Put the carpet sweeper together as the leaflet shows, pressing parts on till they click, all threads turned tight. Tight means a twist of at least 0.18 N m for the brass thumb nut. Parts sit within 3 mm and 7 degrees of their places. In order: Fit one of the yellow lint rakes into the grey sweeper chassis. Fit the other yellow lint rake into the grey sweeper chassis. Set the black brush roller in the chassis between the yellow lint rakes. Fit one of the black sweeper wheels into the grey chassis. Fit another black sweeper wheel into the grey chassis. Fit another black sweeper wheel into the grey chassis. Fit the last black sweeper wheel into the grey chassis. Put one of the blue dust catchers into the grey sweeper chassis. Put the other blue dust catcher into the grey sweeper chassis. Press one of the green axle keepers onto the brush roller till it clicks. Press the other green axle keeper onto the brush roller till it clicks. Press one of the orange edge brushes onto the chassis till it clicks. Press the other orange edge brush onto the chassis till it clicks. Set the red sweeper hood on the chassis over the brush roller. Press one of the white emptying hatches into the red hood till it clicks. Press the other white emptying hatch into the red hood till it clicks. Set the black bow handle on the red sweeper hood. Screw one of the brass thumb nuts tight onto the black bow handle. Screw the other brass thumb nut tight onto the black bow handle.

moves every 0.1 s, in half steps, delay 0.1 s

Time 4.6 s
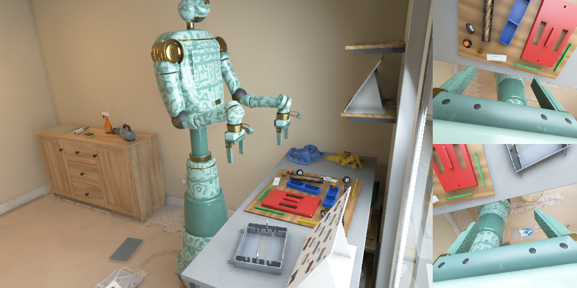C519 R514629577501600499451500413110e450588610 L581639650500600501452500412110e528580698

hold
R500498500
R503496497501494498500
R509490490499484498500
R515482484497476495500
R521476477496466493500
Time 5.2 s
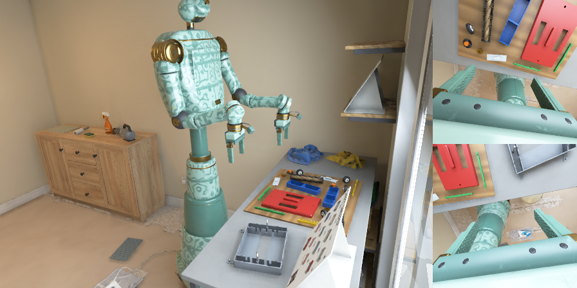C519 R515628576502600499456500410110e450588609 L581639650500600501452500412110e528580698

R526468470494456492500
R529462465492448493500
R530456461492438493500e507486435
R531448459490430493500e506482425
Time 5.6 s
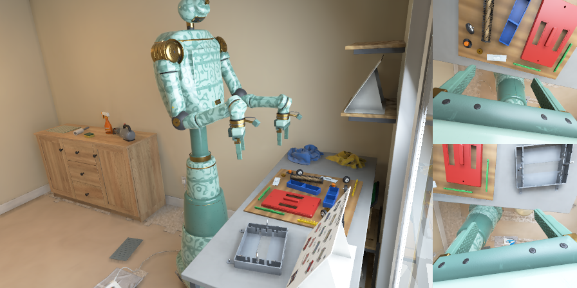C519 R521620568508600495493496400110e452585596 L581639650500600501452500412110e528580698

R530442457487424494500e505476422
R526436454485418495500e506470418
R521432450482412497500e505462414
R515428450481408501500e501454413
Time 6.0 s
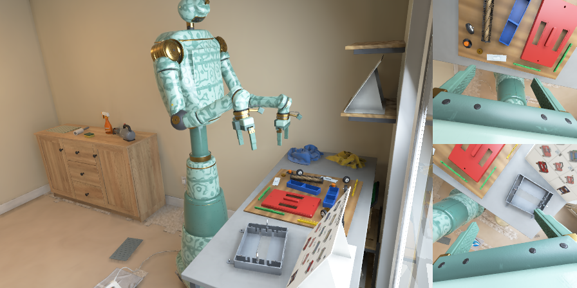C519 R526609560515599492543486411110e453581582 L581639650500600501452500412110e528580698

R509424450478404504500e499446412
R500422450477402508500e495438413
R490422451478400510500e489430417
R479420450479400515500e484424422
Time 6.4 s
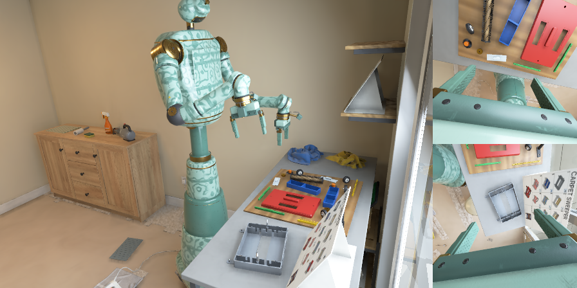C519 R528592548518598488592479466110e453569563 L581639650500600501452500412110e528580698

R471422452480404517500e478420427
R462422453482404520500e472416433
R453422455484406520500e465414443
R446424459487412521500e458414452
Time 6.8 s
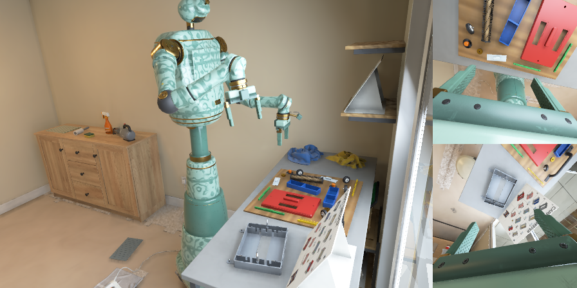C519 R522575538515598485591492542110e448551547 L581639650500600501452500412110e528580698

R438426465491416522500e453416461
R432430469495420524500e447420469
R431436473498424520500e448422478
R429440479501428519500e441430487
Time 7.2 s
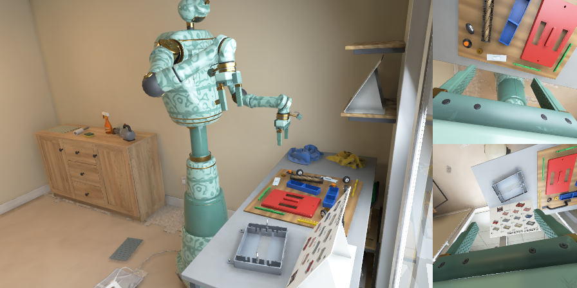C519 R508559530508599485546510588110e437533538 L581639650500600501452500412110e528580698

R429442485504434516500e445438494
R432450490506442514500e444444500
R435456495507446511500e446452505
R440460499508452509500e452458507
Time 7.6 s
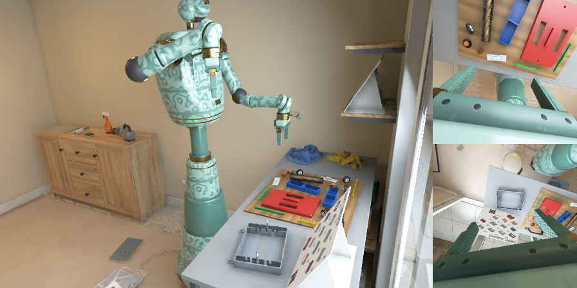C519 R491545526502600490490510599110e421516537 L581639650500600501452500412110e528580698

R448464501508458507500
R453472503507464504500
R459478504508470502500
R467482505506476500500
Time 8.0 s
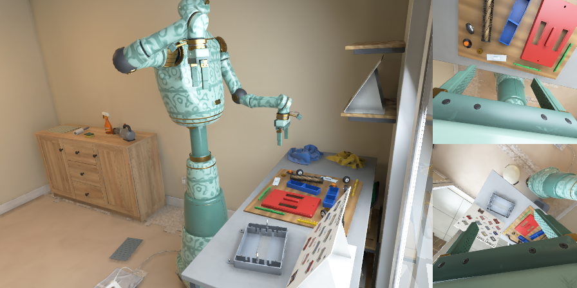C519 R481538526500600496463504593110e414511539 L581639650500600501452500412110e528580698

R476486503504484499500
R484492504504490501500
R493496502502494501500
hold
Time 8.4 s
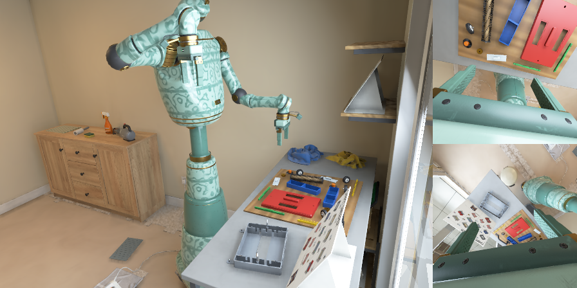C519 R475535527500600500450501587110e409508541 L581639650500600501452500412110e528580698

hold
hold
hold
L501494496498500499500
L511480484495500496500
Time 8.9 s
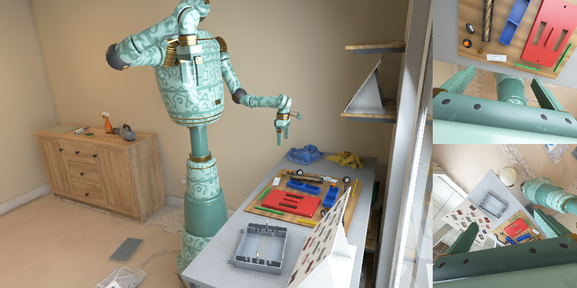C519 R475535527500600500449500586110e409508541 L581639650500600500452500412110e528580698

L525458466492502493500e526488495
L535432446486504492500e543478496
L544408430480504490500e554468493
L544386417476506489500e564460490
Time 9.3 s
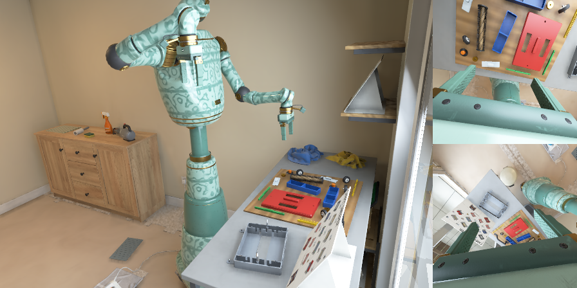C519 R475535527500600500449500586110e409508541 L587628640505600492450495413110e533577697

L537366413476510489500e570450490
L526350414476512489500e576438491
R498498501 L512340418478514489500e581424495
L493340431481516492500e580414499
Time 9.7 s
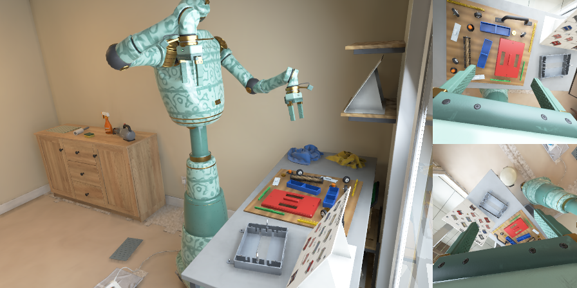C519 R475535527500600500449500586110e409508541 L594597621512596474443485419110e548566694

L479346450487518494500e576402504
L475362478497516497500e573392514
L480384511506514500500e567384526
L491408545515508500500e557384540
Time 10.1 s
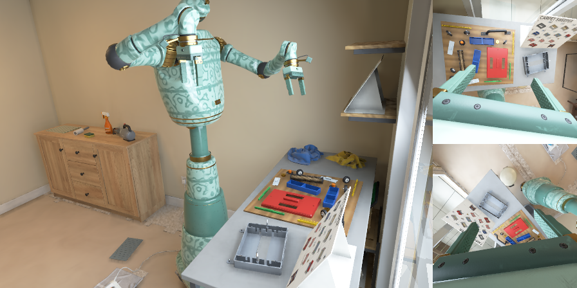C519 R475535527500600500449500586110e409508541 L590566612513593467433483428110e565545695

L500424569520502502500e545384551
L502436584524496505500e533386556
L502442590522490509500e522392559
L502446592522484511500e509402559
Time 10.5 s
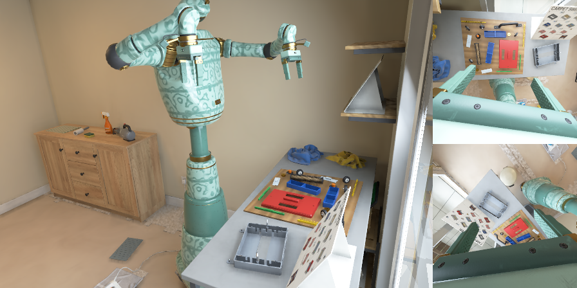C519 R475535527500600500449500586110e409508541 L590549627512597481433494426110e576520705

L500452590519482512500e502418557
L496458582517482513500e496428549
L493464571513484512500e493442546
L494470561509484511500e491450537
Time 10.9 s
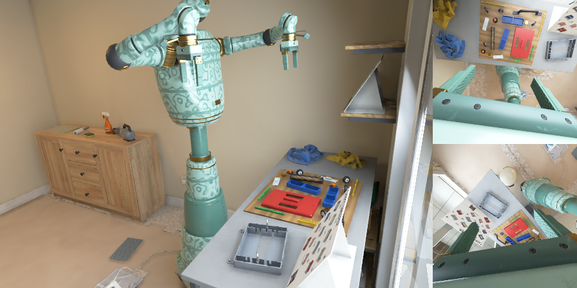C519 R475535527500600500449500586110e409508541 L590539648505600496445499416110e576498720

L494478546508488509500
L495486530505492506500
L496492513
L499498504501498502500
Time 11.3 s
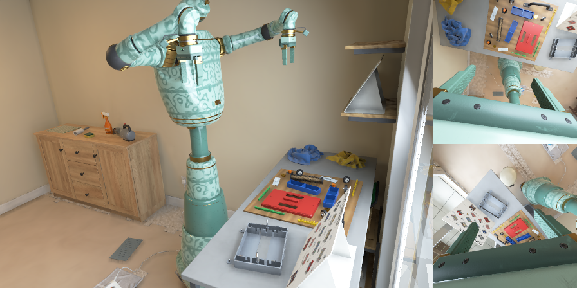C519 R475535527500600500449500586110e409508541 L590535655501600499451500413110e575494724

hold
hold
hold
R500500500
R500504500 L498504499
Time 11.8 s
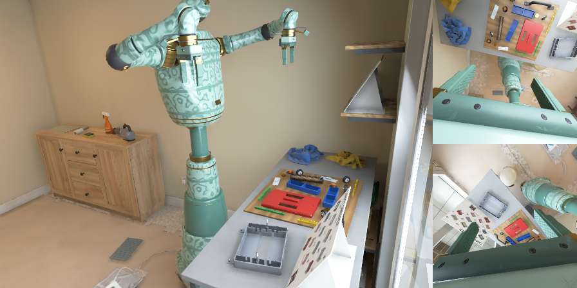C519 R475535527500600500449500586110e409508541 L590535655500600500451500413110e575493725

R500512500e500508500 L500512500e498502501
R499518502e500520500 L500518500e497506503
R498524501e502528501 L499524502e498514501
R498530501e502532501 L499528502e498522501
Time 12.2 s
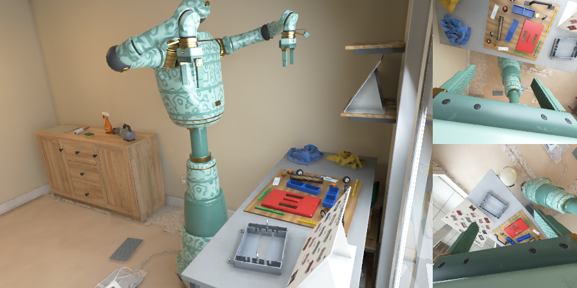C519 R475538527500600500449500586110e409510541 L590538655500600500451500413110e575494725

R500536500e502536499 L499536502e498528501
R500540500e500538500 L500540500e500534500
R499546502e498538501 L500546500e500538500
R499550502e498538501 L498550499e499540502
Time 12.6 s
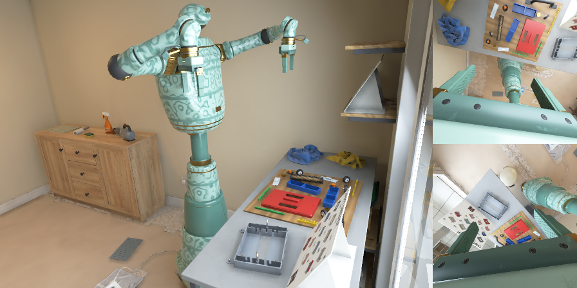C519 R475546527500600500449500586110e409518541 L590546655500600500451500413110e574500725

R498546499e498540501 L498546501e499538502
R498542499e500542500 L499542502e500538500
R499542502e500542500 L500542500e500540500
R499542502e502542499 L500540500e500538500
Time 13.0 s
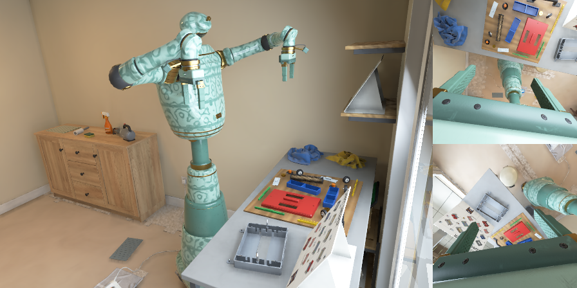C519 R475558527500600500449500586110e408530541 L590558655500600500451500413110e574511725

R500544500e500542500 L500544500e500540500
R500540500e502542499 L499540502e500540500
R500540500e502542499 L499540502e500538500
R499542502e501542498 L500542500e502540501
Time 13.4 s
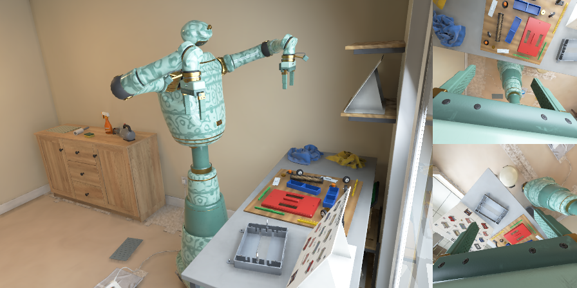C519 R475566527500600500449500586110e408537541 L590566655500600500451500413110e574518725

R498544501e500540500 L500544500e502542501
R500544500e500542500 L500544500e502540501
R500544500e500540500 L499544502e502540501
R498542499e500540500 L499542502e502540501
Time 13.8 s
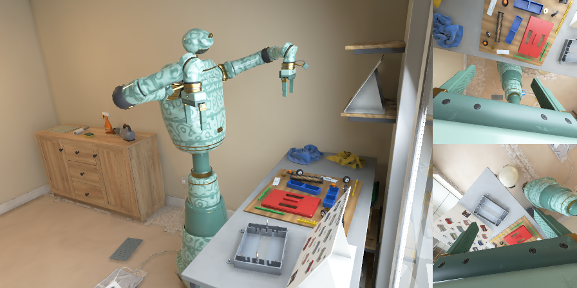C519 R475576527500600500449500586110e408546541 L590576655500600500451500413110e575527725

R498542501e500540500 L500542500e502542499
R499540502e502540499 L498540499e502540499
R500542500e502538499 L498542499e504540501
R500542500e500536500 L500542500e504540501
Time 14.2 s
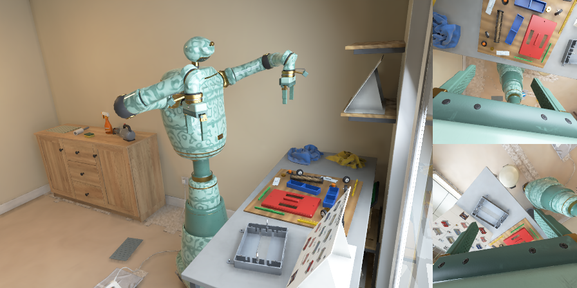C519 R475586527500600500449500586110e408555541 L590586655500600500451500413110e575536725

R500538500e500534500 L499540502e504536501
R499534502e502532499 L499534502e502532501
R499534502501500502500e500530500 L500534500e502534499
R498532501e500528500 L500532500e502532499
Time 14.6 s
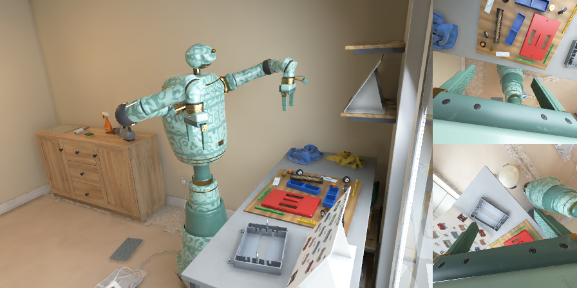C519 R475594527500600500449500586110e408563541 L590595655500600500451500413110e576544726

R500538500500500500500e498530501 L500538500e504536499
R500540500e498534501 L499538502e504538499
R500538500e498534501 L499540502e504538499
R500540500e498534501 L500542500e504540499
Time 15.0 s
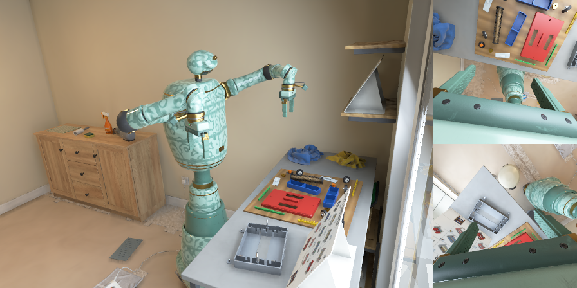C519 R475604527500600500449500586110e408572541 L590604655500600500451500413110e577554726

R500542500e498534501 L500542500e506540500
R499536502e498530501 L500536500e506536500
R499530502e499524502 L499528502e504530499
R498534499e499526502 L498534501e504532499
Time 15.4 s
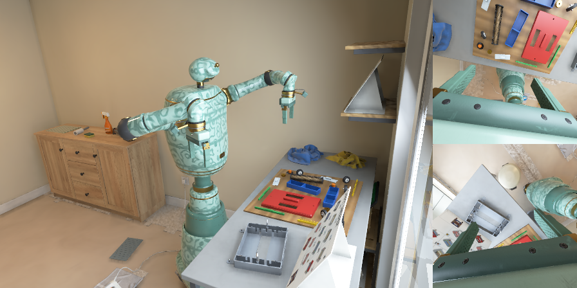C519 R475612527500600500449500586110e407577542 L590612654500600500451500413110e578561726

R498540499e497530503 L498542501e506538500
R500540500e497528503 L500540500e506538500
R499538502e499526504 L500538500e506536500
R499538502e499528504 L499538502e506536500
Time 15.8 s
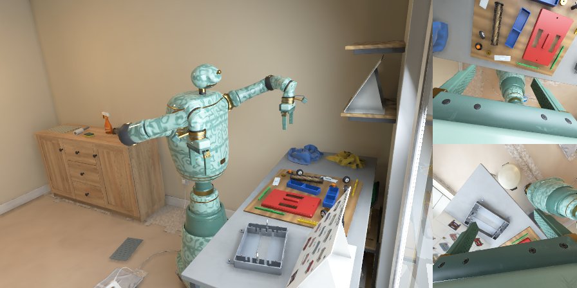C519 R475620527500600500449500586110e407583542 L590620655500600500451500413110e579569726

R499540502e499530504 L499540502e508538500
R500536500e499530504 L500538500e506536500
R498534499e499534502 L500534500e506534500
R498530501e499536502 L498530501e506532500
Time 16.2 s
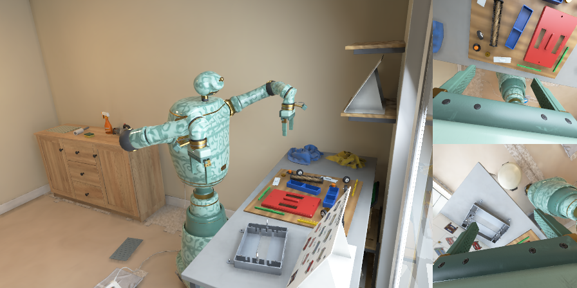C519 R475629527500600500449500586110e407590543 L590629655500600500451500413110e581577727

R499524502e502534501 L498524501e504528499
R499520502e502526501 L499518502e504518499
R498512499e500516500 L499512502
R498506501
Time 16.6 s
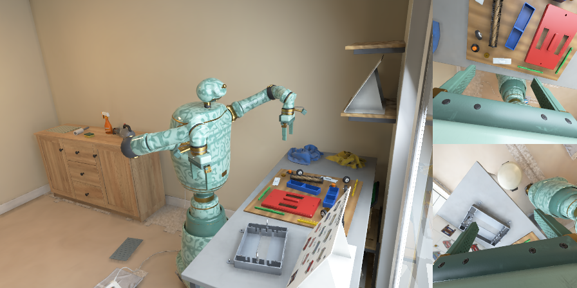C519 R475635527500600500449500586110e407597543 L590635655500600500451500413110e582583727

R498502501
hold
hold
hold
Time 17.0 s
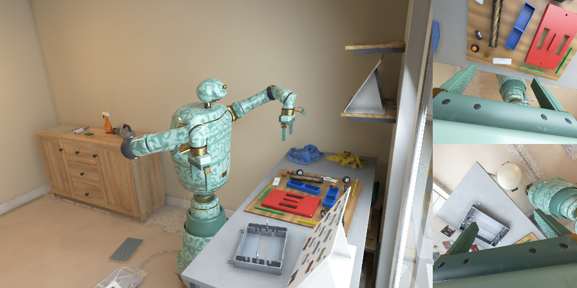C519 R475635527500600500449500586110e406597543 L590635655500600500451500413110e582583727

hold
R500504500 L500506500
R502516501e502516501 L500518500e501510498
R502532501e502534499 L500532500e504522499
R502544499e502542501 L502544499e509532498
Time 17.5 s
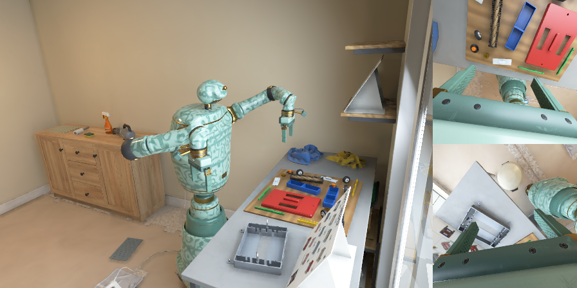C519 R475638527500600500449500586110e407599543 L590638655500600500451500413110e582584727

R501550498e502544501 L502550499e511538499
R499544502e502542501 L498544499e511538499
R499536502e502536501 L500536500500500500500e509534498
R498534499e502534501 L499534502e506534500
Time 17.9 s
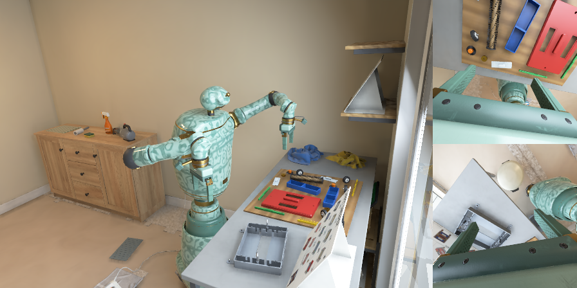C519 R475648527500600500449500586110e407608543 L590648654500600500451500413110e584592727

R500532500e504534501 L499532502e508532500
R499534502e504538501 L500534500e509532498
R500534500e504540501 L500536500e509534498
R498538499e504542501 L498538501e511538499
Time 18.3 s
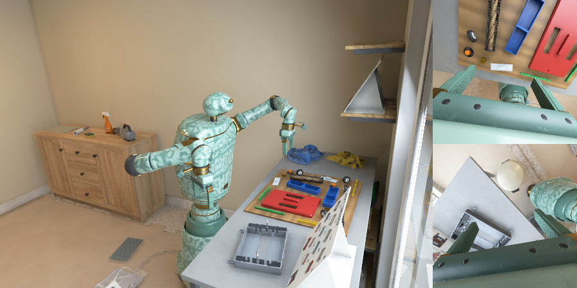C519 R475657527500600500449500586110e407619544 L590657654500600500451500413110e587601727

R498536501e501540502 L498534501e508534500
R498532501e501538502 L498532501e508530500
R498530501e501536502 L498530501e508528500
R498520501e501530504 L498518501e504522501
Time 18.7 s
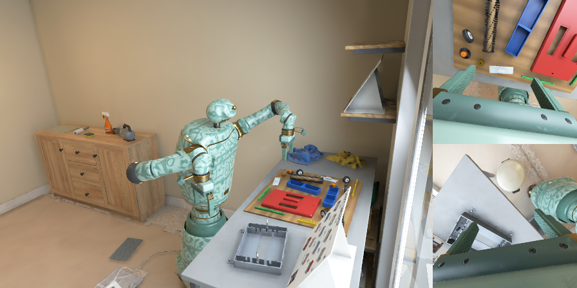C519 R475664527500600500449500586110e407625544 L590664654500600500451500413110e588607727

Re501518504 Le501512502
hold
R498498501
hold
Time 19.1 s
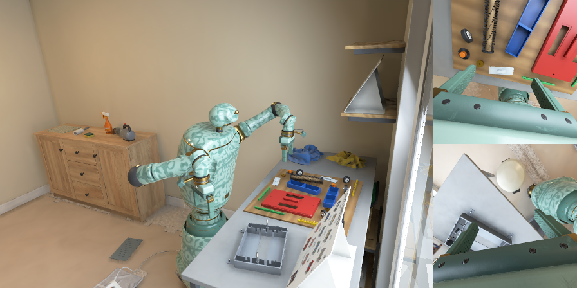C519 R475665527500600500449500586110e408630545 L590665655500600500451500413110e589610727

hold
L512500524500496500500
L523498549500488500500
L535504573500474500500
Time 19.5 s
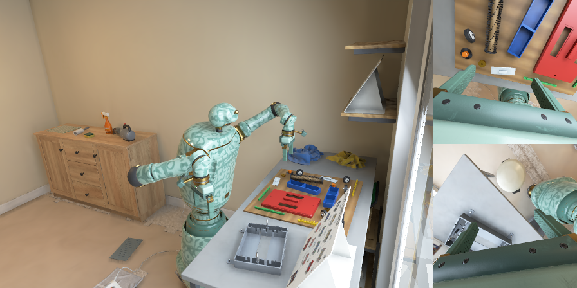C519 R475666527500600500449500586110e407630545 L591665658500600500453500411110e588610729

L544514588500464500500
L548524598500456500500
L547530600500452500460
L548536598502450499460
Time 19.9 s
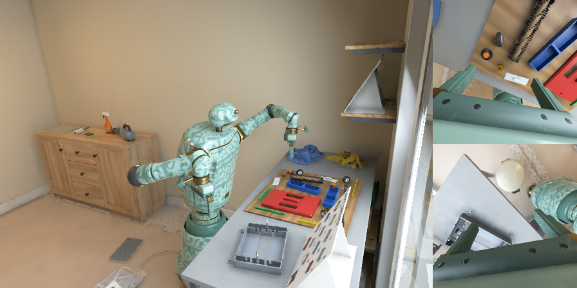C519 R475665527500600500449500586110e407630545 L601669678500600499481499402107e583617746

L547542595502450499460
L544548588500454500460
L539552579500460500476
L530550559502470499500
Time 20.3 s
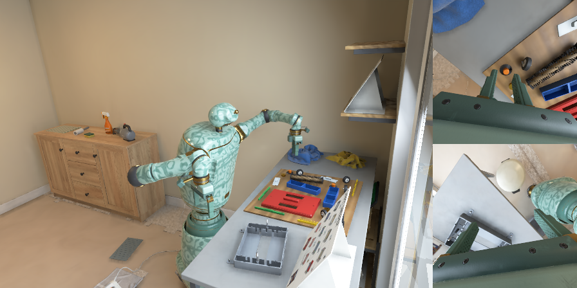C519 R475665527500600500449500586110e407630545 L612679698500600499517499401028e576628759

L520544539502480499500
L509526519
hold
L500500500
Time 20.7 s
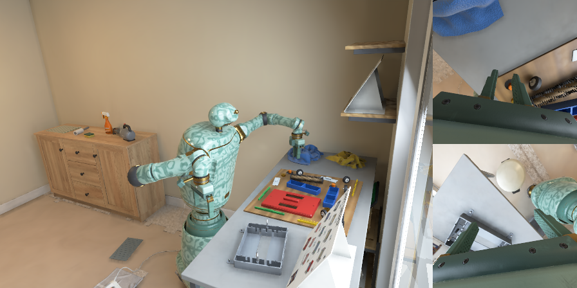C519 R475665527500600500449500586110e407630545 L615686705500600500529500404028e573634764

hold
B500499499
B501493490
B502483473
B503472456
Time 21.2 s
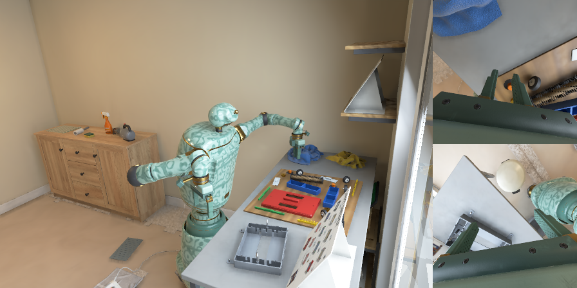C519 R473665527500600500450500587110e406630545 L616687703500600500528500404028e574634761

B504464445
B504460440
B503461441
B503467449
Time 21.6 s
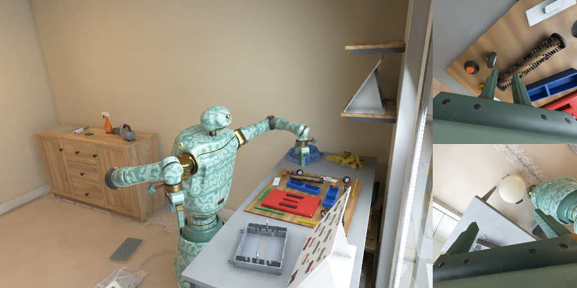C519 R440666511500600500466500594110e373630542 L612687659500600500510500400028e582634720

B503476464
B501488482
B501498489
B503502480
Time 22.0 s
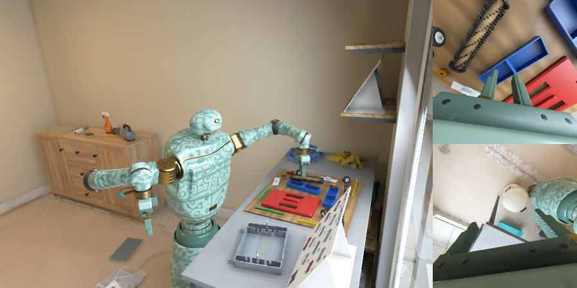C519 R421666506500600501475499597110e362630543 L606686637501600501501501400028e582634706

B506503463
B508503448
B509503441
B509503441
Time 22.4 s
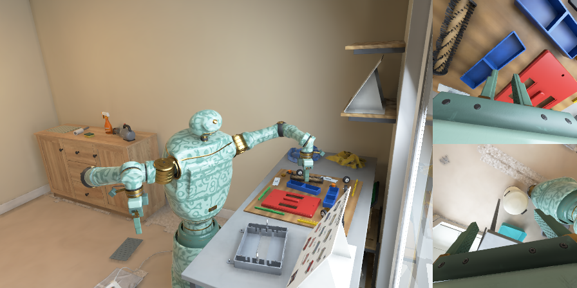C519 R410666509500600500485500599110e354630552 L608686620500600500490500400028e590634691

B507503448
B506503460
B504502477
B502501489
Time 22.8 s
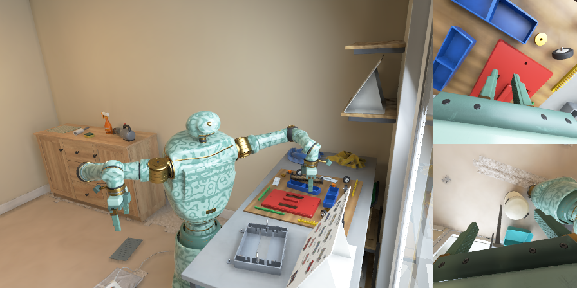C519 R392666516500600500501500600110e344630567 L605686595500600500475500403028e599634667

B502502484
B504504467
B507505451
B509506442
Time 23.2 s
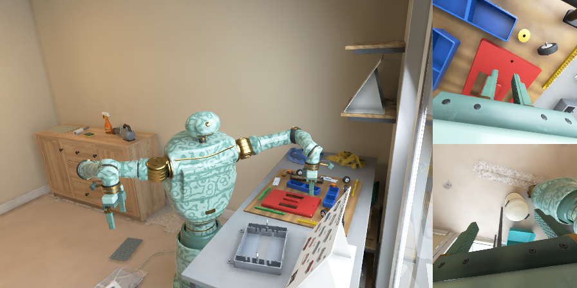C519 R384665522500600500510500600110e339630578 L603686582500600500466500406028e604634651

B509507440
B508507446
B507505456
B504503472
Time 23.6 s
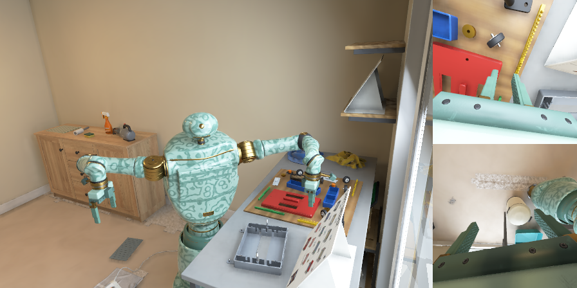C519 R370665532500600500525500597110e335630593 L595686558500600500452500412028e607634629

hold
hold
hold
hold
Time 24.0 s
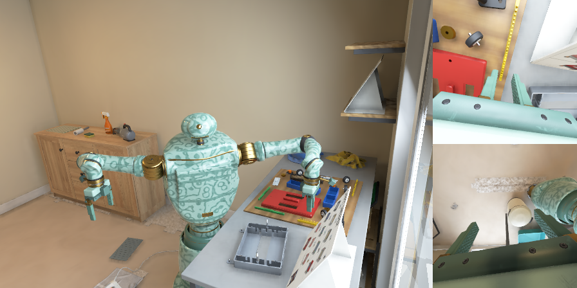C519 R366665537500600500530500595110e334630599 L592686551500600500448500415028e607634621

hold
hold
L524520490
L544542478500498500500
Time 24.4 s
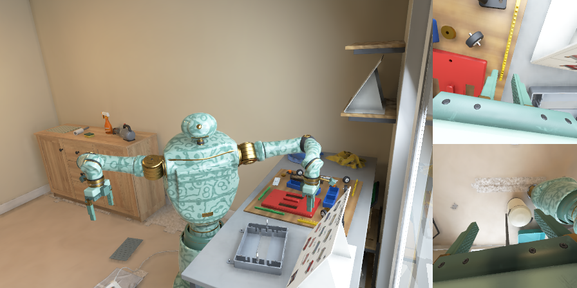C519 R366665536500600500530500595110e334630599 L592686551500600500448500415028e607634622

L542556477
L530562484
L517558493
L507548498
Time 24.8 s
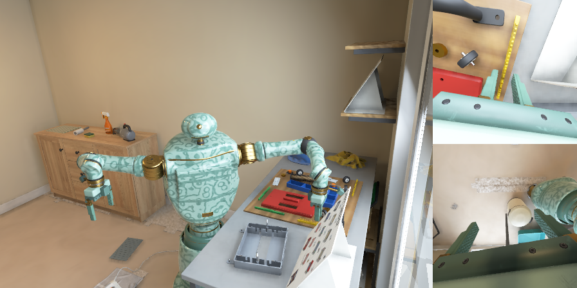C519 R366665536500600500530500595110e334630599 L600698546500600501449501414028e607635618

L500528500
L500510500498498501472
L500502500
L500500500500500500500
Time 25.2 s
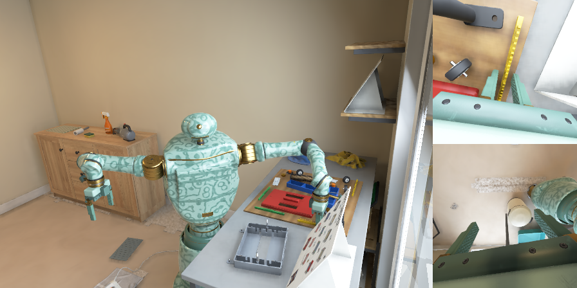C519 R366665536500600500530500595110e334630599 L601705546500600500449500414013e607637617

hold
L499494502
L497466503500504500500
L492430506500510500500
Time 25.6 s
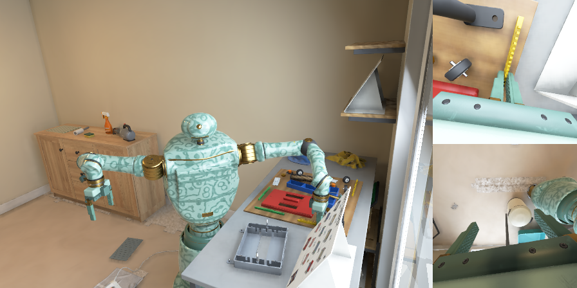C519 R366665536500600500530500595110e334630599 L601705546500600500449500414007e607637617

L475402513500522500500
L456390522500536500500
L433396528502544501500
L414408529502546501500e494468498
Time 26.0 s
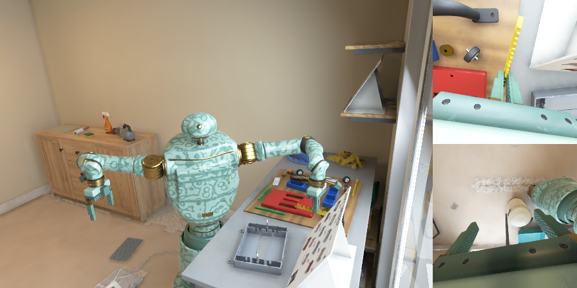C519 R366665536500600500530500595110e334630599 L596685549500600499436499424007e607634621

L394426520502548501500e493458481
L383446507502550501500e488450457
L380472481502552501500
L382492456502552501500
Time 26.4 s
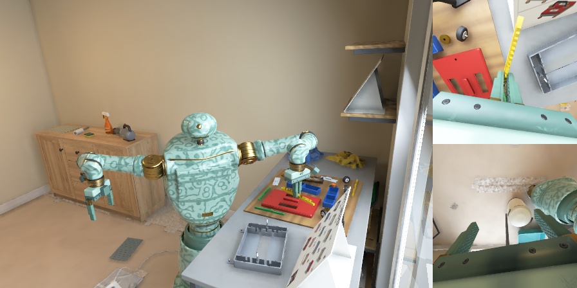C519 R366665536500600500530500595110e334630598 L571668552500600500410500456007e605623613

L396516429500552500500
L414534410499550502500
L432548398499550504500
L449560393498548501500
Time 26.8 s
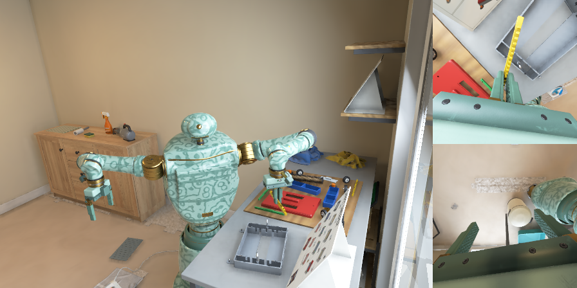C519 R366665536500600500530500595110e334630598 L551672539501600501401501488007e598618593

L460570398498544501500
L469576409498540501500
L478574435496530501500
L484564462496520501500
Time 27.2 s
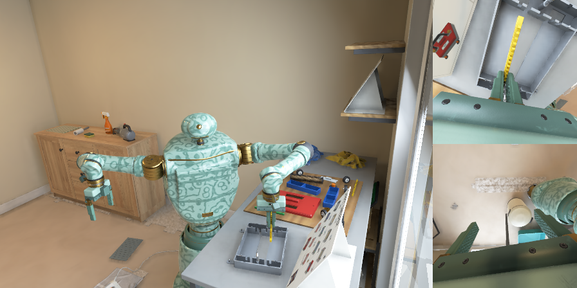C519 R366666536500600500530500595110e334630598 L542687517500600502402500522007e588627573

L491536483498512501500
hold
hold
L499500502
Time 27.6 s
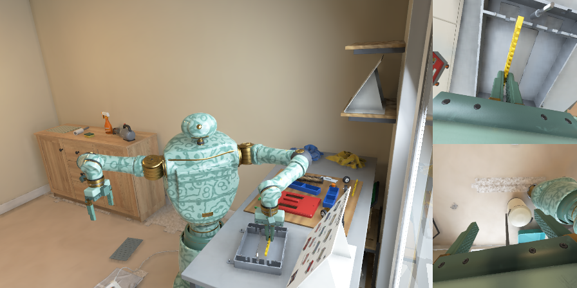C519 R366665536500600500530500595110e334630599 L540695512500600500405500532007e585633568

hold
L499502502
L499504502
L499506502
L499506502
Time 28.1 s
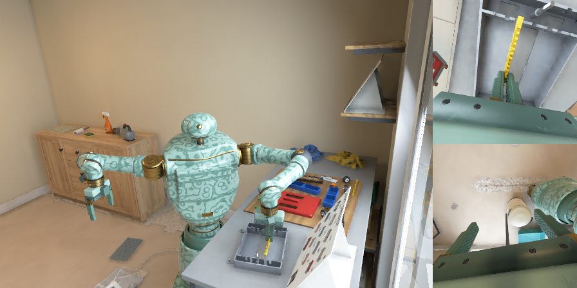C519 R366665536500600500530500595110e334630599 L539696512500600500405500532007e585633568

L500506500
L500506500
L499506502
L499506502
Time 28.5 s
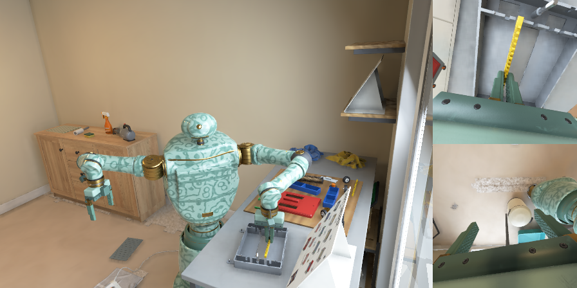C519 R366665536500600500530500595110e334630598 L539697512500600500405500532007e585634568

L500508500500498500500
L500510500
L499510502
L499508502
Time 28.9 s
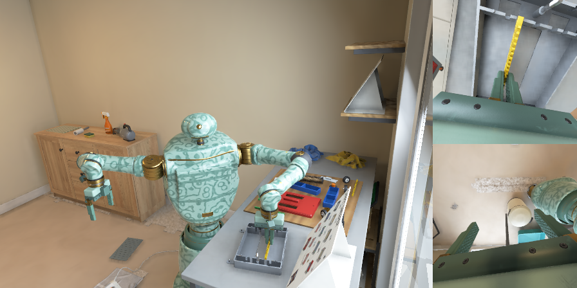C519 R366665536500600500530500595110e334630598 L539700512500600500405500531007e585635568

L500508500
L500510500
L500510500
L499510502
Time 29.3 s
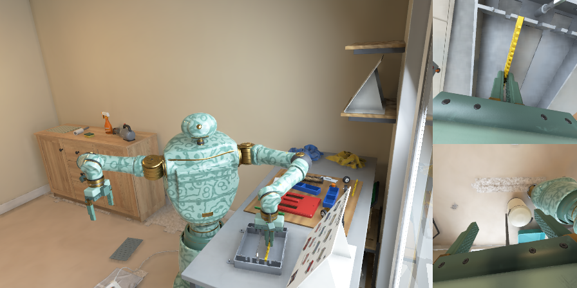C519 R366665536500600500530500595110e334630599 L539702512500600500405500531007e585636568

L499510502
L502508501
L500508500
L500510500
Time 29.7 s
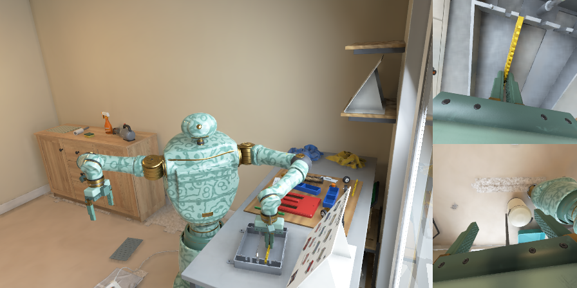C519 R366665536500600500530500595110e334630599 L539704512500600500405500531007e585638568

L499510502
L499510502
L500508500
L500508500
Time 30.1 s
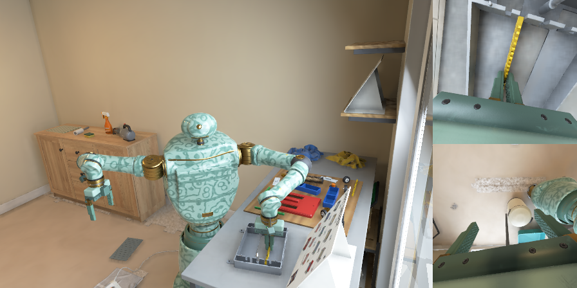C519 R366665536500600500530500595110e334630599 L539707512500600500405500531007e585639567

L500498500
hold
hold
hold
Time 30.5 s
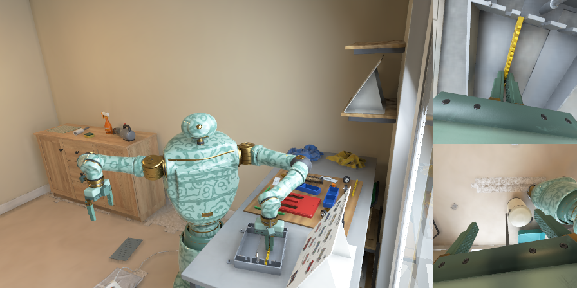C519 R366665536500600500530500595110e334630598 L539707512500600500405500531007e585639567

hold
hold
L499498502500500500513
hold
hold
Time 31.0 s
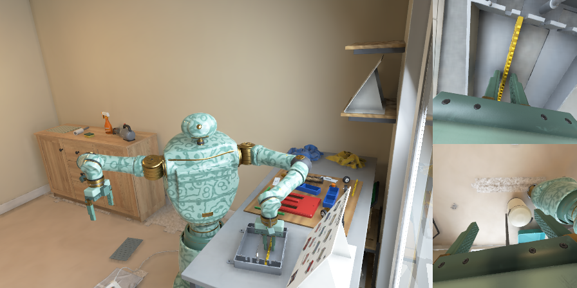C519 R366665536500600500530500595110e334630598 L539707512500600500405500531020e585639567

L502500501
L502488501
L500462500
L502444507
L509448519500496500500
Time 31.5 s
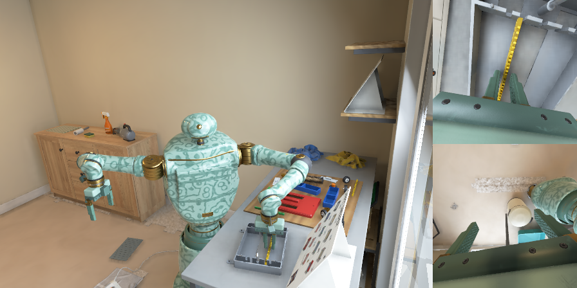C519 R366665536500600500530500595110e334630598 L539703512500600500405500531020e585637568

L526462537500486500500
L548476564500470500500
L566484587500454500508
L576490596502444501500
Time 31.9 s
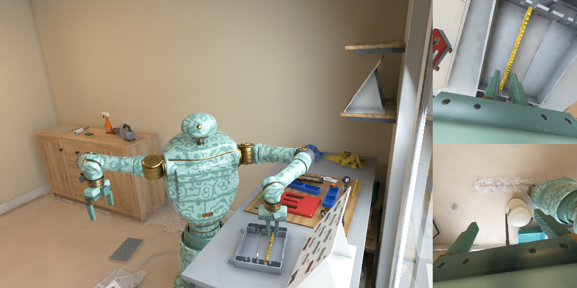C519 R366666536500600500530500595110e334630598 L545694520500600499402500519020e592631576

L582492596502438501500
L586494595502436501500
L589496593502432501500
L590496590502430501500
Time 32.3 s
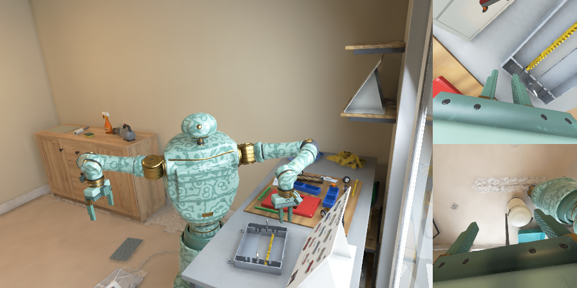C519 R366666536500600500530500595110e334630599 L564692541500600499403499474028e604632601

L593496588502430499500
L597498588502426499500
L598500584502426501500
L599500582502426501500
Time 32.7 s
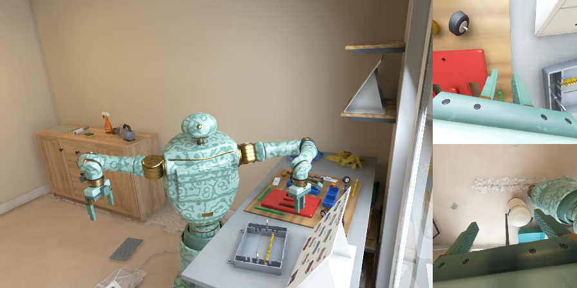C519 R366665536500600500530500595110e334630599 L587691562500600499436499423028e607642635

L602498579502424499500
L604498577502424499500e475538570
L605500575502424501500e477532556
L607502574502426501500e480518544
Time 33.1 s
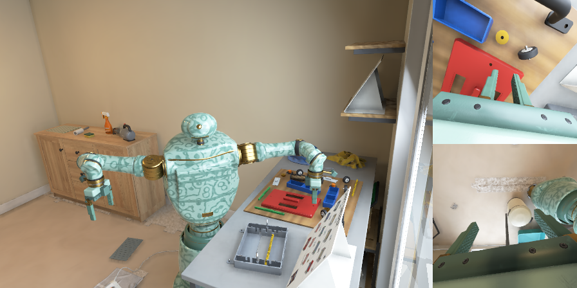C519 R366665536500600500530500595110e334630599 L607691577500600499481499402028e603649648

L610502573502428499500e484512533
L611500569501428498500e490508520
L612500567501430498500e495500511
L612502567502434499500e504492495
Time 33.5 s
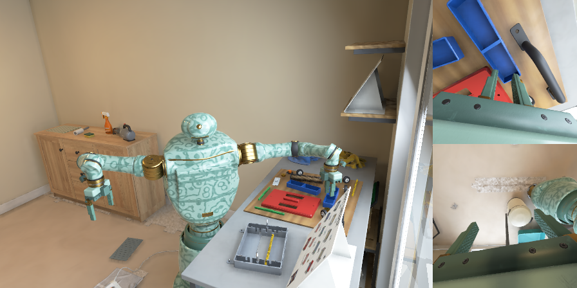C519 R366665536500600500530500595110e334630599 L630691592499600499536500407028e600652656

L612502565502436499500e509490484
L609502560501440498500e515488471
L600504555501450498500e517484465
L580504547501464498500e515484465
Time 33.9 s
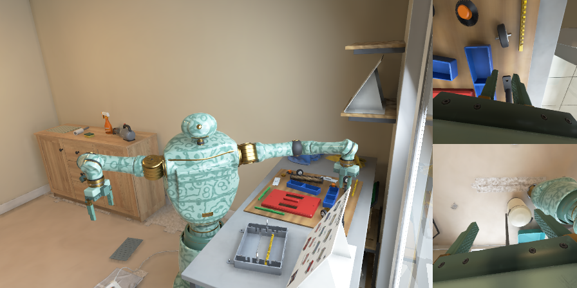C519 R366665536500600500530500595110e334630599 L657692606499600499578500437028e603649650

L554504535501476496500
L528500517
hold
L502498501502500499500
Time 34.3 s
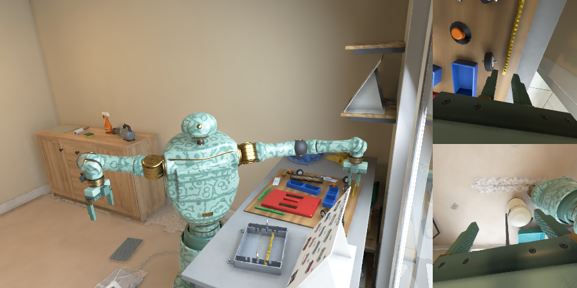C519 R366665536500600500530500595110e334630599 L667692612499600499586500449028e604647647

hold
hold
L513512525
L525524547
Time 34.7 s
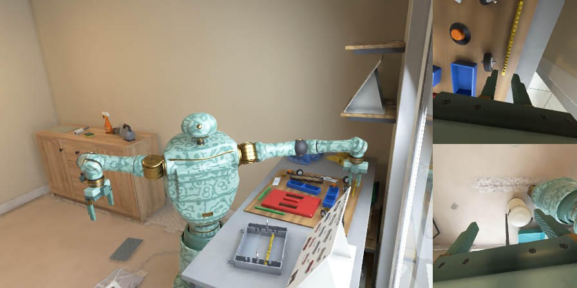C519 R366665536500600500530500595110e334630599 L668693612500600500586500449028e604647646

L525532547
L517538532
L509540517
L503536505
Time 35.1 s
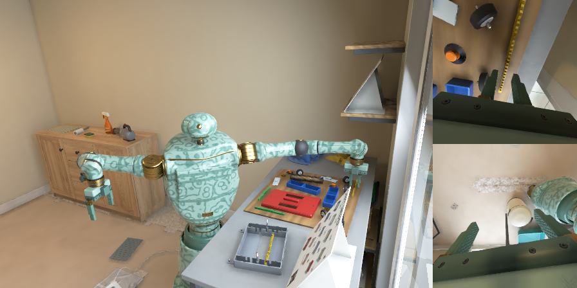C519 R366665536500600500530500595110e334630599 L672699621500600500586500449028e604647646

L500522500
L500510500498500499472
hold
hold
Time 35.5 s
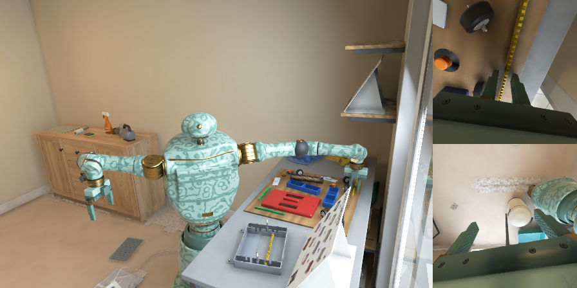C519 R366665536500600500530500595110e334630599 L673705621500600500586500449009e604648646

hold
L500494500
L499470502
L496444501
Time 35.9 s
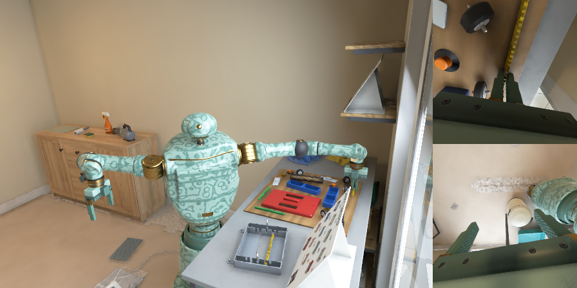C519 R366665536500600500530500595110e334630599 L673704622500600500586500449007e604648646

L483438495502504501500e495504511
L465448485502510501500
L435460474500526500500
L407468464499542502500
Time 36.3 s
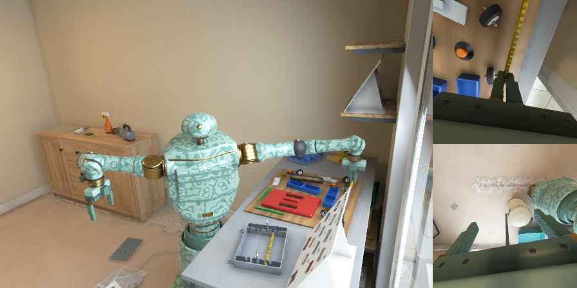C519 R366665536500600500530500595110e334630598 L667692619501600500583499444007e603649649

L390476455499550502500e475516549
L386482447501554502500e478514537
L387486445501558502500e486504527
Re500502500 L388488443501560504500e490488520
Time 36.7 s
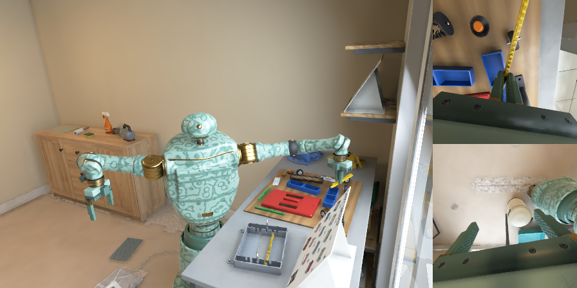C519 R366665536500600500530500595110e334630599 L644687609502600500556499417007e597652660

L387490439499562504500e498484508
L389492438499564504500e504490495
L390494436499566502500e511494483
L390496434501566502500e520494468
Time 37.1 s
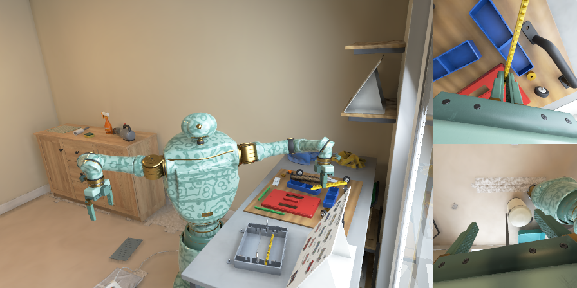C519 R366665537500600500530500595110e334630598 L619685596501600500511500401007e596650663

L391496432501568502500e526488454
L393496430499568502500e532482443
L394496429499570502500e530476428
L394496429499570502500e532470416
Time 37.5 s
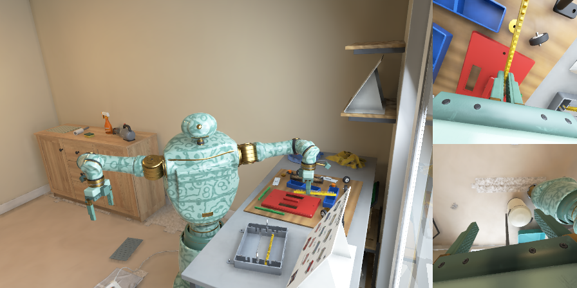C519 R366665536500600500530500595110e334630598 L593684579501600500455501411007e603646649

L397498427499568502500
L398500423499568502500
L398500421499568502500
L401500420499566502500e501456371
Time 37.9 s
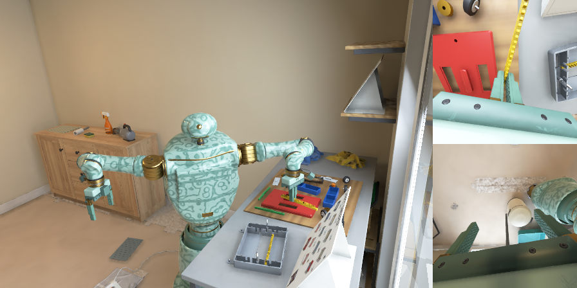C519 R366665536500600500530500595110e334630598 L573684565501600500421501439007e607640631

L403502419499564502500
L404502417499562502500
L404506415499560502500
L407508414500558500500
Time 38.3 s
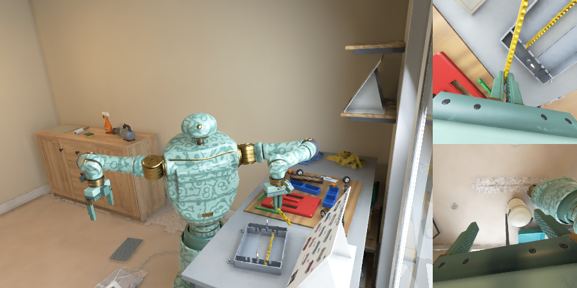C519 R366665536500600500530500595110e334630598 L552684547501600501402501483007e604632602

L411510415498554499500
L418512417498550501500
L433518430498540501500
L449526447499528502500
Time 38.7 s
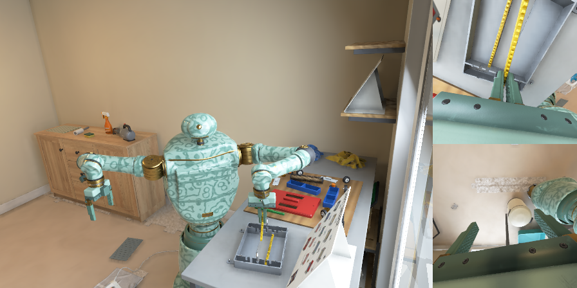C519 R366666536500600500530500595110e334630598 L532688527501600501403501525007e589632572

L473540471499516502500
L491548489
L498532499
L499512502
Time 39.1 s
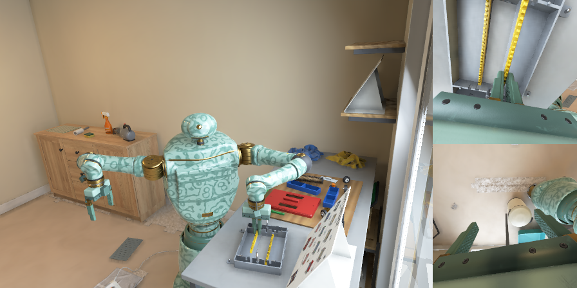C519 R366665536500600500530500595110e334630598 L528696524500600501405500531007e585637568

hold
hold
hold
L500502500
L500506500
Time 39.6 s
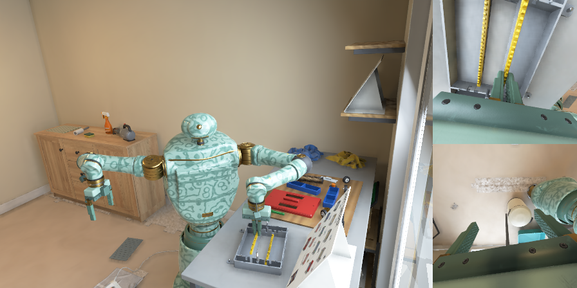C519 R366665536500600500530500595110e334630598 L528696524500600500405500531007e586638568

L499510502
L499510502
L500510500
L500510500
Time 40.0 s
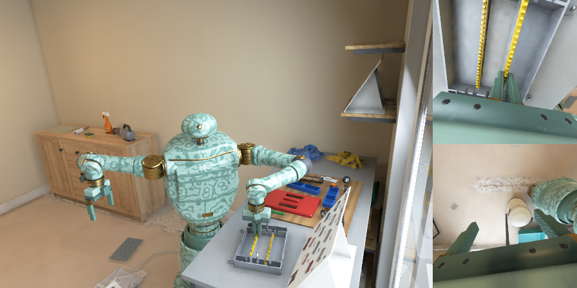C519 R366665536500600500530500595110e334630598 L528699523500600500405500531007e585640568

L499510502
L501510502
L502510501
L500508500
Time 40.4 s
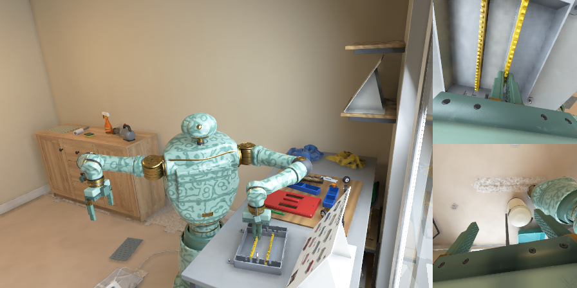C519 R366665536500600500530500595110e334630598 L529701524500600500405500531007e586641568

L500508500
L499510502
L499510502
L500510500
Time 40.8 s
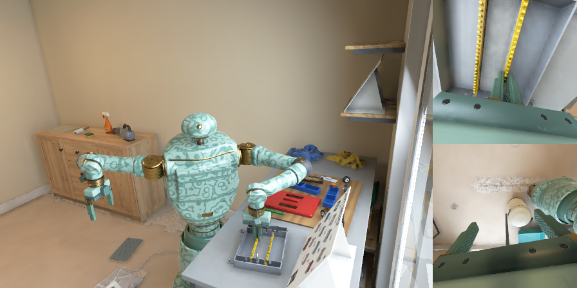C519 R366665536500600500530500595110e334630598 L529703524500600500405500531007e585643568

L500510500
L499510502
L499510502
L500508500
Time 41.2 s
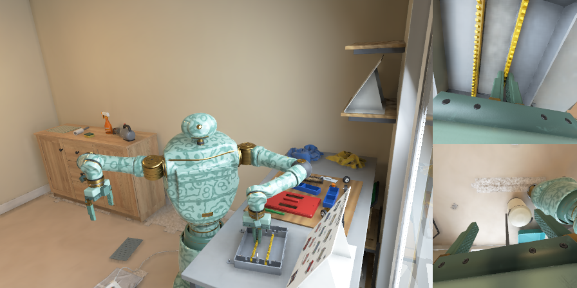C519 R366665536500600500530500595110e334630598 L528706524500600500405500531007e585644568

L500508500
L500508500
L500498500
hold
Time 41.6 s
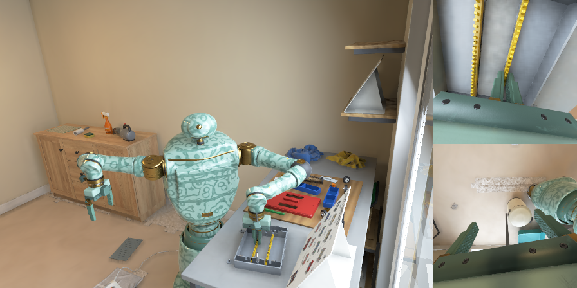C519 R366666536500600500530500595110e334630598 L528707524500600501405500531007e585645568

hold
hold
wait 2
L499498502500500500513
hold
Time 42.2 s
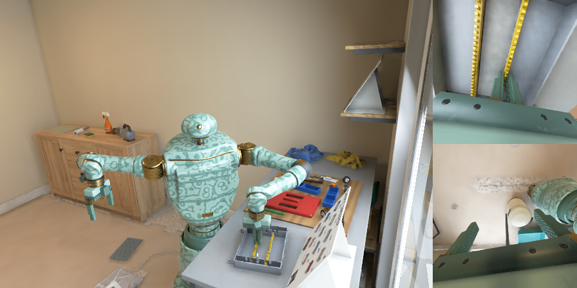C519 R366665536500600500530500595110e334630598 L528707523500600500405500531007e585645568

hold
hold
L502488501
L505460504500498500500
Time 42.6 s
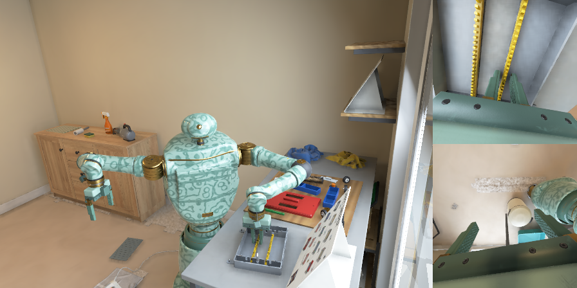C519 R366665536500600500530500595110e334630598 L528706524500600500405500531020e585645568

L519434512500492500500
L548424529500484500500
L574428545500478500538
L591442559500472500500
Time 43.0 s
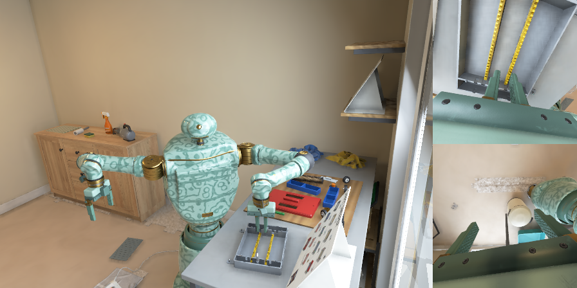C519 R366666536500600500530500595110e334630598 L536692528500600500403500523020e590637573

L596458570500470500500
L597468579502468501500
L598476584502466501500
L595482587502466499500
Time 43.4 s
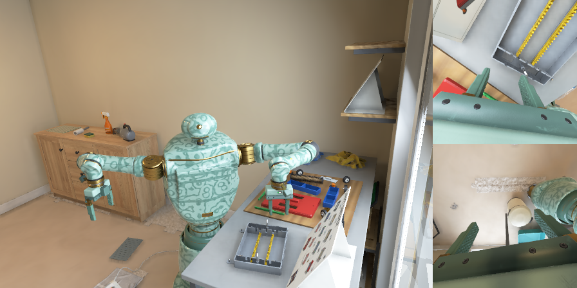C519 R366665536500600500530500595110e334630598 L557683543499600499400499500058e602632596

L591486592502466499500
L588492595502466501500
L585496599502464501500
L582498602502464499500
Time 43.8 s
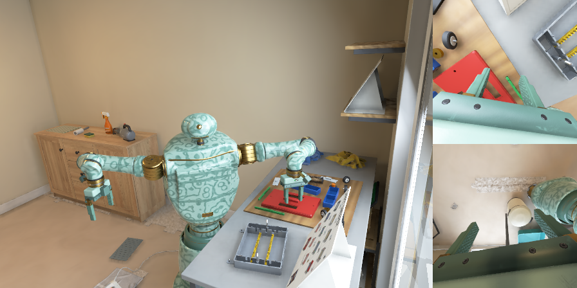C519 R366665536500600500530500595110e334630598 L577681562499600499403499474058e608637624

L579502605502466499500
L577506606502466499500
L572510609502466499500e450526612
L567514610502466499500e441504614
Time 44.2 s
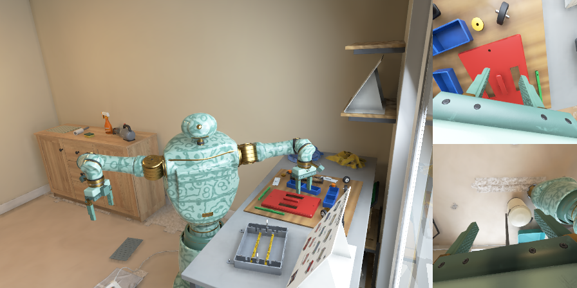C519 R366665536500600500530500595110e334630598 L597681588499600499415499447058e599648658

L565516611502468499500e435498599
L563520611501472498500e433512584
L557524596501476498500e441524564
L544526578502482501500e456528541
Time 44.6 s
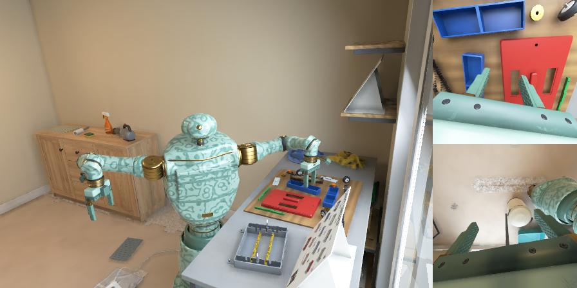C519 R366665536500600500530500595110e334630598 L609685608500600499427499432058e589649673

L530524553502488501500
L516514524
hold
hold
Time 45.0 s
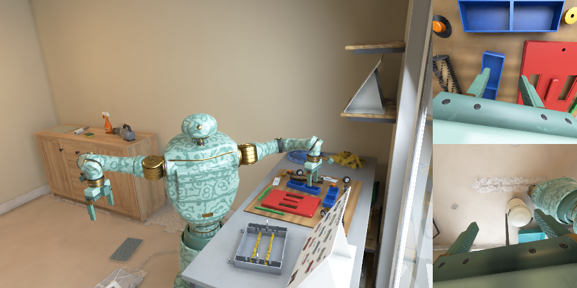C519 R366665536500600500530500595110e334630598 L614689617499600499432499427058e582654679

hold
B500500503
L499500502 B499498515
B497496532
B495494547
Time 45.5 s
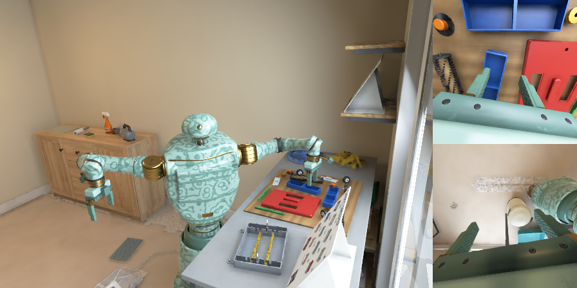C519 R369665533500600500527500596110e335630593 L614689623500600500435500424058e579654686

B494493557
B494493560
B494493556
B495494545
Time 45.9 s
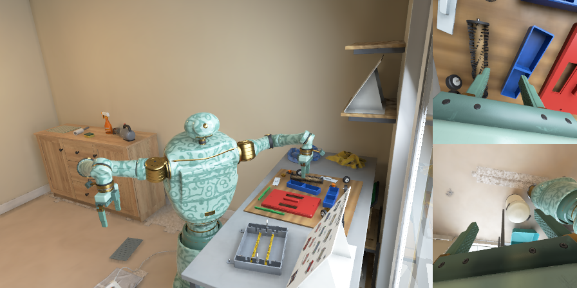C519 R382665522500600500512500599110e340630577 L612689647500600500447500415058e569654702

L500498500 B497496529
B499499512
hold
hold
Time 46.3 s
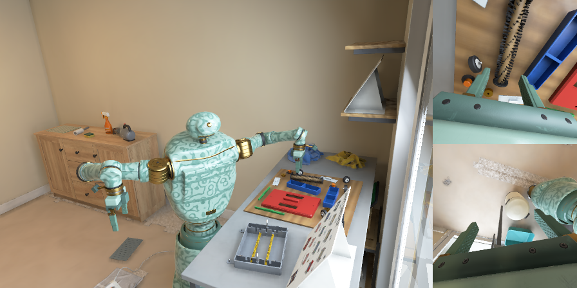C519 R392665516500600500502500600110e344630566 L608689662500600500455500411058e560654713

hold
hold
hold
L518522495
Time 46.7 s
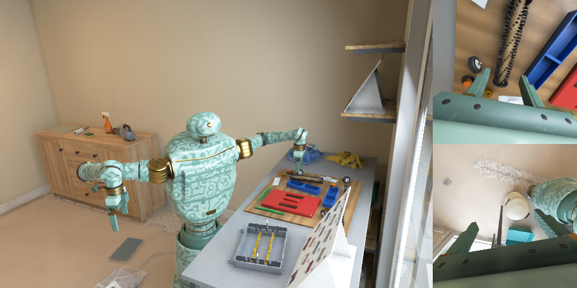C519 R392665516500600500503500600110e344630567 L608689662500600500455500411058e560654712

L533544489
L526552491e515536486
L509550497e497540491
L500532500501498498500
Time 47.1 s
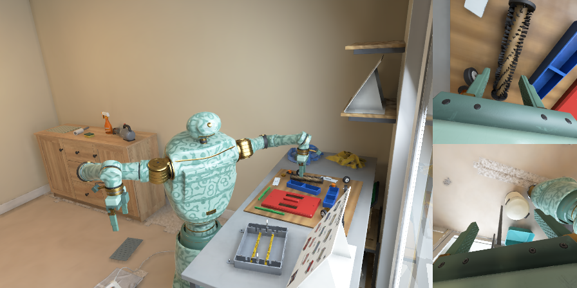C519 R392665516500600500503500600110e344630567 L613697660499600500455500411058e563659710

L498512499501498498460
L500504500500500500460
L500500500500500500460
L500500500500500500490
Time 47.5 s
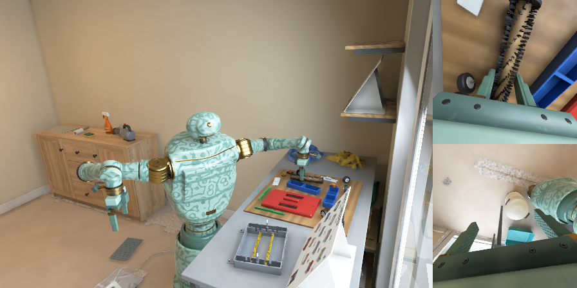C519 R392665516500600500503500600110e344630567 L613701660500600500456500410038e563662709

L500496500500500500490
L496472493500502500490
L489448482500506500500e513466500
L473440452500514500500e527458493
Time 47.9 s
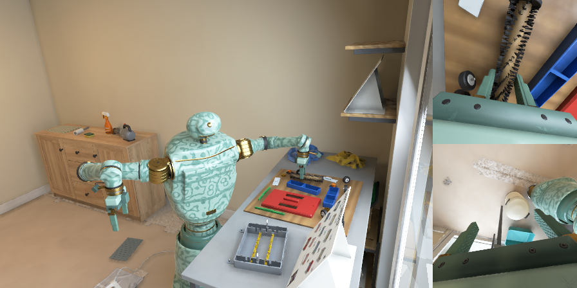C519 R392665516500600500503500600110e344630567 L612696658500600500454500411037e564658710

L458442423500520500500e540454485
L449450405500526500500e552458474
L443460397499528502500e563464458
L442468393499530502500e570466446
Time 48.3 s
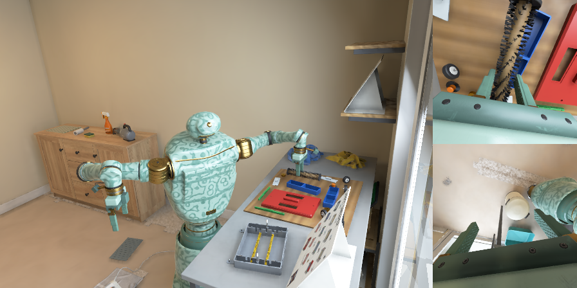C519 R392665516500600500503500600110e344630567 L603686642501600500440501420037e571650706

L440472392499532502500e578474429
L439474390499534502500
L441478390498534499500
L439482390498534499500
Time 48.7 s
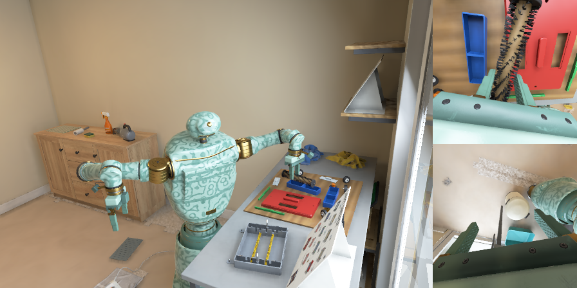C519 R392665516500600500503500600110e344630567 L589680618500600501423501437037e588643690

L439482390498534501500
L440482388499536502500
L442484389500536500500
L440486388498534499500
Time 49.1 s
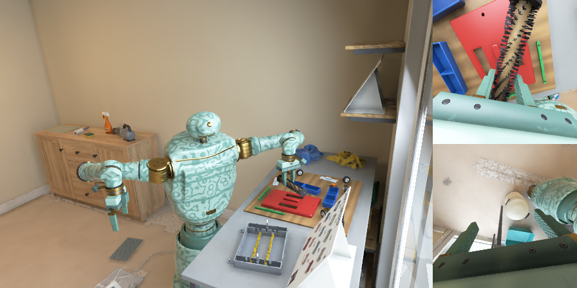C519 R392665516500600500503500600110e344630567 L576676594500600501409501460037e601638663

L440488388498536501500
L440490388498536501500
L440490388498534499500
L440492386498534499500
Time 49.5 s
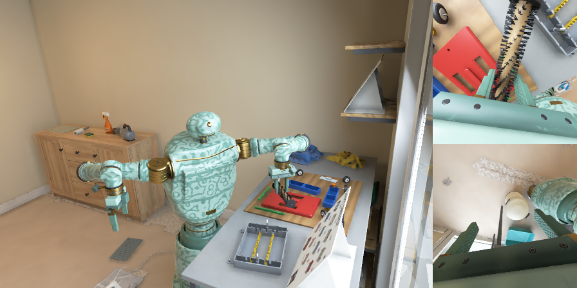C519 R392665516500600500503500600110e344630567 L562674569500600501401500485037e602634631

L440494386496534499500
L442496389496532499500
L442498389498530499500
L442502389498528499500
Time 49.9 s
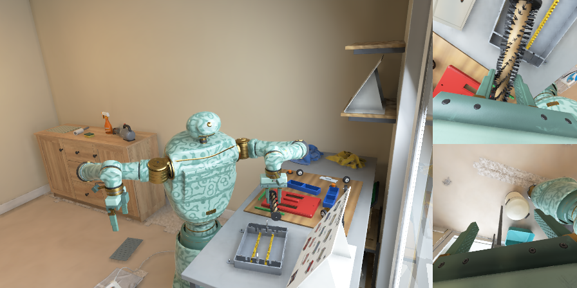C519 R392665516500600500503500600110e344630567 L548674545500600502401500510037e592633604

L442504393496526499500e424520406
L452510408496522499500
L463522428498518499500
L480542456
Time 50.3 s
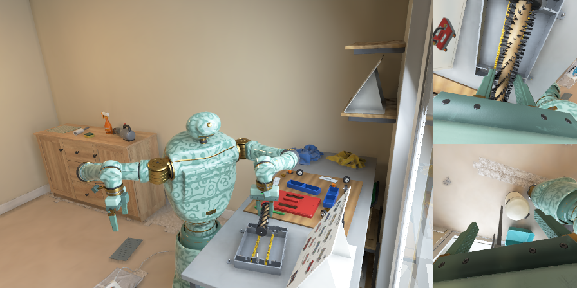C519 R392666516500600500503500600110e344630567 L536676524500600502404500529037e576637584

L493564481
L502570494
L502562501
L501536502
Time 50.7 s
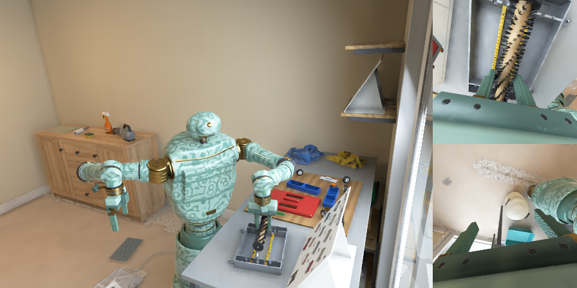C519 R392665516500600500503500600110e344630567 L534690520500600501405500531037e571646580

hold
L500498500
hold
L500500500
L499504502
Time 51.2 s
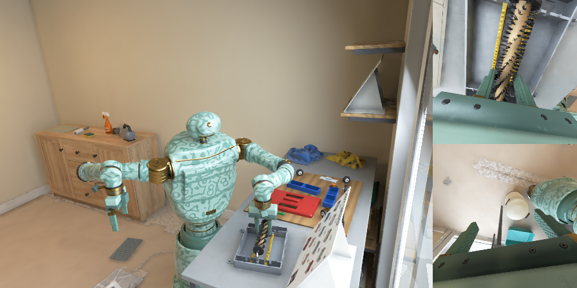C519 R392665516500600500503500600110e344630567 L535693520501600501405500531037e571649580

L499506502498500501500
L499508502
L500508500
L500508500
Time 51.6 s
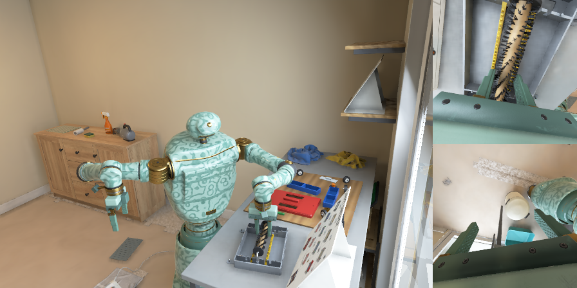C519 R392665516500600500503500600110e344630567 L534694520500600500405500531037e572651581

L499510502e498516499
L499510502
L500510500
L500508500
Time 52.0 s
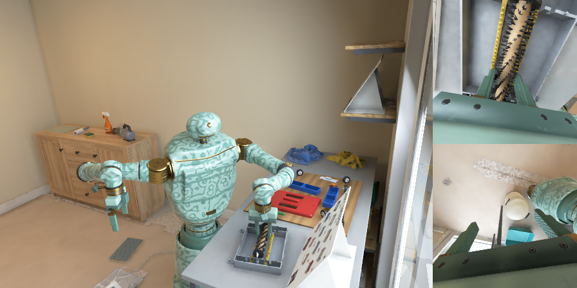C519 R392665516500600500503500600110e344630567 L534697520500600500405500531037e572653581

L499508502
L499508502
L500508500
L500508500
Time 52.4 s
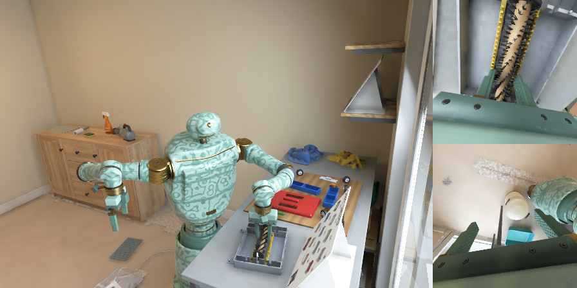C519 R392665516500600500503500600110e344630567 L534699520500600500405500531037e571655581

L499510502
L499510502
L502508501
L500508500
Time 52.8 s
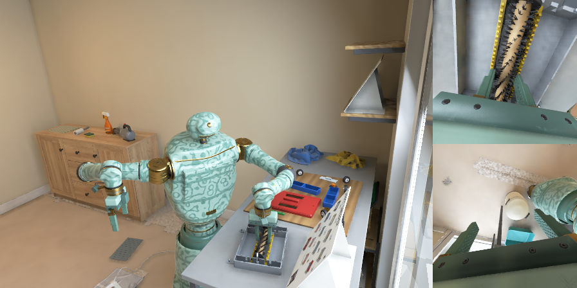C519 R392665516500600500503500600110e344630567 L534702520500600500405500531037e571656581

L499508502
L499504502
hold
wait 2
L500500500500500500513
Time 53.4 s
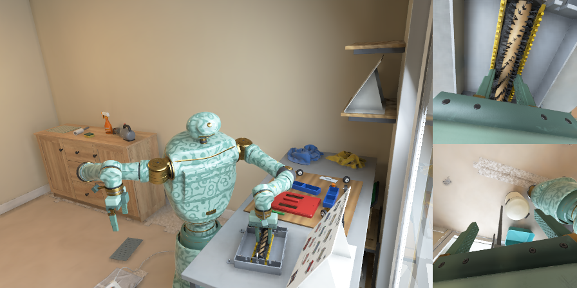C519 R392665516500600500503500600110e344630567 L535703520500600500405500531037e571658582

hold
hold
hold
L501486502
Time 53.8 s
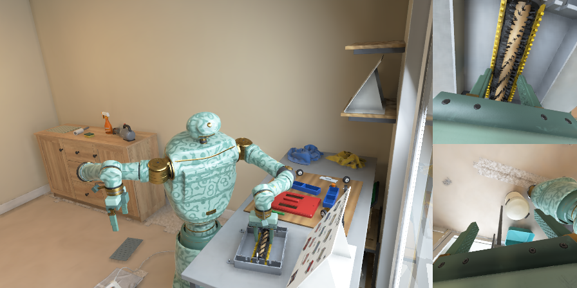C519 R392666516500600500503500600110e344630567 L535703520500600500405500531050e571658581

L503462503500502500500
L521446513500508500500
L552444530500518500500
L578454546500526500509
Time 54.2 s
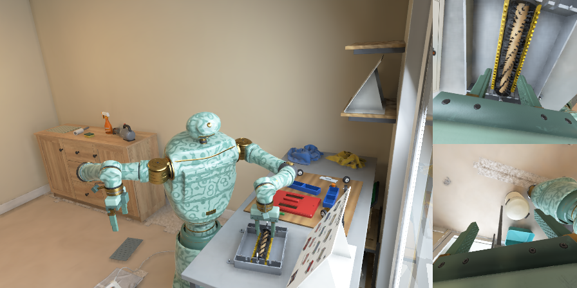C519 R391666516500600500503500600110e344630567 L538695522500600500406500535050e573653582

L594466555500534500500e561496562
L601476560500538500500e558506570
L605484561500540500500e555508575
L607490561502542499500e547512575
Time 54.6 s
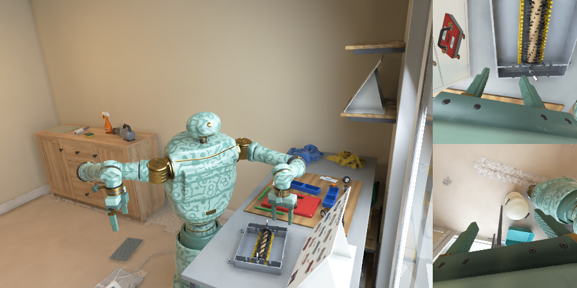C519 R392665516500600500503500600110e344630567 L559688533500600499419500558059e587651595

L608494564502542499500
L606498563501542498500
L607502561501540498500e530506574
L603506560500538500500
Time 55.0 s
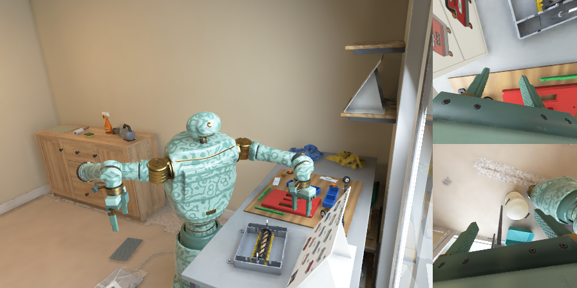C519 R392665516500600500503500600110e344630567 L586687548500600500444500583059e598654616

L600508557500534500500
L588512549501528498500
L568516539501520498500
L543514525502510499500
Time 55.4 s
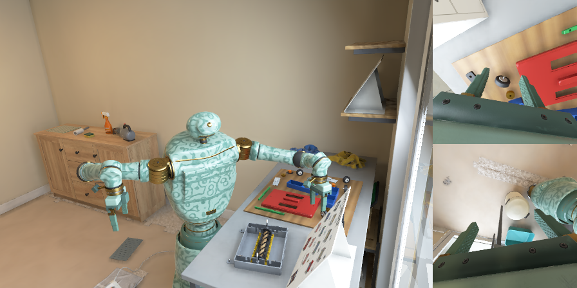C519 R392665516500600500503500600110e344630567 L604689558499600499462500593059e600656625

L517506511501504498500
hold
hold
hold
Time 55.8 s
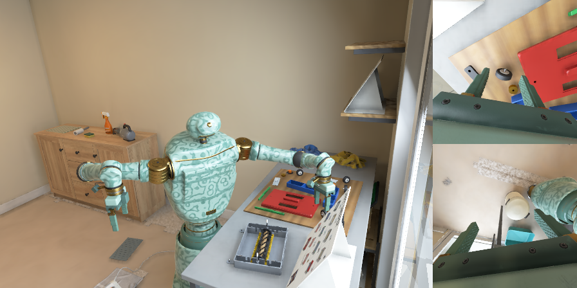C519 R392665516500600500503500600110e344630567 L608690560500600500465500594059e601658628

L516522509500504500500
L529546515500506500500
L522556511500504500500
L507552504
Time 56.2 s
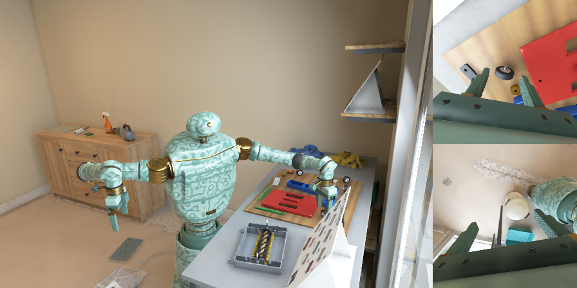C519 R392665516500600500503500600110e344630567 L612699562500600500468500595059e600663630

L500532500
L500512500500500500460e495516496
L500502500500500500460e497508497
L500500500500500500460
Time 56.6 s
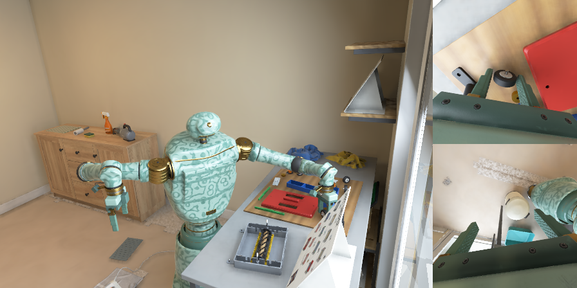C519 R392665516500600500503500600110e344630567 L612703562500600500468500595040e599667630

L500500500500500500490
L498494501500500500490
L492472498500496500490
L480450492500492500500
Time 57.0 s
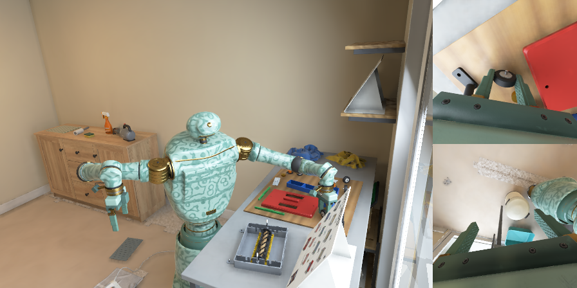C519 R392666516500600500503500600110e344630567 L612702562500600500468500595039e599666630

L446446478500478500500
L411454463500460500500
L390466455500450500500
L383478450501444502500
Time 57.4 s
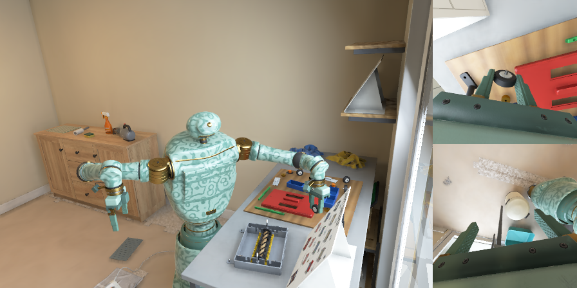C519 R392665516500600500503500600110e344630567 L597692555501600500448501585039e600658626

L378490449501440502500e483476432
L378498449500440500500e476482426
L381504450500444500500e470482424
L387510452499450502500e465488427
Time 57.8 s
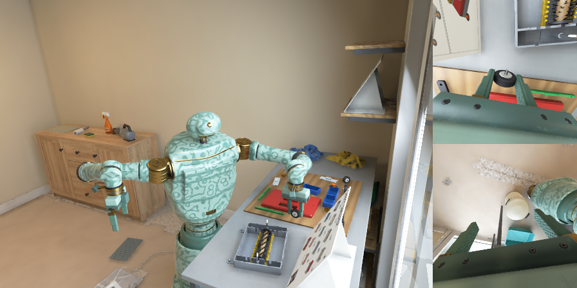C519 R392666516500600500503500600110e344630567 L571690545501600501416501554039e597652612

L408516460499462502500e466498440
L433520472499476502500
L465512485498488501500
L489504497
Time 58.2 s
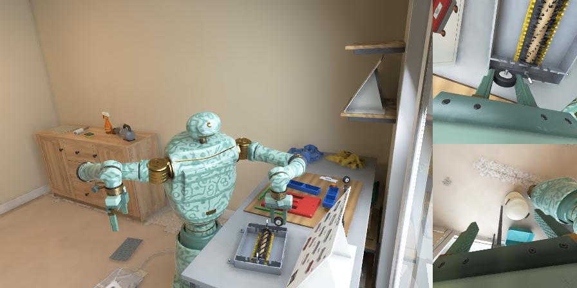C519 R392666516500600500503500600110e344630567 L552694537501600501405500531039e589651598

hold
hold
hold
L500502500
L500506500
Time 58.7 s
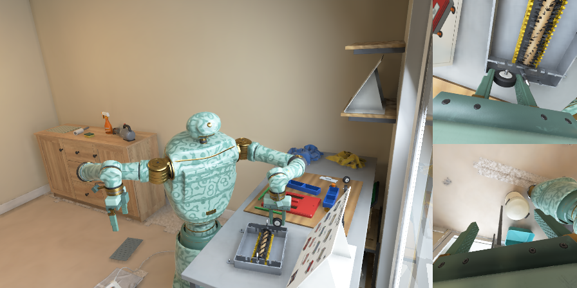C519 R392665516500600500503500600110e344630567 L552694537500600500405500531039e589651598

L500506500
L500506500
L500506500
L500508500
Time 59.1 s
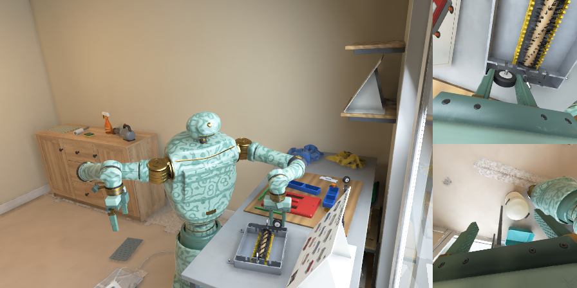C519 R392665516500600500503500600110e344630567 L552696537500600500405500531039e589652598

L500508500
L499508502
L499510502
L499510502
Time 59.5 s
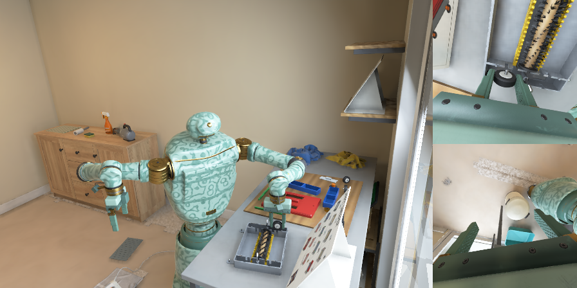C519 R392665516500600500503500600110e344630567 L552698537500600500405500531039e589654598

L500510500
L500510500
L500510500
L499510502
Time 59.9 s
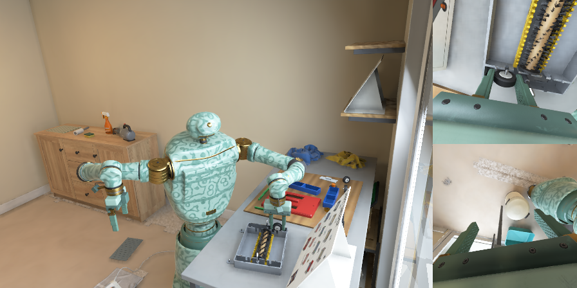C519 R392665516500600500503500600110e344630567 L552700537500600500405500531039e588655598

L499508502
L500508500
L500508500
L499508502
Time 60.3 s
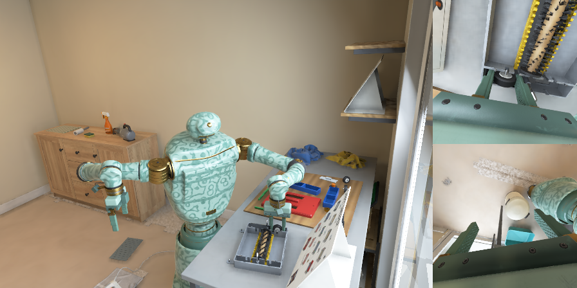C519 R392665516500600500503500600110e344630567 L552703537500600500405500531039e588657599

L501508504
L501508502
L499508502
L498508501
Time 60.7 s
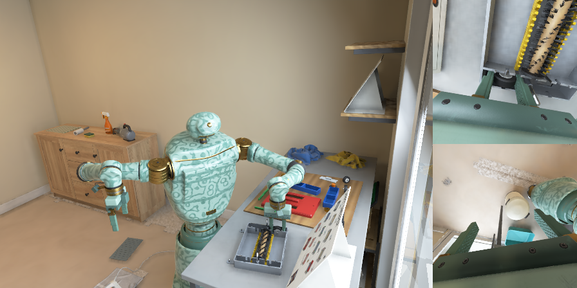C519 R392665516500600500503500600110e344630567 L552705537500600500405500531039e588659599

L500506500
L500498500
hold
hold
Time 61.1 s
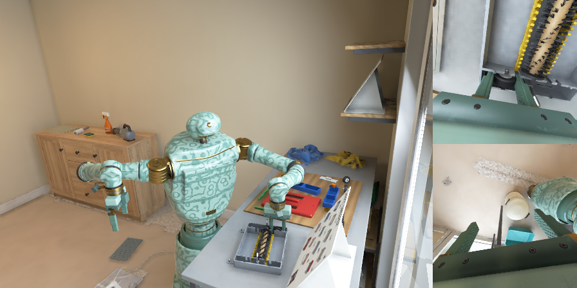C519 R392666516500600500503500600110e344630567 L552705537500600500405500531039e588659599

hold
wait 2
L499500502500500500510
L499500502500500500508
hold
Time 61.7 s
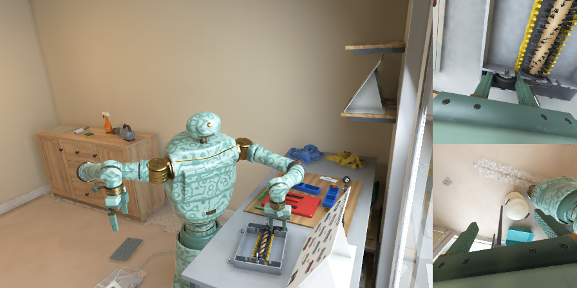C519 R392665516500600500503500600110e344630567 L552705537500600500405500531049e588659599

L500478500
L500444500
L499422502
L501420504
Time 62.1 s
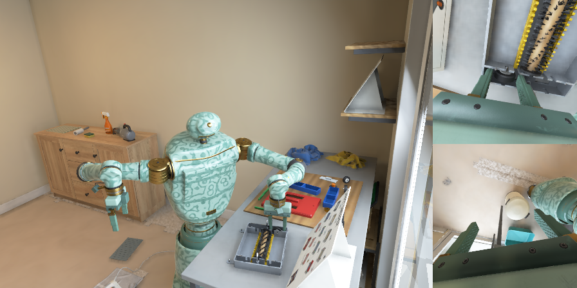C519 R392665516500600500503500600110e344630567 L552700537500600500405500531047e589655599

L518440516500506500500
L542468535500512500500
L568486558500524500500e538508568
L588494574500538500512e542520590
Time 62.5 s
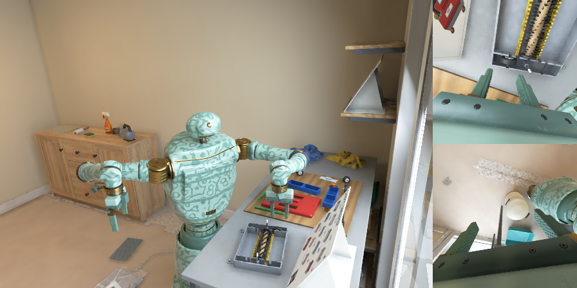C519 R392666516500600500503500600110e344630567 L557687541500600500406500535047e592646602

L599498582500546500500e540520604
L602498585502552501500e532518603
L601500587502554501500
L601502587501556498500
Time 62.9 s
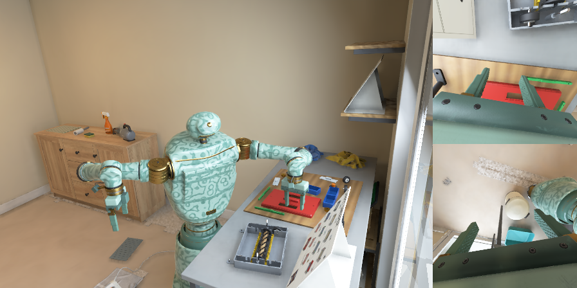C519 R392666516500600500503500600110e344630567 L581686560499600500427500568059e602651630

L604502585501558498500
L604504585501558498500
L603504587501558498500
L601504587501560498500
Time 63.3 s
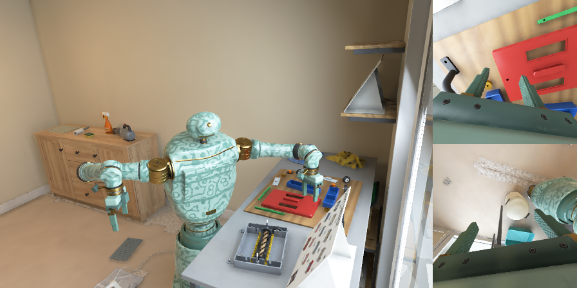C519 R392665516500600500503500600110e344630567 L601686576499600499458500591059e603652646

L602504585501558498500
L602504585501556498500e488500553
L602506585501556498500e489496545
L602508585501554498500
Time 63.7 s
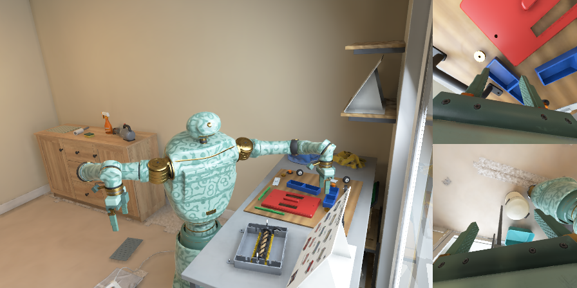C519 R392665516500600500503500600110e344630567 L624687594499600499501501600059e601651661

L601508582501550498500
L597510581501546498500
L585510571501538498500
L569510556501526498500
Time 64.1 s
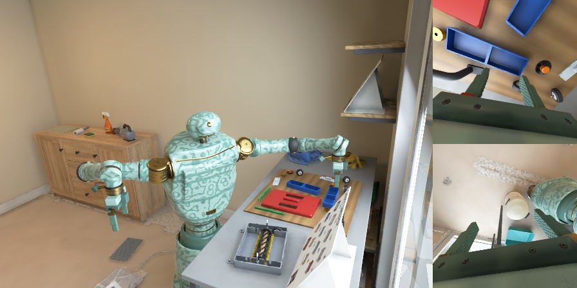C519 R392665516500600500503500600110e344630567 L646689612499600500539501592059e600650666

L543510536501514498500
hold
L504500501
L501500498501500498500
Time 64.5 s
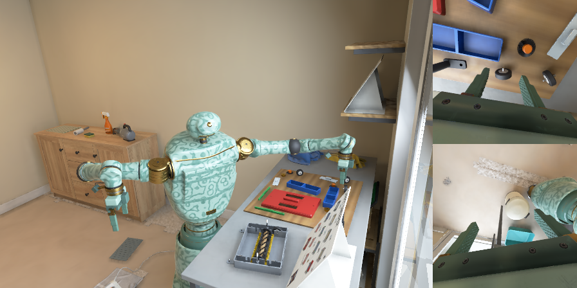C519 R392665516500600500503500600110e344630567 L656690621499600500551501586059e600652664

hold
hold
L507514496500484500500
L520536487500460500500
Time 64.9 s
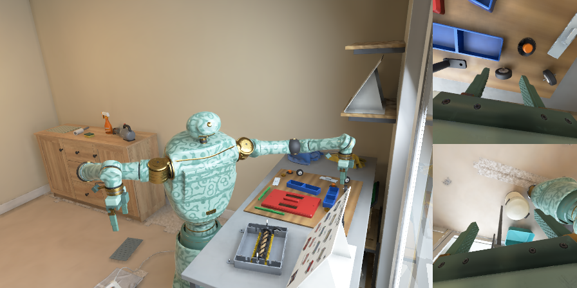C519 R392665516500600500503500600110e344630567 L656690621500600500551500586059e600652664

L523552486500462500500
L511558493500482500500
L502542499
L499518502501498498460
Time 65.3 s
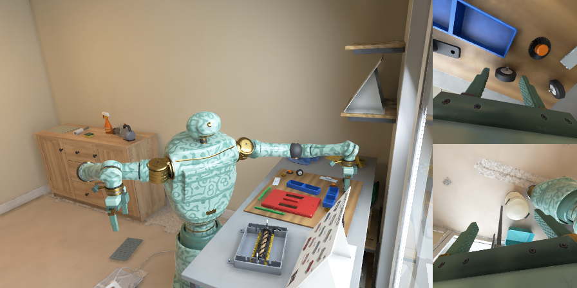C519 R392666516500600500503500600110e344630567 L660701618500600500531500595059e601657659

L499504502500500500460
L500500500500500500460
L500500500500500500490
L500500500500500500490
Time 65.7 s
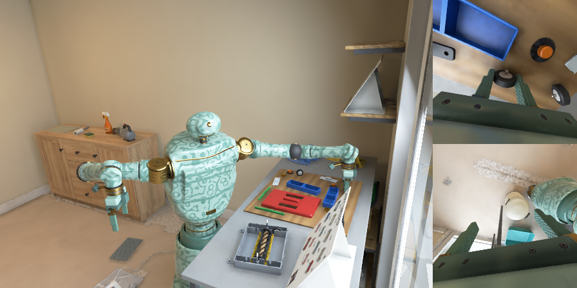C519 R392665516500600500503500600110e344630567 L660703618500600500530500595039e601658659

L500480500500500500490
L500452500
L488438498500498500500
L472440496500496500500
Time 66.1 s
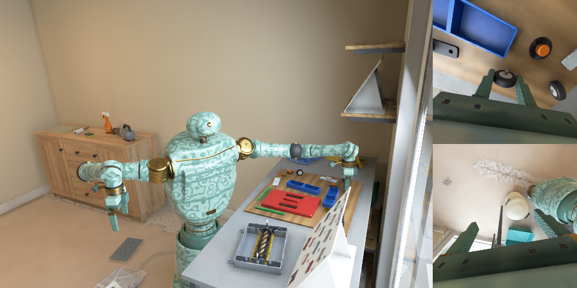C519 R392665516500600500503500600110e344630567 L660699618500600500530500595039e601656658

L445450488500488500500
L411462476500478500500
L389474467499470502500
L380480460499466504500
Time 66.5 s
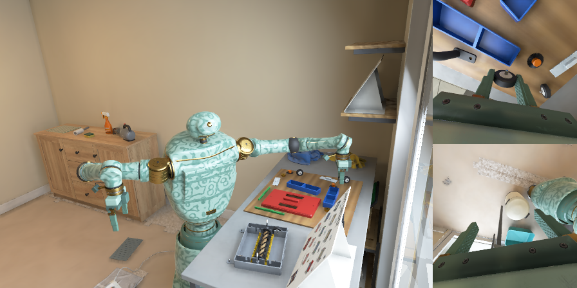C519 R392665516500600500503500600110e344630567 L648688615502600500521499598039e600649667

L378484455499462504500
L379488451499460504500
L381490450499460504500
L383492446501460504500
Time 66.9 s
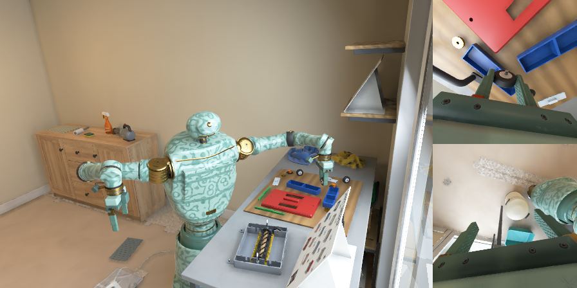C519 R392665516500600500503500600110e344630567 L622684606502600500493500600039e598643673

L384494442501458502500
L387494439499458502500
L388494435499458502500
L388496433499456502500e517502409
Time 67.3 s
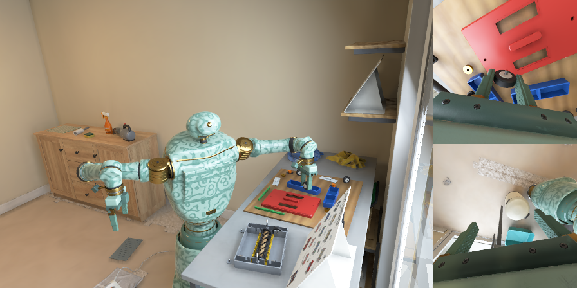C519 R392665516500600500503500600110e344630567 L594682592501600500459500591039e602651657

L389498431499456502500e513484402
L392498430499458502500e507482393
L395498427499460502500
L395500425499460502500
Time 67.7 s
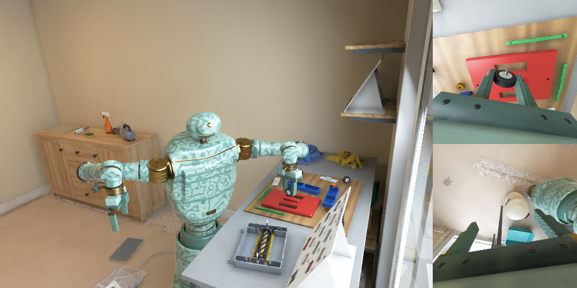C519 R392665516500600500503500600110e344630567 L573682579501600501435500576039e604648640

L398502421498460501500
L399504420498462501500e461490378
L401508418499464502500e450494381
L406512416499466502500e443496391
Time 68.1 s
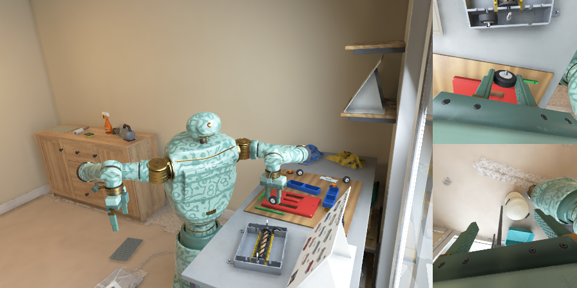C519 R392665516500600500503500600110e344630567 L550682562501600501415500553039e598645613

L419516423498470501500e443502410
L437522439498478501500e451512433
L461536461498488501500
L482550482
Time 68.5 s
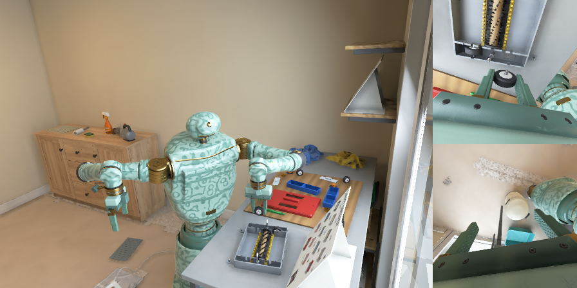C519 R392666516500600500503500600110e344630567 L533686546501600501406500533039e586644593

L495542496498498501500
L498518499
L500502500500500500500
hold
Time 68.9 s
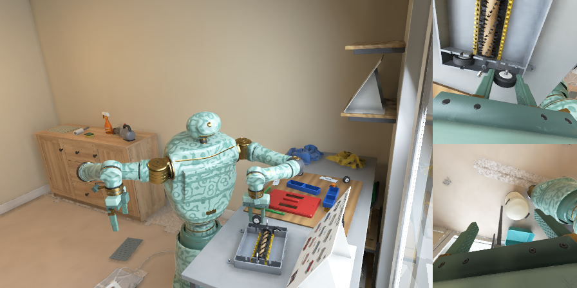C519 R392665516500600500503500600110e344630567 L531694544500600500405500531039e584651592

hold
L499502502
L498506501
L500508500
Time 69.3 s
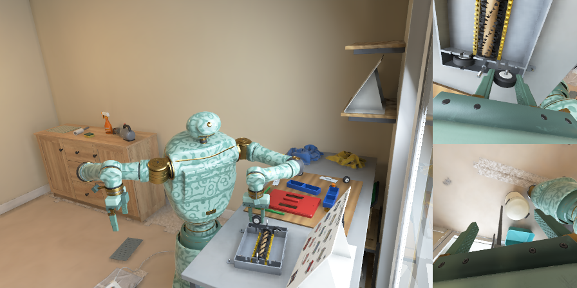C519 R392665516500600500503500600110e344630567 L531695544500600501405500531039e584651592

L500510500498500499500
L500510500
L500510500
L500510500
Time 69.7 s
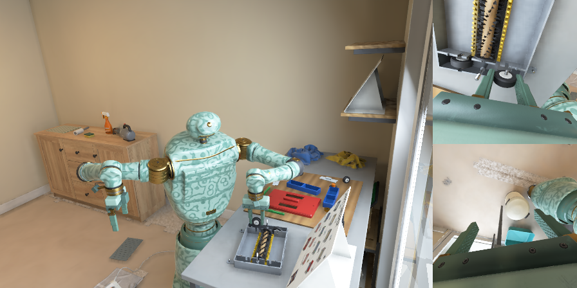C519 R392665516500600500503500600110e344630567 L530697544500600500405500531039e584653592

L499510502
L499510502
L500510500
L500508500
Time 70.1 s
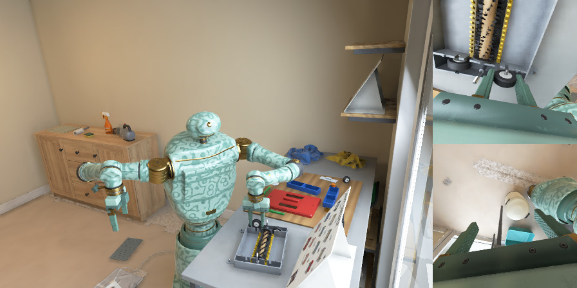C519 R392665516500600500503500600110e344630567 L530699544500600500405500531039e583654592

L499508502
L499510502
L500510500
L500510500
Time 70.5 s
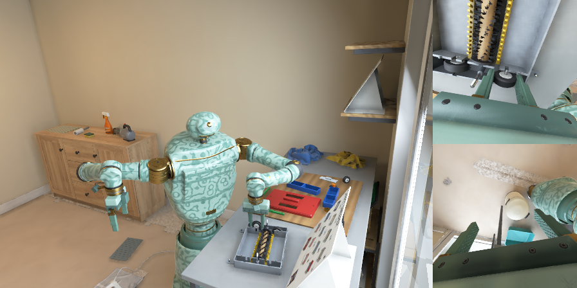C519 R392665516500600500503500600110e344630567 L530701544500600500405500531039e583656592

L499508502
L501508502
L501508502e499516504
L499508502e499514502
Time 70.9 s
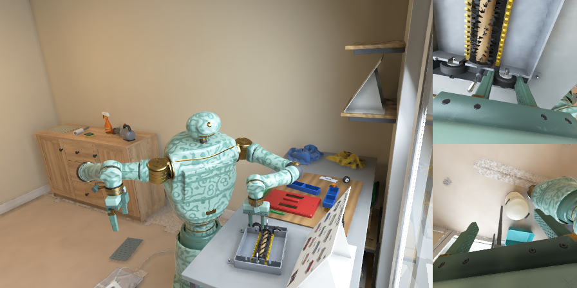C519 R392665516500600500503500600110e344630567 L531704544500600500405500531039e583658593

L499508502
L500506500
L500506500
L500508500
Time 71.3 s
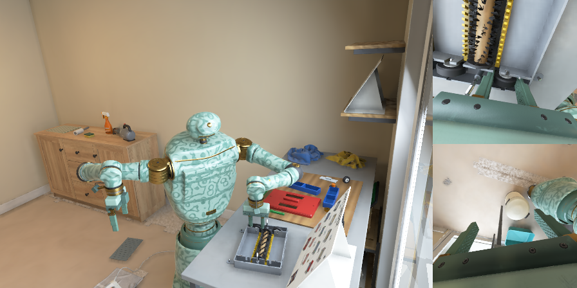C519 R392665516500600500503500600110e344630567 L531705544500600500405500531039e583660593

L500500500
hold
hold
hold
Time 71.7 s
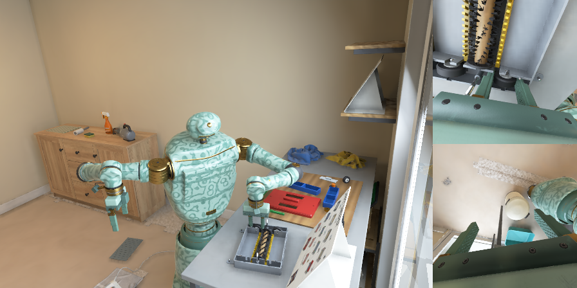C519 R392666516500600500503500600110e344630567 L531705544500600500405500531039e583660593

hold
hold
L499500502500500500510
L499500502500500500508
hold
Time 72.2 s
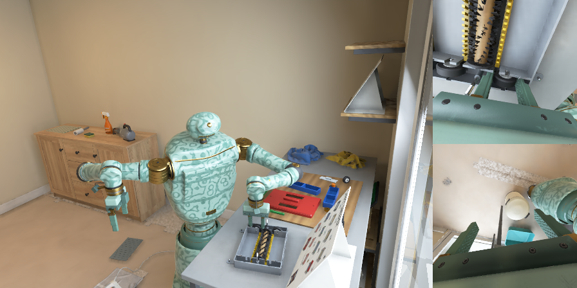C519 R392665516500600500503500600110e344630567 L530705544500600500405500531049e583660593

hold
L500486500
L500456500
L499430502
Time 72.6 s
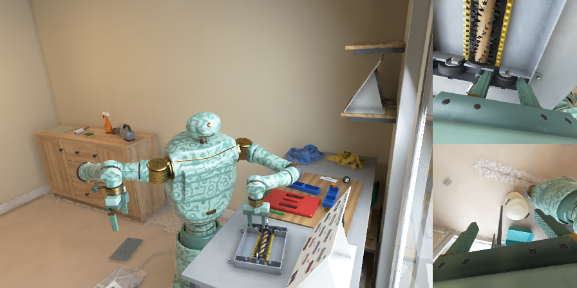C519 R392665516500600500503500600110e344630567 L531701544500600500405500531047e584656593

L499422502
L508432509
L528456525e524472526
L553480547500498500500e540494554
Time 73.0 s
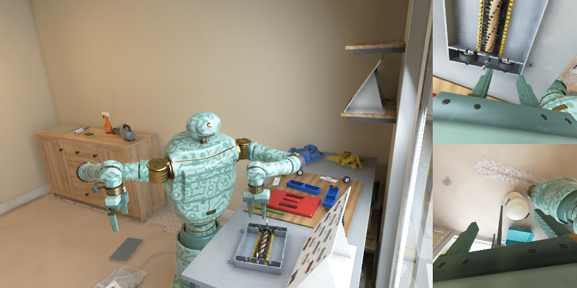C519 R392666516500600500503500600110e344630567 L532688545500600499405501531047e585646592

L573492570500494500500e554498583
L583496585502492501512e560498608
L586498595502492501500e554500620
L583498598502492501500e544502630
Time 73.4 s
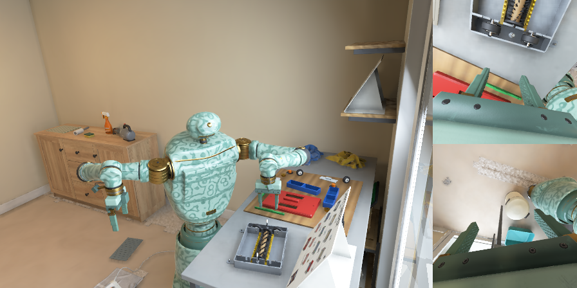C519 R392665516500600500503500600110e344630567 L551686564500600499403500526059e599645616

L582500602502492501500
L579502605502492499500
L575502606501492498500
L572502607500492500500
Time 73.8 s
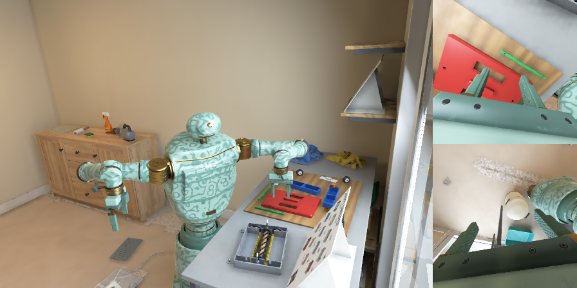C519 R392665516500600500503500600110e344630567 L569686586500600499402500520059e604645648

L572502609502492501500
L569502611502490499500
L565504611502490499500
L562504615502492499500
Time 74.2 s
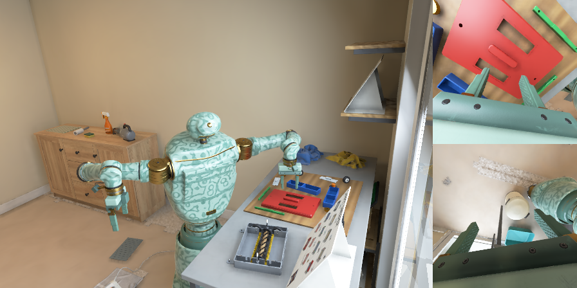C519 R392665516500600500503500600110e344630567 L582686606500600499401500514059e598641674

L561504616501492498500
L557504615500490500500e410486598
L555504617500490500500e414504579
L553504616502492501500e420510564
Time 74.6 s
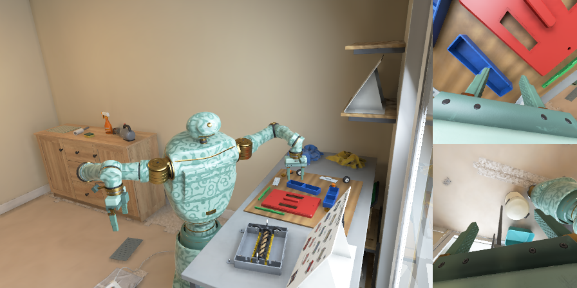C519 R392665516500600500503500600110e344630567 L597687635500600499400500507059e575637704

L552506618502492499500e424510552
L548508617501492498500e432514540
L545508616501494498500e443520529
L541508606502494499500e459520519
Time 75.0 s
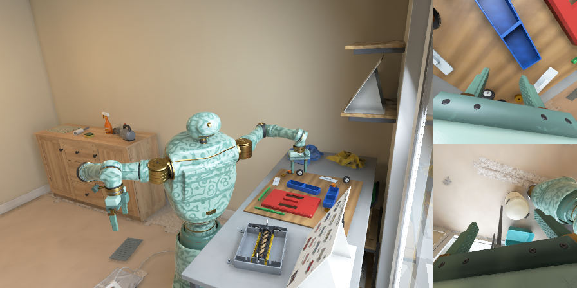C519 R392665516500600500503500600110e344630567 L607689657500600499400500502059e562639712

L535508584e476516510
L526506558502498499500e488512505
L515502527
hold
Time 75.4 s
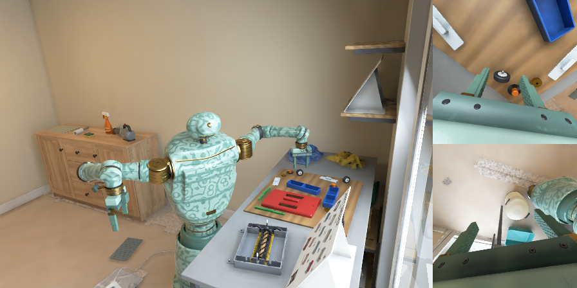C519 R392665516500600500503500600110e344630567 L614690674500600500400500499059e555643716

L500500500
hold
L500504506500498500500
L500516521500496500500
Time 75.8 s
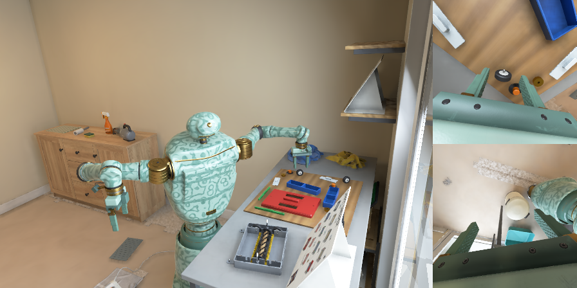C519 R392665516500600500503500600110e344630567 L614690674500600500400500499059e555643716

L500528529500496500500
L500536521500496500500
L499540510e494530500
L499538504
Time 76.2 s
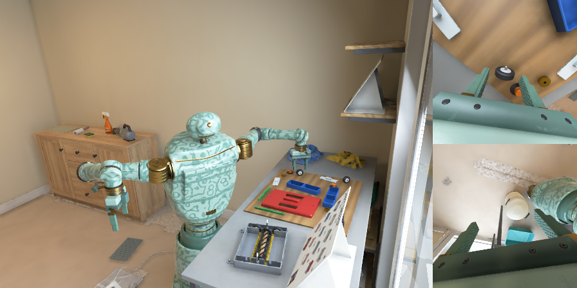C519 R392665516500600500503500600110e344630567 L614698679500600500400500496059e552648717

L500528500
L500514500
L500506500500500500460
L500502500500500500460
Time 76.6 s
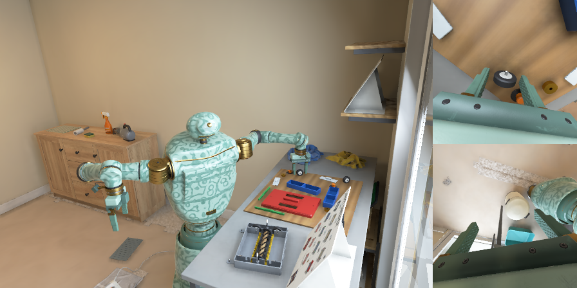C519 R392665516500600500503500600110e344630567 L614703679500600500400500496058e552651716

L500500500500500500460
L500500500500500500490
L499490498500502500490
L495468488500504500490
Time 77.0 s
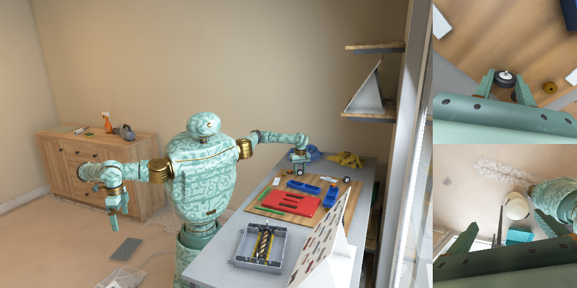C519 R392665516500600500503500600110e344630567 L614703679500600500400500496039e552651716

L485452466500514500500e509478498
L471450431500532500500
L462458403500548500500
L456470389500556500500e550484479
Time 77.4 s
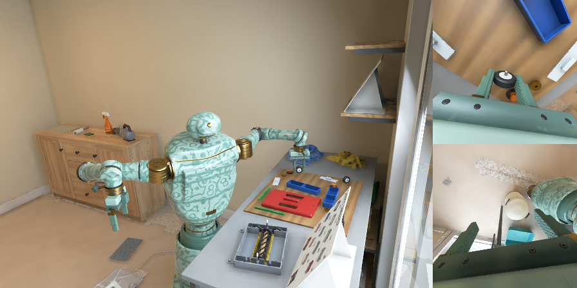C519 R392665516500600500503500600110e344630567 L609693668501600501401501514039e554646716

L453478384498560501500e561494470
L452480381498564501500e573490459
L451484379499568502500e585494446
L451486379500570500500e595500428
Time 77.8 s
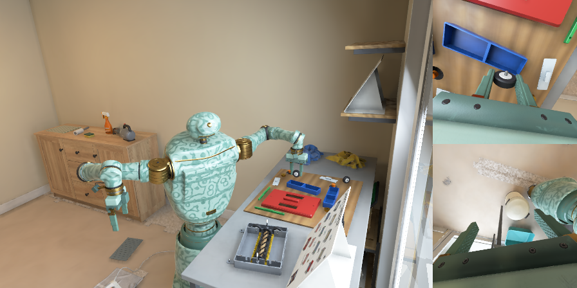C519 R392665516500600500503500600110e344630567 L599688642500600500418500557039e568642709

L453488379498572499500
L453490379498572501500
L453492379499574502500
L453492377498576499500
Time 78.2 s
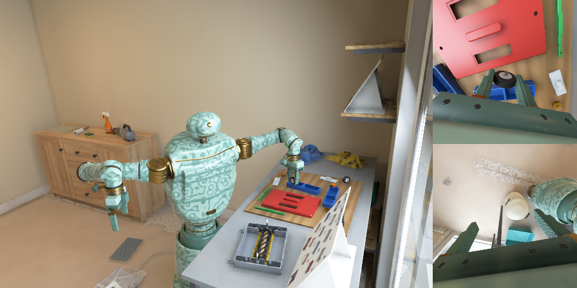C519 R392665516500600500503500600110e344630567 L586686612500600501467499594039e593641683

L451492377498576499500
L451494379498576499500
L451496377498576501500
L451496377498574501500e516498357
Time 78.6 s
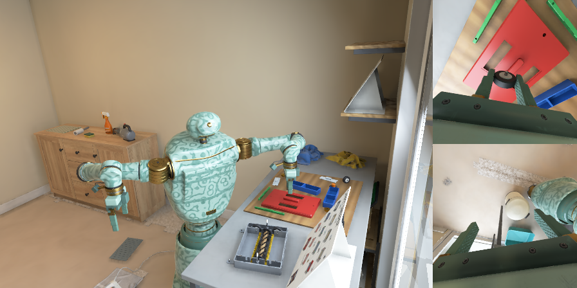C519 R392665516500600500503500600110e344630567 L577685589500600501517499598039e602641660

L453496377498574499500
L453496377498574499500
L451500377498572499500
L451500377498570499500
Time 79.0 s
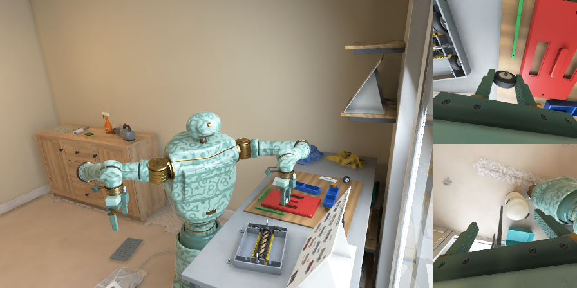C519 R392665516500600500503500600110e344630567 L566684562500600501567499574039e602641628

L453502377498568499500
L453502377498566501500
L453504379496562501500
L454506382496558499500
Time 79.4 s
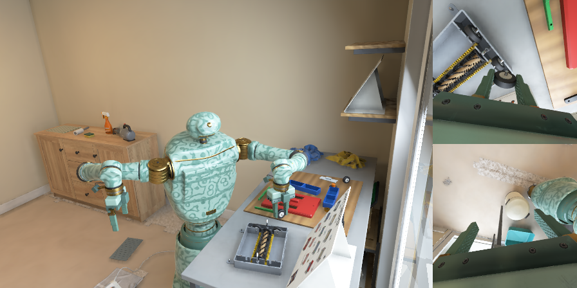C519 R392665516500600500503500600110e344630567 L555685536499600502595501531039e591646600

L459510394498550499500
L466510412496538499500
L478510441496524499500
L492504472
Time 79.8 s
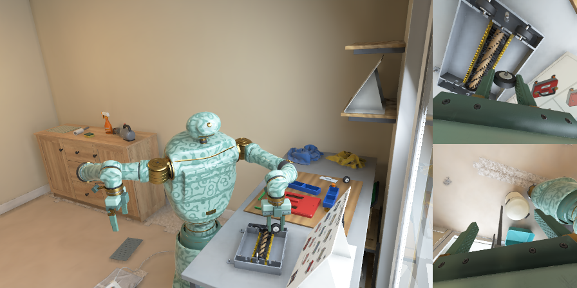C519 R392666516500600500503500600110e344630567 L546687515499600501600501498039e572650581

L498500491
hold
hold
B500500497
B502502485
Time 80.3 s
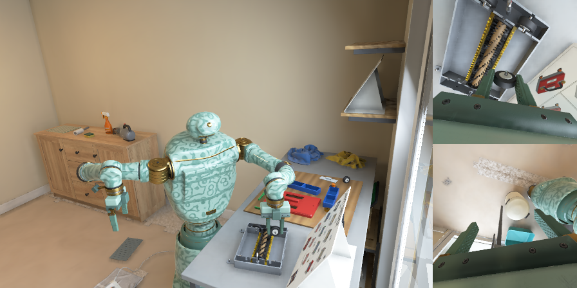C519 R392665516500600500503500600110e344630567 L545688512499600500600501496039e569650578

B504504468
B506505453
B507506443
B507506441
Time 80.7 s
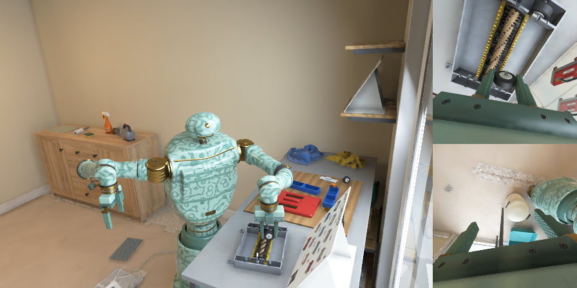C519 R383665521500600500511500599110e340630576 L535688504499600500599501487039e565650568

B506505445
B505504456
B503503472
hold
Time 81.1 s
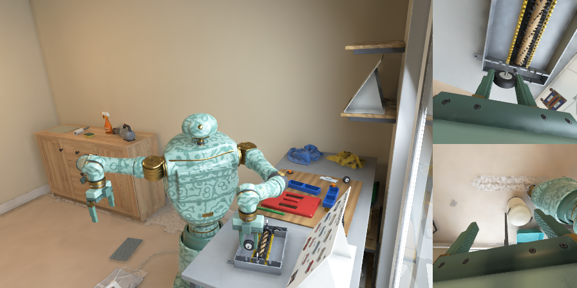C519 R367666534500600500528500596110e335630595 L515688492500600501596500471039e554650550

hold
hold
hold
L500522500
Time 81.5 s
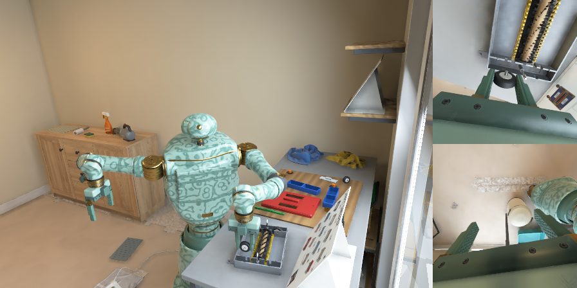C519 R366665536500600500529500596110e334630597 L513688491500600500595501469039e553650549

L502542501
L502532501
hold
L499498502
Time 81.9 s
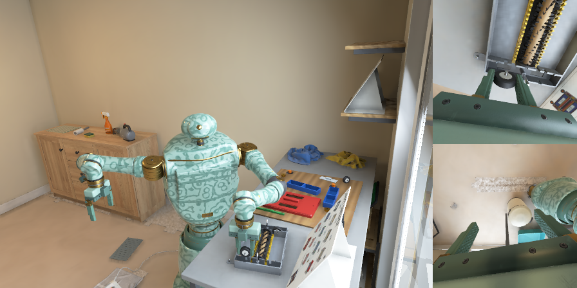C519 R366666535500600500529500596110e334630597 L513694491500600501595501469039e553655549

hold
L499500502
L499502504
L498504506
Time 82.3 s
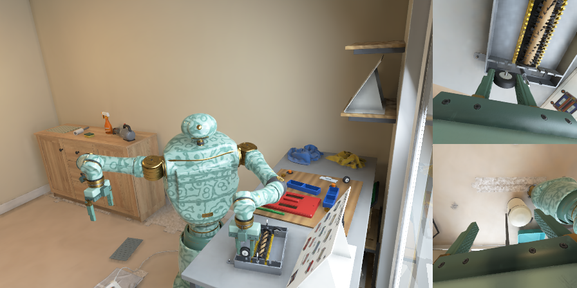C519 R366666536500600500529500596110e334630597 L513694491500600501595501469039e554655549

L499506504
L499506502
L499508502
L500508500
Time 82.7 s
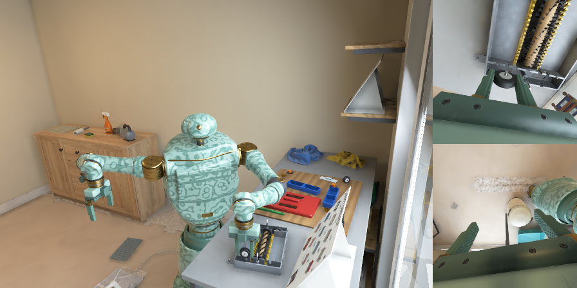C519 R366665536500600500529500596110e334630597 L513696492500600501595501469039e554656550

L502508501
L499508502
L499510502498500499500
L500510500
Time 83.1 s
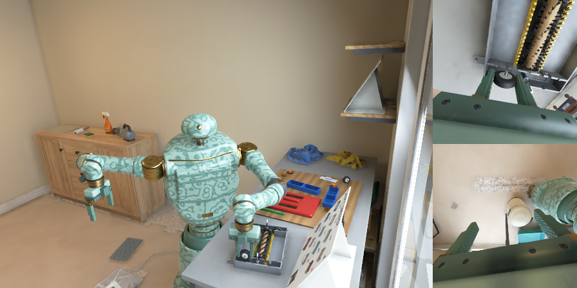C519 R366665536500600500529500596110e334630597 L513698492500600500595500469039e554657550

L500510500
L500510500
L499508502
L499508502
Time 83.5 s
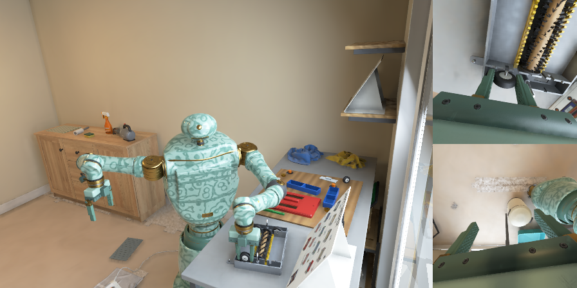C519 R366665536500600500529500596110e334630597 L513701492500600500595500469039e554660550

L502510501
L502510501
L500508500
L500508500
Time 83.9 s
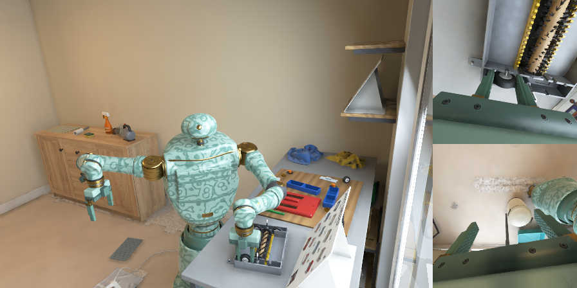C519 R366665536500600500529500596110e334630597 L513703492500600500595500469039e554661550

L498508499
L498508499
L500506500
L500506500
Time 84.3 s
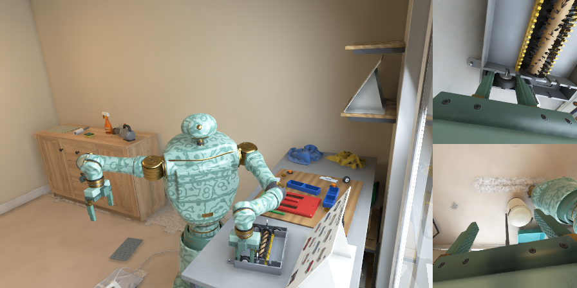C519 R366665536500600500529500596110e334630597 L513705492500600500595500469039e553662551

L500508500
L499508502
L500500500
hold
hold
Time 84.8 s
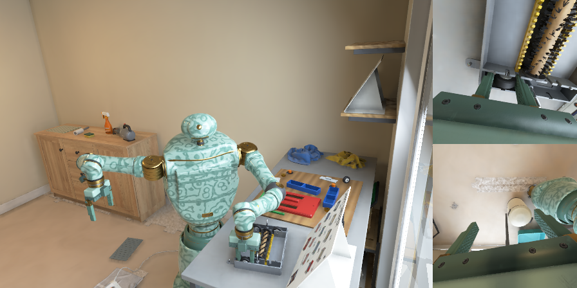C519 R366665536500600500529500596110e334630597 L513706492500600500595500469039e553663551

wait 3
L500500500500500500510
L499500502500500500508
hold
hold
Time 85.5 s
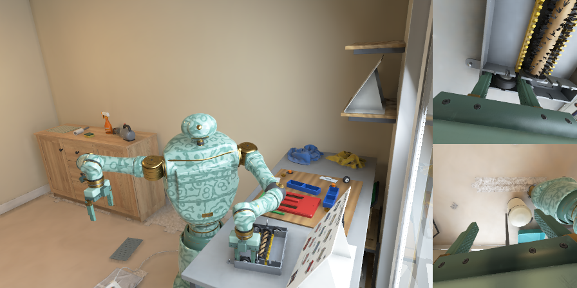C519 R366666535500600500529500596110e334630597 L513706492500600500595500469047e553663551

L500498500
L500478500
L499446502
L501424502
L503418503
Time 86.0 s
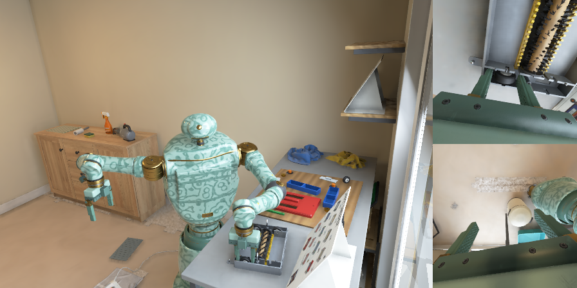C519 R366666535500600500529500596110e334630597 L513700492500600500595500469047e553659550

L518438518500488500500
L539468543500470500500
L560486564502448501500
L573494576502428501512
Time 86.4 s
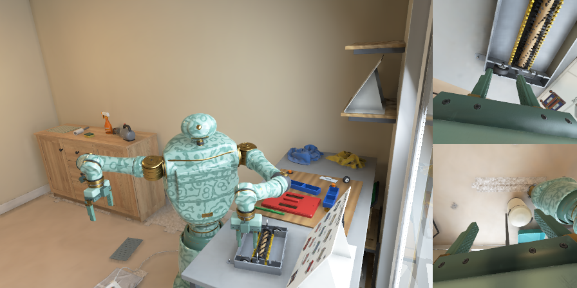C519 R366666535500600500529500596110e334630597 L517687496500600499598500480047e561650551

L578498582502416501500
L576498581502414501500
L573498578502414501500
L569500575502414501500
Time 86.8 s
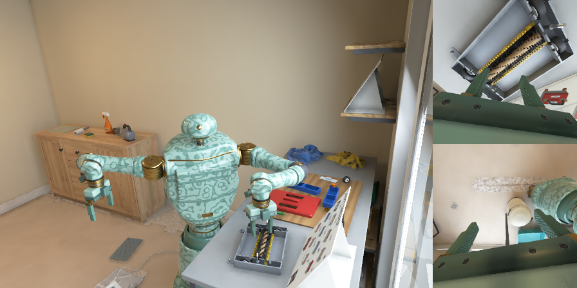C519 R366665536500600500529500596110e334630597 L536686514500600499589500545059e586643569

L568500573502414501500
L567500570502414501500
L565500570501414502500
L565500568502414501500
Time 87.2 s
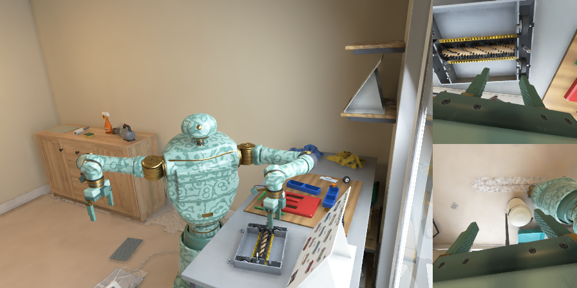C519 R366665536500600500529500596110e334630597 L549686528500600499550501586059e596639582

L563502567502416501500
L562502566502414501500
L562500565502414501500
L562500565502414501500
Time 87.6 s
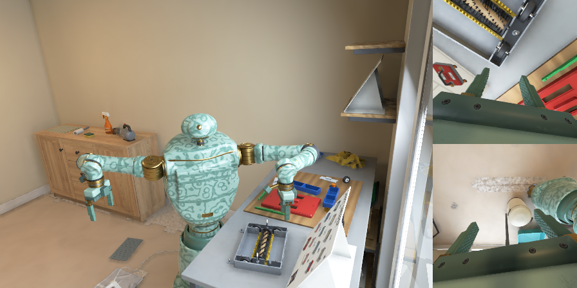C519 R366665536500600500529500596110e334630597 L563686542500600499488501599059e605637602

L560502564502416501500
L559502561502416501500
L561502562500414500500
L559500561501416498500
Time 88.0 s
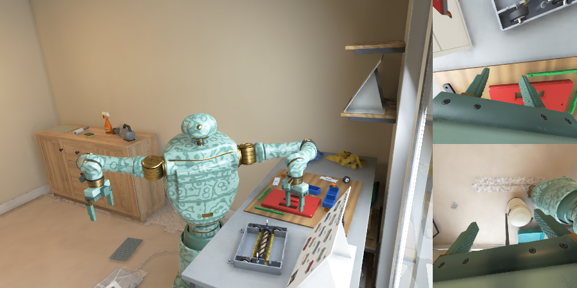C519 R366665536500600500529500596110e334630597 L577686556499600500430500571059e607639621

L543500546502438499500
L519500520502472501500
hold
hold
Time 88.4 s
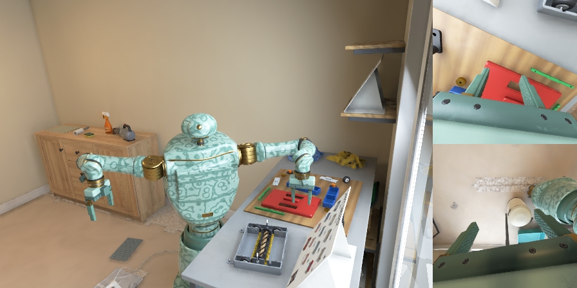C519 R366665536500600500529500596110e334630597 L586686565500600500406500533059e607641634

L503500505500496500500
L524500526500466500500
L548500550500432500500
L557500561500418500500
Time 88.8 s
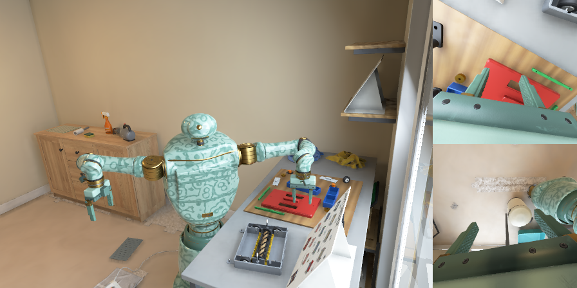C519 R366666535500600500529500596110e334630597 L590687569500600500401500516059e605643641

L559500561500416500500
L557502561500416500500e477514564
L557502561502416501500e476510553
L559502561502416501500e476504551
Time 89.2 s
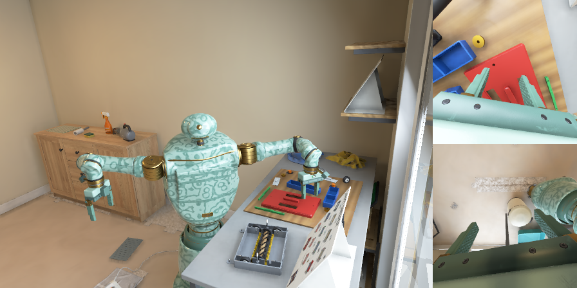C519 R366665536500600500529500596110e334630597 L601687581500600499408500460059e602644653

L559502561500416500500e474500546
L559500561500416500500e474496544
L559502561502416501500e476496539
L561500562500416500500e477488535
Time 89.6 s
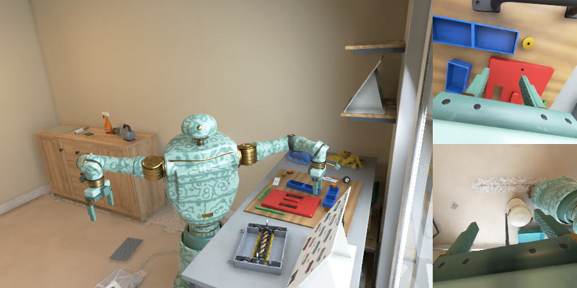C519 R366665535500600500529500596110e334630597 L616687596499600500459499409059e595644665

L560502564500418500500e482490526
L562502565502418501500e482490524
L564502565502416499500e487488517
L564502565501416498500e487488517
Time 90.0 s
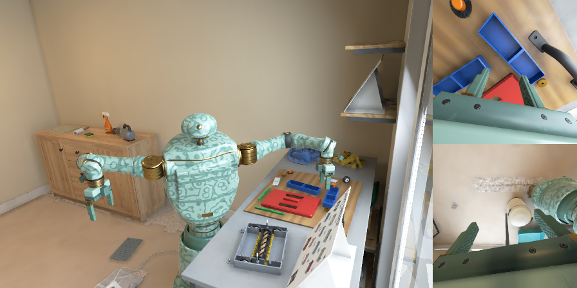C519 R366665536500600500529500596110e334630597 L629688608499600500515500401059e592642670

L563502567500416500500e490488512
L565502570500416500500e497488503
L569504571500416500500e501488498
L571504571500418500500e510490488
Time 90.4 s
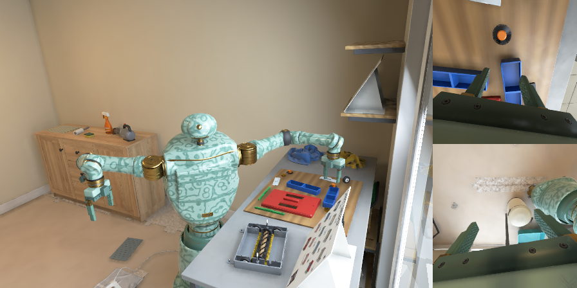C519 R366665536500600500529500596110e334630597 L643688623499600500572500431059e590640672

L572504574501418498500e513492483
L574506574502418499500e521494473
L574506574500422500500e528496462
L564506565501438498500e529500459
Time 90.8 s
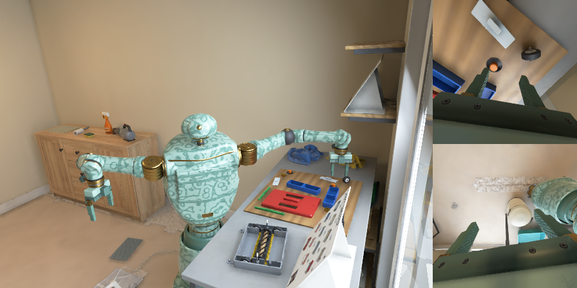C519 R366665536500600500529500596110e334630597 L659689639499600500599501488059e593638668

L552506551502456499500
L528502525501478498500
L509500505501494498500
hold
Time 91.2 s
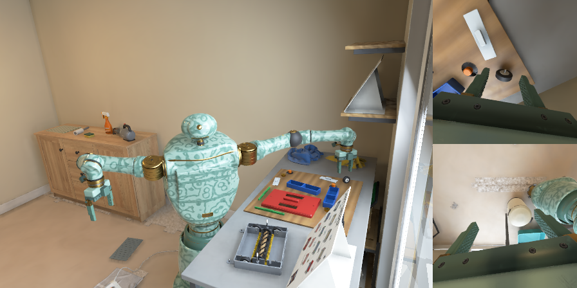C519 R366665535500600500529500596110e334630597 L670690650499600499597501524059e598638659

L501500498
L501502496
L505512483
L507526471
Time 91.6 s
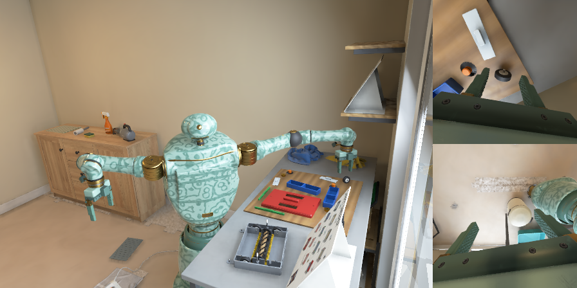C519 R366665536500600500529500596110e334630597 L670691650500600500597500524059e599638658

L506536475
L504540487500498500500
L501538496
L500532500
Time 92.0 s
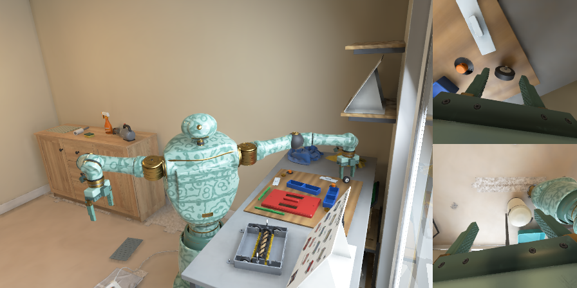C519 R366665536500600500529500596110e334630597 L672698645500600500597500524059e600640656

L500518500
L500506500500500500460
L499502502500500500460
L499500502500500500460
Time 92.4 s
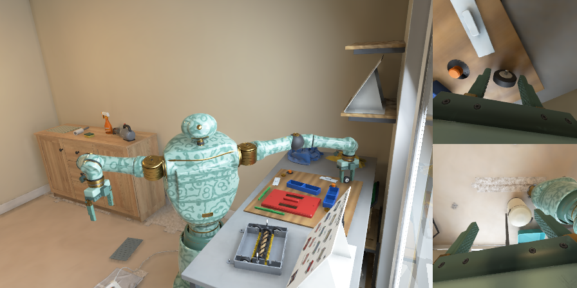C519 R366665536500600500529500596110e334630597 L672703645500600500597500524040e600641655

hold
L498496499500502500500
L492472493500506500500
L483448480500512500500
L460442453500528500500e479484535
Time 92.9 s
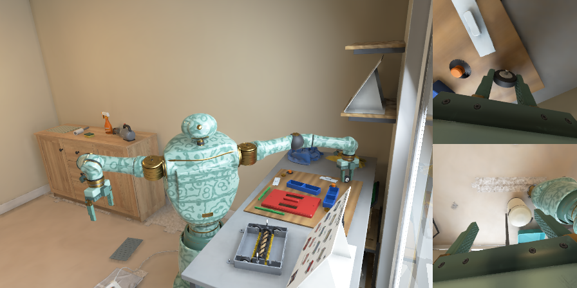C519 R366665536500600500529500596110e334630597 L671700644500600500597500522039e600640657

L437448425500544500500e475488543
L423460408500554500500e477490535
L417470402499558502500e485492521
L415478399499560504500e496498505
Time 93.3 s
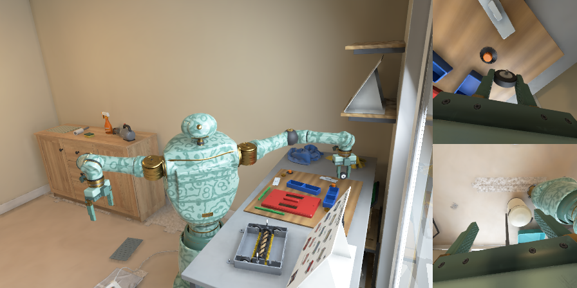C519 R366665536500600500529500596110e334630597 L656689627501600501599499487039e594637666

L414484397499564502500e504500495
L414488397499568502500e508502488
L414488397499568502500e516502475
L414492397499570502500e524506463
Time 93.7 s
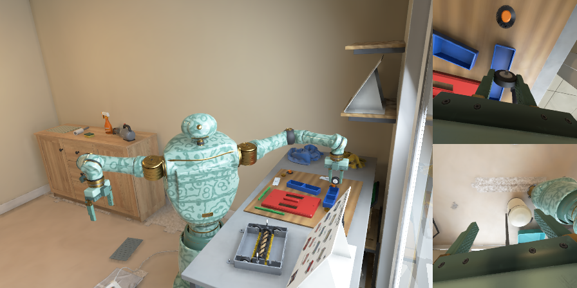C519 R366665536500600500529500596110e334630597 L640686608501600501585499447039e595637665

L416494398499572502500e529512450
L416494398499574502500
L414496397499574502500
L414498397499572502500
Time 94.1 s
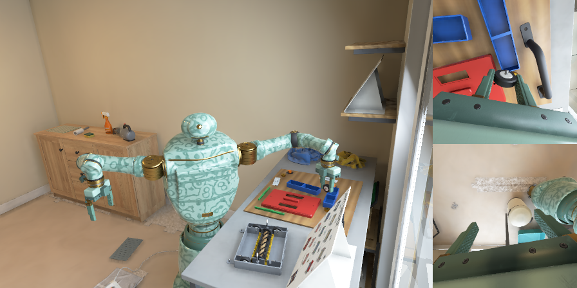C519 R366665536500600500529500596110e334630597 L619684583501600501539500408039e602639650

L414498397499574502500
L417500400499574502500
L417500400498574501500
L417500400498572499500
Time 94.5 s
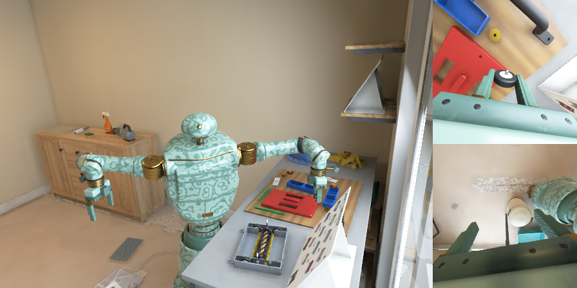C519 R366665536500600500529500596110e334630597 L602684563500600501490501401039e607641634

L415502399498572499500
L416504398500572500500
L418504398500572500500e477512376
L417506400498570499500
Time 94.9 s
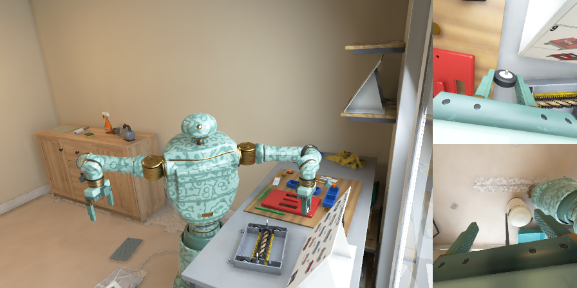C519 R366665536500600500529500596110e334630597 L580685538500600501433501426039e604645600

L417506400498568501500
L417508400498566501500
L418510398498564499500
L418512398498562499500
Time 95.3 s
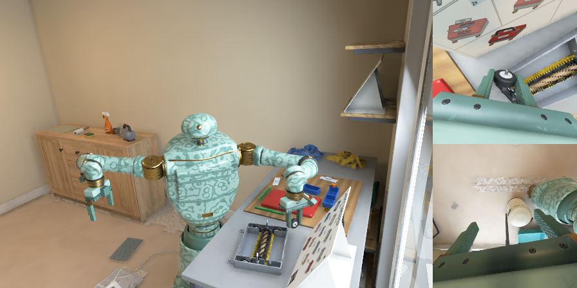C519 R366665536500600500529500596110e334630597 L564686519500600501407500464039e596648581

L419514401498560499500
L422518404496556499500e401530414
L427520409496550499500e393528426
L439522423498538499500
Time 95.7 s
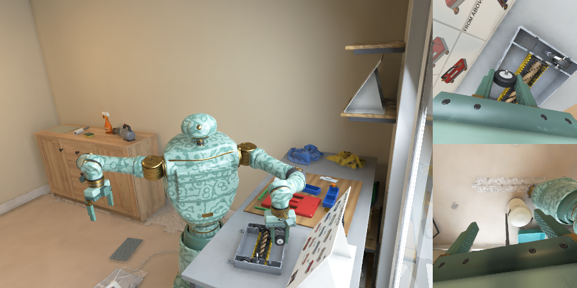C519 R366666536500600500529500596110e334630597 L543691494500600501401500515039e568654556

L456520443498526499500
L479514471
hold
L504500501498500499500
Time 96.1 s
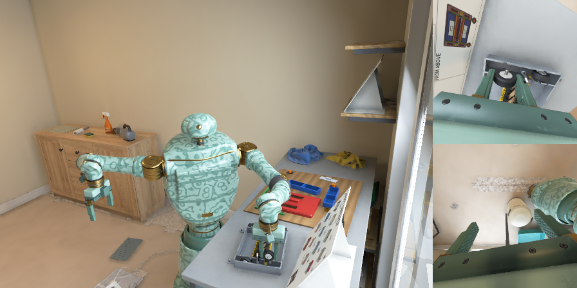C519 R366666535500600500529500596110e334630597 L534694484500600501405500531039e557654551

L504498501
hold
hold
hold
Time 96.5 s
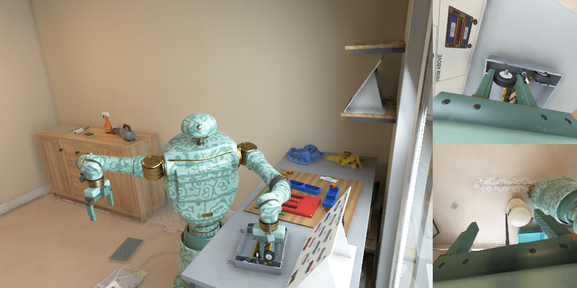C519 R366665536500600500529500596110e334630597 L535694484500600500405500531039e558655551

L501498502
L501498502
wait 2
L501500502
L503502503
L503506503
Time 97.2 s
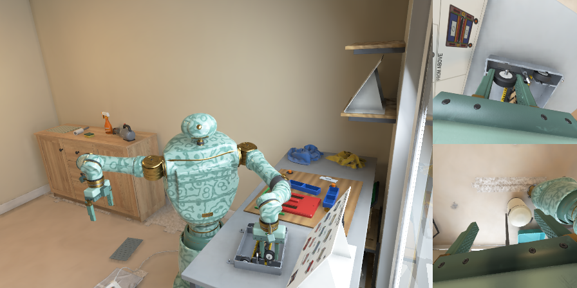C519 R366665536500600500529500596110e334630597 L535694485500600500405500531039e558655551

L501508502
L499506502
L500506500
L500506500
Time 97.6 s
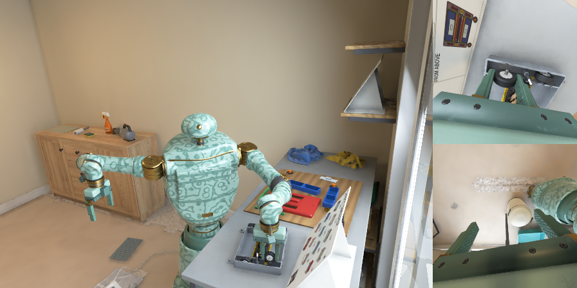C519 R366665536500600500529500596110e334630597 L535696485500600500405500531039e559656551

L499508502
L499510502
L502510501
L500510500
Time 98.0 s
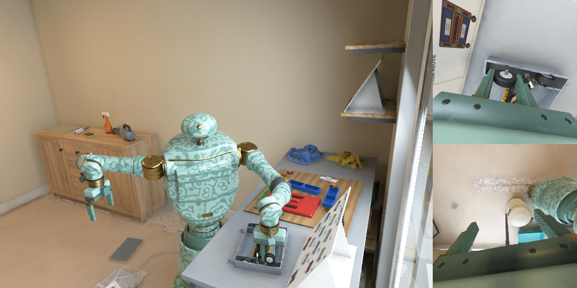C519 R366665536500600500529500596110e334630597 L535698485500600500405500531039e559657552

L499510502
L499510502
L500508500
L500508500
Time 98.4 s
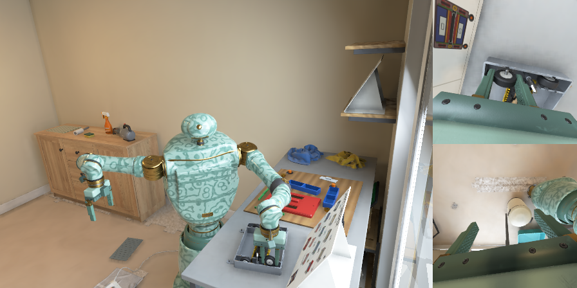C519 R366665536500600500529500596110e334630597 L535701485500600500405500531039e558659552

L499510502
L499510502
L500508500
L501508498
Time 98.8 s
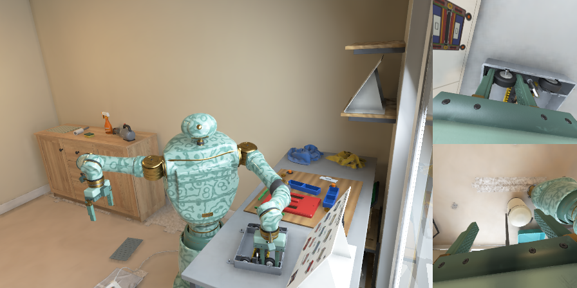C519 R366665536500600500529500596110e334630597 L535703485500600500405500531039e558660552

L500508500
L500508500498500501500
L500506500
L500506500500500500500
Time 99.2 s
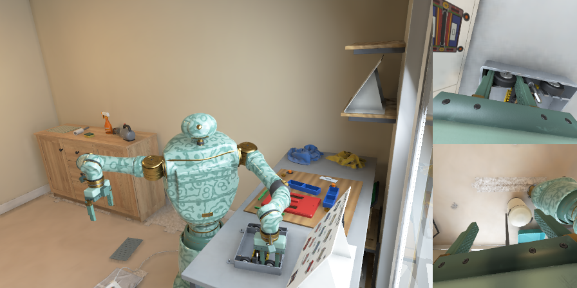C519 R366665536500600500529500596110e334630597 L535705485500600500405500531039e558661552

L500508500
L499508502
hold
L502500501
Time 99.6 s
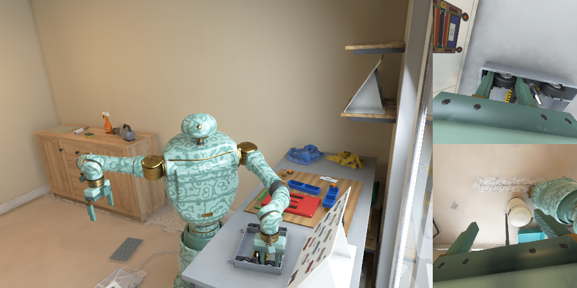C519 R366665536500600500529500596110e334630597 L535706484500600500405500531039e558661552

hold
hold
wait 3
L501500502500500500510
L501500502500500500508
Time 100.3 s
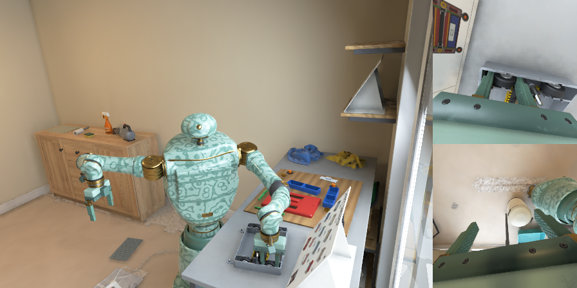C519 R366666536500600500529500596110e334630597 L535706484500600500405500531039e558662552

hold
hold
L498482501
L499452502
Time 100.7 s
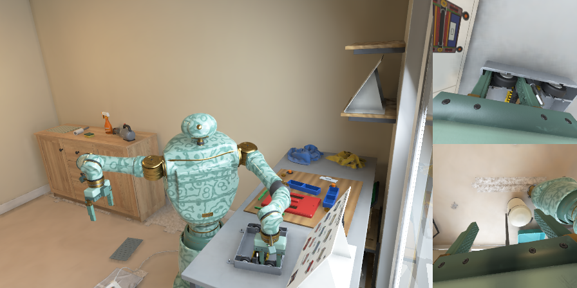C519 R366665536500600500529500596110e334630597 L535706485500600500405500531047e558662553

L506440508
L516448522500496500500
L535462544500490500500
L558474570500482500500
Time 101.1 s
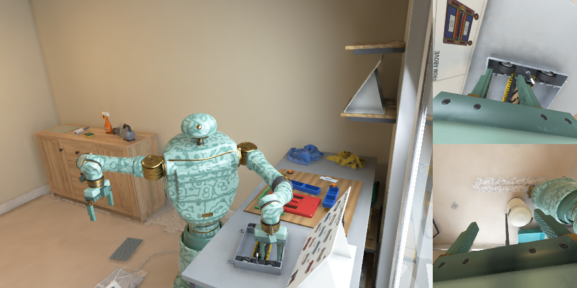C519 R366666536500600500529500596110e334630597 L537695487500600500405500530047e562656553

L575482591502474501500
L580488601502470501500
L582490602502468501488
L584492602502466501500e583490600
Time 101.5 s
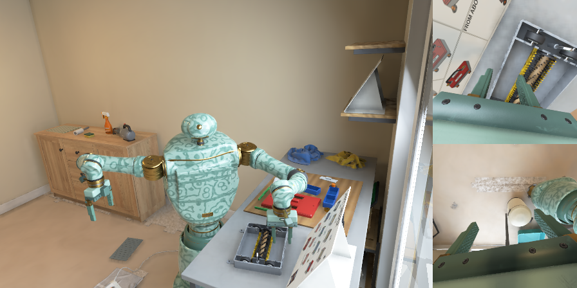C519 R366665536500600500529500596110e334630597 L552691504501600499401501513047e583654567

L584494604502464501500e571490605
L584496604503462503500
L582494602501462502500
L584496602502462501500
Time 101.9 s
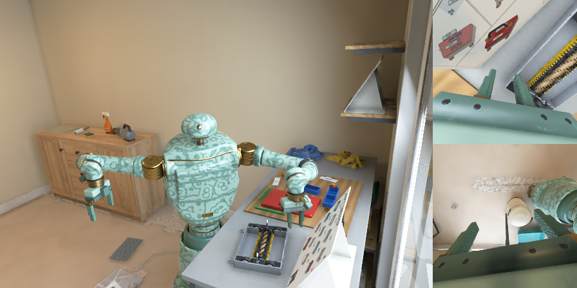C519 R366665536500600500529500596110e334630597 L571689526500600499401500486035e600652591

L582498602502462501500
L582498602502462501500
L584498604502462501500
L584498602502462501500
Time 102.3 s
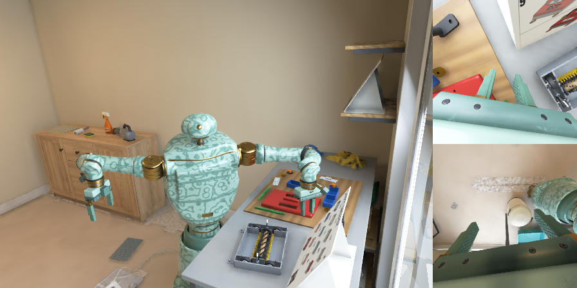C519 R366665536500600500529500596110e334630597 L589689548500600499409500458035e607646618

L583498600502464501500
L582498602500464500500
L582500602500464500500
L582500602502466501500
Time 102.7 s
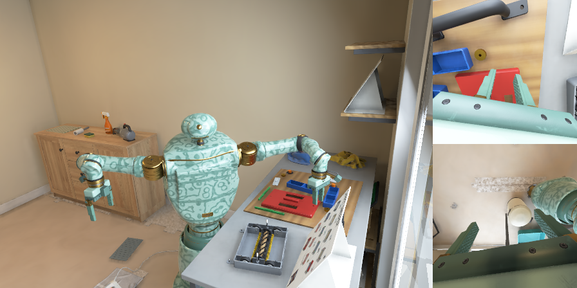C519 R366665536500600500529500596110e334630597 L608688570500600499425499434035e605637643

L580500597502470501500e470480564
L578502594501472498500e471488556
L568504585501476498500e474488544
L555504567500482500500e483494528
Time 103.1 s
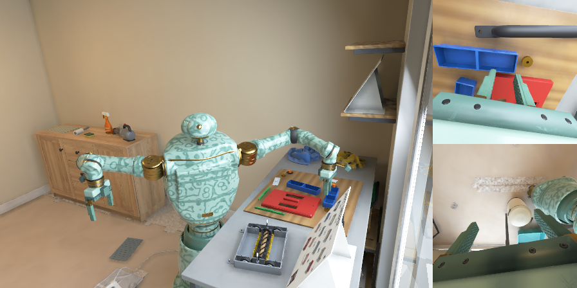C519 R366665536500600500529500596110e334630597 L626689592500600500443500418035e598632659

L537502544500490500500
L515502519
hold
hold
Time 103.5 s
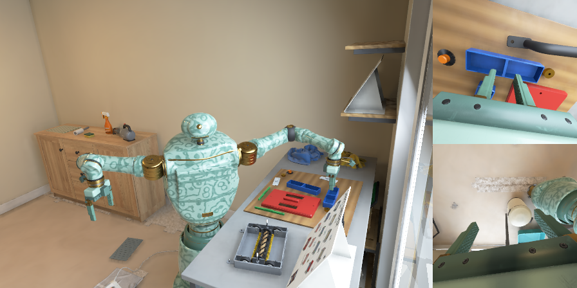C519 R366665536500600500529500596110e334630597 L635689602500600499450499413035e595631663

hold
hold
hold
L497500497
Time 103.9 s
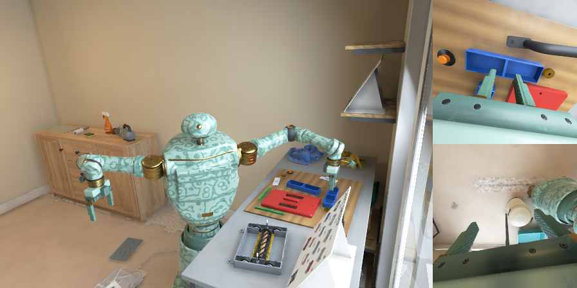C519 R366665536500600500529500596110e334630597 L635689602500600500450500413035e596631663

hold
hold
hold
L501530502
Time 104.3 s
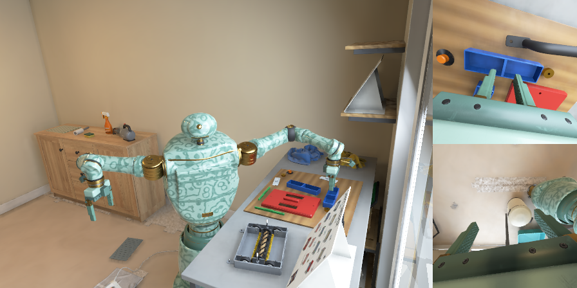C519 R366665536500600500529500596110e334630597 L634689602500600500450500413035e596631663

L501560504
L499560502
L500546500
L500526500e503512497
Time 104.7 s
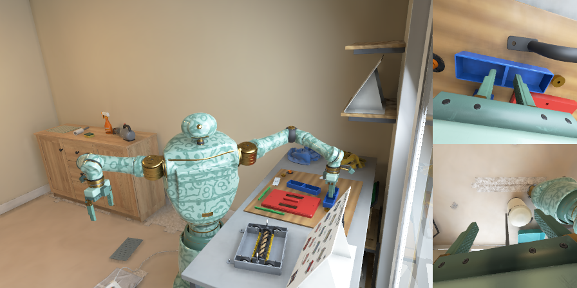C519 R366665536500600500529500596110e334630597 L635701602500600500450500414035e596632662

L500510500500498500464
hold
hold
hold
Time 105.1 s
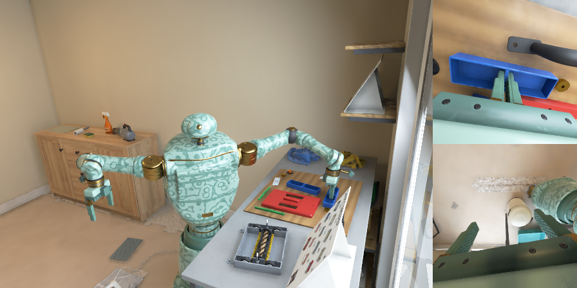C519 R366665536500600500529500596110e334630597 L635703602500600500450500413005e597634662

L499494502
L499470502
L496446499500502500500
L485444493500506500500
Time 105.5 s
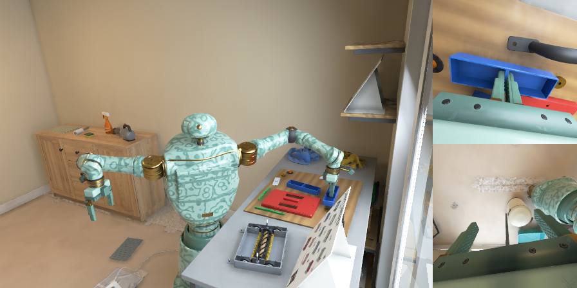C519 R366665536500600500529500596110e334630597 L634697602500600500450500413005e596632663

L471456485500512500500
L443470466500532500500e500500500
L416478448500554500500e507508492
L401484435500570500500e515512477
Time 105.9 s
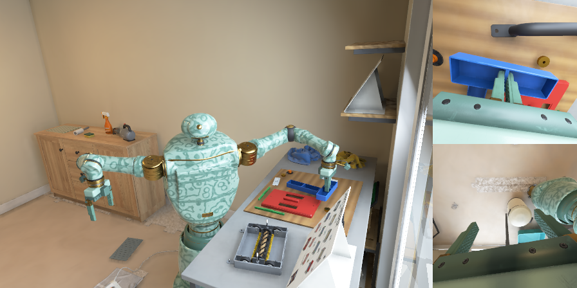C519 R366665536500600500529500596110e334630597 L625690596500600500435500424005e595631663

L398488430500578500500e524516463
L402490425500582500500
L406492422499584502500
L411494421499584502500
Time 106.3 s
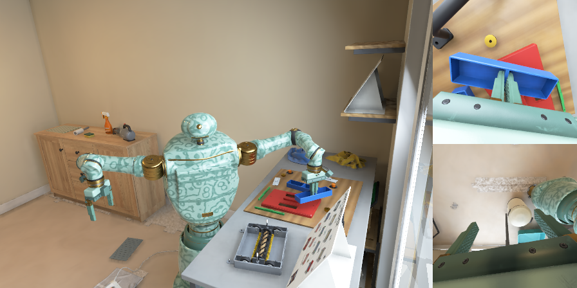C519 R366665536500600500529500596110e334630597 L603687581501600500403501474005e600634655

L415494420500584500500
L420494420500584500500
L422496418499584502500
L425496417500584500500
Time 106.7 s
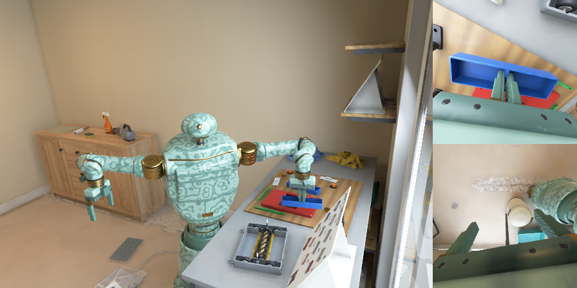C519 R366665536500600500529500596110e334630597 L584686563500600500408500538005e607641634

L427496416500582500500
L428496412498582499500e485524376
L429498408498584499500
L432498400498584499500
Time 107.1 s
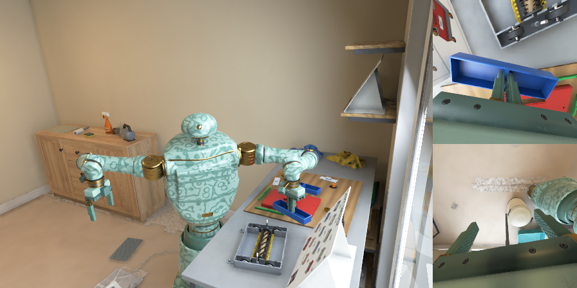C519 R366665536500600500529500596110e334630597 L565686541500600501457499590005e604649599

L435498397499580502500
L437500398499576502500
L444504400498568499500e435514403
L457508414496552499500e443512426
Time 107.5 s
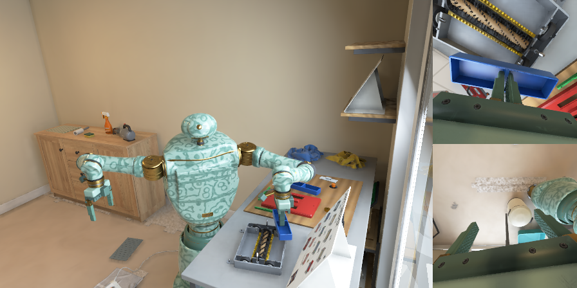C519 R366665536500600500529500596110e334630597 L552686521499600502509498600005e594652580

L471512437496536501500e456510451
L488530465498518501500e477516479
L497542489
L502532499
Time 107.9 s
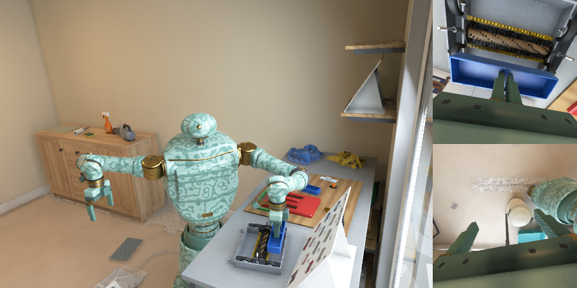C519 R366666536500600500529500596110e334630597 L546693510500600501532499595005e584657568

hold
L501500502
hold
hold
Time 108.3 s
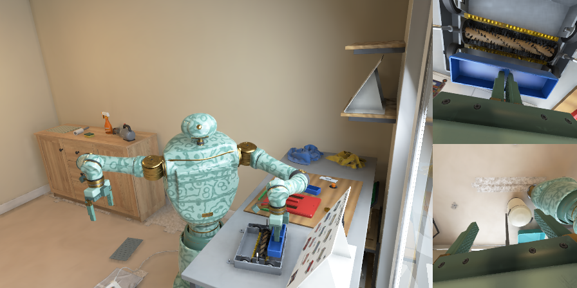C519 R366665536500600500529500596110e334630597 L547694510500600501531500595005e584658569

hold
L501498502
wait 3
L500500500
L500506500
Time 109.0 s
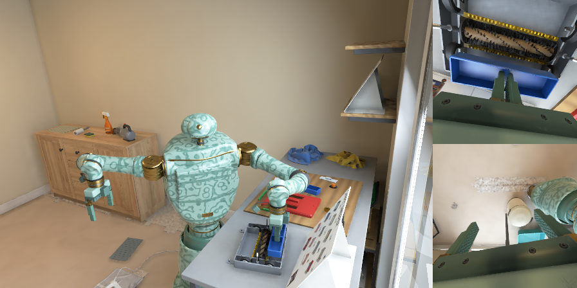C519 R366665536500600500529500596110e334630597 L547694510500600501531500595005e584658569

L500510500
L500510500
L500508500
L499508502498500499500
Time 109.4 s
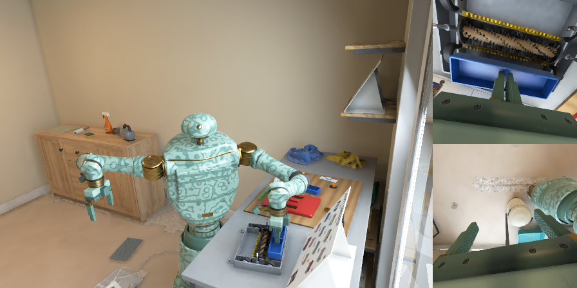C519 R366665536500600500529500596110e334630597 L547696509500600501531499595005e584659569

L499510502
L500510500
L500508500
L499508502
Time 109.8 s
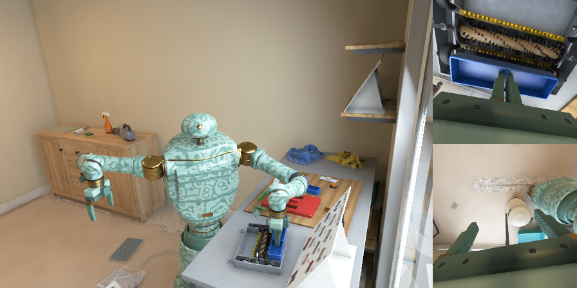C519 R366665536500600500529500596110e334630597 L547699509500600500531500595005e584661569

L501510502
L502510501
L500508500
L499508502
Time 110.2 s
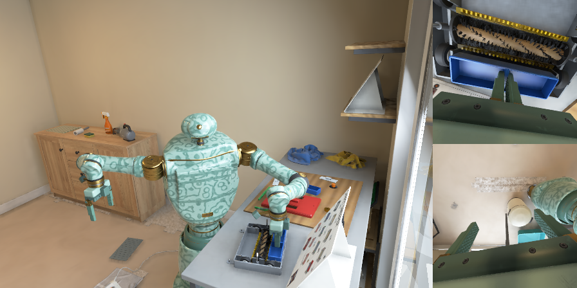C519 R366665536500600500529500596110e334630597 L547701510500600500531500595005e583662570

L499510502
L500510500
L500508500
L499508502
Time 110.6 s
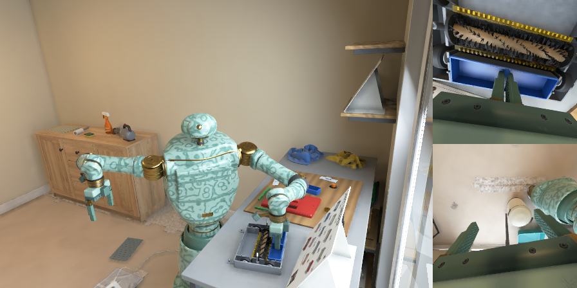C519 R366665536500600500529500596110e334630597 L547703509500600500531500595005e583664570

L499510502
L500510500
L500506500
L500498500
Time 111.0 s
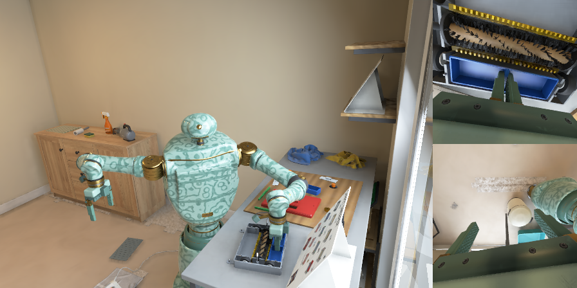C519 R366665536500600500529500596110e334630597 L547705510500600500531500595005e583665570

hold
hold
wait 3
L499498502500500500520
hold
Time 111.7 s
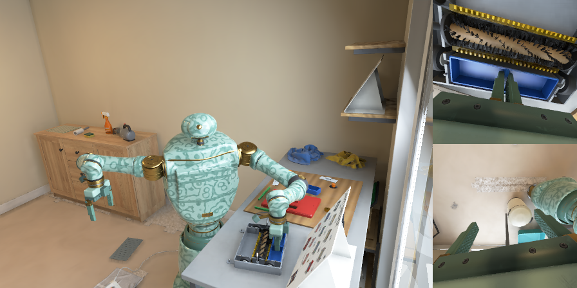C519 R366665536500600500529500596110e334630597 L547705510500600500531500595005e583665570

hold
L502500501
L502490501
L500462500
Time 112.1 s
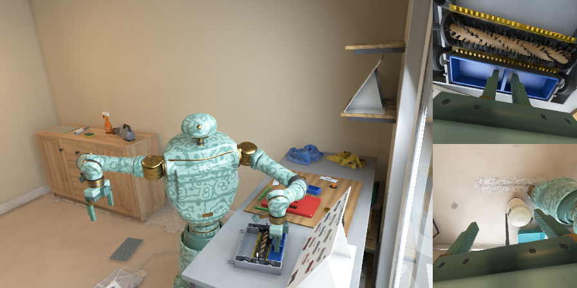C519 R366665536500600500529500596110e334630597 L547705510500600500531500595025e583665571

L503442505
L514446517500498500500
L531458534500494500511
L557472559500486500500
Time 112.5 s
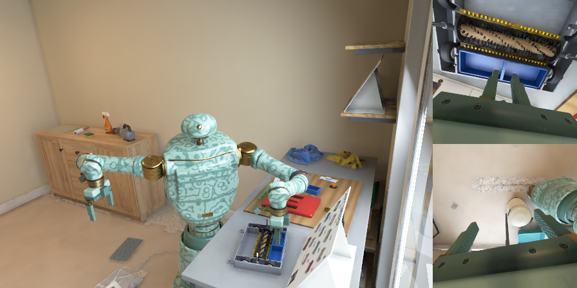C519 R366666536500600500529500596110e334630597 L548695511500600500530500595025e585658571

L578480580502480501500
L589486593502476501500
L590490596502474501500
L592494597502472501500
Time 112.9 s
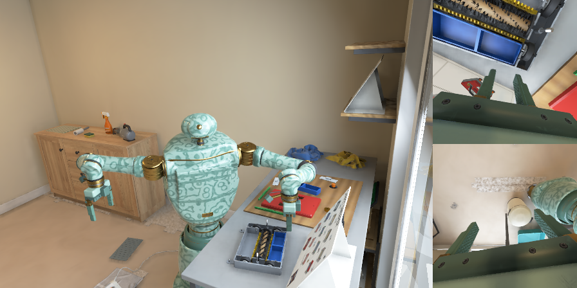C519 R366665536500600500529500596110e334630597 L564690527500600500517500599036e599653588

L594494597500472500500
L594494597500470500500
L592496597502470501500
L594496597502468501500
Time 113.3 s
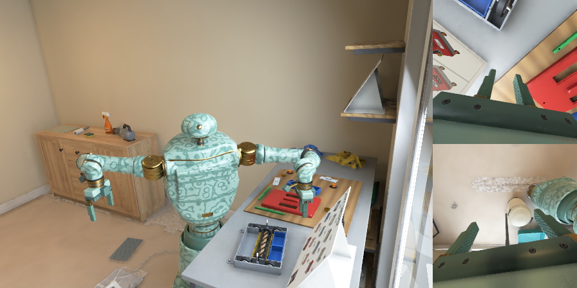C519 R366665536500600500529500596110e334630597 L585689547500600499495501600036e607648615

L594496597500468500500
L592498597500470500500
L591498594502470501500
L591498594502470501500
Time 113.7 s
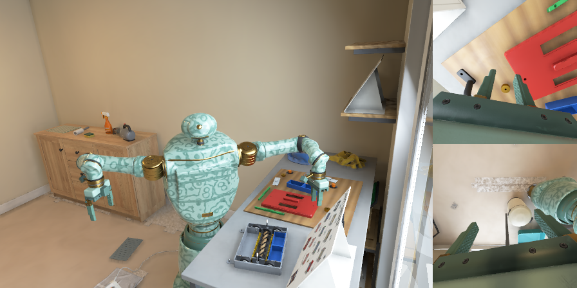C519 R366665536500600500529500596110e334630597 L606688568500600499472501596036e605638641

L593500595501470498500
L593500595501472498500
L591500594500474500500e477488541
L589502592500476500500e482498532
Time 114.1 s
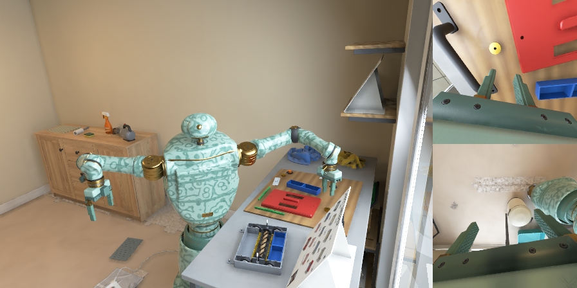C519 R366665536500600500529500596110e334630597 L627688589500600500451500587036e599630656

L581504585501478498500e490500520
L567504570501484498500e495502511
L548504550502490499500
L525502522
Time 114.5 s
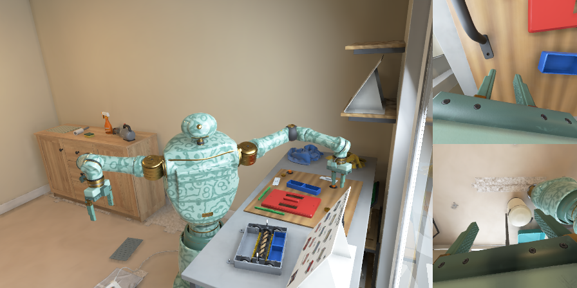C519 R366665536500600500529500596110e334630597 L645689608499600499437500578036e596630661

hold
hold
L498500499
B500499501
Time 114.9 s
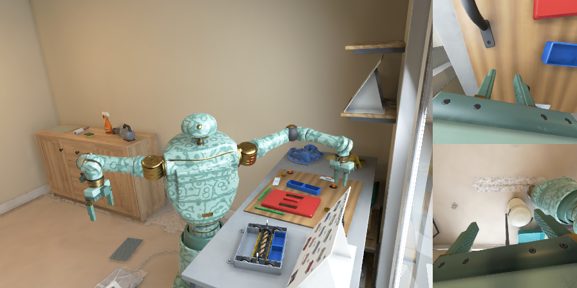C519 R366665536500600500529500596110e334630597 L648689610500600500436500577036e597630661

B498493504
B496483508
B493472513
B491463517
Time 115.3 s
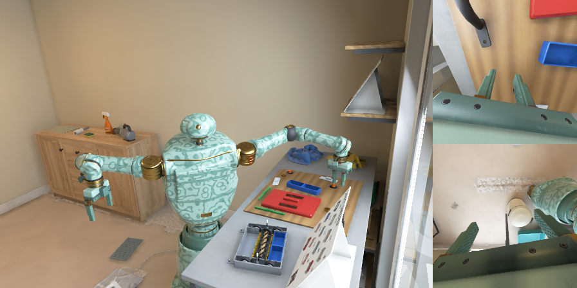C519 R365665534500600500528500596110e331630596 L645690613500600500435499576036e593630663

B490457520
B490455522
B490455522
B490457521
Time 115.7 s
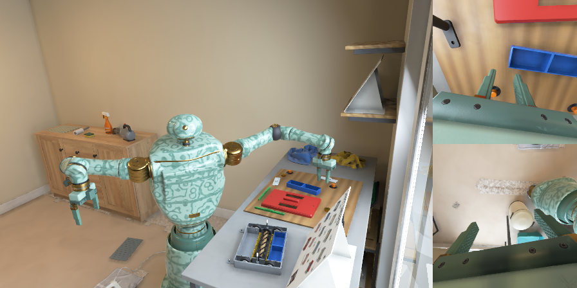C519 R352665528500600500522500597110e315630588 L627689623500600500431500572036e572630670

B491461518
B492468515
B494478511
B497489506
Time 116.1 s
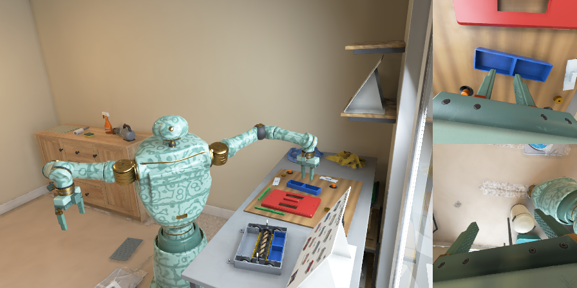C519 R340666522500600500517500599110e301630579 L610689632500600500427500568036e553630676

hold
hold
hold
hold
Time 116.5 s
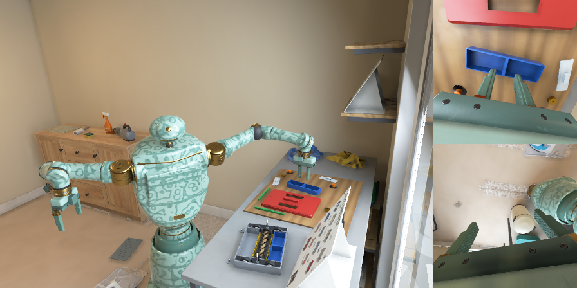C519 R339665521500600500516500599110e298630578 L608689634500600500426500567036e549630677

hold
hold
L498532499
L496562499
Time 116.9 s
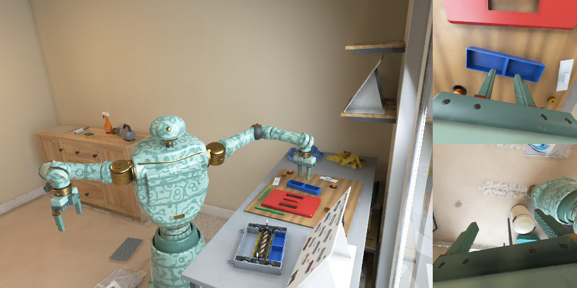C519 R339665521500600500516500599110e298630578 L608689634500600500426500567036e549630677

L499562498
L498548499
L498526501
L500510500498500499464
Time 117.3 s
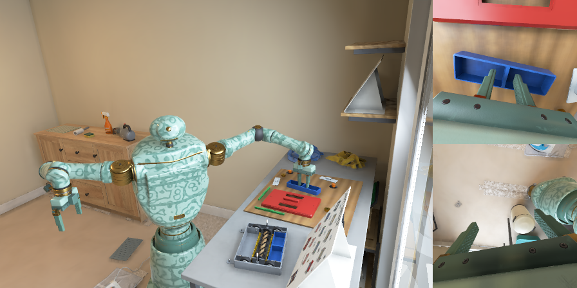C519 R339665521500600500516500599110e298630578 L607702634500600500426500567036e550632676

L500502500
hold
hold
L498496499
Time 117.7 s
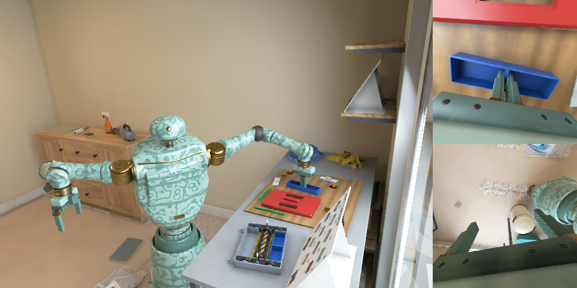C519 R339665521500600500516500599110e298630578 L607703634500600500426500567005e550632676

L491480495500498500500
L479462485500494500500
L452458465500482500500e488484511
L427466443499470502500e489482509
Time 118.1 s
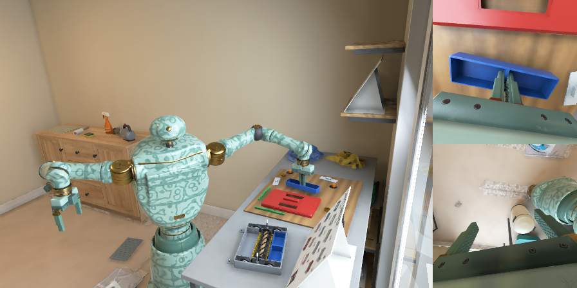C519 R339665521500600500516500599110e298630578 L605699632500600500424500565005e549631677

L413472428501460502500e496478499
L408478418501454502500e503478489
L409482412499452502500e513484479
L412484411499450502500e522492469
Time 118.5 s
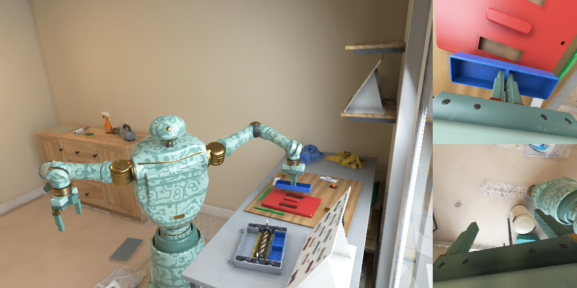C519 R339665521500600500516500599110e298630578 L587693617501600501409500541005e548626678

L415486408499448502500e532500457
L415488406499448502500e541518446
L417490402499446502500
L419492401498444501500
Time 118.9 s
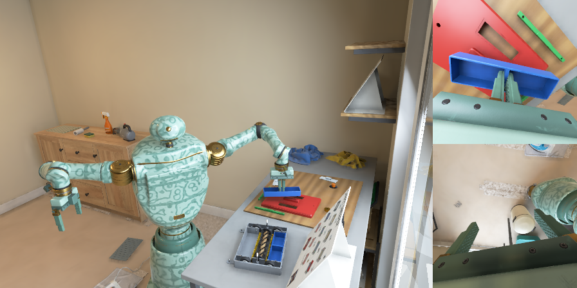C519 R339665521500600500516500599110e298630578 L568690598501600501400501503005e555627668

L422492399499444502500
L425492400499444502500
L430494398500444500500
L432492394500446500500
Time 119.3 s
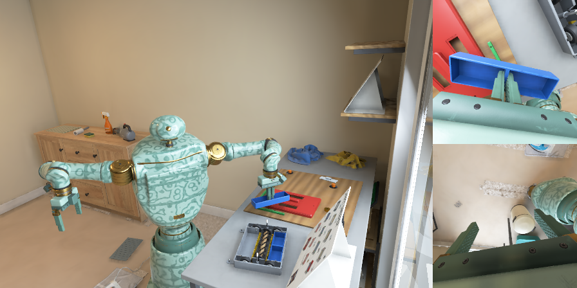C519 R339665521500600500516500599110e298630578 L550688576500600501408500462005e565647645

L432492392498446499500e497514363
L434492393498446499500e489490376
L439494390498448499500e478484379
L442496389499450502500e469480386
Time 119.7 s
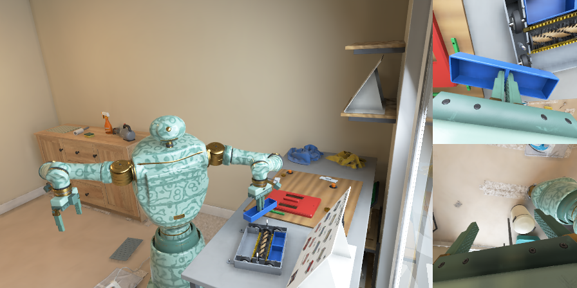C519 R339666521500600500516500599110e298630577 L535687552500600501430501428005e564654614

L447498390498454501500e461478394
L454500394498458499500e454486403
L464506412498466499500
L474514434498476501500
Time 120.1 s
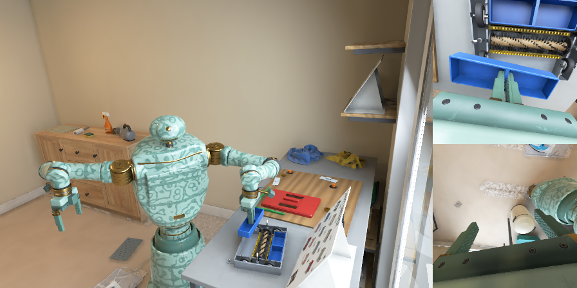C519 R339666521500600500516500599110e298630577 L521687526500600502461502408005e552649585

L488530463498488501500
L499544489
L504532501
hold
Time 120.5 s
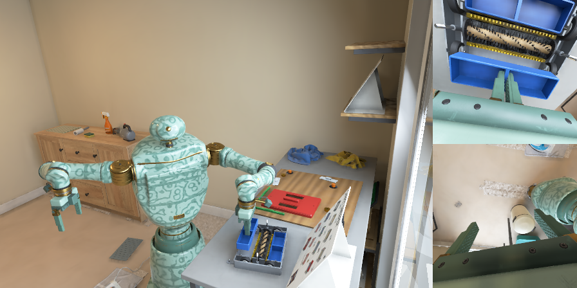C519 R339666521500600500516500599110e298630578 L518692519500600501469501405005e549652582

hold
L500500500
hold
L499502502
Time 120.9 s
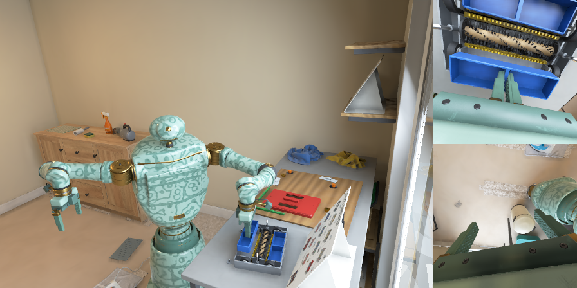C519 R339665521500600500516500599110e298630578 L519694519500600501469501405005e549654582

L499504504498498499500
L499506504
L499508502
L500508500
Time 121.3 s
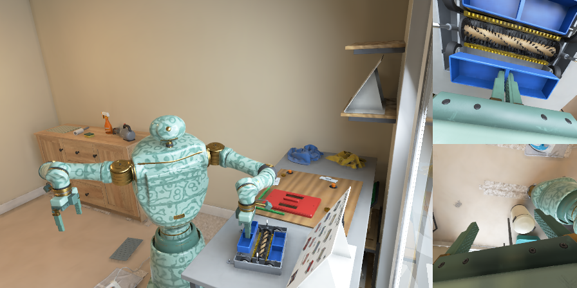C519 R339665521500600500516500599110e298630578 L519695519500600500470500405005e549654583

L500506500
L499506502
L499508502
L500510500
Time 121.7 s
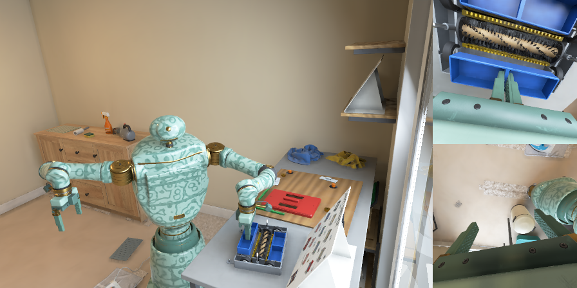C519 R339665521500600500516500599110e298630578 L519697519500600500469500405005e549656583

L500510500
L499508502
L499508502
L500510500
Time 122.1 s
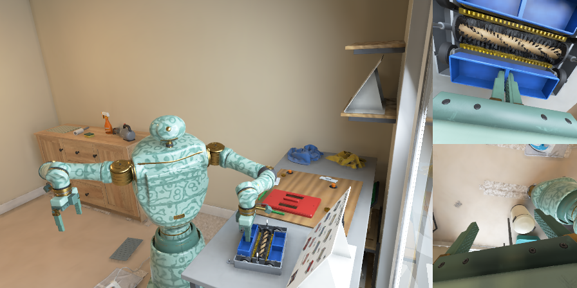C519 R339665521500600500516500599110e298630578 L518700519500600500470500405005e549657583

L500510500
L499510502
L501508502
L502508501e498514501
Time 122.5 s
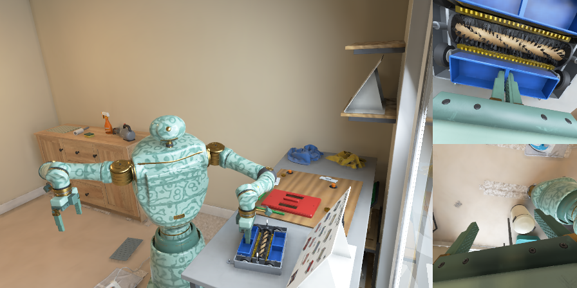C519 R339665521500600500516500599110e298630578 L518702519500600500469500405005e549659584

L500510500
L498510501
L500508500
L500510500
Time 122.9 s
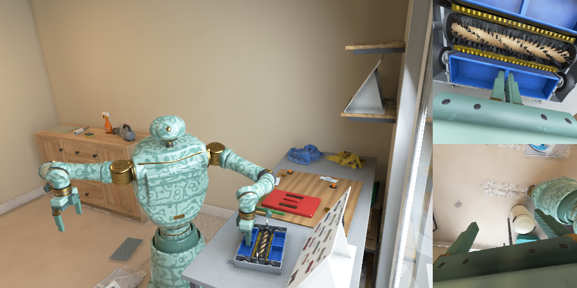C519 R339665521500600500516500599110e298630578 L518704519500600500470500405005e549661584

L499508502
L500498500
L499498502
hold
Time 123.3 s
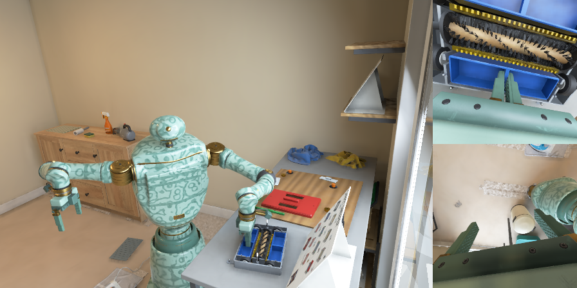C519 R339666521500600500516500599110e298630578 L519705519500600500469500405005e548662584

hold
hold
hold
L500498500500500500520
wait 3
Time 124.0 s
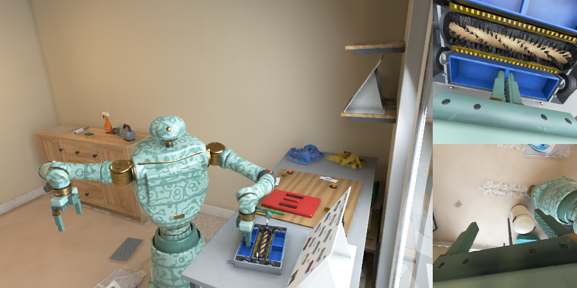C519 R339665521500600500516500599110e298630578 L519705519500600500470500405017e548662584

hold
hold
hold
L499478502
L501450502
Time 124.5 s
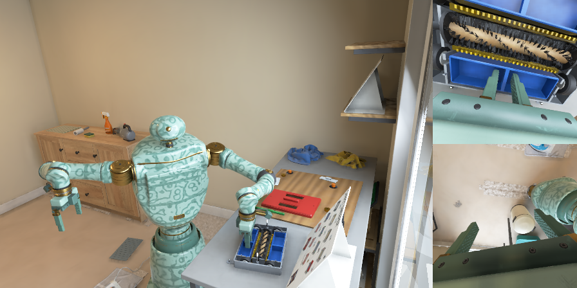C519 R339665521500600500516500599110e298630578 L518705519500600500469500405025e548661584

L503442509
L504452520500502500500
L515466546500504500500
L528478575500506500500
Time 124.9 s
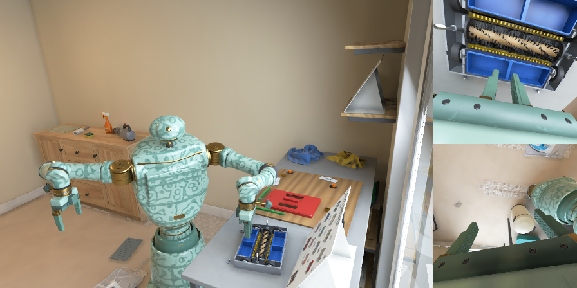C519 R339666521500600500516500599110e298630578 L520694522500600500469500405025e551654585

L535486598502510501500e547494587
L538490610502512501500e545498601
L541494613502512501500
L541496615502512501500
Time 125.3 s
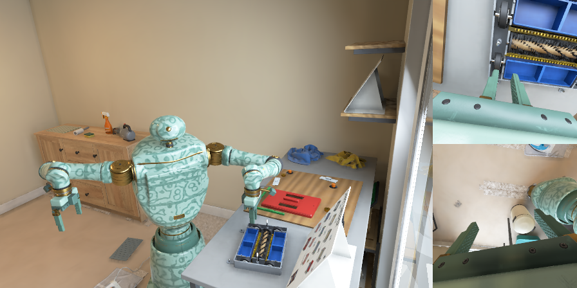C519 R339666521500600500516500599110e298630578 L529690547500600499460499408025e563651609

L541498615502512501500
L541502615502514501500
L539502612502512501500
L537504605502510501500
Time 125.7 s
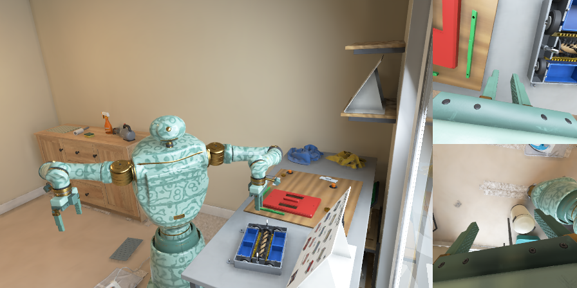C519 R339665521500600500516500599110e298630578 L537690568500600499453499412025e566648630

L530506588502508501500
L524506568502506501500
L515504540
hold
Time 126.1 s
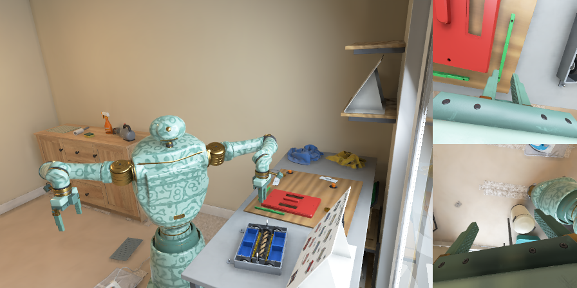C519 R339665521500600500516500599110e298630578 L544691585500600500448500415025e562640654

hold
hold
hold
L509528497
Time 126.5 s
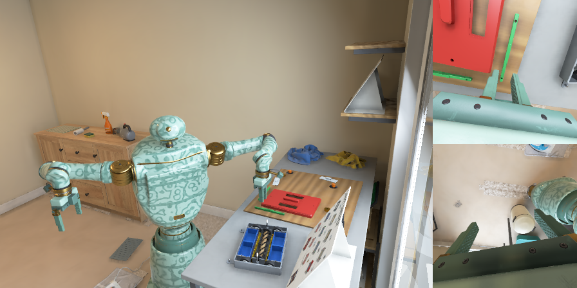C519 R339665521500600500516500599110e298630578 L544692586500600500448500415025e562639656

L515556492
L510558495
L504544499
L500524500499498498500
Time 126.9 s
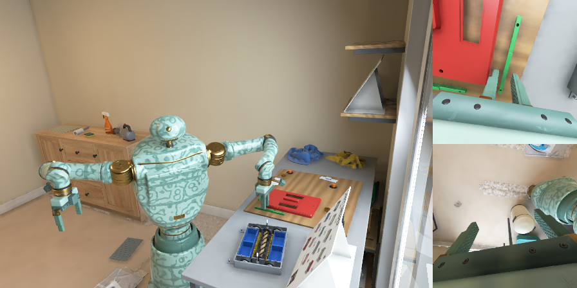C519 R339665521500600500516500599110e298630578 L546702585499600501448500415025e562640655

L500510500499498498475
L500502500500500500500
hold
hold
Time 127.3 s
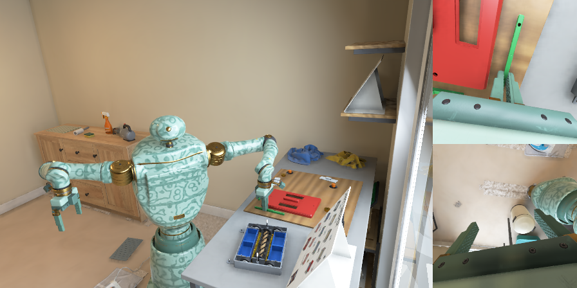C519 R339665521500600500516500599110e298630578 L546705585500600500449500414007e562641655

L500494500
L501468498
L505438491500498500500
L515416471500494500500
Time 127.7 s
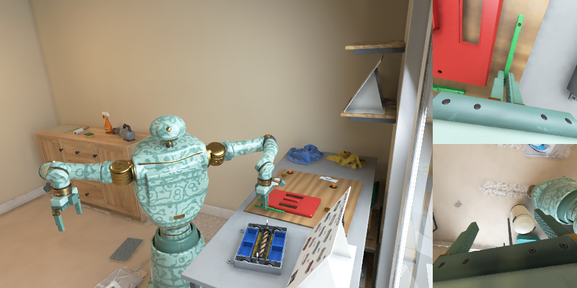C519 R339665521500600500516500599110e298630578 L546700584500600500449500414007e562640655

L522406448500490500500
L521412423500488500500
L516428405500488500500
L497448391500488500500e509500371
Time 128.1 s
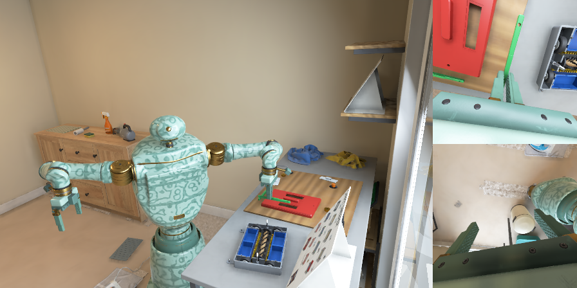C519 R339665521500600500516500599110e298630578 L550681571499600500456500410007e565644643

L476466386501486498500e499474377
L455490393501486498500e489474384
L439516403498488499500e482488399
L442542428498490499500
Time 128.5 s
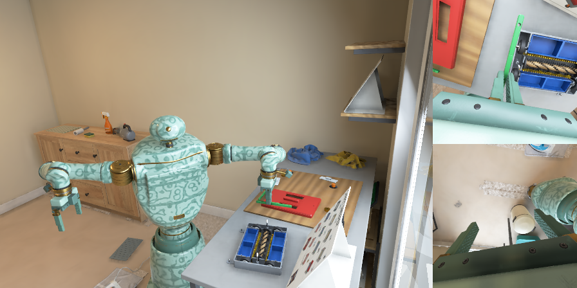C519 R339665521500600500516500599110e298630577 L542677545500600501466501406007e564641610

L452560457498492499500
L471568479
L490564493
L498538499
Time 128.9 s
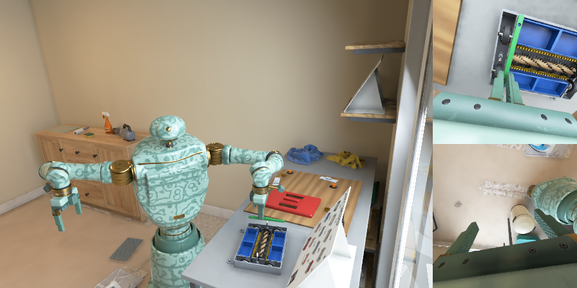C519 R339665521500600500516500599110e298630577 L535689539500600501469501405007e562646604

L499512502
hold
hold
hold
L500504500
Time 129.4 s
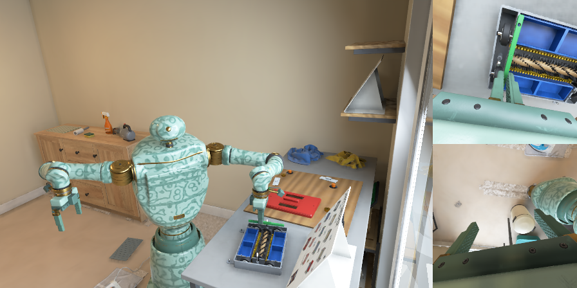C519 R339665521500600500516500599110e298630577 L535692539500600500469500405007e562649605

L500506500
L502506501
L502506501
L499506502
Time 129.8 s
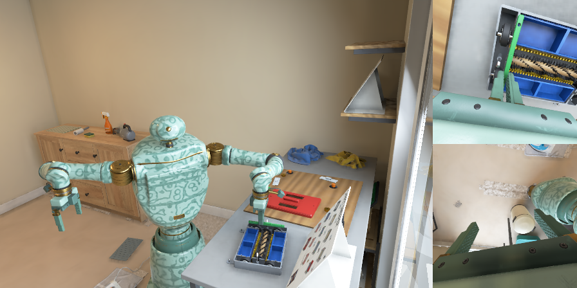C519 R339665521500600500516500599110e298630577 L535693539500600501469501405007e562649605

L500506500498500499500
L500508500
L499508502
L499506502
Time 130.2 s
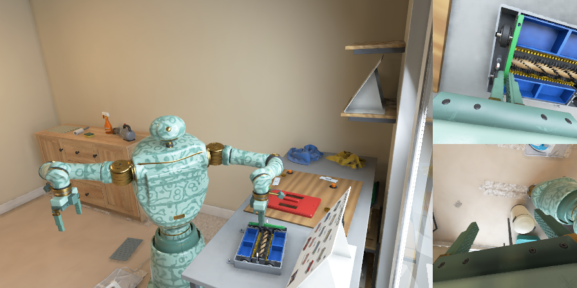C519 R339665521500600500516500599110e298630577 L535695539500600500469500405007e562651605

L500506500
L500508500
L500510500
L499510502
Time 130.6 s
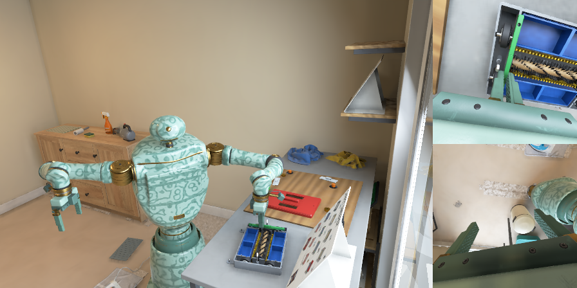C519 R339665521500600500516500599110e298630577 L535697539500600500469500405007e562651605

L500498500
L500496500
L499496502
hold
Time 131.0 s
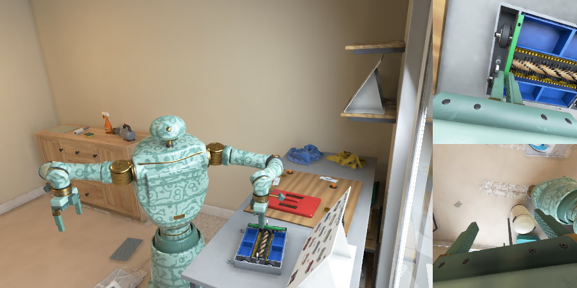C519 R339666521500600500516500599110e298630577 L535697538500600500469500405007e562651605

hold
hold
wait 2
L499502502
hold
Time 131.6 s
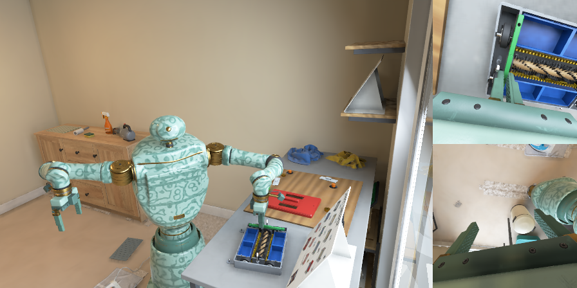C519 R339665521500600500516500599110e298630577 L535697539500600500469500405007e562651605

L501502504
L499502504
L498502501
L496502499
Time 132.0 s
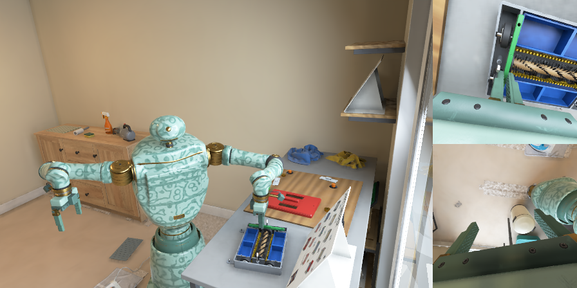C519 R339665521500600500516500599110e298630578 L535697539500600499469499405007e562652606

hold
L499502498
L501502498
L502500499
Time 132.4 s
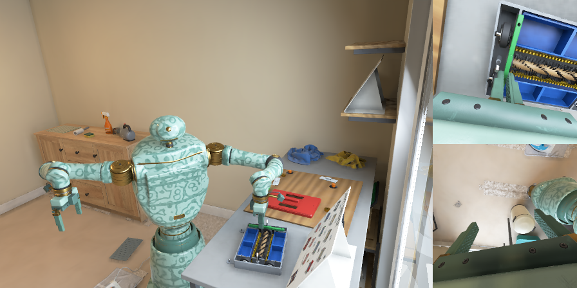C519 R339665521500600500516500599110e298630577 L535698539500600500469500405007e562652605

L502498501
L503500503
L503502503
L501502504
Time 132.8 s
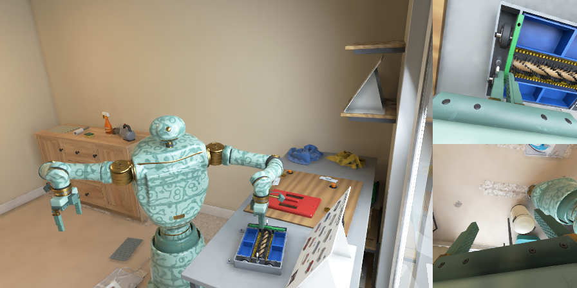C519 R339665521500600500516500599110e298630578 L535698539500600500469500405007e562652606

L499502504
L499502502
L500502500
hold
L500502500
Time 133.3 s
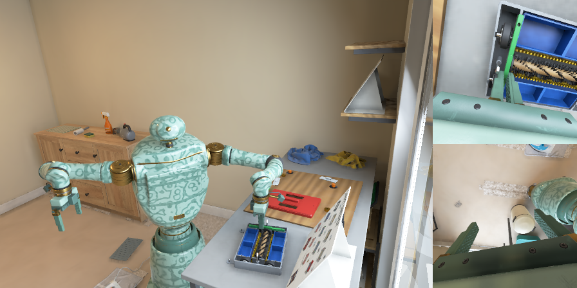C519 R339665521500600500516500599110e298630577 L535698539500600500469500405007e562652606

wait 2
L500508500
L500514500
L499518502
L499524502
L499530502
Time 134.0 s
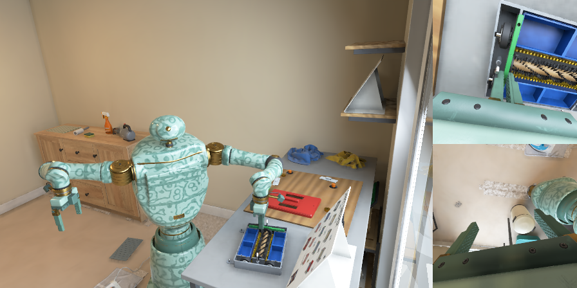C519 R338665521500600500516500599110e298630577 L535699539500600499469499405007e562652606

L499534502
hold
L499536502
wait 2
L499514502
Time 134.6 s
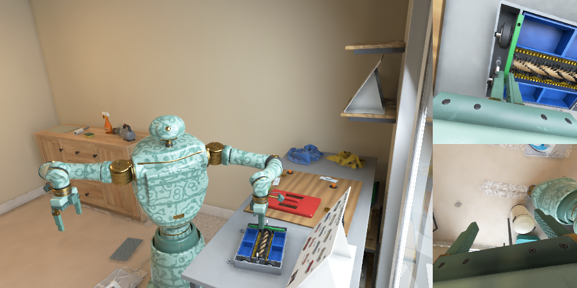C519 R338666521500600500516500599110e298630577 L535699539501600498469499405007e562653606

L499496502
L499492502
hold
hold
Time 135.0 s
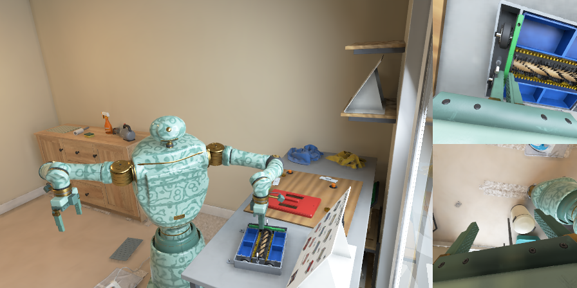C519 R339665521500600500516500599110e298630578 L535698539501600500469500405007e562652605

hold
L500496500
L500498500499500502510
hold
hold
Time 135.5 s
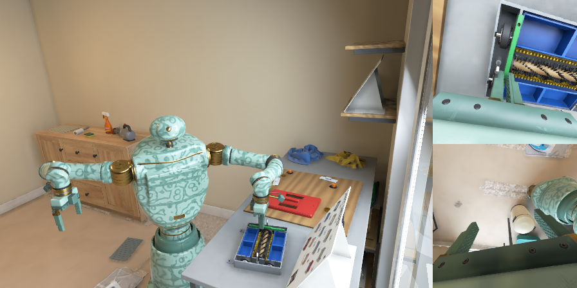C519 R339665521500600500516500599110e298630578 L535698539500600500469500405015e562652606

hold
L499496502
L500472506500502500500
L502448515500506500500
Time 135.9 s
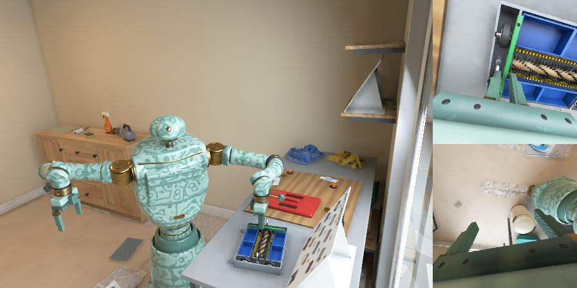C519 R339665521500600500516500599110e298630578 L535696539500600500468500405017e562650606

L506438542500522500500
L514442573500540500511
L520456600500554500500
L524470616502562499500
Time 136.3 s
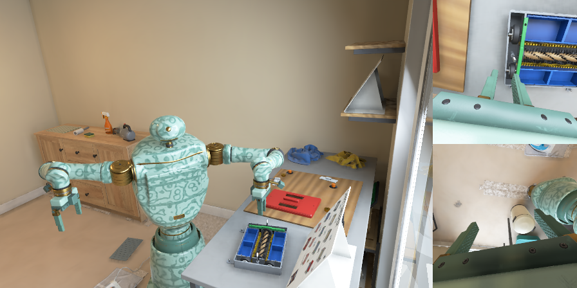C519 R339665521500600500516500599110e298630577 L539683553500600499444499417028e566644619

L524482622502566499500
L525492625502570501500
L525498626502572501500
L525502626502572501500
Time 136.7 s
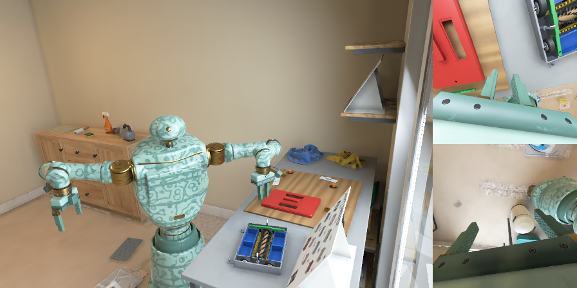C519 R339665521500600500516500599110e298630577 L544681577500600499413499450028e566642641

L525508625502572499500
L525512625502572499500
L523516624502570501500e414502627
L524522622500566500500e403522613
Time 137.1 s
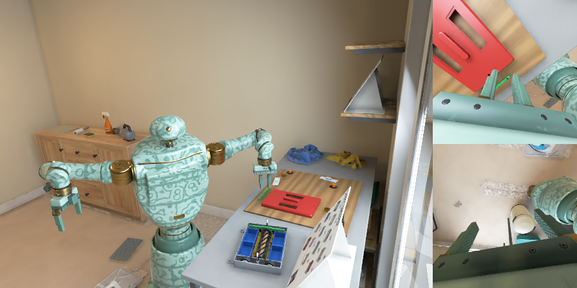C519 R339665521500600500516500599110e298630578 L550682604500600500400500502028e554636672

L524528616500560500500e403540592
L522532607502554499500e410550571
L518534587502542499500e424550550
L512532564502528499500e445542530
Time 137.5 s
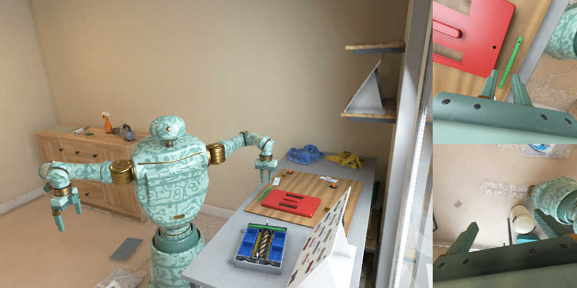C519 R339665521500600500516500599110e298630577 L555689628500600499410500544028e533645694

L507520533502514499500
L503506511
hold
hold
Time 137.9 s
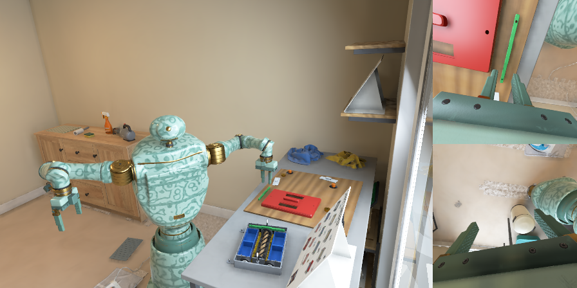C519 R339665521500600500516500599110e298630577 L556692634500600500415500553028e525651698

L496526493
L493552488500498500500
L495554490e498538493
L497542497e493538496
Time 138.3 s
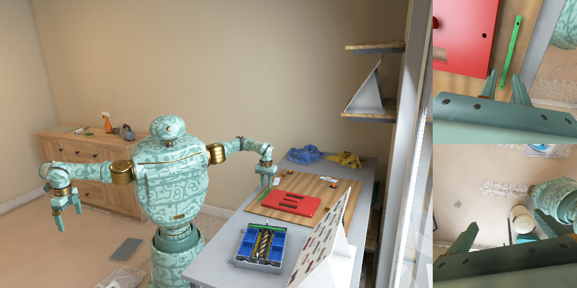C519 R339665521500600500516500599110e298630577 L555700632500600500415500552028e526653698

L500524500e494522498
L500510500500500500472e498506501
hold
hold
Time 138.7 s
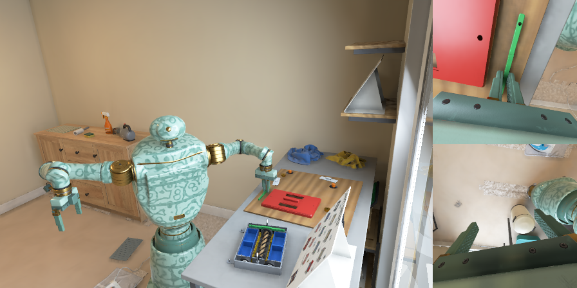C519 R339665521500600500516500599110e298630577 L555704632500600500415500552007e525659697

hold
L500494500
L502470494500498500500
L503446482500492500500
L503436449500480500500e561444472
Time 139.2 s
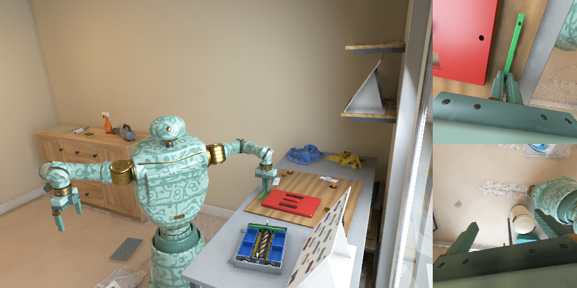C519 R339665521500600500516500599110e298630577 L555701632500600500414500551007e526656697

L505438414500470500500e593446442
L504452390499464502500e604448416
L498464380499460502500e601458401
L492472374498456499500e591476383
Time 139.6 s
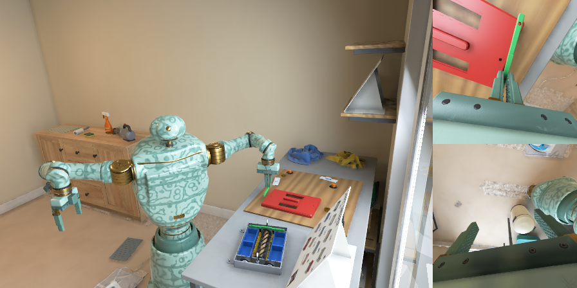C519 R339665521500600500516500599110e298630577 L556688611500600501404500529007e549641679

L488478373498454499500
L485484375498452499500
L483488376498452499500
L477490374498452499500e538508361
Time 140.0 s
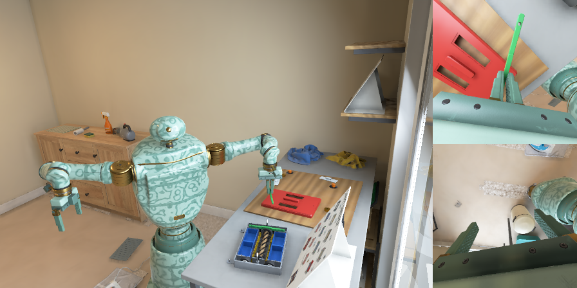C519 R339665521500600500516500599110e299631577 L553684587500600501400500498007e561640658

L473494373500450500500e524504365
L470496376498450499500e509498371
L468498378498450499500
L465500379498450499500
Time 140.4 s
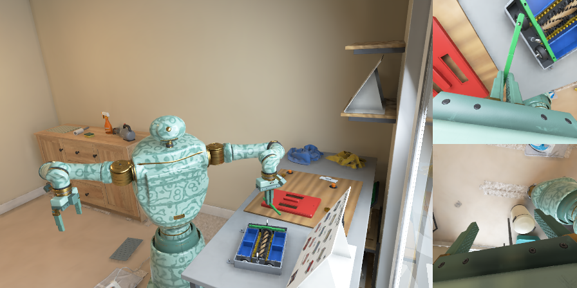C519 R339665521500600500516500599110e298630577 L546683556499600501410500457007e566641620

L461504378499450498500
L459506379499452498500
L456508380498454499500
L456510382496454499500
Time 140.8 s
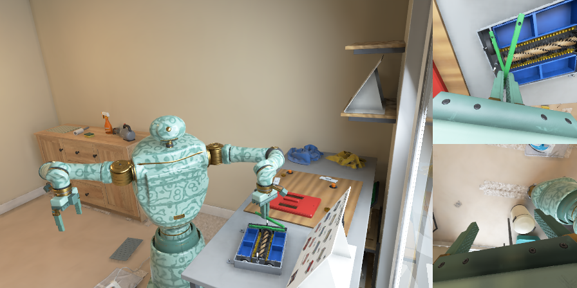C519 R339665521500600500516500599110e298630577 L537684533499600502428501430007e560640600

L453514386497456497500
L452518389497460497500
L456522395496464499500
L465524414498472499500
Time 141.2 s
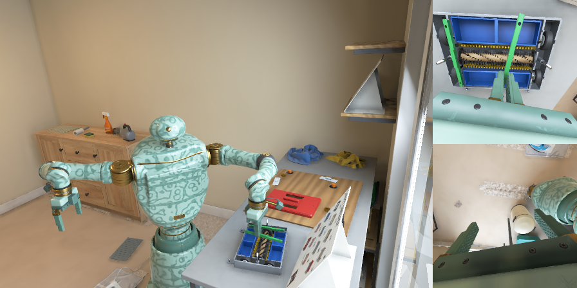C519 R339665521500600500516500599110e298630577 L526688507499600502455501411007e545639576

L479522439499482498500
L491512466497492497500
hold
hold
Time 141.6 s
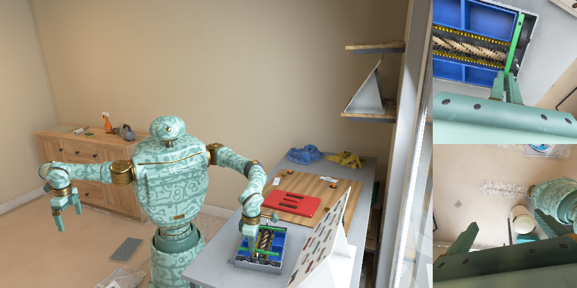C519 R339666521500600500516500599110e298630577 L520692493499600501469501405007e531641564

hold
hold
hold
L502498501
hold
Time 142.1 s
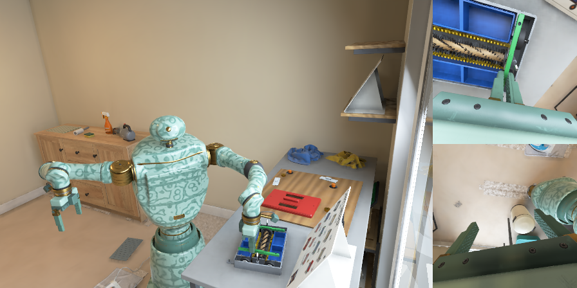C519 R339665521500600500516500599110e298630577 L520692493500600500469500405007e531641565

hold
hold
L500502500
L499506502
L499508502
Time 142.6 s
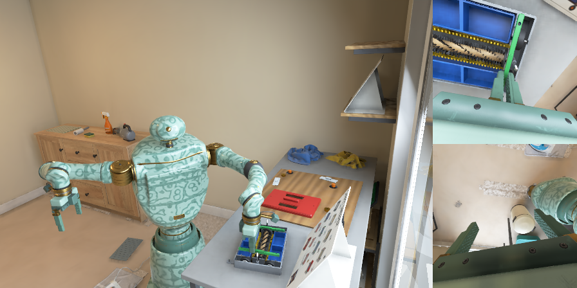C519 R339665521500600500516500599110e298630577 L520693493500600500469500405007e531641564

L499508502
L499506502
L499506502
L499506502
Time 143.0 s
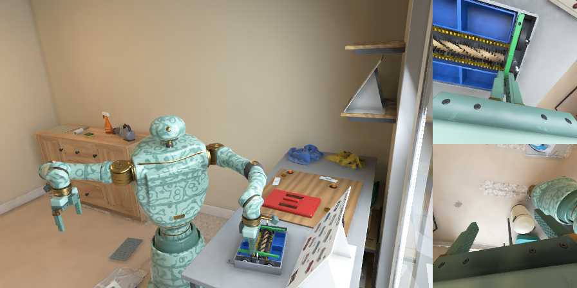C519 R339665521500600500516500599110e298630577 L520695493500600501469500405007e531642565

L499506502
L500508500
L500508500
L499508502
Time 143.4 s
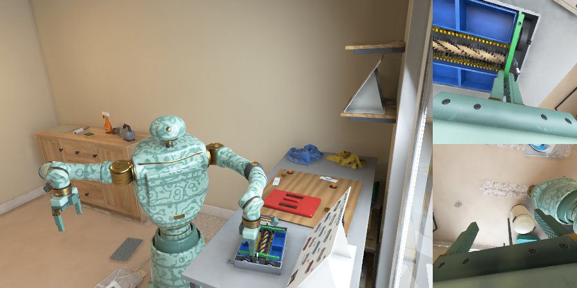C519 R339665521500600500516500599110e298630577 L520697493500600501469500405007e531643565

L499508502
L499510502
L500498500500500500500
L501498502
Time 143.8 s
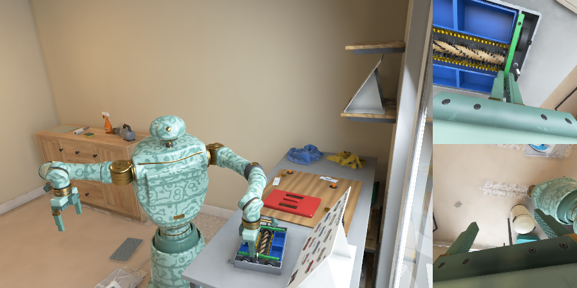C519 R339665521500600500516500599110e298630577 L520697493500600500469500405007e532643565

hold
hold
hold
hold
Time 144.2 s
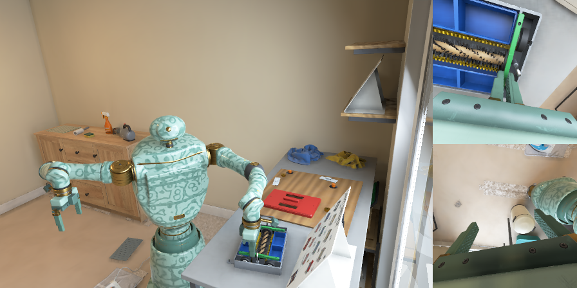C519 R339665521500600500516500599110e298630577 L520697493500600500469500405007e532643565

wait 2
L499500502
L499502502
L501504504
L499504504500498500500
hold
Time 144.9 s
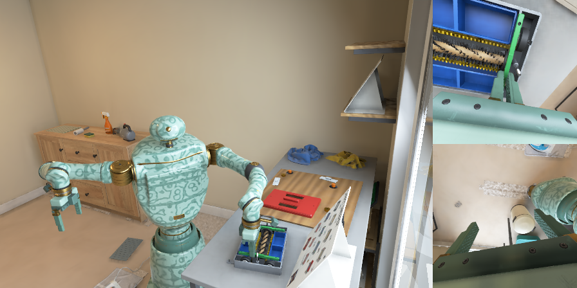C519 R339666521500600500516500599110e298630577 L520697493501600499468500405007e532643565

L498502501
L498502499501500502500
L501502498
hold
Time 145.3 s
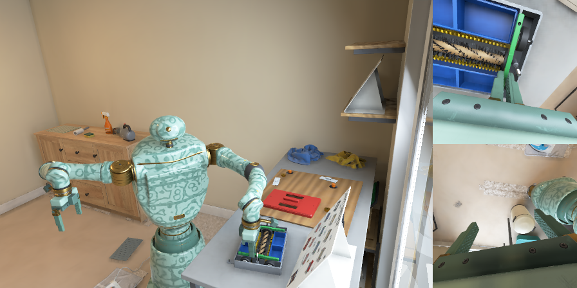C519 R339666521500600500516500599110e298630577 L520698493500600500469500405007e532644565

L502498499
L504500499
L506502502
L505502504
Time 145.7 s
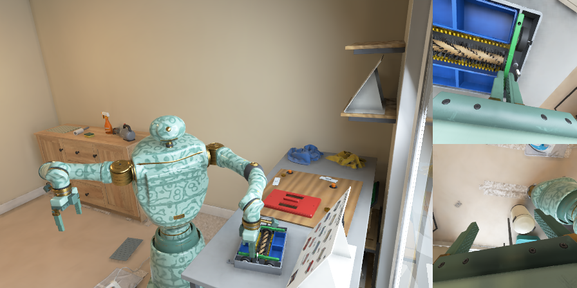C519 R339665521500600500516500599110e298630577 L520698493500600500469500405007e531644565

L505502506
L503502505
L501502502
hold
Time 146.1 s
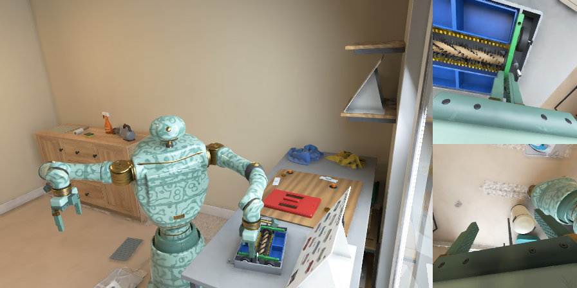C519 R339666521500600500516500599110e298630577 L520698493500600499468499405007e533644565

L502500501
hold
hold
L502506501
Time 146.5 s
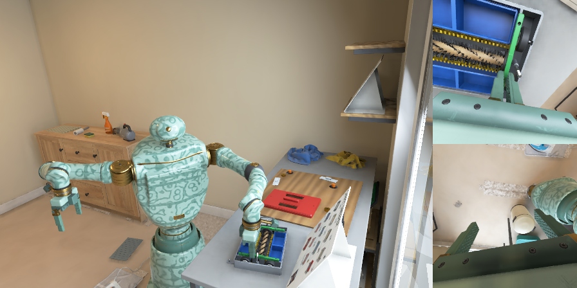C519 R339665521500600500516500599110e298630577 L520698493500600500469500405007e532644565

L502512501
L502516501
L502522501
L502526501
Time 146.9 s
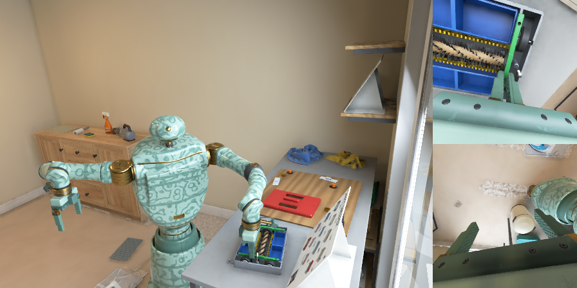C519 R338665521500600500516500599110e298630577 L520699493500600499469500405007e532644565

L502532501
hold
hold
L504514501
L504500501
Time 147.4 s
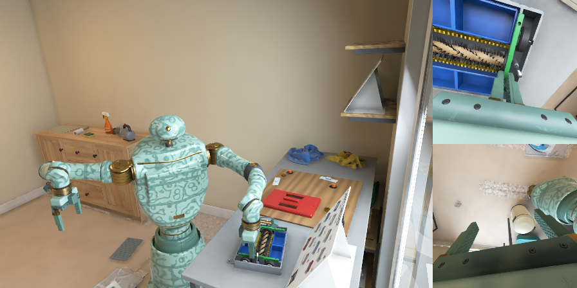C519 R338665521500600500516500599110e298630577 L520699493500600499469499405007e532645565

L502496501
hold
hold
hold
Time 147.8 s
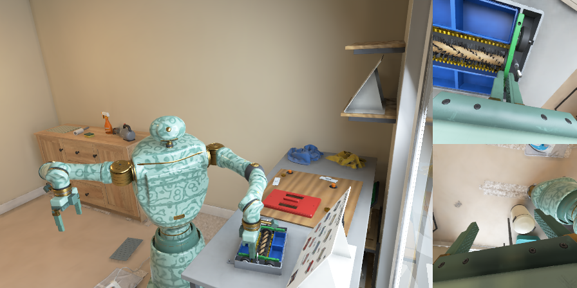C519 R339665521500600500516500599110e298631577 L520699493500600500469500405007e532644565

hold
hold
L501498502500500500510
hold
hold
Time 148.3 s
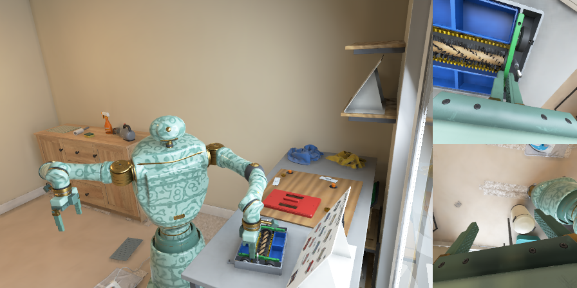C519 R339665521500600500516500599110e298630577 L520699493500600500469500405009e532644565

hold
L499496502
L500482508
L504468522
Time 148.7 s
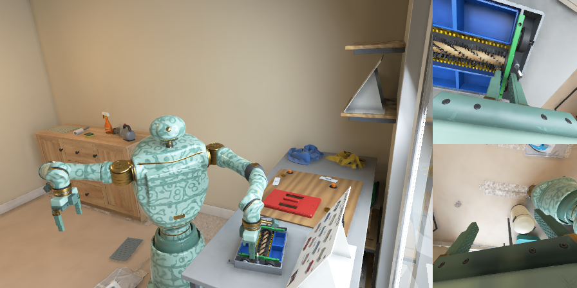C519 R339665521500600500516500599110e298630577 L520698494500600500469500405017e532644565

L511472555500502500500
L517484589500502500523
L526492610502502501500
L529494619
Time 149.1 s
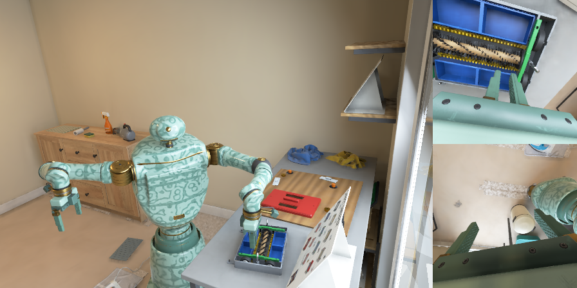C519 R339666521500600500516500599110e298630577 L523693505501600499468499405032e544641575

L532494622502502501500
L534496625502504501500
L536498624
L539498622501504502500
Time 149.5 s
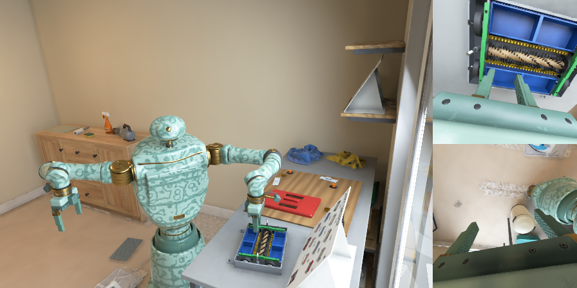C519 R339665521500600500516500599110e298630577 L531692534501600499466499406040e562640604

L539498620
L541500621504502501500
L543500621504504499500
L545498620502504501500
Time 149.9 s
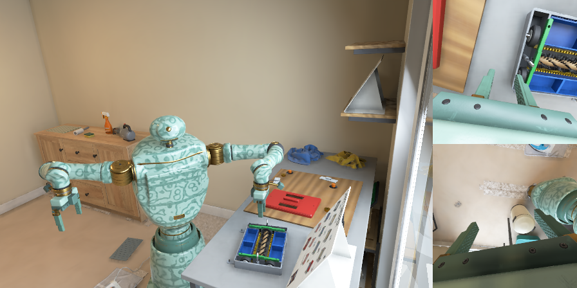C519 R339665521500600500516500599110e298630577 L539691557500600499464499407040e566640625

L548498619502504501500
L550500619502504501500
L550502617502504501500
L551500616
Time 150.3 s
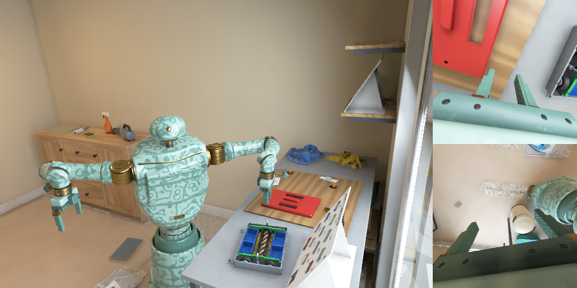C519 R339665521500600500516500599110e298630577 L550691583500600499461499408040e562642655

L553500616502504499500e436512608
L555500617e432518594
L557500615500504500500e430518581
L558502613500504500500e432520565
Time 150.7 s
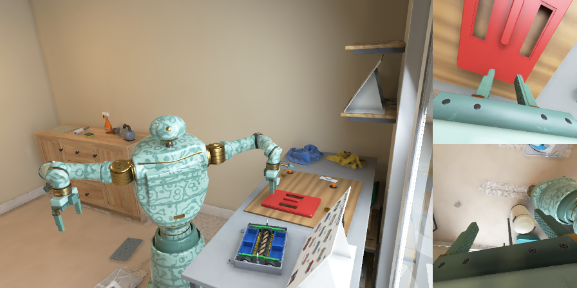C519 R339665521500600500516500599110e298630577 L562691608500600500459500409040e549644679

L560502614502504499500e438522553
L560500612502504499500e446520542
L562500613e455524530
L564502613500502500500e467524519
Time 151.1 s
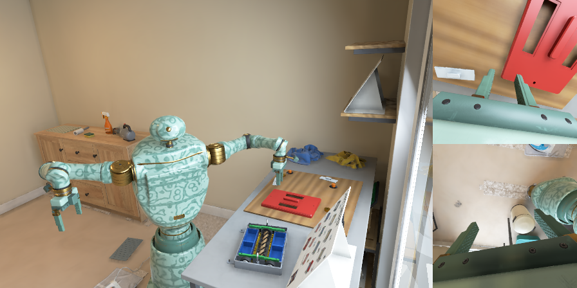C519 R339665521500600500516500599110e298630577 L575691633500600500456500410040e535649692

L565502611500504500500e478520512
L564502613502504499500e491524502
L567502612e502524494
L567504610502502499500e514518488
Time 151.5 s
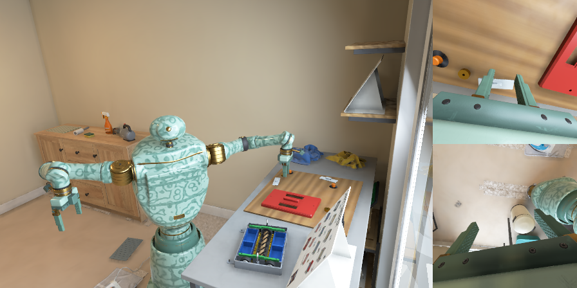C519 R339665521500600500516500599110e298631577 L589691657499600499454499411040e530654695

L566504607501504498500e525516480
L561504602e533516474
L550504584e530506476
L535502563e522490484
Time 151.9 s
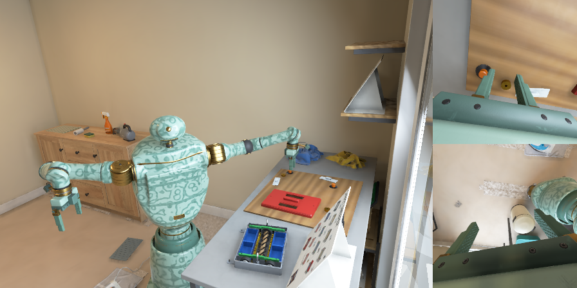C519 R339665521500600500516500599110e298630577 L604692680499600499452498412040e535658690

L518500537e512488493
L507500512502502499500
hold
L502498501502500499500
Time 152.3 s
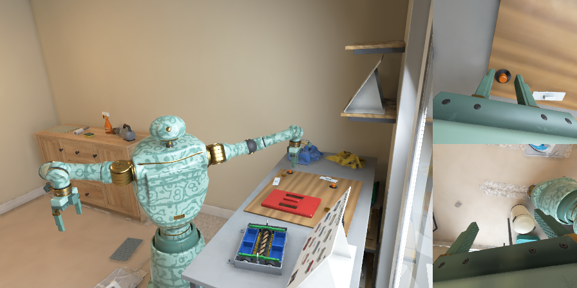C519 R339665521500600500516500599110e298631577 L608693688499600499451499413040e539656688

hold
L497502503
L481512509
L466522515
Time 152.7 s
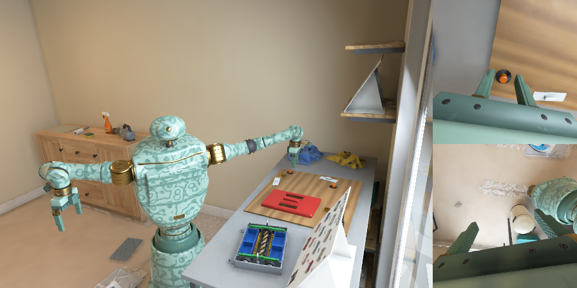C519 R339665521500600500516500599110e298631577 L608693688500600500451500413040e538656688

L468528516
L478534510
L491534503e490526499
L498530501e498526493
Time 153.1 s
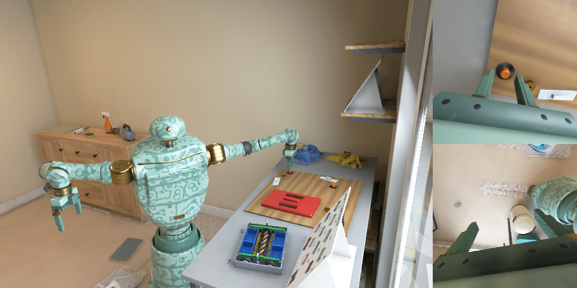C519 R339665521500600500516500599110e298630577 L602700691500600500451500413040e531663692

L499520502
L499510502500500500460
hold
hold
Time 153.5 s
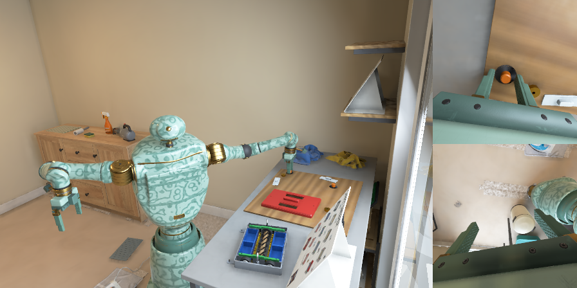C519 R339665521500600500516500599110e298630577 L602704691500600500451500413040e531665691

hold
L499494498
L496468493
L490440484
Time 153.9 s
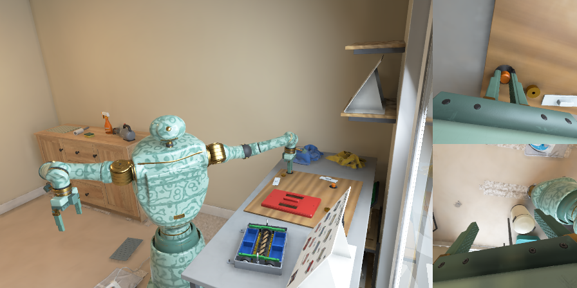C519 R339665521500600500516500599110e298630577 L602703691500600500451500413018e531665691

L476428455500498500500
L460430425e478448525
L450442403498498501500e482450520
L443456391498496501500e485450514
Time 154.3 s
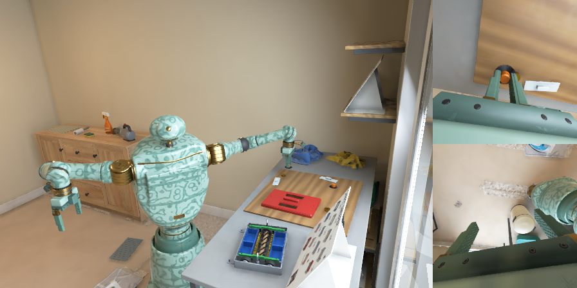C519 R339665521500600500516500599110e298630577 L597689682501600501452501412018e528654696

L440466388e493452508
L440474386499498504500e504456501
L438480385497496503500e515460492
L439486384498496501500e523464486
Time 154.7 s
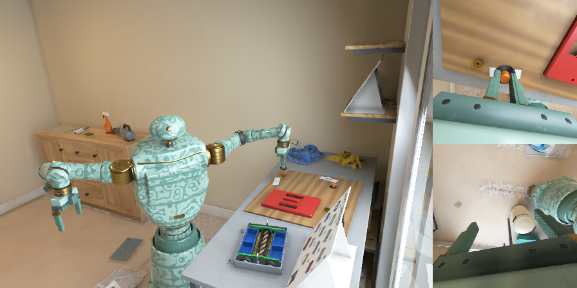C519 R339665521500600500516500599110e298630577 L583681657501600501454501411018e526644698

L439488384e534464477
L439490384499498502500e547470468
L439492382498496501500e556476458
L441494382498496501500e567478445
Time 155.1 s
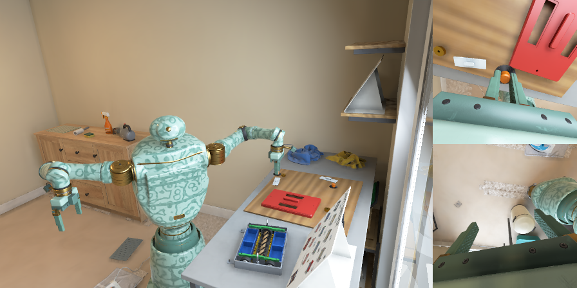C519 R339665521500600500516500599110e298631577 L570679632500600501456501410018e533636693

L441496384498496501500e573486432
L439498384498496499500e578494415
L439500382498496499500e582508395
L439502382e580528378
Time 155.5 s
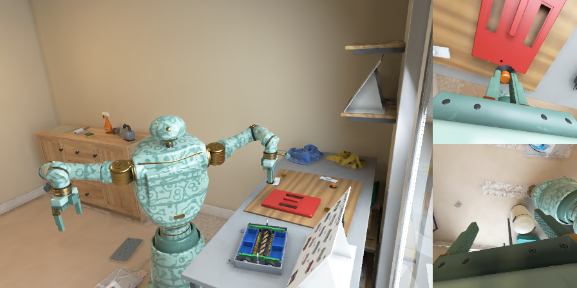C519 R339665521500600500516500599110e298631577 L556678607501600501459501409018e549632678

L439504382498498501500
L441504382498496501500
L439506382e538560338
L438508381498496499500e518534343
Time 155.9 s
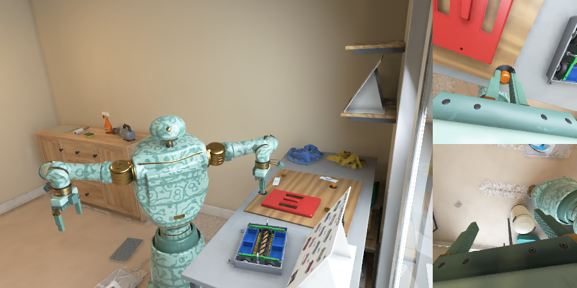C519 R339665521500600500516500599110e298630577 L542679581500600501461501408018e564642648

L439508384498496499500e501502356
L440508386498496499500e489482369
L441510384498496499500e477482374
L443512383498496499500
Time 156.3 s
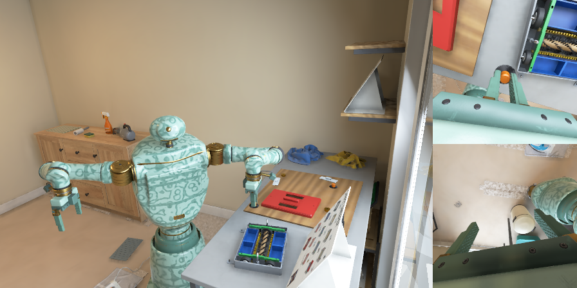C519 R339665521500600500516500599110e298631577 L527682553500600502464502407018e563644608

L443516385
L440520386496496501500
L441522384
L443524385498498499500e425524400
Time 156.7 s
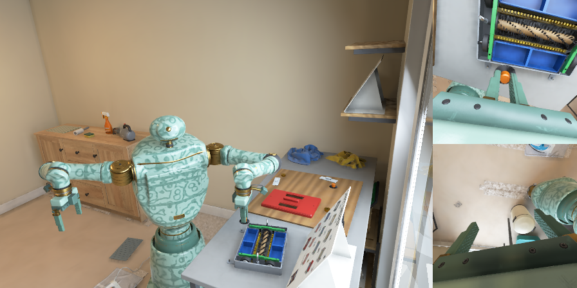C519 R339665521500600500516500599110e298631577 L515686531500600502466502406018e555644589

L445528390498498499500
L449534397496496499500
L460534417
L472530441
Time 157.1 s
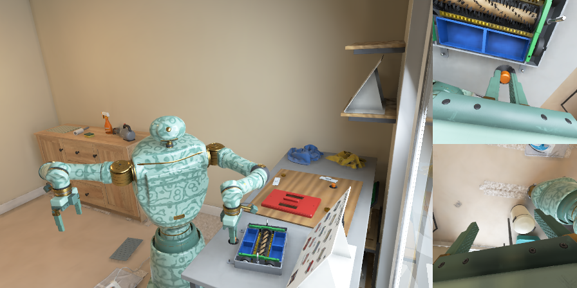C519 R339666521500600500516500599110e298631577 L502692507500600502469502405018e536649568

L487516467
L497504489
hold
hold
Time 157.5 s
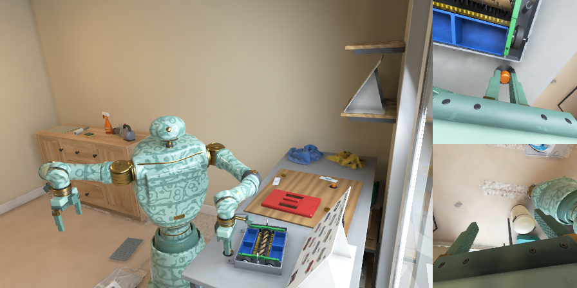C519 R339666521500600500516500599110e298631577 L497696499500600501469501405018e528651563

hold
L502504501
L502508499
L502510501
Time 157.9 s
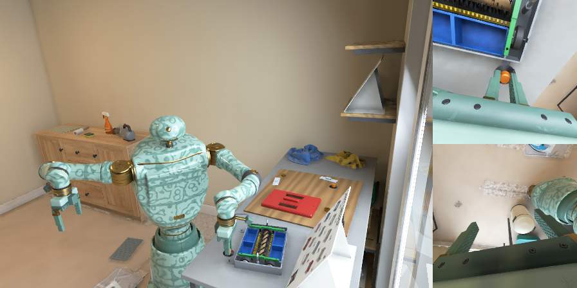C519 R339665521500600500516500599110e298631577 L497697499500600500469501405018e528652563

L500510500
L500510500
L500510500
L500510500
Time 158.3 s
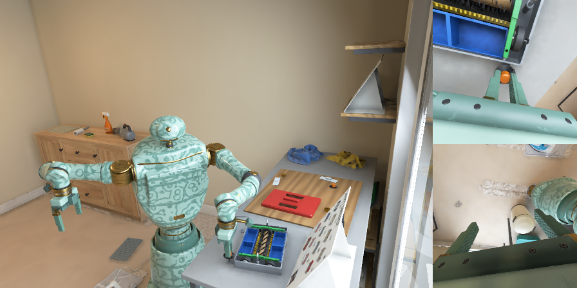C519 R339665521500600500516500599110e298631577 L498699498500600501469501405018e528653563

L500510500
L499510502
L501510502
L502510501
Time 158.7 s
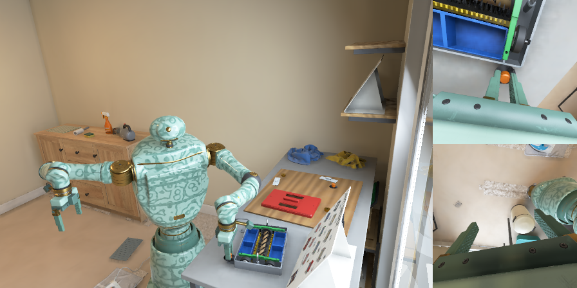C519 R339665521500600500516500599110e298631577 L498702498500600501469501405018e528655563

L500508500
L500508500
L499510502
L499510502
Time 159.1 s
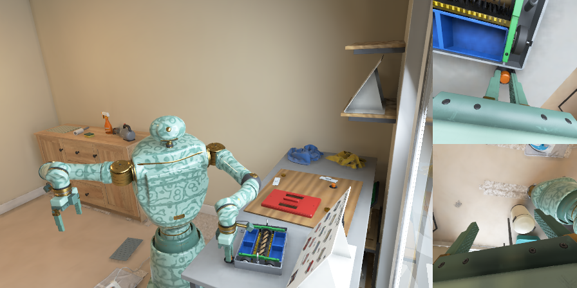C519 R339665521500600500516500599110e298631577 L498704498500600501469501405018e528656564

L500512500
L500510500
L499498502
hold
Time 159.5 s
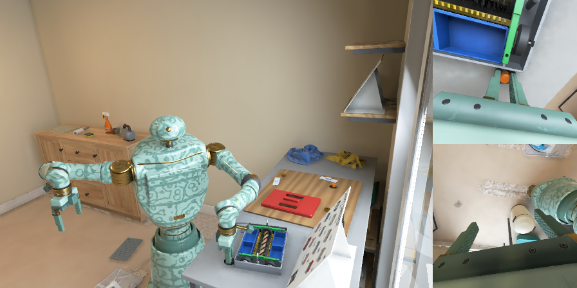C519 R339665521500600500516500599110e298631577 L498706498500600500469500405018e528657564

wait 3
L500500500
hold
L500504500
L500512500
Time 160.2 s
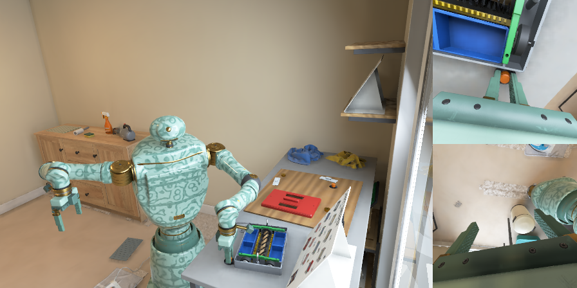C519 R339665521500600500516500599110e298631577 L498706498500600500469500405018e528657564

L502514501
L502516501
hold
L501516502500498500500
hold
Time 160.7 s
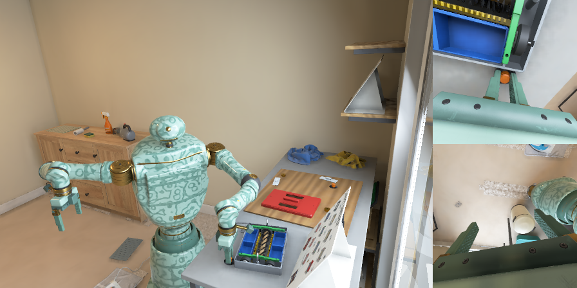C519 R339665521500600500516500599110e298631577 L498706498500600500469500405018e528657564

hold
L502516501502500501500
L502520501
L502524501
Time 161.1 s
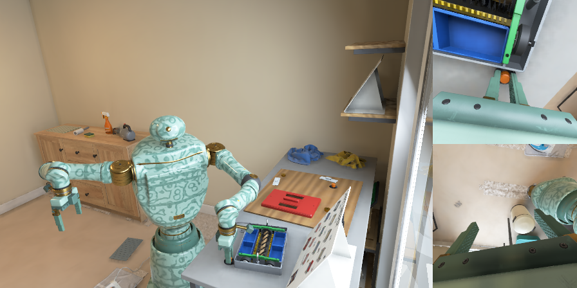C519 R339665521500600500516500599110e298631577 L498706498500600500469500405018e528657564

hold
hold
L502528501
L502532501
L502536501
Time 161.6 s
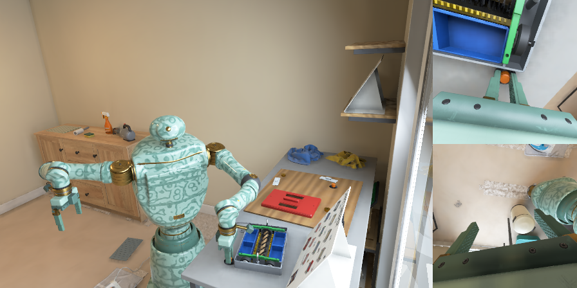C519 R338665521500600500516500599110e298631577 L498706498500600499469499405018e528657564

L502538501
L502540501
hold
L502538501
hold
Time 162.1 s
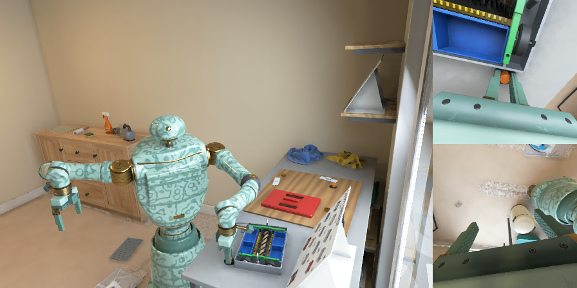C519 R338665522500600500516500599110e298631577 L498707498500600499469499405018e528658564

L502534501
L502516501
L502498501
L502494501
hold
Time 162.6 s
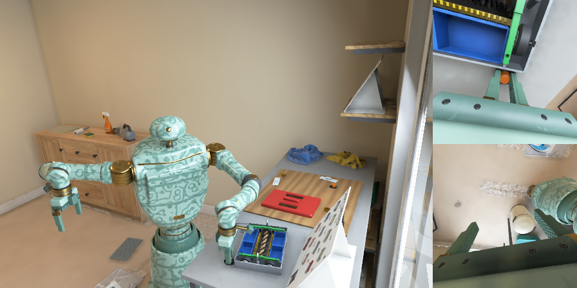C519 R339666521500600500516500599110e298631577 L498707498500600500469500405018e528657564

hold
hold
L499498502
L499500502501500498514
hold
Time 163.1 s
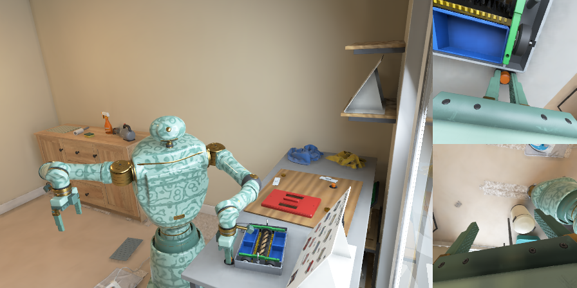C519 R339665521500600500516500599110e298631577 L498706498500600500469500405018e528657564

hold
hold
L500496500
L501470502
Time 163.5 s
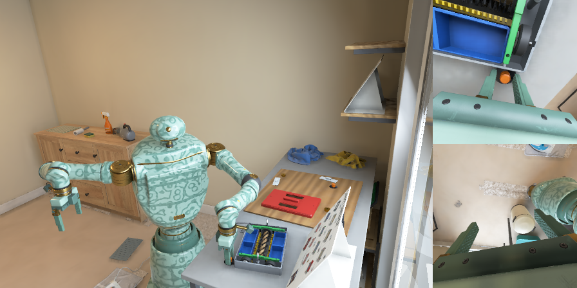C519 R339665521500600500516500599110e298631577 L498706498500600500469500405032e528657564

L508444507500504500500
L533432522500516500500
L559434539500530500508
L583446552499540502500
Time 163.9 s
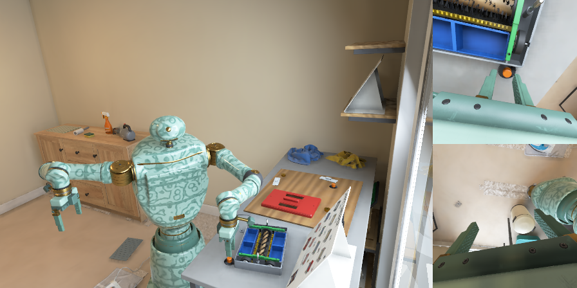C519 R339665521500600500516500599110e298631577 L503694501501600500461500408032e535649568

L597458560502546501500e569494562
L603470566502550501500e565504568
L605480569502552501500e560508572
L607484570502554499500e553510574
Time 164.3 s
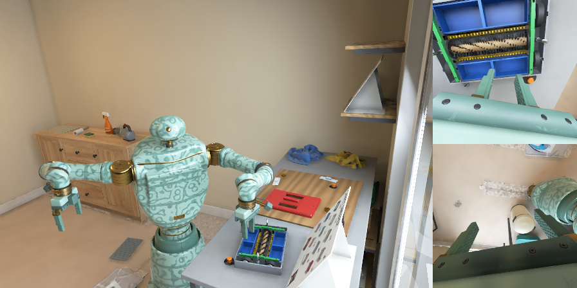C519 R339665521500600500516500599110e298631577 L521686512500600499435499424040e547649578

L607488568501556498500
L609494568501558498500
L608498570502558499500e536502575
L607498570502558501500e530494574
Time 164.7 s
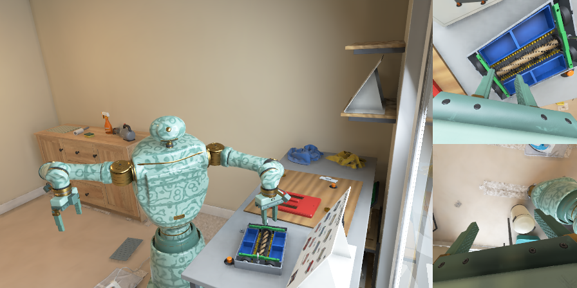C519 R339665521500600500516500599110e298631577 L545683527500600499410500457040e558651595

L607500568500558500500e524500568
L607504568501556498500
L607506568501556498500
L605506567501556498500e509504547
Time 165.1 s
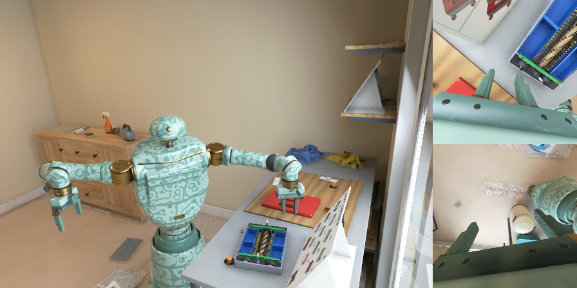C519 R339665521500600500516500599110e298631577 L569683541499600500400499500040e563652610

L607510568501556498500e507504540
L607514568501552498500
L606518565501550498500
L602520564501548498500
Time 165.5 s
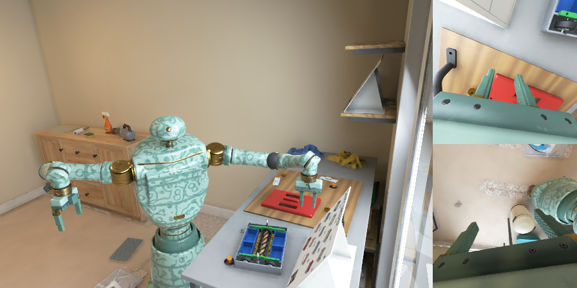C519 R339665521500600500516500599110e298631577 L596686558499600500411499545040e565654619

L593524559499542498500
L575526548499530498500
L555526533501520496500
L530516517501510496500
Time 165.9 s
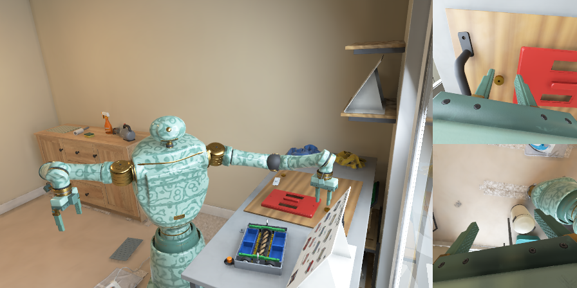C519 R339665521500600500516500599110e298631577 L613691568499600499425499567040e565655618

L510504503501504498500
hold
hold
hold
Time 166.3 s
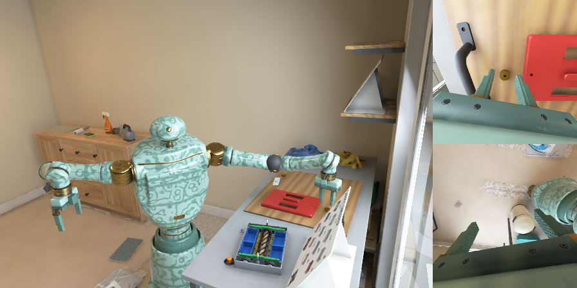C519 R339665521500600500516500599110e298631577 L617693571500600500429500570040e564656616

hold
hold
L498500501
hold
hold
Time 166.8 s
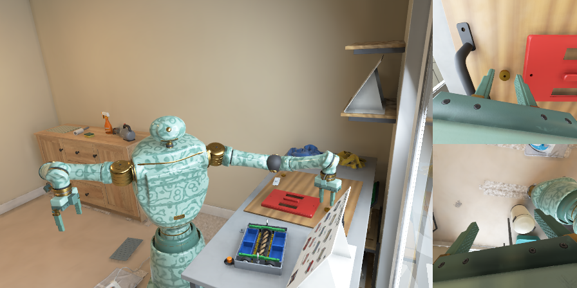C519 R339665521500600500516500599110e298631577 L617693571500600500429500570040e564656617

hold
B501502505
B502509518
B503519535
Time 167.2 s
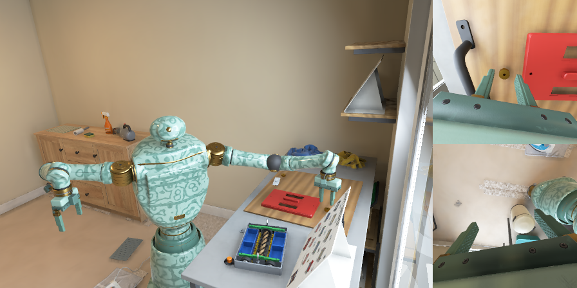C519 R340666520500600500514500599110e299631577 L618692573500600500428500569040e565656617

B504527550
B505531558
B505532559
B504528552
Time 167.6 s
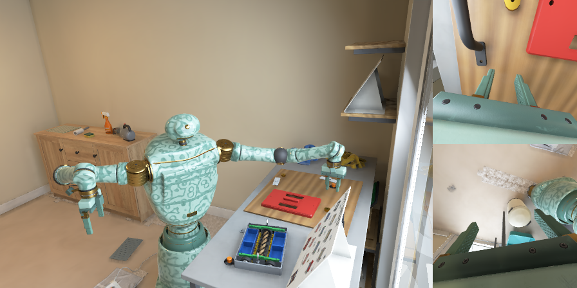C519 R377665511500600500497500600110e326631559 L640693613500600500417500555040e580656648

L498496499 B504521540
B502511522
hold
hold
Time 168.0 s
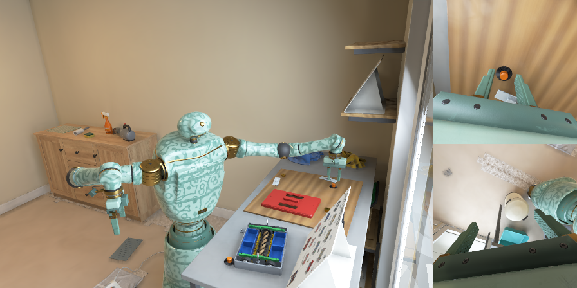C519 R393665509499600500489500599110e338631553 L648693631499600500413500549040e584656661

hold
hold
hold
hold
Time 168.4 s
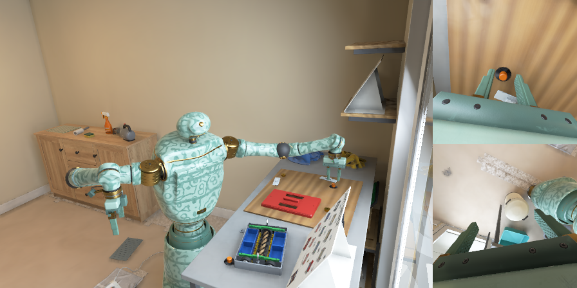C519 R392665509500600500489500599110e338631553 L647693631500600500413500549040e584656661

hold
hold
L511520520
L518540537
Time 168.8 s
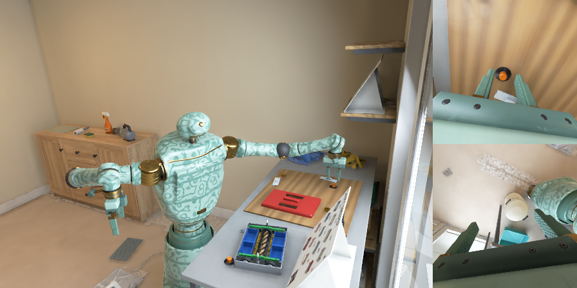C519 R392665509500600500489500599110e338631553 L648695632500600500413500549040e584656661

L514548529
L506546514
L501530504
L500512500501500498460
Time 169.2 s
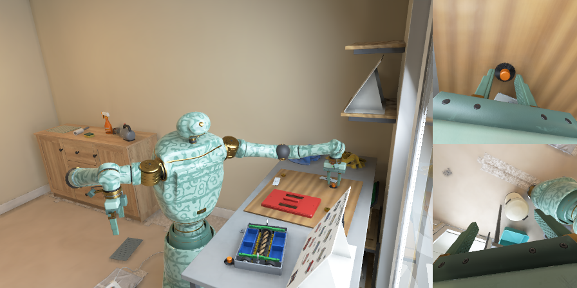C519 R392665509500600500489500599110e338631553 L650704636500600500413500549040e583659662

hold
hold
hold
L498496499
L489480495500498500500
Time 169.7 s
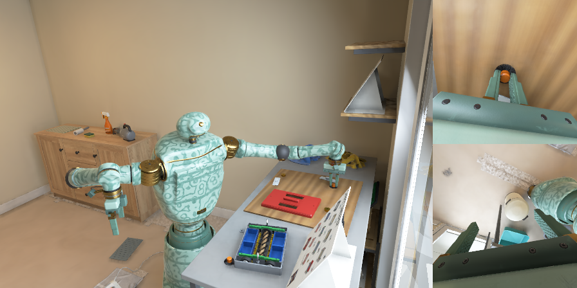C519 R392665509500600500489500599110e338631553 L650704636500600500413500549018e583659662

L477462487500496500500
L449460468499486502500
L421470449499476502500
L402478435499468502500
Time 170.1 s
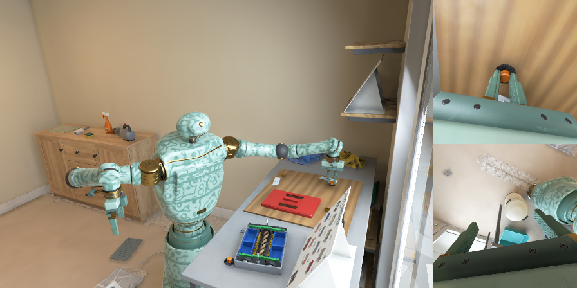C519 R392665509500600500489500599110e338631553 L644698632501600500410501544018e582659667

L393482430499464504500
L392486430499462504500
L390486429499460504500
L392488430499458504500
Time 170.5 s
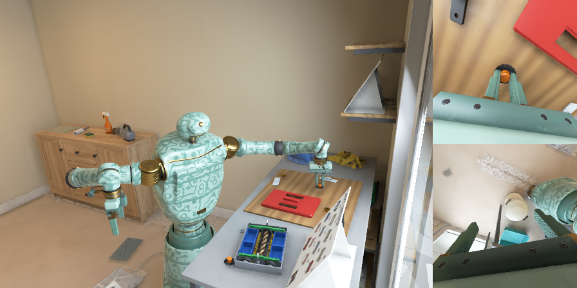C519 R392665509500600500489500599110e338631553 L622694618502600501402501519018e581656675

L393490430499456504500
L393490430499456502500
L392490428499456502500
L392492428499454502500
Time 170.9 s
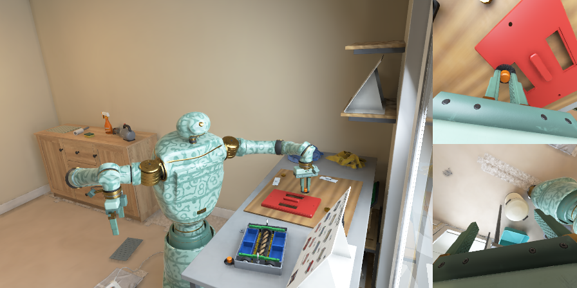C519 R392665509500600500489500599110e338631553 L595691601501600501402501483018e583654668

L392492428499454502500
L392492428498454501500e508496423
L392492428498454501500e504494416
L394494429499456502500e499486406
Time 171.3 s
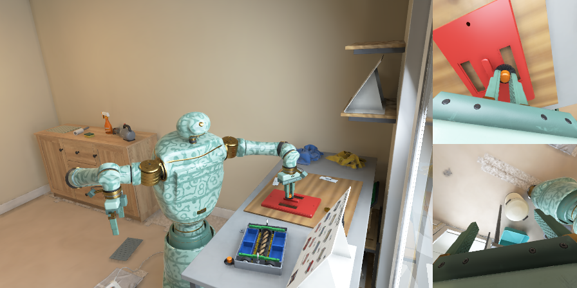C519 R392665509500600500489500599110e338631553 L574690588501600500411501454018e585653657

L392494428499456502500e493480400
L392494428499456502500e485480395
L392494428499458502500e476478393
L392496428498460499500e466476392
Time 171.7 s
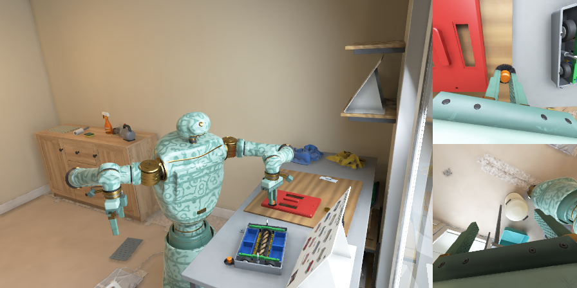C519 R392665509500600500489500599110e338631553 L551689572500600501432501427018e583649635

L394498429498462499500e456476395
L396498429498464501500e449480399
L401500433498466501500e442484407
L419504444498474501500e447490426
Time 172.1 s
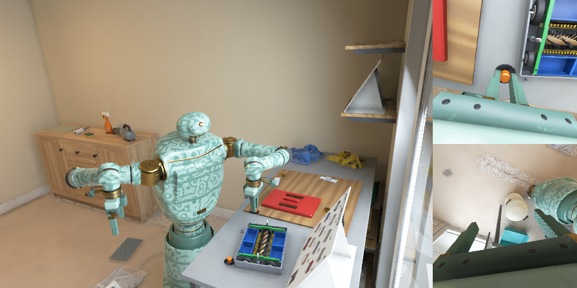C519 R392665509500600500489500599110e338631553 L527689557500600501456501410018e573644612

L439510459498484501500e457500448
L465528477498492501500e475520472
L488542492e490532491
L498530499500498500500e498526499
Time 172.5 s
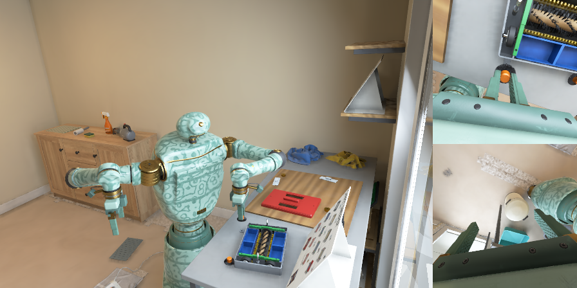C519 R392666509500600500489500599110e338631553 L514692548500600501468501405018e564644600

L500508500e498508499
hold
hold
L500500500
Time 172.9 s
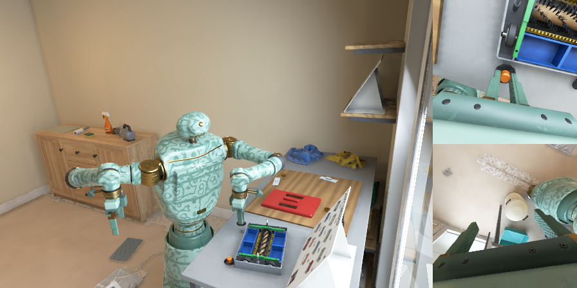C519 R392665509500600500489500599110e338631553 L513696548500600501469501405018e563647600

L500504500
L500506500
L500508500
L498508499
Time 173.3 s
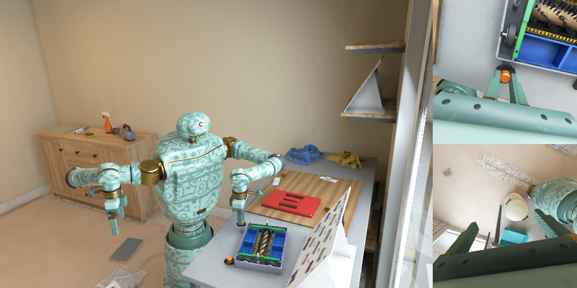C519 R392665509500600500489500599110e338631553 L514697548500600501469501405018e563648600

L498508499
L500508500
L499508502
L500508500
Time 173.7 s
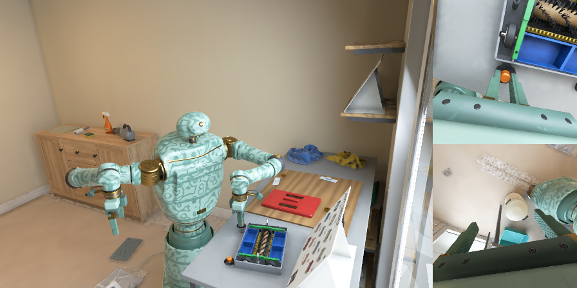C519 R392665509500600500489500599110e338631553 L513699548500600501469501405018e563650600

L500508500
L499508502
L499506502
L499506502
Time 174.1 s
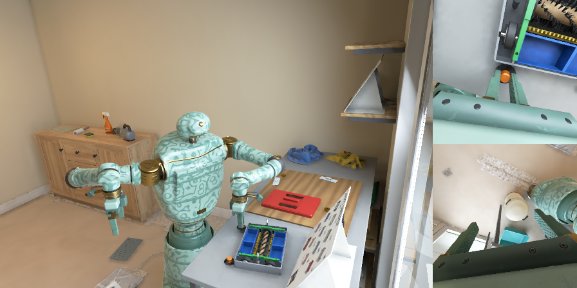C519 R392665509500600500489500599110e338631553 L513701548500600501469501405018e563651600

L500508500
L500510500
L499510502
L499510502498500499500
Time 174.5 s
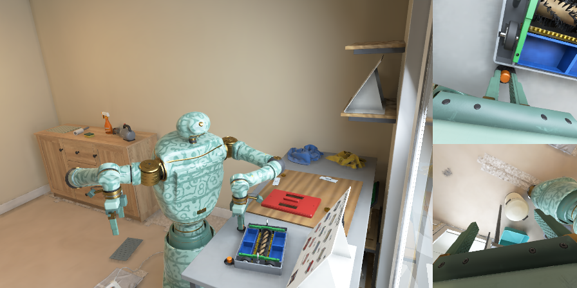C519 R392665509500600500489500599110e338631553 L513703548500600501469501405018e563652600

L500512500
L500512500
L500510500
L500500500
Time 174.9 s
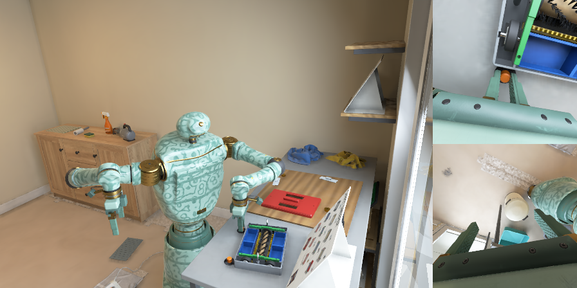C519 R392665509500600500489500599110e338631553 L513705548500600500469500405018e563654600

hold
hold
hold
hold
hold
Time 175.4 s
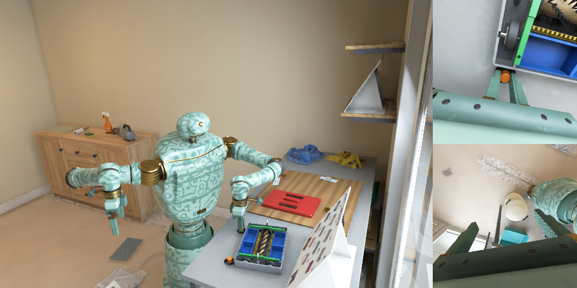C519 R392665509500600500489500599110e338631553 L513705548500600500469500405018e563654600

L500508500
L500514500
L499516502
hold
hold
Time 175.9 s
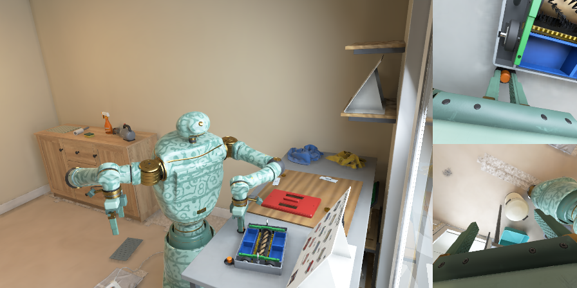C519 R392665509500600500489500599110e338631553 L513706548501600499469500405018e563654600

hold
L500520500
L500522500
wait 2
L498506499
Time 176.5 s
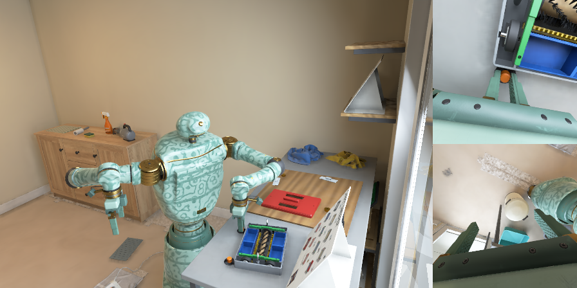C519 R392665509500600500489500599110e338631553 L513706548501600500469500405018e563654600

L498494499
L498490499
hold
hold
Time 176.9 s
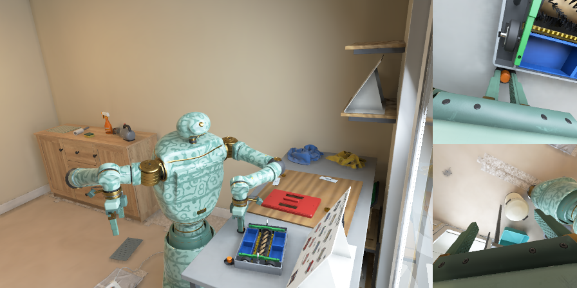C519 R392665509500600500489500599110e338631553 L513705548500600500469500405018e563653600

hold
L500500500
L500502500500500500514
L500502500
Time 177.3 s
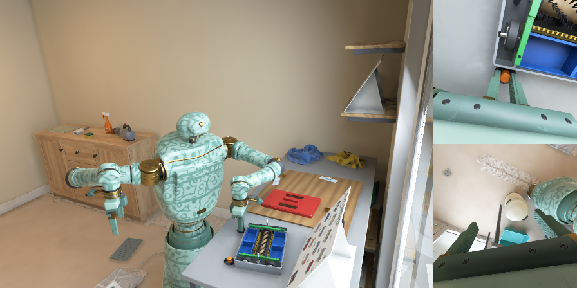C519 R392665509500600500489500599110e338631553 L513705548500600500469500405030e563653600

hold
L499500502
L499496502
L501474502
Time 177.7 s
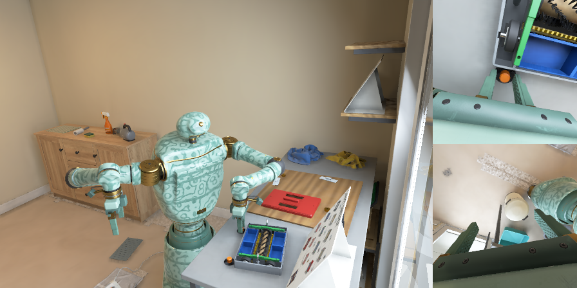C519 R392665509500600500489500599110e338631553 L513705548500600500469500405032e563653600

L506452508
L524446526500502500500e524466524
L547450545500504500505e542472548
L568460564500508500500e555478573
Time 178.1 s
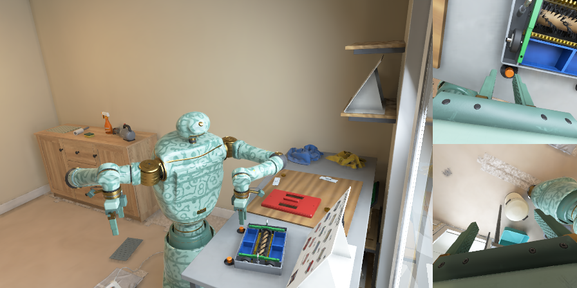C519 R392666509500600500489500599110e338631553 L517696551500600500468500405032e566647602

L581466579500510500500e560484593
L585474584502510501500e554490604
L589478585502512499500e546494610
L591484588502512499500e538498618
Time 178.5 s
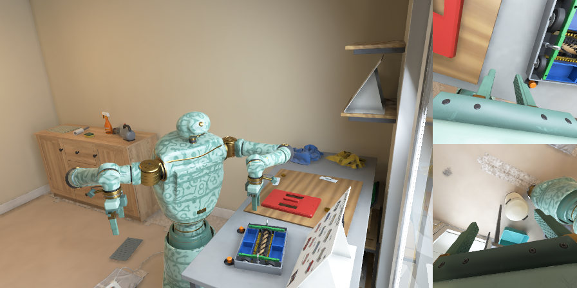C519 R392665509500600500489500599110e338631553 L535689568500600499461499408037e578644621

L591488588502512501500e528502621
L589490587502512501500e518504622
L589492587501512498500e505504616
L585494584501510498500
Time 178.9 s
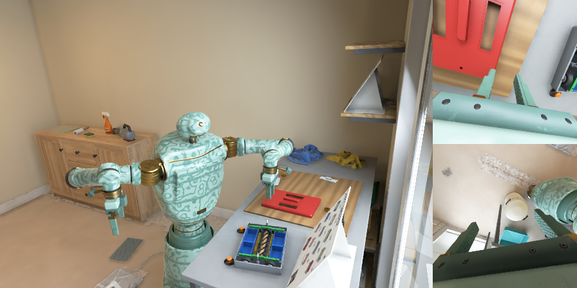C519 R392665509500600500489500599110e338631553 L558686588500600499452499412037e585645655

L580498580502508499500
L570502567502508499500
L552504551
L527504527
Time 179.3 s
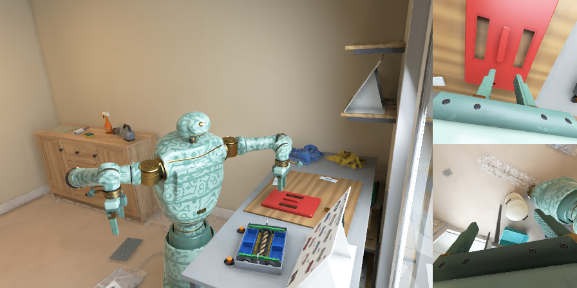C519 R392665509500600500489500599110e338631553 L572686602500600499447499415037e584645670

L510502509
hold
hold
L514530489
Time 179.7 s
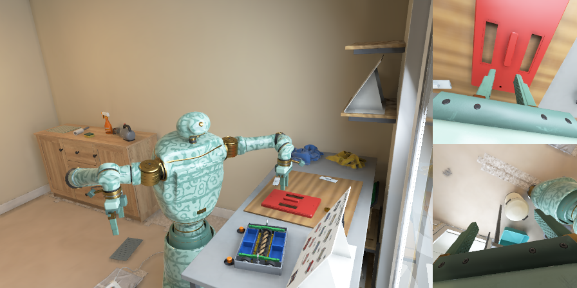C519 R392665509500600500489500599110e338631553 L574686604500600500447500415037e583644675

L525560480500502500500
L519568485
L508558494
L500536500
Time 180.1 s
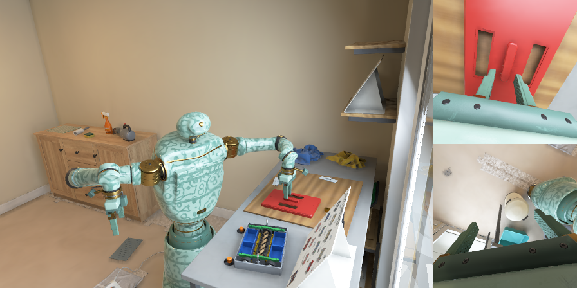C519 R392665509500600500489500599110e338631553 L578699601500600500447500415037e583650673

L498514499500500500463
hold
hold
hold
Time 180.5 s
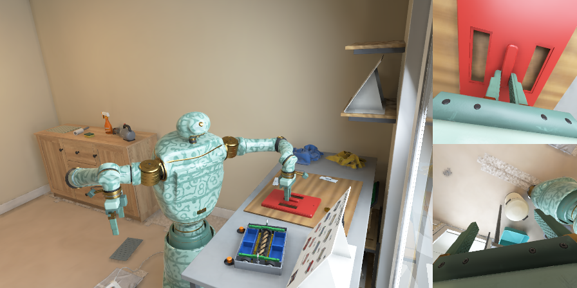C519 R392665509500600500489500599110e338631553 L578701601500600500447500415017e583650673

L500494500
L495470494498504499500
L489442482498510499500
L473430450500524500500
L460432419500538500500
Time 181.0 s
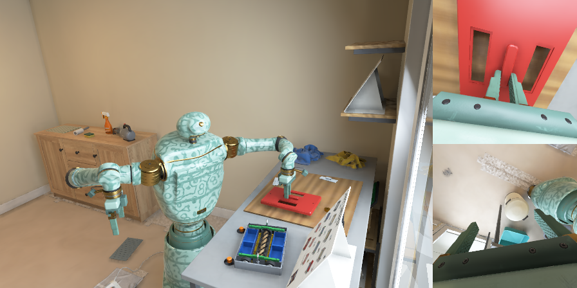C519 R392665509500600500489500599110e338631553 L576693597500600500442500419017e584648666

L449446399501546498500
L443460389500552500500
L442468387498556499500
L442476387498556499500e474502371
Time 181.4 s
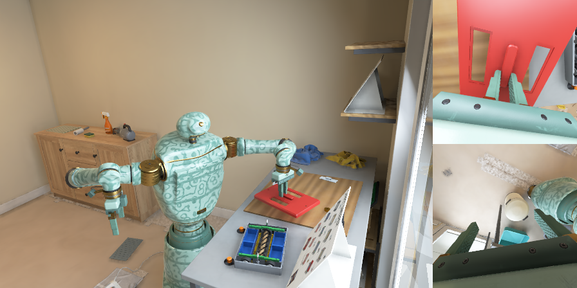C519 R392665509500600500489500599110e338631553 L566683578500600501419500441017e585645645

L440482386498556499500e461510371
L441488384498556499500
L441492384498556499500e440500386
L441496384498554499500e428500391
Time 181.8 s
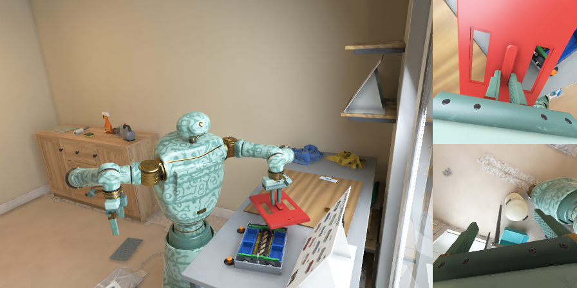C519 R392665509500600500489500599110e338631553 L552679552500600501402500482017e576645617

L442500387496550499500
L447504392496544499500
L456510412498532499500
L467514436498522499500
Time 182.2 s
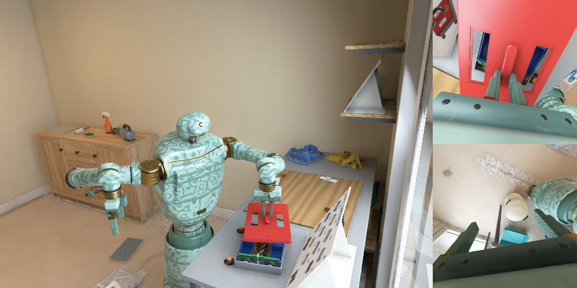C519 R392666509500600500489500599110e338631553 L539679527500600501402500520017e557646594

L485510466
L497504491498502501500
hold
hold
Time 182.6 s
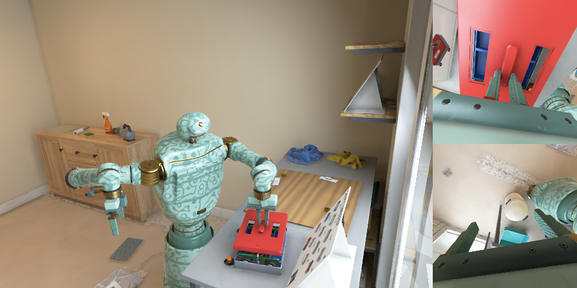C519 R392665509500600500489500599110e338631553 L534682519500600501405500530017e547647587

hold
hold
L501500502
L502504501
L500508500
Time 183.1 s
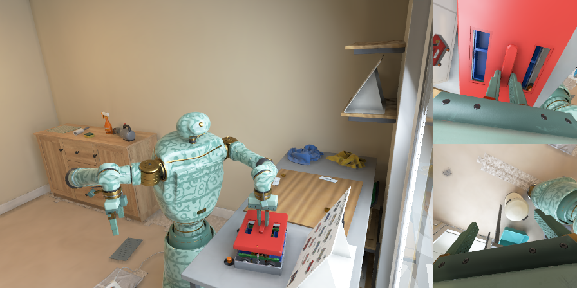C519 R392665509500600500489500599110e338631553 L534682519500600501405500530017e547647587

L500508500498500499500
L499508502
L499508502
L500508500
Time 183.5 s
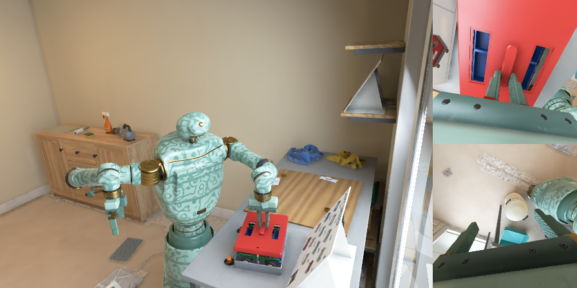C519 R392665509500600500489500599110e338631553 L534684519500600500405500530017e548649587

L498508499
L498508501
L499508502
L501508502
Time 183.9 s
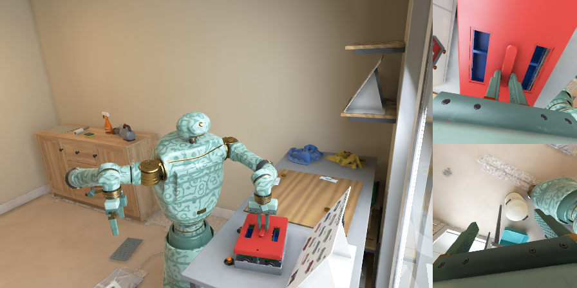C519 R392666509500600500489500599110e338631553 L534687519500600500405500530017e548651587

L500508500
L500508500
L498508501
L499508502
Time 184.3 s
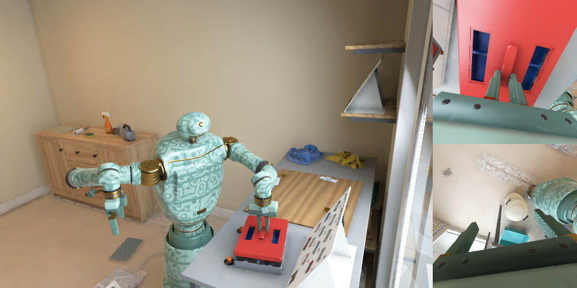C519 R392666509500600500489500599110e338631553 L534689518500600500405500530017e548652587

L499508502
L500508500
L500508500
L499508502
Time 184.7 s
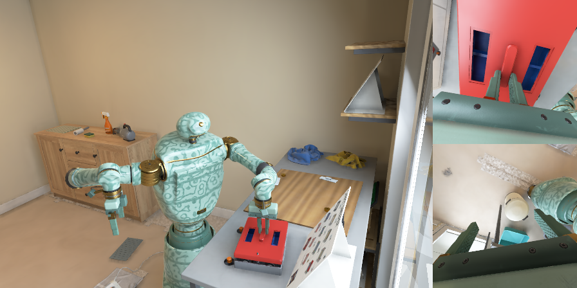C519 R392665509500600500489500599110e338631553 L534691518500600500405500530017e548654588

L499508502
L499508502
L500508500
L500508500
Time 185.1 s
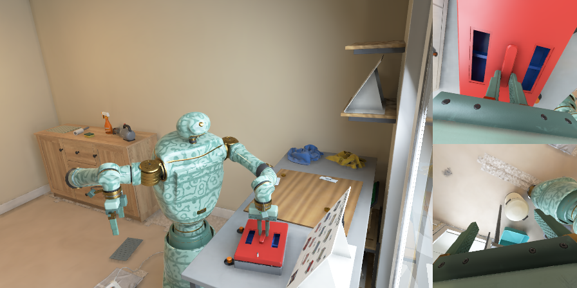C519 R392666509500600500489500599110e338631553 L534694519500600500405500530017e547656588

L499508502e496514501
L499506502
L499496502e504496501
Le506494502
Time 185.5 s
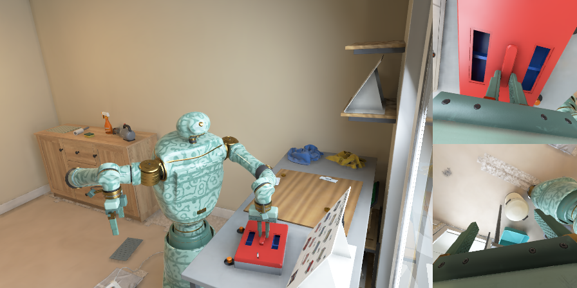C519 R392665509500600500489500599110e338631553 L534695519500600500405500530017e547656588

hold
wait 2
L500498500
L500498500500500500513
hold
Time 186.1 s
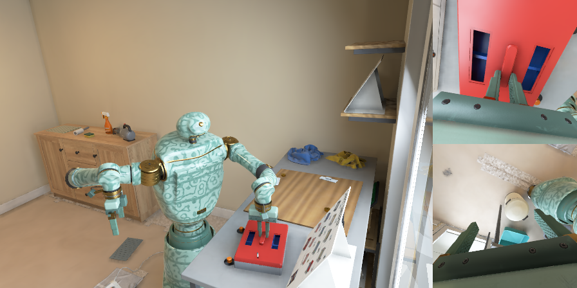C519 R392666509500600500489500599110e338631553 L535695519500600500405500530017e547656588

hold
L499500502
L504488507
L511464518
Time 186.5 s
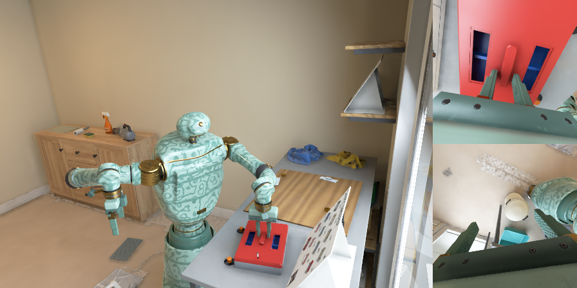C519 R392666509500600500489500599110e338631553 L534695519500600500405500530030e547656588

L525448543
L544450578
L557462603
L559472616
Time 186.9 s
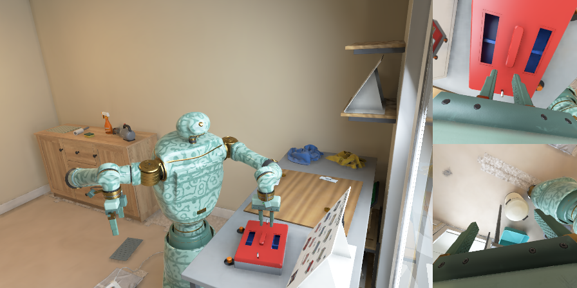C519 R392666509500600500489500599110e338631553 L540686528500600499405500530030e558652595

L554482620
L551488624502502501500
L548492625
L544494626
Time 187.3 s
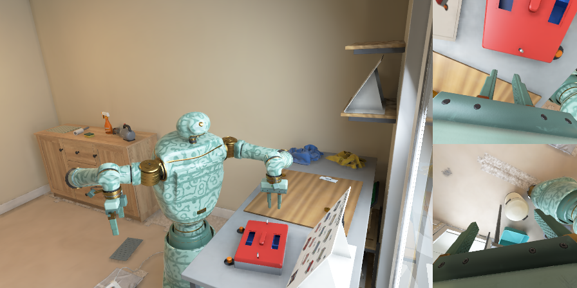C519 R392666509500600500489500599110e338631553 L553681553500600499405501531030e577648619

L541498629
L538500630
L534502629504502501500
L530506630
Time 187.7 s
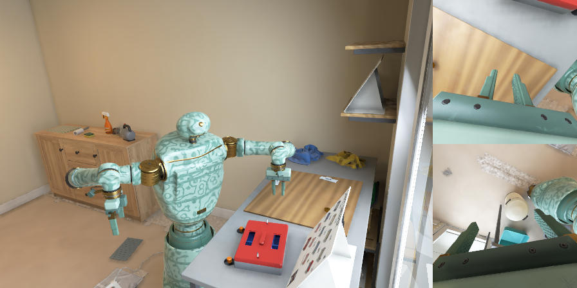C519 R392665509500600500489500599110e338631553 L563681581500600499405501531030e585647647

L527508631
L525508633
L521510632
L519512633502502501500
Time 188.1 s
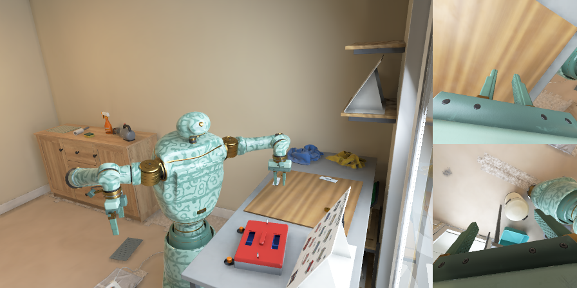C519 R392665509500600500489500599110e338631553 L569682610500600499405500532030e581645679

L517514632
L515516632
L512520629
L509524624500500500500
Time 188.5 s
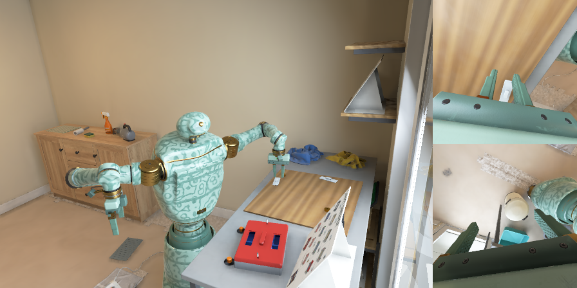C519 R392665509500600500489500599110e338631553 L574685639500600500406500533030e561634710

L508526611
L508526586
L506520558e451514523
L503510526
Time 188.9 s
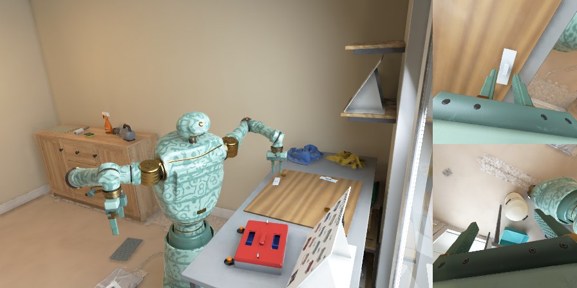C519 R392665509500600500489500599110e338631553 L576691662500600499406500533030e538632725

hold
L500500500
hold
L499510496500502500500
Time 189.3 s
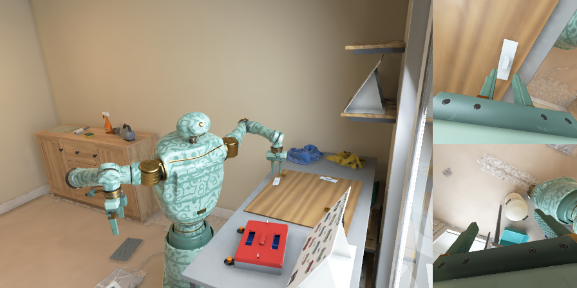C519 R392665509500600500489500599110e338631553 L576692666500600500406500533030e536633726

L496534484
L495550482
L497550491
L499538498e507516498
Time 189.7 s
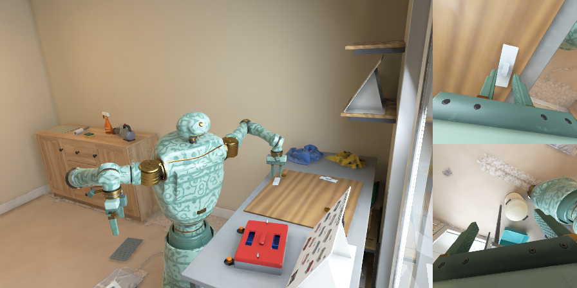C519 R392665509500600500489500599110e338631553 L576701663500600500406500534030e539635725

L500520500
L500506500500500500470
hold
hold
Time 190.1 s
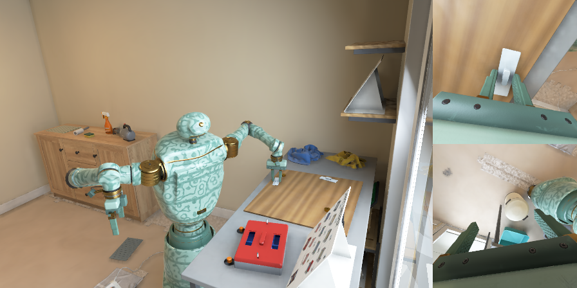C519 R392665509500600500489500599110e338631553 L575705663500600500406500534011e540637725

hold
L501490498
L501470490
L501458469500496500500
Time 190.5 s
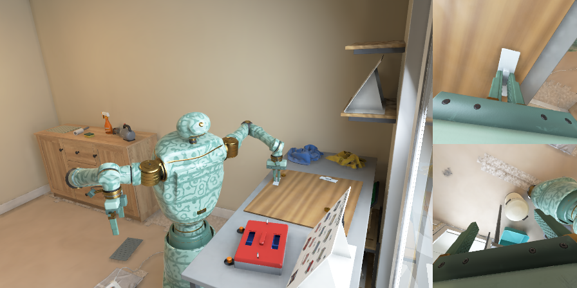C519 R392665509500600500489500599110e338631553 L576704663500600500406500534011e540637725

L502456436500492500500e559492470
L507462408500490500500e589502447
L509472392500486500500e603510427
L508478383500484500500e606522411
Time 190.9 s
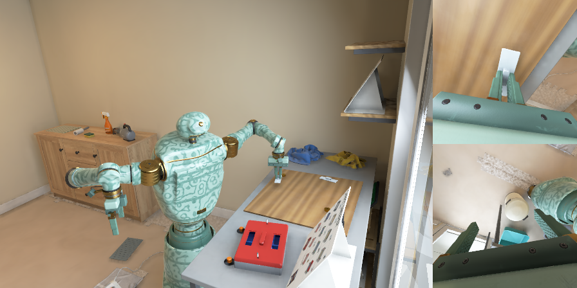C519 R392665509500600500489500599110e338631553 L576695650500600500404500529011e552635718

L509480380500484500500
L509482380498482499500
L507486379498482499500
L507488379500482500500
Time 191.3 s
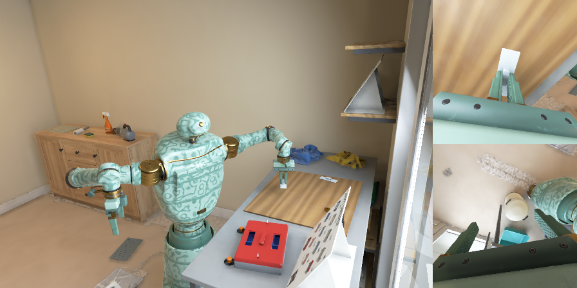C519 R392665509500600500489500599110e338631553 L578690620500600501401500515011e577644688

L509490380500482500500e547522372
L509492380498482499500
L509492380499482498500
L508494381499484498500
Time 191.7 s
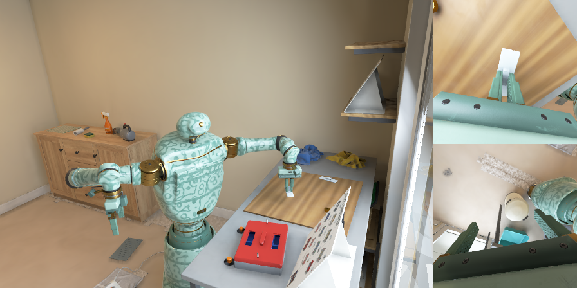C519 R392665509500600500489500599110e338631553 L579689596499600501400499503011e584647667

L509496386498486499500
L510498398498488499500
L508502419499490498500
L505502447497494497500
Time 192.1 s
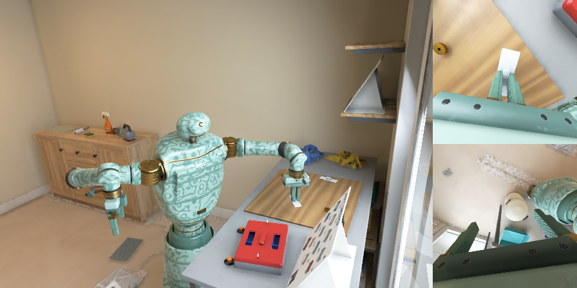C519 R392665509500600500489500599110e338631553 L580688571499600502400499492011e584648641

L502502478
hold
hold
hold
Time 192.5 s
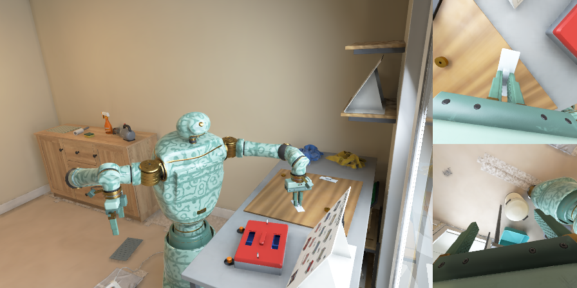C519 R392665509500600500489500599110e338631553 L581689564500600500401500489011e583648635

hold
hold
L501498502
hold
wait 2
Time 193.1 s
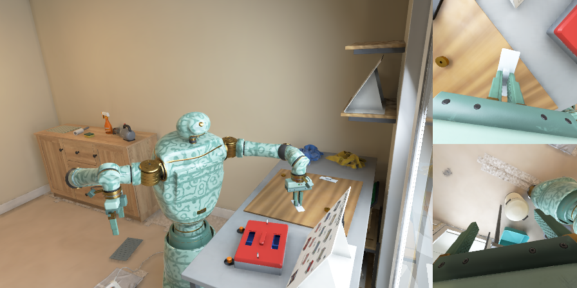C519 R392665509500600500489500599110e338631553 L581688564500600500401500489011e583648635

B500500497
B502501486
B504503471
B505504456
L500500500 B506504445
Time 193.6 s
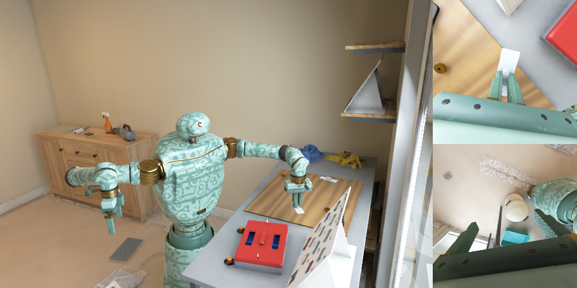C519 R387665511500600500493500600110e335631557 L579688557500600500400500494011e583648628

B507505436
B508505433
B508505433
B507505439
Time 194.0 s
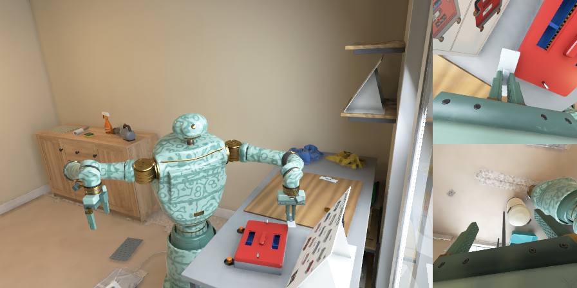C519 R364665524500600500515500599110e322631583 L561689528500600500401500515011e580648593

B506505447
B505503459
B503502473
B501501489
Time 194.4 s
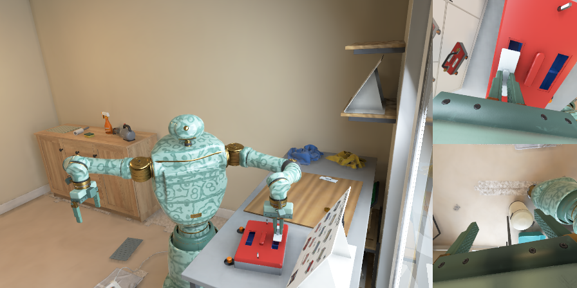C519 R351665535500600500528500596110e319631596 L547689512500600500404500529011e576648576

hold
hold
hold
hold
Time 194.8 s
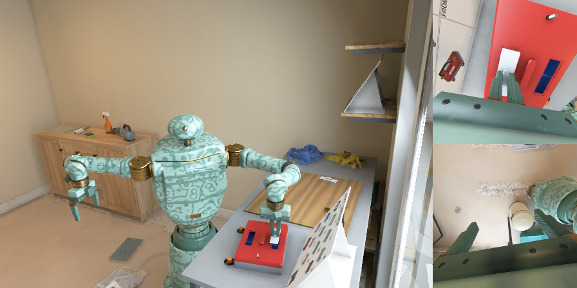C519 R350665537500600500530500595110e318631598 L545689510500600500405500531011e575648574

hold
hold
L500504500
L501508502
L501510502
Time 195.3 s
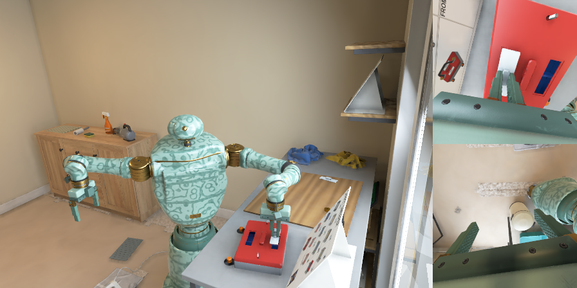C519 R350665537500600500530500595110e318631598 L545689510500600500405500531011e575648574

L502510501
L502510501500498500500
L501510502
L499508502
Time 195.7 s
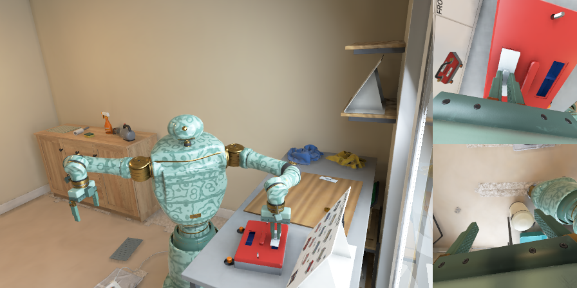C519 R350665536500600500530500595110e318631598 L546692510500600500405500530011e575650574

L500506500
L500506500
L499508502
L499508502
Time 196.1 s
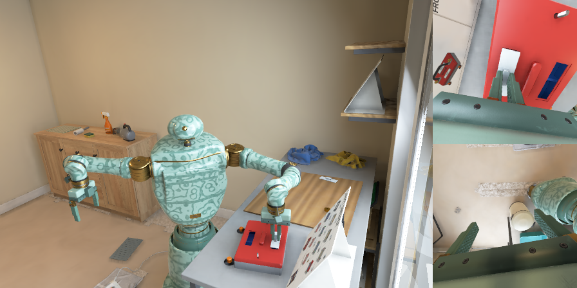C519 R350665536500600500530500595110e318631598 L546694510500600500405500530011e575651575

L500508500
L500508500
L499508502
L500500500500500500500
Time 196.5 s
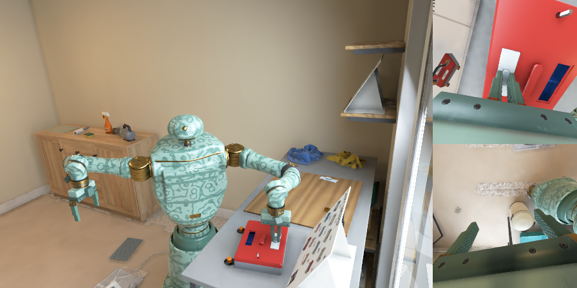C519 R350665537500600500530500595110e318631598 L546695510500600500404500530011e576652575

hold
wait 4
L499508502
L499514502
L499522502
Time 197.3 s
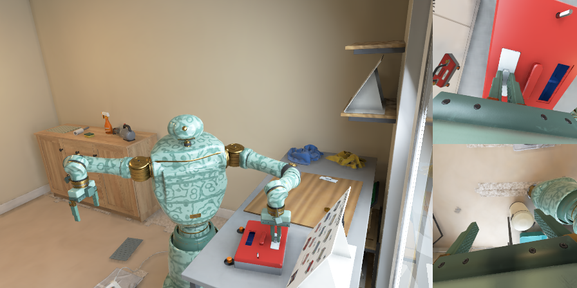C519 R350665537500600500530500595110e318631598 L546695510500600499404500530011e576652575

L499526502
L499528502
hold
hold
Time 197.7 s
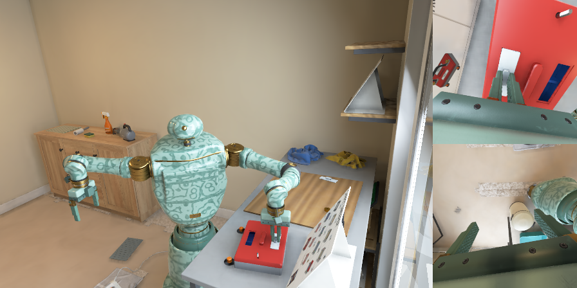C519 R349665537500600500530500595110e318631598 L545695510500600499404501530011e576652575

L501534502
L502538501
L500538500
hold
hold
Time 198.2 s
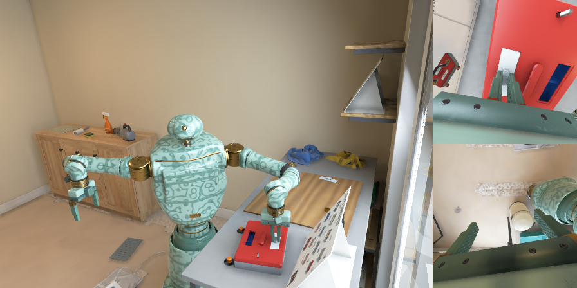C519 R349665537500600500530500595110e318631598 L546695510500600499404500530011e575652575

L499518502
L499500502
L499496502
hold
hold
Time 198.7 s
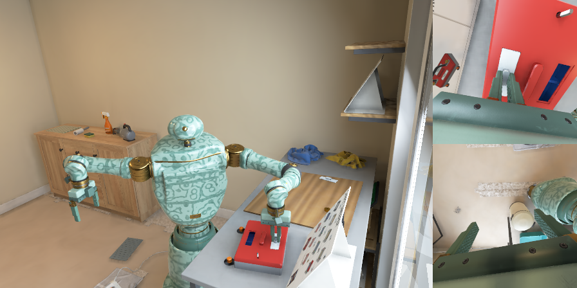C519 R350666536500600500530500595110e318631598 L545695510500600499404500530011e576652575

hold
L500498500
L500500500500500500513
hold
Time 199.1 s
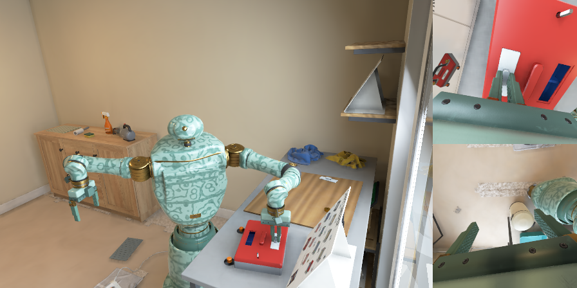C519 R350665537500600500530500595110e318631598 L546695510500600500404500530012e576652575

hold
hold
L499496502
L504478507
L511462518
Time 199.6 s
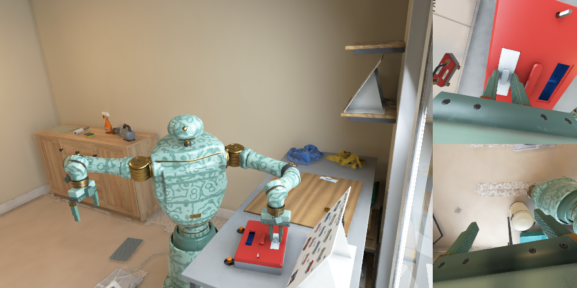C519 R350665536500600500530500595110e318631598 L546694510500600500404500530024e576651575

L529466544500494500500
L547476573500488500506
L560484591500484500500
L566488601502482501500
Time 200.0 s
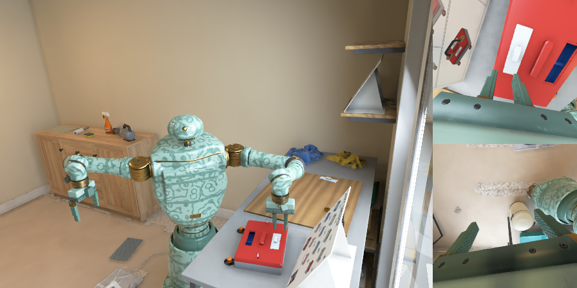C519 R350665536500600500530500595110e318631598 L553687522500600499403501524030e582647584

L569492604502480501500
L569496604502478501500
L568498606502478501500
L568498606502478501500
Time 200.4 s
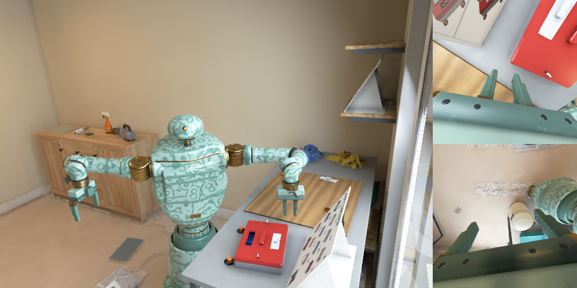C519 R350665537500600500530500595110e318631598 L571686547500600499400500507030e592644615

L569498604502476501500
L571500605502476501500
L571502605500476500500
L570502607500476500500
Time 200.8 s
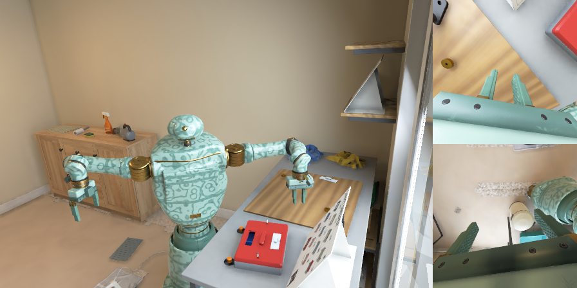C519 R350665537500600500530500595110e318631598 L585686567500600499400500491030e591641635

L568502606502476501500
L567502604502476501500
L570504602500476500500e458496577
L570504602500474500500e459502567
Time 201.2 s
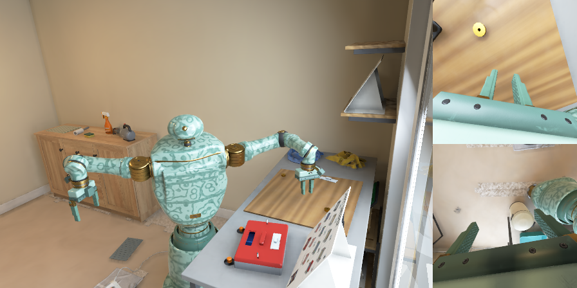C519 R350665537500600500530500595110e318631598 L600686590500600499404499473030e583637658

L567504604502476499500e463504554
L569504604502476499500e468506543
L570506602500476500500e473506534
L570506602500476500500e477508527
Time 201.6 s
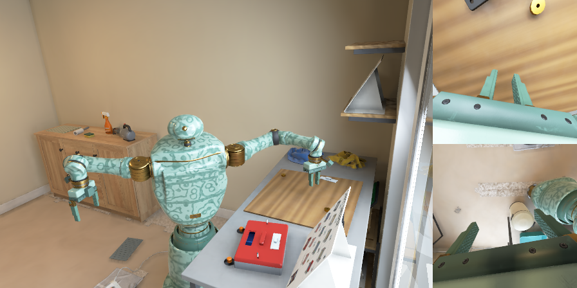C519 R350665537500600500530500595110e318631598 L616687612500600500411499455030e575638670

L568506602501478498500e484512518
L570508602502478499500e491512510
L570508602502478499500e500512500
L570510602501480498500e509514492
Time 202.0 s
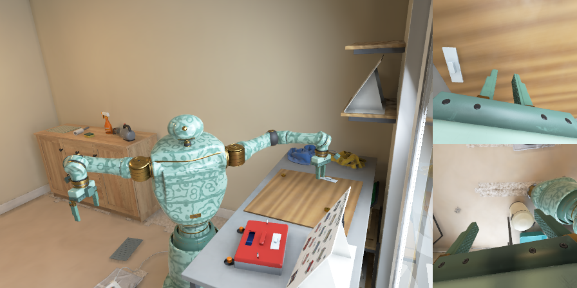C519 R350665537500600500530500595110e318631598 L633689638499600499421499438030e571641675

L567512597501482498500e515514484
L565514590502484499500e523514471
L553514574502488499500
L540512554501492498500
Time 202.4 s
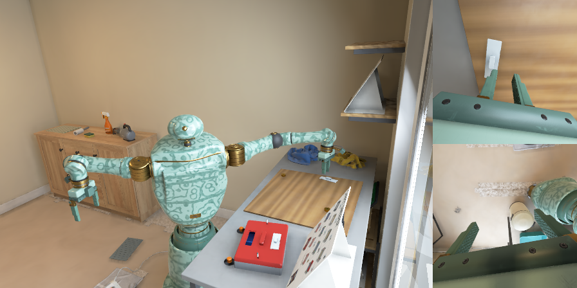C519 R350665537500600500530500595110e318631598 L646692656499600499429499430030e575643671

L523504528
L508500507
L502498499502500499500
hold
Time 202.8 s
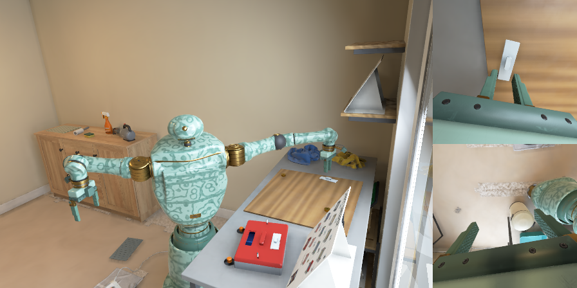C519 R350665537500600500530500595110e318631598 L650693662500600499430499428030e578644667

L501504496
L505524489
L510544482
L508550486
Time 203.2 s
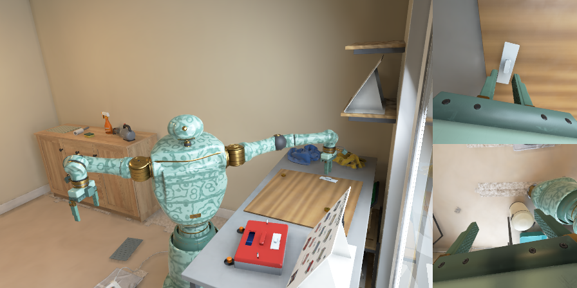C519 R350665537500600500530500595110e318631598 L650697660500600500431500428030e578645666

L504544495
L500524500
L500508500500500500470
L499502502
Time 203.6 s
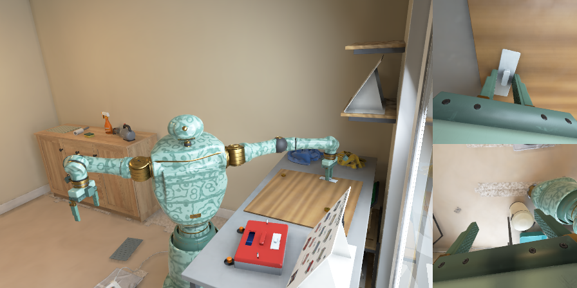C519 R350665537500600500530500595110e318631598 L651704659500600500430500428021e579648664

hold
hold
L498496499
L493472494
L486444485500504500500
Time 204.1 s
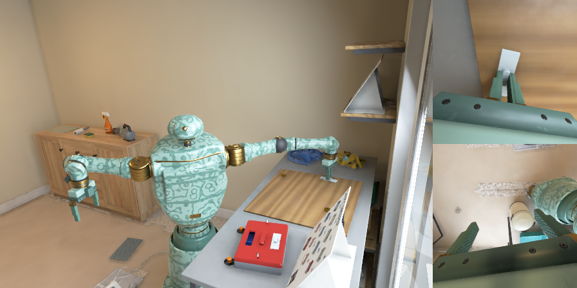C519 R350665537500600500530500595110e318631598 L651703659500600500431500428011e579647665

L462434459500510500500
L438438434500514500500e466478544
L425448417500518500500e468480538
L417460408499520502500e472478529
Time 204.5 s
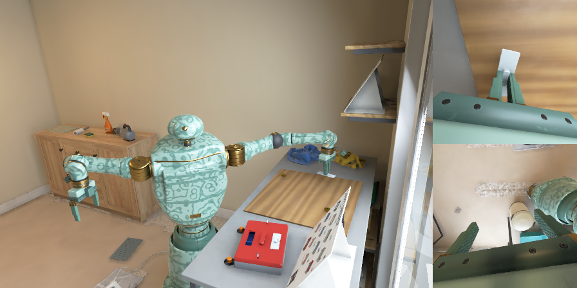C519 R350665537500600500530500595110e318631598 L641690648501600501425502434011e572642674

L414470405499520504500e482476518
L412474405497520503500e489476509
L412480403498522501500e498480501
L410484402499522502500e507482492
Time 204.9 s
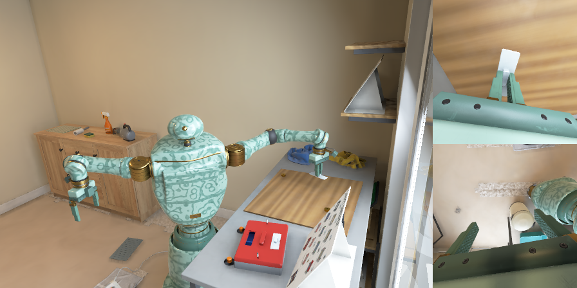C519 R350665537500600500530500595110e318631598 L622684628501600501416501446011e569637677

L410488402499522502500e516482482
L412490403499524502500e523484473
L413490401499524502500e532488462
L413492401499524502500e540494449
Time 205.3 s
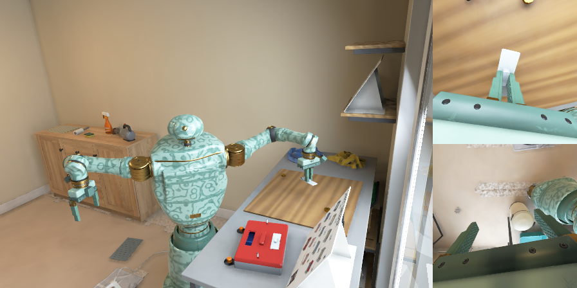C519 R350665537500600500530500595110e318631598 L605681609502600501408502460011e572634673

L411494400499524502500e546496437
L410496402499524502500e551504421
L411498400499524502500e555518408
L411500400498526501500
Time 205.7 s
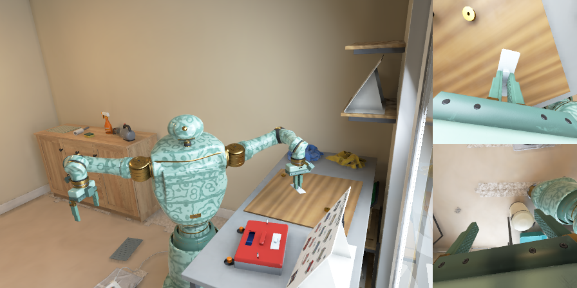C519 R350665537500600500530500595110e318631598 L586680588501600501403502477011e582633659

L412502403498524501500
L412502403499524502500
L411502400500524500500
L412504403500522500500
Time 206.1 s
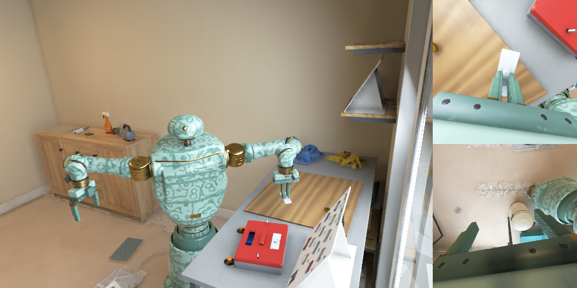C519 R350665537500600500530500595110e318631598 L566680567501600501400501495011e591641632

L412506403498522499500e487532356
L412508403498522501500e472518362
L414510405498520501500e461506373
L414514403498520499500
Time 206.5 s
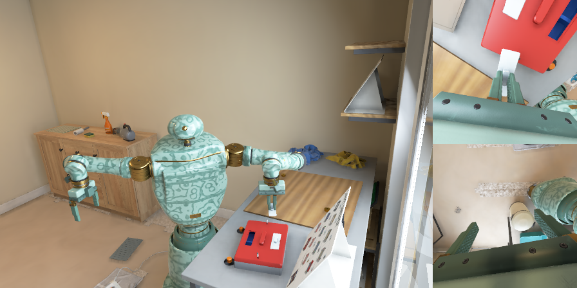C519 R350665537500600500530500595110e318631598 L546682545501600501401501512011e588649599

L417516406498518499500
L422520412498516501500
L438520429498514501500
L453520448498510499500e453524448
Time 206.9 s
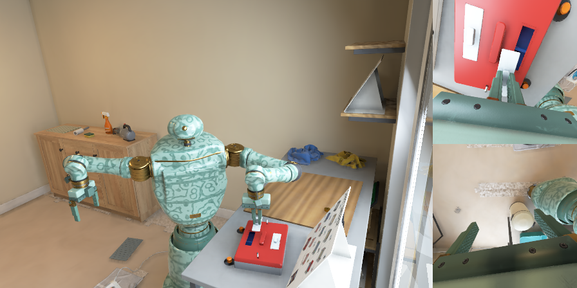C519 R350666536500600500530500595110e318631598 L525686523501600501404501527011e572652571

L477512472
L494504492
hold
hold
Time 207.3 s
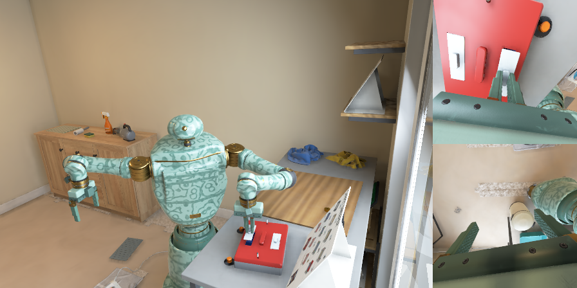C519 R350666536500600500530500595110e318631598 L520689518502600500405502530011e568654567

L502502501
L502504501
L502508501499500502500
L500508500
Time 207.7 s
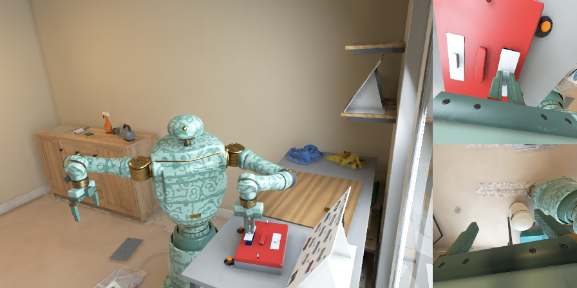C519 R350665536500600500530500595110e318631598 L521689518502600500405501530011e569654567

L501508498
L501510498
L500510500
L499508502
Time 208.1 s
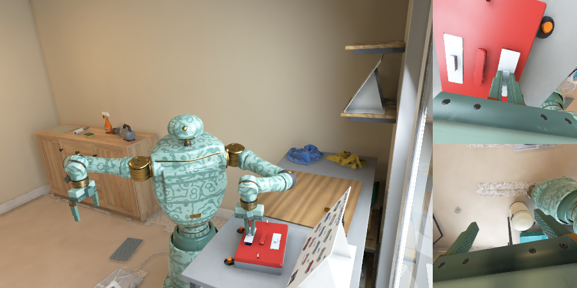C519 R350665536500600500530500595110e318631598 L521692517501600500405501530011e568656568

L499506502499500502500
L500508500
L500508500
L499506502
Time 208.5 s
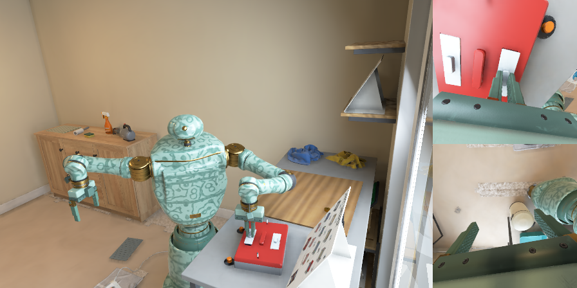C519 R350665537500600500530500595110e318631598 L521694517500600500405500530011e569658568

L499506502
L502508501
L502508501
L500498500
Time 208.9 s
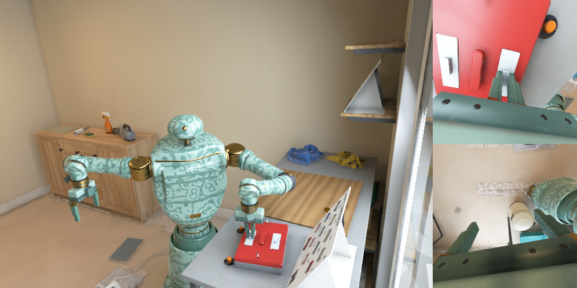C519 R350665537500600500530500595110e318631598 L521695517499600500405500530011e568659569

hold
hold
hold
hold
hold
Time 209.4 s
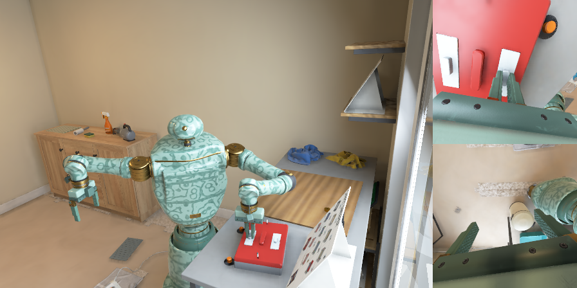C519 R350665537500600500530500595110e318631598 L521695517500600500405500530011e568659568

L502508501
L502514501
L502520501
L502526501
hold
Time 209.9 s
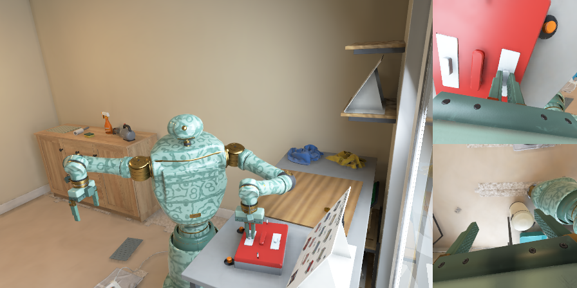C519 R349665537500600500530500595110e318631598 L521695517500600499405500530011e568659569

L501526502
hold
hold
L502532501
L502536501
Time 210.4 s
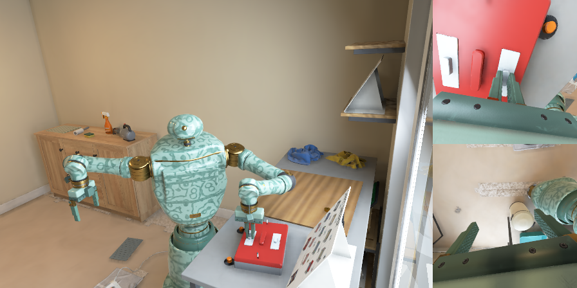C519 R349666537500600500530500595110e318631598 L521695517500600499405500530011e568659569

L502536501
hold
hold
L502516501
L502498501
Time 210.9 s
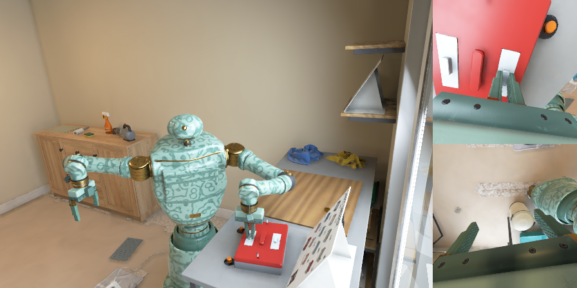C519 R349666537500600500530500595110e318631598 L521695517500600499405500530011e569659569

L502494501
hold
hold
L500498500501500498500
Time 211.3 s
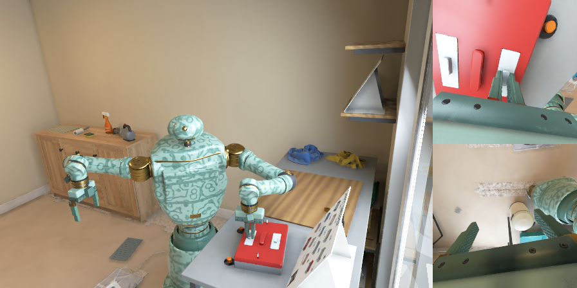C519 R350665537500600500530500595110e318631598 L521695518499600500405499530011e569659569

L500498500
hold
hold
hold
L502500501500500500513
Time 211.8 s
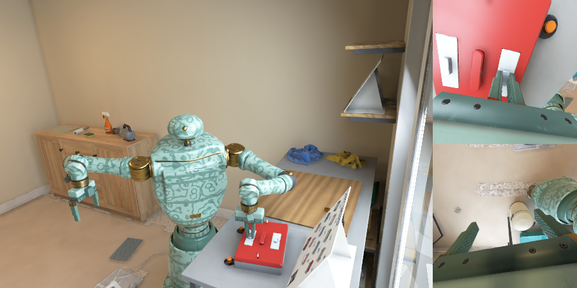C519 R350665537500600500530500595110e318631598 L521695517500600500405500530011e569658568

hold
hold
hold
L499496502
L505476506
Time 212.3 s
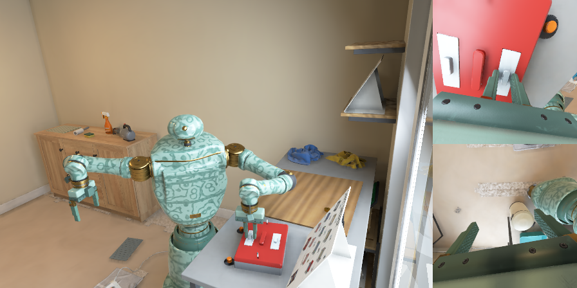C519 R350665537500600500530500595110e318631598 L521695517500600500405500530024e569658569

L517458511
L546458526e534474533
L579468544500502500520e549484559
L600476555e557488580
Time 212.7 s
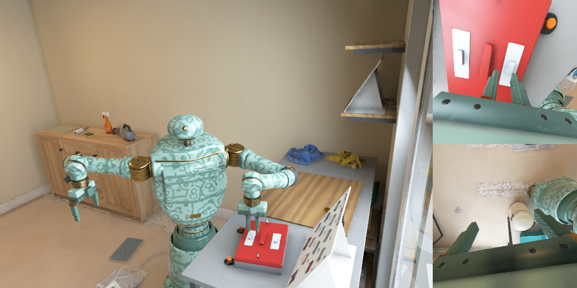C519 R349666536500600500530500595110e318631598 L526688520500600500405500530024e573653572

L613480563501502498500e557488594
L615484564501502498500e551490601
L615486564502504501500e541490600
L616490564502504501500e532490602
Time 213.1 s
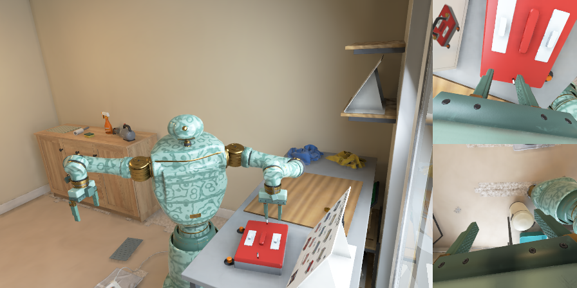C519 R350665537500600500530500595110e318631598 L550683533500600499405500532044e585651592

L618492565e524488601
L616492564501504498500e516484594
L616492564e509480588
L615494564501502498500
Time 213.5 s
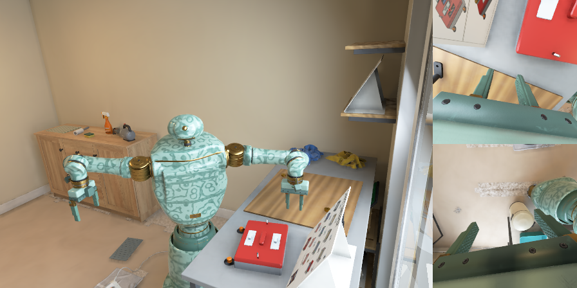C519 R350665537500600500530500595110e318631598 L576681546499600500406500535044e591648613

L615496564501504498500
L616496564
L616496564500502500500
L615496564500504500500
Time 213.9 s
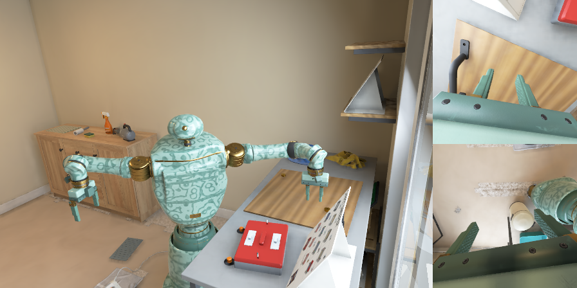C519 R350665537500600500530500595110e318631598 L601680560500600500407500537044e592642629

L615498562
L613500561501502498500
L606502557501502498500
L588504547
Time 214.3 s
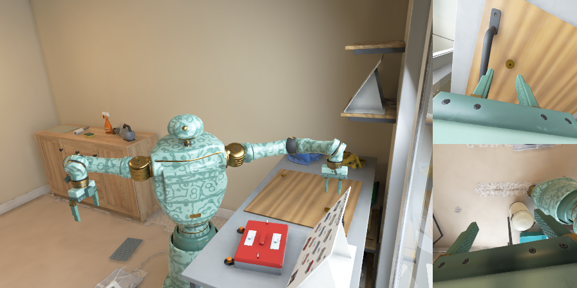C519 R350665537500600500530500595110e318631598 L627679573499600500408499539044e591639634

L565504534
L536502519
hold
L501500498501502498500
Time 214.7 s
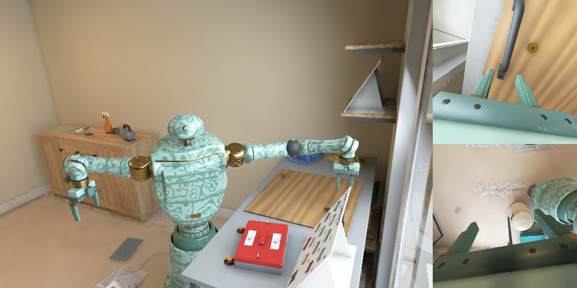C519 R350665537500600500530500595110e318631598 L642680581499600500408499539044e591641630

hold
hold
hold
hold
L498500501
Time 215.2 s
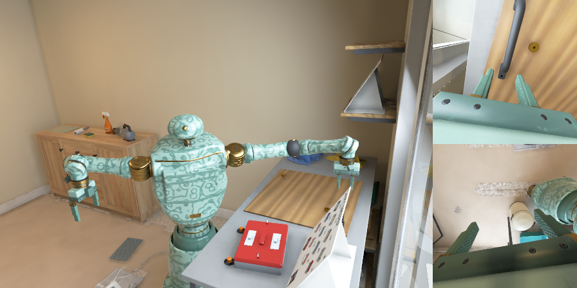C519 R350665537500600500530500595110e318631598 L642680581500600500408500540044e591641630

hold
L498500499
hold
hold
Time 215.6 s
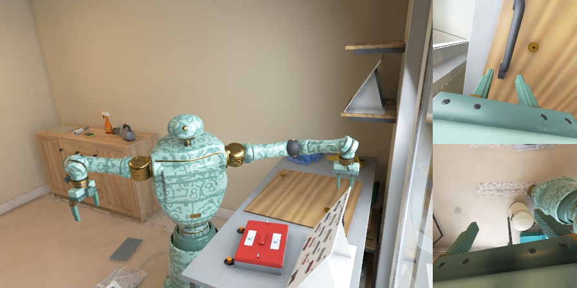C519 R350665537500600500530500595110e318631598 L642680581500600500408500540044e591641631

hold
L492520485
L485542473
L489552480
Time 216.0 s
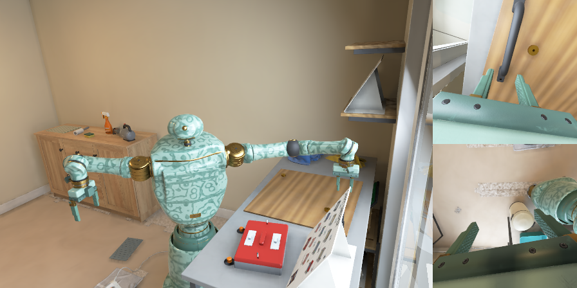C519 R350665537500600500530500595110e318631598 L640683579500600500408500540044e591642630

L498550493
L500532500
L500512500500500500460
L500500500500500500460
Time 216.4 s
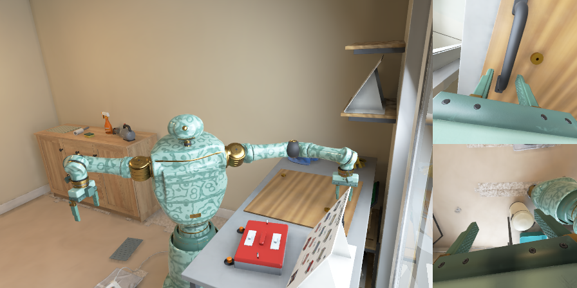C519 R350665537500600500530500595110e318631598 L640692577500600500408500540041e591643631

L499498502498500499474
hold
L498496501500500500500
L491478502
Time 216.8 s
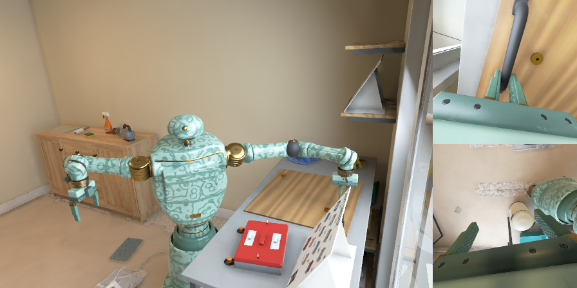C519 R350665537500600500530500595110e318631598 L639692577500600500408500540016e591642631

L477458506
L445452509
L412456509e487460557
L388464504
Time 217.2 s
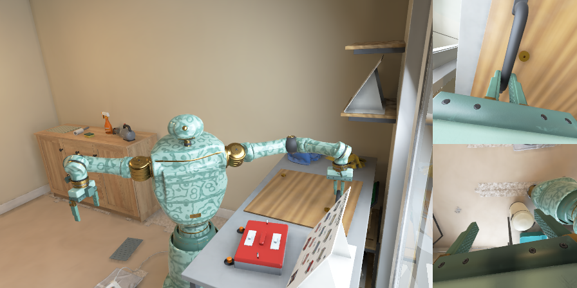C519 R350665537500600500530500595110e318631598 L628683578501600500408501540016e590636640

L381470494
L379474480501502504500
L382478469
L387480453
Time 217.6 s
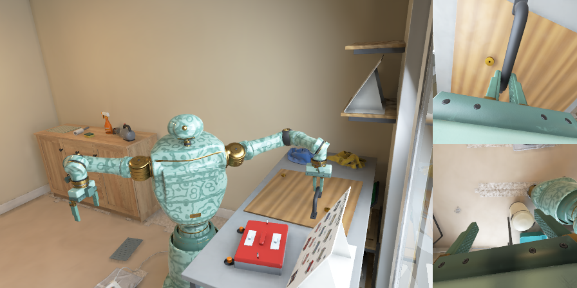C519 R350665537500600500530500595110e318631598 L602677575501600500409501541016e587630645

L391482440
L398486428501502502500
L408490418e522594377
L419490407e508564369
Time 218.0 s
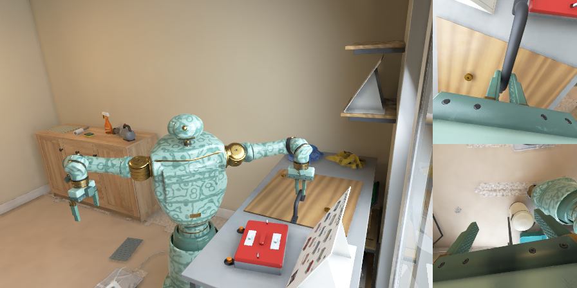C519 R350666537500600500530500595110e318631598 L580674560499600501409499541016e592644627

L425486396498502499500e495520369
L433488394e486492381
L442492393e478478391
L452496389498500501500e470472397
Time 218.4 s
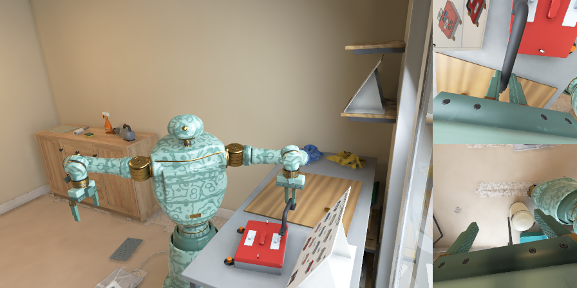C519 R350665537500600500530500595110e318631598 L564672537500600501409500542016e589644599

L459496394e465470408
L465498414e466482425
L471502437e472496446
L483502466
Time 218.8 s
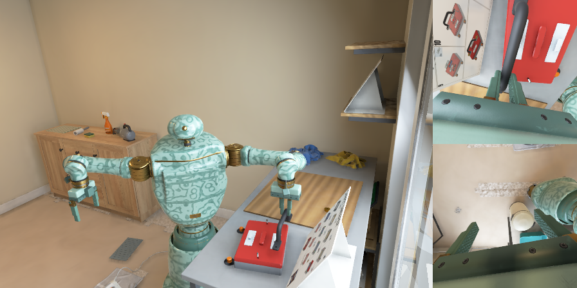C519 R350666536500600500530500595110e318631598 L557672519500600501409499542016e582640585

hold
hold
hold
hold
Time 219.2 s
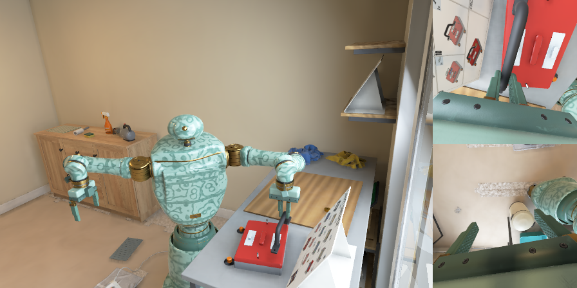C519 R350665537500600500530500595110e318631598 L555673517500600500409500542016e580640581

hold
B500497502
B500487508
B499474516
B499463522
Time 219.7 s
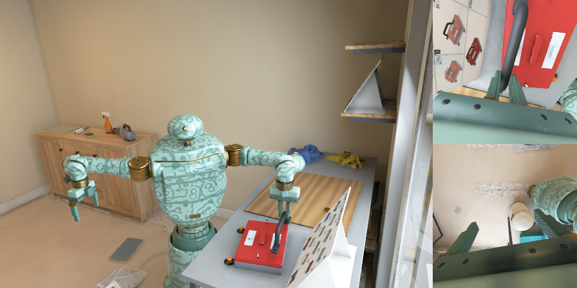C519 R349665535500600500529500596110e316631596 L555673517499600500409499541016e579640582

B499456526
B499454528
B499457527
B499464523
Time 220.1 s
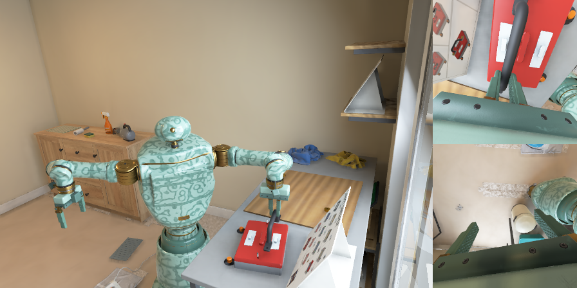C519 R339666524500600500522500598110e302631582 L545673522500600500406499534016e565640588

B499474516
B500487508
hold
hold
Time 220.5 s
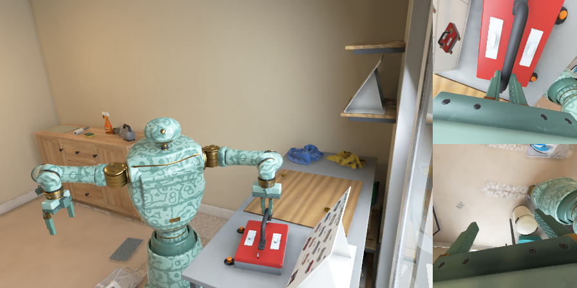C519 R333666516500600500517500599110e293631573 L539672525500600500404500529016e555640592

hold
hold
hold
hold
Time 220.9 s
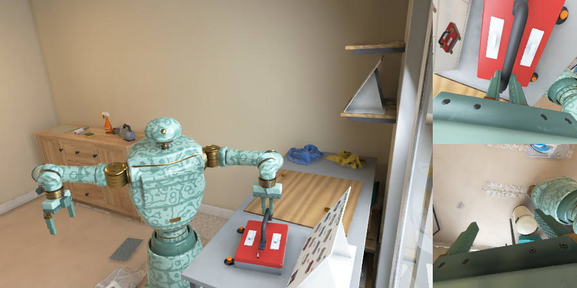C519 R333666516500600500517500599110e294631573 L540673525499600500404499529016e556640592

hold
hold
hold
L496500499
L492500498
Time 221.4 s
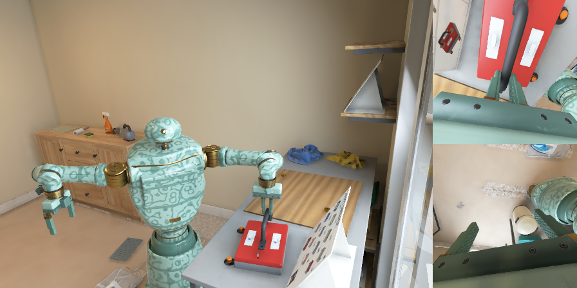C519 R333665516500600500517500599110e294631573 L540673524499600500404499529016e556640592

L490500497
L491500495
L491500495
L492500498
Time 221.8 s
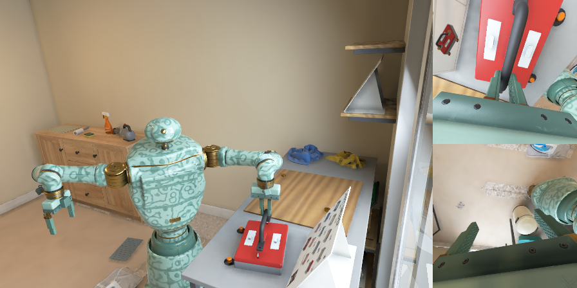C519 R333665516500600500517500599110e294631573 L538673524499600500404499529016e555640591

L492500498
L492500498500502500500
L496504499
L500508500
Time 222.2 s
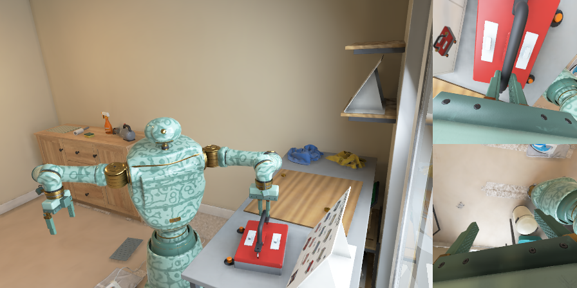C519 R333665516500600500517500599110e294631573 L536674523499600500405499530016e555640590

L500510500
L499508502
L499508502
L500508500
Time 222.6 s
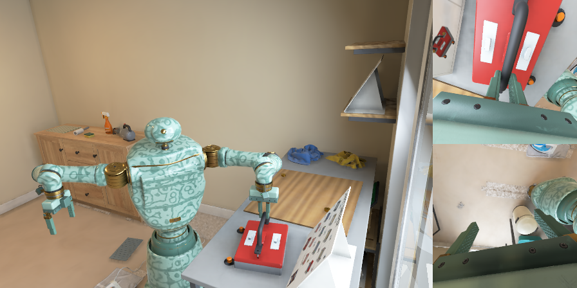C519 R333665516500600500517500599110e294631573 L536676523499600500405499530016e555642590

L500508500
L499508502
L501508502
L502508501
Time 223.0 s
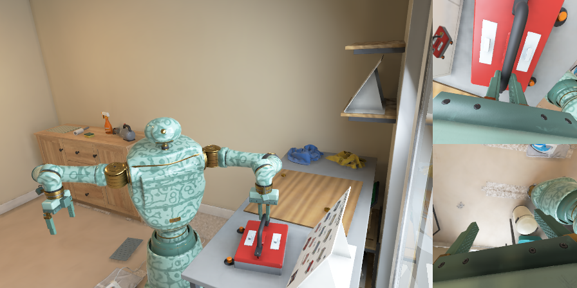C519 R333665516500600500517500599110e294631573 L536678523499600500405499530016e555643590

L500508500
L500508500499500498500
L500508500
L501508502
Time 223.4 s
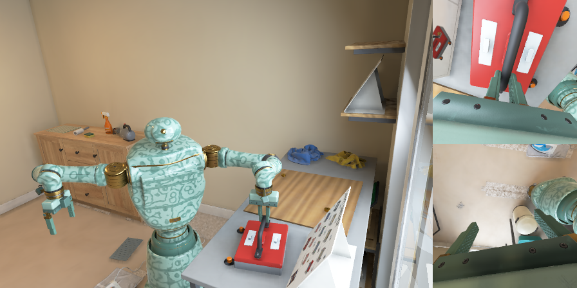C519 R333665516500600500517500599110e294631573 L536680523500600500405500530016e555644590

L501508502
L500508500
L500510500
L500508500
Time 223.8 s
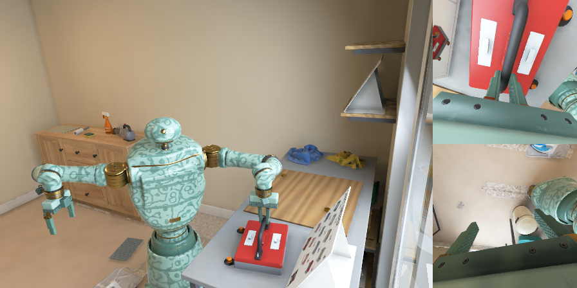C519 R333665516500600500517500599110e294631573 L536682523500600500405500530016e555645590

L500498500
hold
hold
hold
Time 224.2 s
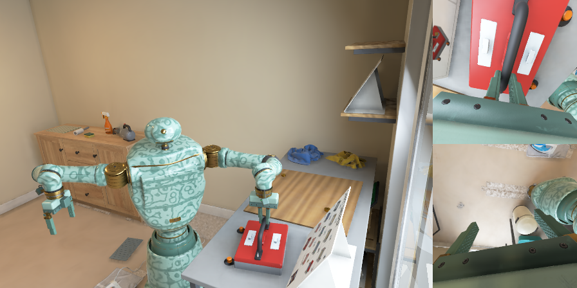C519 R333665516500600500517500599110e294631573 L536682523500600500405500530016e555645590

hold
hold
L501500502500500500517
hold
hold
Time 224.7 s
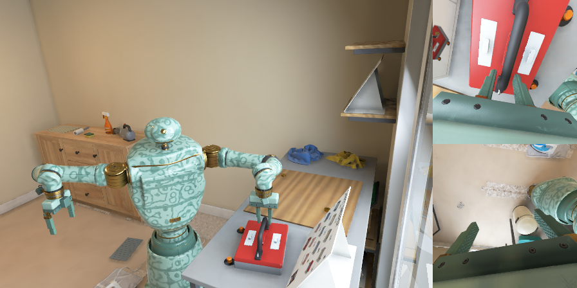C519 R333665516500600500517500599110e294631573 L536682523500600500405500530033e555645590

hold
L500490500500500500514
L500466500
L505452506500502500500
L523462520500508500500
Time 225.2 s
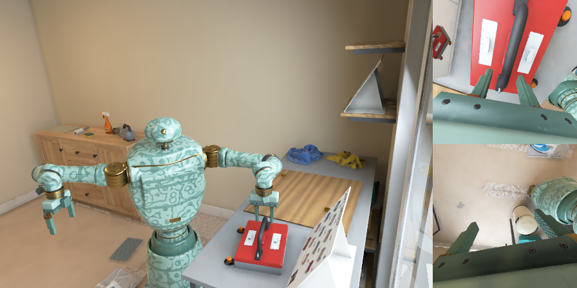C519 R333665516500600500517500599110e294631573 L536679523500600500405500530047e555643590

L549482540500520500500
L576498558500540500500
L594506570500556500500
L600510576500566500500
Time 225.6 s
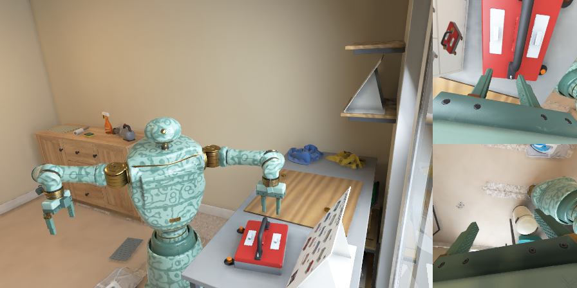C519 R333666516500600500517500599110e294631573 L547674531500600500411500546047e558642599

L602514579500570500500
L602518579501574498500
L604520579501578498500
L602520577501578498500
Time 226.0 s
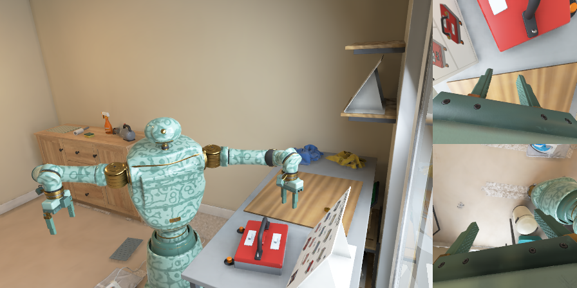C519 R333665516500600500517500599110e294631573 L573678549499600500453500589047e562648618

L600522576499576498500
L600528576499574498500
L599532574501572498500e498508529
L596536570501568498500
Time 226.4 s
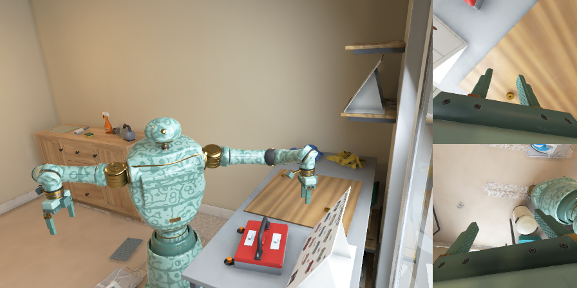C519 R333665516500600500517500599110e294631573 L593683564499600500502500600047e562650625

L587538564499558498500
L569540550499542498500
L545534532501526498500
L521520515501512498500
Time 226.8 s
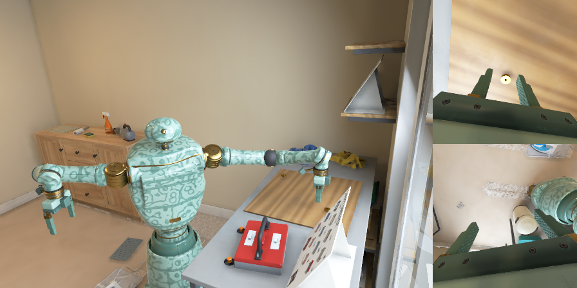C519 R333665516500600500517500599110e294631573 L612691578499600500544501590047e561653627

hold
L500500500
hold
L506506493
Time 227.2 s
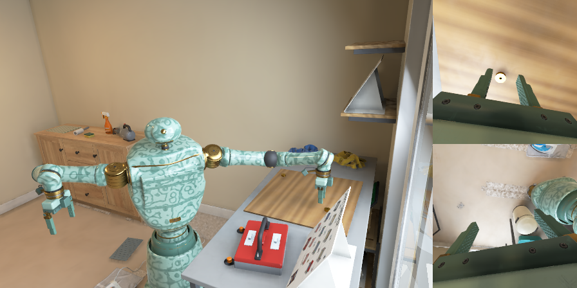C519 R333665516500600500517500599110e294631573 L614693580500600500549500587047e561654627

L527522481
L538538472
L523548478
L509544490
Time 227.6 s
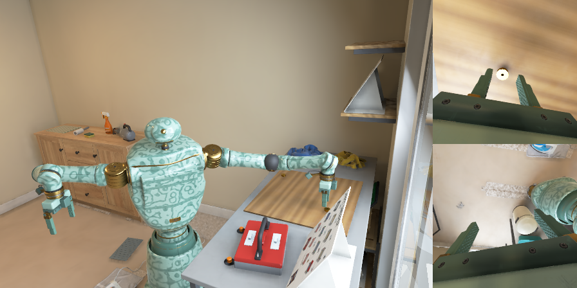C519 R333665516500600500517500599110e294631573 L619698576499600500548500587047e561656617

L502526499
L500510500501500498460
L500502500500500500460
L499500502500500500464
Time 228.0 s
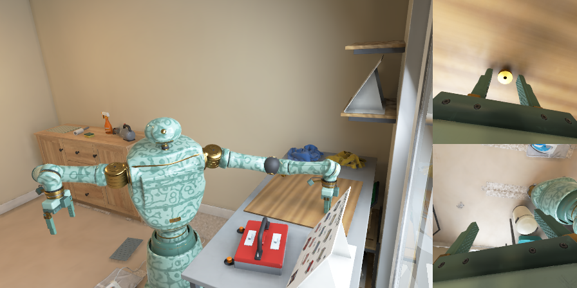C519 R333665516500600500517500599110e294631573 L620705575500600500549500587035e560658615

hold
L498490499
L492466498500494500500
L480444492500478500500
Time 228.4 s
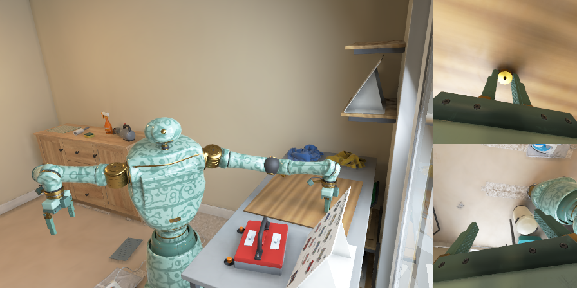C519 R333665516500600500517500599110e294631573 L620704575500600500549500587026e560658615

L454438480500452500500
L431444471499432502500
L420454466499422502500
L419464465499418504500
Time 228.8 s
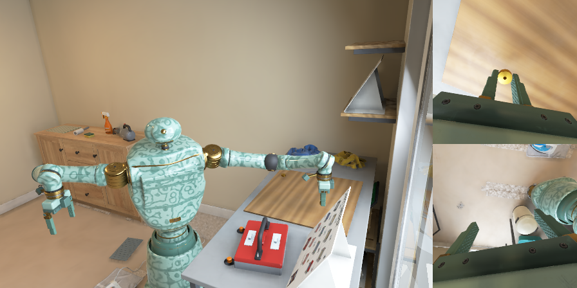C519 R333665516500600500517500599110e294631573 L609691570501600500510500599026e561654623

L420472466499418504500
L423476464499418504500
L423480464499418502500
L422482466499418502500
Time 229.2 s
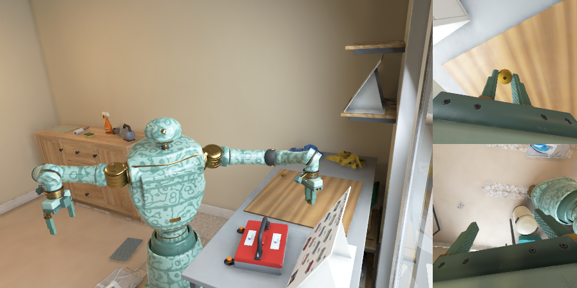C519 R333665516500600500517500599110e294631573 L591685562501600500450500587026e562650626

L424484467499418504500
L424484467499420504500
L423486464499418502500
L421486464499418502500
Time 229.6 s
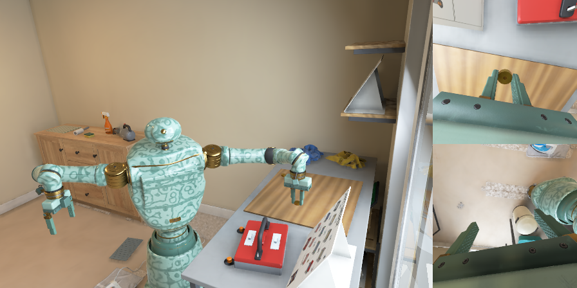C519 R333665516500600500517500599110e294631573 L577682556501600500413500548026e562648624

L419488463499420502500
L415490462499420502500
L412492459499420502500
L413494462499426502500
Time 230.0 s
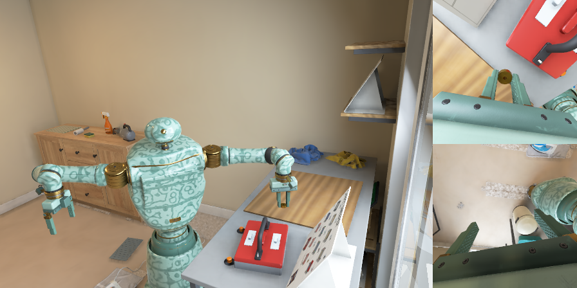C519 R333665516500600500517500599110e294631573 L559680548501600500401501489026e562645618

L428496468499442502500
L447500476499462502500
L470500487499480502500
hold
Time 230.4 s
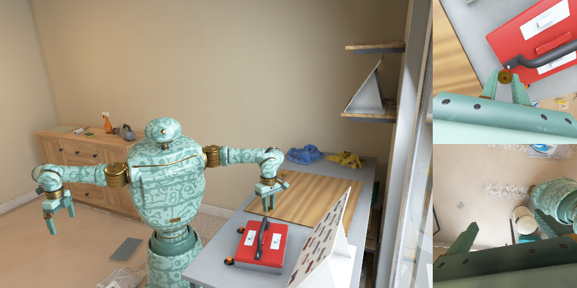C519 R333665516500600500517500599110e294631573 L543679541500600500415500447026e561642609

hold
hold
hold
L500500500
L500504500
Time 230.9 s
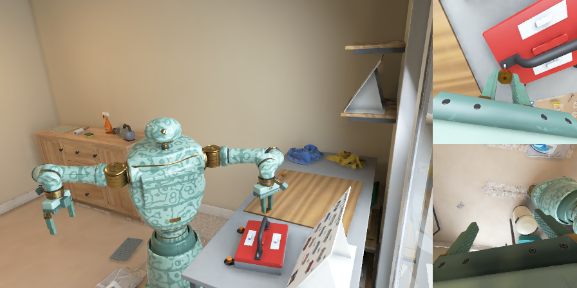C519 R333665516500600500517500599110e294631573 L542679541500600500417500445026e561642608

L499508502
L499508502
L499508502
L499510502
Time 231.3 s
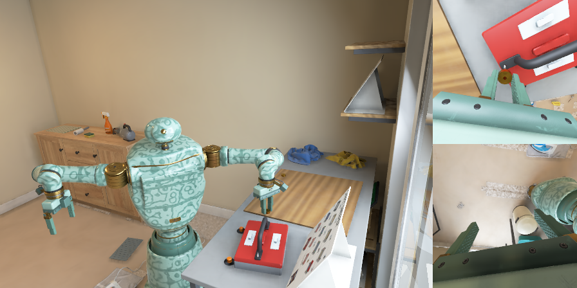C519 R333665516500600500517500599110e294631573 L542681541500600500417500445026e561643609

L500510500
L500508500
L499508502
L499508502
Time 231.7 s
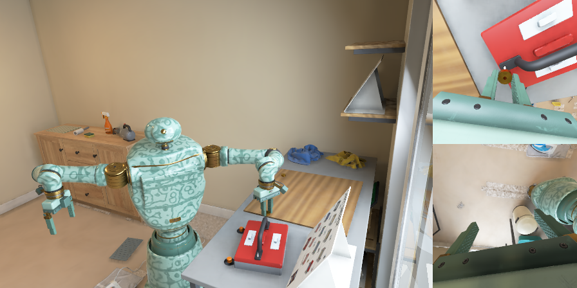C519 R333665516500600500517500599110e294631573 L542683541500600500417500445026e561644609

L499508502
L498510501
L498508499
L500508500
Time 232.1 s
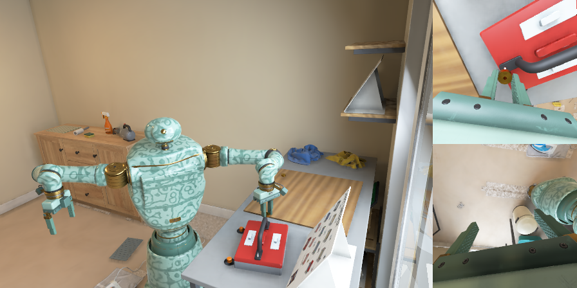C519 R333665516500600500517500599110e294631573 L542685541500600500417500445026e561645609

L499508502
L499506502
L500506500
L500508500
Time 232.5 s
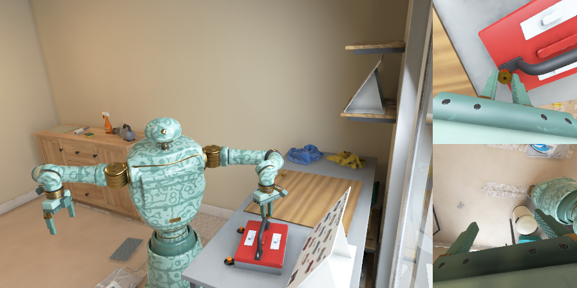C519 R333665516500600500517500599110e294631573 L542687541500600500417500445026e561646609

L500510500
L499510502
L499510502
L500510500
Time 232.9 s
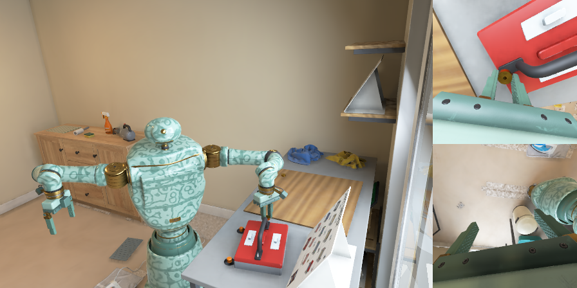C519 R333665516500600500517500599110e294631573 L542689541500600500417500445026e561647610

L500508500
L500508500
L500510500
L500510500
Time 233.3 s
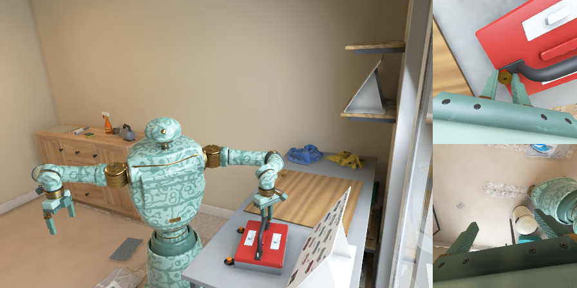C519 R333665516500600500517500599110e294631573 L542692541500600500417500445026e561648610

L500500500
hold
hold
hold
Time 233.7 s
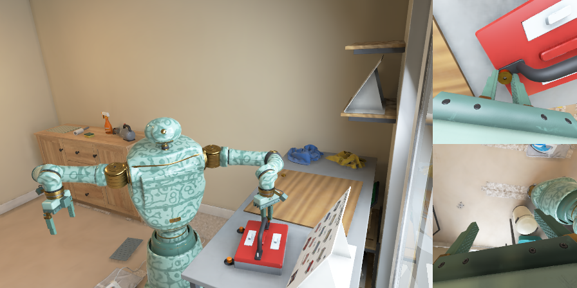C519 R333665516500600500517500599110e294631573 L542692541500600500417500445026e561648610

hold
hold
L500500500500550500500
L500500500500600500500
L500500500498614499500
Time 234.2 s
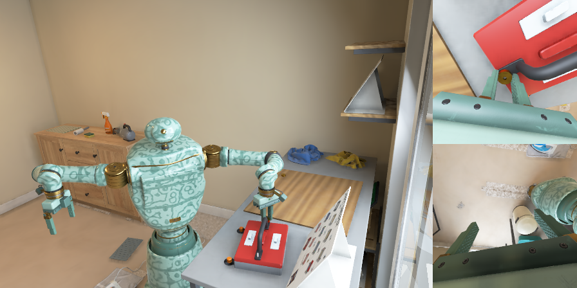C519 R333665516500600500517500599110e294631573 L542692541500600500409500458026e561648610

L500500500498616499500
L500500500501618498500
L500500500501616498500
L500500500498616499500
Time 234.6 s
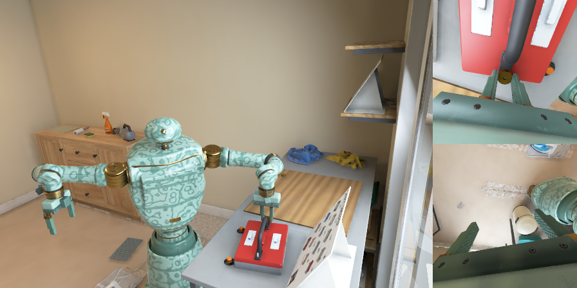C519 R333665516500600500517500599110e294631573 L542692541500600501416500554026e560653609

L500500500498600499510e495526496
L500500500500516500507
L500500500500430500500
L499498502499392498500
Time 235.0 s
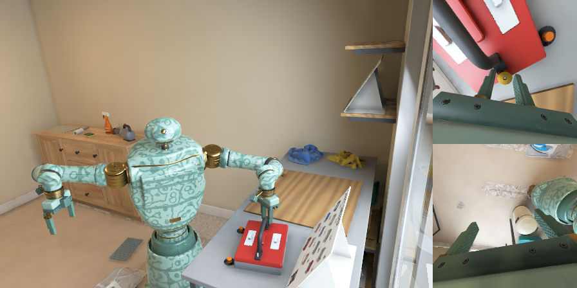C519 R333665516500600500517500599110e294631573 L542692541499600500440499580033e560654608

L499498502500384500500
L500498500499382502500
L500498500500384500500
L499498502500384500500
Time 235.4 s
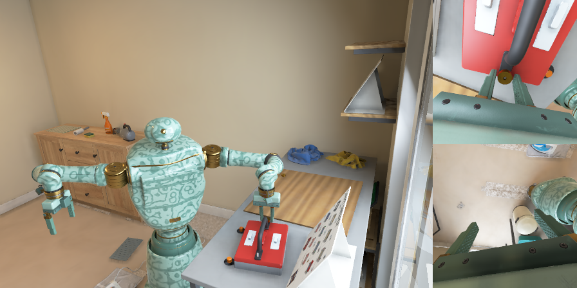C519 R333665516500600500517500599110e294631573 L542692541500600500400500505033e561649609

L499500502500400500486
L500500500500484500500
L500500500500570500500e499518498
L500500500500610500500
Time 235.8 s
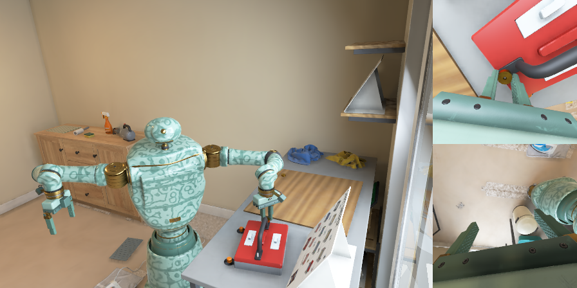C519 R333665516500600500517500599110e294631573 L542692541500600500405500469025e561649610

L500500500500618500500
L500500500500618500490
L500500500500618500500
L500500500500616500500
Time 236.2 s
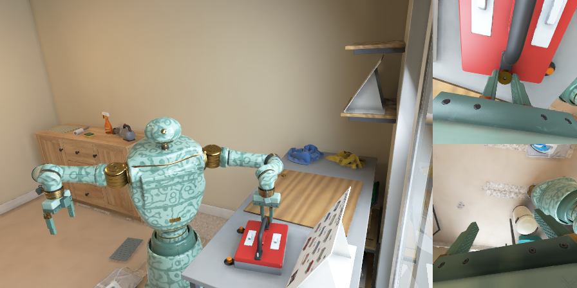C519 R333665516500600500517500599110e294631573 L542692541500600500416500554025e560653609

L500500500500598500510
L500500500500516500508e498510499
L499500502500430500500
L499498502500392500500
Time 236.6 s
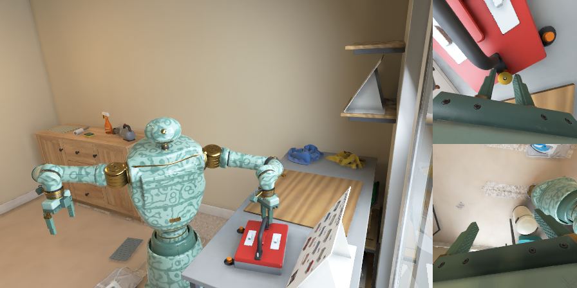C519 R333665516500600500517500599110e294631573 L542692541500600500448500585033e560655608

L500498500500384500500
L500498500500382500500
L499498502500384500500
L499498502499384502500
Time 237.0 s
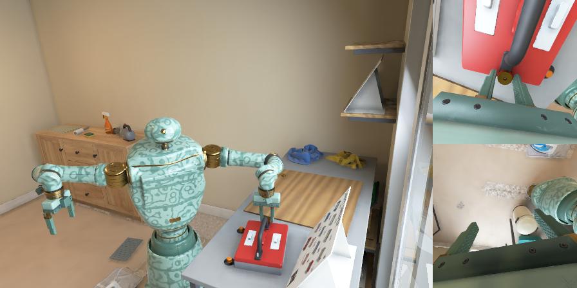C519 R333665516500600500517500599110e294631573 L542692541500600500401500516033e561650609

L499500502499400502486
L500500500500482500500
L500500500500570500500
L500498500500610500500e497524495
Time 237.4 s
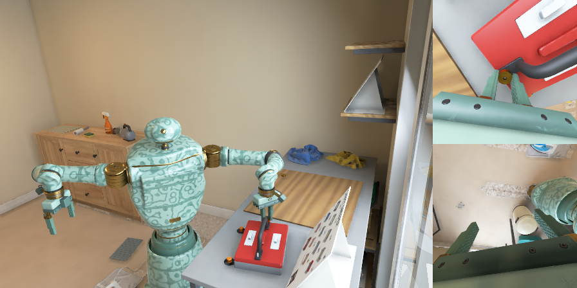C519 R333665516500600500517500599110e294631573 L542692541500600500405500468025e561648610

L500498500498618499500
L500498500498618499500
L500498500499618498490
L500498500499618498500
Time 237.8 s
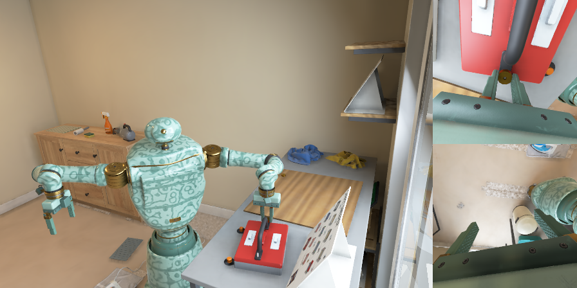C519 R333665516500600500517500599110e294631573 L542692541500600500416500554025e560653609

L500498500498600499510
L500498500498518499508
L498500499501430498500
L499500502500390500500e503486503
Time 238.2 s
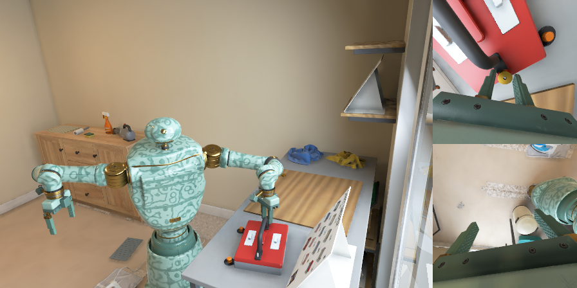C519 R333665516500600500517500599110e294631573 L542692541500600500448500586033e560655609

L499498502500382500500
L500498500500384500500
L500498500500384500500
L499500502499384502500
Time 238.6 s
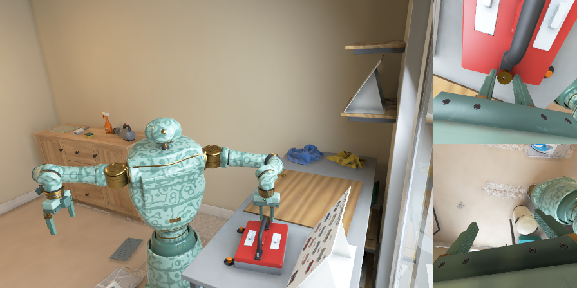C519 R333665516500600500517500599110e294631573 L542692541500600500401500516033e561651609

L499500502499392502500
L499500502500432500500
L500498500
L500498500
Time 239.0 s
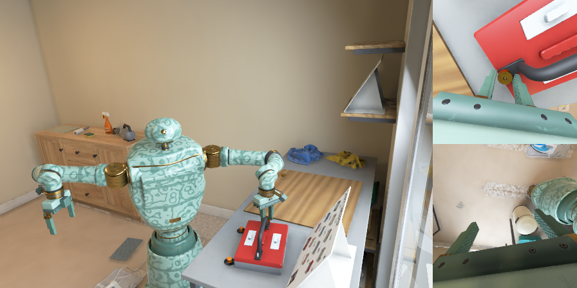C519 R333665516500600500517500599110e294631573 L542692541500600500417500445033e561647610

hold
hold
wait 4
L499498502500548500486
L499498502500598500500
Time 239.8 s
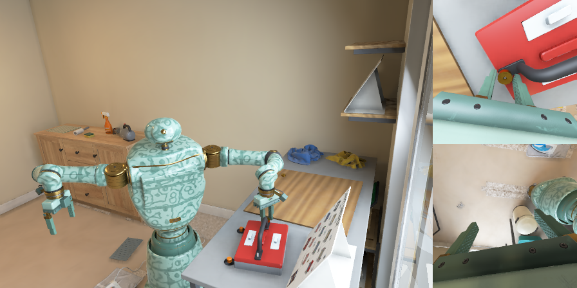C519 R333665516500600500517500599110e294631573 L542692541500600500416500445033e561647610

L499500502500616500500
L499500502500616500500
L499500502500618500500e497524497
L499500502500618500490
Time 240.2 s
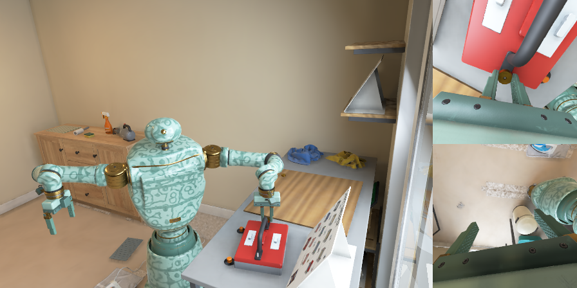C519 R333665516500600500517500599110e294631573 L542692541500600500406500533025e561652609

L499500502498616499500
L499500502498600499510
L499500502500518500508
L500498500500430500500
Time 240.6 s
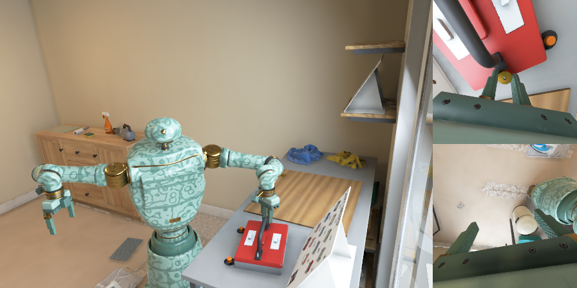C519 R333665516500600500517500599110e294631573 L542692541500600500453500588035e560655609

L500498500500390500500
L500498500500384500500e503486505
L500498500500382500500
L499500502500382500500
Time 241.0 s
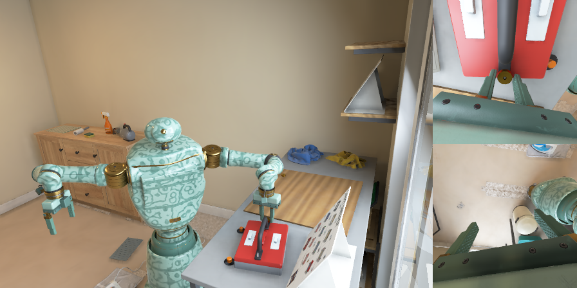C519 R333665516500600500517500599110e294631573 L542692541500600500404500527033e561651609

L499498502500384500500
L500498500500400500486
L500500500500482500500
L500500500500570500500
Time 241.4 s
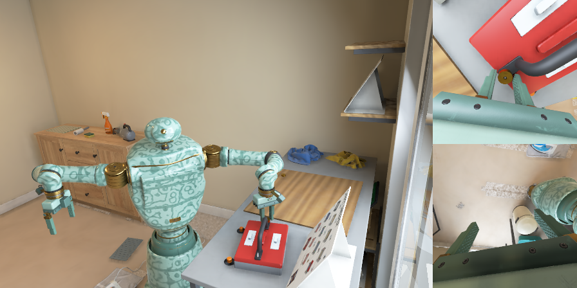C519 R333665516500600500517500599110e294631573 L542692541500600500410500456026e561648610

L500500500500610500500
L500500500500618500500
L500500500500618500490
L500500500500616500500e497526497
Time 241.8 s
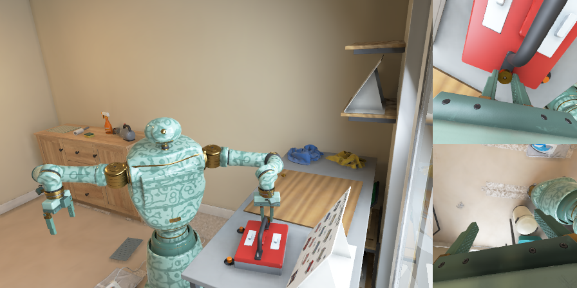C519 R333665516500600500517500599110e294631573 L542692541500600500403500523026e561650609

L499500502500618500500
L499500502500602500510
L498500501500518500507
L498500501500428500500
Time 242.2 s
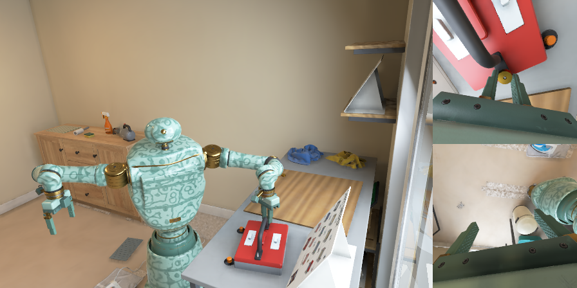C519 R333665516500600500517500599110e294631573 L542692541500600500453500588026e560655609

L500498500500390500500
L502498501500384500500
L500498500500384500500
L499498502499382502500e501488502
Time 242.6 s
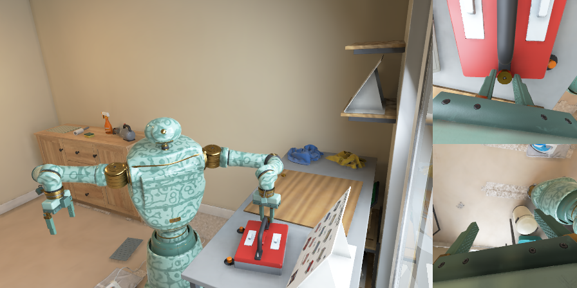C519 R333665516500600500517500599110e294631573 L542692541500600500407500538033e561651609

L499498502499384502500
L500500500500400500486
L500500500500484500500
L500500500500572500500
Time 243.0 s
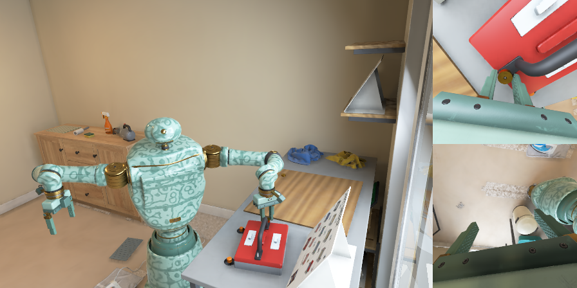C519 R333665516500600500517500599110e294631573 L542692541500600500410500455026e561648610

L500500500498608499500
L500500500498618499500
L500500500501618498490
L500500500501616498500
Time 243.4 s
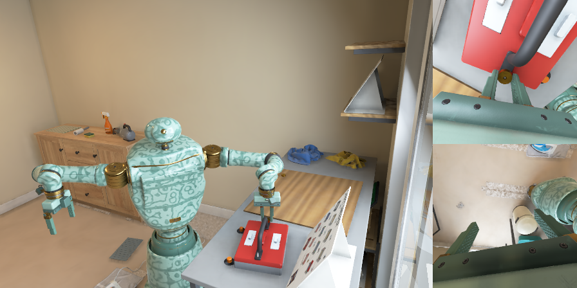C519 R333665516500600500517500599110e294631573 L542692541500600500406500534026e561651609

L500500500498616499500
L499500502498600499510e495524496
L498500501500518500507
L498500501500430500500
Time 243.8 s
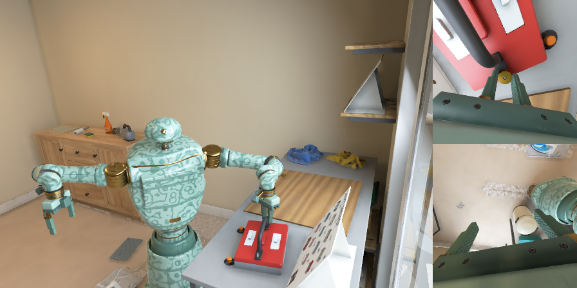C519 R333665516500600500517500599110e294631573 L542692541500600500453500588036e560655609

L500498500498390499500
L502498501498382499500
L500498500500384500500
L500498500502384501500
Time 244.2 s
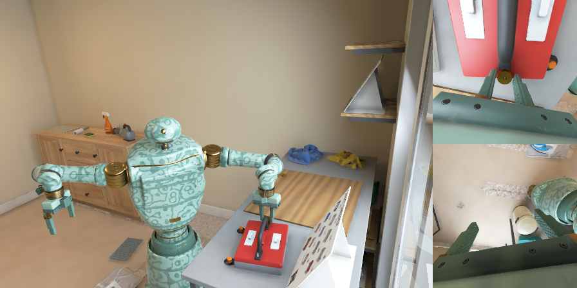C519 R333665516500600500517500599110e294631573 L542692541500600500407500537033e561651610

L499500502499384502500
L499500502499392502500
L500498500500432500500
L500498500
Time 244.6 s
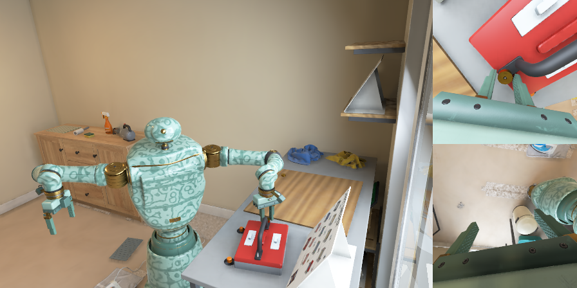C519 R333665516500600500517500599110e294631573 L542692541500600500414500448033e561647610

hold
hold
L499498502500550500486
L500500500500600500500e499522498
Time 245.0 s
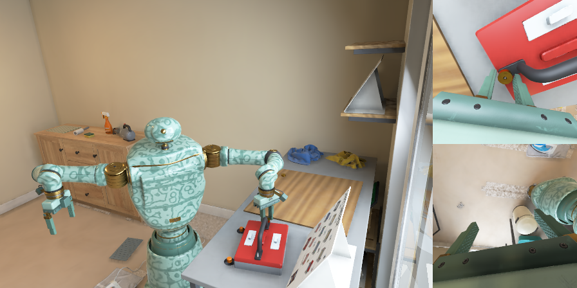C519 R333665516500600500517500599110e294631573 L542692541500600500417500445033e561646610

L500500500500616500500
L500500500500616500500
L500500500498616499500
L498500499500618500500
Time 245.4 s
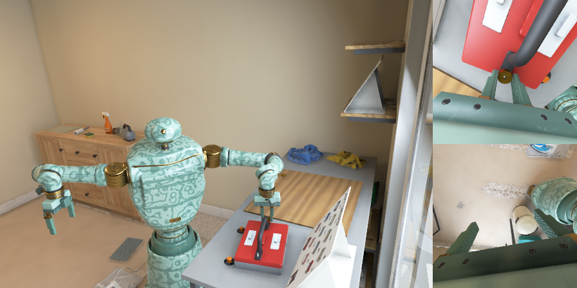C519 R333665516500600500517500599110e294631573 L542692541500600500403500523027e561651610

L498500499500616500490
L498500499498600499510
L498500501500518500506
L498500501500430500500
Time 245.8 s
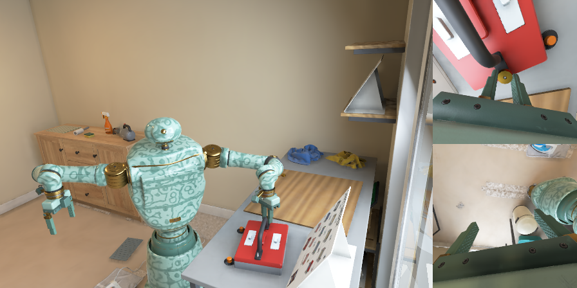C519 R333665516500600500517500599110e294631573 L542692541500600500452500588036e560654609

L500498500500390500500e503486505
L500498500500382500500
L500498500500384500500
L499500502500384500500
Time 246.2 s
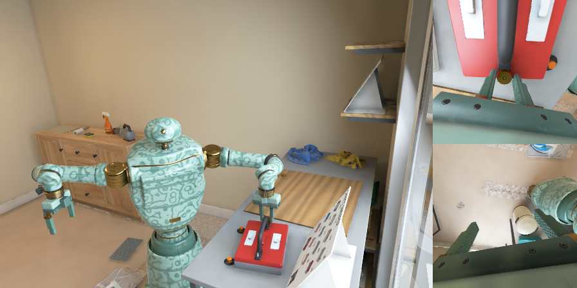C519 R333665516500600500517500599110e294631573 L542692541500600500407500537033e560651609

L499500502499384502500
L502498501499402502486
L502498501500482500500
L499500502498570499500
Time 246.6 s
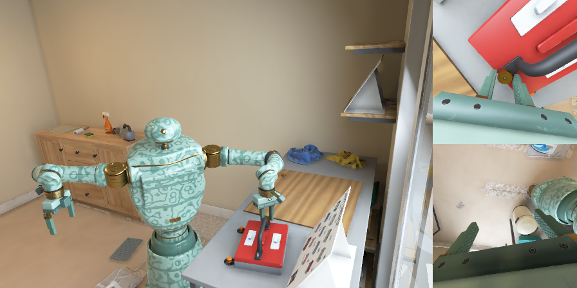C519 R333665516500600500517500599110e294631573 L542692541500600500410500456027e561647610

L500500500498610499500
L499500502501618498500
L499500502501618498500e497524495
L499500502501618498500
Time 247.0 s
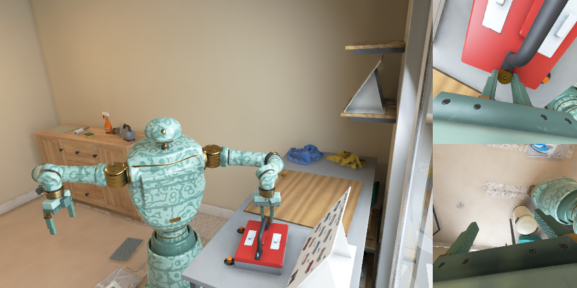C519 R333665516500600500517500599110e294631573 L542692541500600500403500523027e561650610

L498500499499616498500
L498500499499600498510
L498500501498518499506
L499500502500430500500
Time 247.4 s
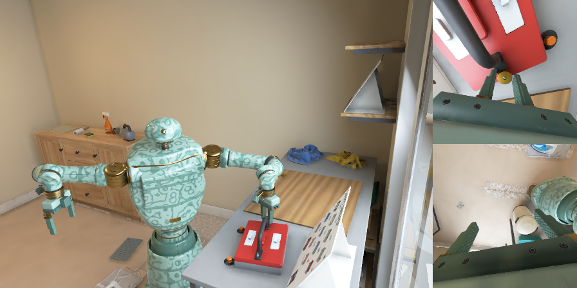C519 R333665516500600500517500599110e294631573 L542692541500600500452500588037e560654609

L502498501500390500500
L500498500500384500500
L500498500500384500500e501488502
L499498502500384500500
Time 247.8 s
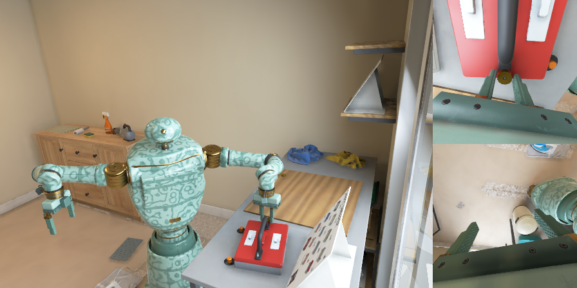C519 R333665516500600500517500599110e294631573 L542692541500600500407500538033e561651610

L499500502500382500500
L500498500499400502486
L500498500499482502500
L500498500500570500500
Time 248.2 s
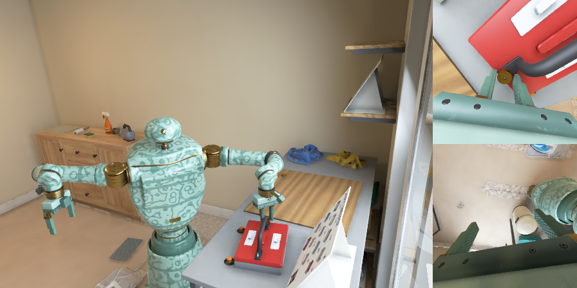C519 R333665516500600500517500599110e294631573 L542692541500600500410500456026e561648610

L500498500500610500500
L500498500498616499500
L500498500498618499490
L500498500500618500500
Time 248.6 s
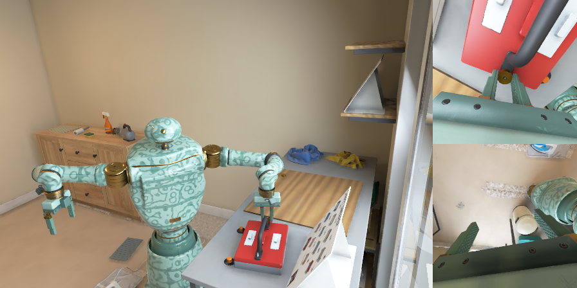C519 R333665516500600500517500599110e294631573 L542692541500600500406500533026e561651610

L499498502501618498500
L499498502498600499510e495526494
L499498502498518499507
L500498500500434500500
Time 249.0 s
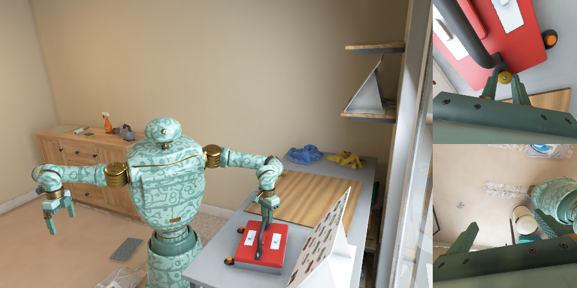C519 R333666516500600500517500599110e294631573 L542692541500600500453500588032e560655609

L500500500500422500500
L500500500500444500500
L499500502500458500500
L499500502500462500500
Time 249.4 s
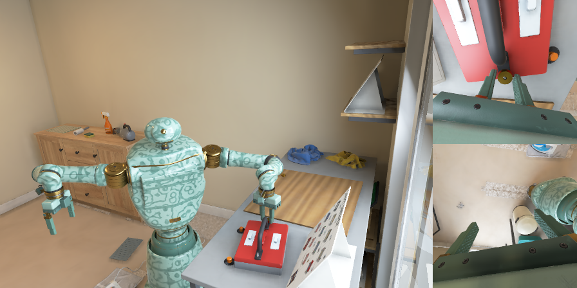C519 R333665516500600500517500599110e294631573 L542692541500600500419500559033e560653609

L500498500500462500500
L500498500500456500500
L499498502500430500500
L499500502500400500500
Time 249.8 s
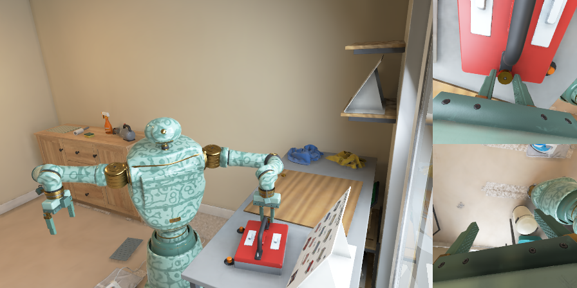C519 R333665516500600500517500599110e294631573 L542692541500600500403500524033e561650610

L500498500499386502500
L500498500499392502500
L499500502500432500500
hold
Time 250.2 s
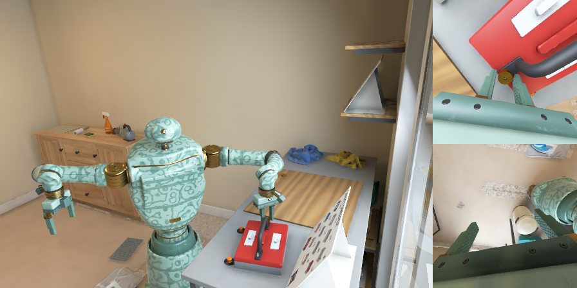C519 R333665516500600500517500599110e294631573 L542692541500600500411500454033e561647610

hold
L500498500
L500498500500508500486
L500498500500550500500
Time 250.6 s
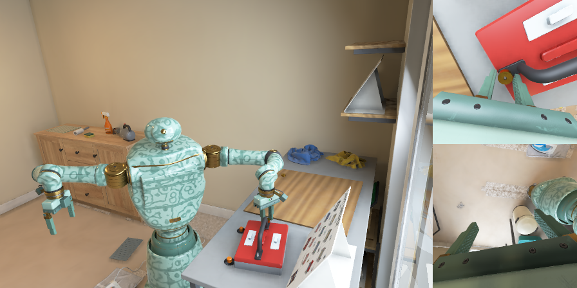C519 R333665516500600500517500599110e294631573 L542692541500600500417500445033e561647610

L499500502500594500500
L499500502500612500500
L499500502500616500500
L499500502500618500490
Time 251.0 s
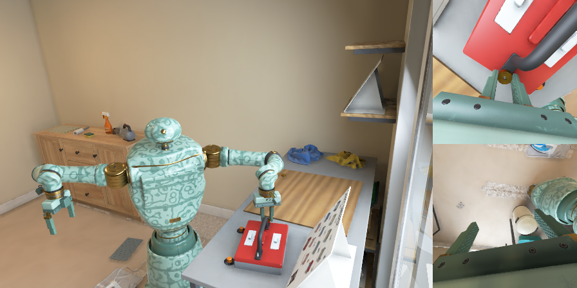C519 R333665516500600500517500599110e294631573 L542692541500600500400500500026e561649610

L499500502500616500500e495526494
L499500502499616498500
L500500500498602499510
L500500500500518500507
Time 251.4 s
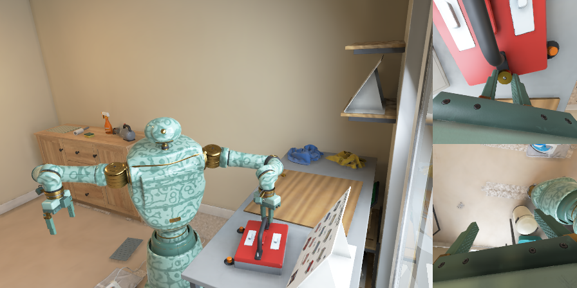C519 R333665516500600500517500599110e294631573 L542692541500600500438500578026e560654609

L499500502500428500500
L499498502500390500500
L500498500500384500500
L500498500500384500500
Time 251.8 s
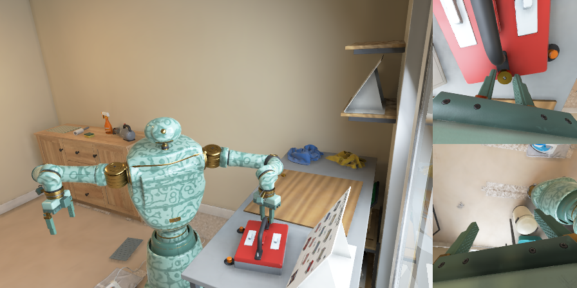C519 R333665516500600500517500599110e294631573 L542692541500600500418500557033e560652610

L499498502500382500500
L499498502500384500500
L500498500500400500486
L500500500500484500500
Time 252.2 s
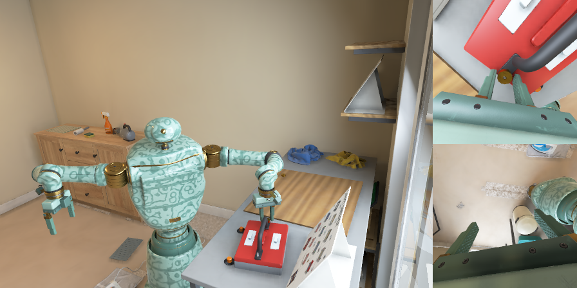C519 R333665516500600500517500599110e294631573 L542692541500600500404500472033e561647610

L500500500500570500500
L500500500500610500500e499524498
L500500500500616500500
L500500500500616500490
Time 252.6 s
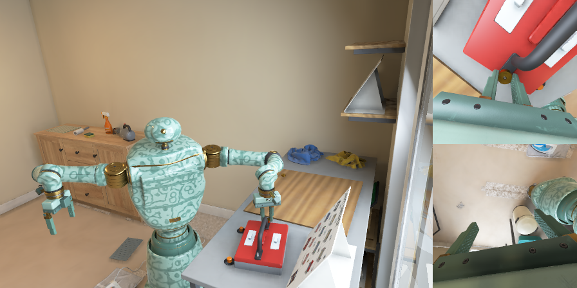C519 R333665516500600500517500599110e294631573 L542692541500600500400500501025e561649610

L500500500500618500500
L500500500500618500500
L500500500500600500510
L500500500500518500508
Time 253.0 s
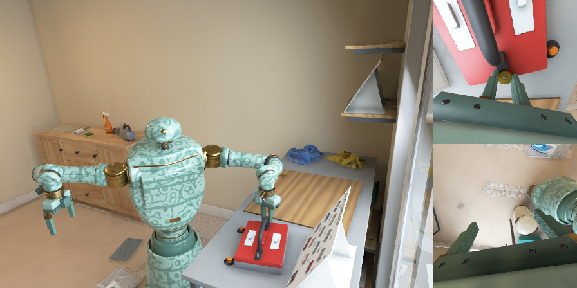C519 R333665516500600500517500599110e294631573 L542692541500600500438500579025e560653609

L499500502500430500500
L499498502500390500500
L499498502500382500500e501486502
L500498500500382500500
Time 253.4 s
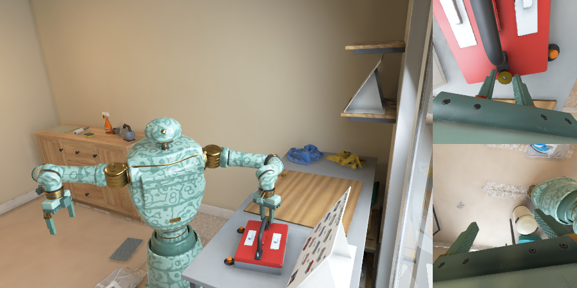C519 R333665516500600500517500599110e294631573 L542692541500600500412500548033e561651609

L500500500500384500500
L499500502500384500500
L499498502499400502486
L500498500499482502500
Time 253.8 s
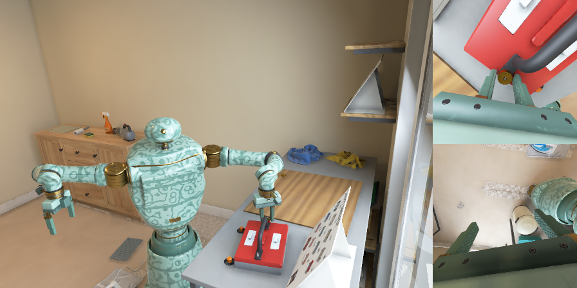C519 R333666516500600500517500599110e294631573 L542692541500600500407500463033e561647610

L500500500500572500500
L500500500498610499500
L500500500498616499500
L500500500501616498500
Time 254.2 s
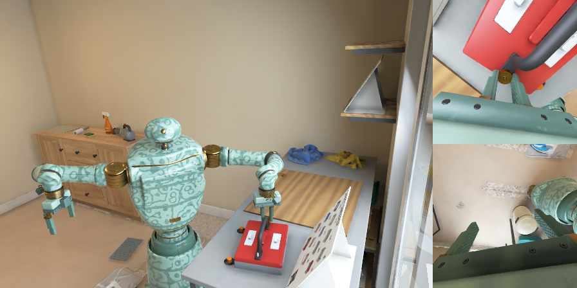C519 R333665516500600500517500599110e294631573 L542692541500600500400500501025e561649610

L500500500501618498490
L500500500498616499500e497526497
L500500500498600499510
L498500499498518499508
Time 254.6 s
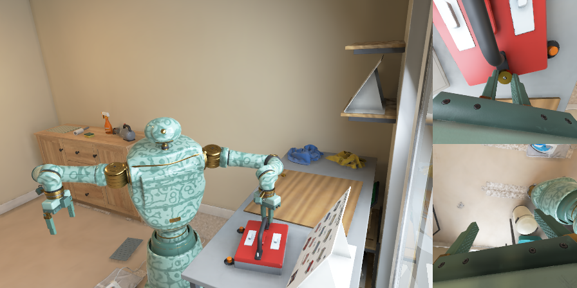C519 R333665516500600500517500599110e294631573 L542692541500600500438499578025e560653609

L498500501500430500500
L499498502500390500500
L502498501500384500500
L500498500500382500500
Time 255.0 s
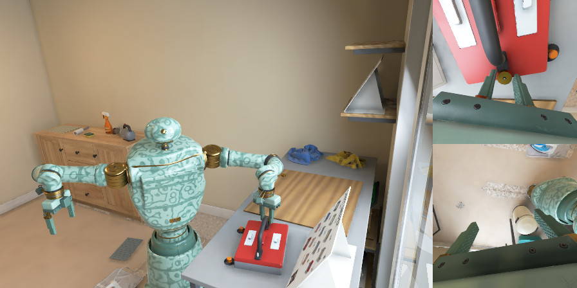C519 R333665516500600500517500599110e294631573 L542692541500600500418500557033e560652609

L499498502500384500500
L499498502500384500500
L500500500499392502500
L500500500499432502500
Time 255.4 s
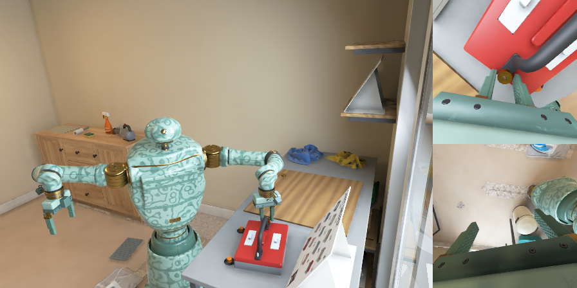C519 R333665516500600500517500599110e294631573 L542692541500600500408500462033e561647610

L499498502500478500500
hold
hold
L500500500500550500486
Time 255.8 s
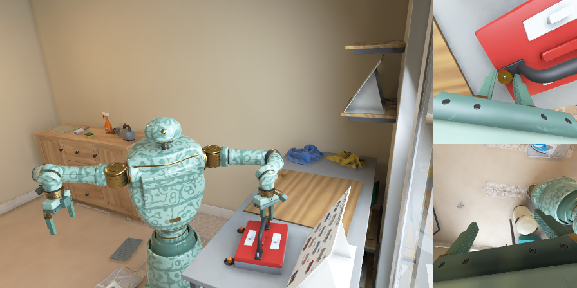C519 R333665516500600500517500599110e294631573 L542692541500600500417500445033e561646610

L500500500500600500500e499522498
L500500500498616499500
L500500500498616499500
L500500500500616500500
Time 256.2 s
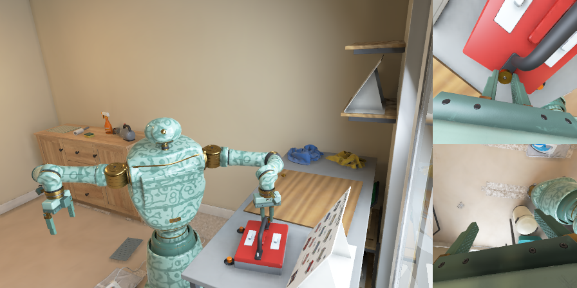C519 R333665516500600500517500599110e294632573 L542692541500600500400500501025e561649610

L500500500501616498490
L500500500499616498500
L500500500498602499510
L498500499500518500508
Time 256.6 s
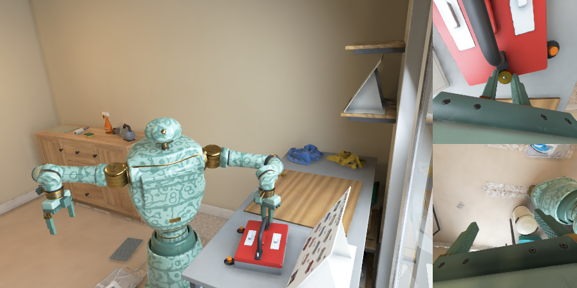C519 R333665516500600500517500599110e294632573 L542692541500600500438500578025e560653609

L498500501500428500500
L499498502498390499500
L500498500498384499500
L500498500500384500500e501488502
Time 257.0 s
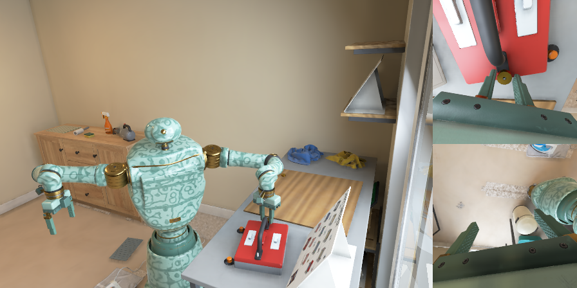C519 R333665516500600500517500599110e294631573 L542692541500600500418500557033e561651610

L502500501500384500500
L499500502499384502500
L499498502499398502486
L500498500500482500500
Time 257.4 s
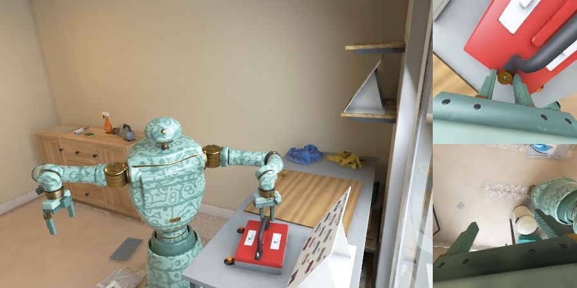C519 R333665516500600500517500599110e294631573 L542692541500600500404500472033e561648610

L500498500500572500500
L500498500500610500500
L500498500500616500500
L500498500500618500490
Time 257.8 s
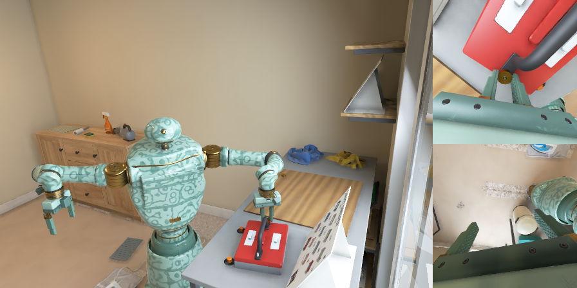C519 R333665516500600500517500599110e294631573 L542692541500600500400500500026e561649610

L500498500500618500500
L500498500498618499500
L498498499498600499510e495524494
L498498499499516498507
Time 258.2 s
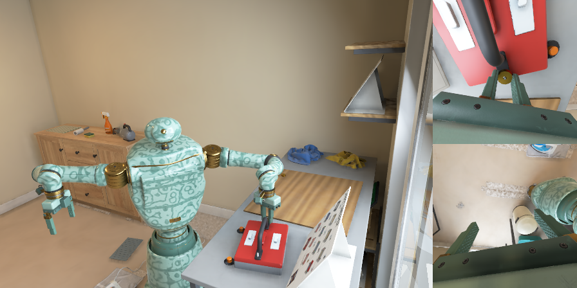C519 R333665516500600500517500599110e294631573 L542692541500600500438499579026e560653609

L499500502500428500500
L501500502500390500500
L500500500500384500500
L500498500500384500500
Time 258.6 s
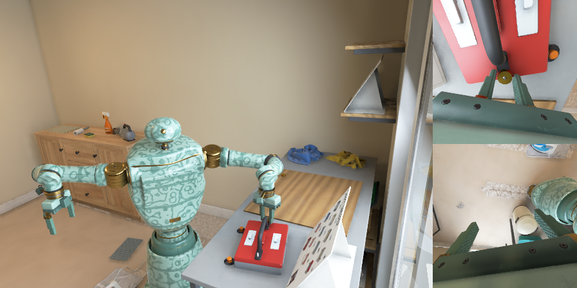C519 R333665516500600500517500599110e294631573 L542693541500600500418500557033e560652609

L499498502500384500500
L499498502499384502500
L500500500499400502486
L500500500500482500500
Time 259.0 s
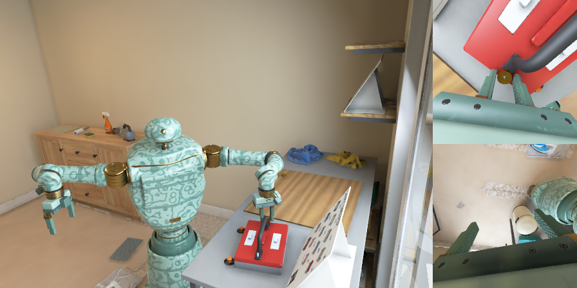C519 R333665516500600500517500599110e294631573 L542692541500600500404500472033e561647610

L499498502500570500500
L499498502500610500500
L499498502498618499500
L499498502498618499500e497526497
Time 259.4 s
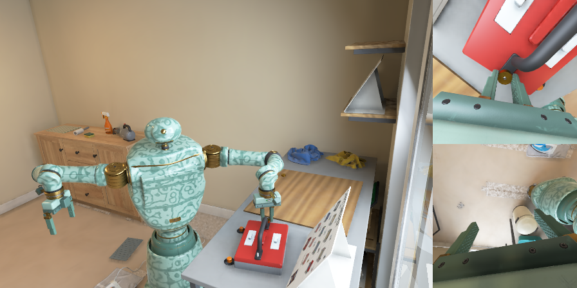C519 R333666516500600500517500599110e294631573 L542693541500600500400500500026e561649610

L499498502501616498490
L500498500501616498500
L500498500498600499510
L500498500498518499507
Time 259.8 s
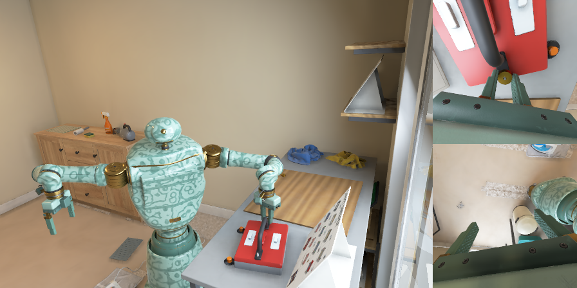C519 R333665516500600500517500599110e294631573 L542693541500600501438499579026e560654609

L499498502500430500500
L499498502500390500500
L500498500500382500500
L500500500500382500500
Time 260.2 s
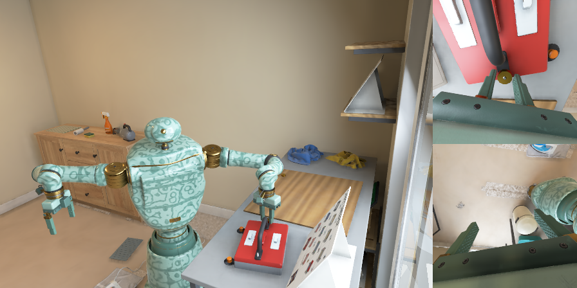C519 R333665516500600500517500599110e294631573 L542692541500600500412500548033e561650610

L499500502500384500500
L499498502500384500500
L500498500499392502500
L500500500499434502500
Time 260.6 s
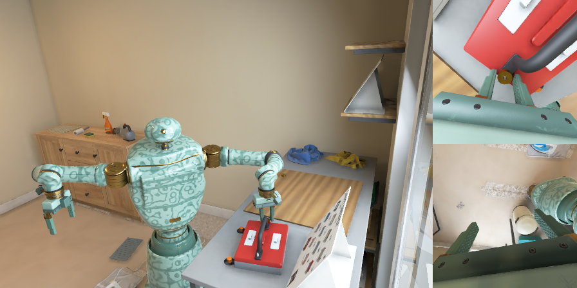C519 R333665516500600500517500599110e294631573 L542692541501600500404501472033e561647610

L499500502500478500500
hold
hold
L500498500500550500486
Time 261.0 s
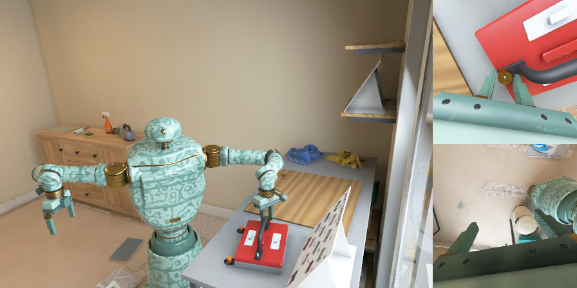C519 R333665516500600500517500599110e294631573 L542693541500600500417500445033e561646610

L500498500500600500500
L500500500500616500500e499524498
L500500500500616500500
L500500500500618500500
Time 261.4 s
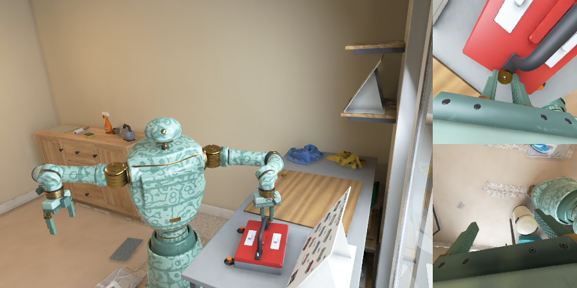C519 R333665516500600500517500599110e294631573 L542693541500600500400500501026e561649610

L500500500500616500490
L500498500498616499500
L500498500498600499510
L498498499500516500507
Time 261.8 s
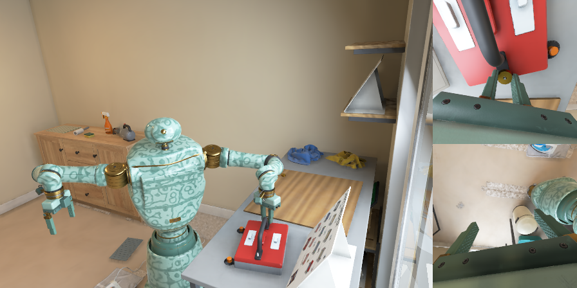C519 R333665516500600500517500599110e294632573 L542693541500600500438500579026e560653609

L498498499500430500500
L499500502498390499500
L499500502498384499500
L499498502500384500500
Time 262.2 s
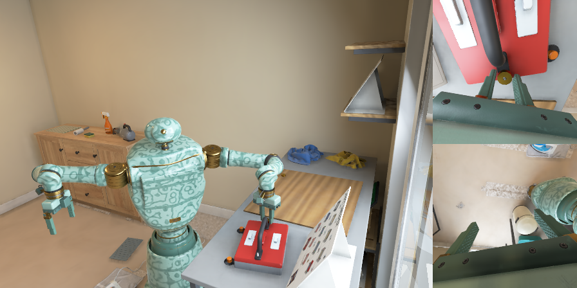C519 R333665516500600500517500599110e294632573 L542693541500600500412500548033e561650610

L500498500499382502500
L500498500499384502500
L502500501500402500486
L500500500500484500500e500506500
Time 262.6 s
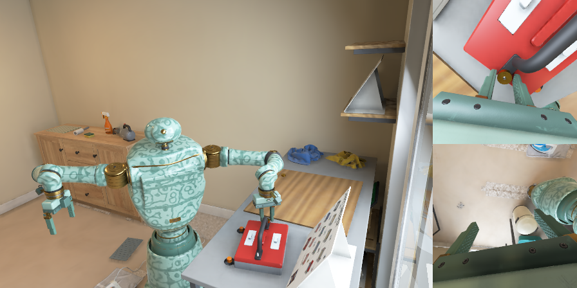C519 R333665516500600500517500599110e294631573 L542692541500600500407500463030e561646610

L499500502500570500500
L499500502500610500500
L499500502500618500500
L500500500500616500490
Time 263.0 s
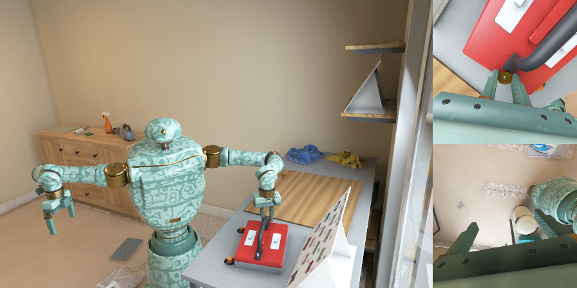C519 R333665516500600500517500599110e294632573 L542693541500600500401500512026e561650610

L500500500500616500500
L500500500500618500500
L499500502500600500510
L500500500500500500507
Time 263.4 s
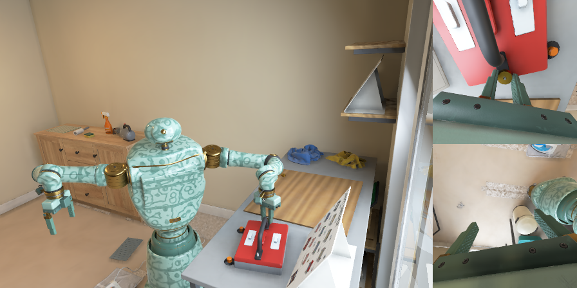C519 R333665516500600500517500599110e294632573 L542693541500600500438500578026e560653609

L500498500
hold
hold
hold
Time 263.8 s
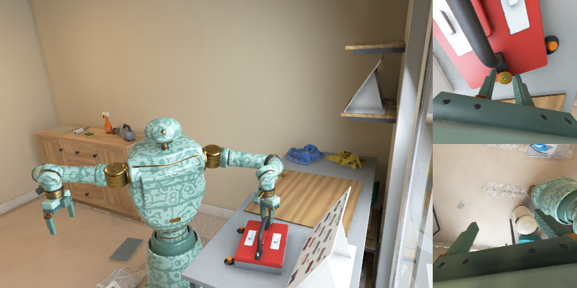C519 R333665516500600500517500599110e294632573 L542693541500600500438500578033e560652609

L500500500500500500467
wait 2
L500500500500502500500
L500500500500506500500
L500500500500510500500
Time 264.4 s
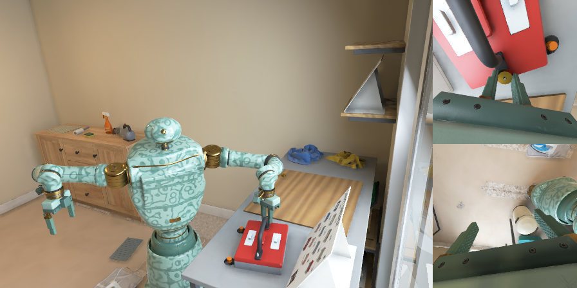C519 R333665516500600500517500599110e294632573 L542693541500600500438500578026e560653609

L500500500500512500500
L500500500500510500500
hold
hold
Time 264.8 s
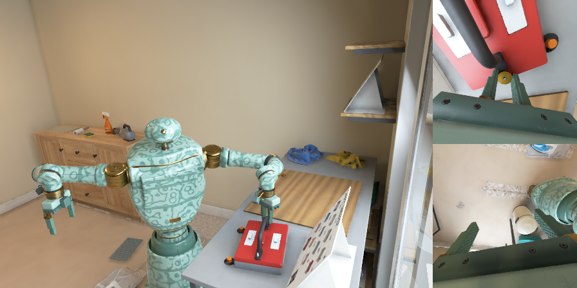C519 R333665516500600500517500599110e294632573 L542693541500600500441499581026e560653609

L500500500500504500510
L500500500500504500508
hold
L499498502
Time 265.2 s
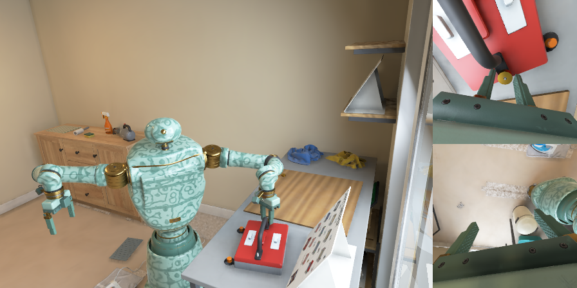C519 R333665516500600500517500599110e294632573 L542693541500600500443499582035e560653609

L499494502
L501476504
L504462514500498500500
L515470542500492500500
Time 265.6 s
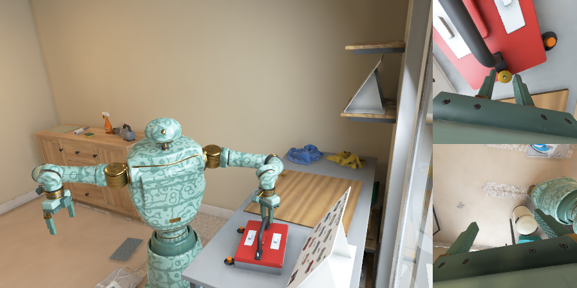C519 R333665516500600500517500599110e294632573 L542689542500600500443499582034e561650610

L526486573500484500500
L535494598500474500500
L541498613500468500514
L544500620500464500500
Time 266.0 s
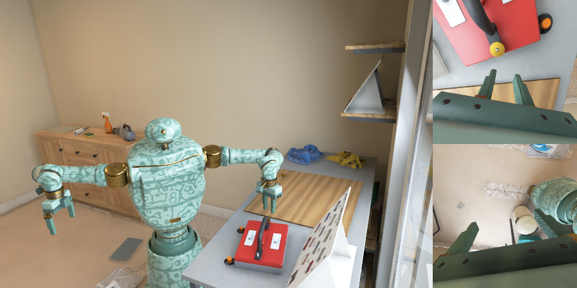C519 R333665516500600500517500599110e294632573 L547686555500600500434500575034e562647625

L544500620502460501500
L544502620502458501500
L544504620500458500500
L544504620499458502500
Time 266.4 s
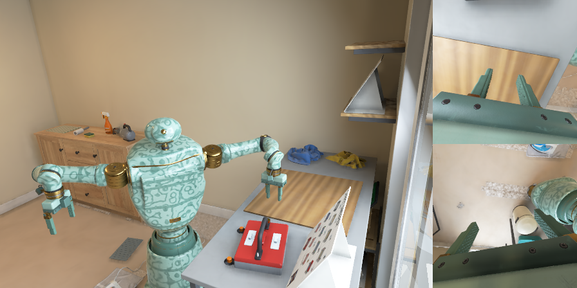C519 R333665516500600500517500599110e294632573 L558686581500600500415500552048e556638654

L544502620502458501500e433472593
L544504618502456501500e432482580
L544506618500456500500e432486567
L544506618500456500500e435490556
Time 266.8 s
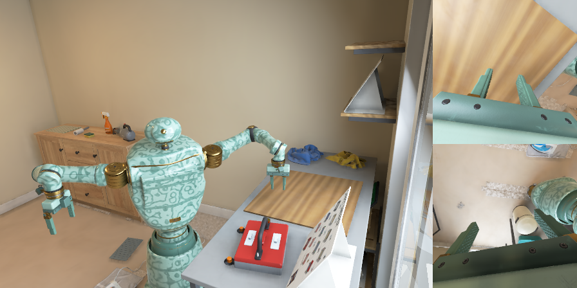C519 R333665516500600500517500599110e294631573 L568687608500600500402500522048e541631675

L544506618502458501500e443494545
L544506618502458501500e452498536
L544508618502458501500e458502529
L544510618502460499500e466506521
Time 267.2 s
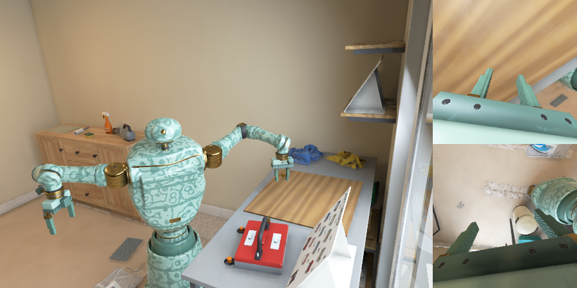C519 R333665516500600500517500599110e294632573 L579689637499600499401499484048e526630688

L545510616501462498500e476508516
L543512613500466500500e486510511
L540514604502470501500e494512505
L534514583502478499500e502514501
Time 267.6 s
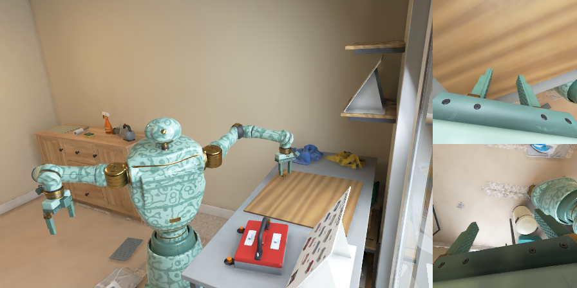C519 R333665516500600500517500599110e294632573 L588691660499600499408499460048e522631690

L524512559502486499500e504512499
L514506531
L506500508501498498500
hold
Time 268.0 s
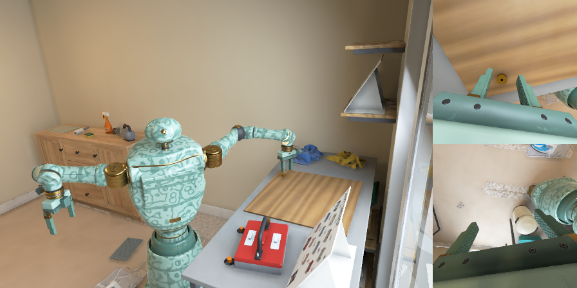C519 R333665516500600500517500599110e294632573 L593694674500600500414499449048e523634690

hold
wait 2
L501500498
hold
hold
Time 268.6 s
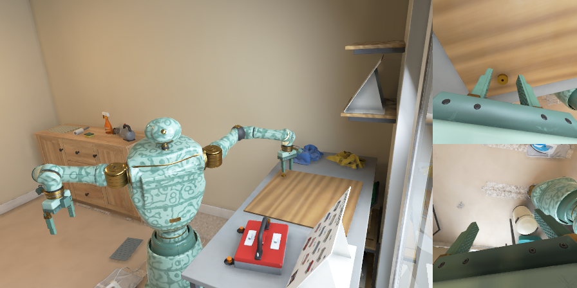C519 R333665516500600500517500599110e294632573 L593694673500600500414500449048e523634691

L499502502
L489510516
L480522532
L480530532
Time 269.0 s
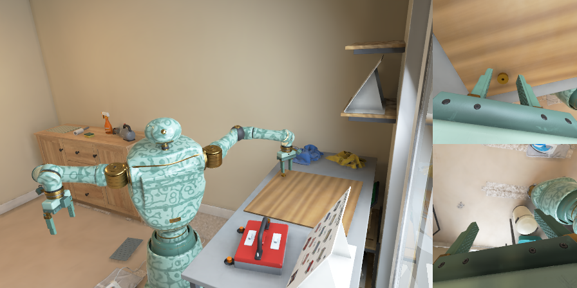C519 R333665516500600500517500599110e294632573 L592695675500600500414500449048e522634691

L487534521
L493534510
L497530503e499522502
L500520500
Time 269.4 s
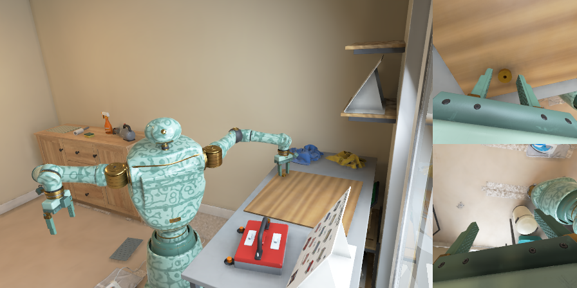C519 R333665516500600500517500599110e294632573 L589703680500600500414500449048e519638693

L502508501502500501460
L499502502502500501460
L499500502500500500470
hold
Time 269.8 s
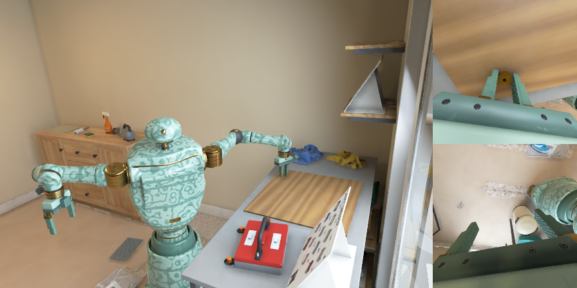C519 R333665516500600500517500599110e294632573 L590705680500600500414500449027e519641693

L501496498
L501474490
L504452474
L508444438
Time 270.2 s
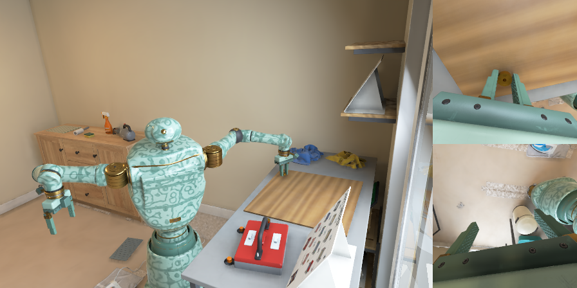C519 R333665516500600500517500599110e294632573 L590701678500600500414500449027e519639693

L510448403e534464479
L508458383499500502500e540468472
L506466376499498502500e546472466
L502470375e549474461
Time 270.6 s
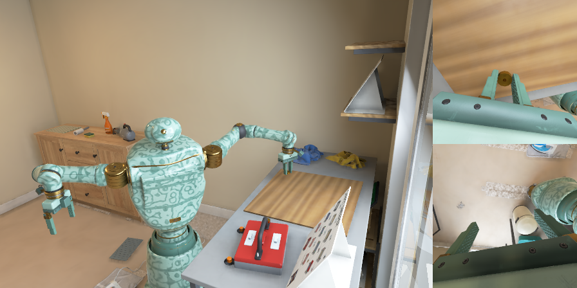C519 R333665516500600500517500599110e294632573 L591690652500600501414500448027e528629686

L498472374e547480460
L492476372e551486455
L488478373e553492449
L485478375e552498445
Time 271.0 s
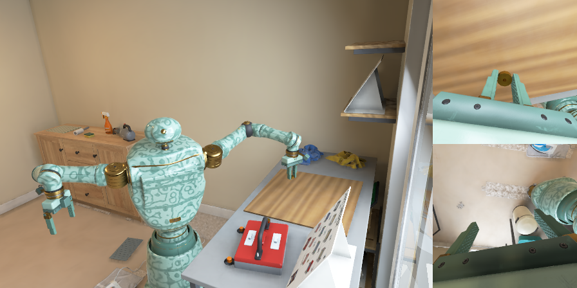C519 R333665516500600500517500599110e294631573 L590685628500600501414500448027e536626679

L482480373500498500500e554506437
L479482375e556518433
L475482375e555530427
L470484376e557548415
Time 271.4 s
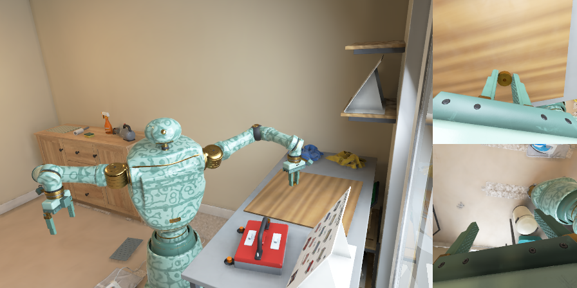C519 R333665516500600500517500599110e294632573 L584680596500600501415500447027e551629660

L466486375
L464486376498498499500
L461488380
L459486379e520552372
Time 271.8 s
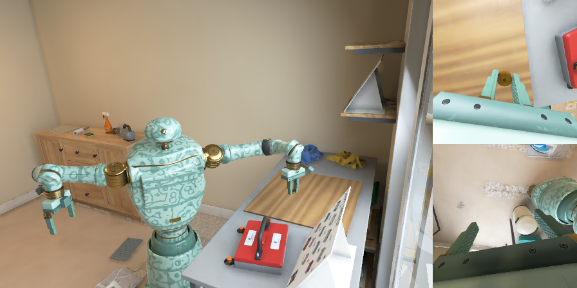C519 R333665516500600500517500599110e294631573 L577678572499600501415500447027e560642643

L455486378500498500500e508506381
L448484380e500482389
L445486383e492474395
L443488385e483470395
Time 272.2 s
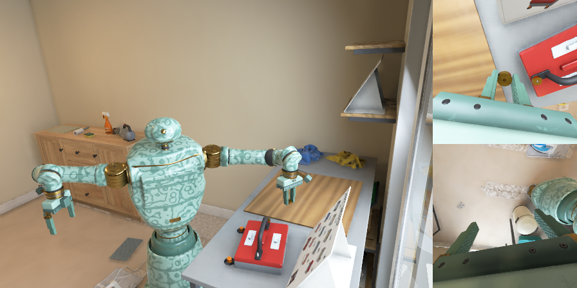C519 R333665516500600500517500599110e294632573 L566675545499600501416500446027e562647615

L442490387e475474396
L437492389498498499500
L435492391
L430492391
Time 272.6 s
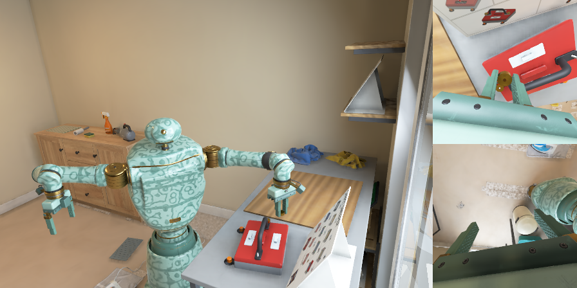C519 R333665516500600500517500599110e294632573 L550673517499600501416500446027e553640585

L427494395
L426496398498498499500
L424498404
L432504421
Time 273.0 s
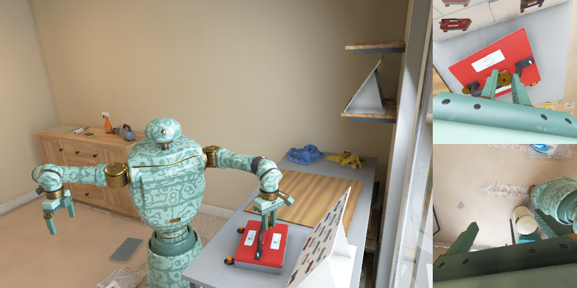C519 R333665516500600500517500599110e294632573 L535672497499600502416500445027e540638569

L446510442
L472528467
L493542488
L501532498
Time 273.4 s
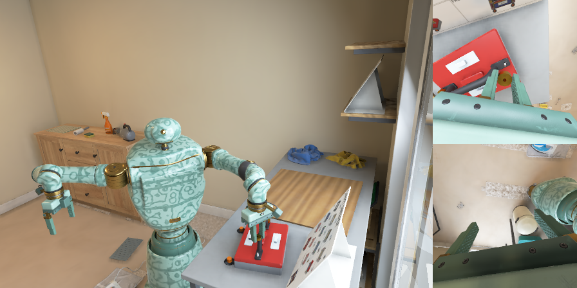C519 R333666516500600500517500599110e294632573 L525677486500600501416500445027e525637557

hold
L501500502
hold
hold
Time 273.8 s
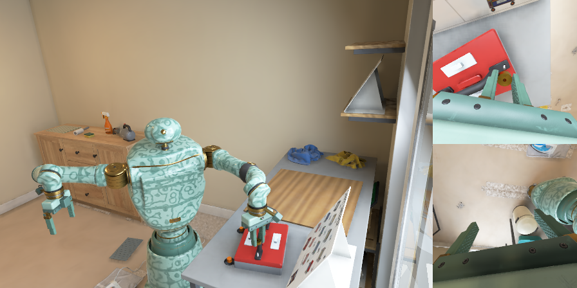C519 R333665516500600500517500599110e294632573 L525679486500600501417500445027e526640557

hold
hold
L501498502
hold
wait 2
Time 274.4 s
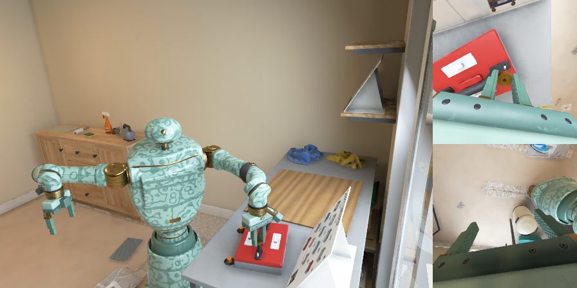C519 R333665516500600500517500599110e294632573 L525679487500600501417500445027e526640557

L499500502
L499506502
L499510502
L499510502
L499508502
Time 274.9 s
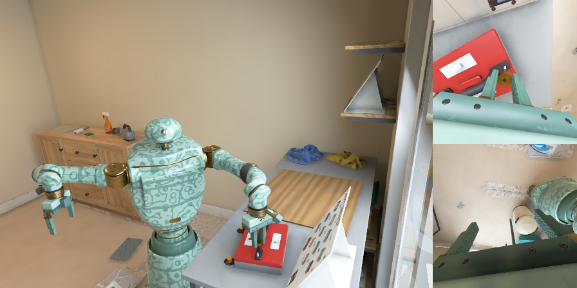C519 R333665516500600500517500599110e294632573 L525681487500600501417500445027e526641557

L499508502
L499508502
L499508502
L499508502
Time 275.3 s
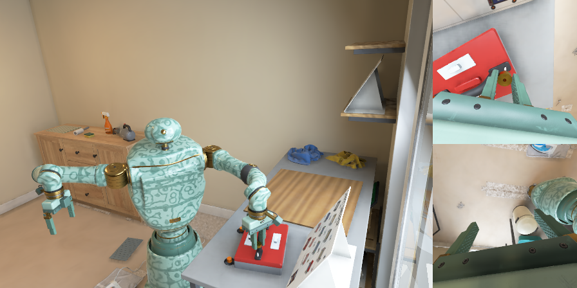C519 R333665516500600500517500599110e294632573 L525683487500600501417500445027e527642558

L499510502498500499500
L499510502
L499508502e501514502
L499508502
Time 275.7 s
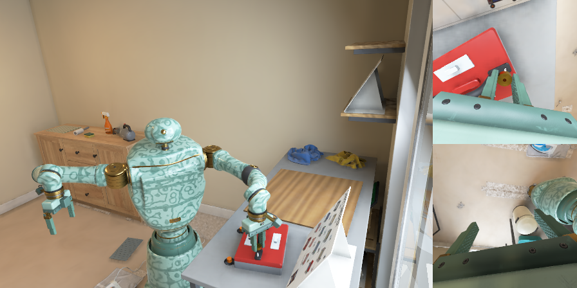C519 R333665516500600500517500599110e294632573 L525686487500600500417500445027e528645558

L499508502
L499508502
L499508502
L502508501
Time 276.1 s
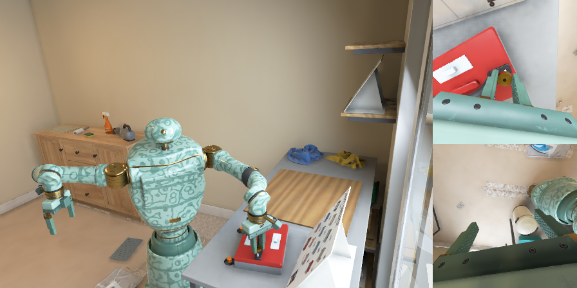C519 R333665516500600500517500599110e294632573 L525688487500600500417500445027e528646559

L502508501
L500508500
L499508502
L499510502
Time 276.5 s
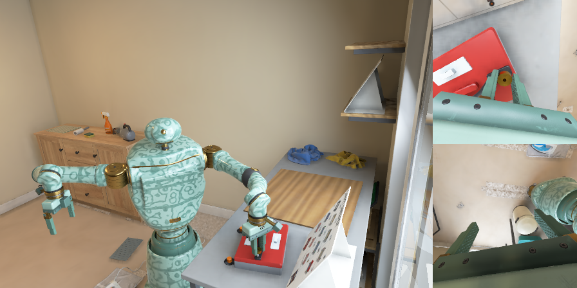C519 R333665516500600500517500599110e294632573 L525690487500600500417500445027e528647559

L500498500
hold
L499500502
hold
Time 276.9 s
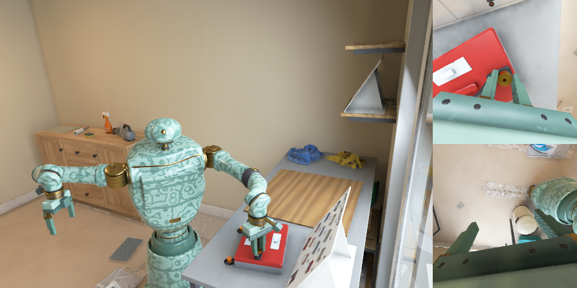C519 R333666516500600500517500599110e294632573 L525690487500600500417500445027e528647559

hold
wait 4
L501500502
hold
hold
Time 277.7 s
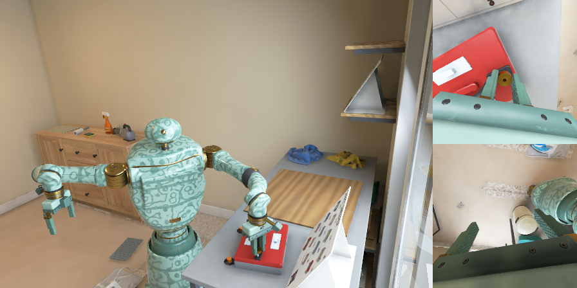C519 R333665516500600500517500599110e294632573 L525690487500600500417500445027e529647559

L499502504
L497502503
L496502501
L497502497
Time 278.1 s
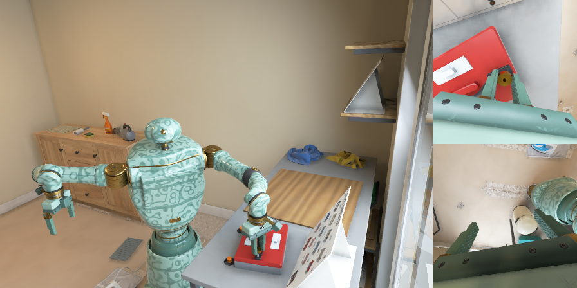C519 R333665516500600500517500599110e294632573 L525690488500600500417500445027e529647559

L497500495
L499500496
L502502499
L504500501
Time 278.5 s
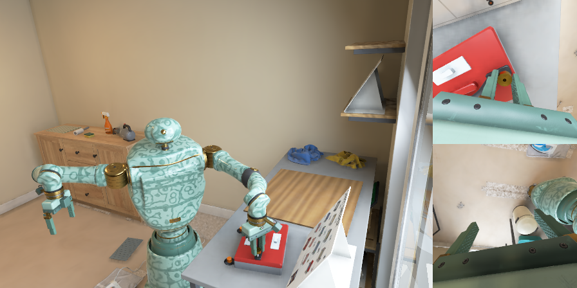C519 R333666516500600500517500599110e294632573 L525690487500600500417500445027e528647558

L505500504
hold
L505502506
L503502505
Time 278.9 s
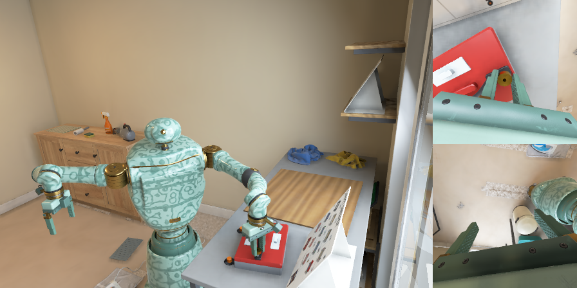C519 R333666516500600500517500599110e294632573 L525690487499600500416499445027e528647559

L501500502
hold
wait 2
L501502502
L501506502
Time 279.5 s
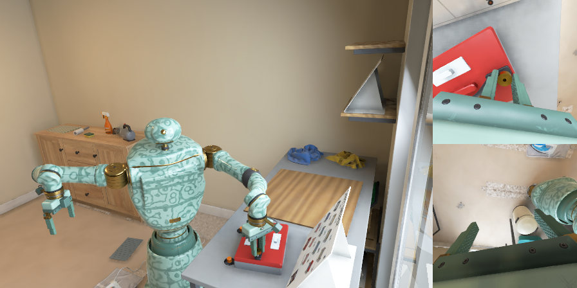C519 R333666516500600500517500599110e294632573 L525690487500600500417499445027e528647559

L503508503
L503508503
L501508502
L501508502
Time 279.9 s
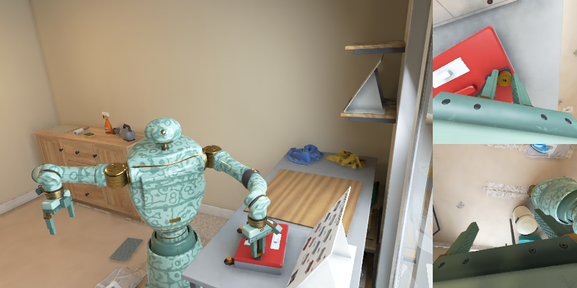C519 R333666516500600500517500599110e294632573 L525692487500600500417499445027e528648559

L501508502
L500498500
L501498502
hold
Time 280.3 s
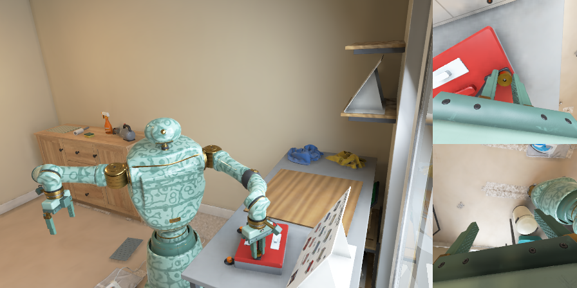C519 R333666516500600500517500599110e294632573 L525693487500600500417500445027e528649558

hold
hold
hold
L503498503500548500500
L503500503501598498500
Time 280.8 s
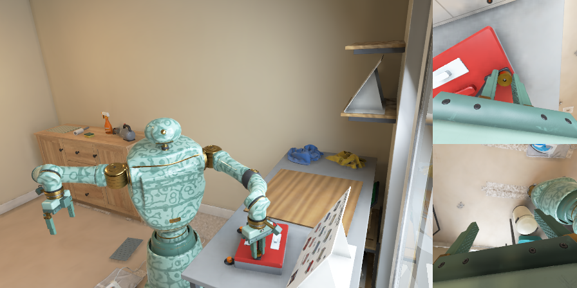C519 R333666516500600500517500599110e294632573 L525693487500600500417500445027e528649559

L503498503501616498500
L503498503501618498500
L503498503499618498500
L503498503499618498500
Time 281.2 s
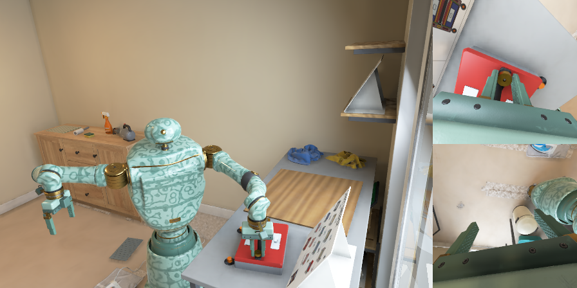C519 R333666516500600500517500599110e294632573 L524693487499600500403499522027e527651558

L503498503499618498500
L505500504499600498510
L506500502499518498506
L504498501501432498500
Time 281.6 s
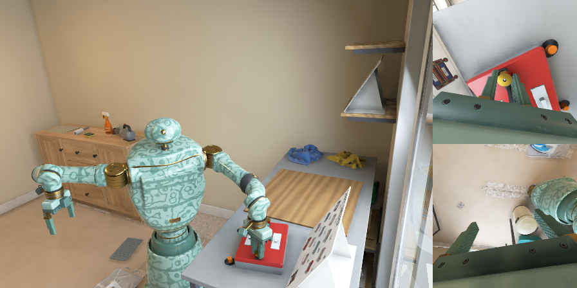C519 R333666516500600500517500599110e294632573 L525693487499600500452499588032e526654558

L500496500500392500500
L498498501500384500500
L499500502500382500500
L500498500500384500500
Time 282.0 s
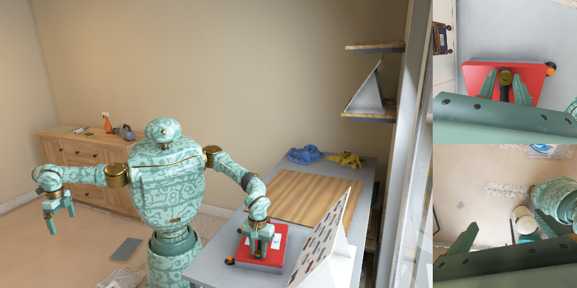C519 R333666516500600500517500599110e294632573 L525693487500600500407500537033e527652558

L500498500499384502500
L499498502499400502486
L499498502500482500500
L499500502500572500500
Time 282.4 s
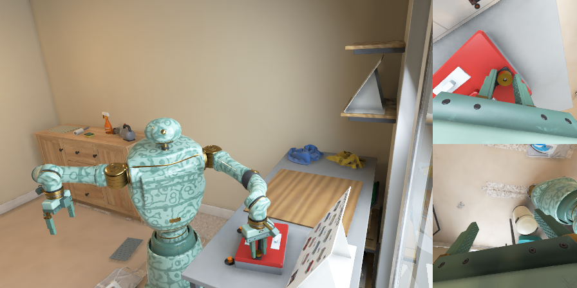C519 R333665516500600500517500599110e294632573 L525693487500600500410500455027e528649559

L500500500500610500500
L502500501499616498500
L502500501499618498500
L502500501501616498500
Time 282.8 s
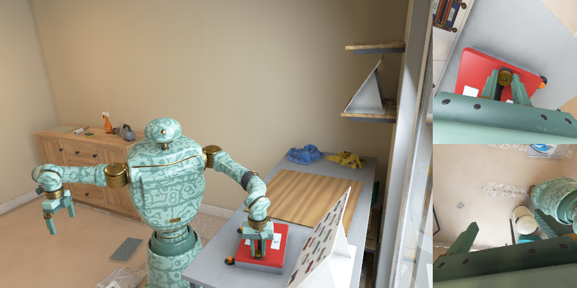C519 R333665516500600500517500599110e294632573 L525693487500600500403500523027e527651558

L502500501499616498500
L502500501499600498510
L502500501501518498506
L502498501500430500500
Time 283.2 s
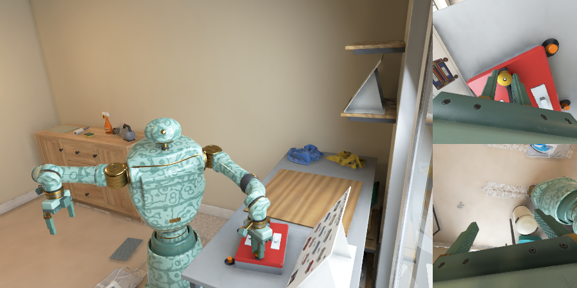C519 R333665516500600500517500599110e294632573 L525693487500600500452499588029e526654558

L500498500498390499500
L499498502498384499500
L499498502500382500500
L500498500499384502500
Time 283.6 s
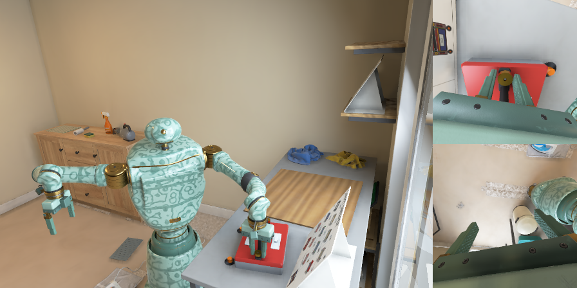C519 R333665516500600500517500599110e294632573 L525693487500600500407500537033e527652558

L500500500499384502500
L499498502499400502486
L499498502500484500500
L499498502500570500500
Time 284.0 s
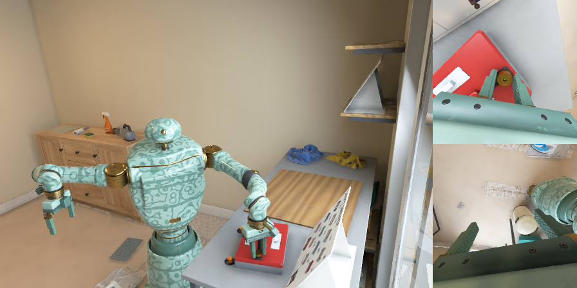C519 R333665516500600500517500599110e294632573 L525693487500600500410500456027e529649559

L499498502500610500500
L501498502501618498500
L501498502501618498490
L502498501501616498500
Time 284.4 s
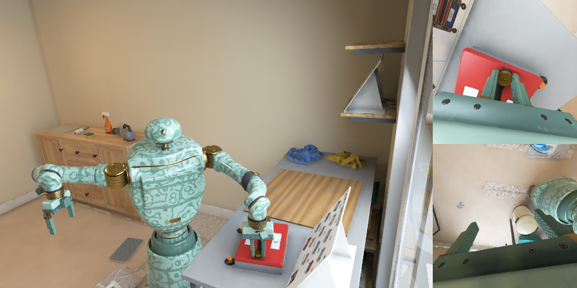C519 R333666516500600500517500599110e294632573 L525693487500600500403500523026e527651558

L502498501499616498500
L502498501499600498510
L502498501499516498507
L502498501498428499500
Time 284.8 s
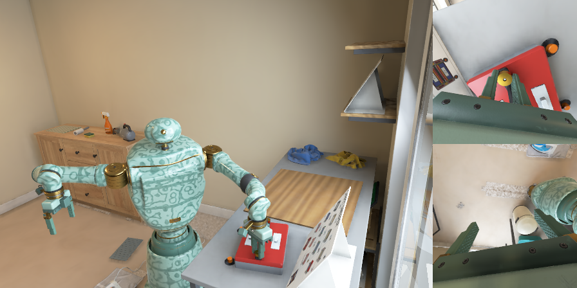C519 R333665516500600500517500599110e294632573 L525693487500600501453499588029e526654558

L500498500500390500500
L499500502500384500500
L499500502500384500500
L500498500499382502500
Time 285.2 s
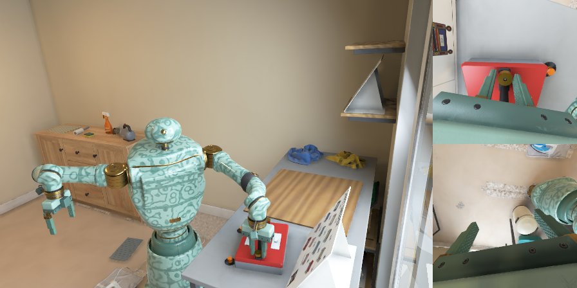C519 R333666516500600500517500599110e294632573 L525693487500600500407500538033e527652558

L500498500499384502500
L499498502500392500500
L499498502500434500500
L499498502499478502500
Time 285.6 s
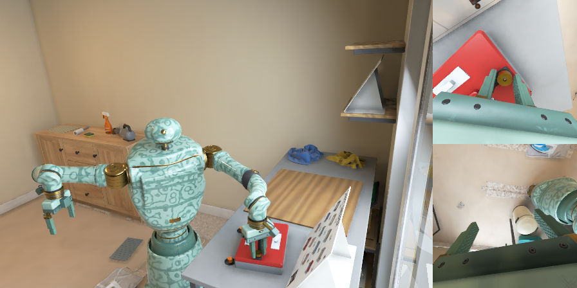C519 R333665516500600500517500599110e294632573 L525693487500600500412500453033e528649559

hold
L500500500500500500500
hold
hold
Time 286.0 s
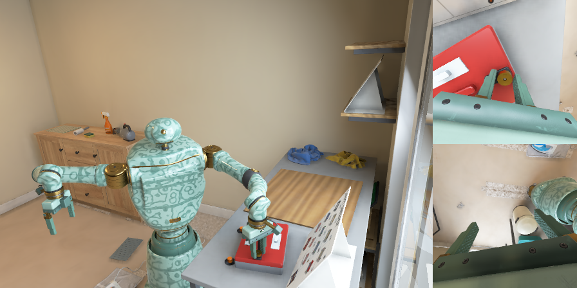C519 R333665516500600500517500599110e294632573 L525693487500600500417500444033e528649559

hold
hold
L499498502
hold
L499498502
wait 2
L500498500500550500486
L500498500500600500500
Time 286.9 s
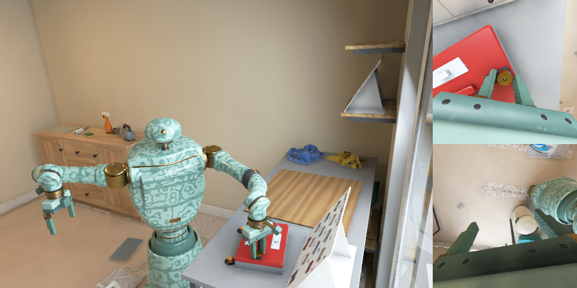C519 R333665516500600500517500599110e294632573 L525693487500600500414500449032e528649559

L500500500500616500500
L499500502498616499500
L500500500498616499500
L500500500501618498490
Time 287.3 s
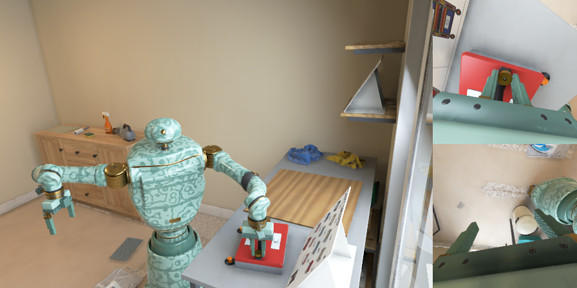C519 R333666516500600500517500599110e294632573 L525693487500600500406500533026e528651558

L500500500501616498500
L500500500499600498510
L500500500498518499507
L500498500500430500500
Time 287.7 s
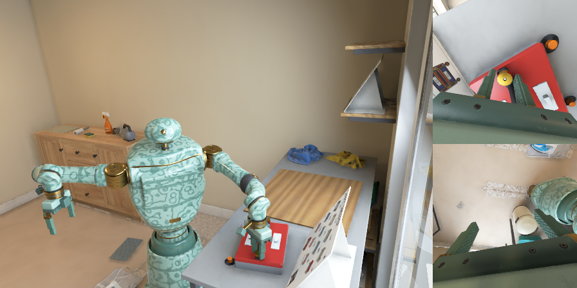C519 R333665516500600500517500599110e294632573 L525693487500600500453500588036e526654558

L501496502500390500500
L499498502500382500500
L500500500500382500500
L500498500499384502500
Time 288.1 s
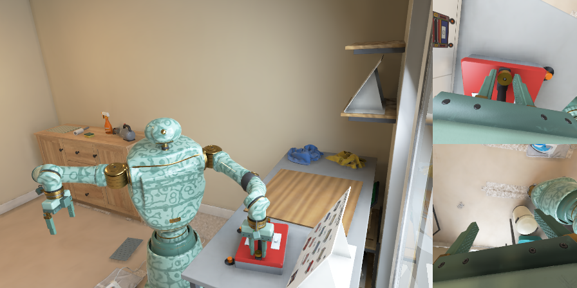C519 R333665516500600500517500599110e294632573 L525693487500600500404500527033e527652558

L499498502499384502500
L499498502499400502486
L499500502500484500500
L499500502500572500500
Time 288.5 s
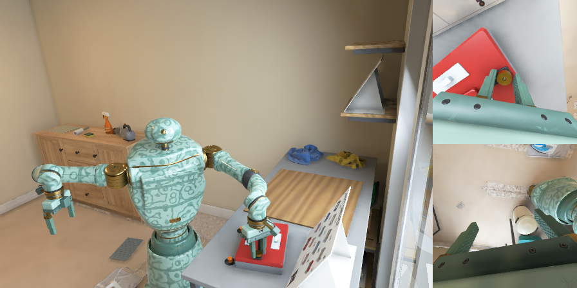C519 R333665516500600500517500599110e294632573 L525693487500600500408500460026e528649559

L500500500500610500500
L500500500500616500500
L499500502501616498500
L499500502501616498490
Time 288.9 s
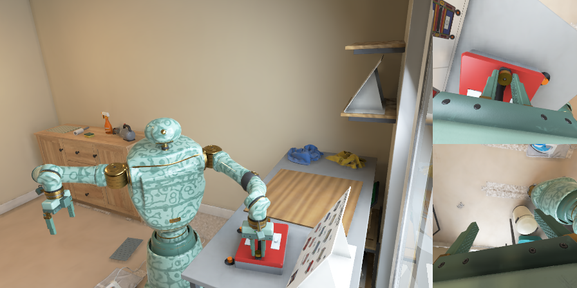C519 R333665516500600500517500599110e294632573 L525693487500600500406500533025e527651558

L500500500500618500500
L500500500498600499510
L502500501499516498508
L502500501500428500500
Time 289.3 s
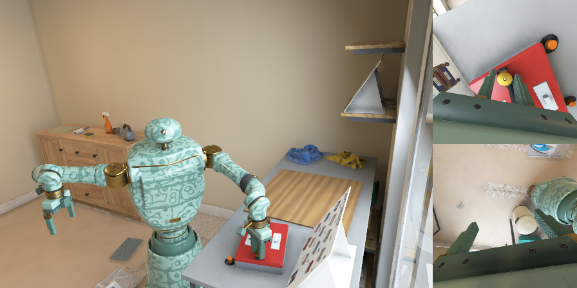C519 R333665516500600500517500599110e294632573 L525693487500600500453500588034e526654558

L499496502500390500500
L499498502500384500500
L500500500499384502500
L500498500499384502500
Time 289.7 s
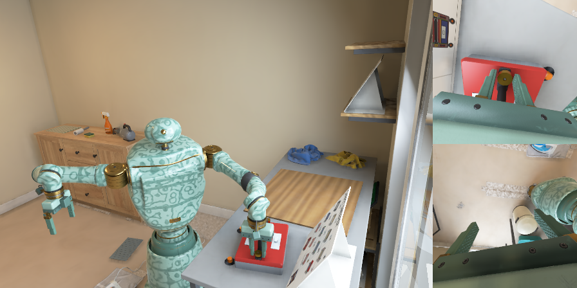C519 R333665516500600500517500599110e294632573 L525693487500600500404500527033e527652558

L499498502499384502500
L499498502500400500486
L499498502500482500500
L499500502500570500500
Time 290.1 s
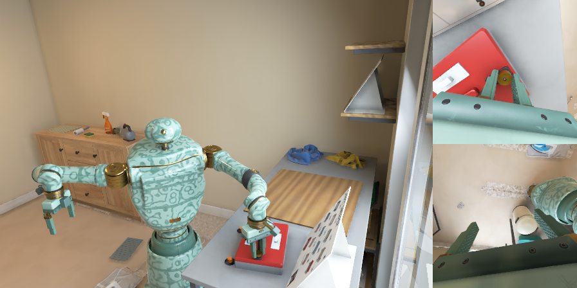C519 R333665516500600500517500599110e294632573 L525693487501600500411501455025e528649559

L499500502500610500500
L499500502500618500500
L500500500500616500500
L500500500500616500490
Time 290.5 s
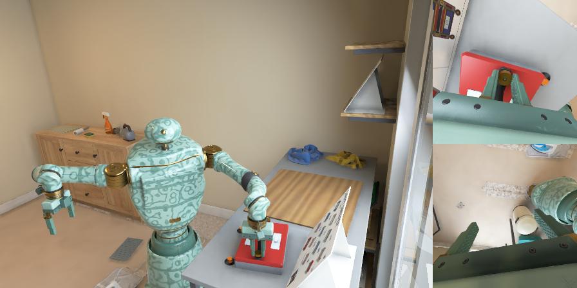C519 R333665516500600500517500599110e294632573 L525693487500600500406500534025e528651558

L500500500501618498500
L502500501501600498510
L502498501500516500508
L500498500500430500500
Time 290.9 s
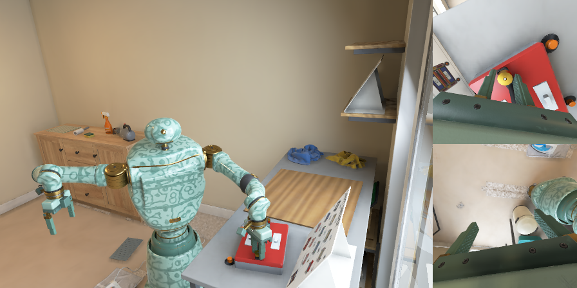C519 R333665516500600500517500599110e294632573 L525693487500600501453500588035e526654558

L499498502500392500500
L499500502500384500500
L500498500500382500500
L500498500499384502500
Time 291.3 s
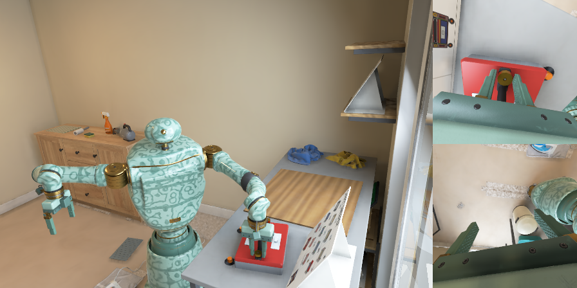C519 R333665516500600500517500599110e294632573 L525693487500600500404500527033e527652558

L499500502499384502500
L499498502500392500500
L499498502500434500500
L499498502500478500500
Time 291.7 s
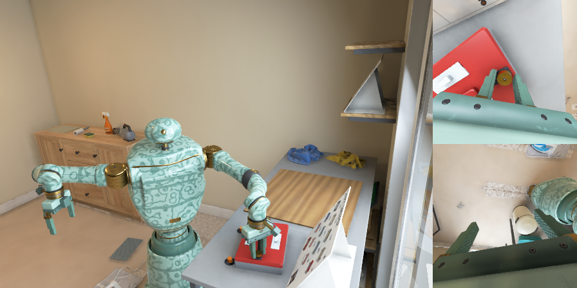C519 R333665516500600500517500599110e294632573 L525693487500600500414500448033e528649559

hold
hold
L500500500500550500486
L500500500500598500500
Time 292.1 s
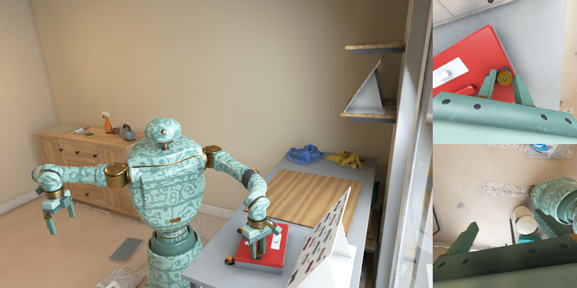C519 R333665516500600500517500599110e294632573 L525693487500600500414500449033e528649559

L499500502500616500500
L499500502498616499500
L499500502500616500500
L500500500501616498500
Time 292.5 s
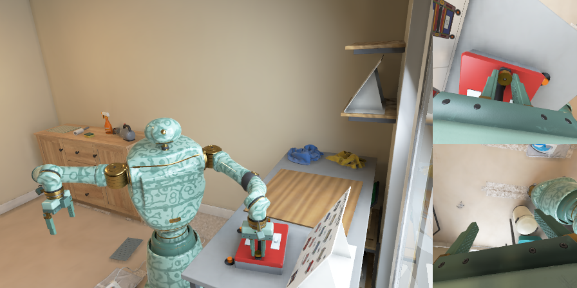C519 R333665516500600500517500599110e294632573 L525693487500600500406500533026e528651558

L500500500499616498490
L502500501500600500510
L502500501500518500507
L500498500498430499500
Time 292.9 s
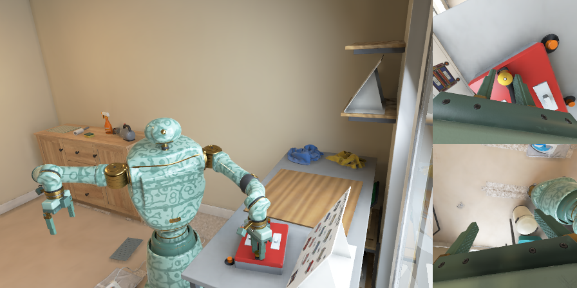C519 R333665516500600500517500599110e294632573 L525693487500600501453499588036e526654558

L499496502498390499500
L499498502500384500500
L500500500500384500500
L500498500499382502500
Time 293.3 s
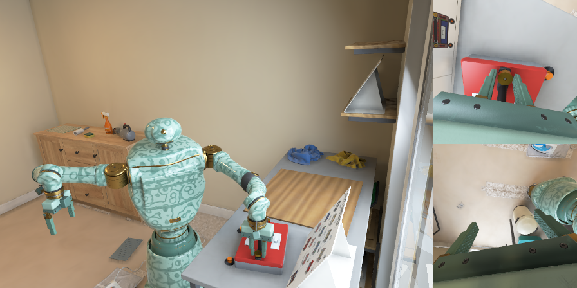C519 R333665516500600500517500599110e294632573 L525693487501600500401501516033e527651558

L499498502499384502500
L499498502499400502486
L499498502500484500500
L499500502500570500500
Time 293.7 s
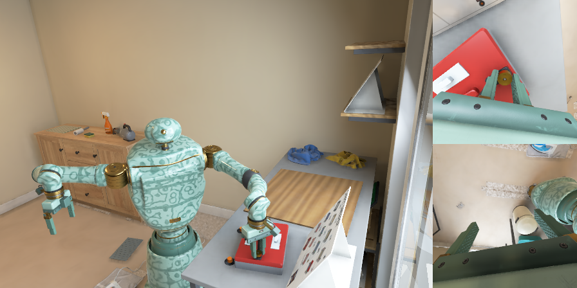C519 R333665516500600500517500599110e294632573 L525693487500600500411500455027e528649559

L500500500500610500500
L500500500500618500500
L500500500500618500490
L500500500501616498500
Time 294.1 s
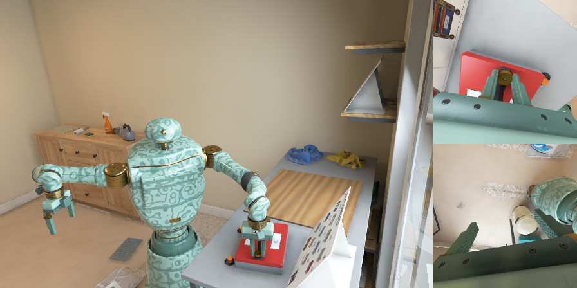C519 R333665516500600500517500599110e294632573 L525693487500600500410500544026e527652558

L502500501499616498500
L502500501498600499510
L502500501498516499506
L500500500498430499500
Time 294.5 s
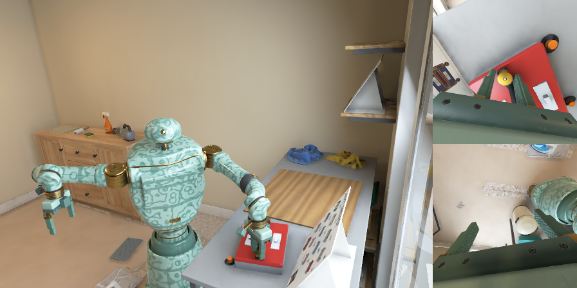C519 R333665516500600500517500599110e294632573 L525693487500600500448500585032e526654558

L500498500500392500500
L499498502500384500500
L499498502500382500500
L500498500499384502500
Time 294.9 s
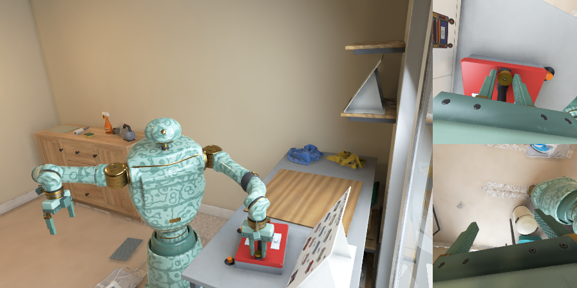C519 R333666516500600500517500599110e294632573 L525693487500600500404500527032e527652558

L500498500499384502500
L499498502500398500487
L499498502500482500500
L499500502500572500500
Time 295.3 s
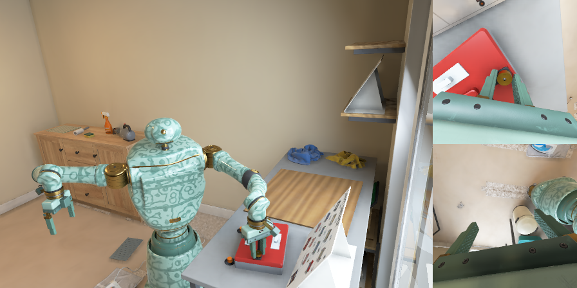C519 R333665516500600500517500599110e294632573 L525693487501600500408500460027e528649559

L499500502500610500500
L499500502500616500500
L499500502500616500500
L502500501500616500490
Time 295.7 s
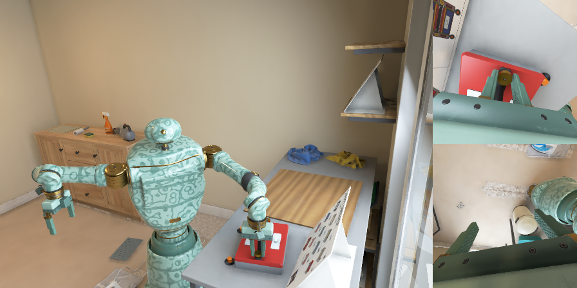C519 R333666516500600500517500599110e294632573 L525693487500600500406500533027e527651558

L502500501501616498500
L502500501501600498510
L502500501500518500506
L502500501500430500500
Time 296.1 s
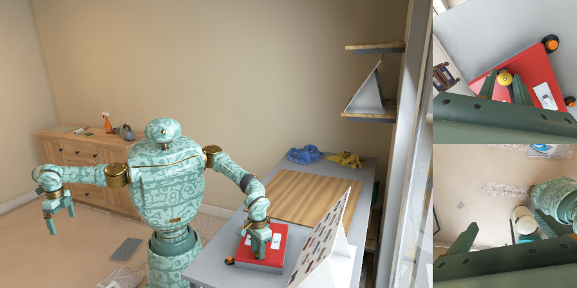C519 R333665516500600500517500599110e294632573 L525693487500600500453500588037e526654558

L499496502500392500500
L498498501500384500500
L500500500500384500500
L500498500500382500500
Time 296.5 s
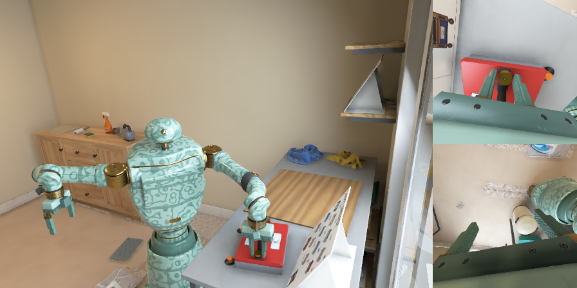C519 R333665516500600500517500599110e294632573 L525693487500600500404500527033e527652558

L499498502499384502500
L499498502499392502500
L499498502500432500500
L502498501500476500500
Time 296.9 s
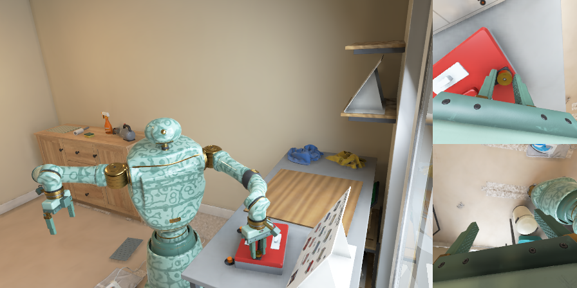C519 R333665516500600500517500599110e294632573 L525693487500600500414500448033e528649559

L500498500
hold
L499500502500510500486
L499500502500550500500
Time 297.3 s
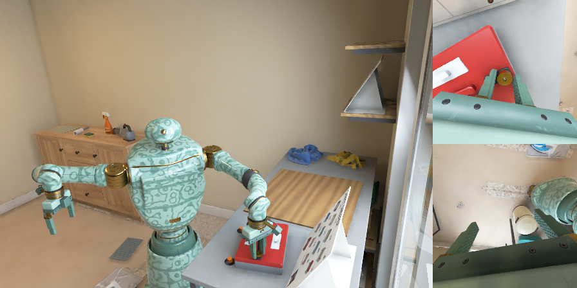C519 R333665516500600500517500599110e294632573 L525693487500600500416500445033e528649559

L499500502500594500500
L499500502500614500500
L499500502500616500500
L499500502500616500500
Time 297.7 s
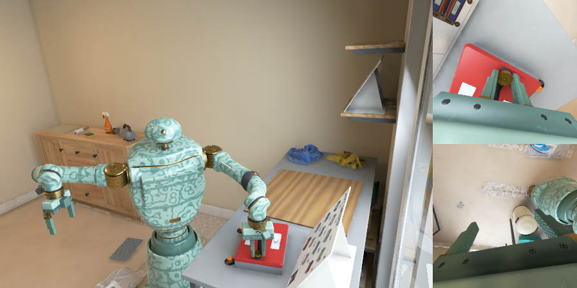C519 R333666516500600500517500599110e294632573 L525693487500600500403500523027e527651558

L502500501499616498500
L502498501499616498500
L502498501499600498510
L502498501498516499506
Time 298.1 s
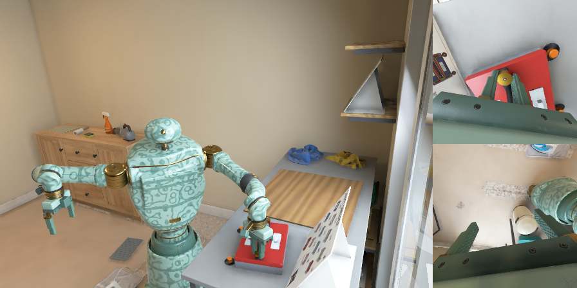C519 R333666516500600500517500599110e294632573 L525693487500600500446499584027e526653558

L502498501498430499500
L500498500500390500500
L500500500500382500500
L499500502500384500500
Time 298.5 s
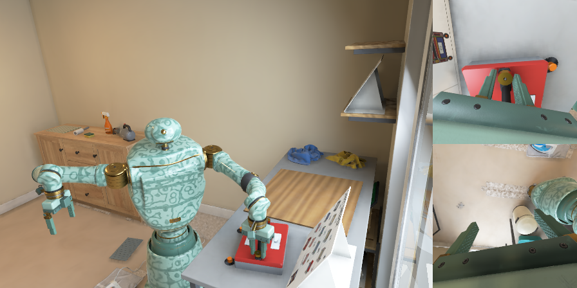C519 R333665516500600500517500599110e294632573 L525693487500600500412500547033e527652558

L499498502499384502500
L499498502499384502500
L500498500500400500486
L500498500500482500500
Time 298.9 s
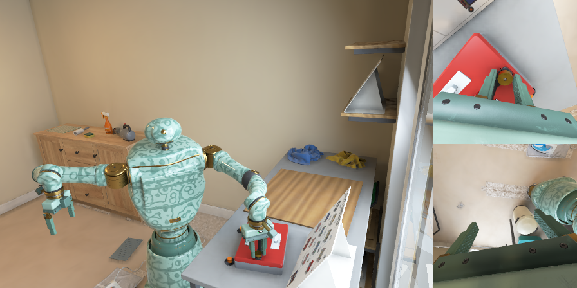C519 R333665516500600500517500599110e294632573 L525693487500600500407500463033e528650559

L499500502500570500500
L499500502500610500500
L499500502500618500500
L499500502500618500500
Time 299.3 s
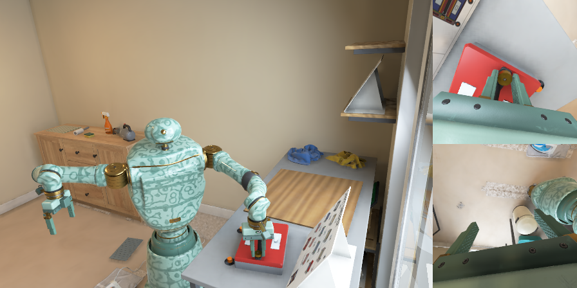C519 R333666516500600500517500599110e294632573 L525693487500600500401500512027e528651559

L501500502501616498500
L502500501501616498500
L502500501501600498510
L502500501498516499506
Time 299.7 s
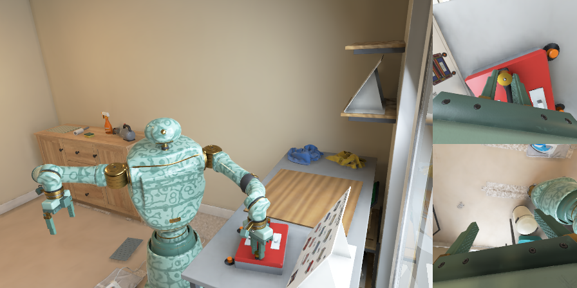C519 R333665516500600500517500599110e294632573 L525693487500600500452500588037e526654558

L500498500500430500500
L499496502500390500500
L498498501500382500500
L501500502500384500500
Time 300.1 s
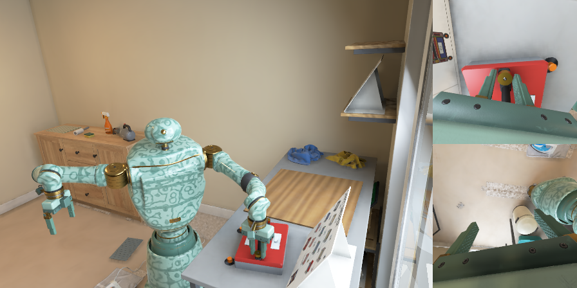C519 R333665516500600500517500599110e294632573 L525693487500600500412500547033e527653558

L500498500499384502500
L500498500499384502500
L499498502500400500486
L499498502500482500500
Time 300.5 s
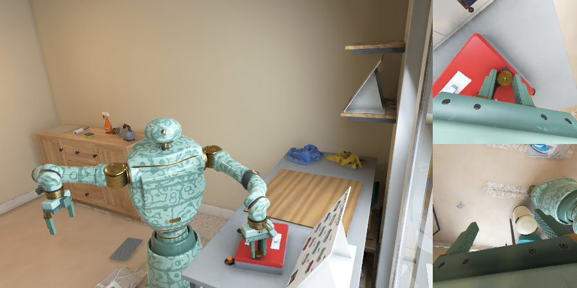C519 R333665516500600500517500599110e294632573 L525693487500600500407500463033e528650559

L499500502500572500500
L500500500500610500500
L500500500500616500500
L500500500500616500500
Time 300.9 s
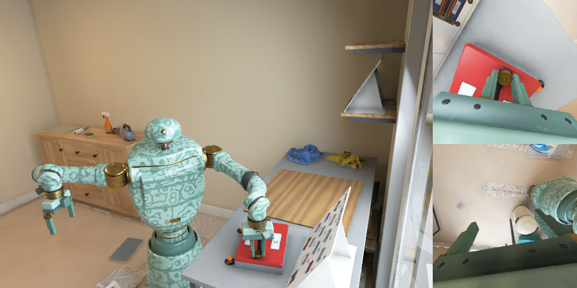C519 R333665516500600500517500599110e294632573 L525693487500600500401500512027e528651558

L502500501500618500490
L502500501500618500500
L502500501501600498510
L502500501500516500506
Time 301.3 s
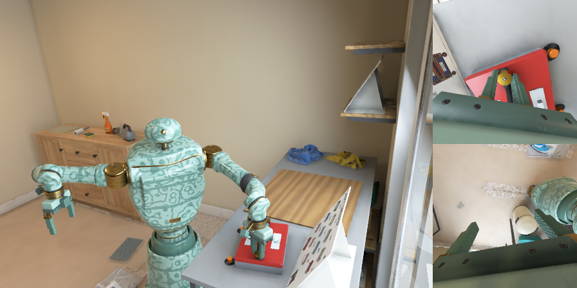C519 R333665516500600500517500599110e294632573 L525693487500600500446500584027e526653558

L500500500500428500500
L499498502500392500500
L499498502500384500500
L502498501500382500500
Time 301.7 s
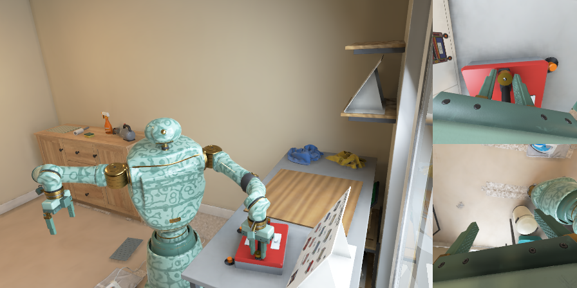C519 R333665516500600500517500599110e294632573 L525693487500600500412500548033e527653558

L500498500499384502500
L498498501499384502500
L499498502500392500500
L499498502500434500500
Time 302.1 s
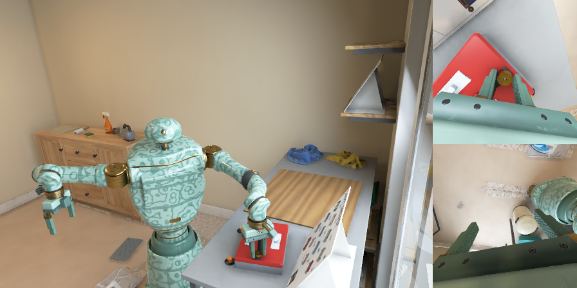C519 R333665516500600500517500599110e294632573 L525693487500600500408500462033e528650559

L499500502500478500500
hold
L500498500500500500500
hold
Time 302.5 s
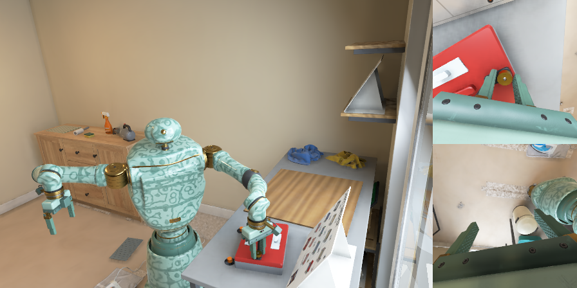C519 R333665516500600500517500599110e294632573 L525693487500600500417500445033e528649559

hold
L499500502500550500486
L499500502500600500500
L499500502500616500500
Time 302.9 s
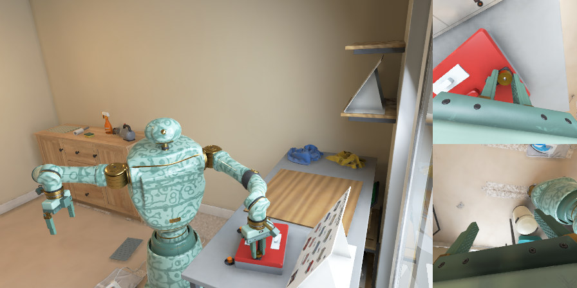C519 R333665516500600500517500599110e294632573 L525693487500600500405500468027e528649559

L499500502500616500500
L500500500500616500500
L502500501500616500490
L502500501498618499500
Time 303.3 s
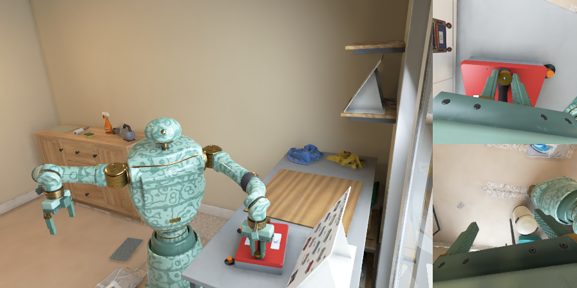C519 R333665516500600500517500599110e294632573 L525693487500600500416500554026e527652558

L502500501498600499510
L502500501500516500506
L500500500500430500500
L498498499498390499500
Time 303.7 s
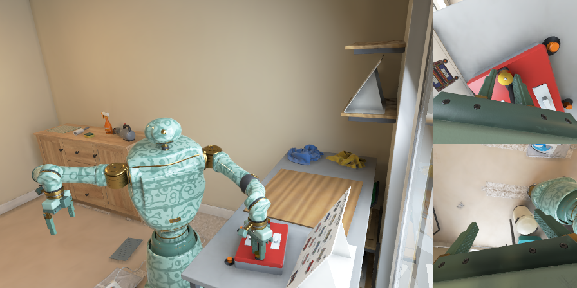C519 R333665516500600500517500599110e294632573 L525693487500600500433500574032e526653558

L499498502500382500500
L501498502499384502500
L500498500499384502500
L499498502499384502500
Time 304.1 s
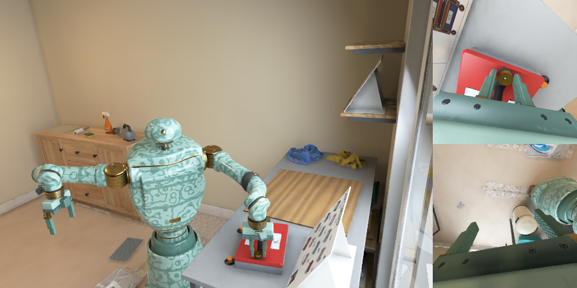C519 R333665516500600500517500599110e294632573 L525693487500600500400500505032e528651559

L499498502500400500486
L499498502500482500500
L500500500500570500500
L500500500500610500500
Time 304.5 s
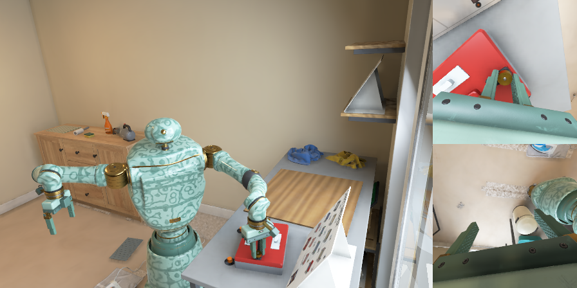C519 R333665516500600500517500599110e294632573 L525693487500600500402500478026e528650559

L500500500500618500500
L500500500501618498490
L502500501501616498500
L502500501499616498500
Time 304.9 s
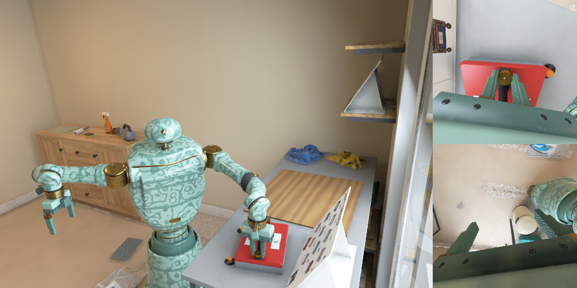C519 R333665516500600500517500599110e294632573 L525693487500600500416500554026e527652558

L502500501499600498510
L502500501499518498507
L500498500500430500500
L500496500500390500500
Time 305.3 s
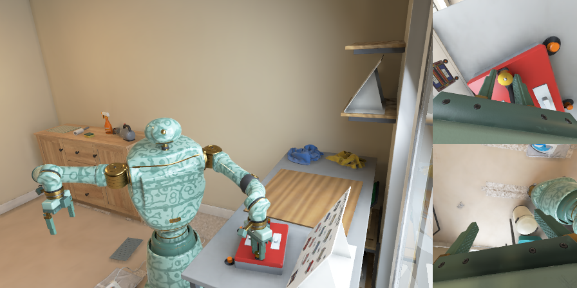C519 R333665516500600500517500599110e294632573 L525693487500600500433500574033e526653558

L499498502500382500500
L499500502500384500500
L500498500499384502500
L499498502499382502500
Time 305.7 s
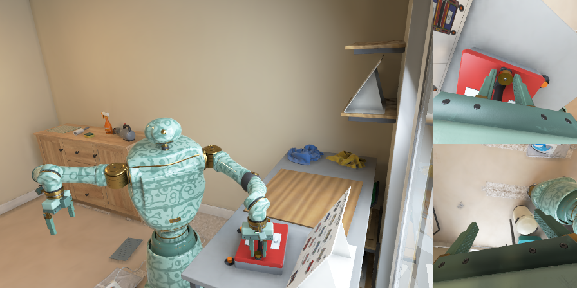C519 R333665516500600500517500599110e294632573 L525693487500600500400500505033e527651558

L499500502500400500486
L500498500500484500500
L500498500500570500500
L499498502500608500500
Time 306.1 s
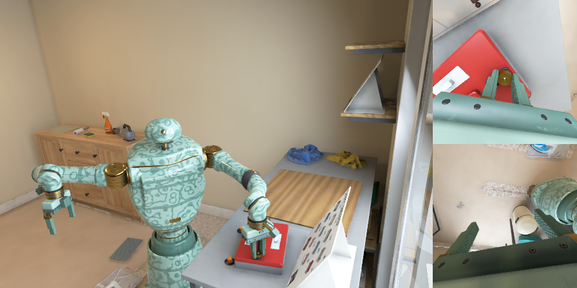C519 R333665516500600500517500599110e294632573 L525693487500600500402500478025e528650558

L499498502500618500500
L499498502498618499500
L501498502498616499490
L502498501500616500500
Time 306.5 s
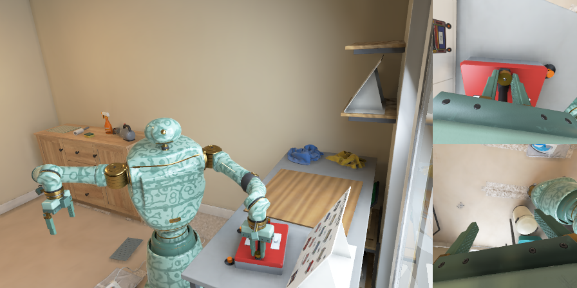C519 R333666516500600500517500599110e294632573 L525693487500600500422500563025e527653558

L502498501501600498510
L502498501501518498508
L499500502500430500500
L499498502499390502500
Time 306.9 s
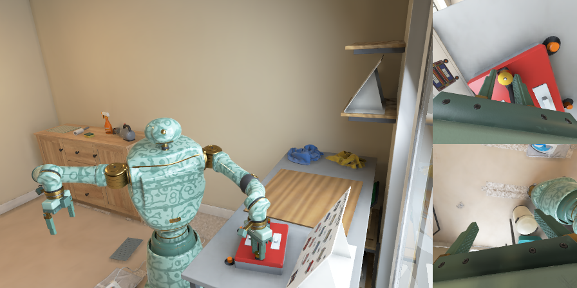C519 R333665516500600500517500599110e294632573 L525693487500600500441500581033e526654558

L499498502499382502500
L500500500500384500500
L500500500500384500500
L499498502499384502500
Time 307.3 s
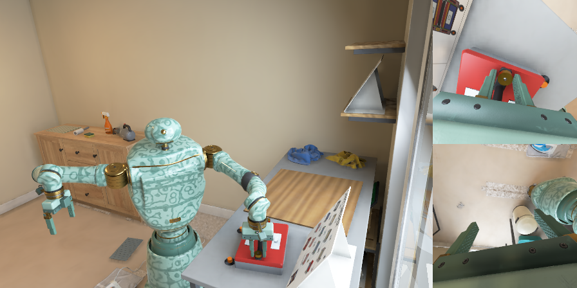C519 R333665516500600500517500599110e294632573 L525694487500600500400500505033e527651558

L499498502499392502500
L499498502500432500500
hold
hold
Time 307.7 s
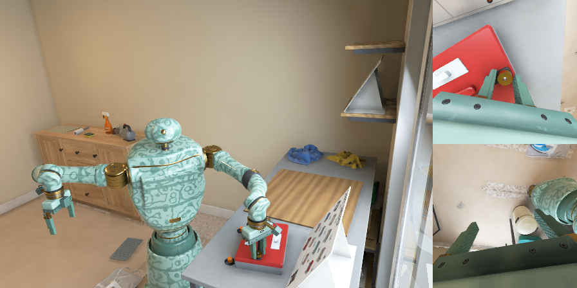C519 R333665516500600500517500599110e294632573 L525693487501600500417500445033e528649559

L500498500499500502500
hold
hold
L499500502501550498486
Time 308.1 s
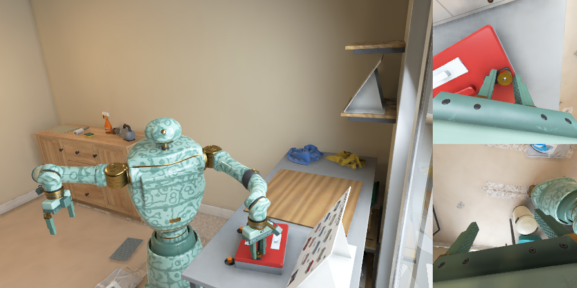C519 R333665516500600500517500599110e294632573 L525693487500600500417500444033e528649559

L499500502501600498500
L499500502500616500500
L499500502500618500500
L499500502501616498500
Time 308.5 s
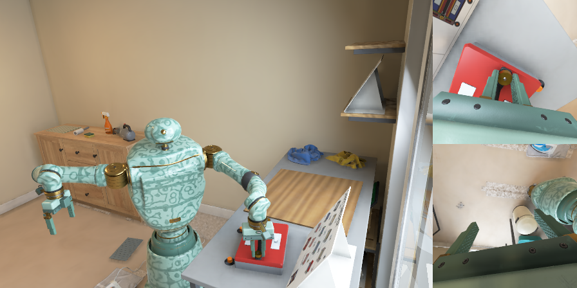C519 R333666516500600500517500599110e294632573 L525693487500600500401500512025e528651558

L499500502499616498490
L500500500499616498500
L500500500499600498510
L502500501498518499508
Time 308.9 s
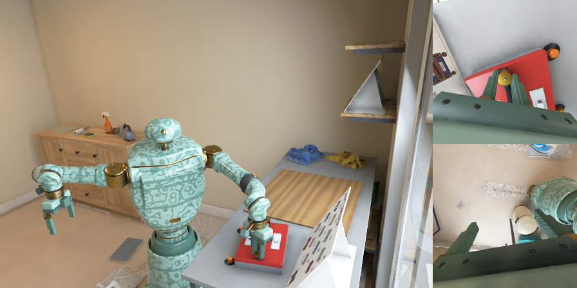C519 R333665516500600500517500599110e294632573 L525693487500600500445499584026e526654558

L500500500500430500500
L499498502500390500500
L499496502500382500500
L502498501500384500500
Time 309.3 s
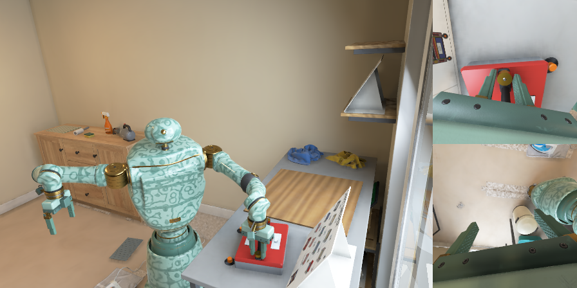C519 R333665516500600500517500599110e294632573 L525694487500600500412500548033e527653558

L500498500500384500500
L499498502499382502500
L499498502499398502486
L500498500500482500500
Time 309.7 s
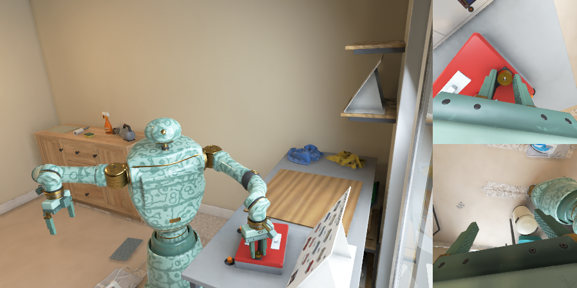C519 R333665516500600500517500599110e294632573 L525693487500600500407500463033e528650559

L500500500500572500500
L500500500500610500500
L500500500500618500500
L500500500498618499490
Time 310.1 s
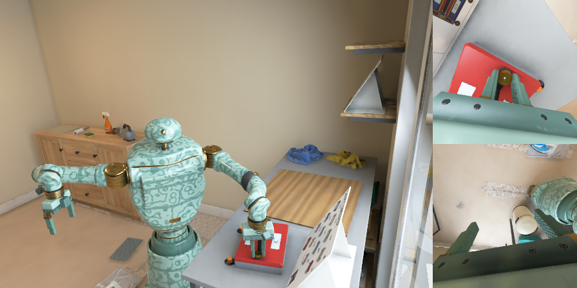C519 R333665516500600500517500599110e294632573 L525693487500600500401500511026e527651558

L500500500498616499500
L500500500499618498500
L502500501499602498510
L502500501498518499507
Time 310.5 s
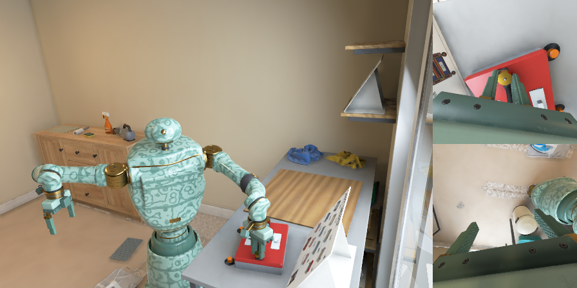C519 R333665516500600500517500599110e294632573 L525693487500600500452499588031e526654558

L500498500500470500500
hold
L498498501
hold
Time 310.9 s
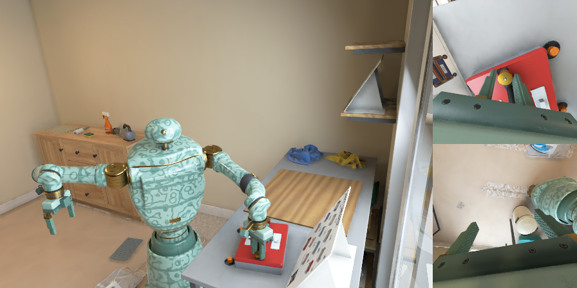C519 R333665516500600500517500599110e294632573 L525693487500600500441499581032e526654558

hold
L500500500500500500467
hold
L499498502
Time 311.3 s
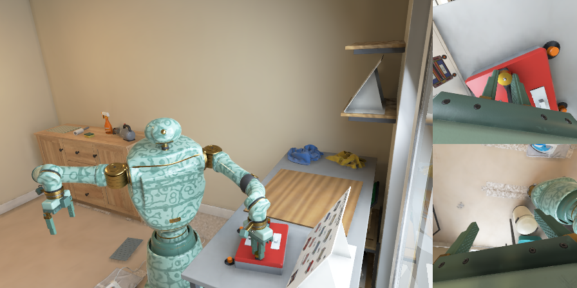C519 R333665516500600500517500599110e294632573 L525694487500600501441499581025e526654558

hold
L499498502500502500500
L499498502500504500500
L499498502500508500500
L499498502500512500500
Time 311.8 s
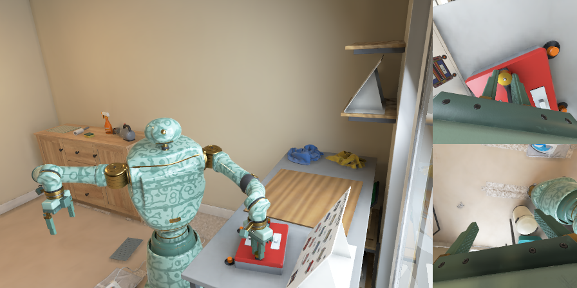C519 R333665516500600500517500599110e294632573 L525694487500600501442499581025e526654558

L499498502500512500500
hold
hold
hold
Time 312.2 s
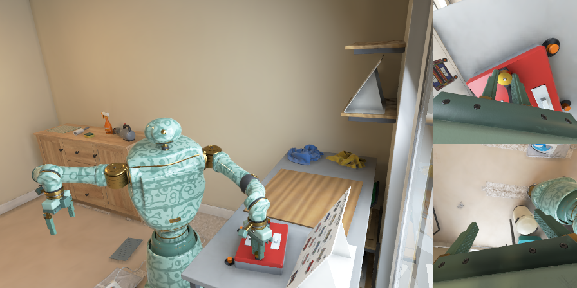C519 R333665516500600500517500599110e294632573 L525694487500600501446499584025e526654558

L499498502500502500510
L499498502500502500509
hold
hold
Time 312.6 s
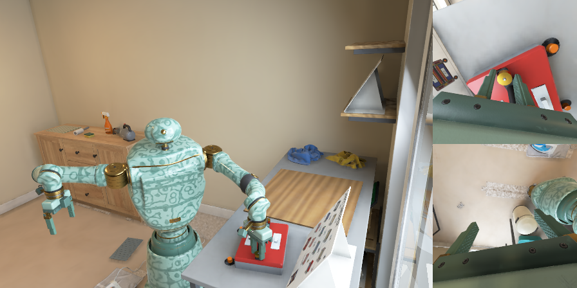C519 R333665516500600500517500599110e294632573 L525693487500600500446500584034e526654558

L500484500
L499454502
L496424513
L491404531
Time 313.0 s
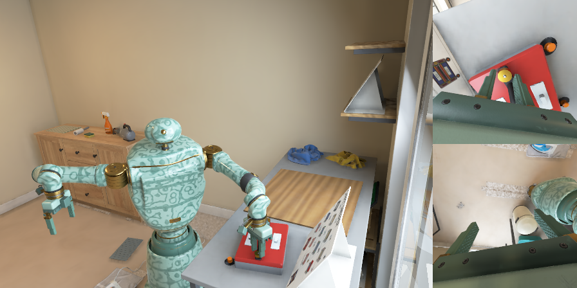C519 R333665516500600500517500599110e294632573 L525689487500600501447499585034e526651557

L484400552500500500516e550430536
L478408575e564418557
L472422594e565422570
L469440603e558430578
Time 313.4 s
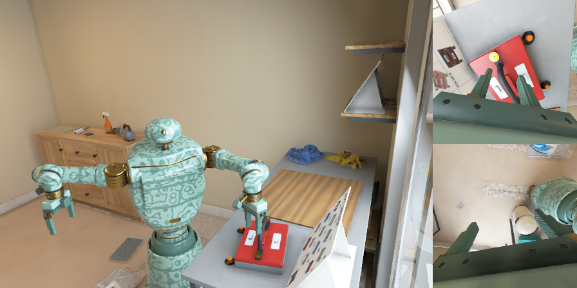C519 R333666516500600500517500599110e294632573 L521668498501600499447501585050e536637565

L470460600e546454568
L473478584e534476554
L481494557
L492498527
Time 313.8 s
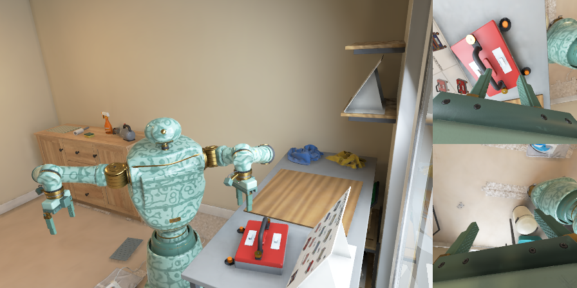C519 R333665516500600500517500599110e294632573 L515659519500600499447501585050e548626581

hold
hold
hold
hold
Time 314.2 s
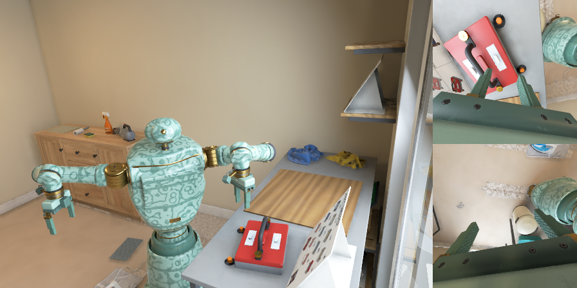C519 R333666516500600500517500599110e294632573 L515658521500600500447500585050e548626581

hold
hold
hold
hold
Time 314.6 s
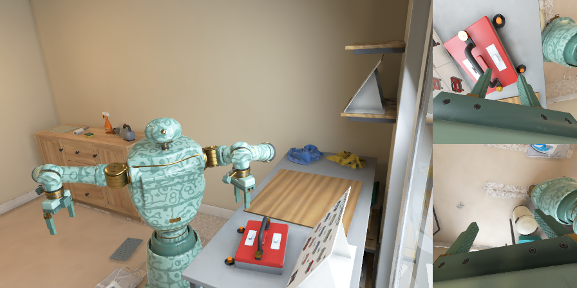C519 R333665516500600500517500599110e294632573 L515658521500600500447500585050e548626581

hold
hold
hold
hold
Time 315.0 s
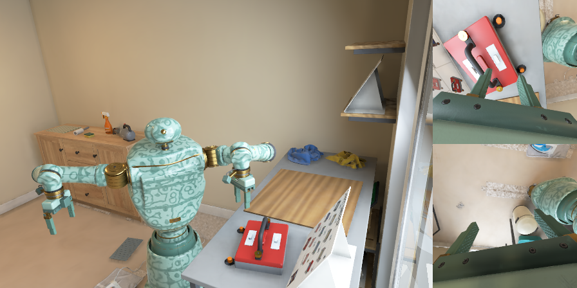C519 R333665516500600500517500599110e294632573 L515658521500600500447500585050e548626581

done
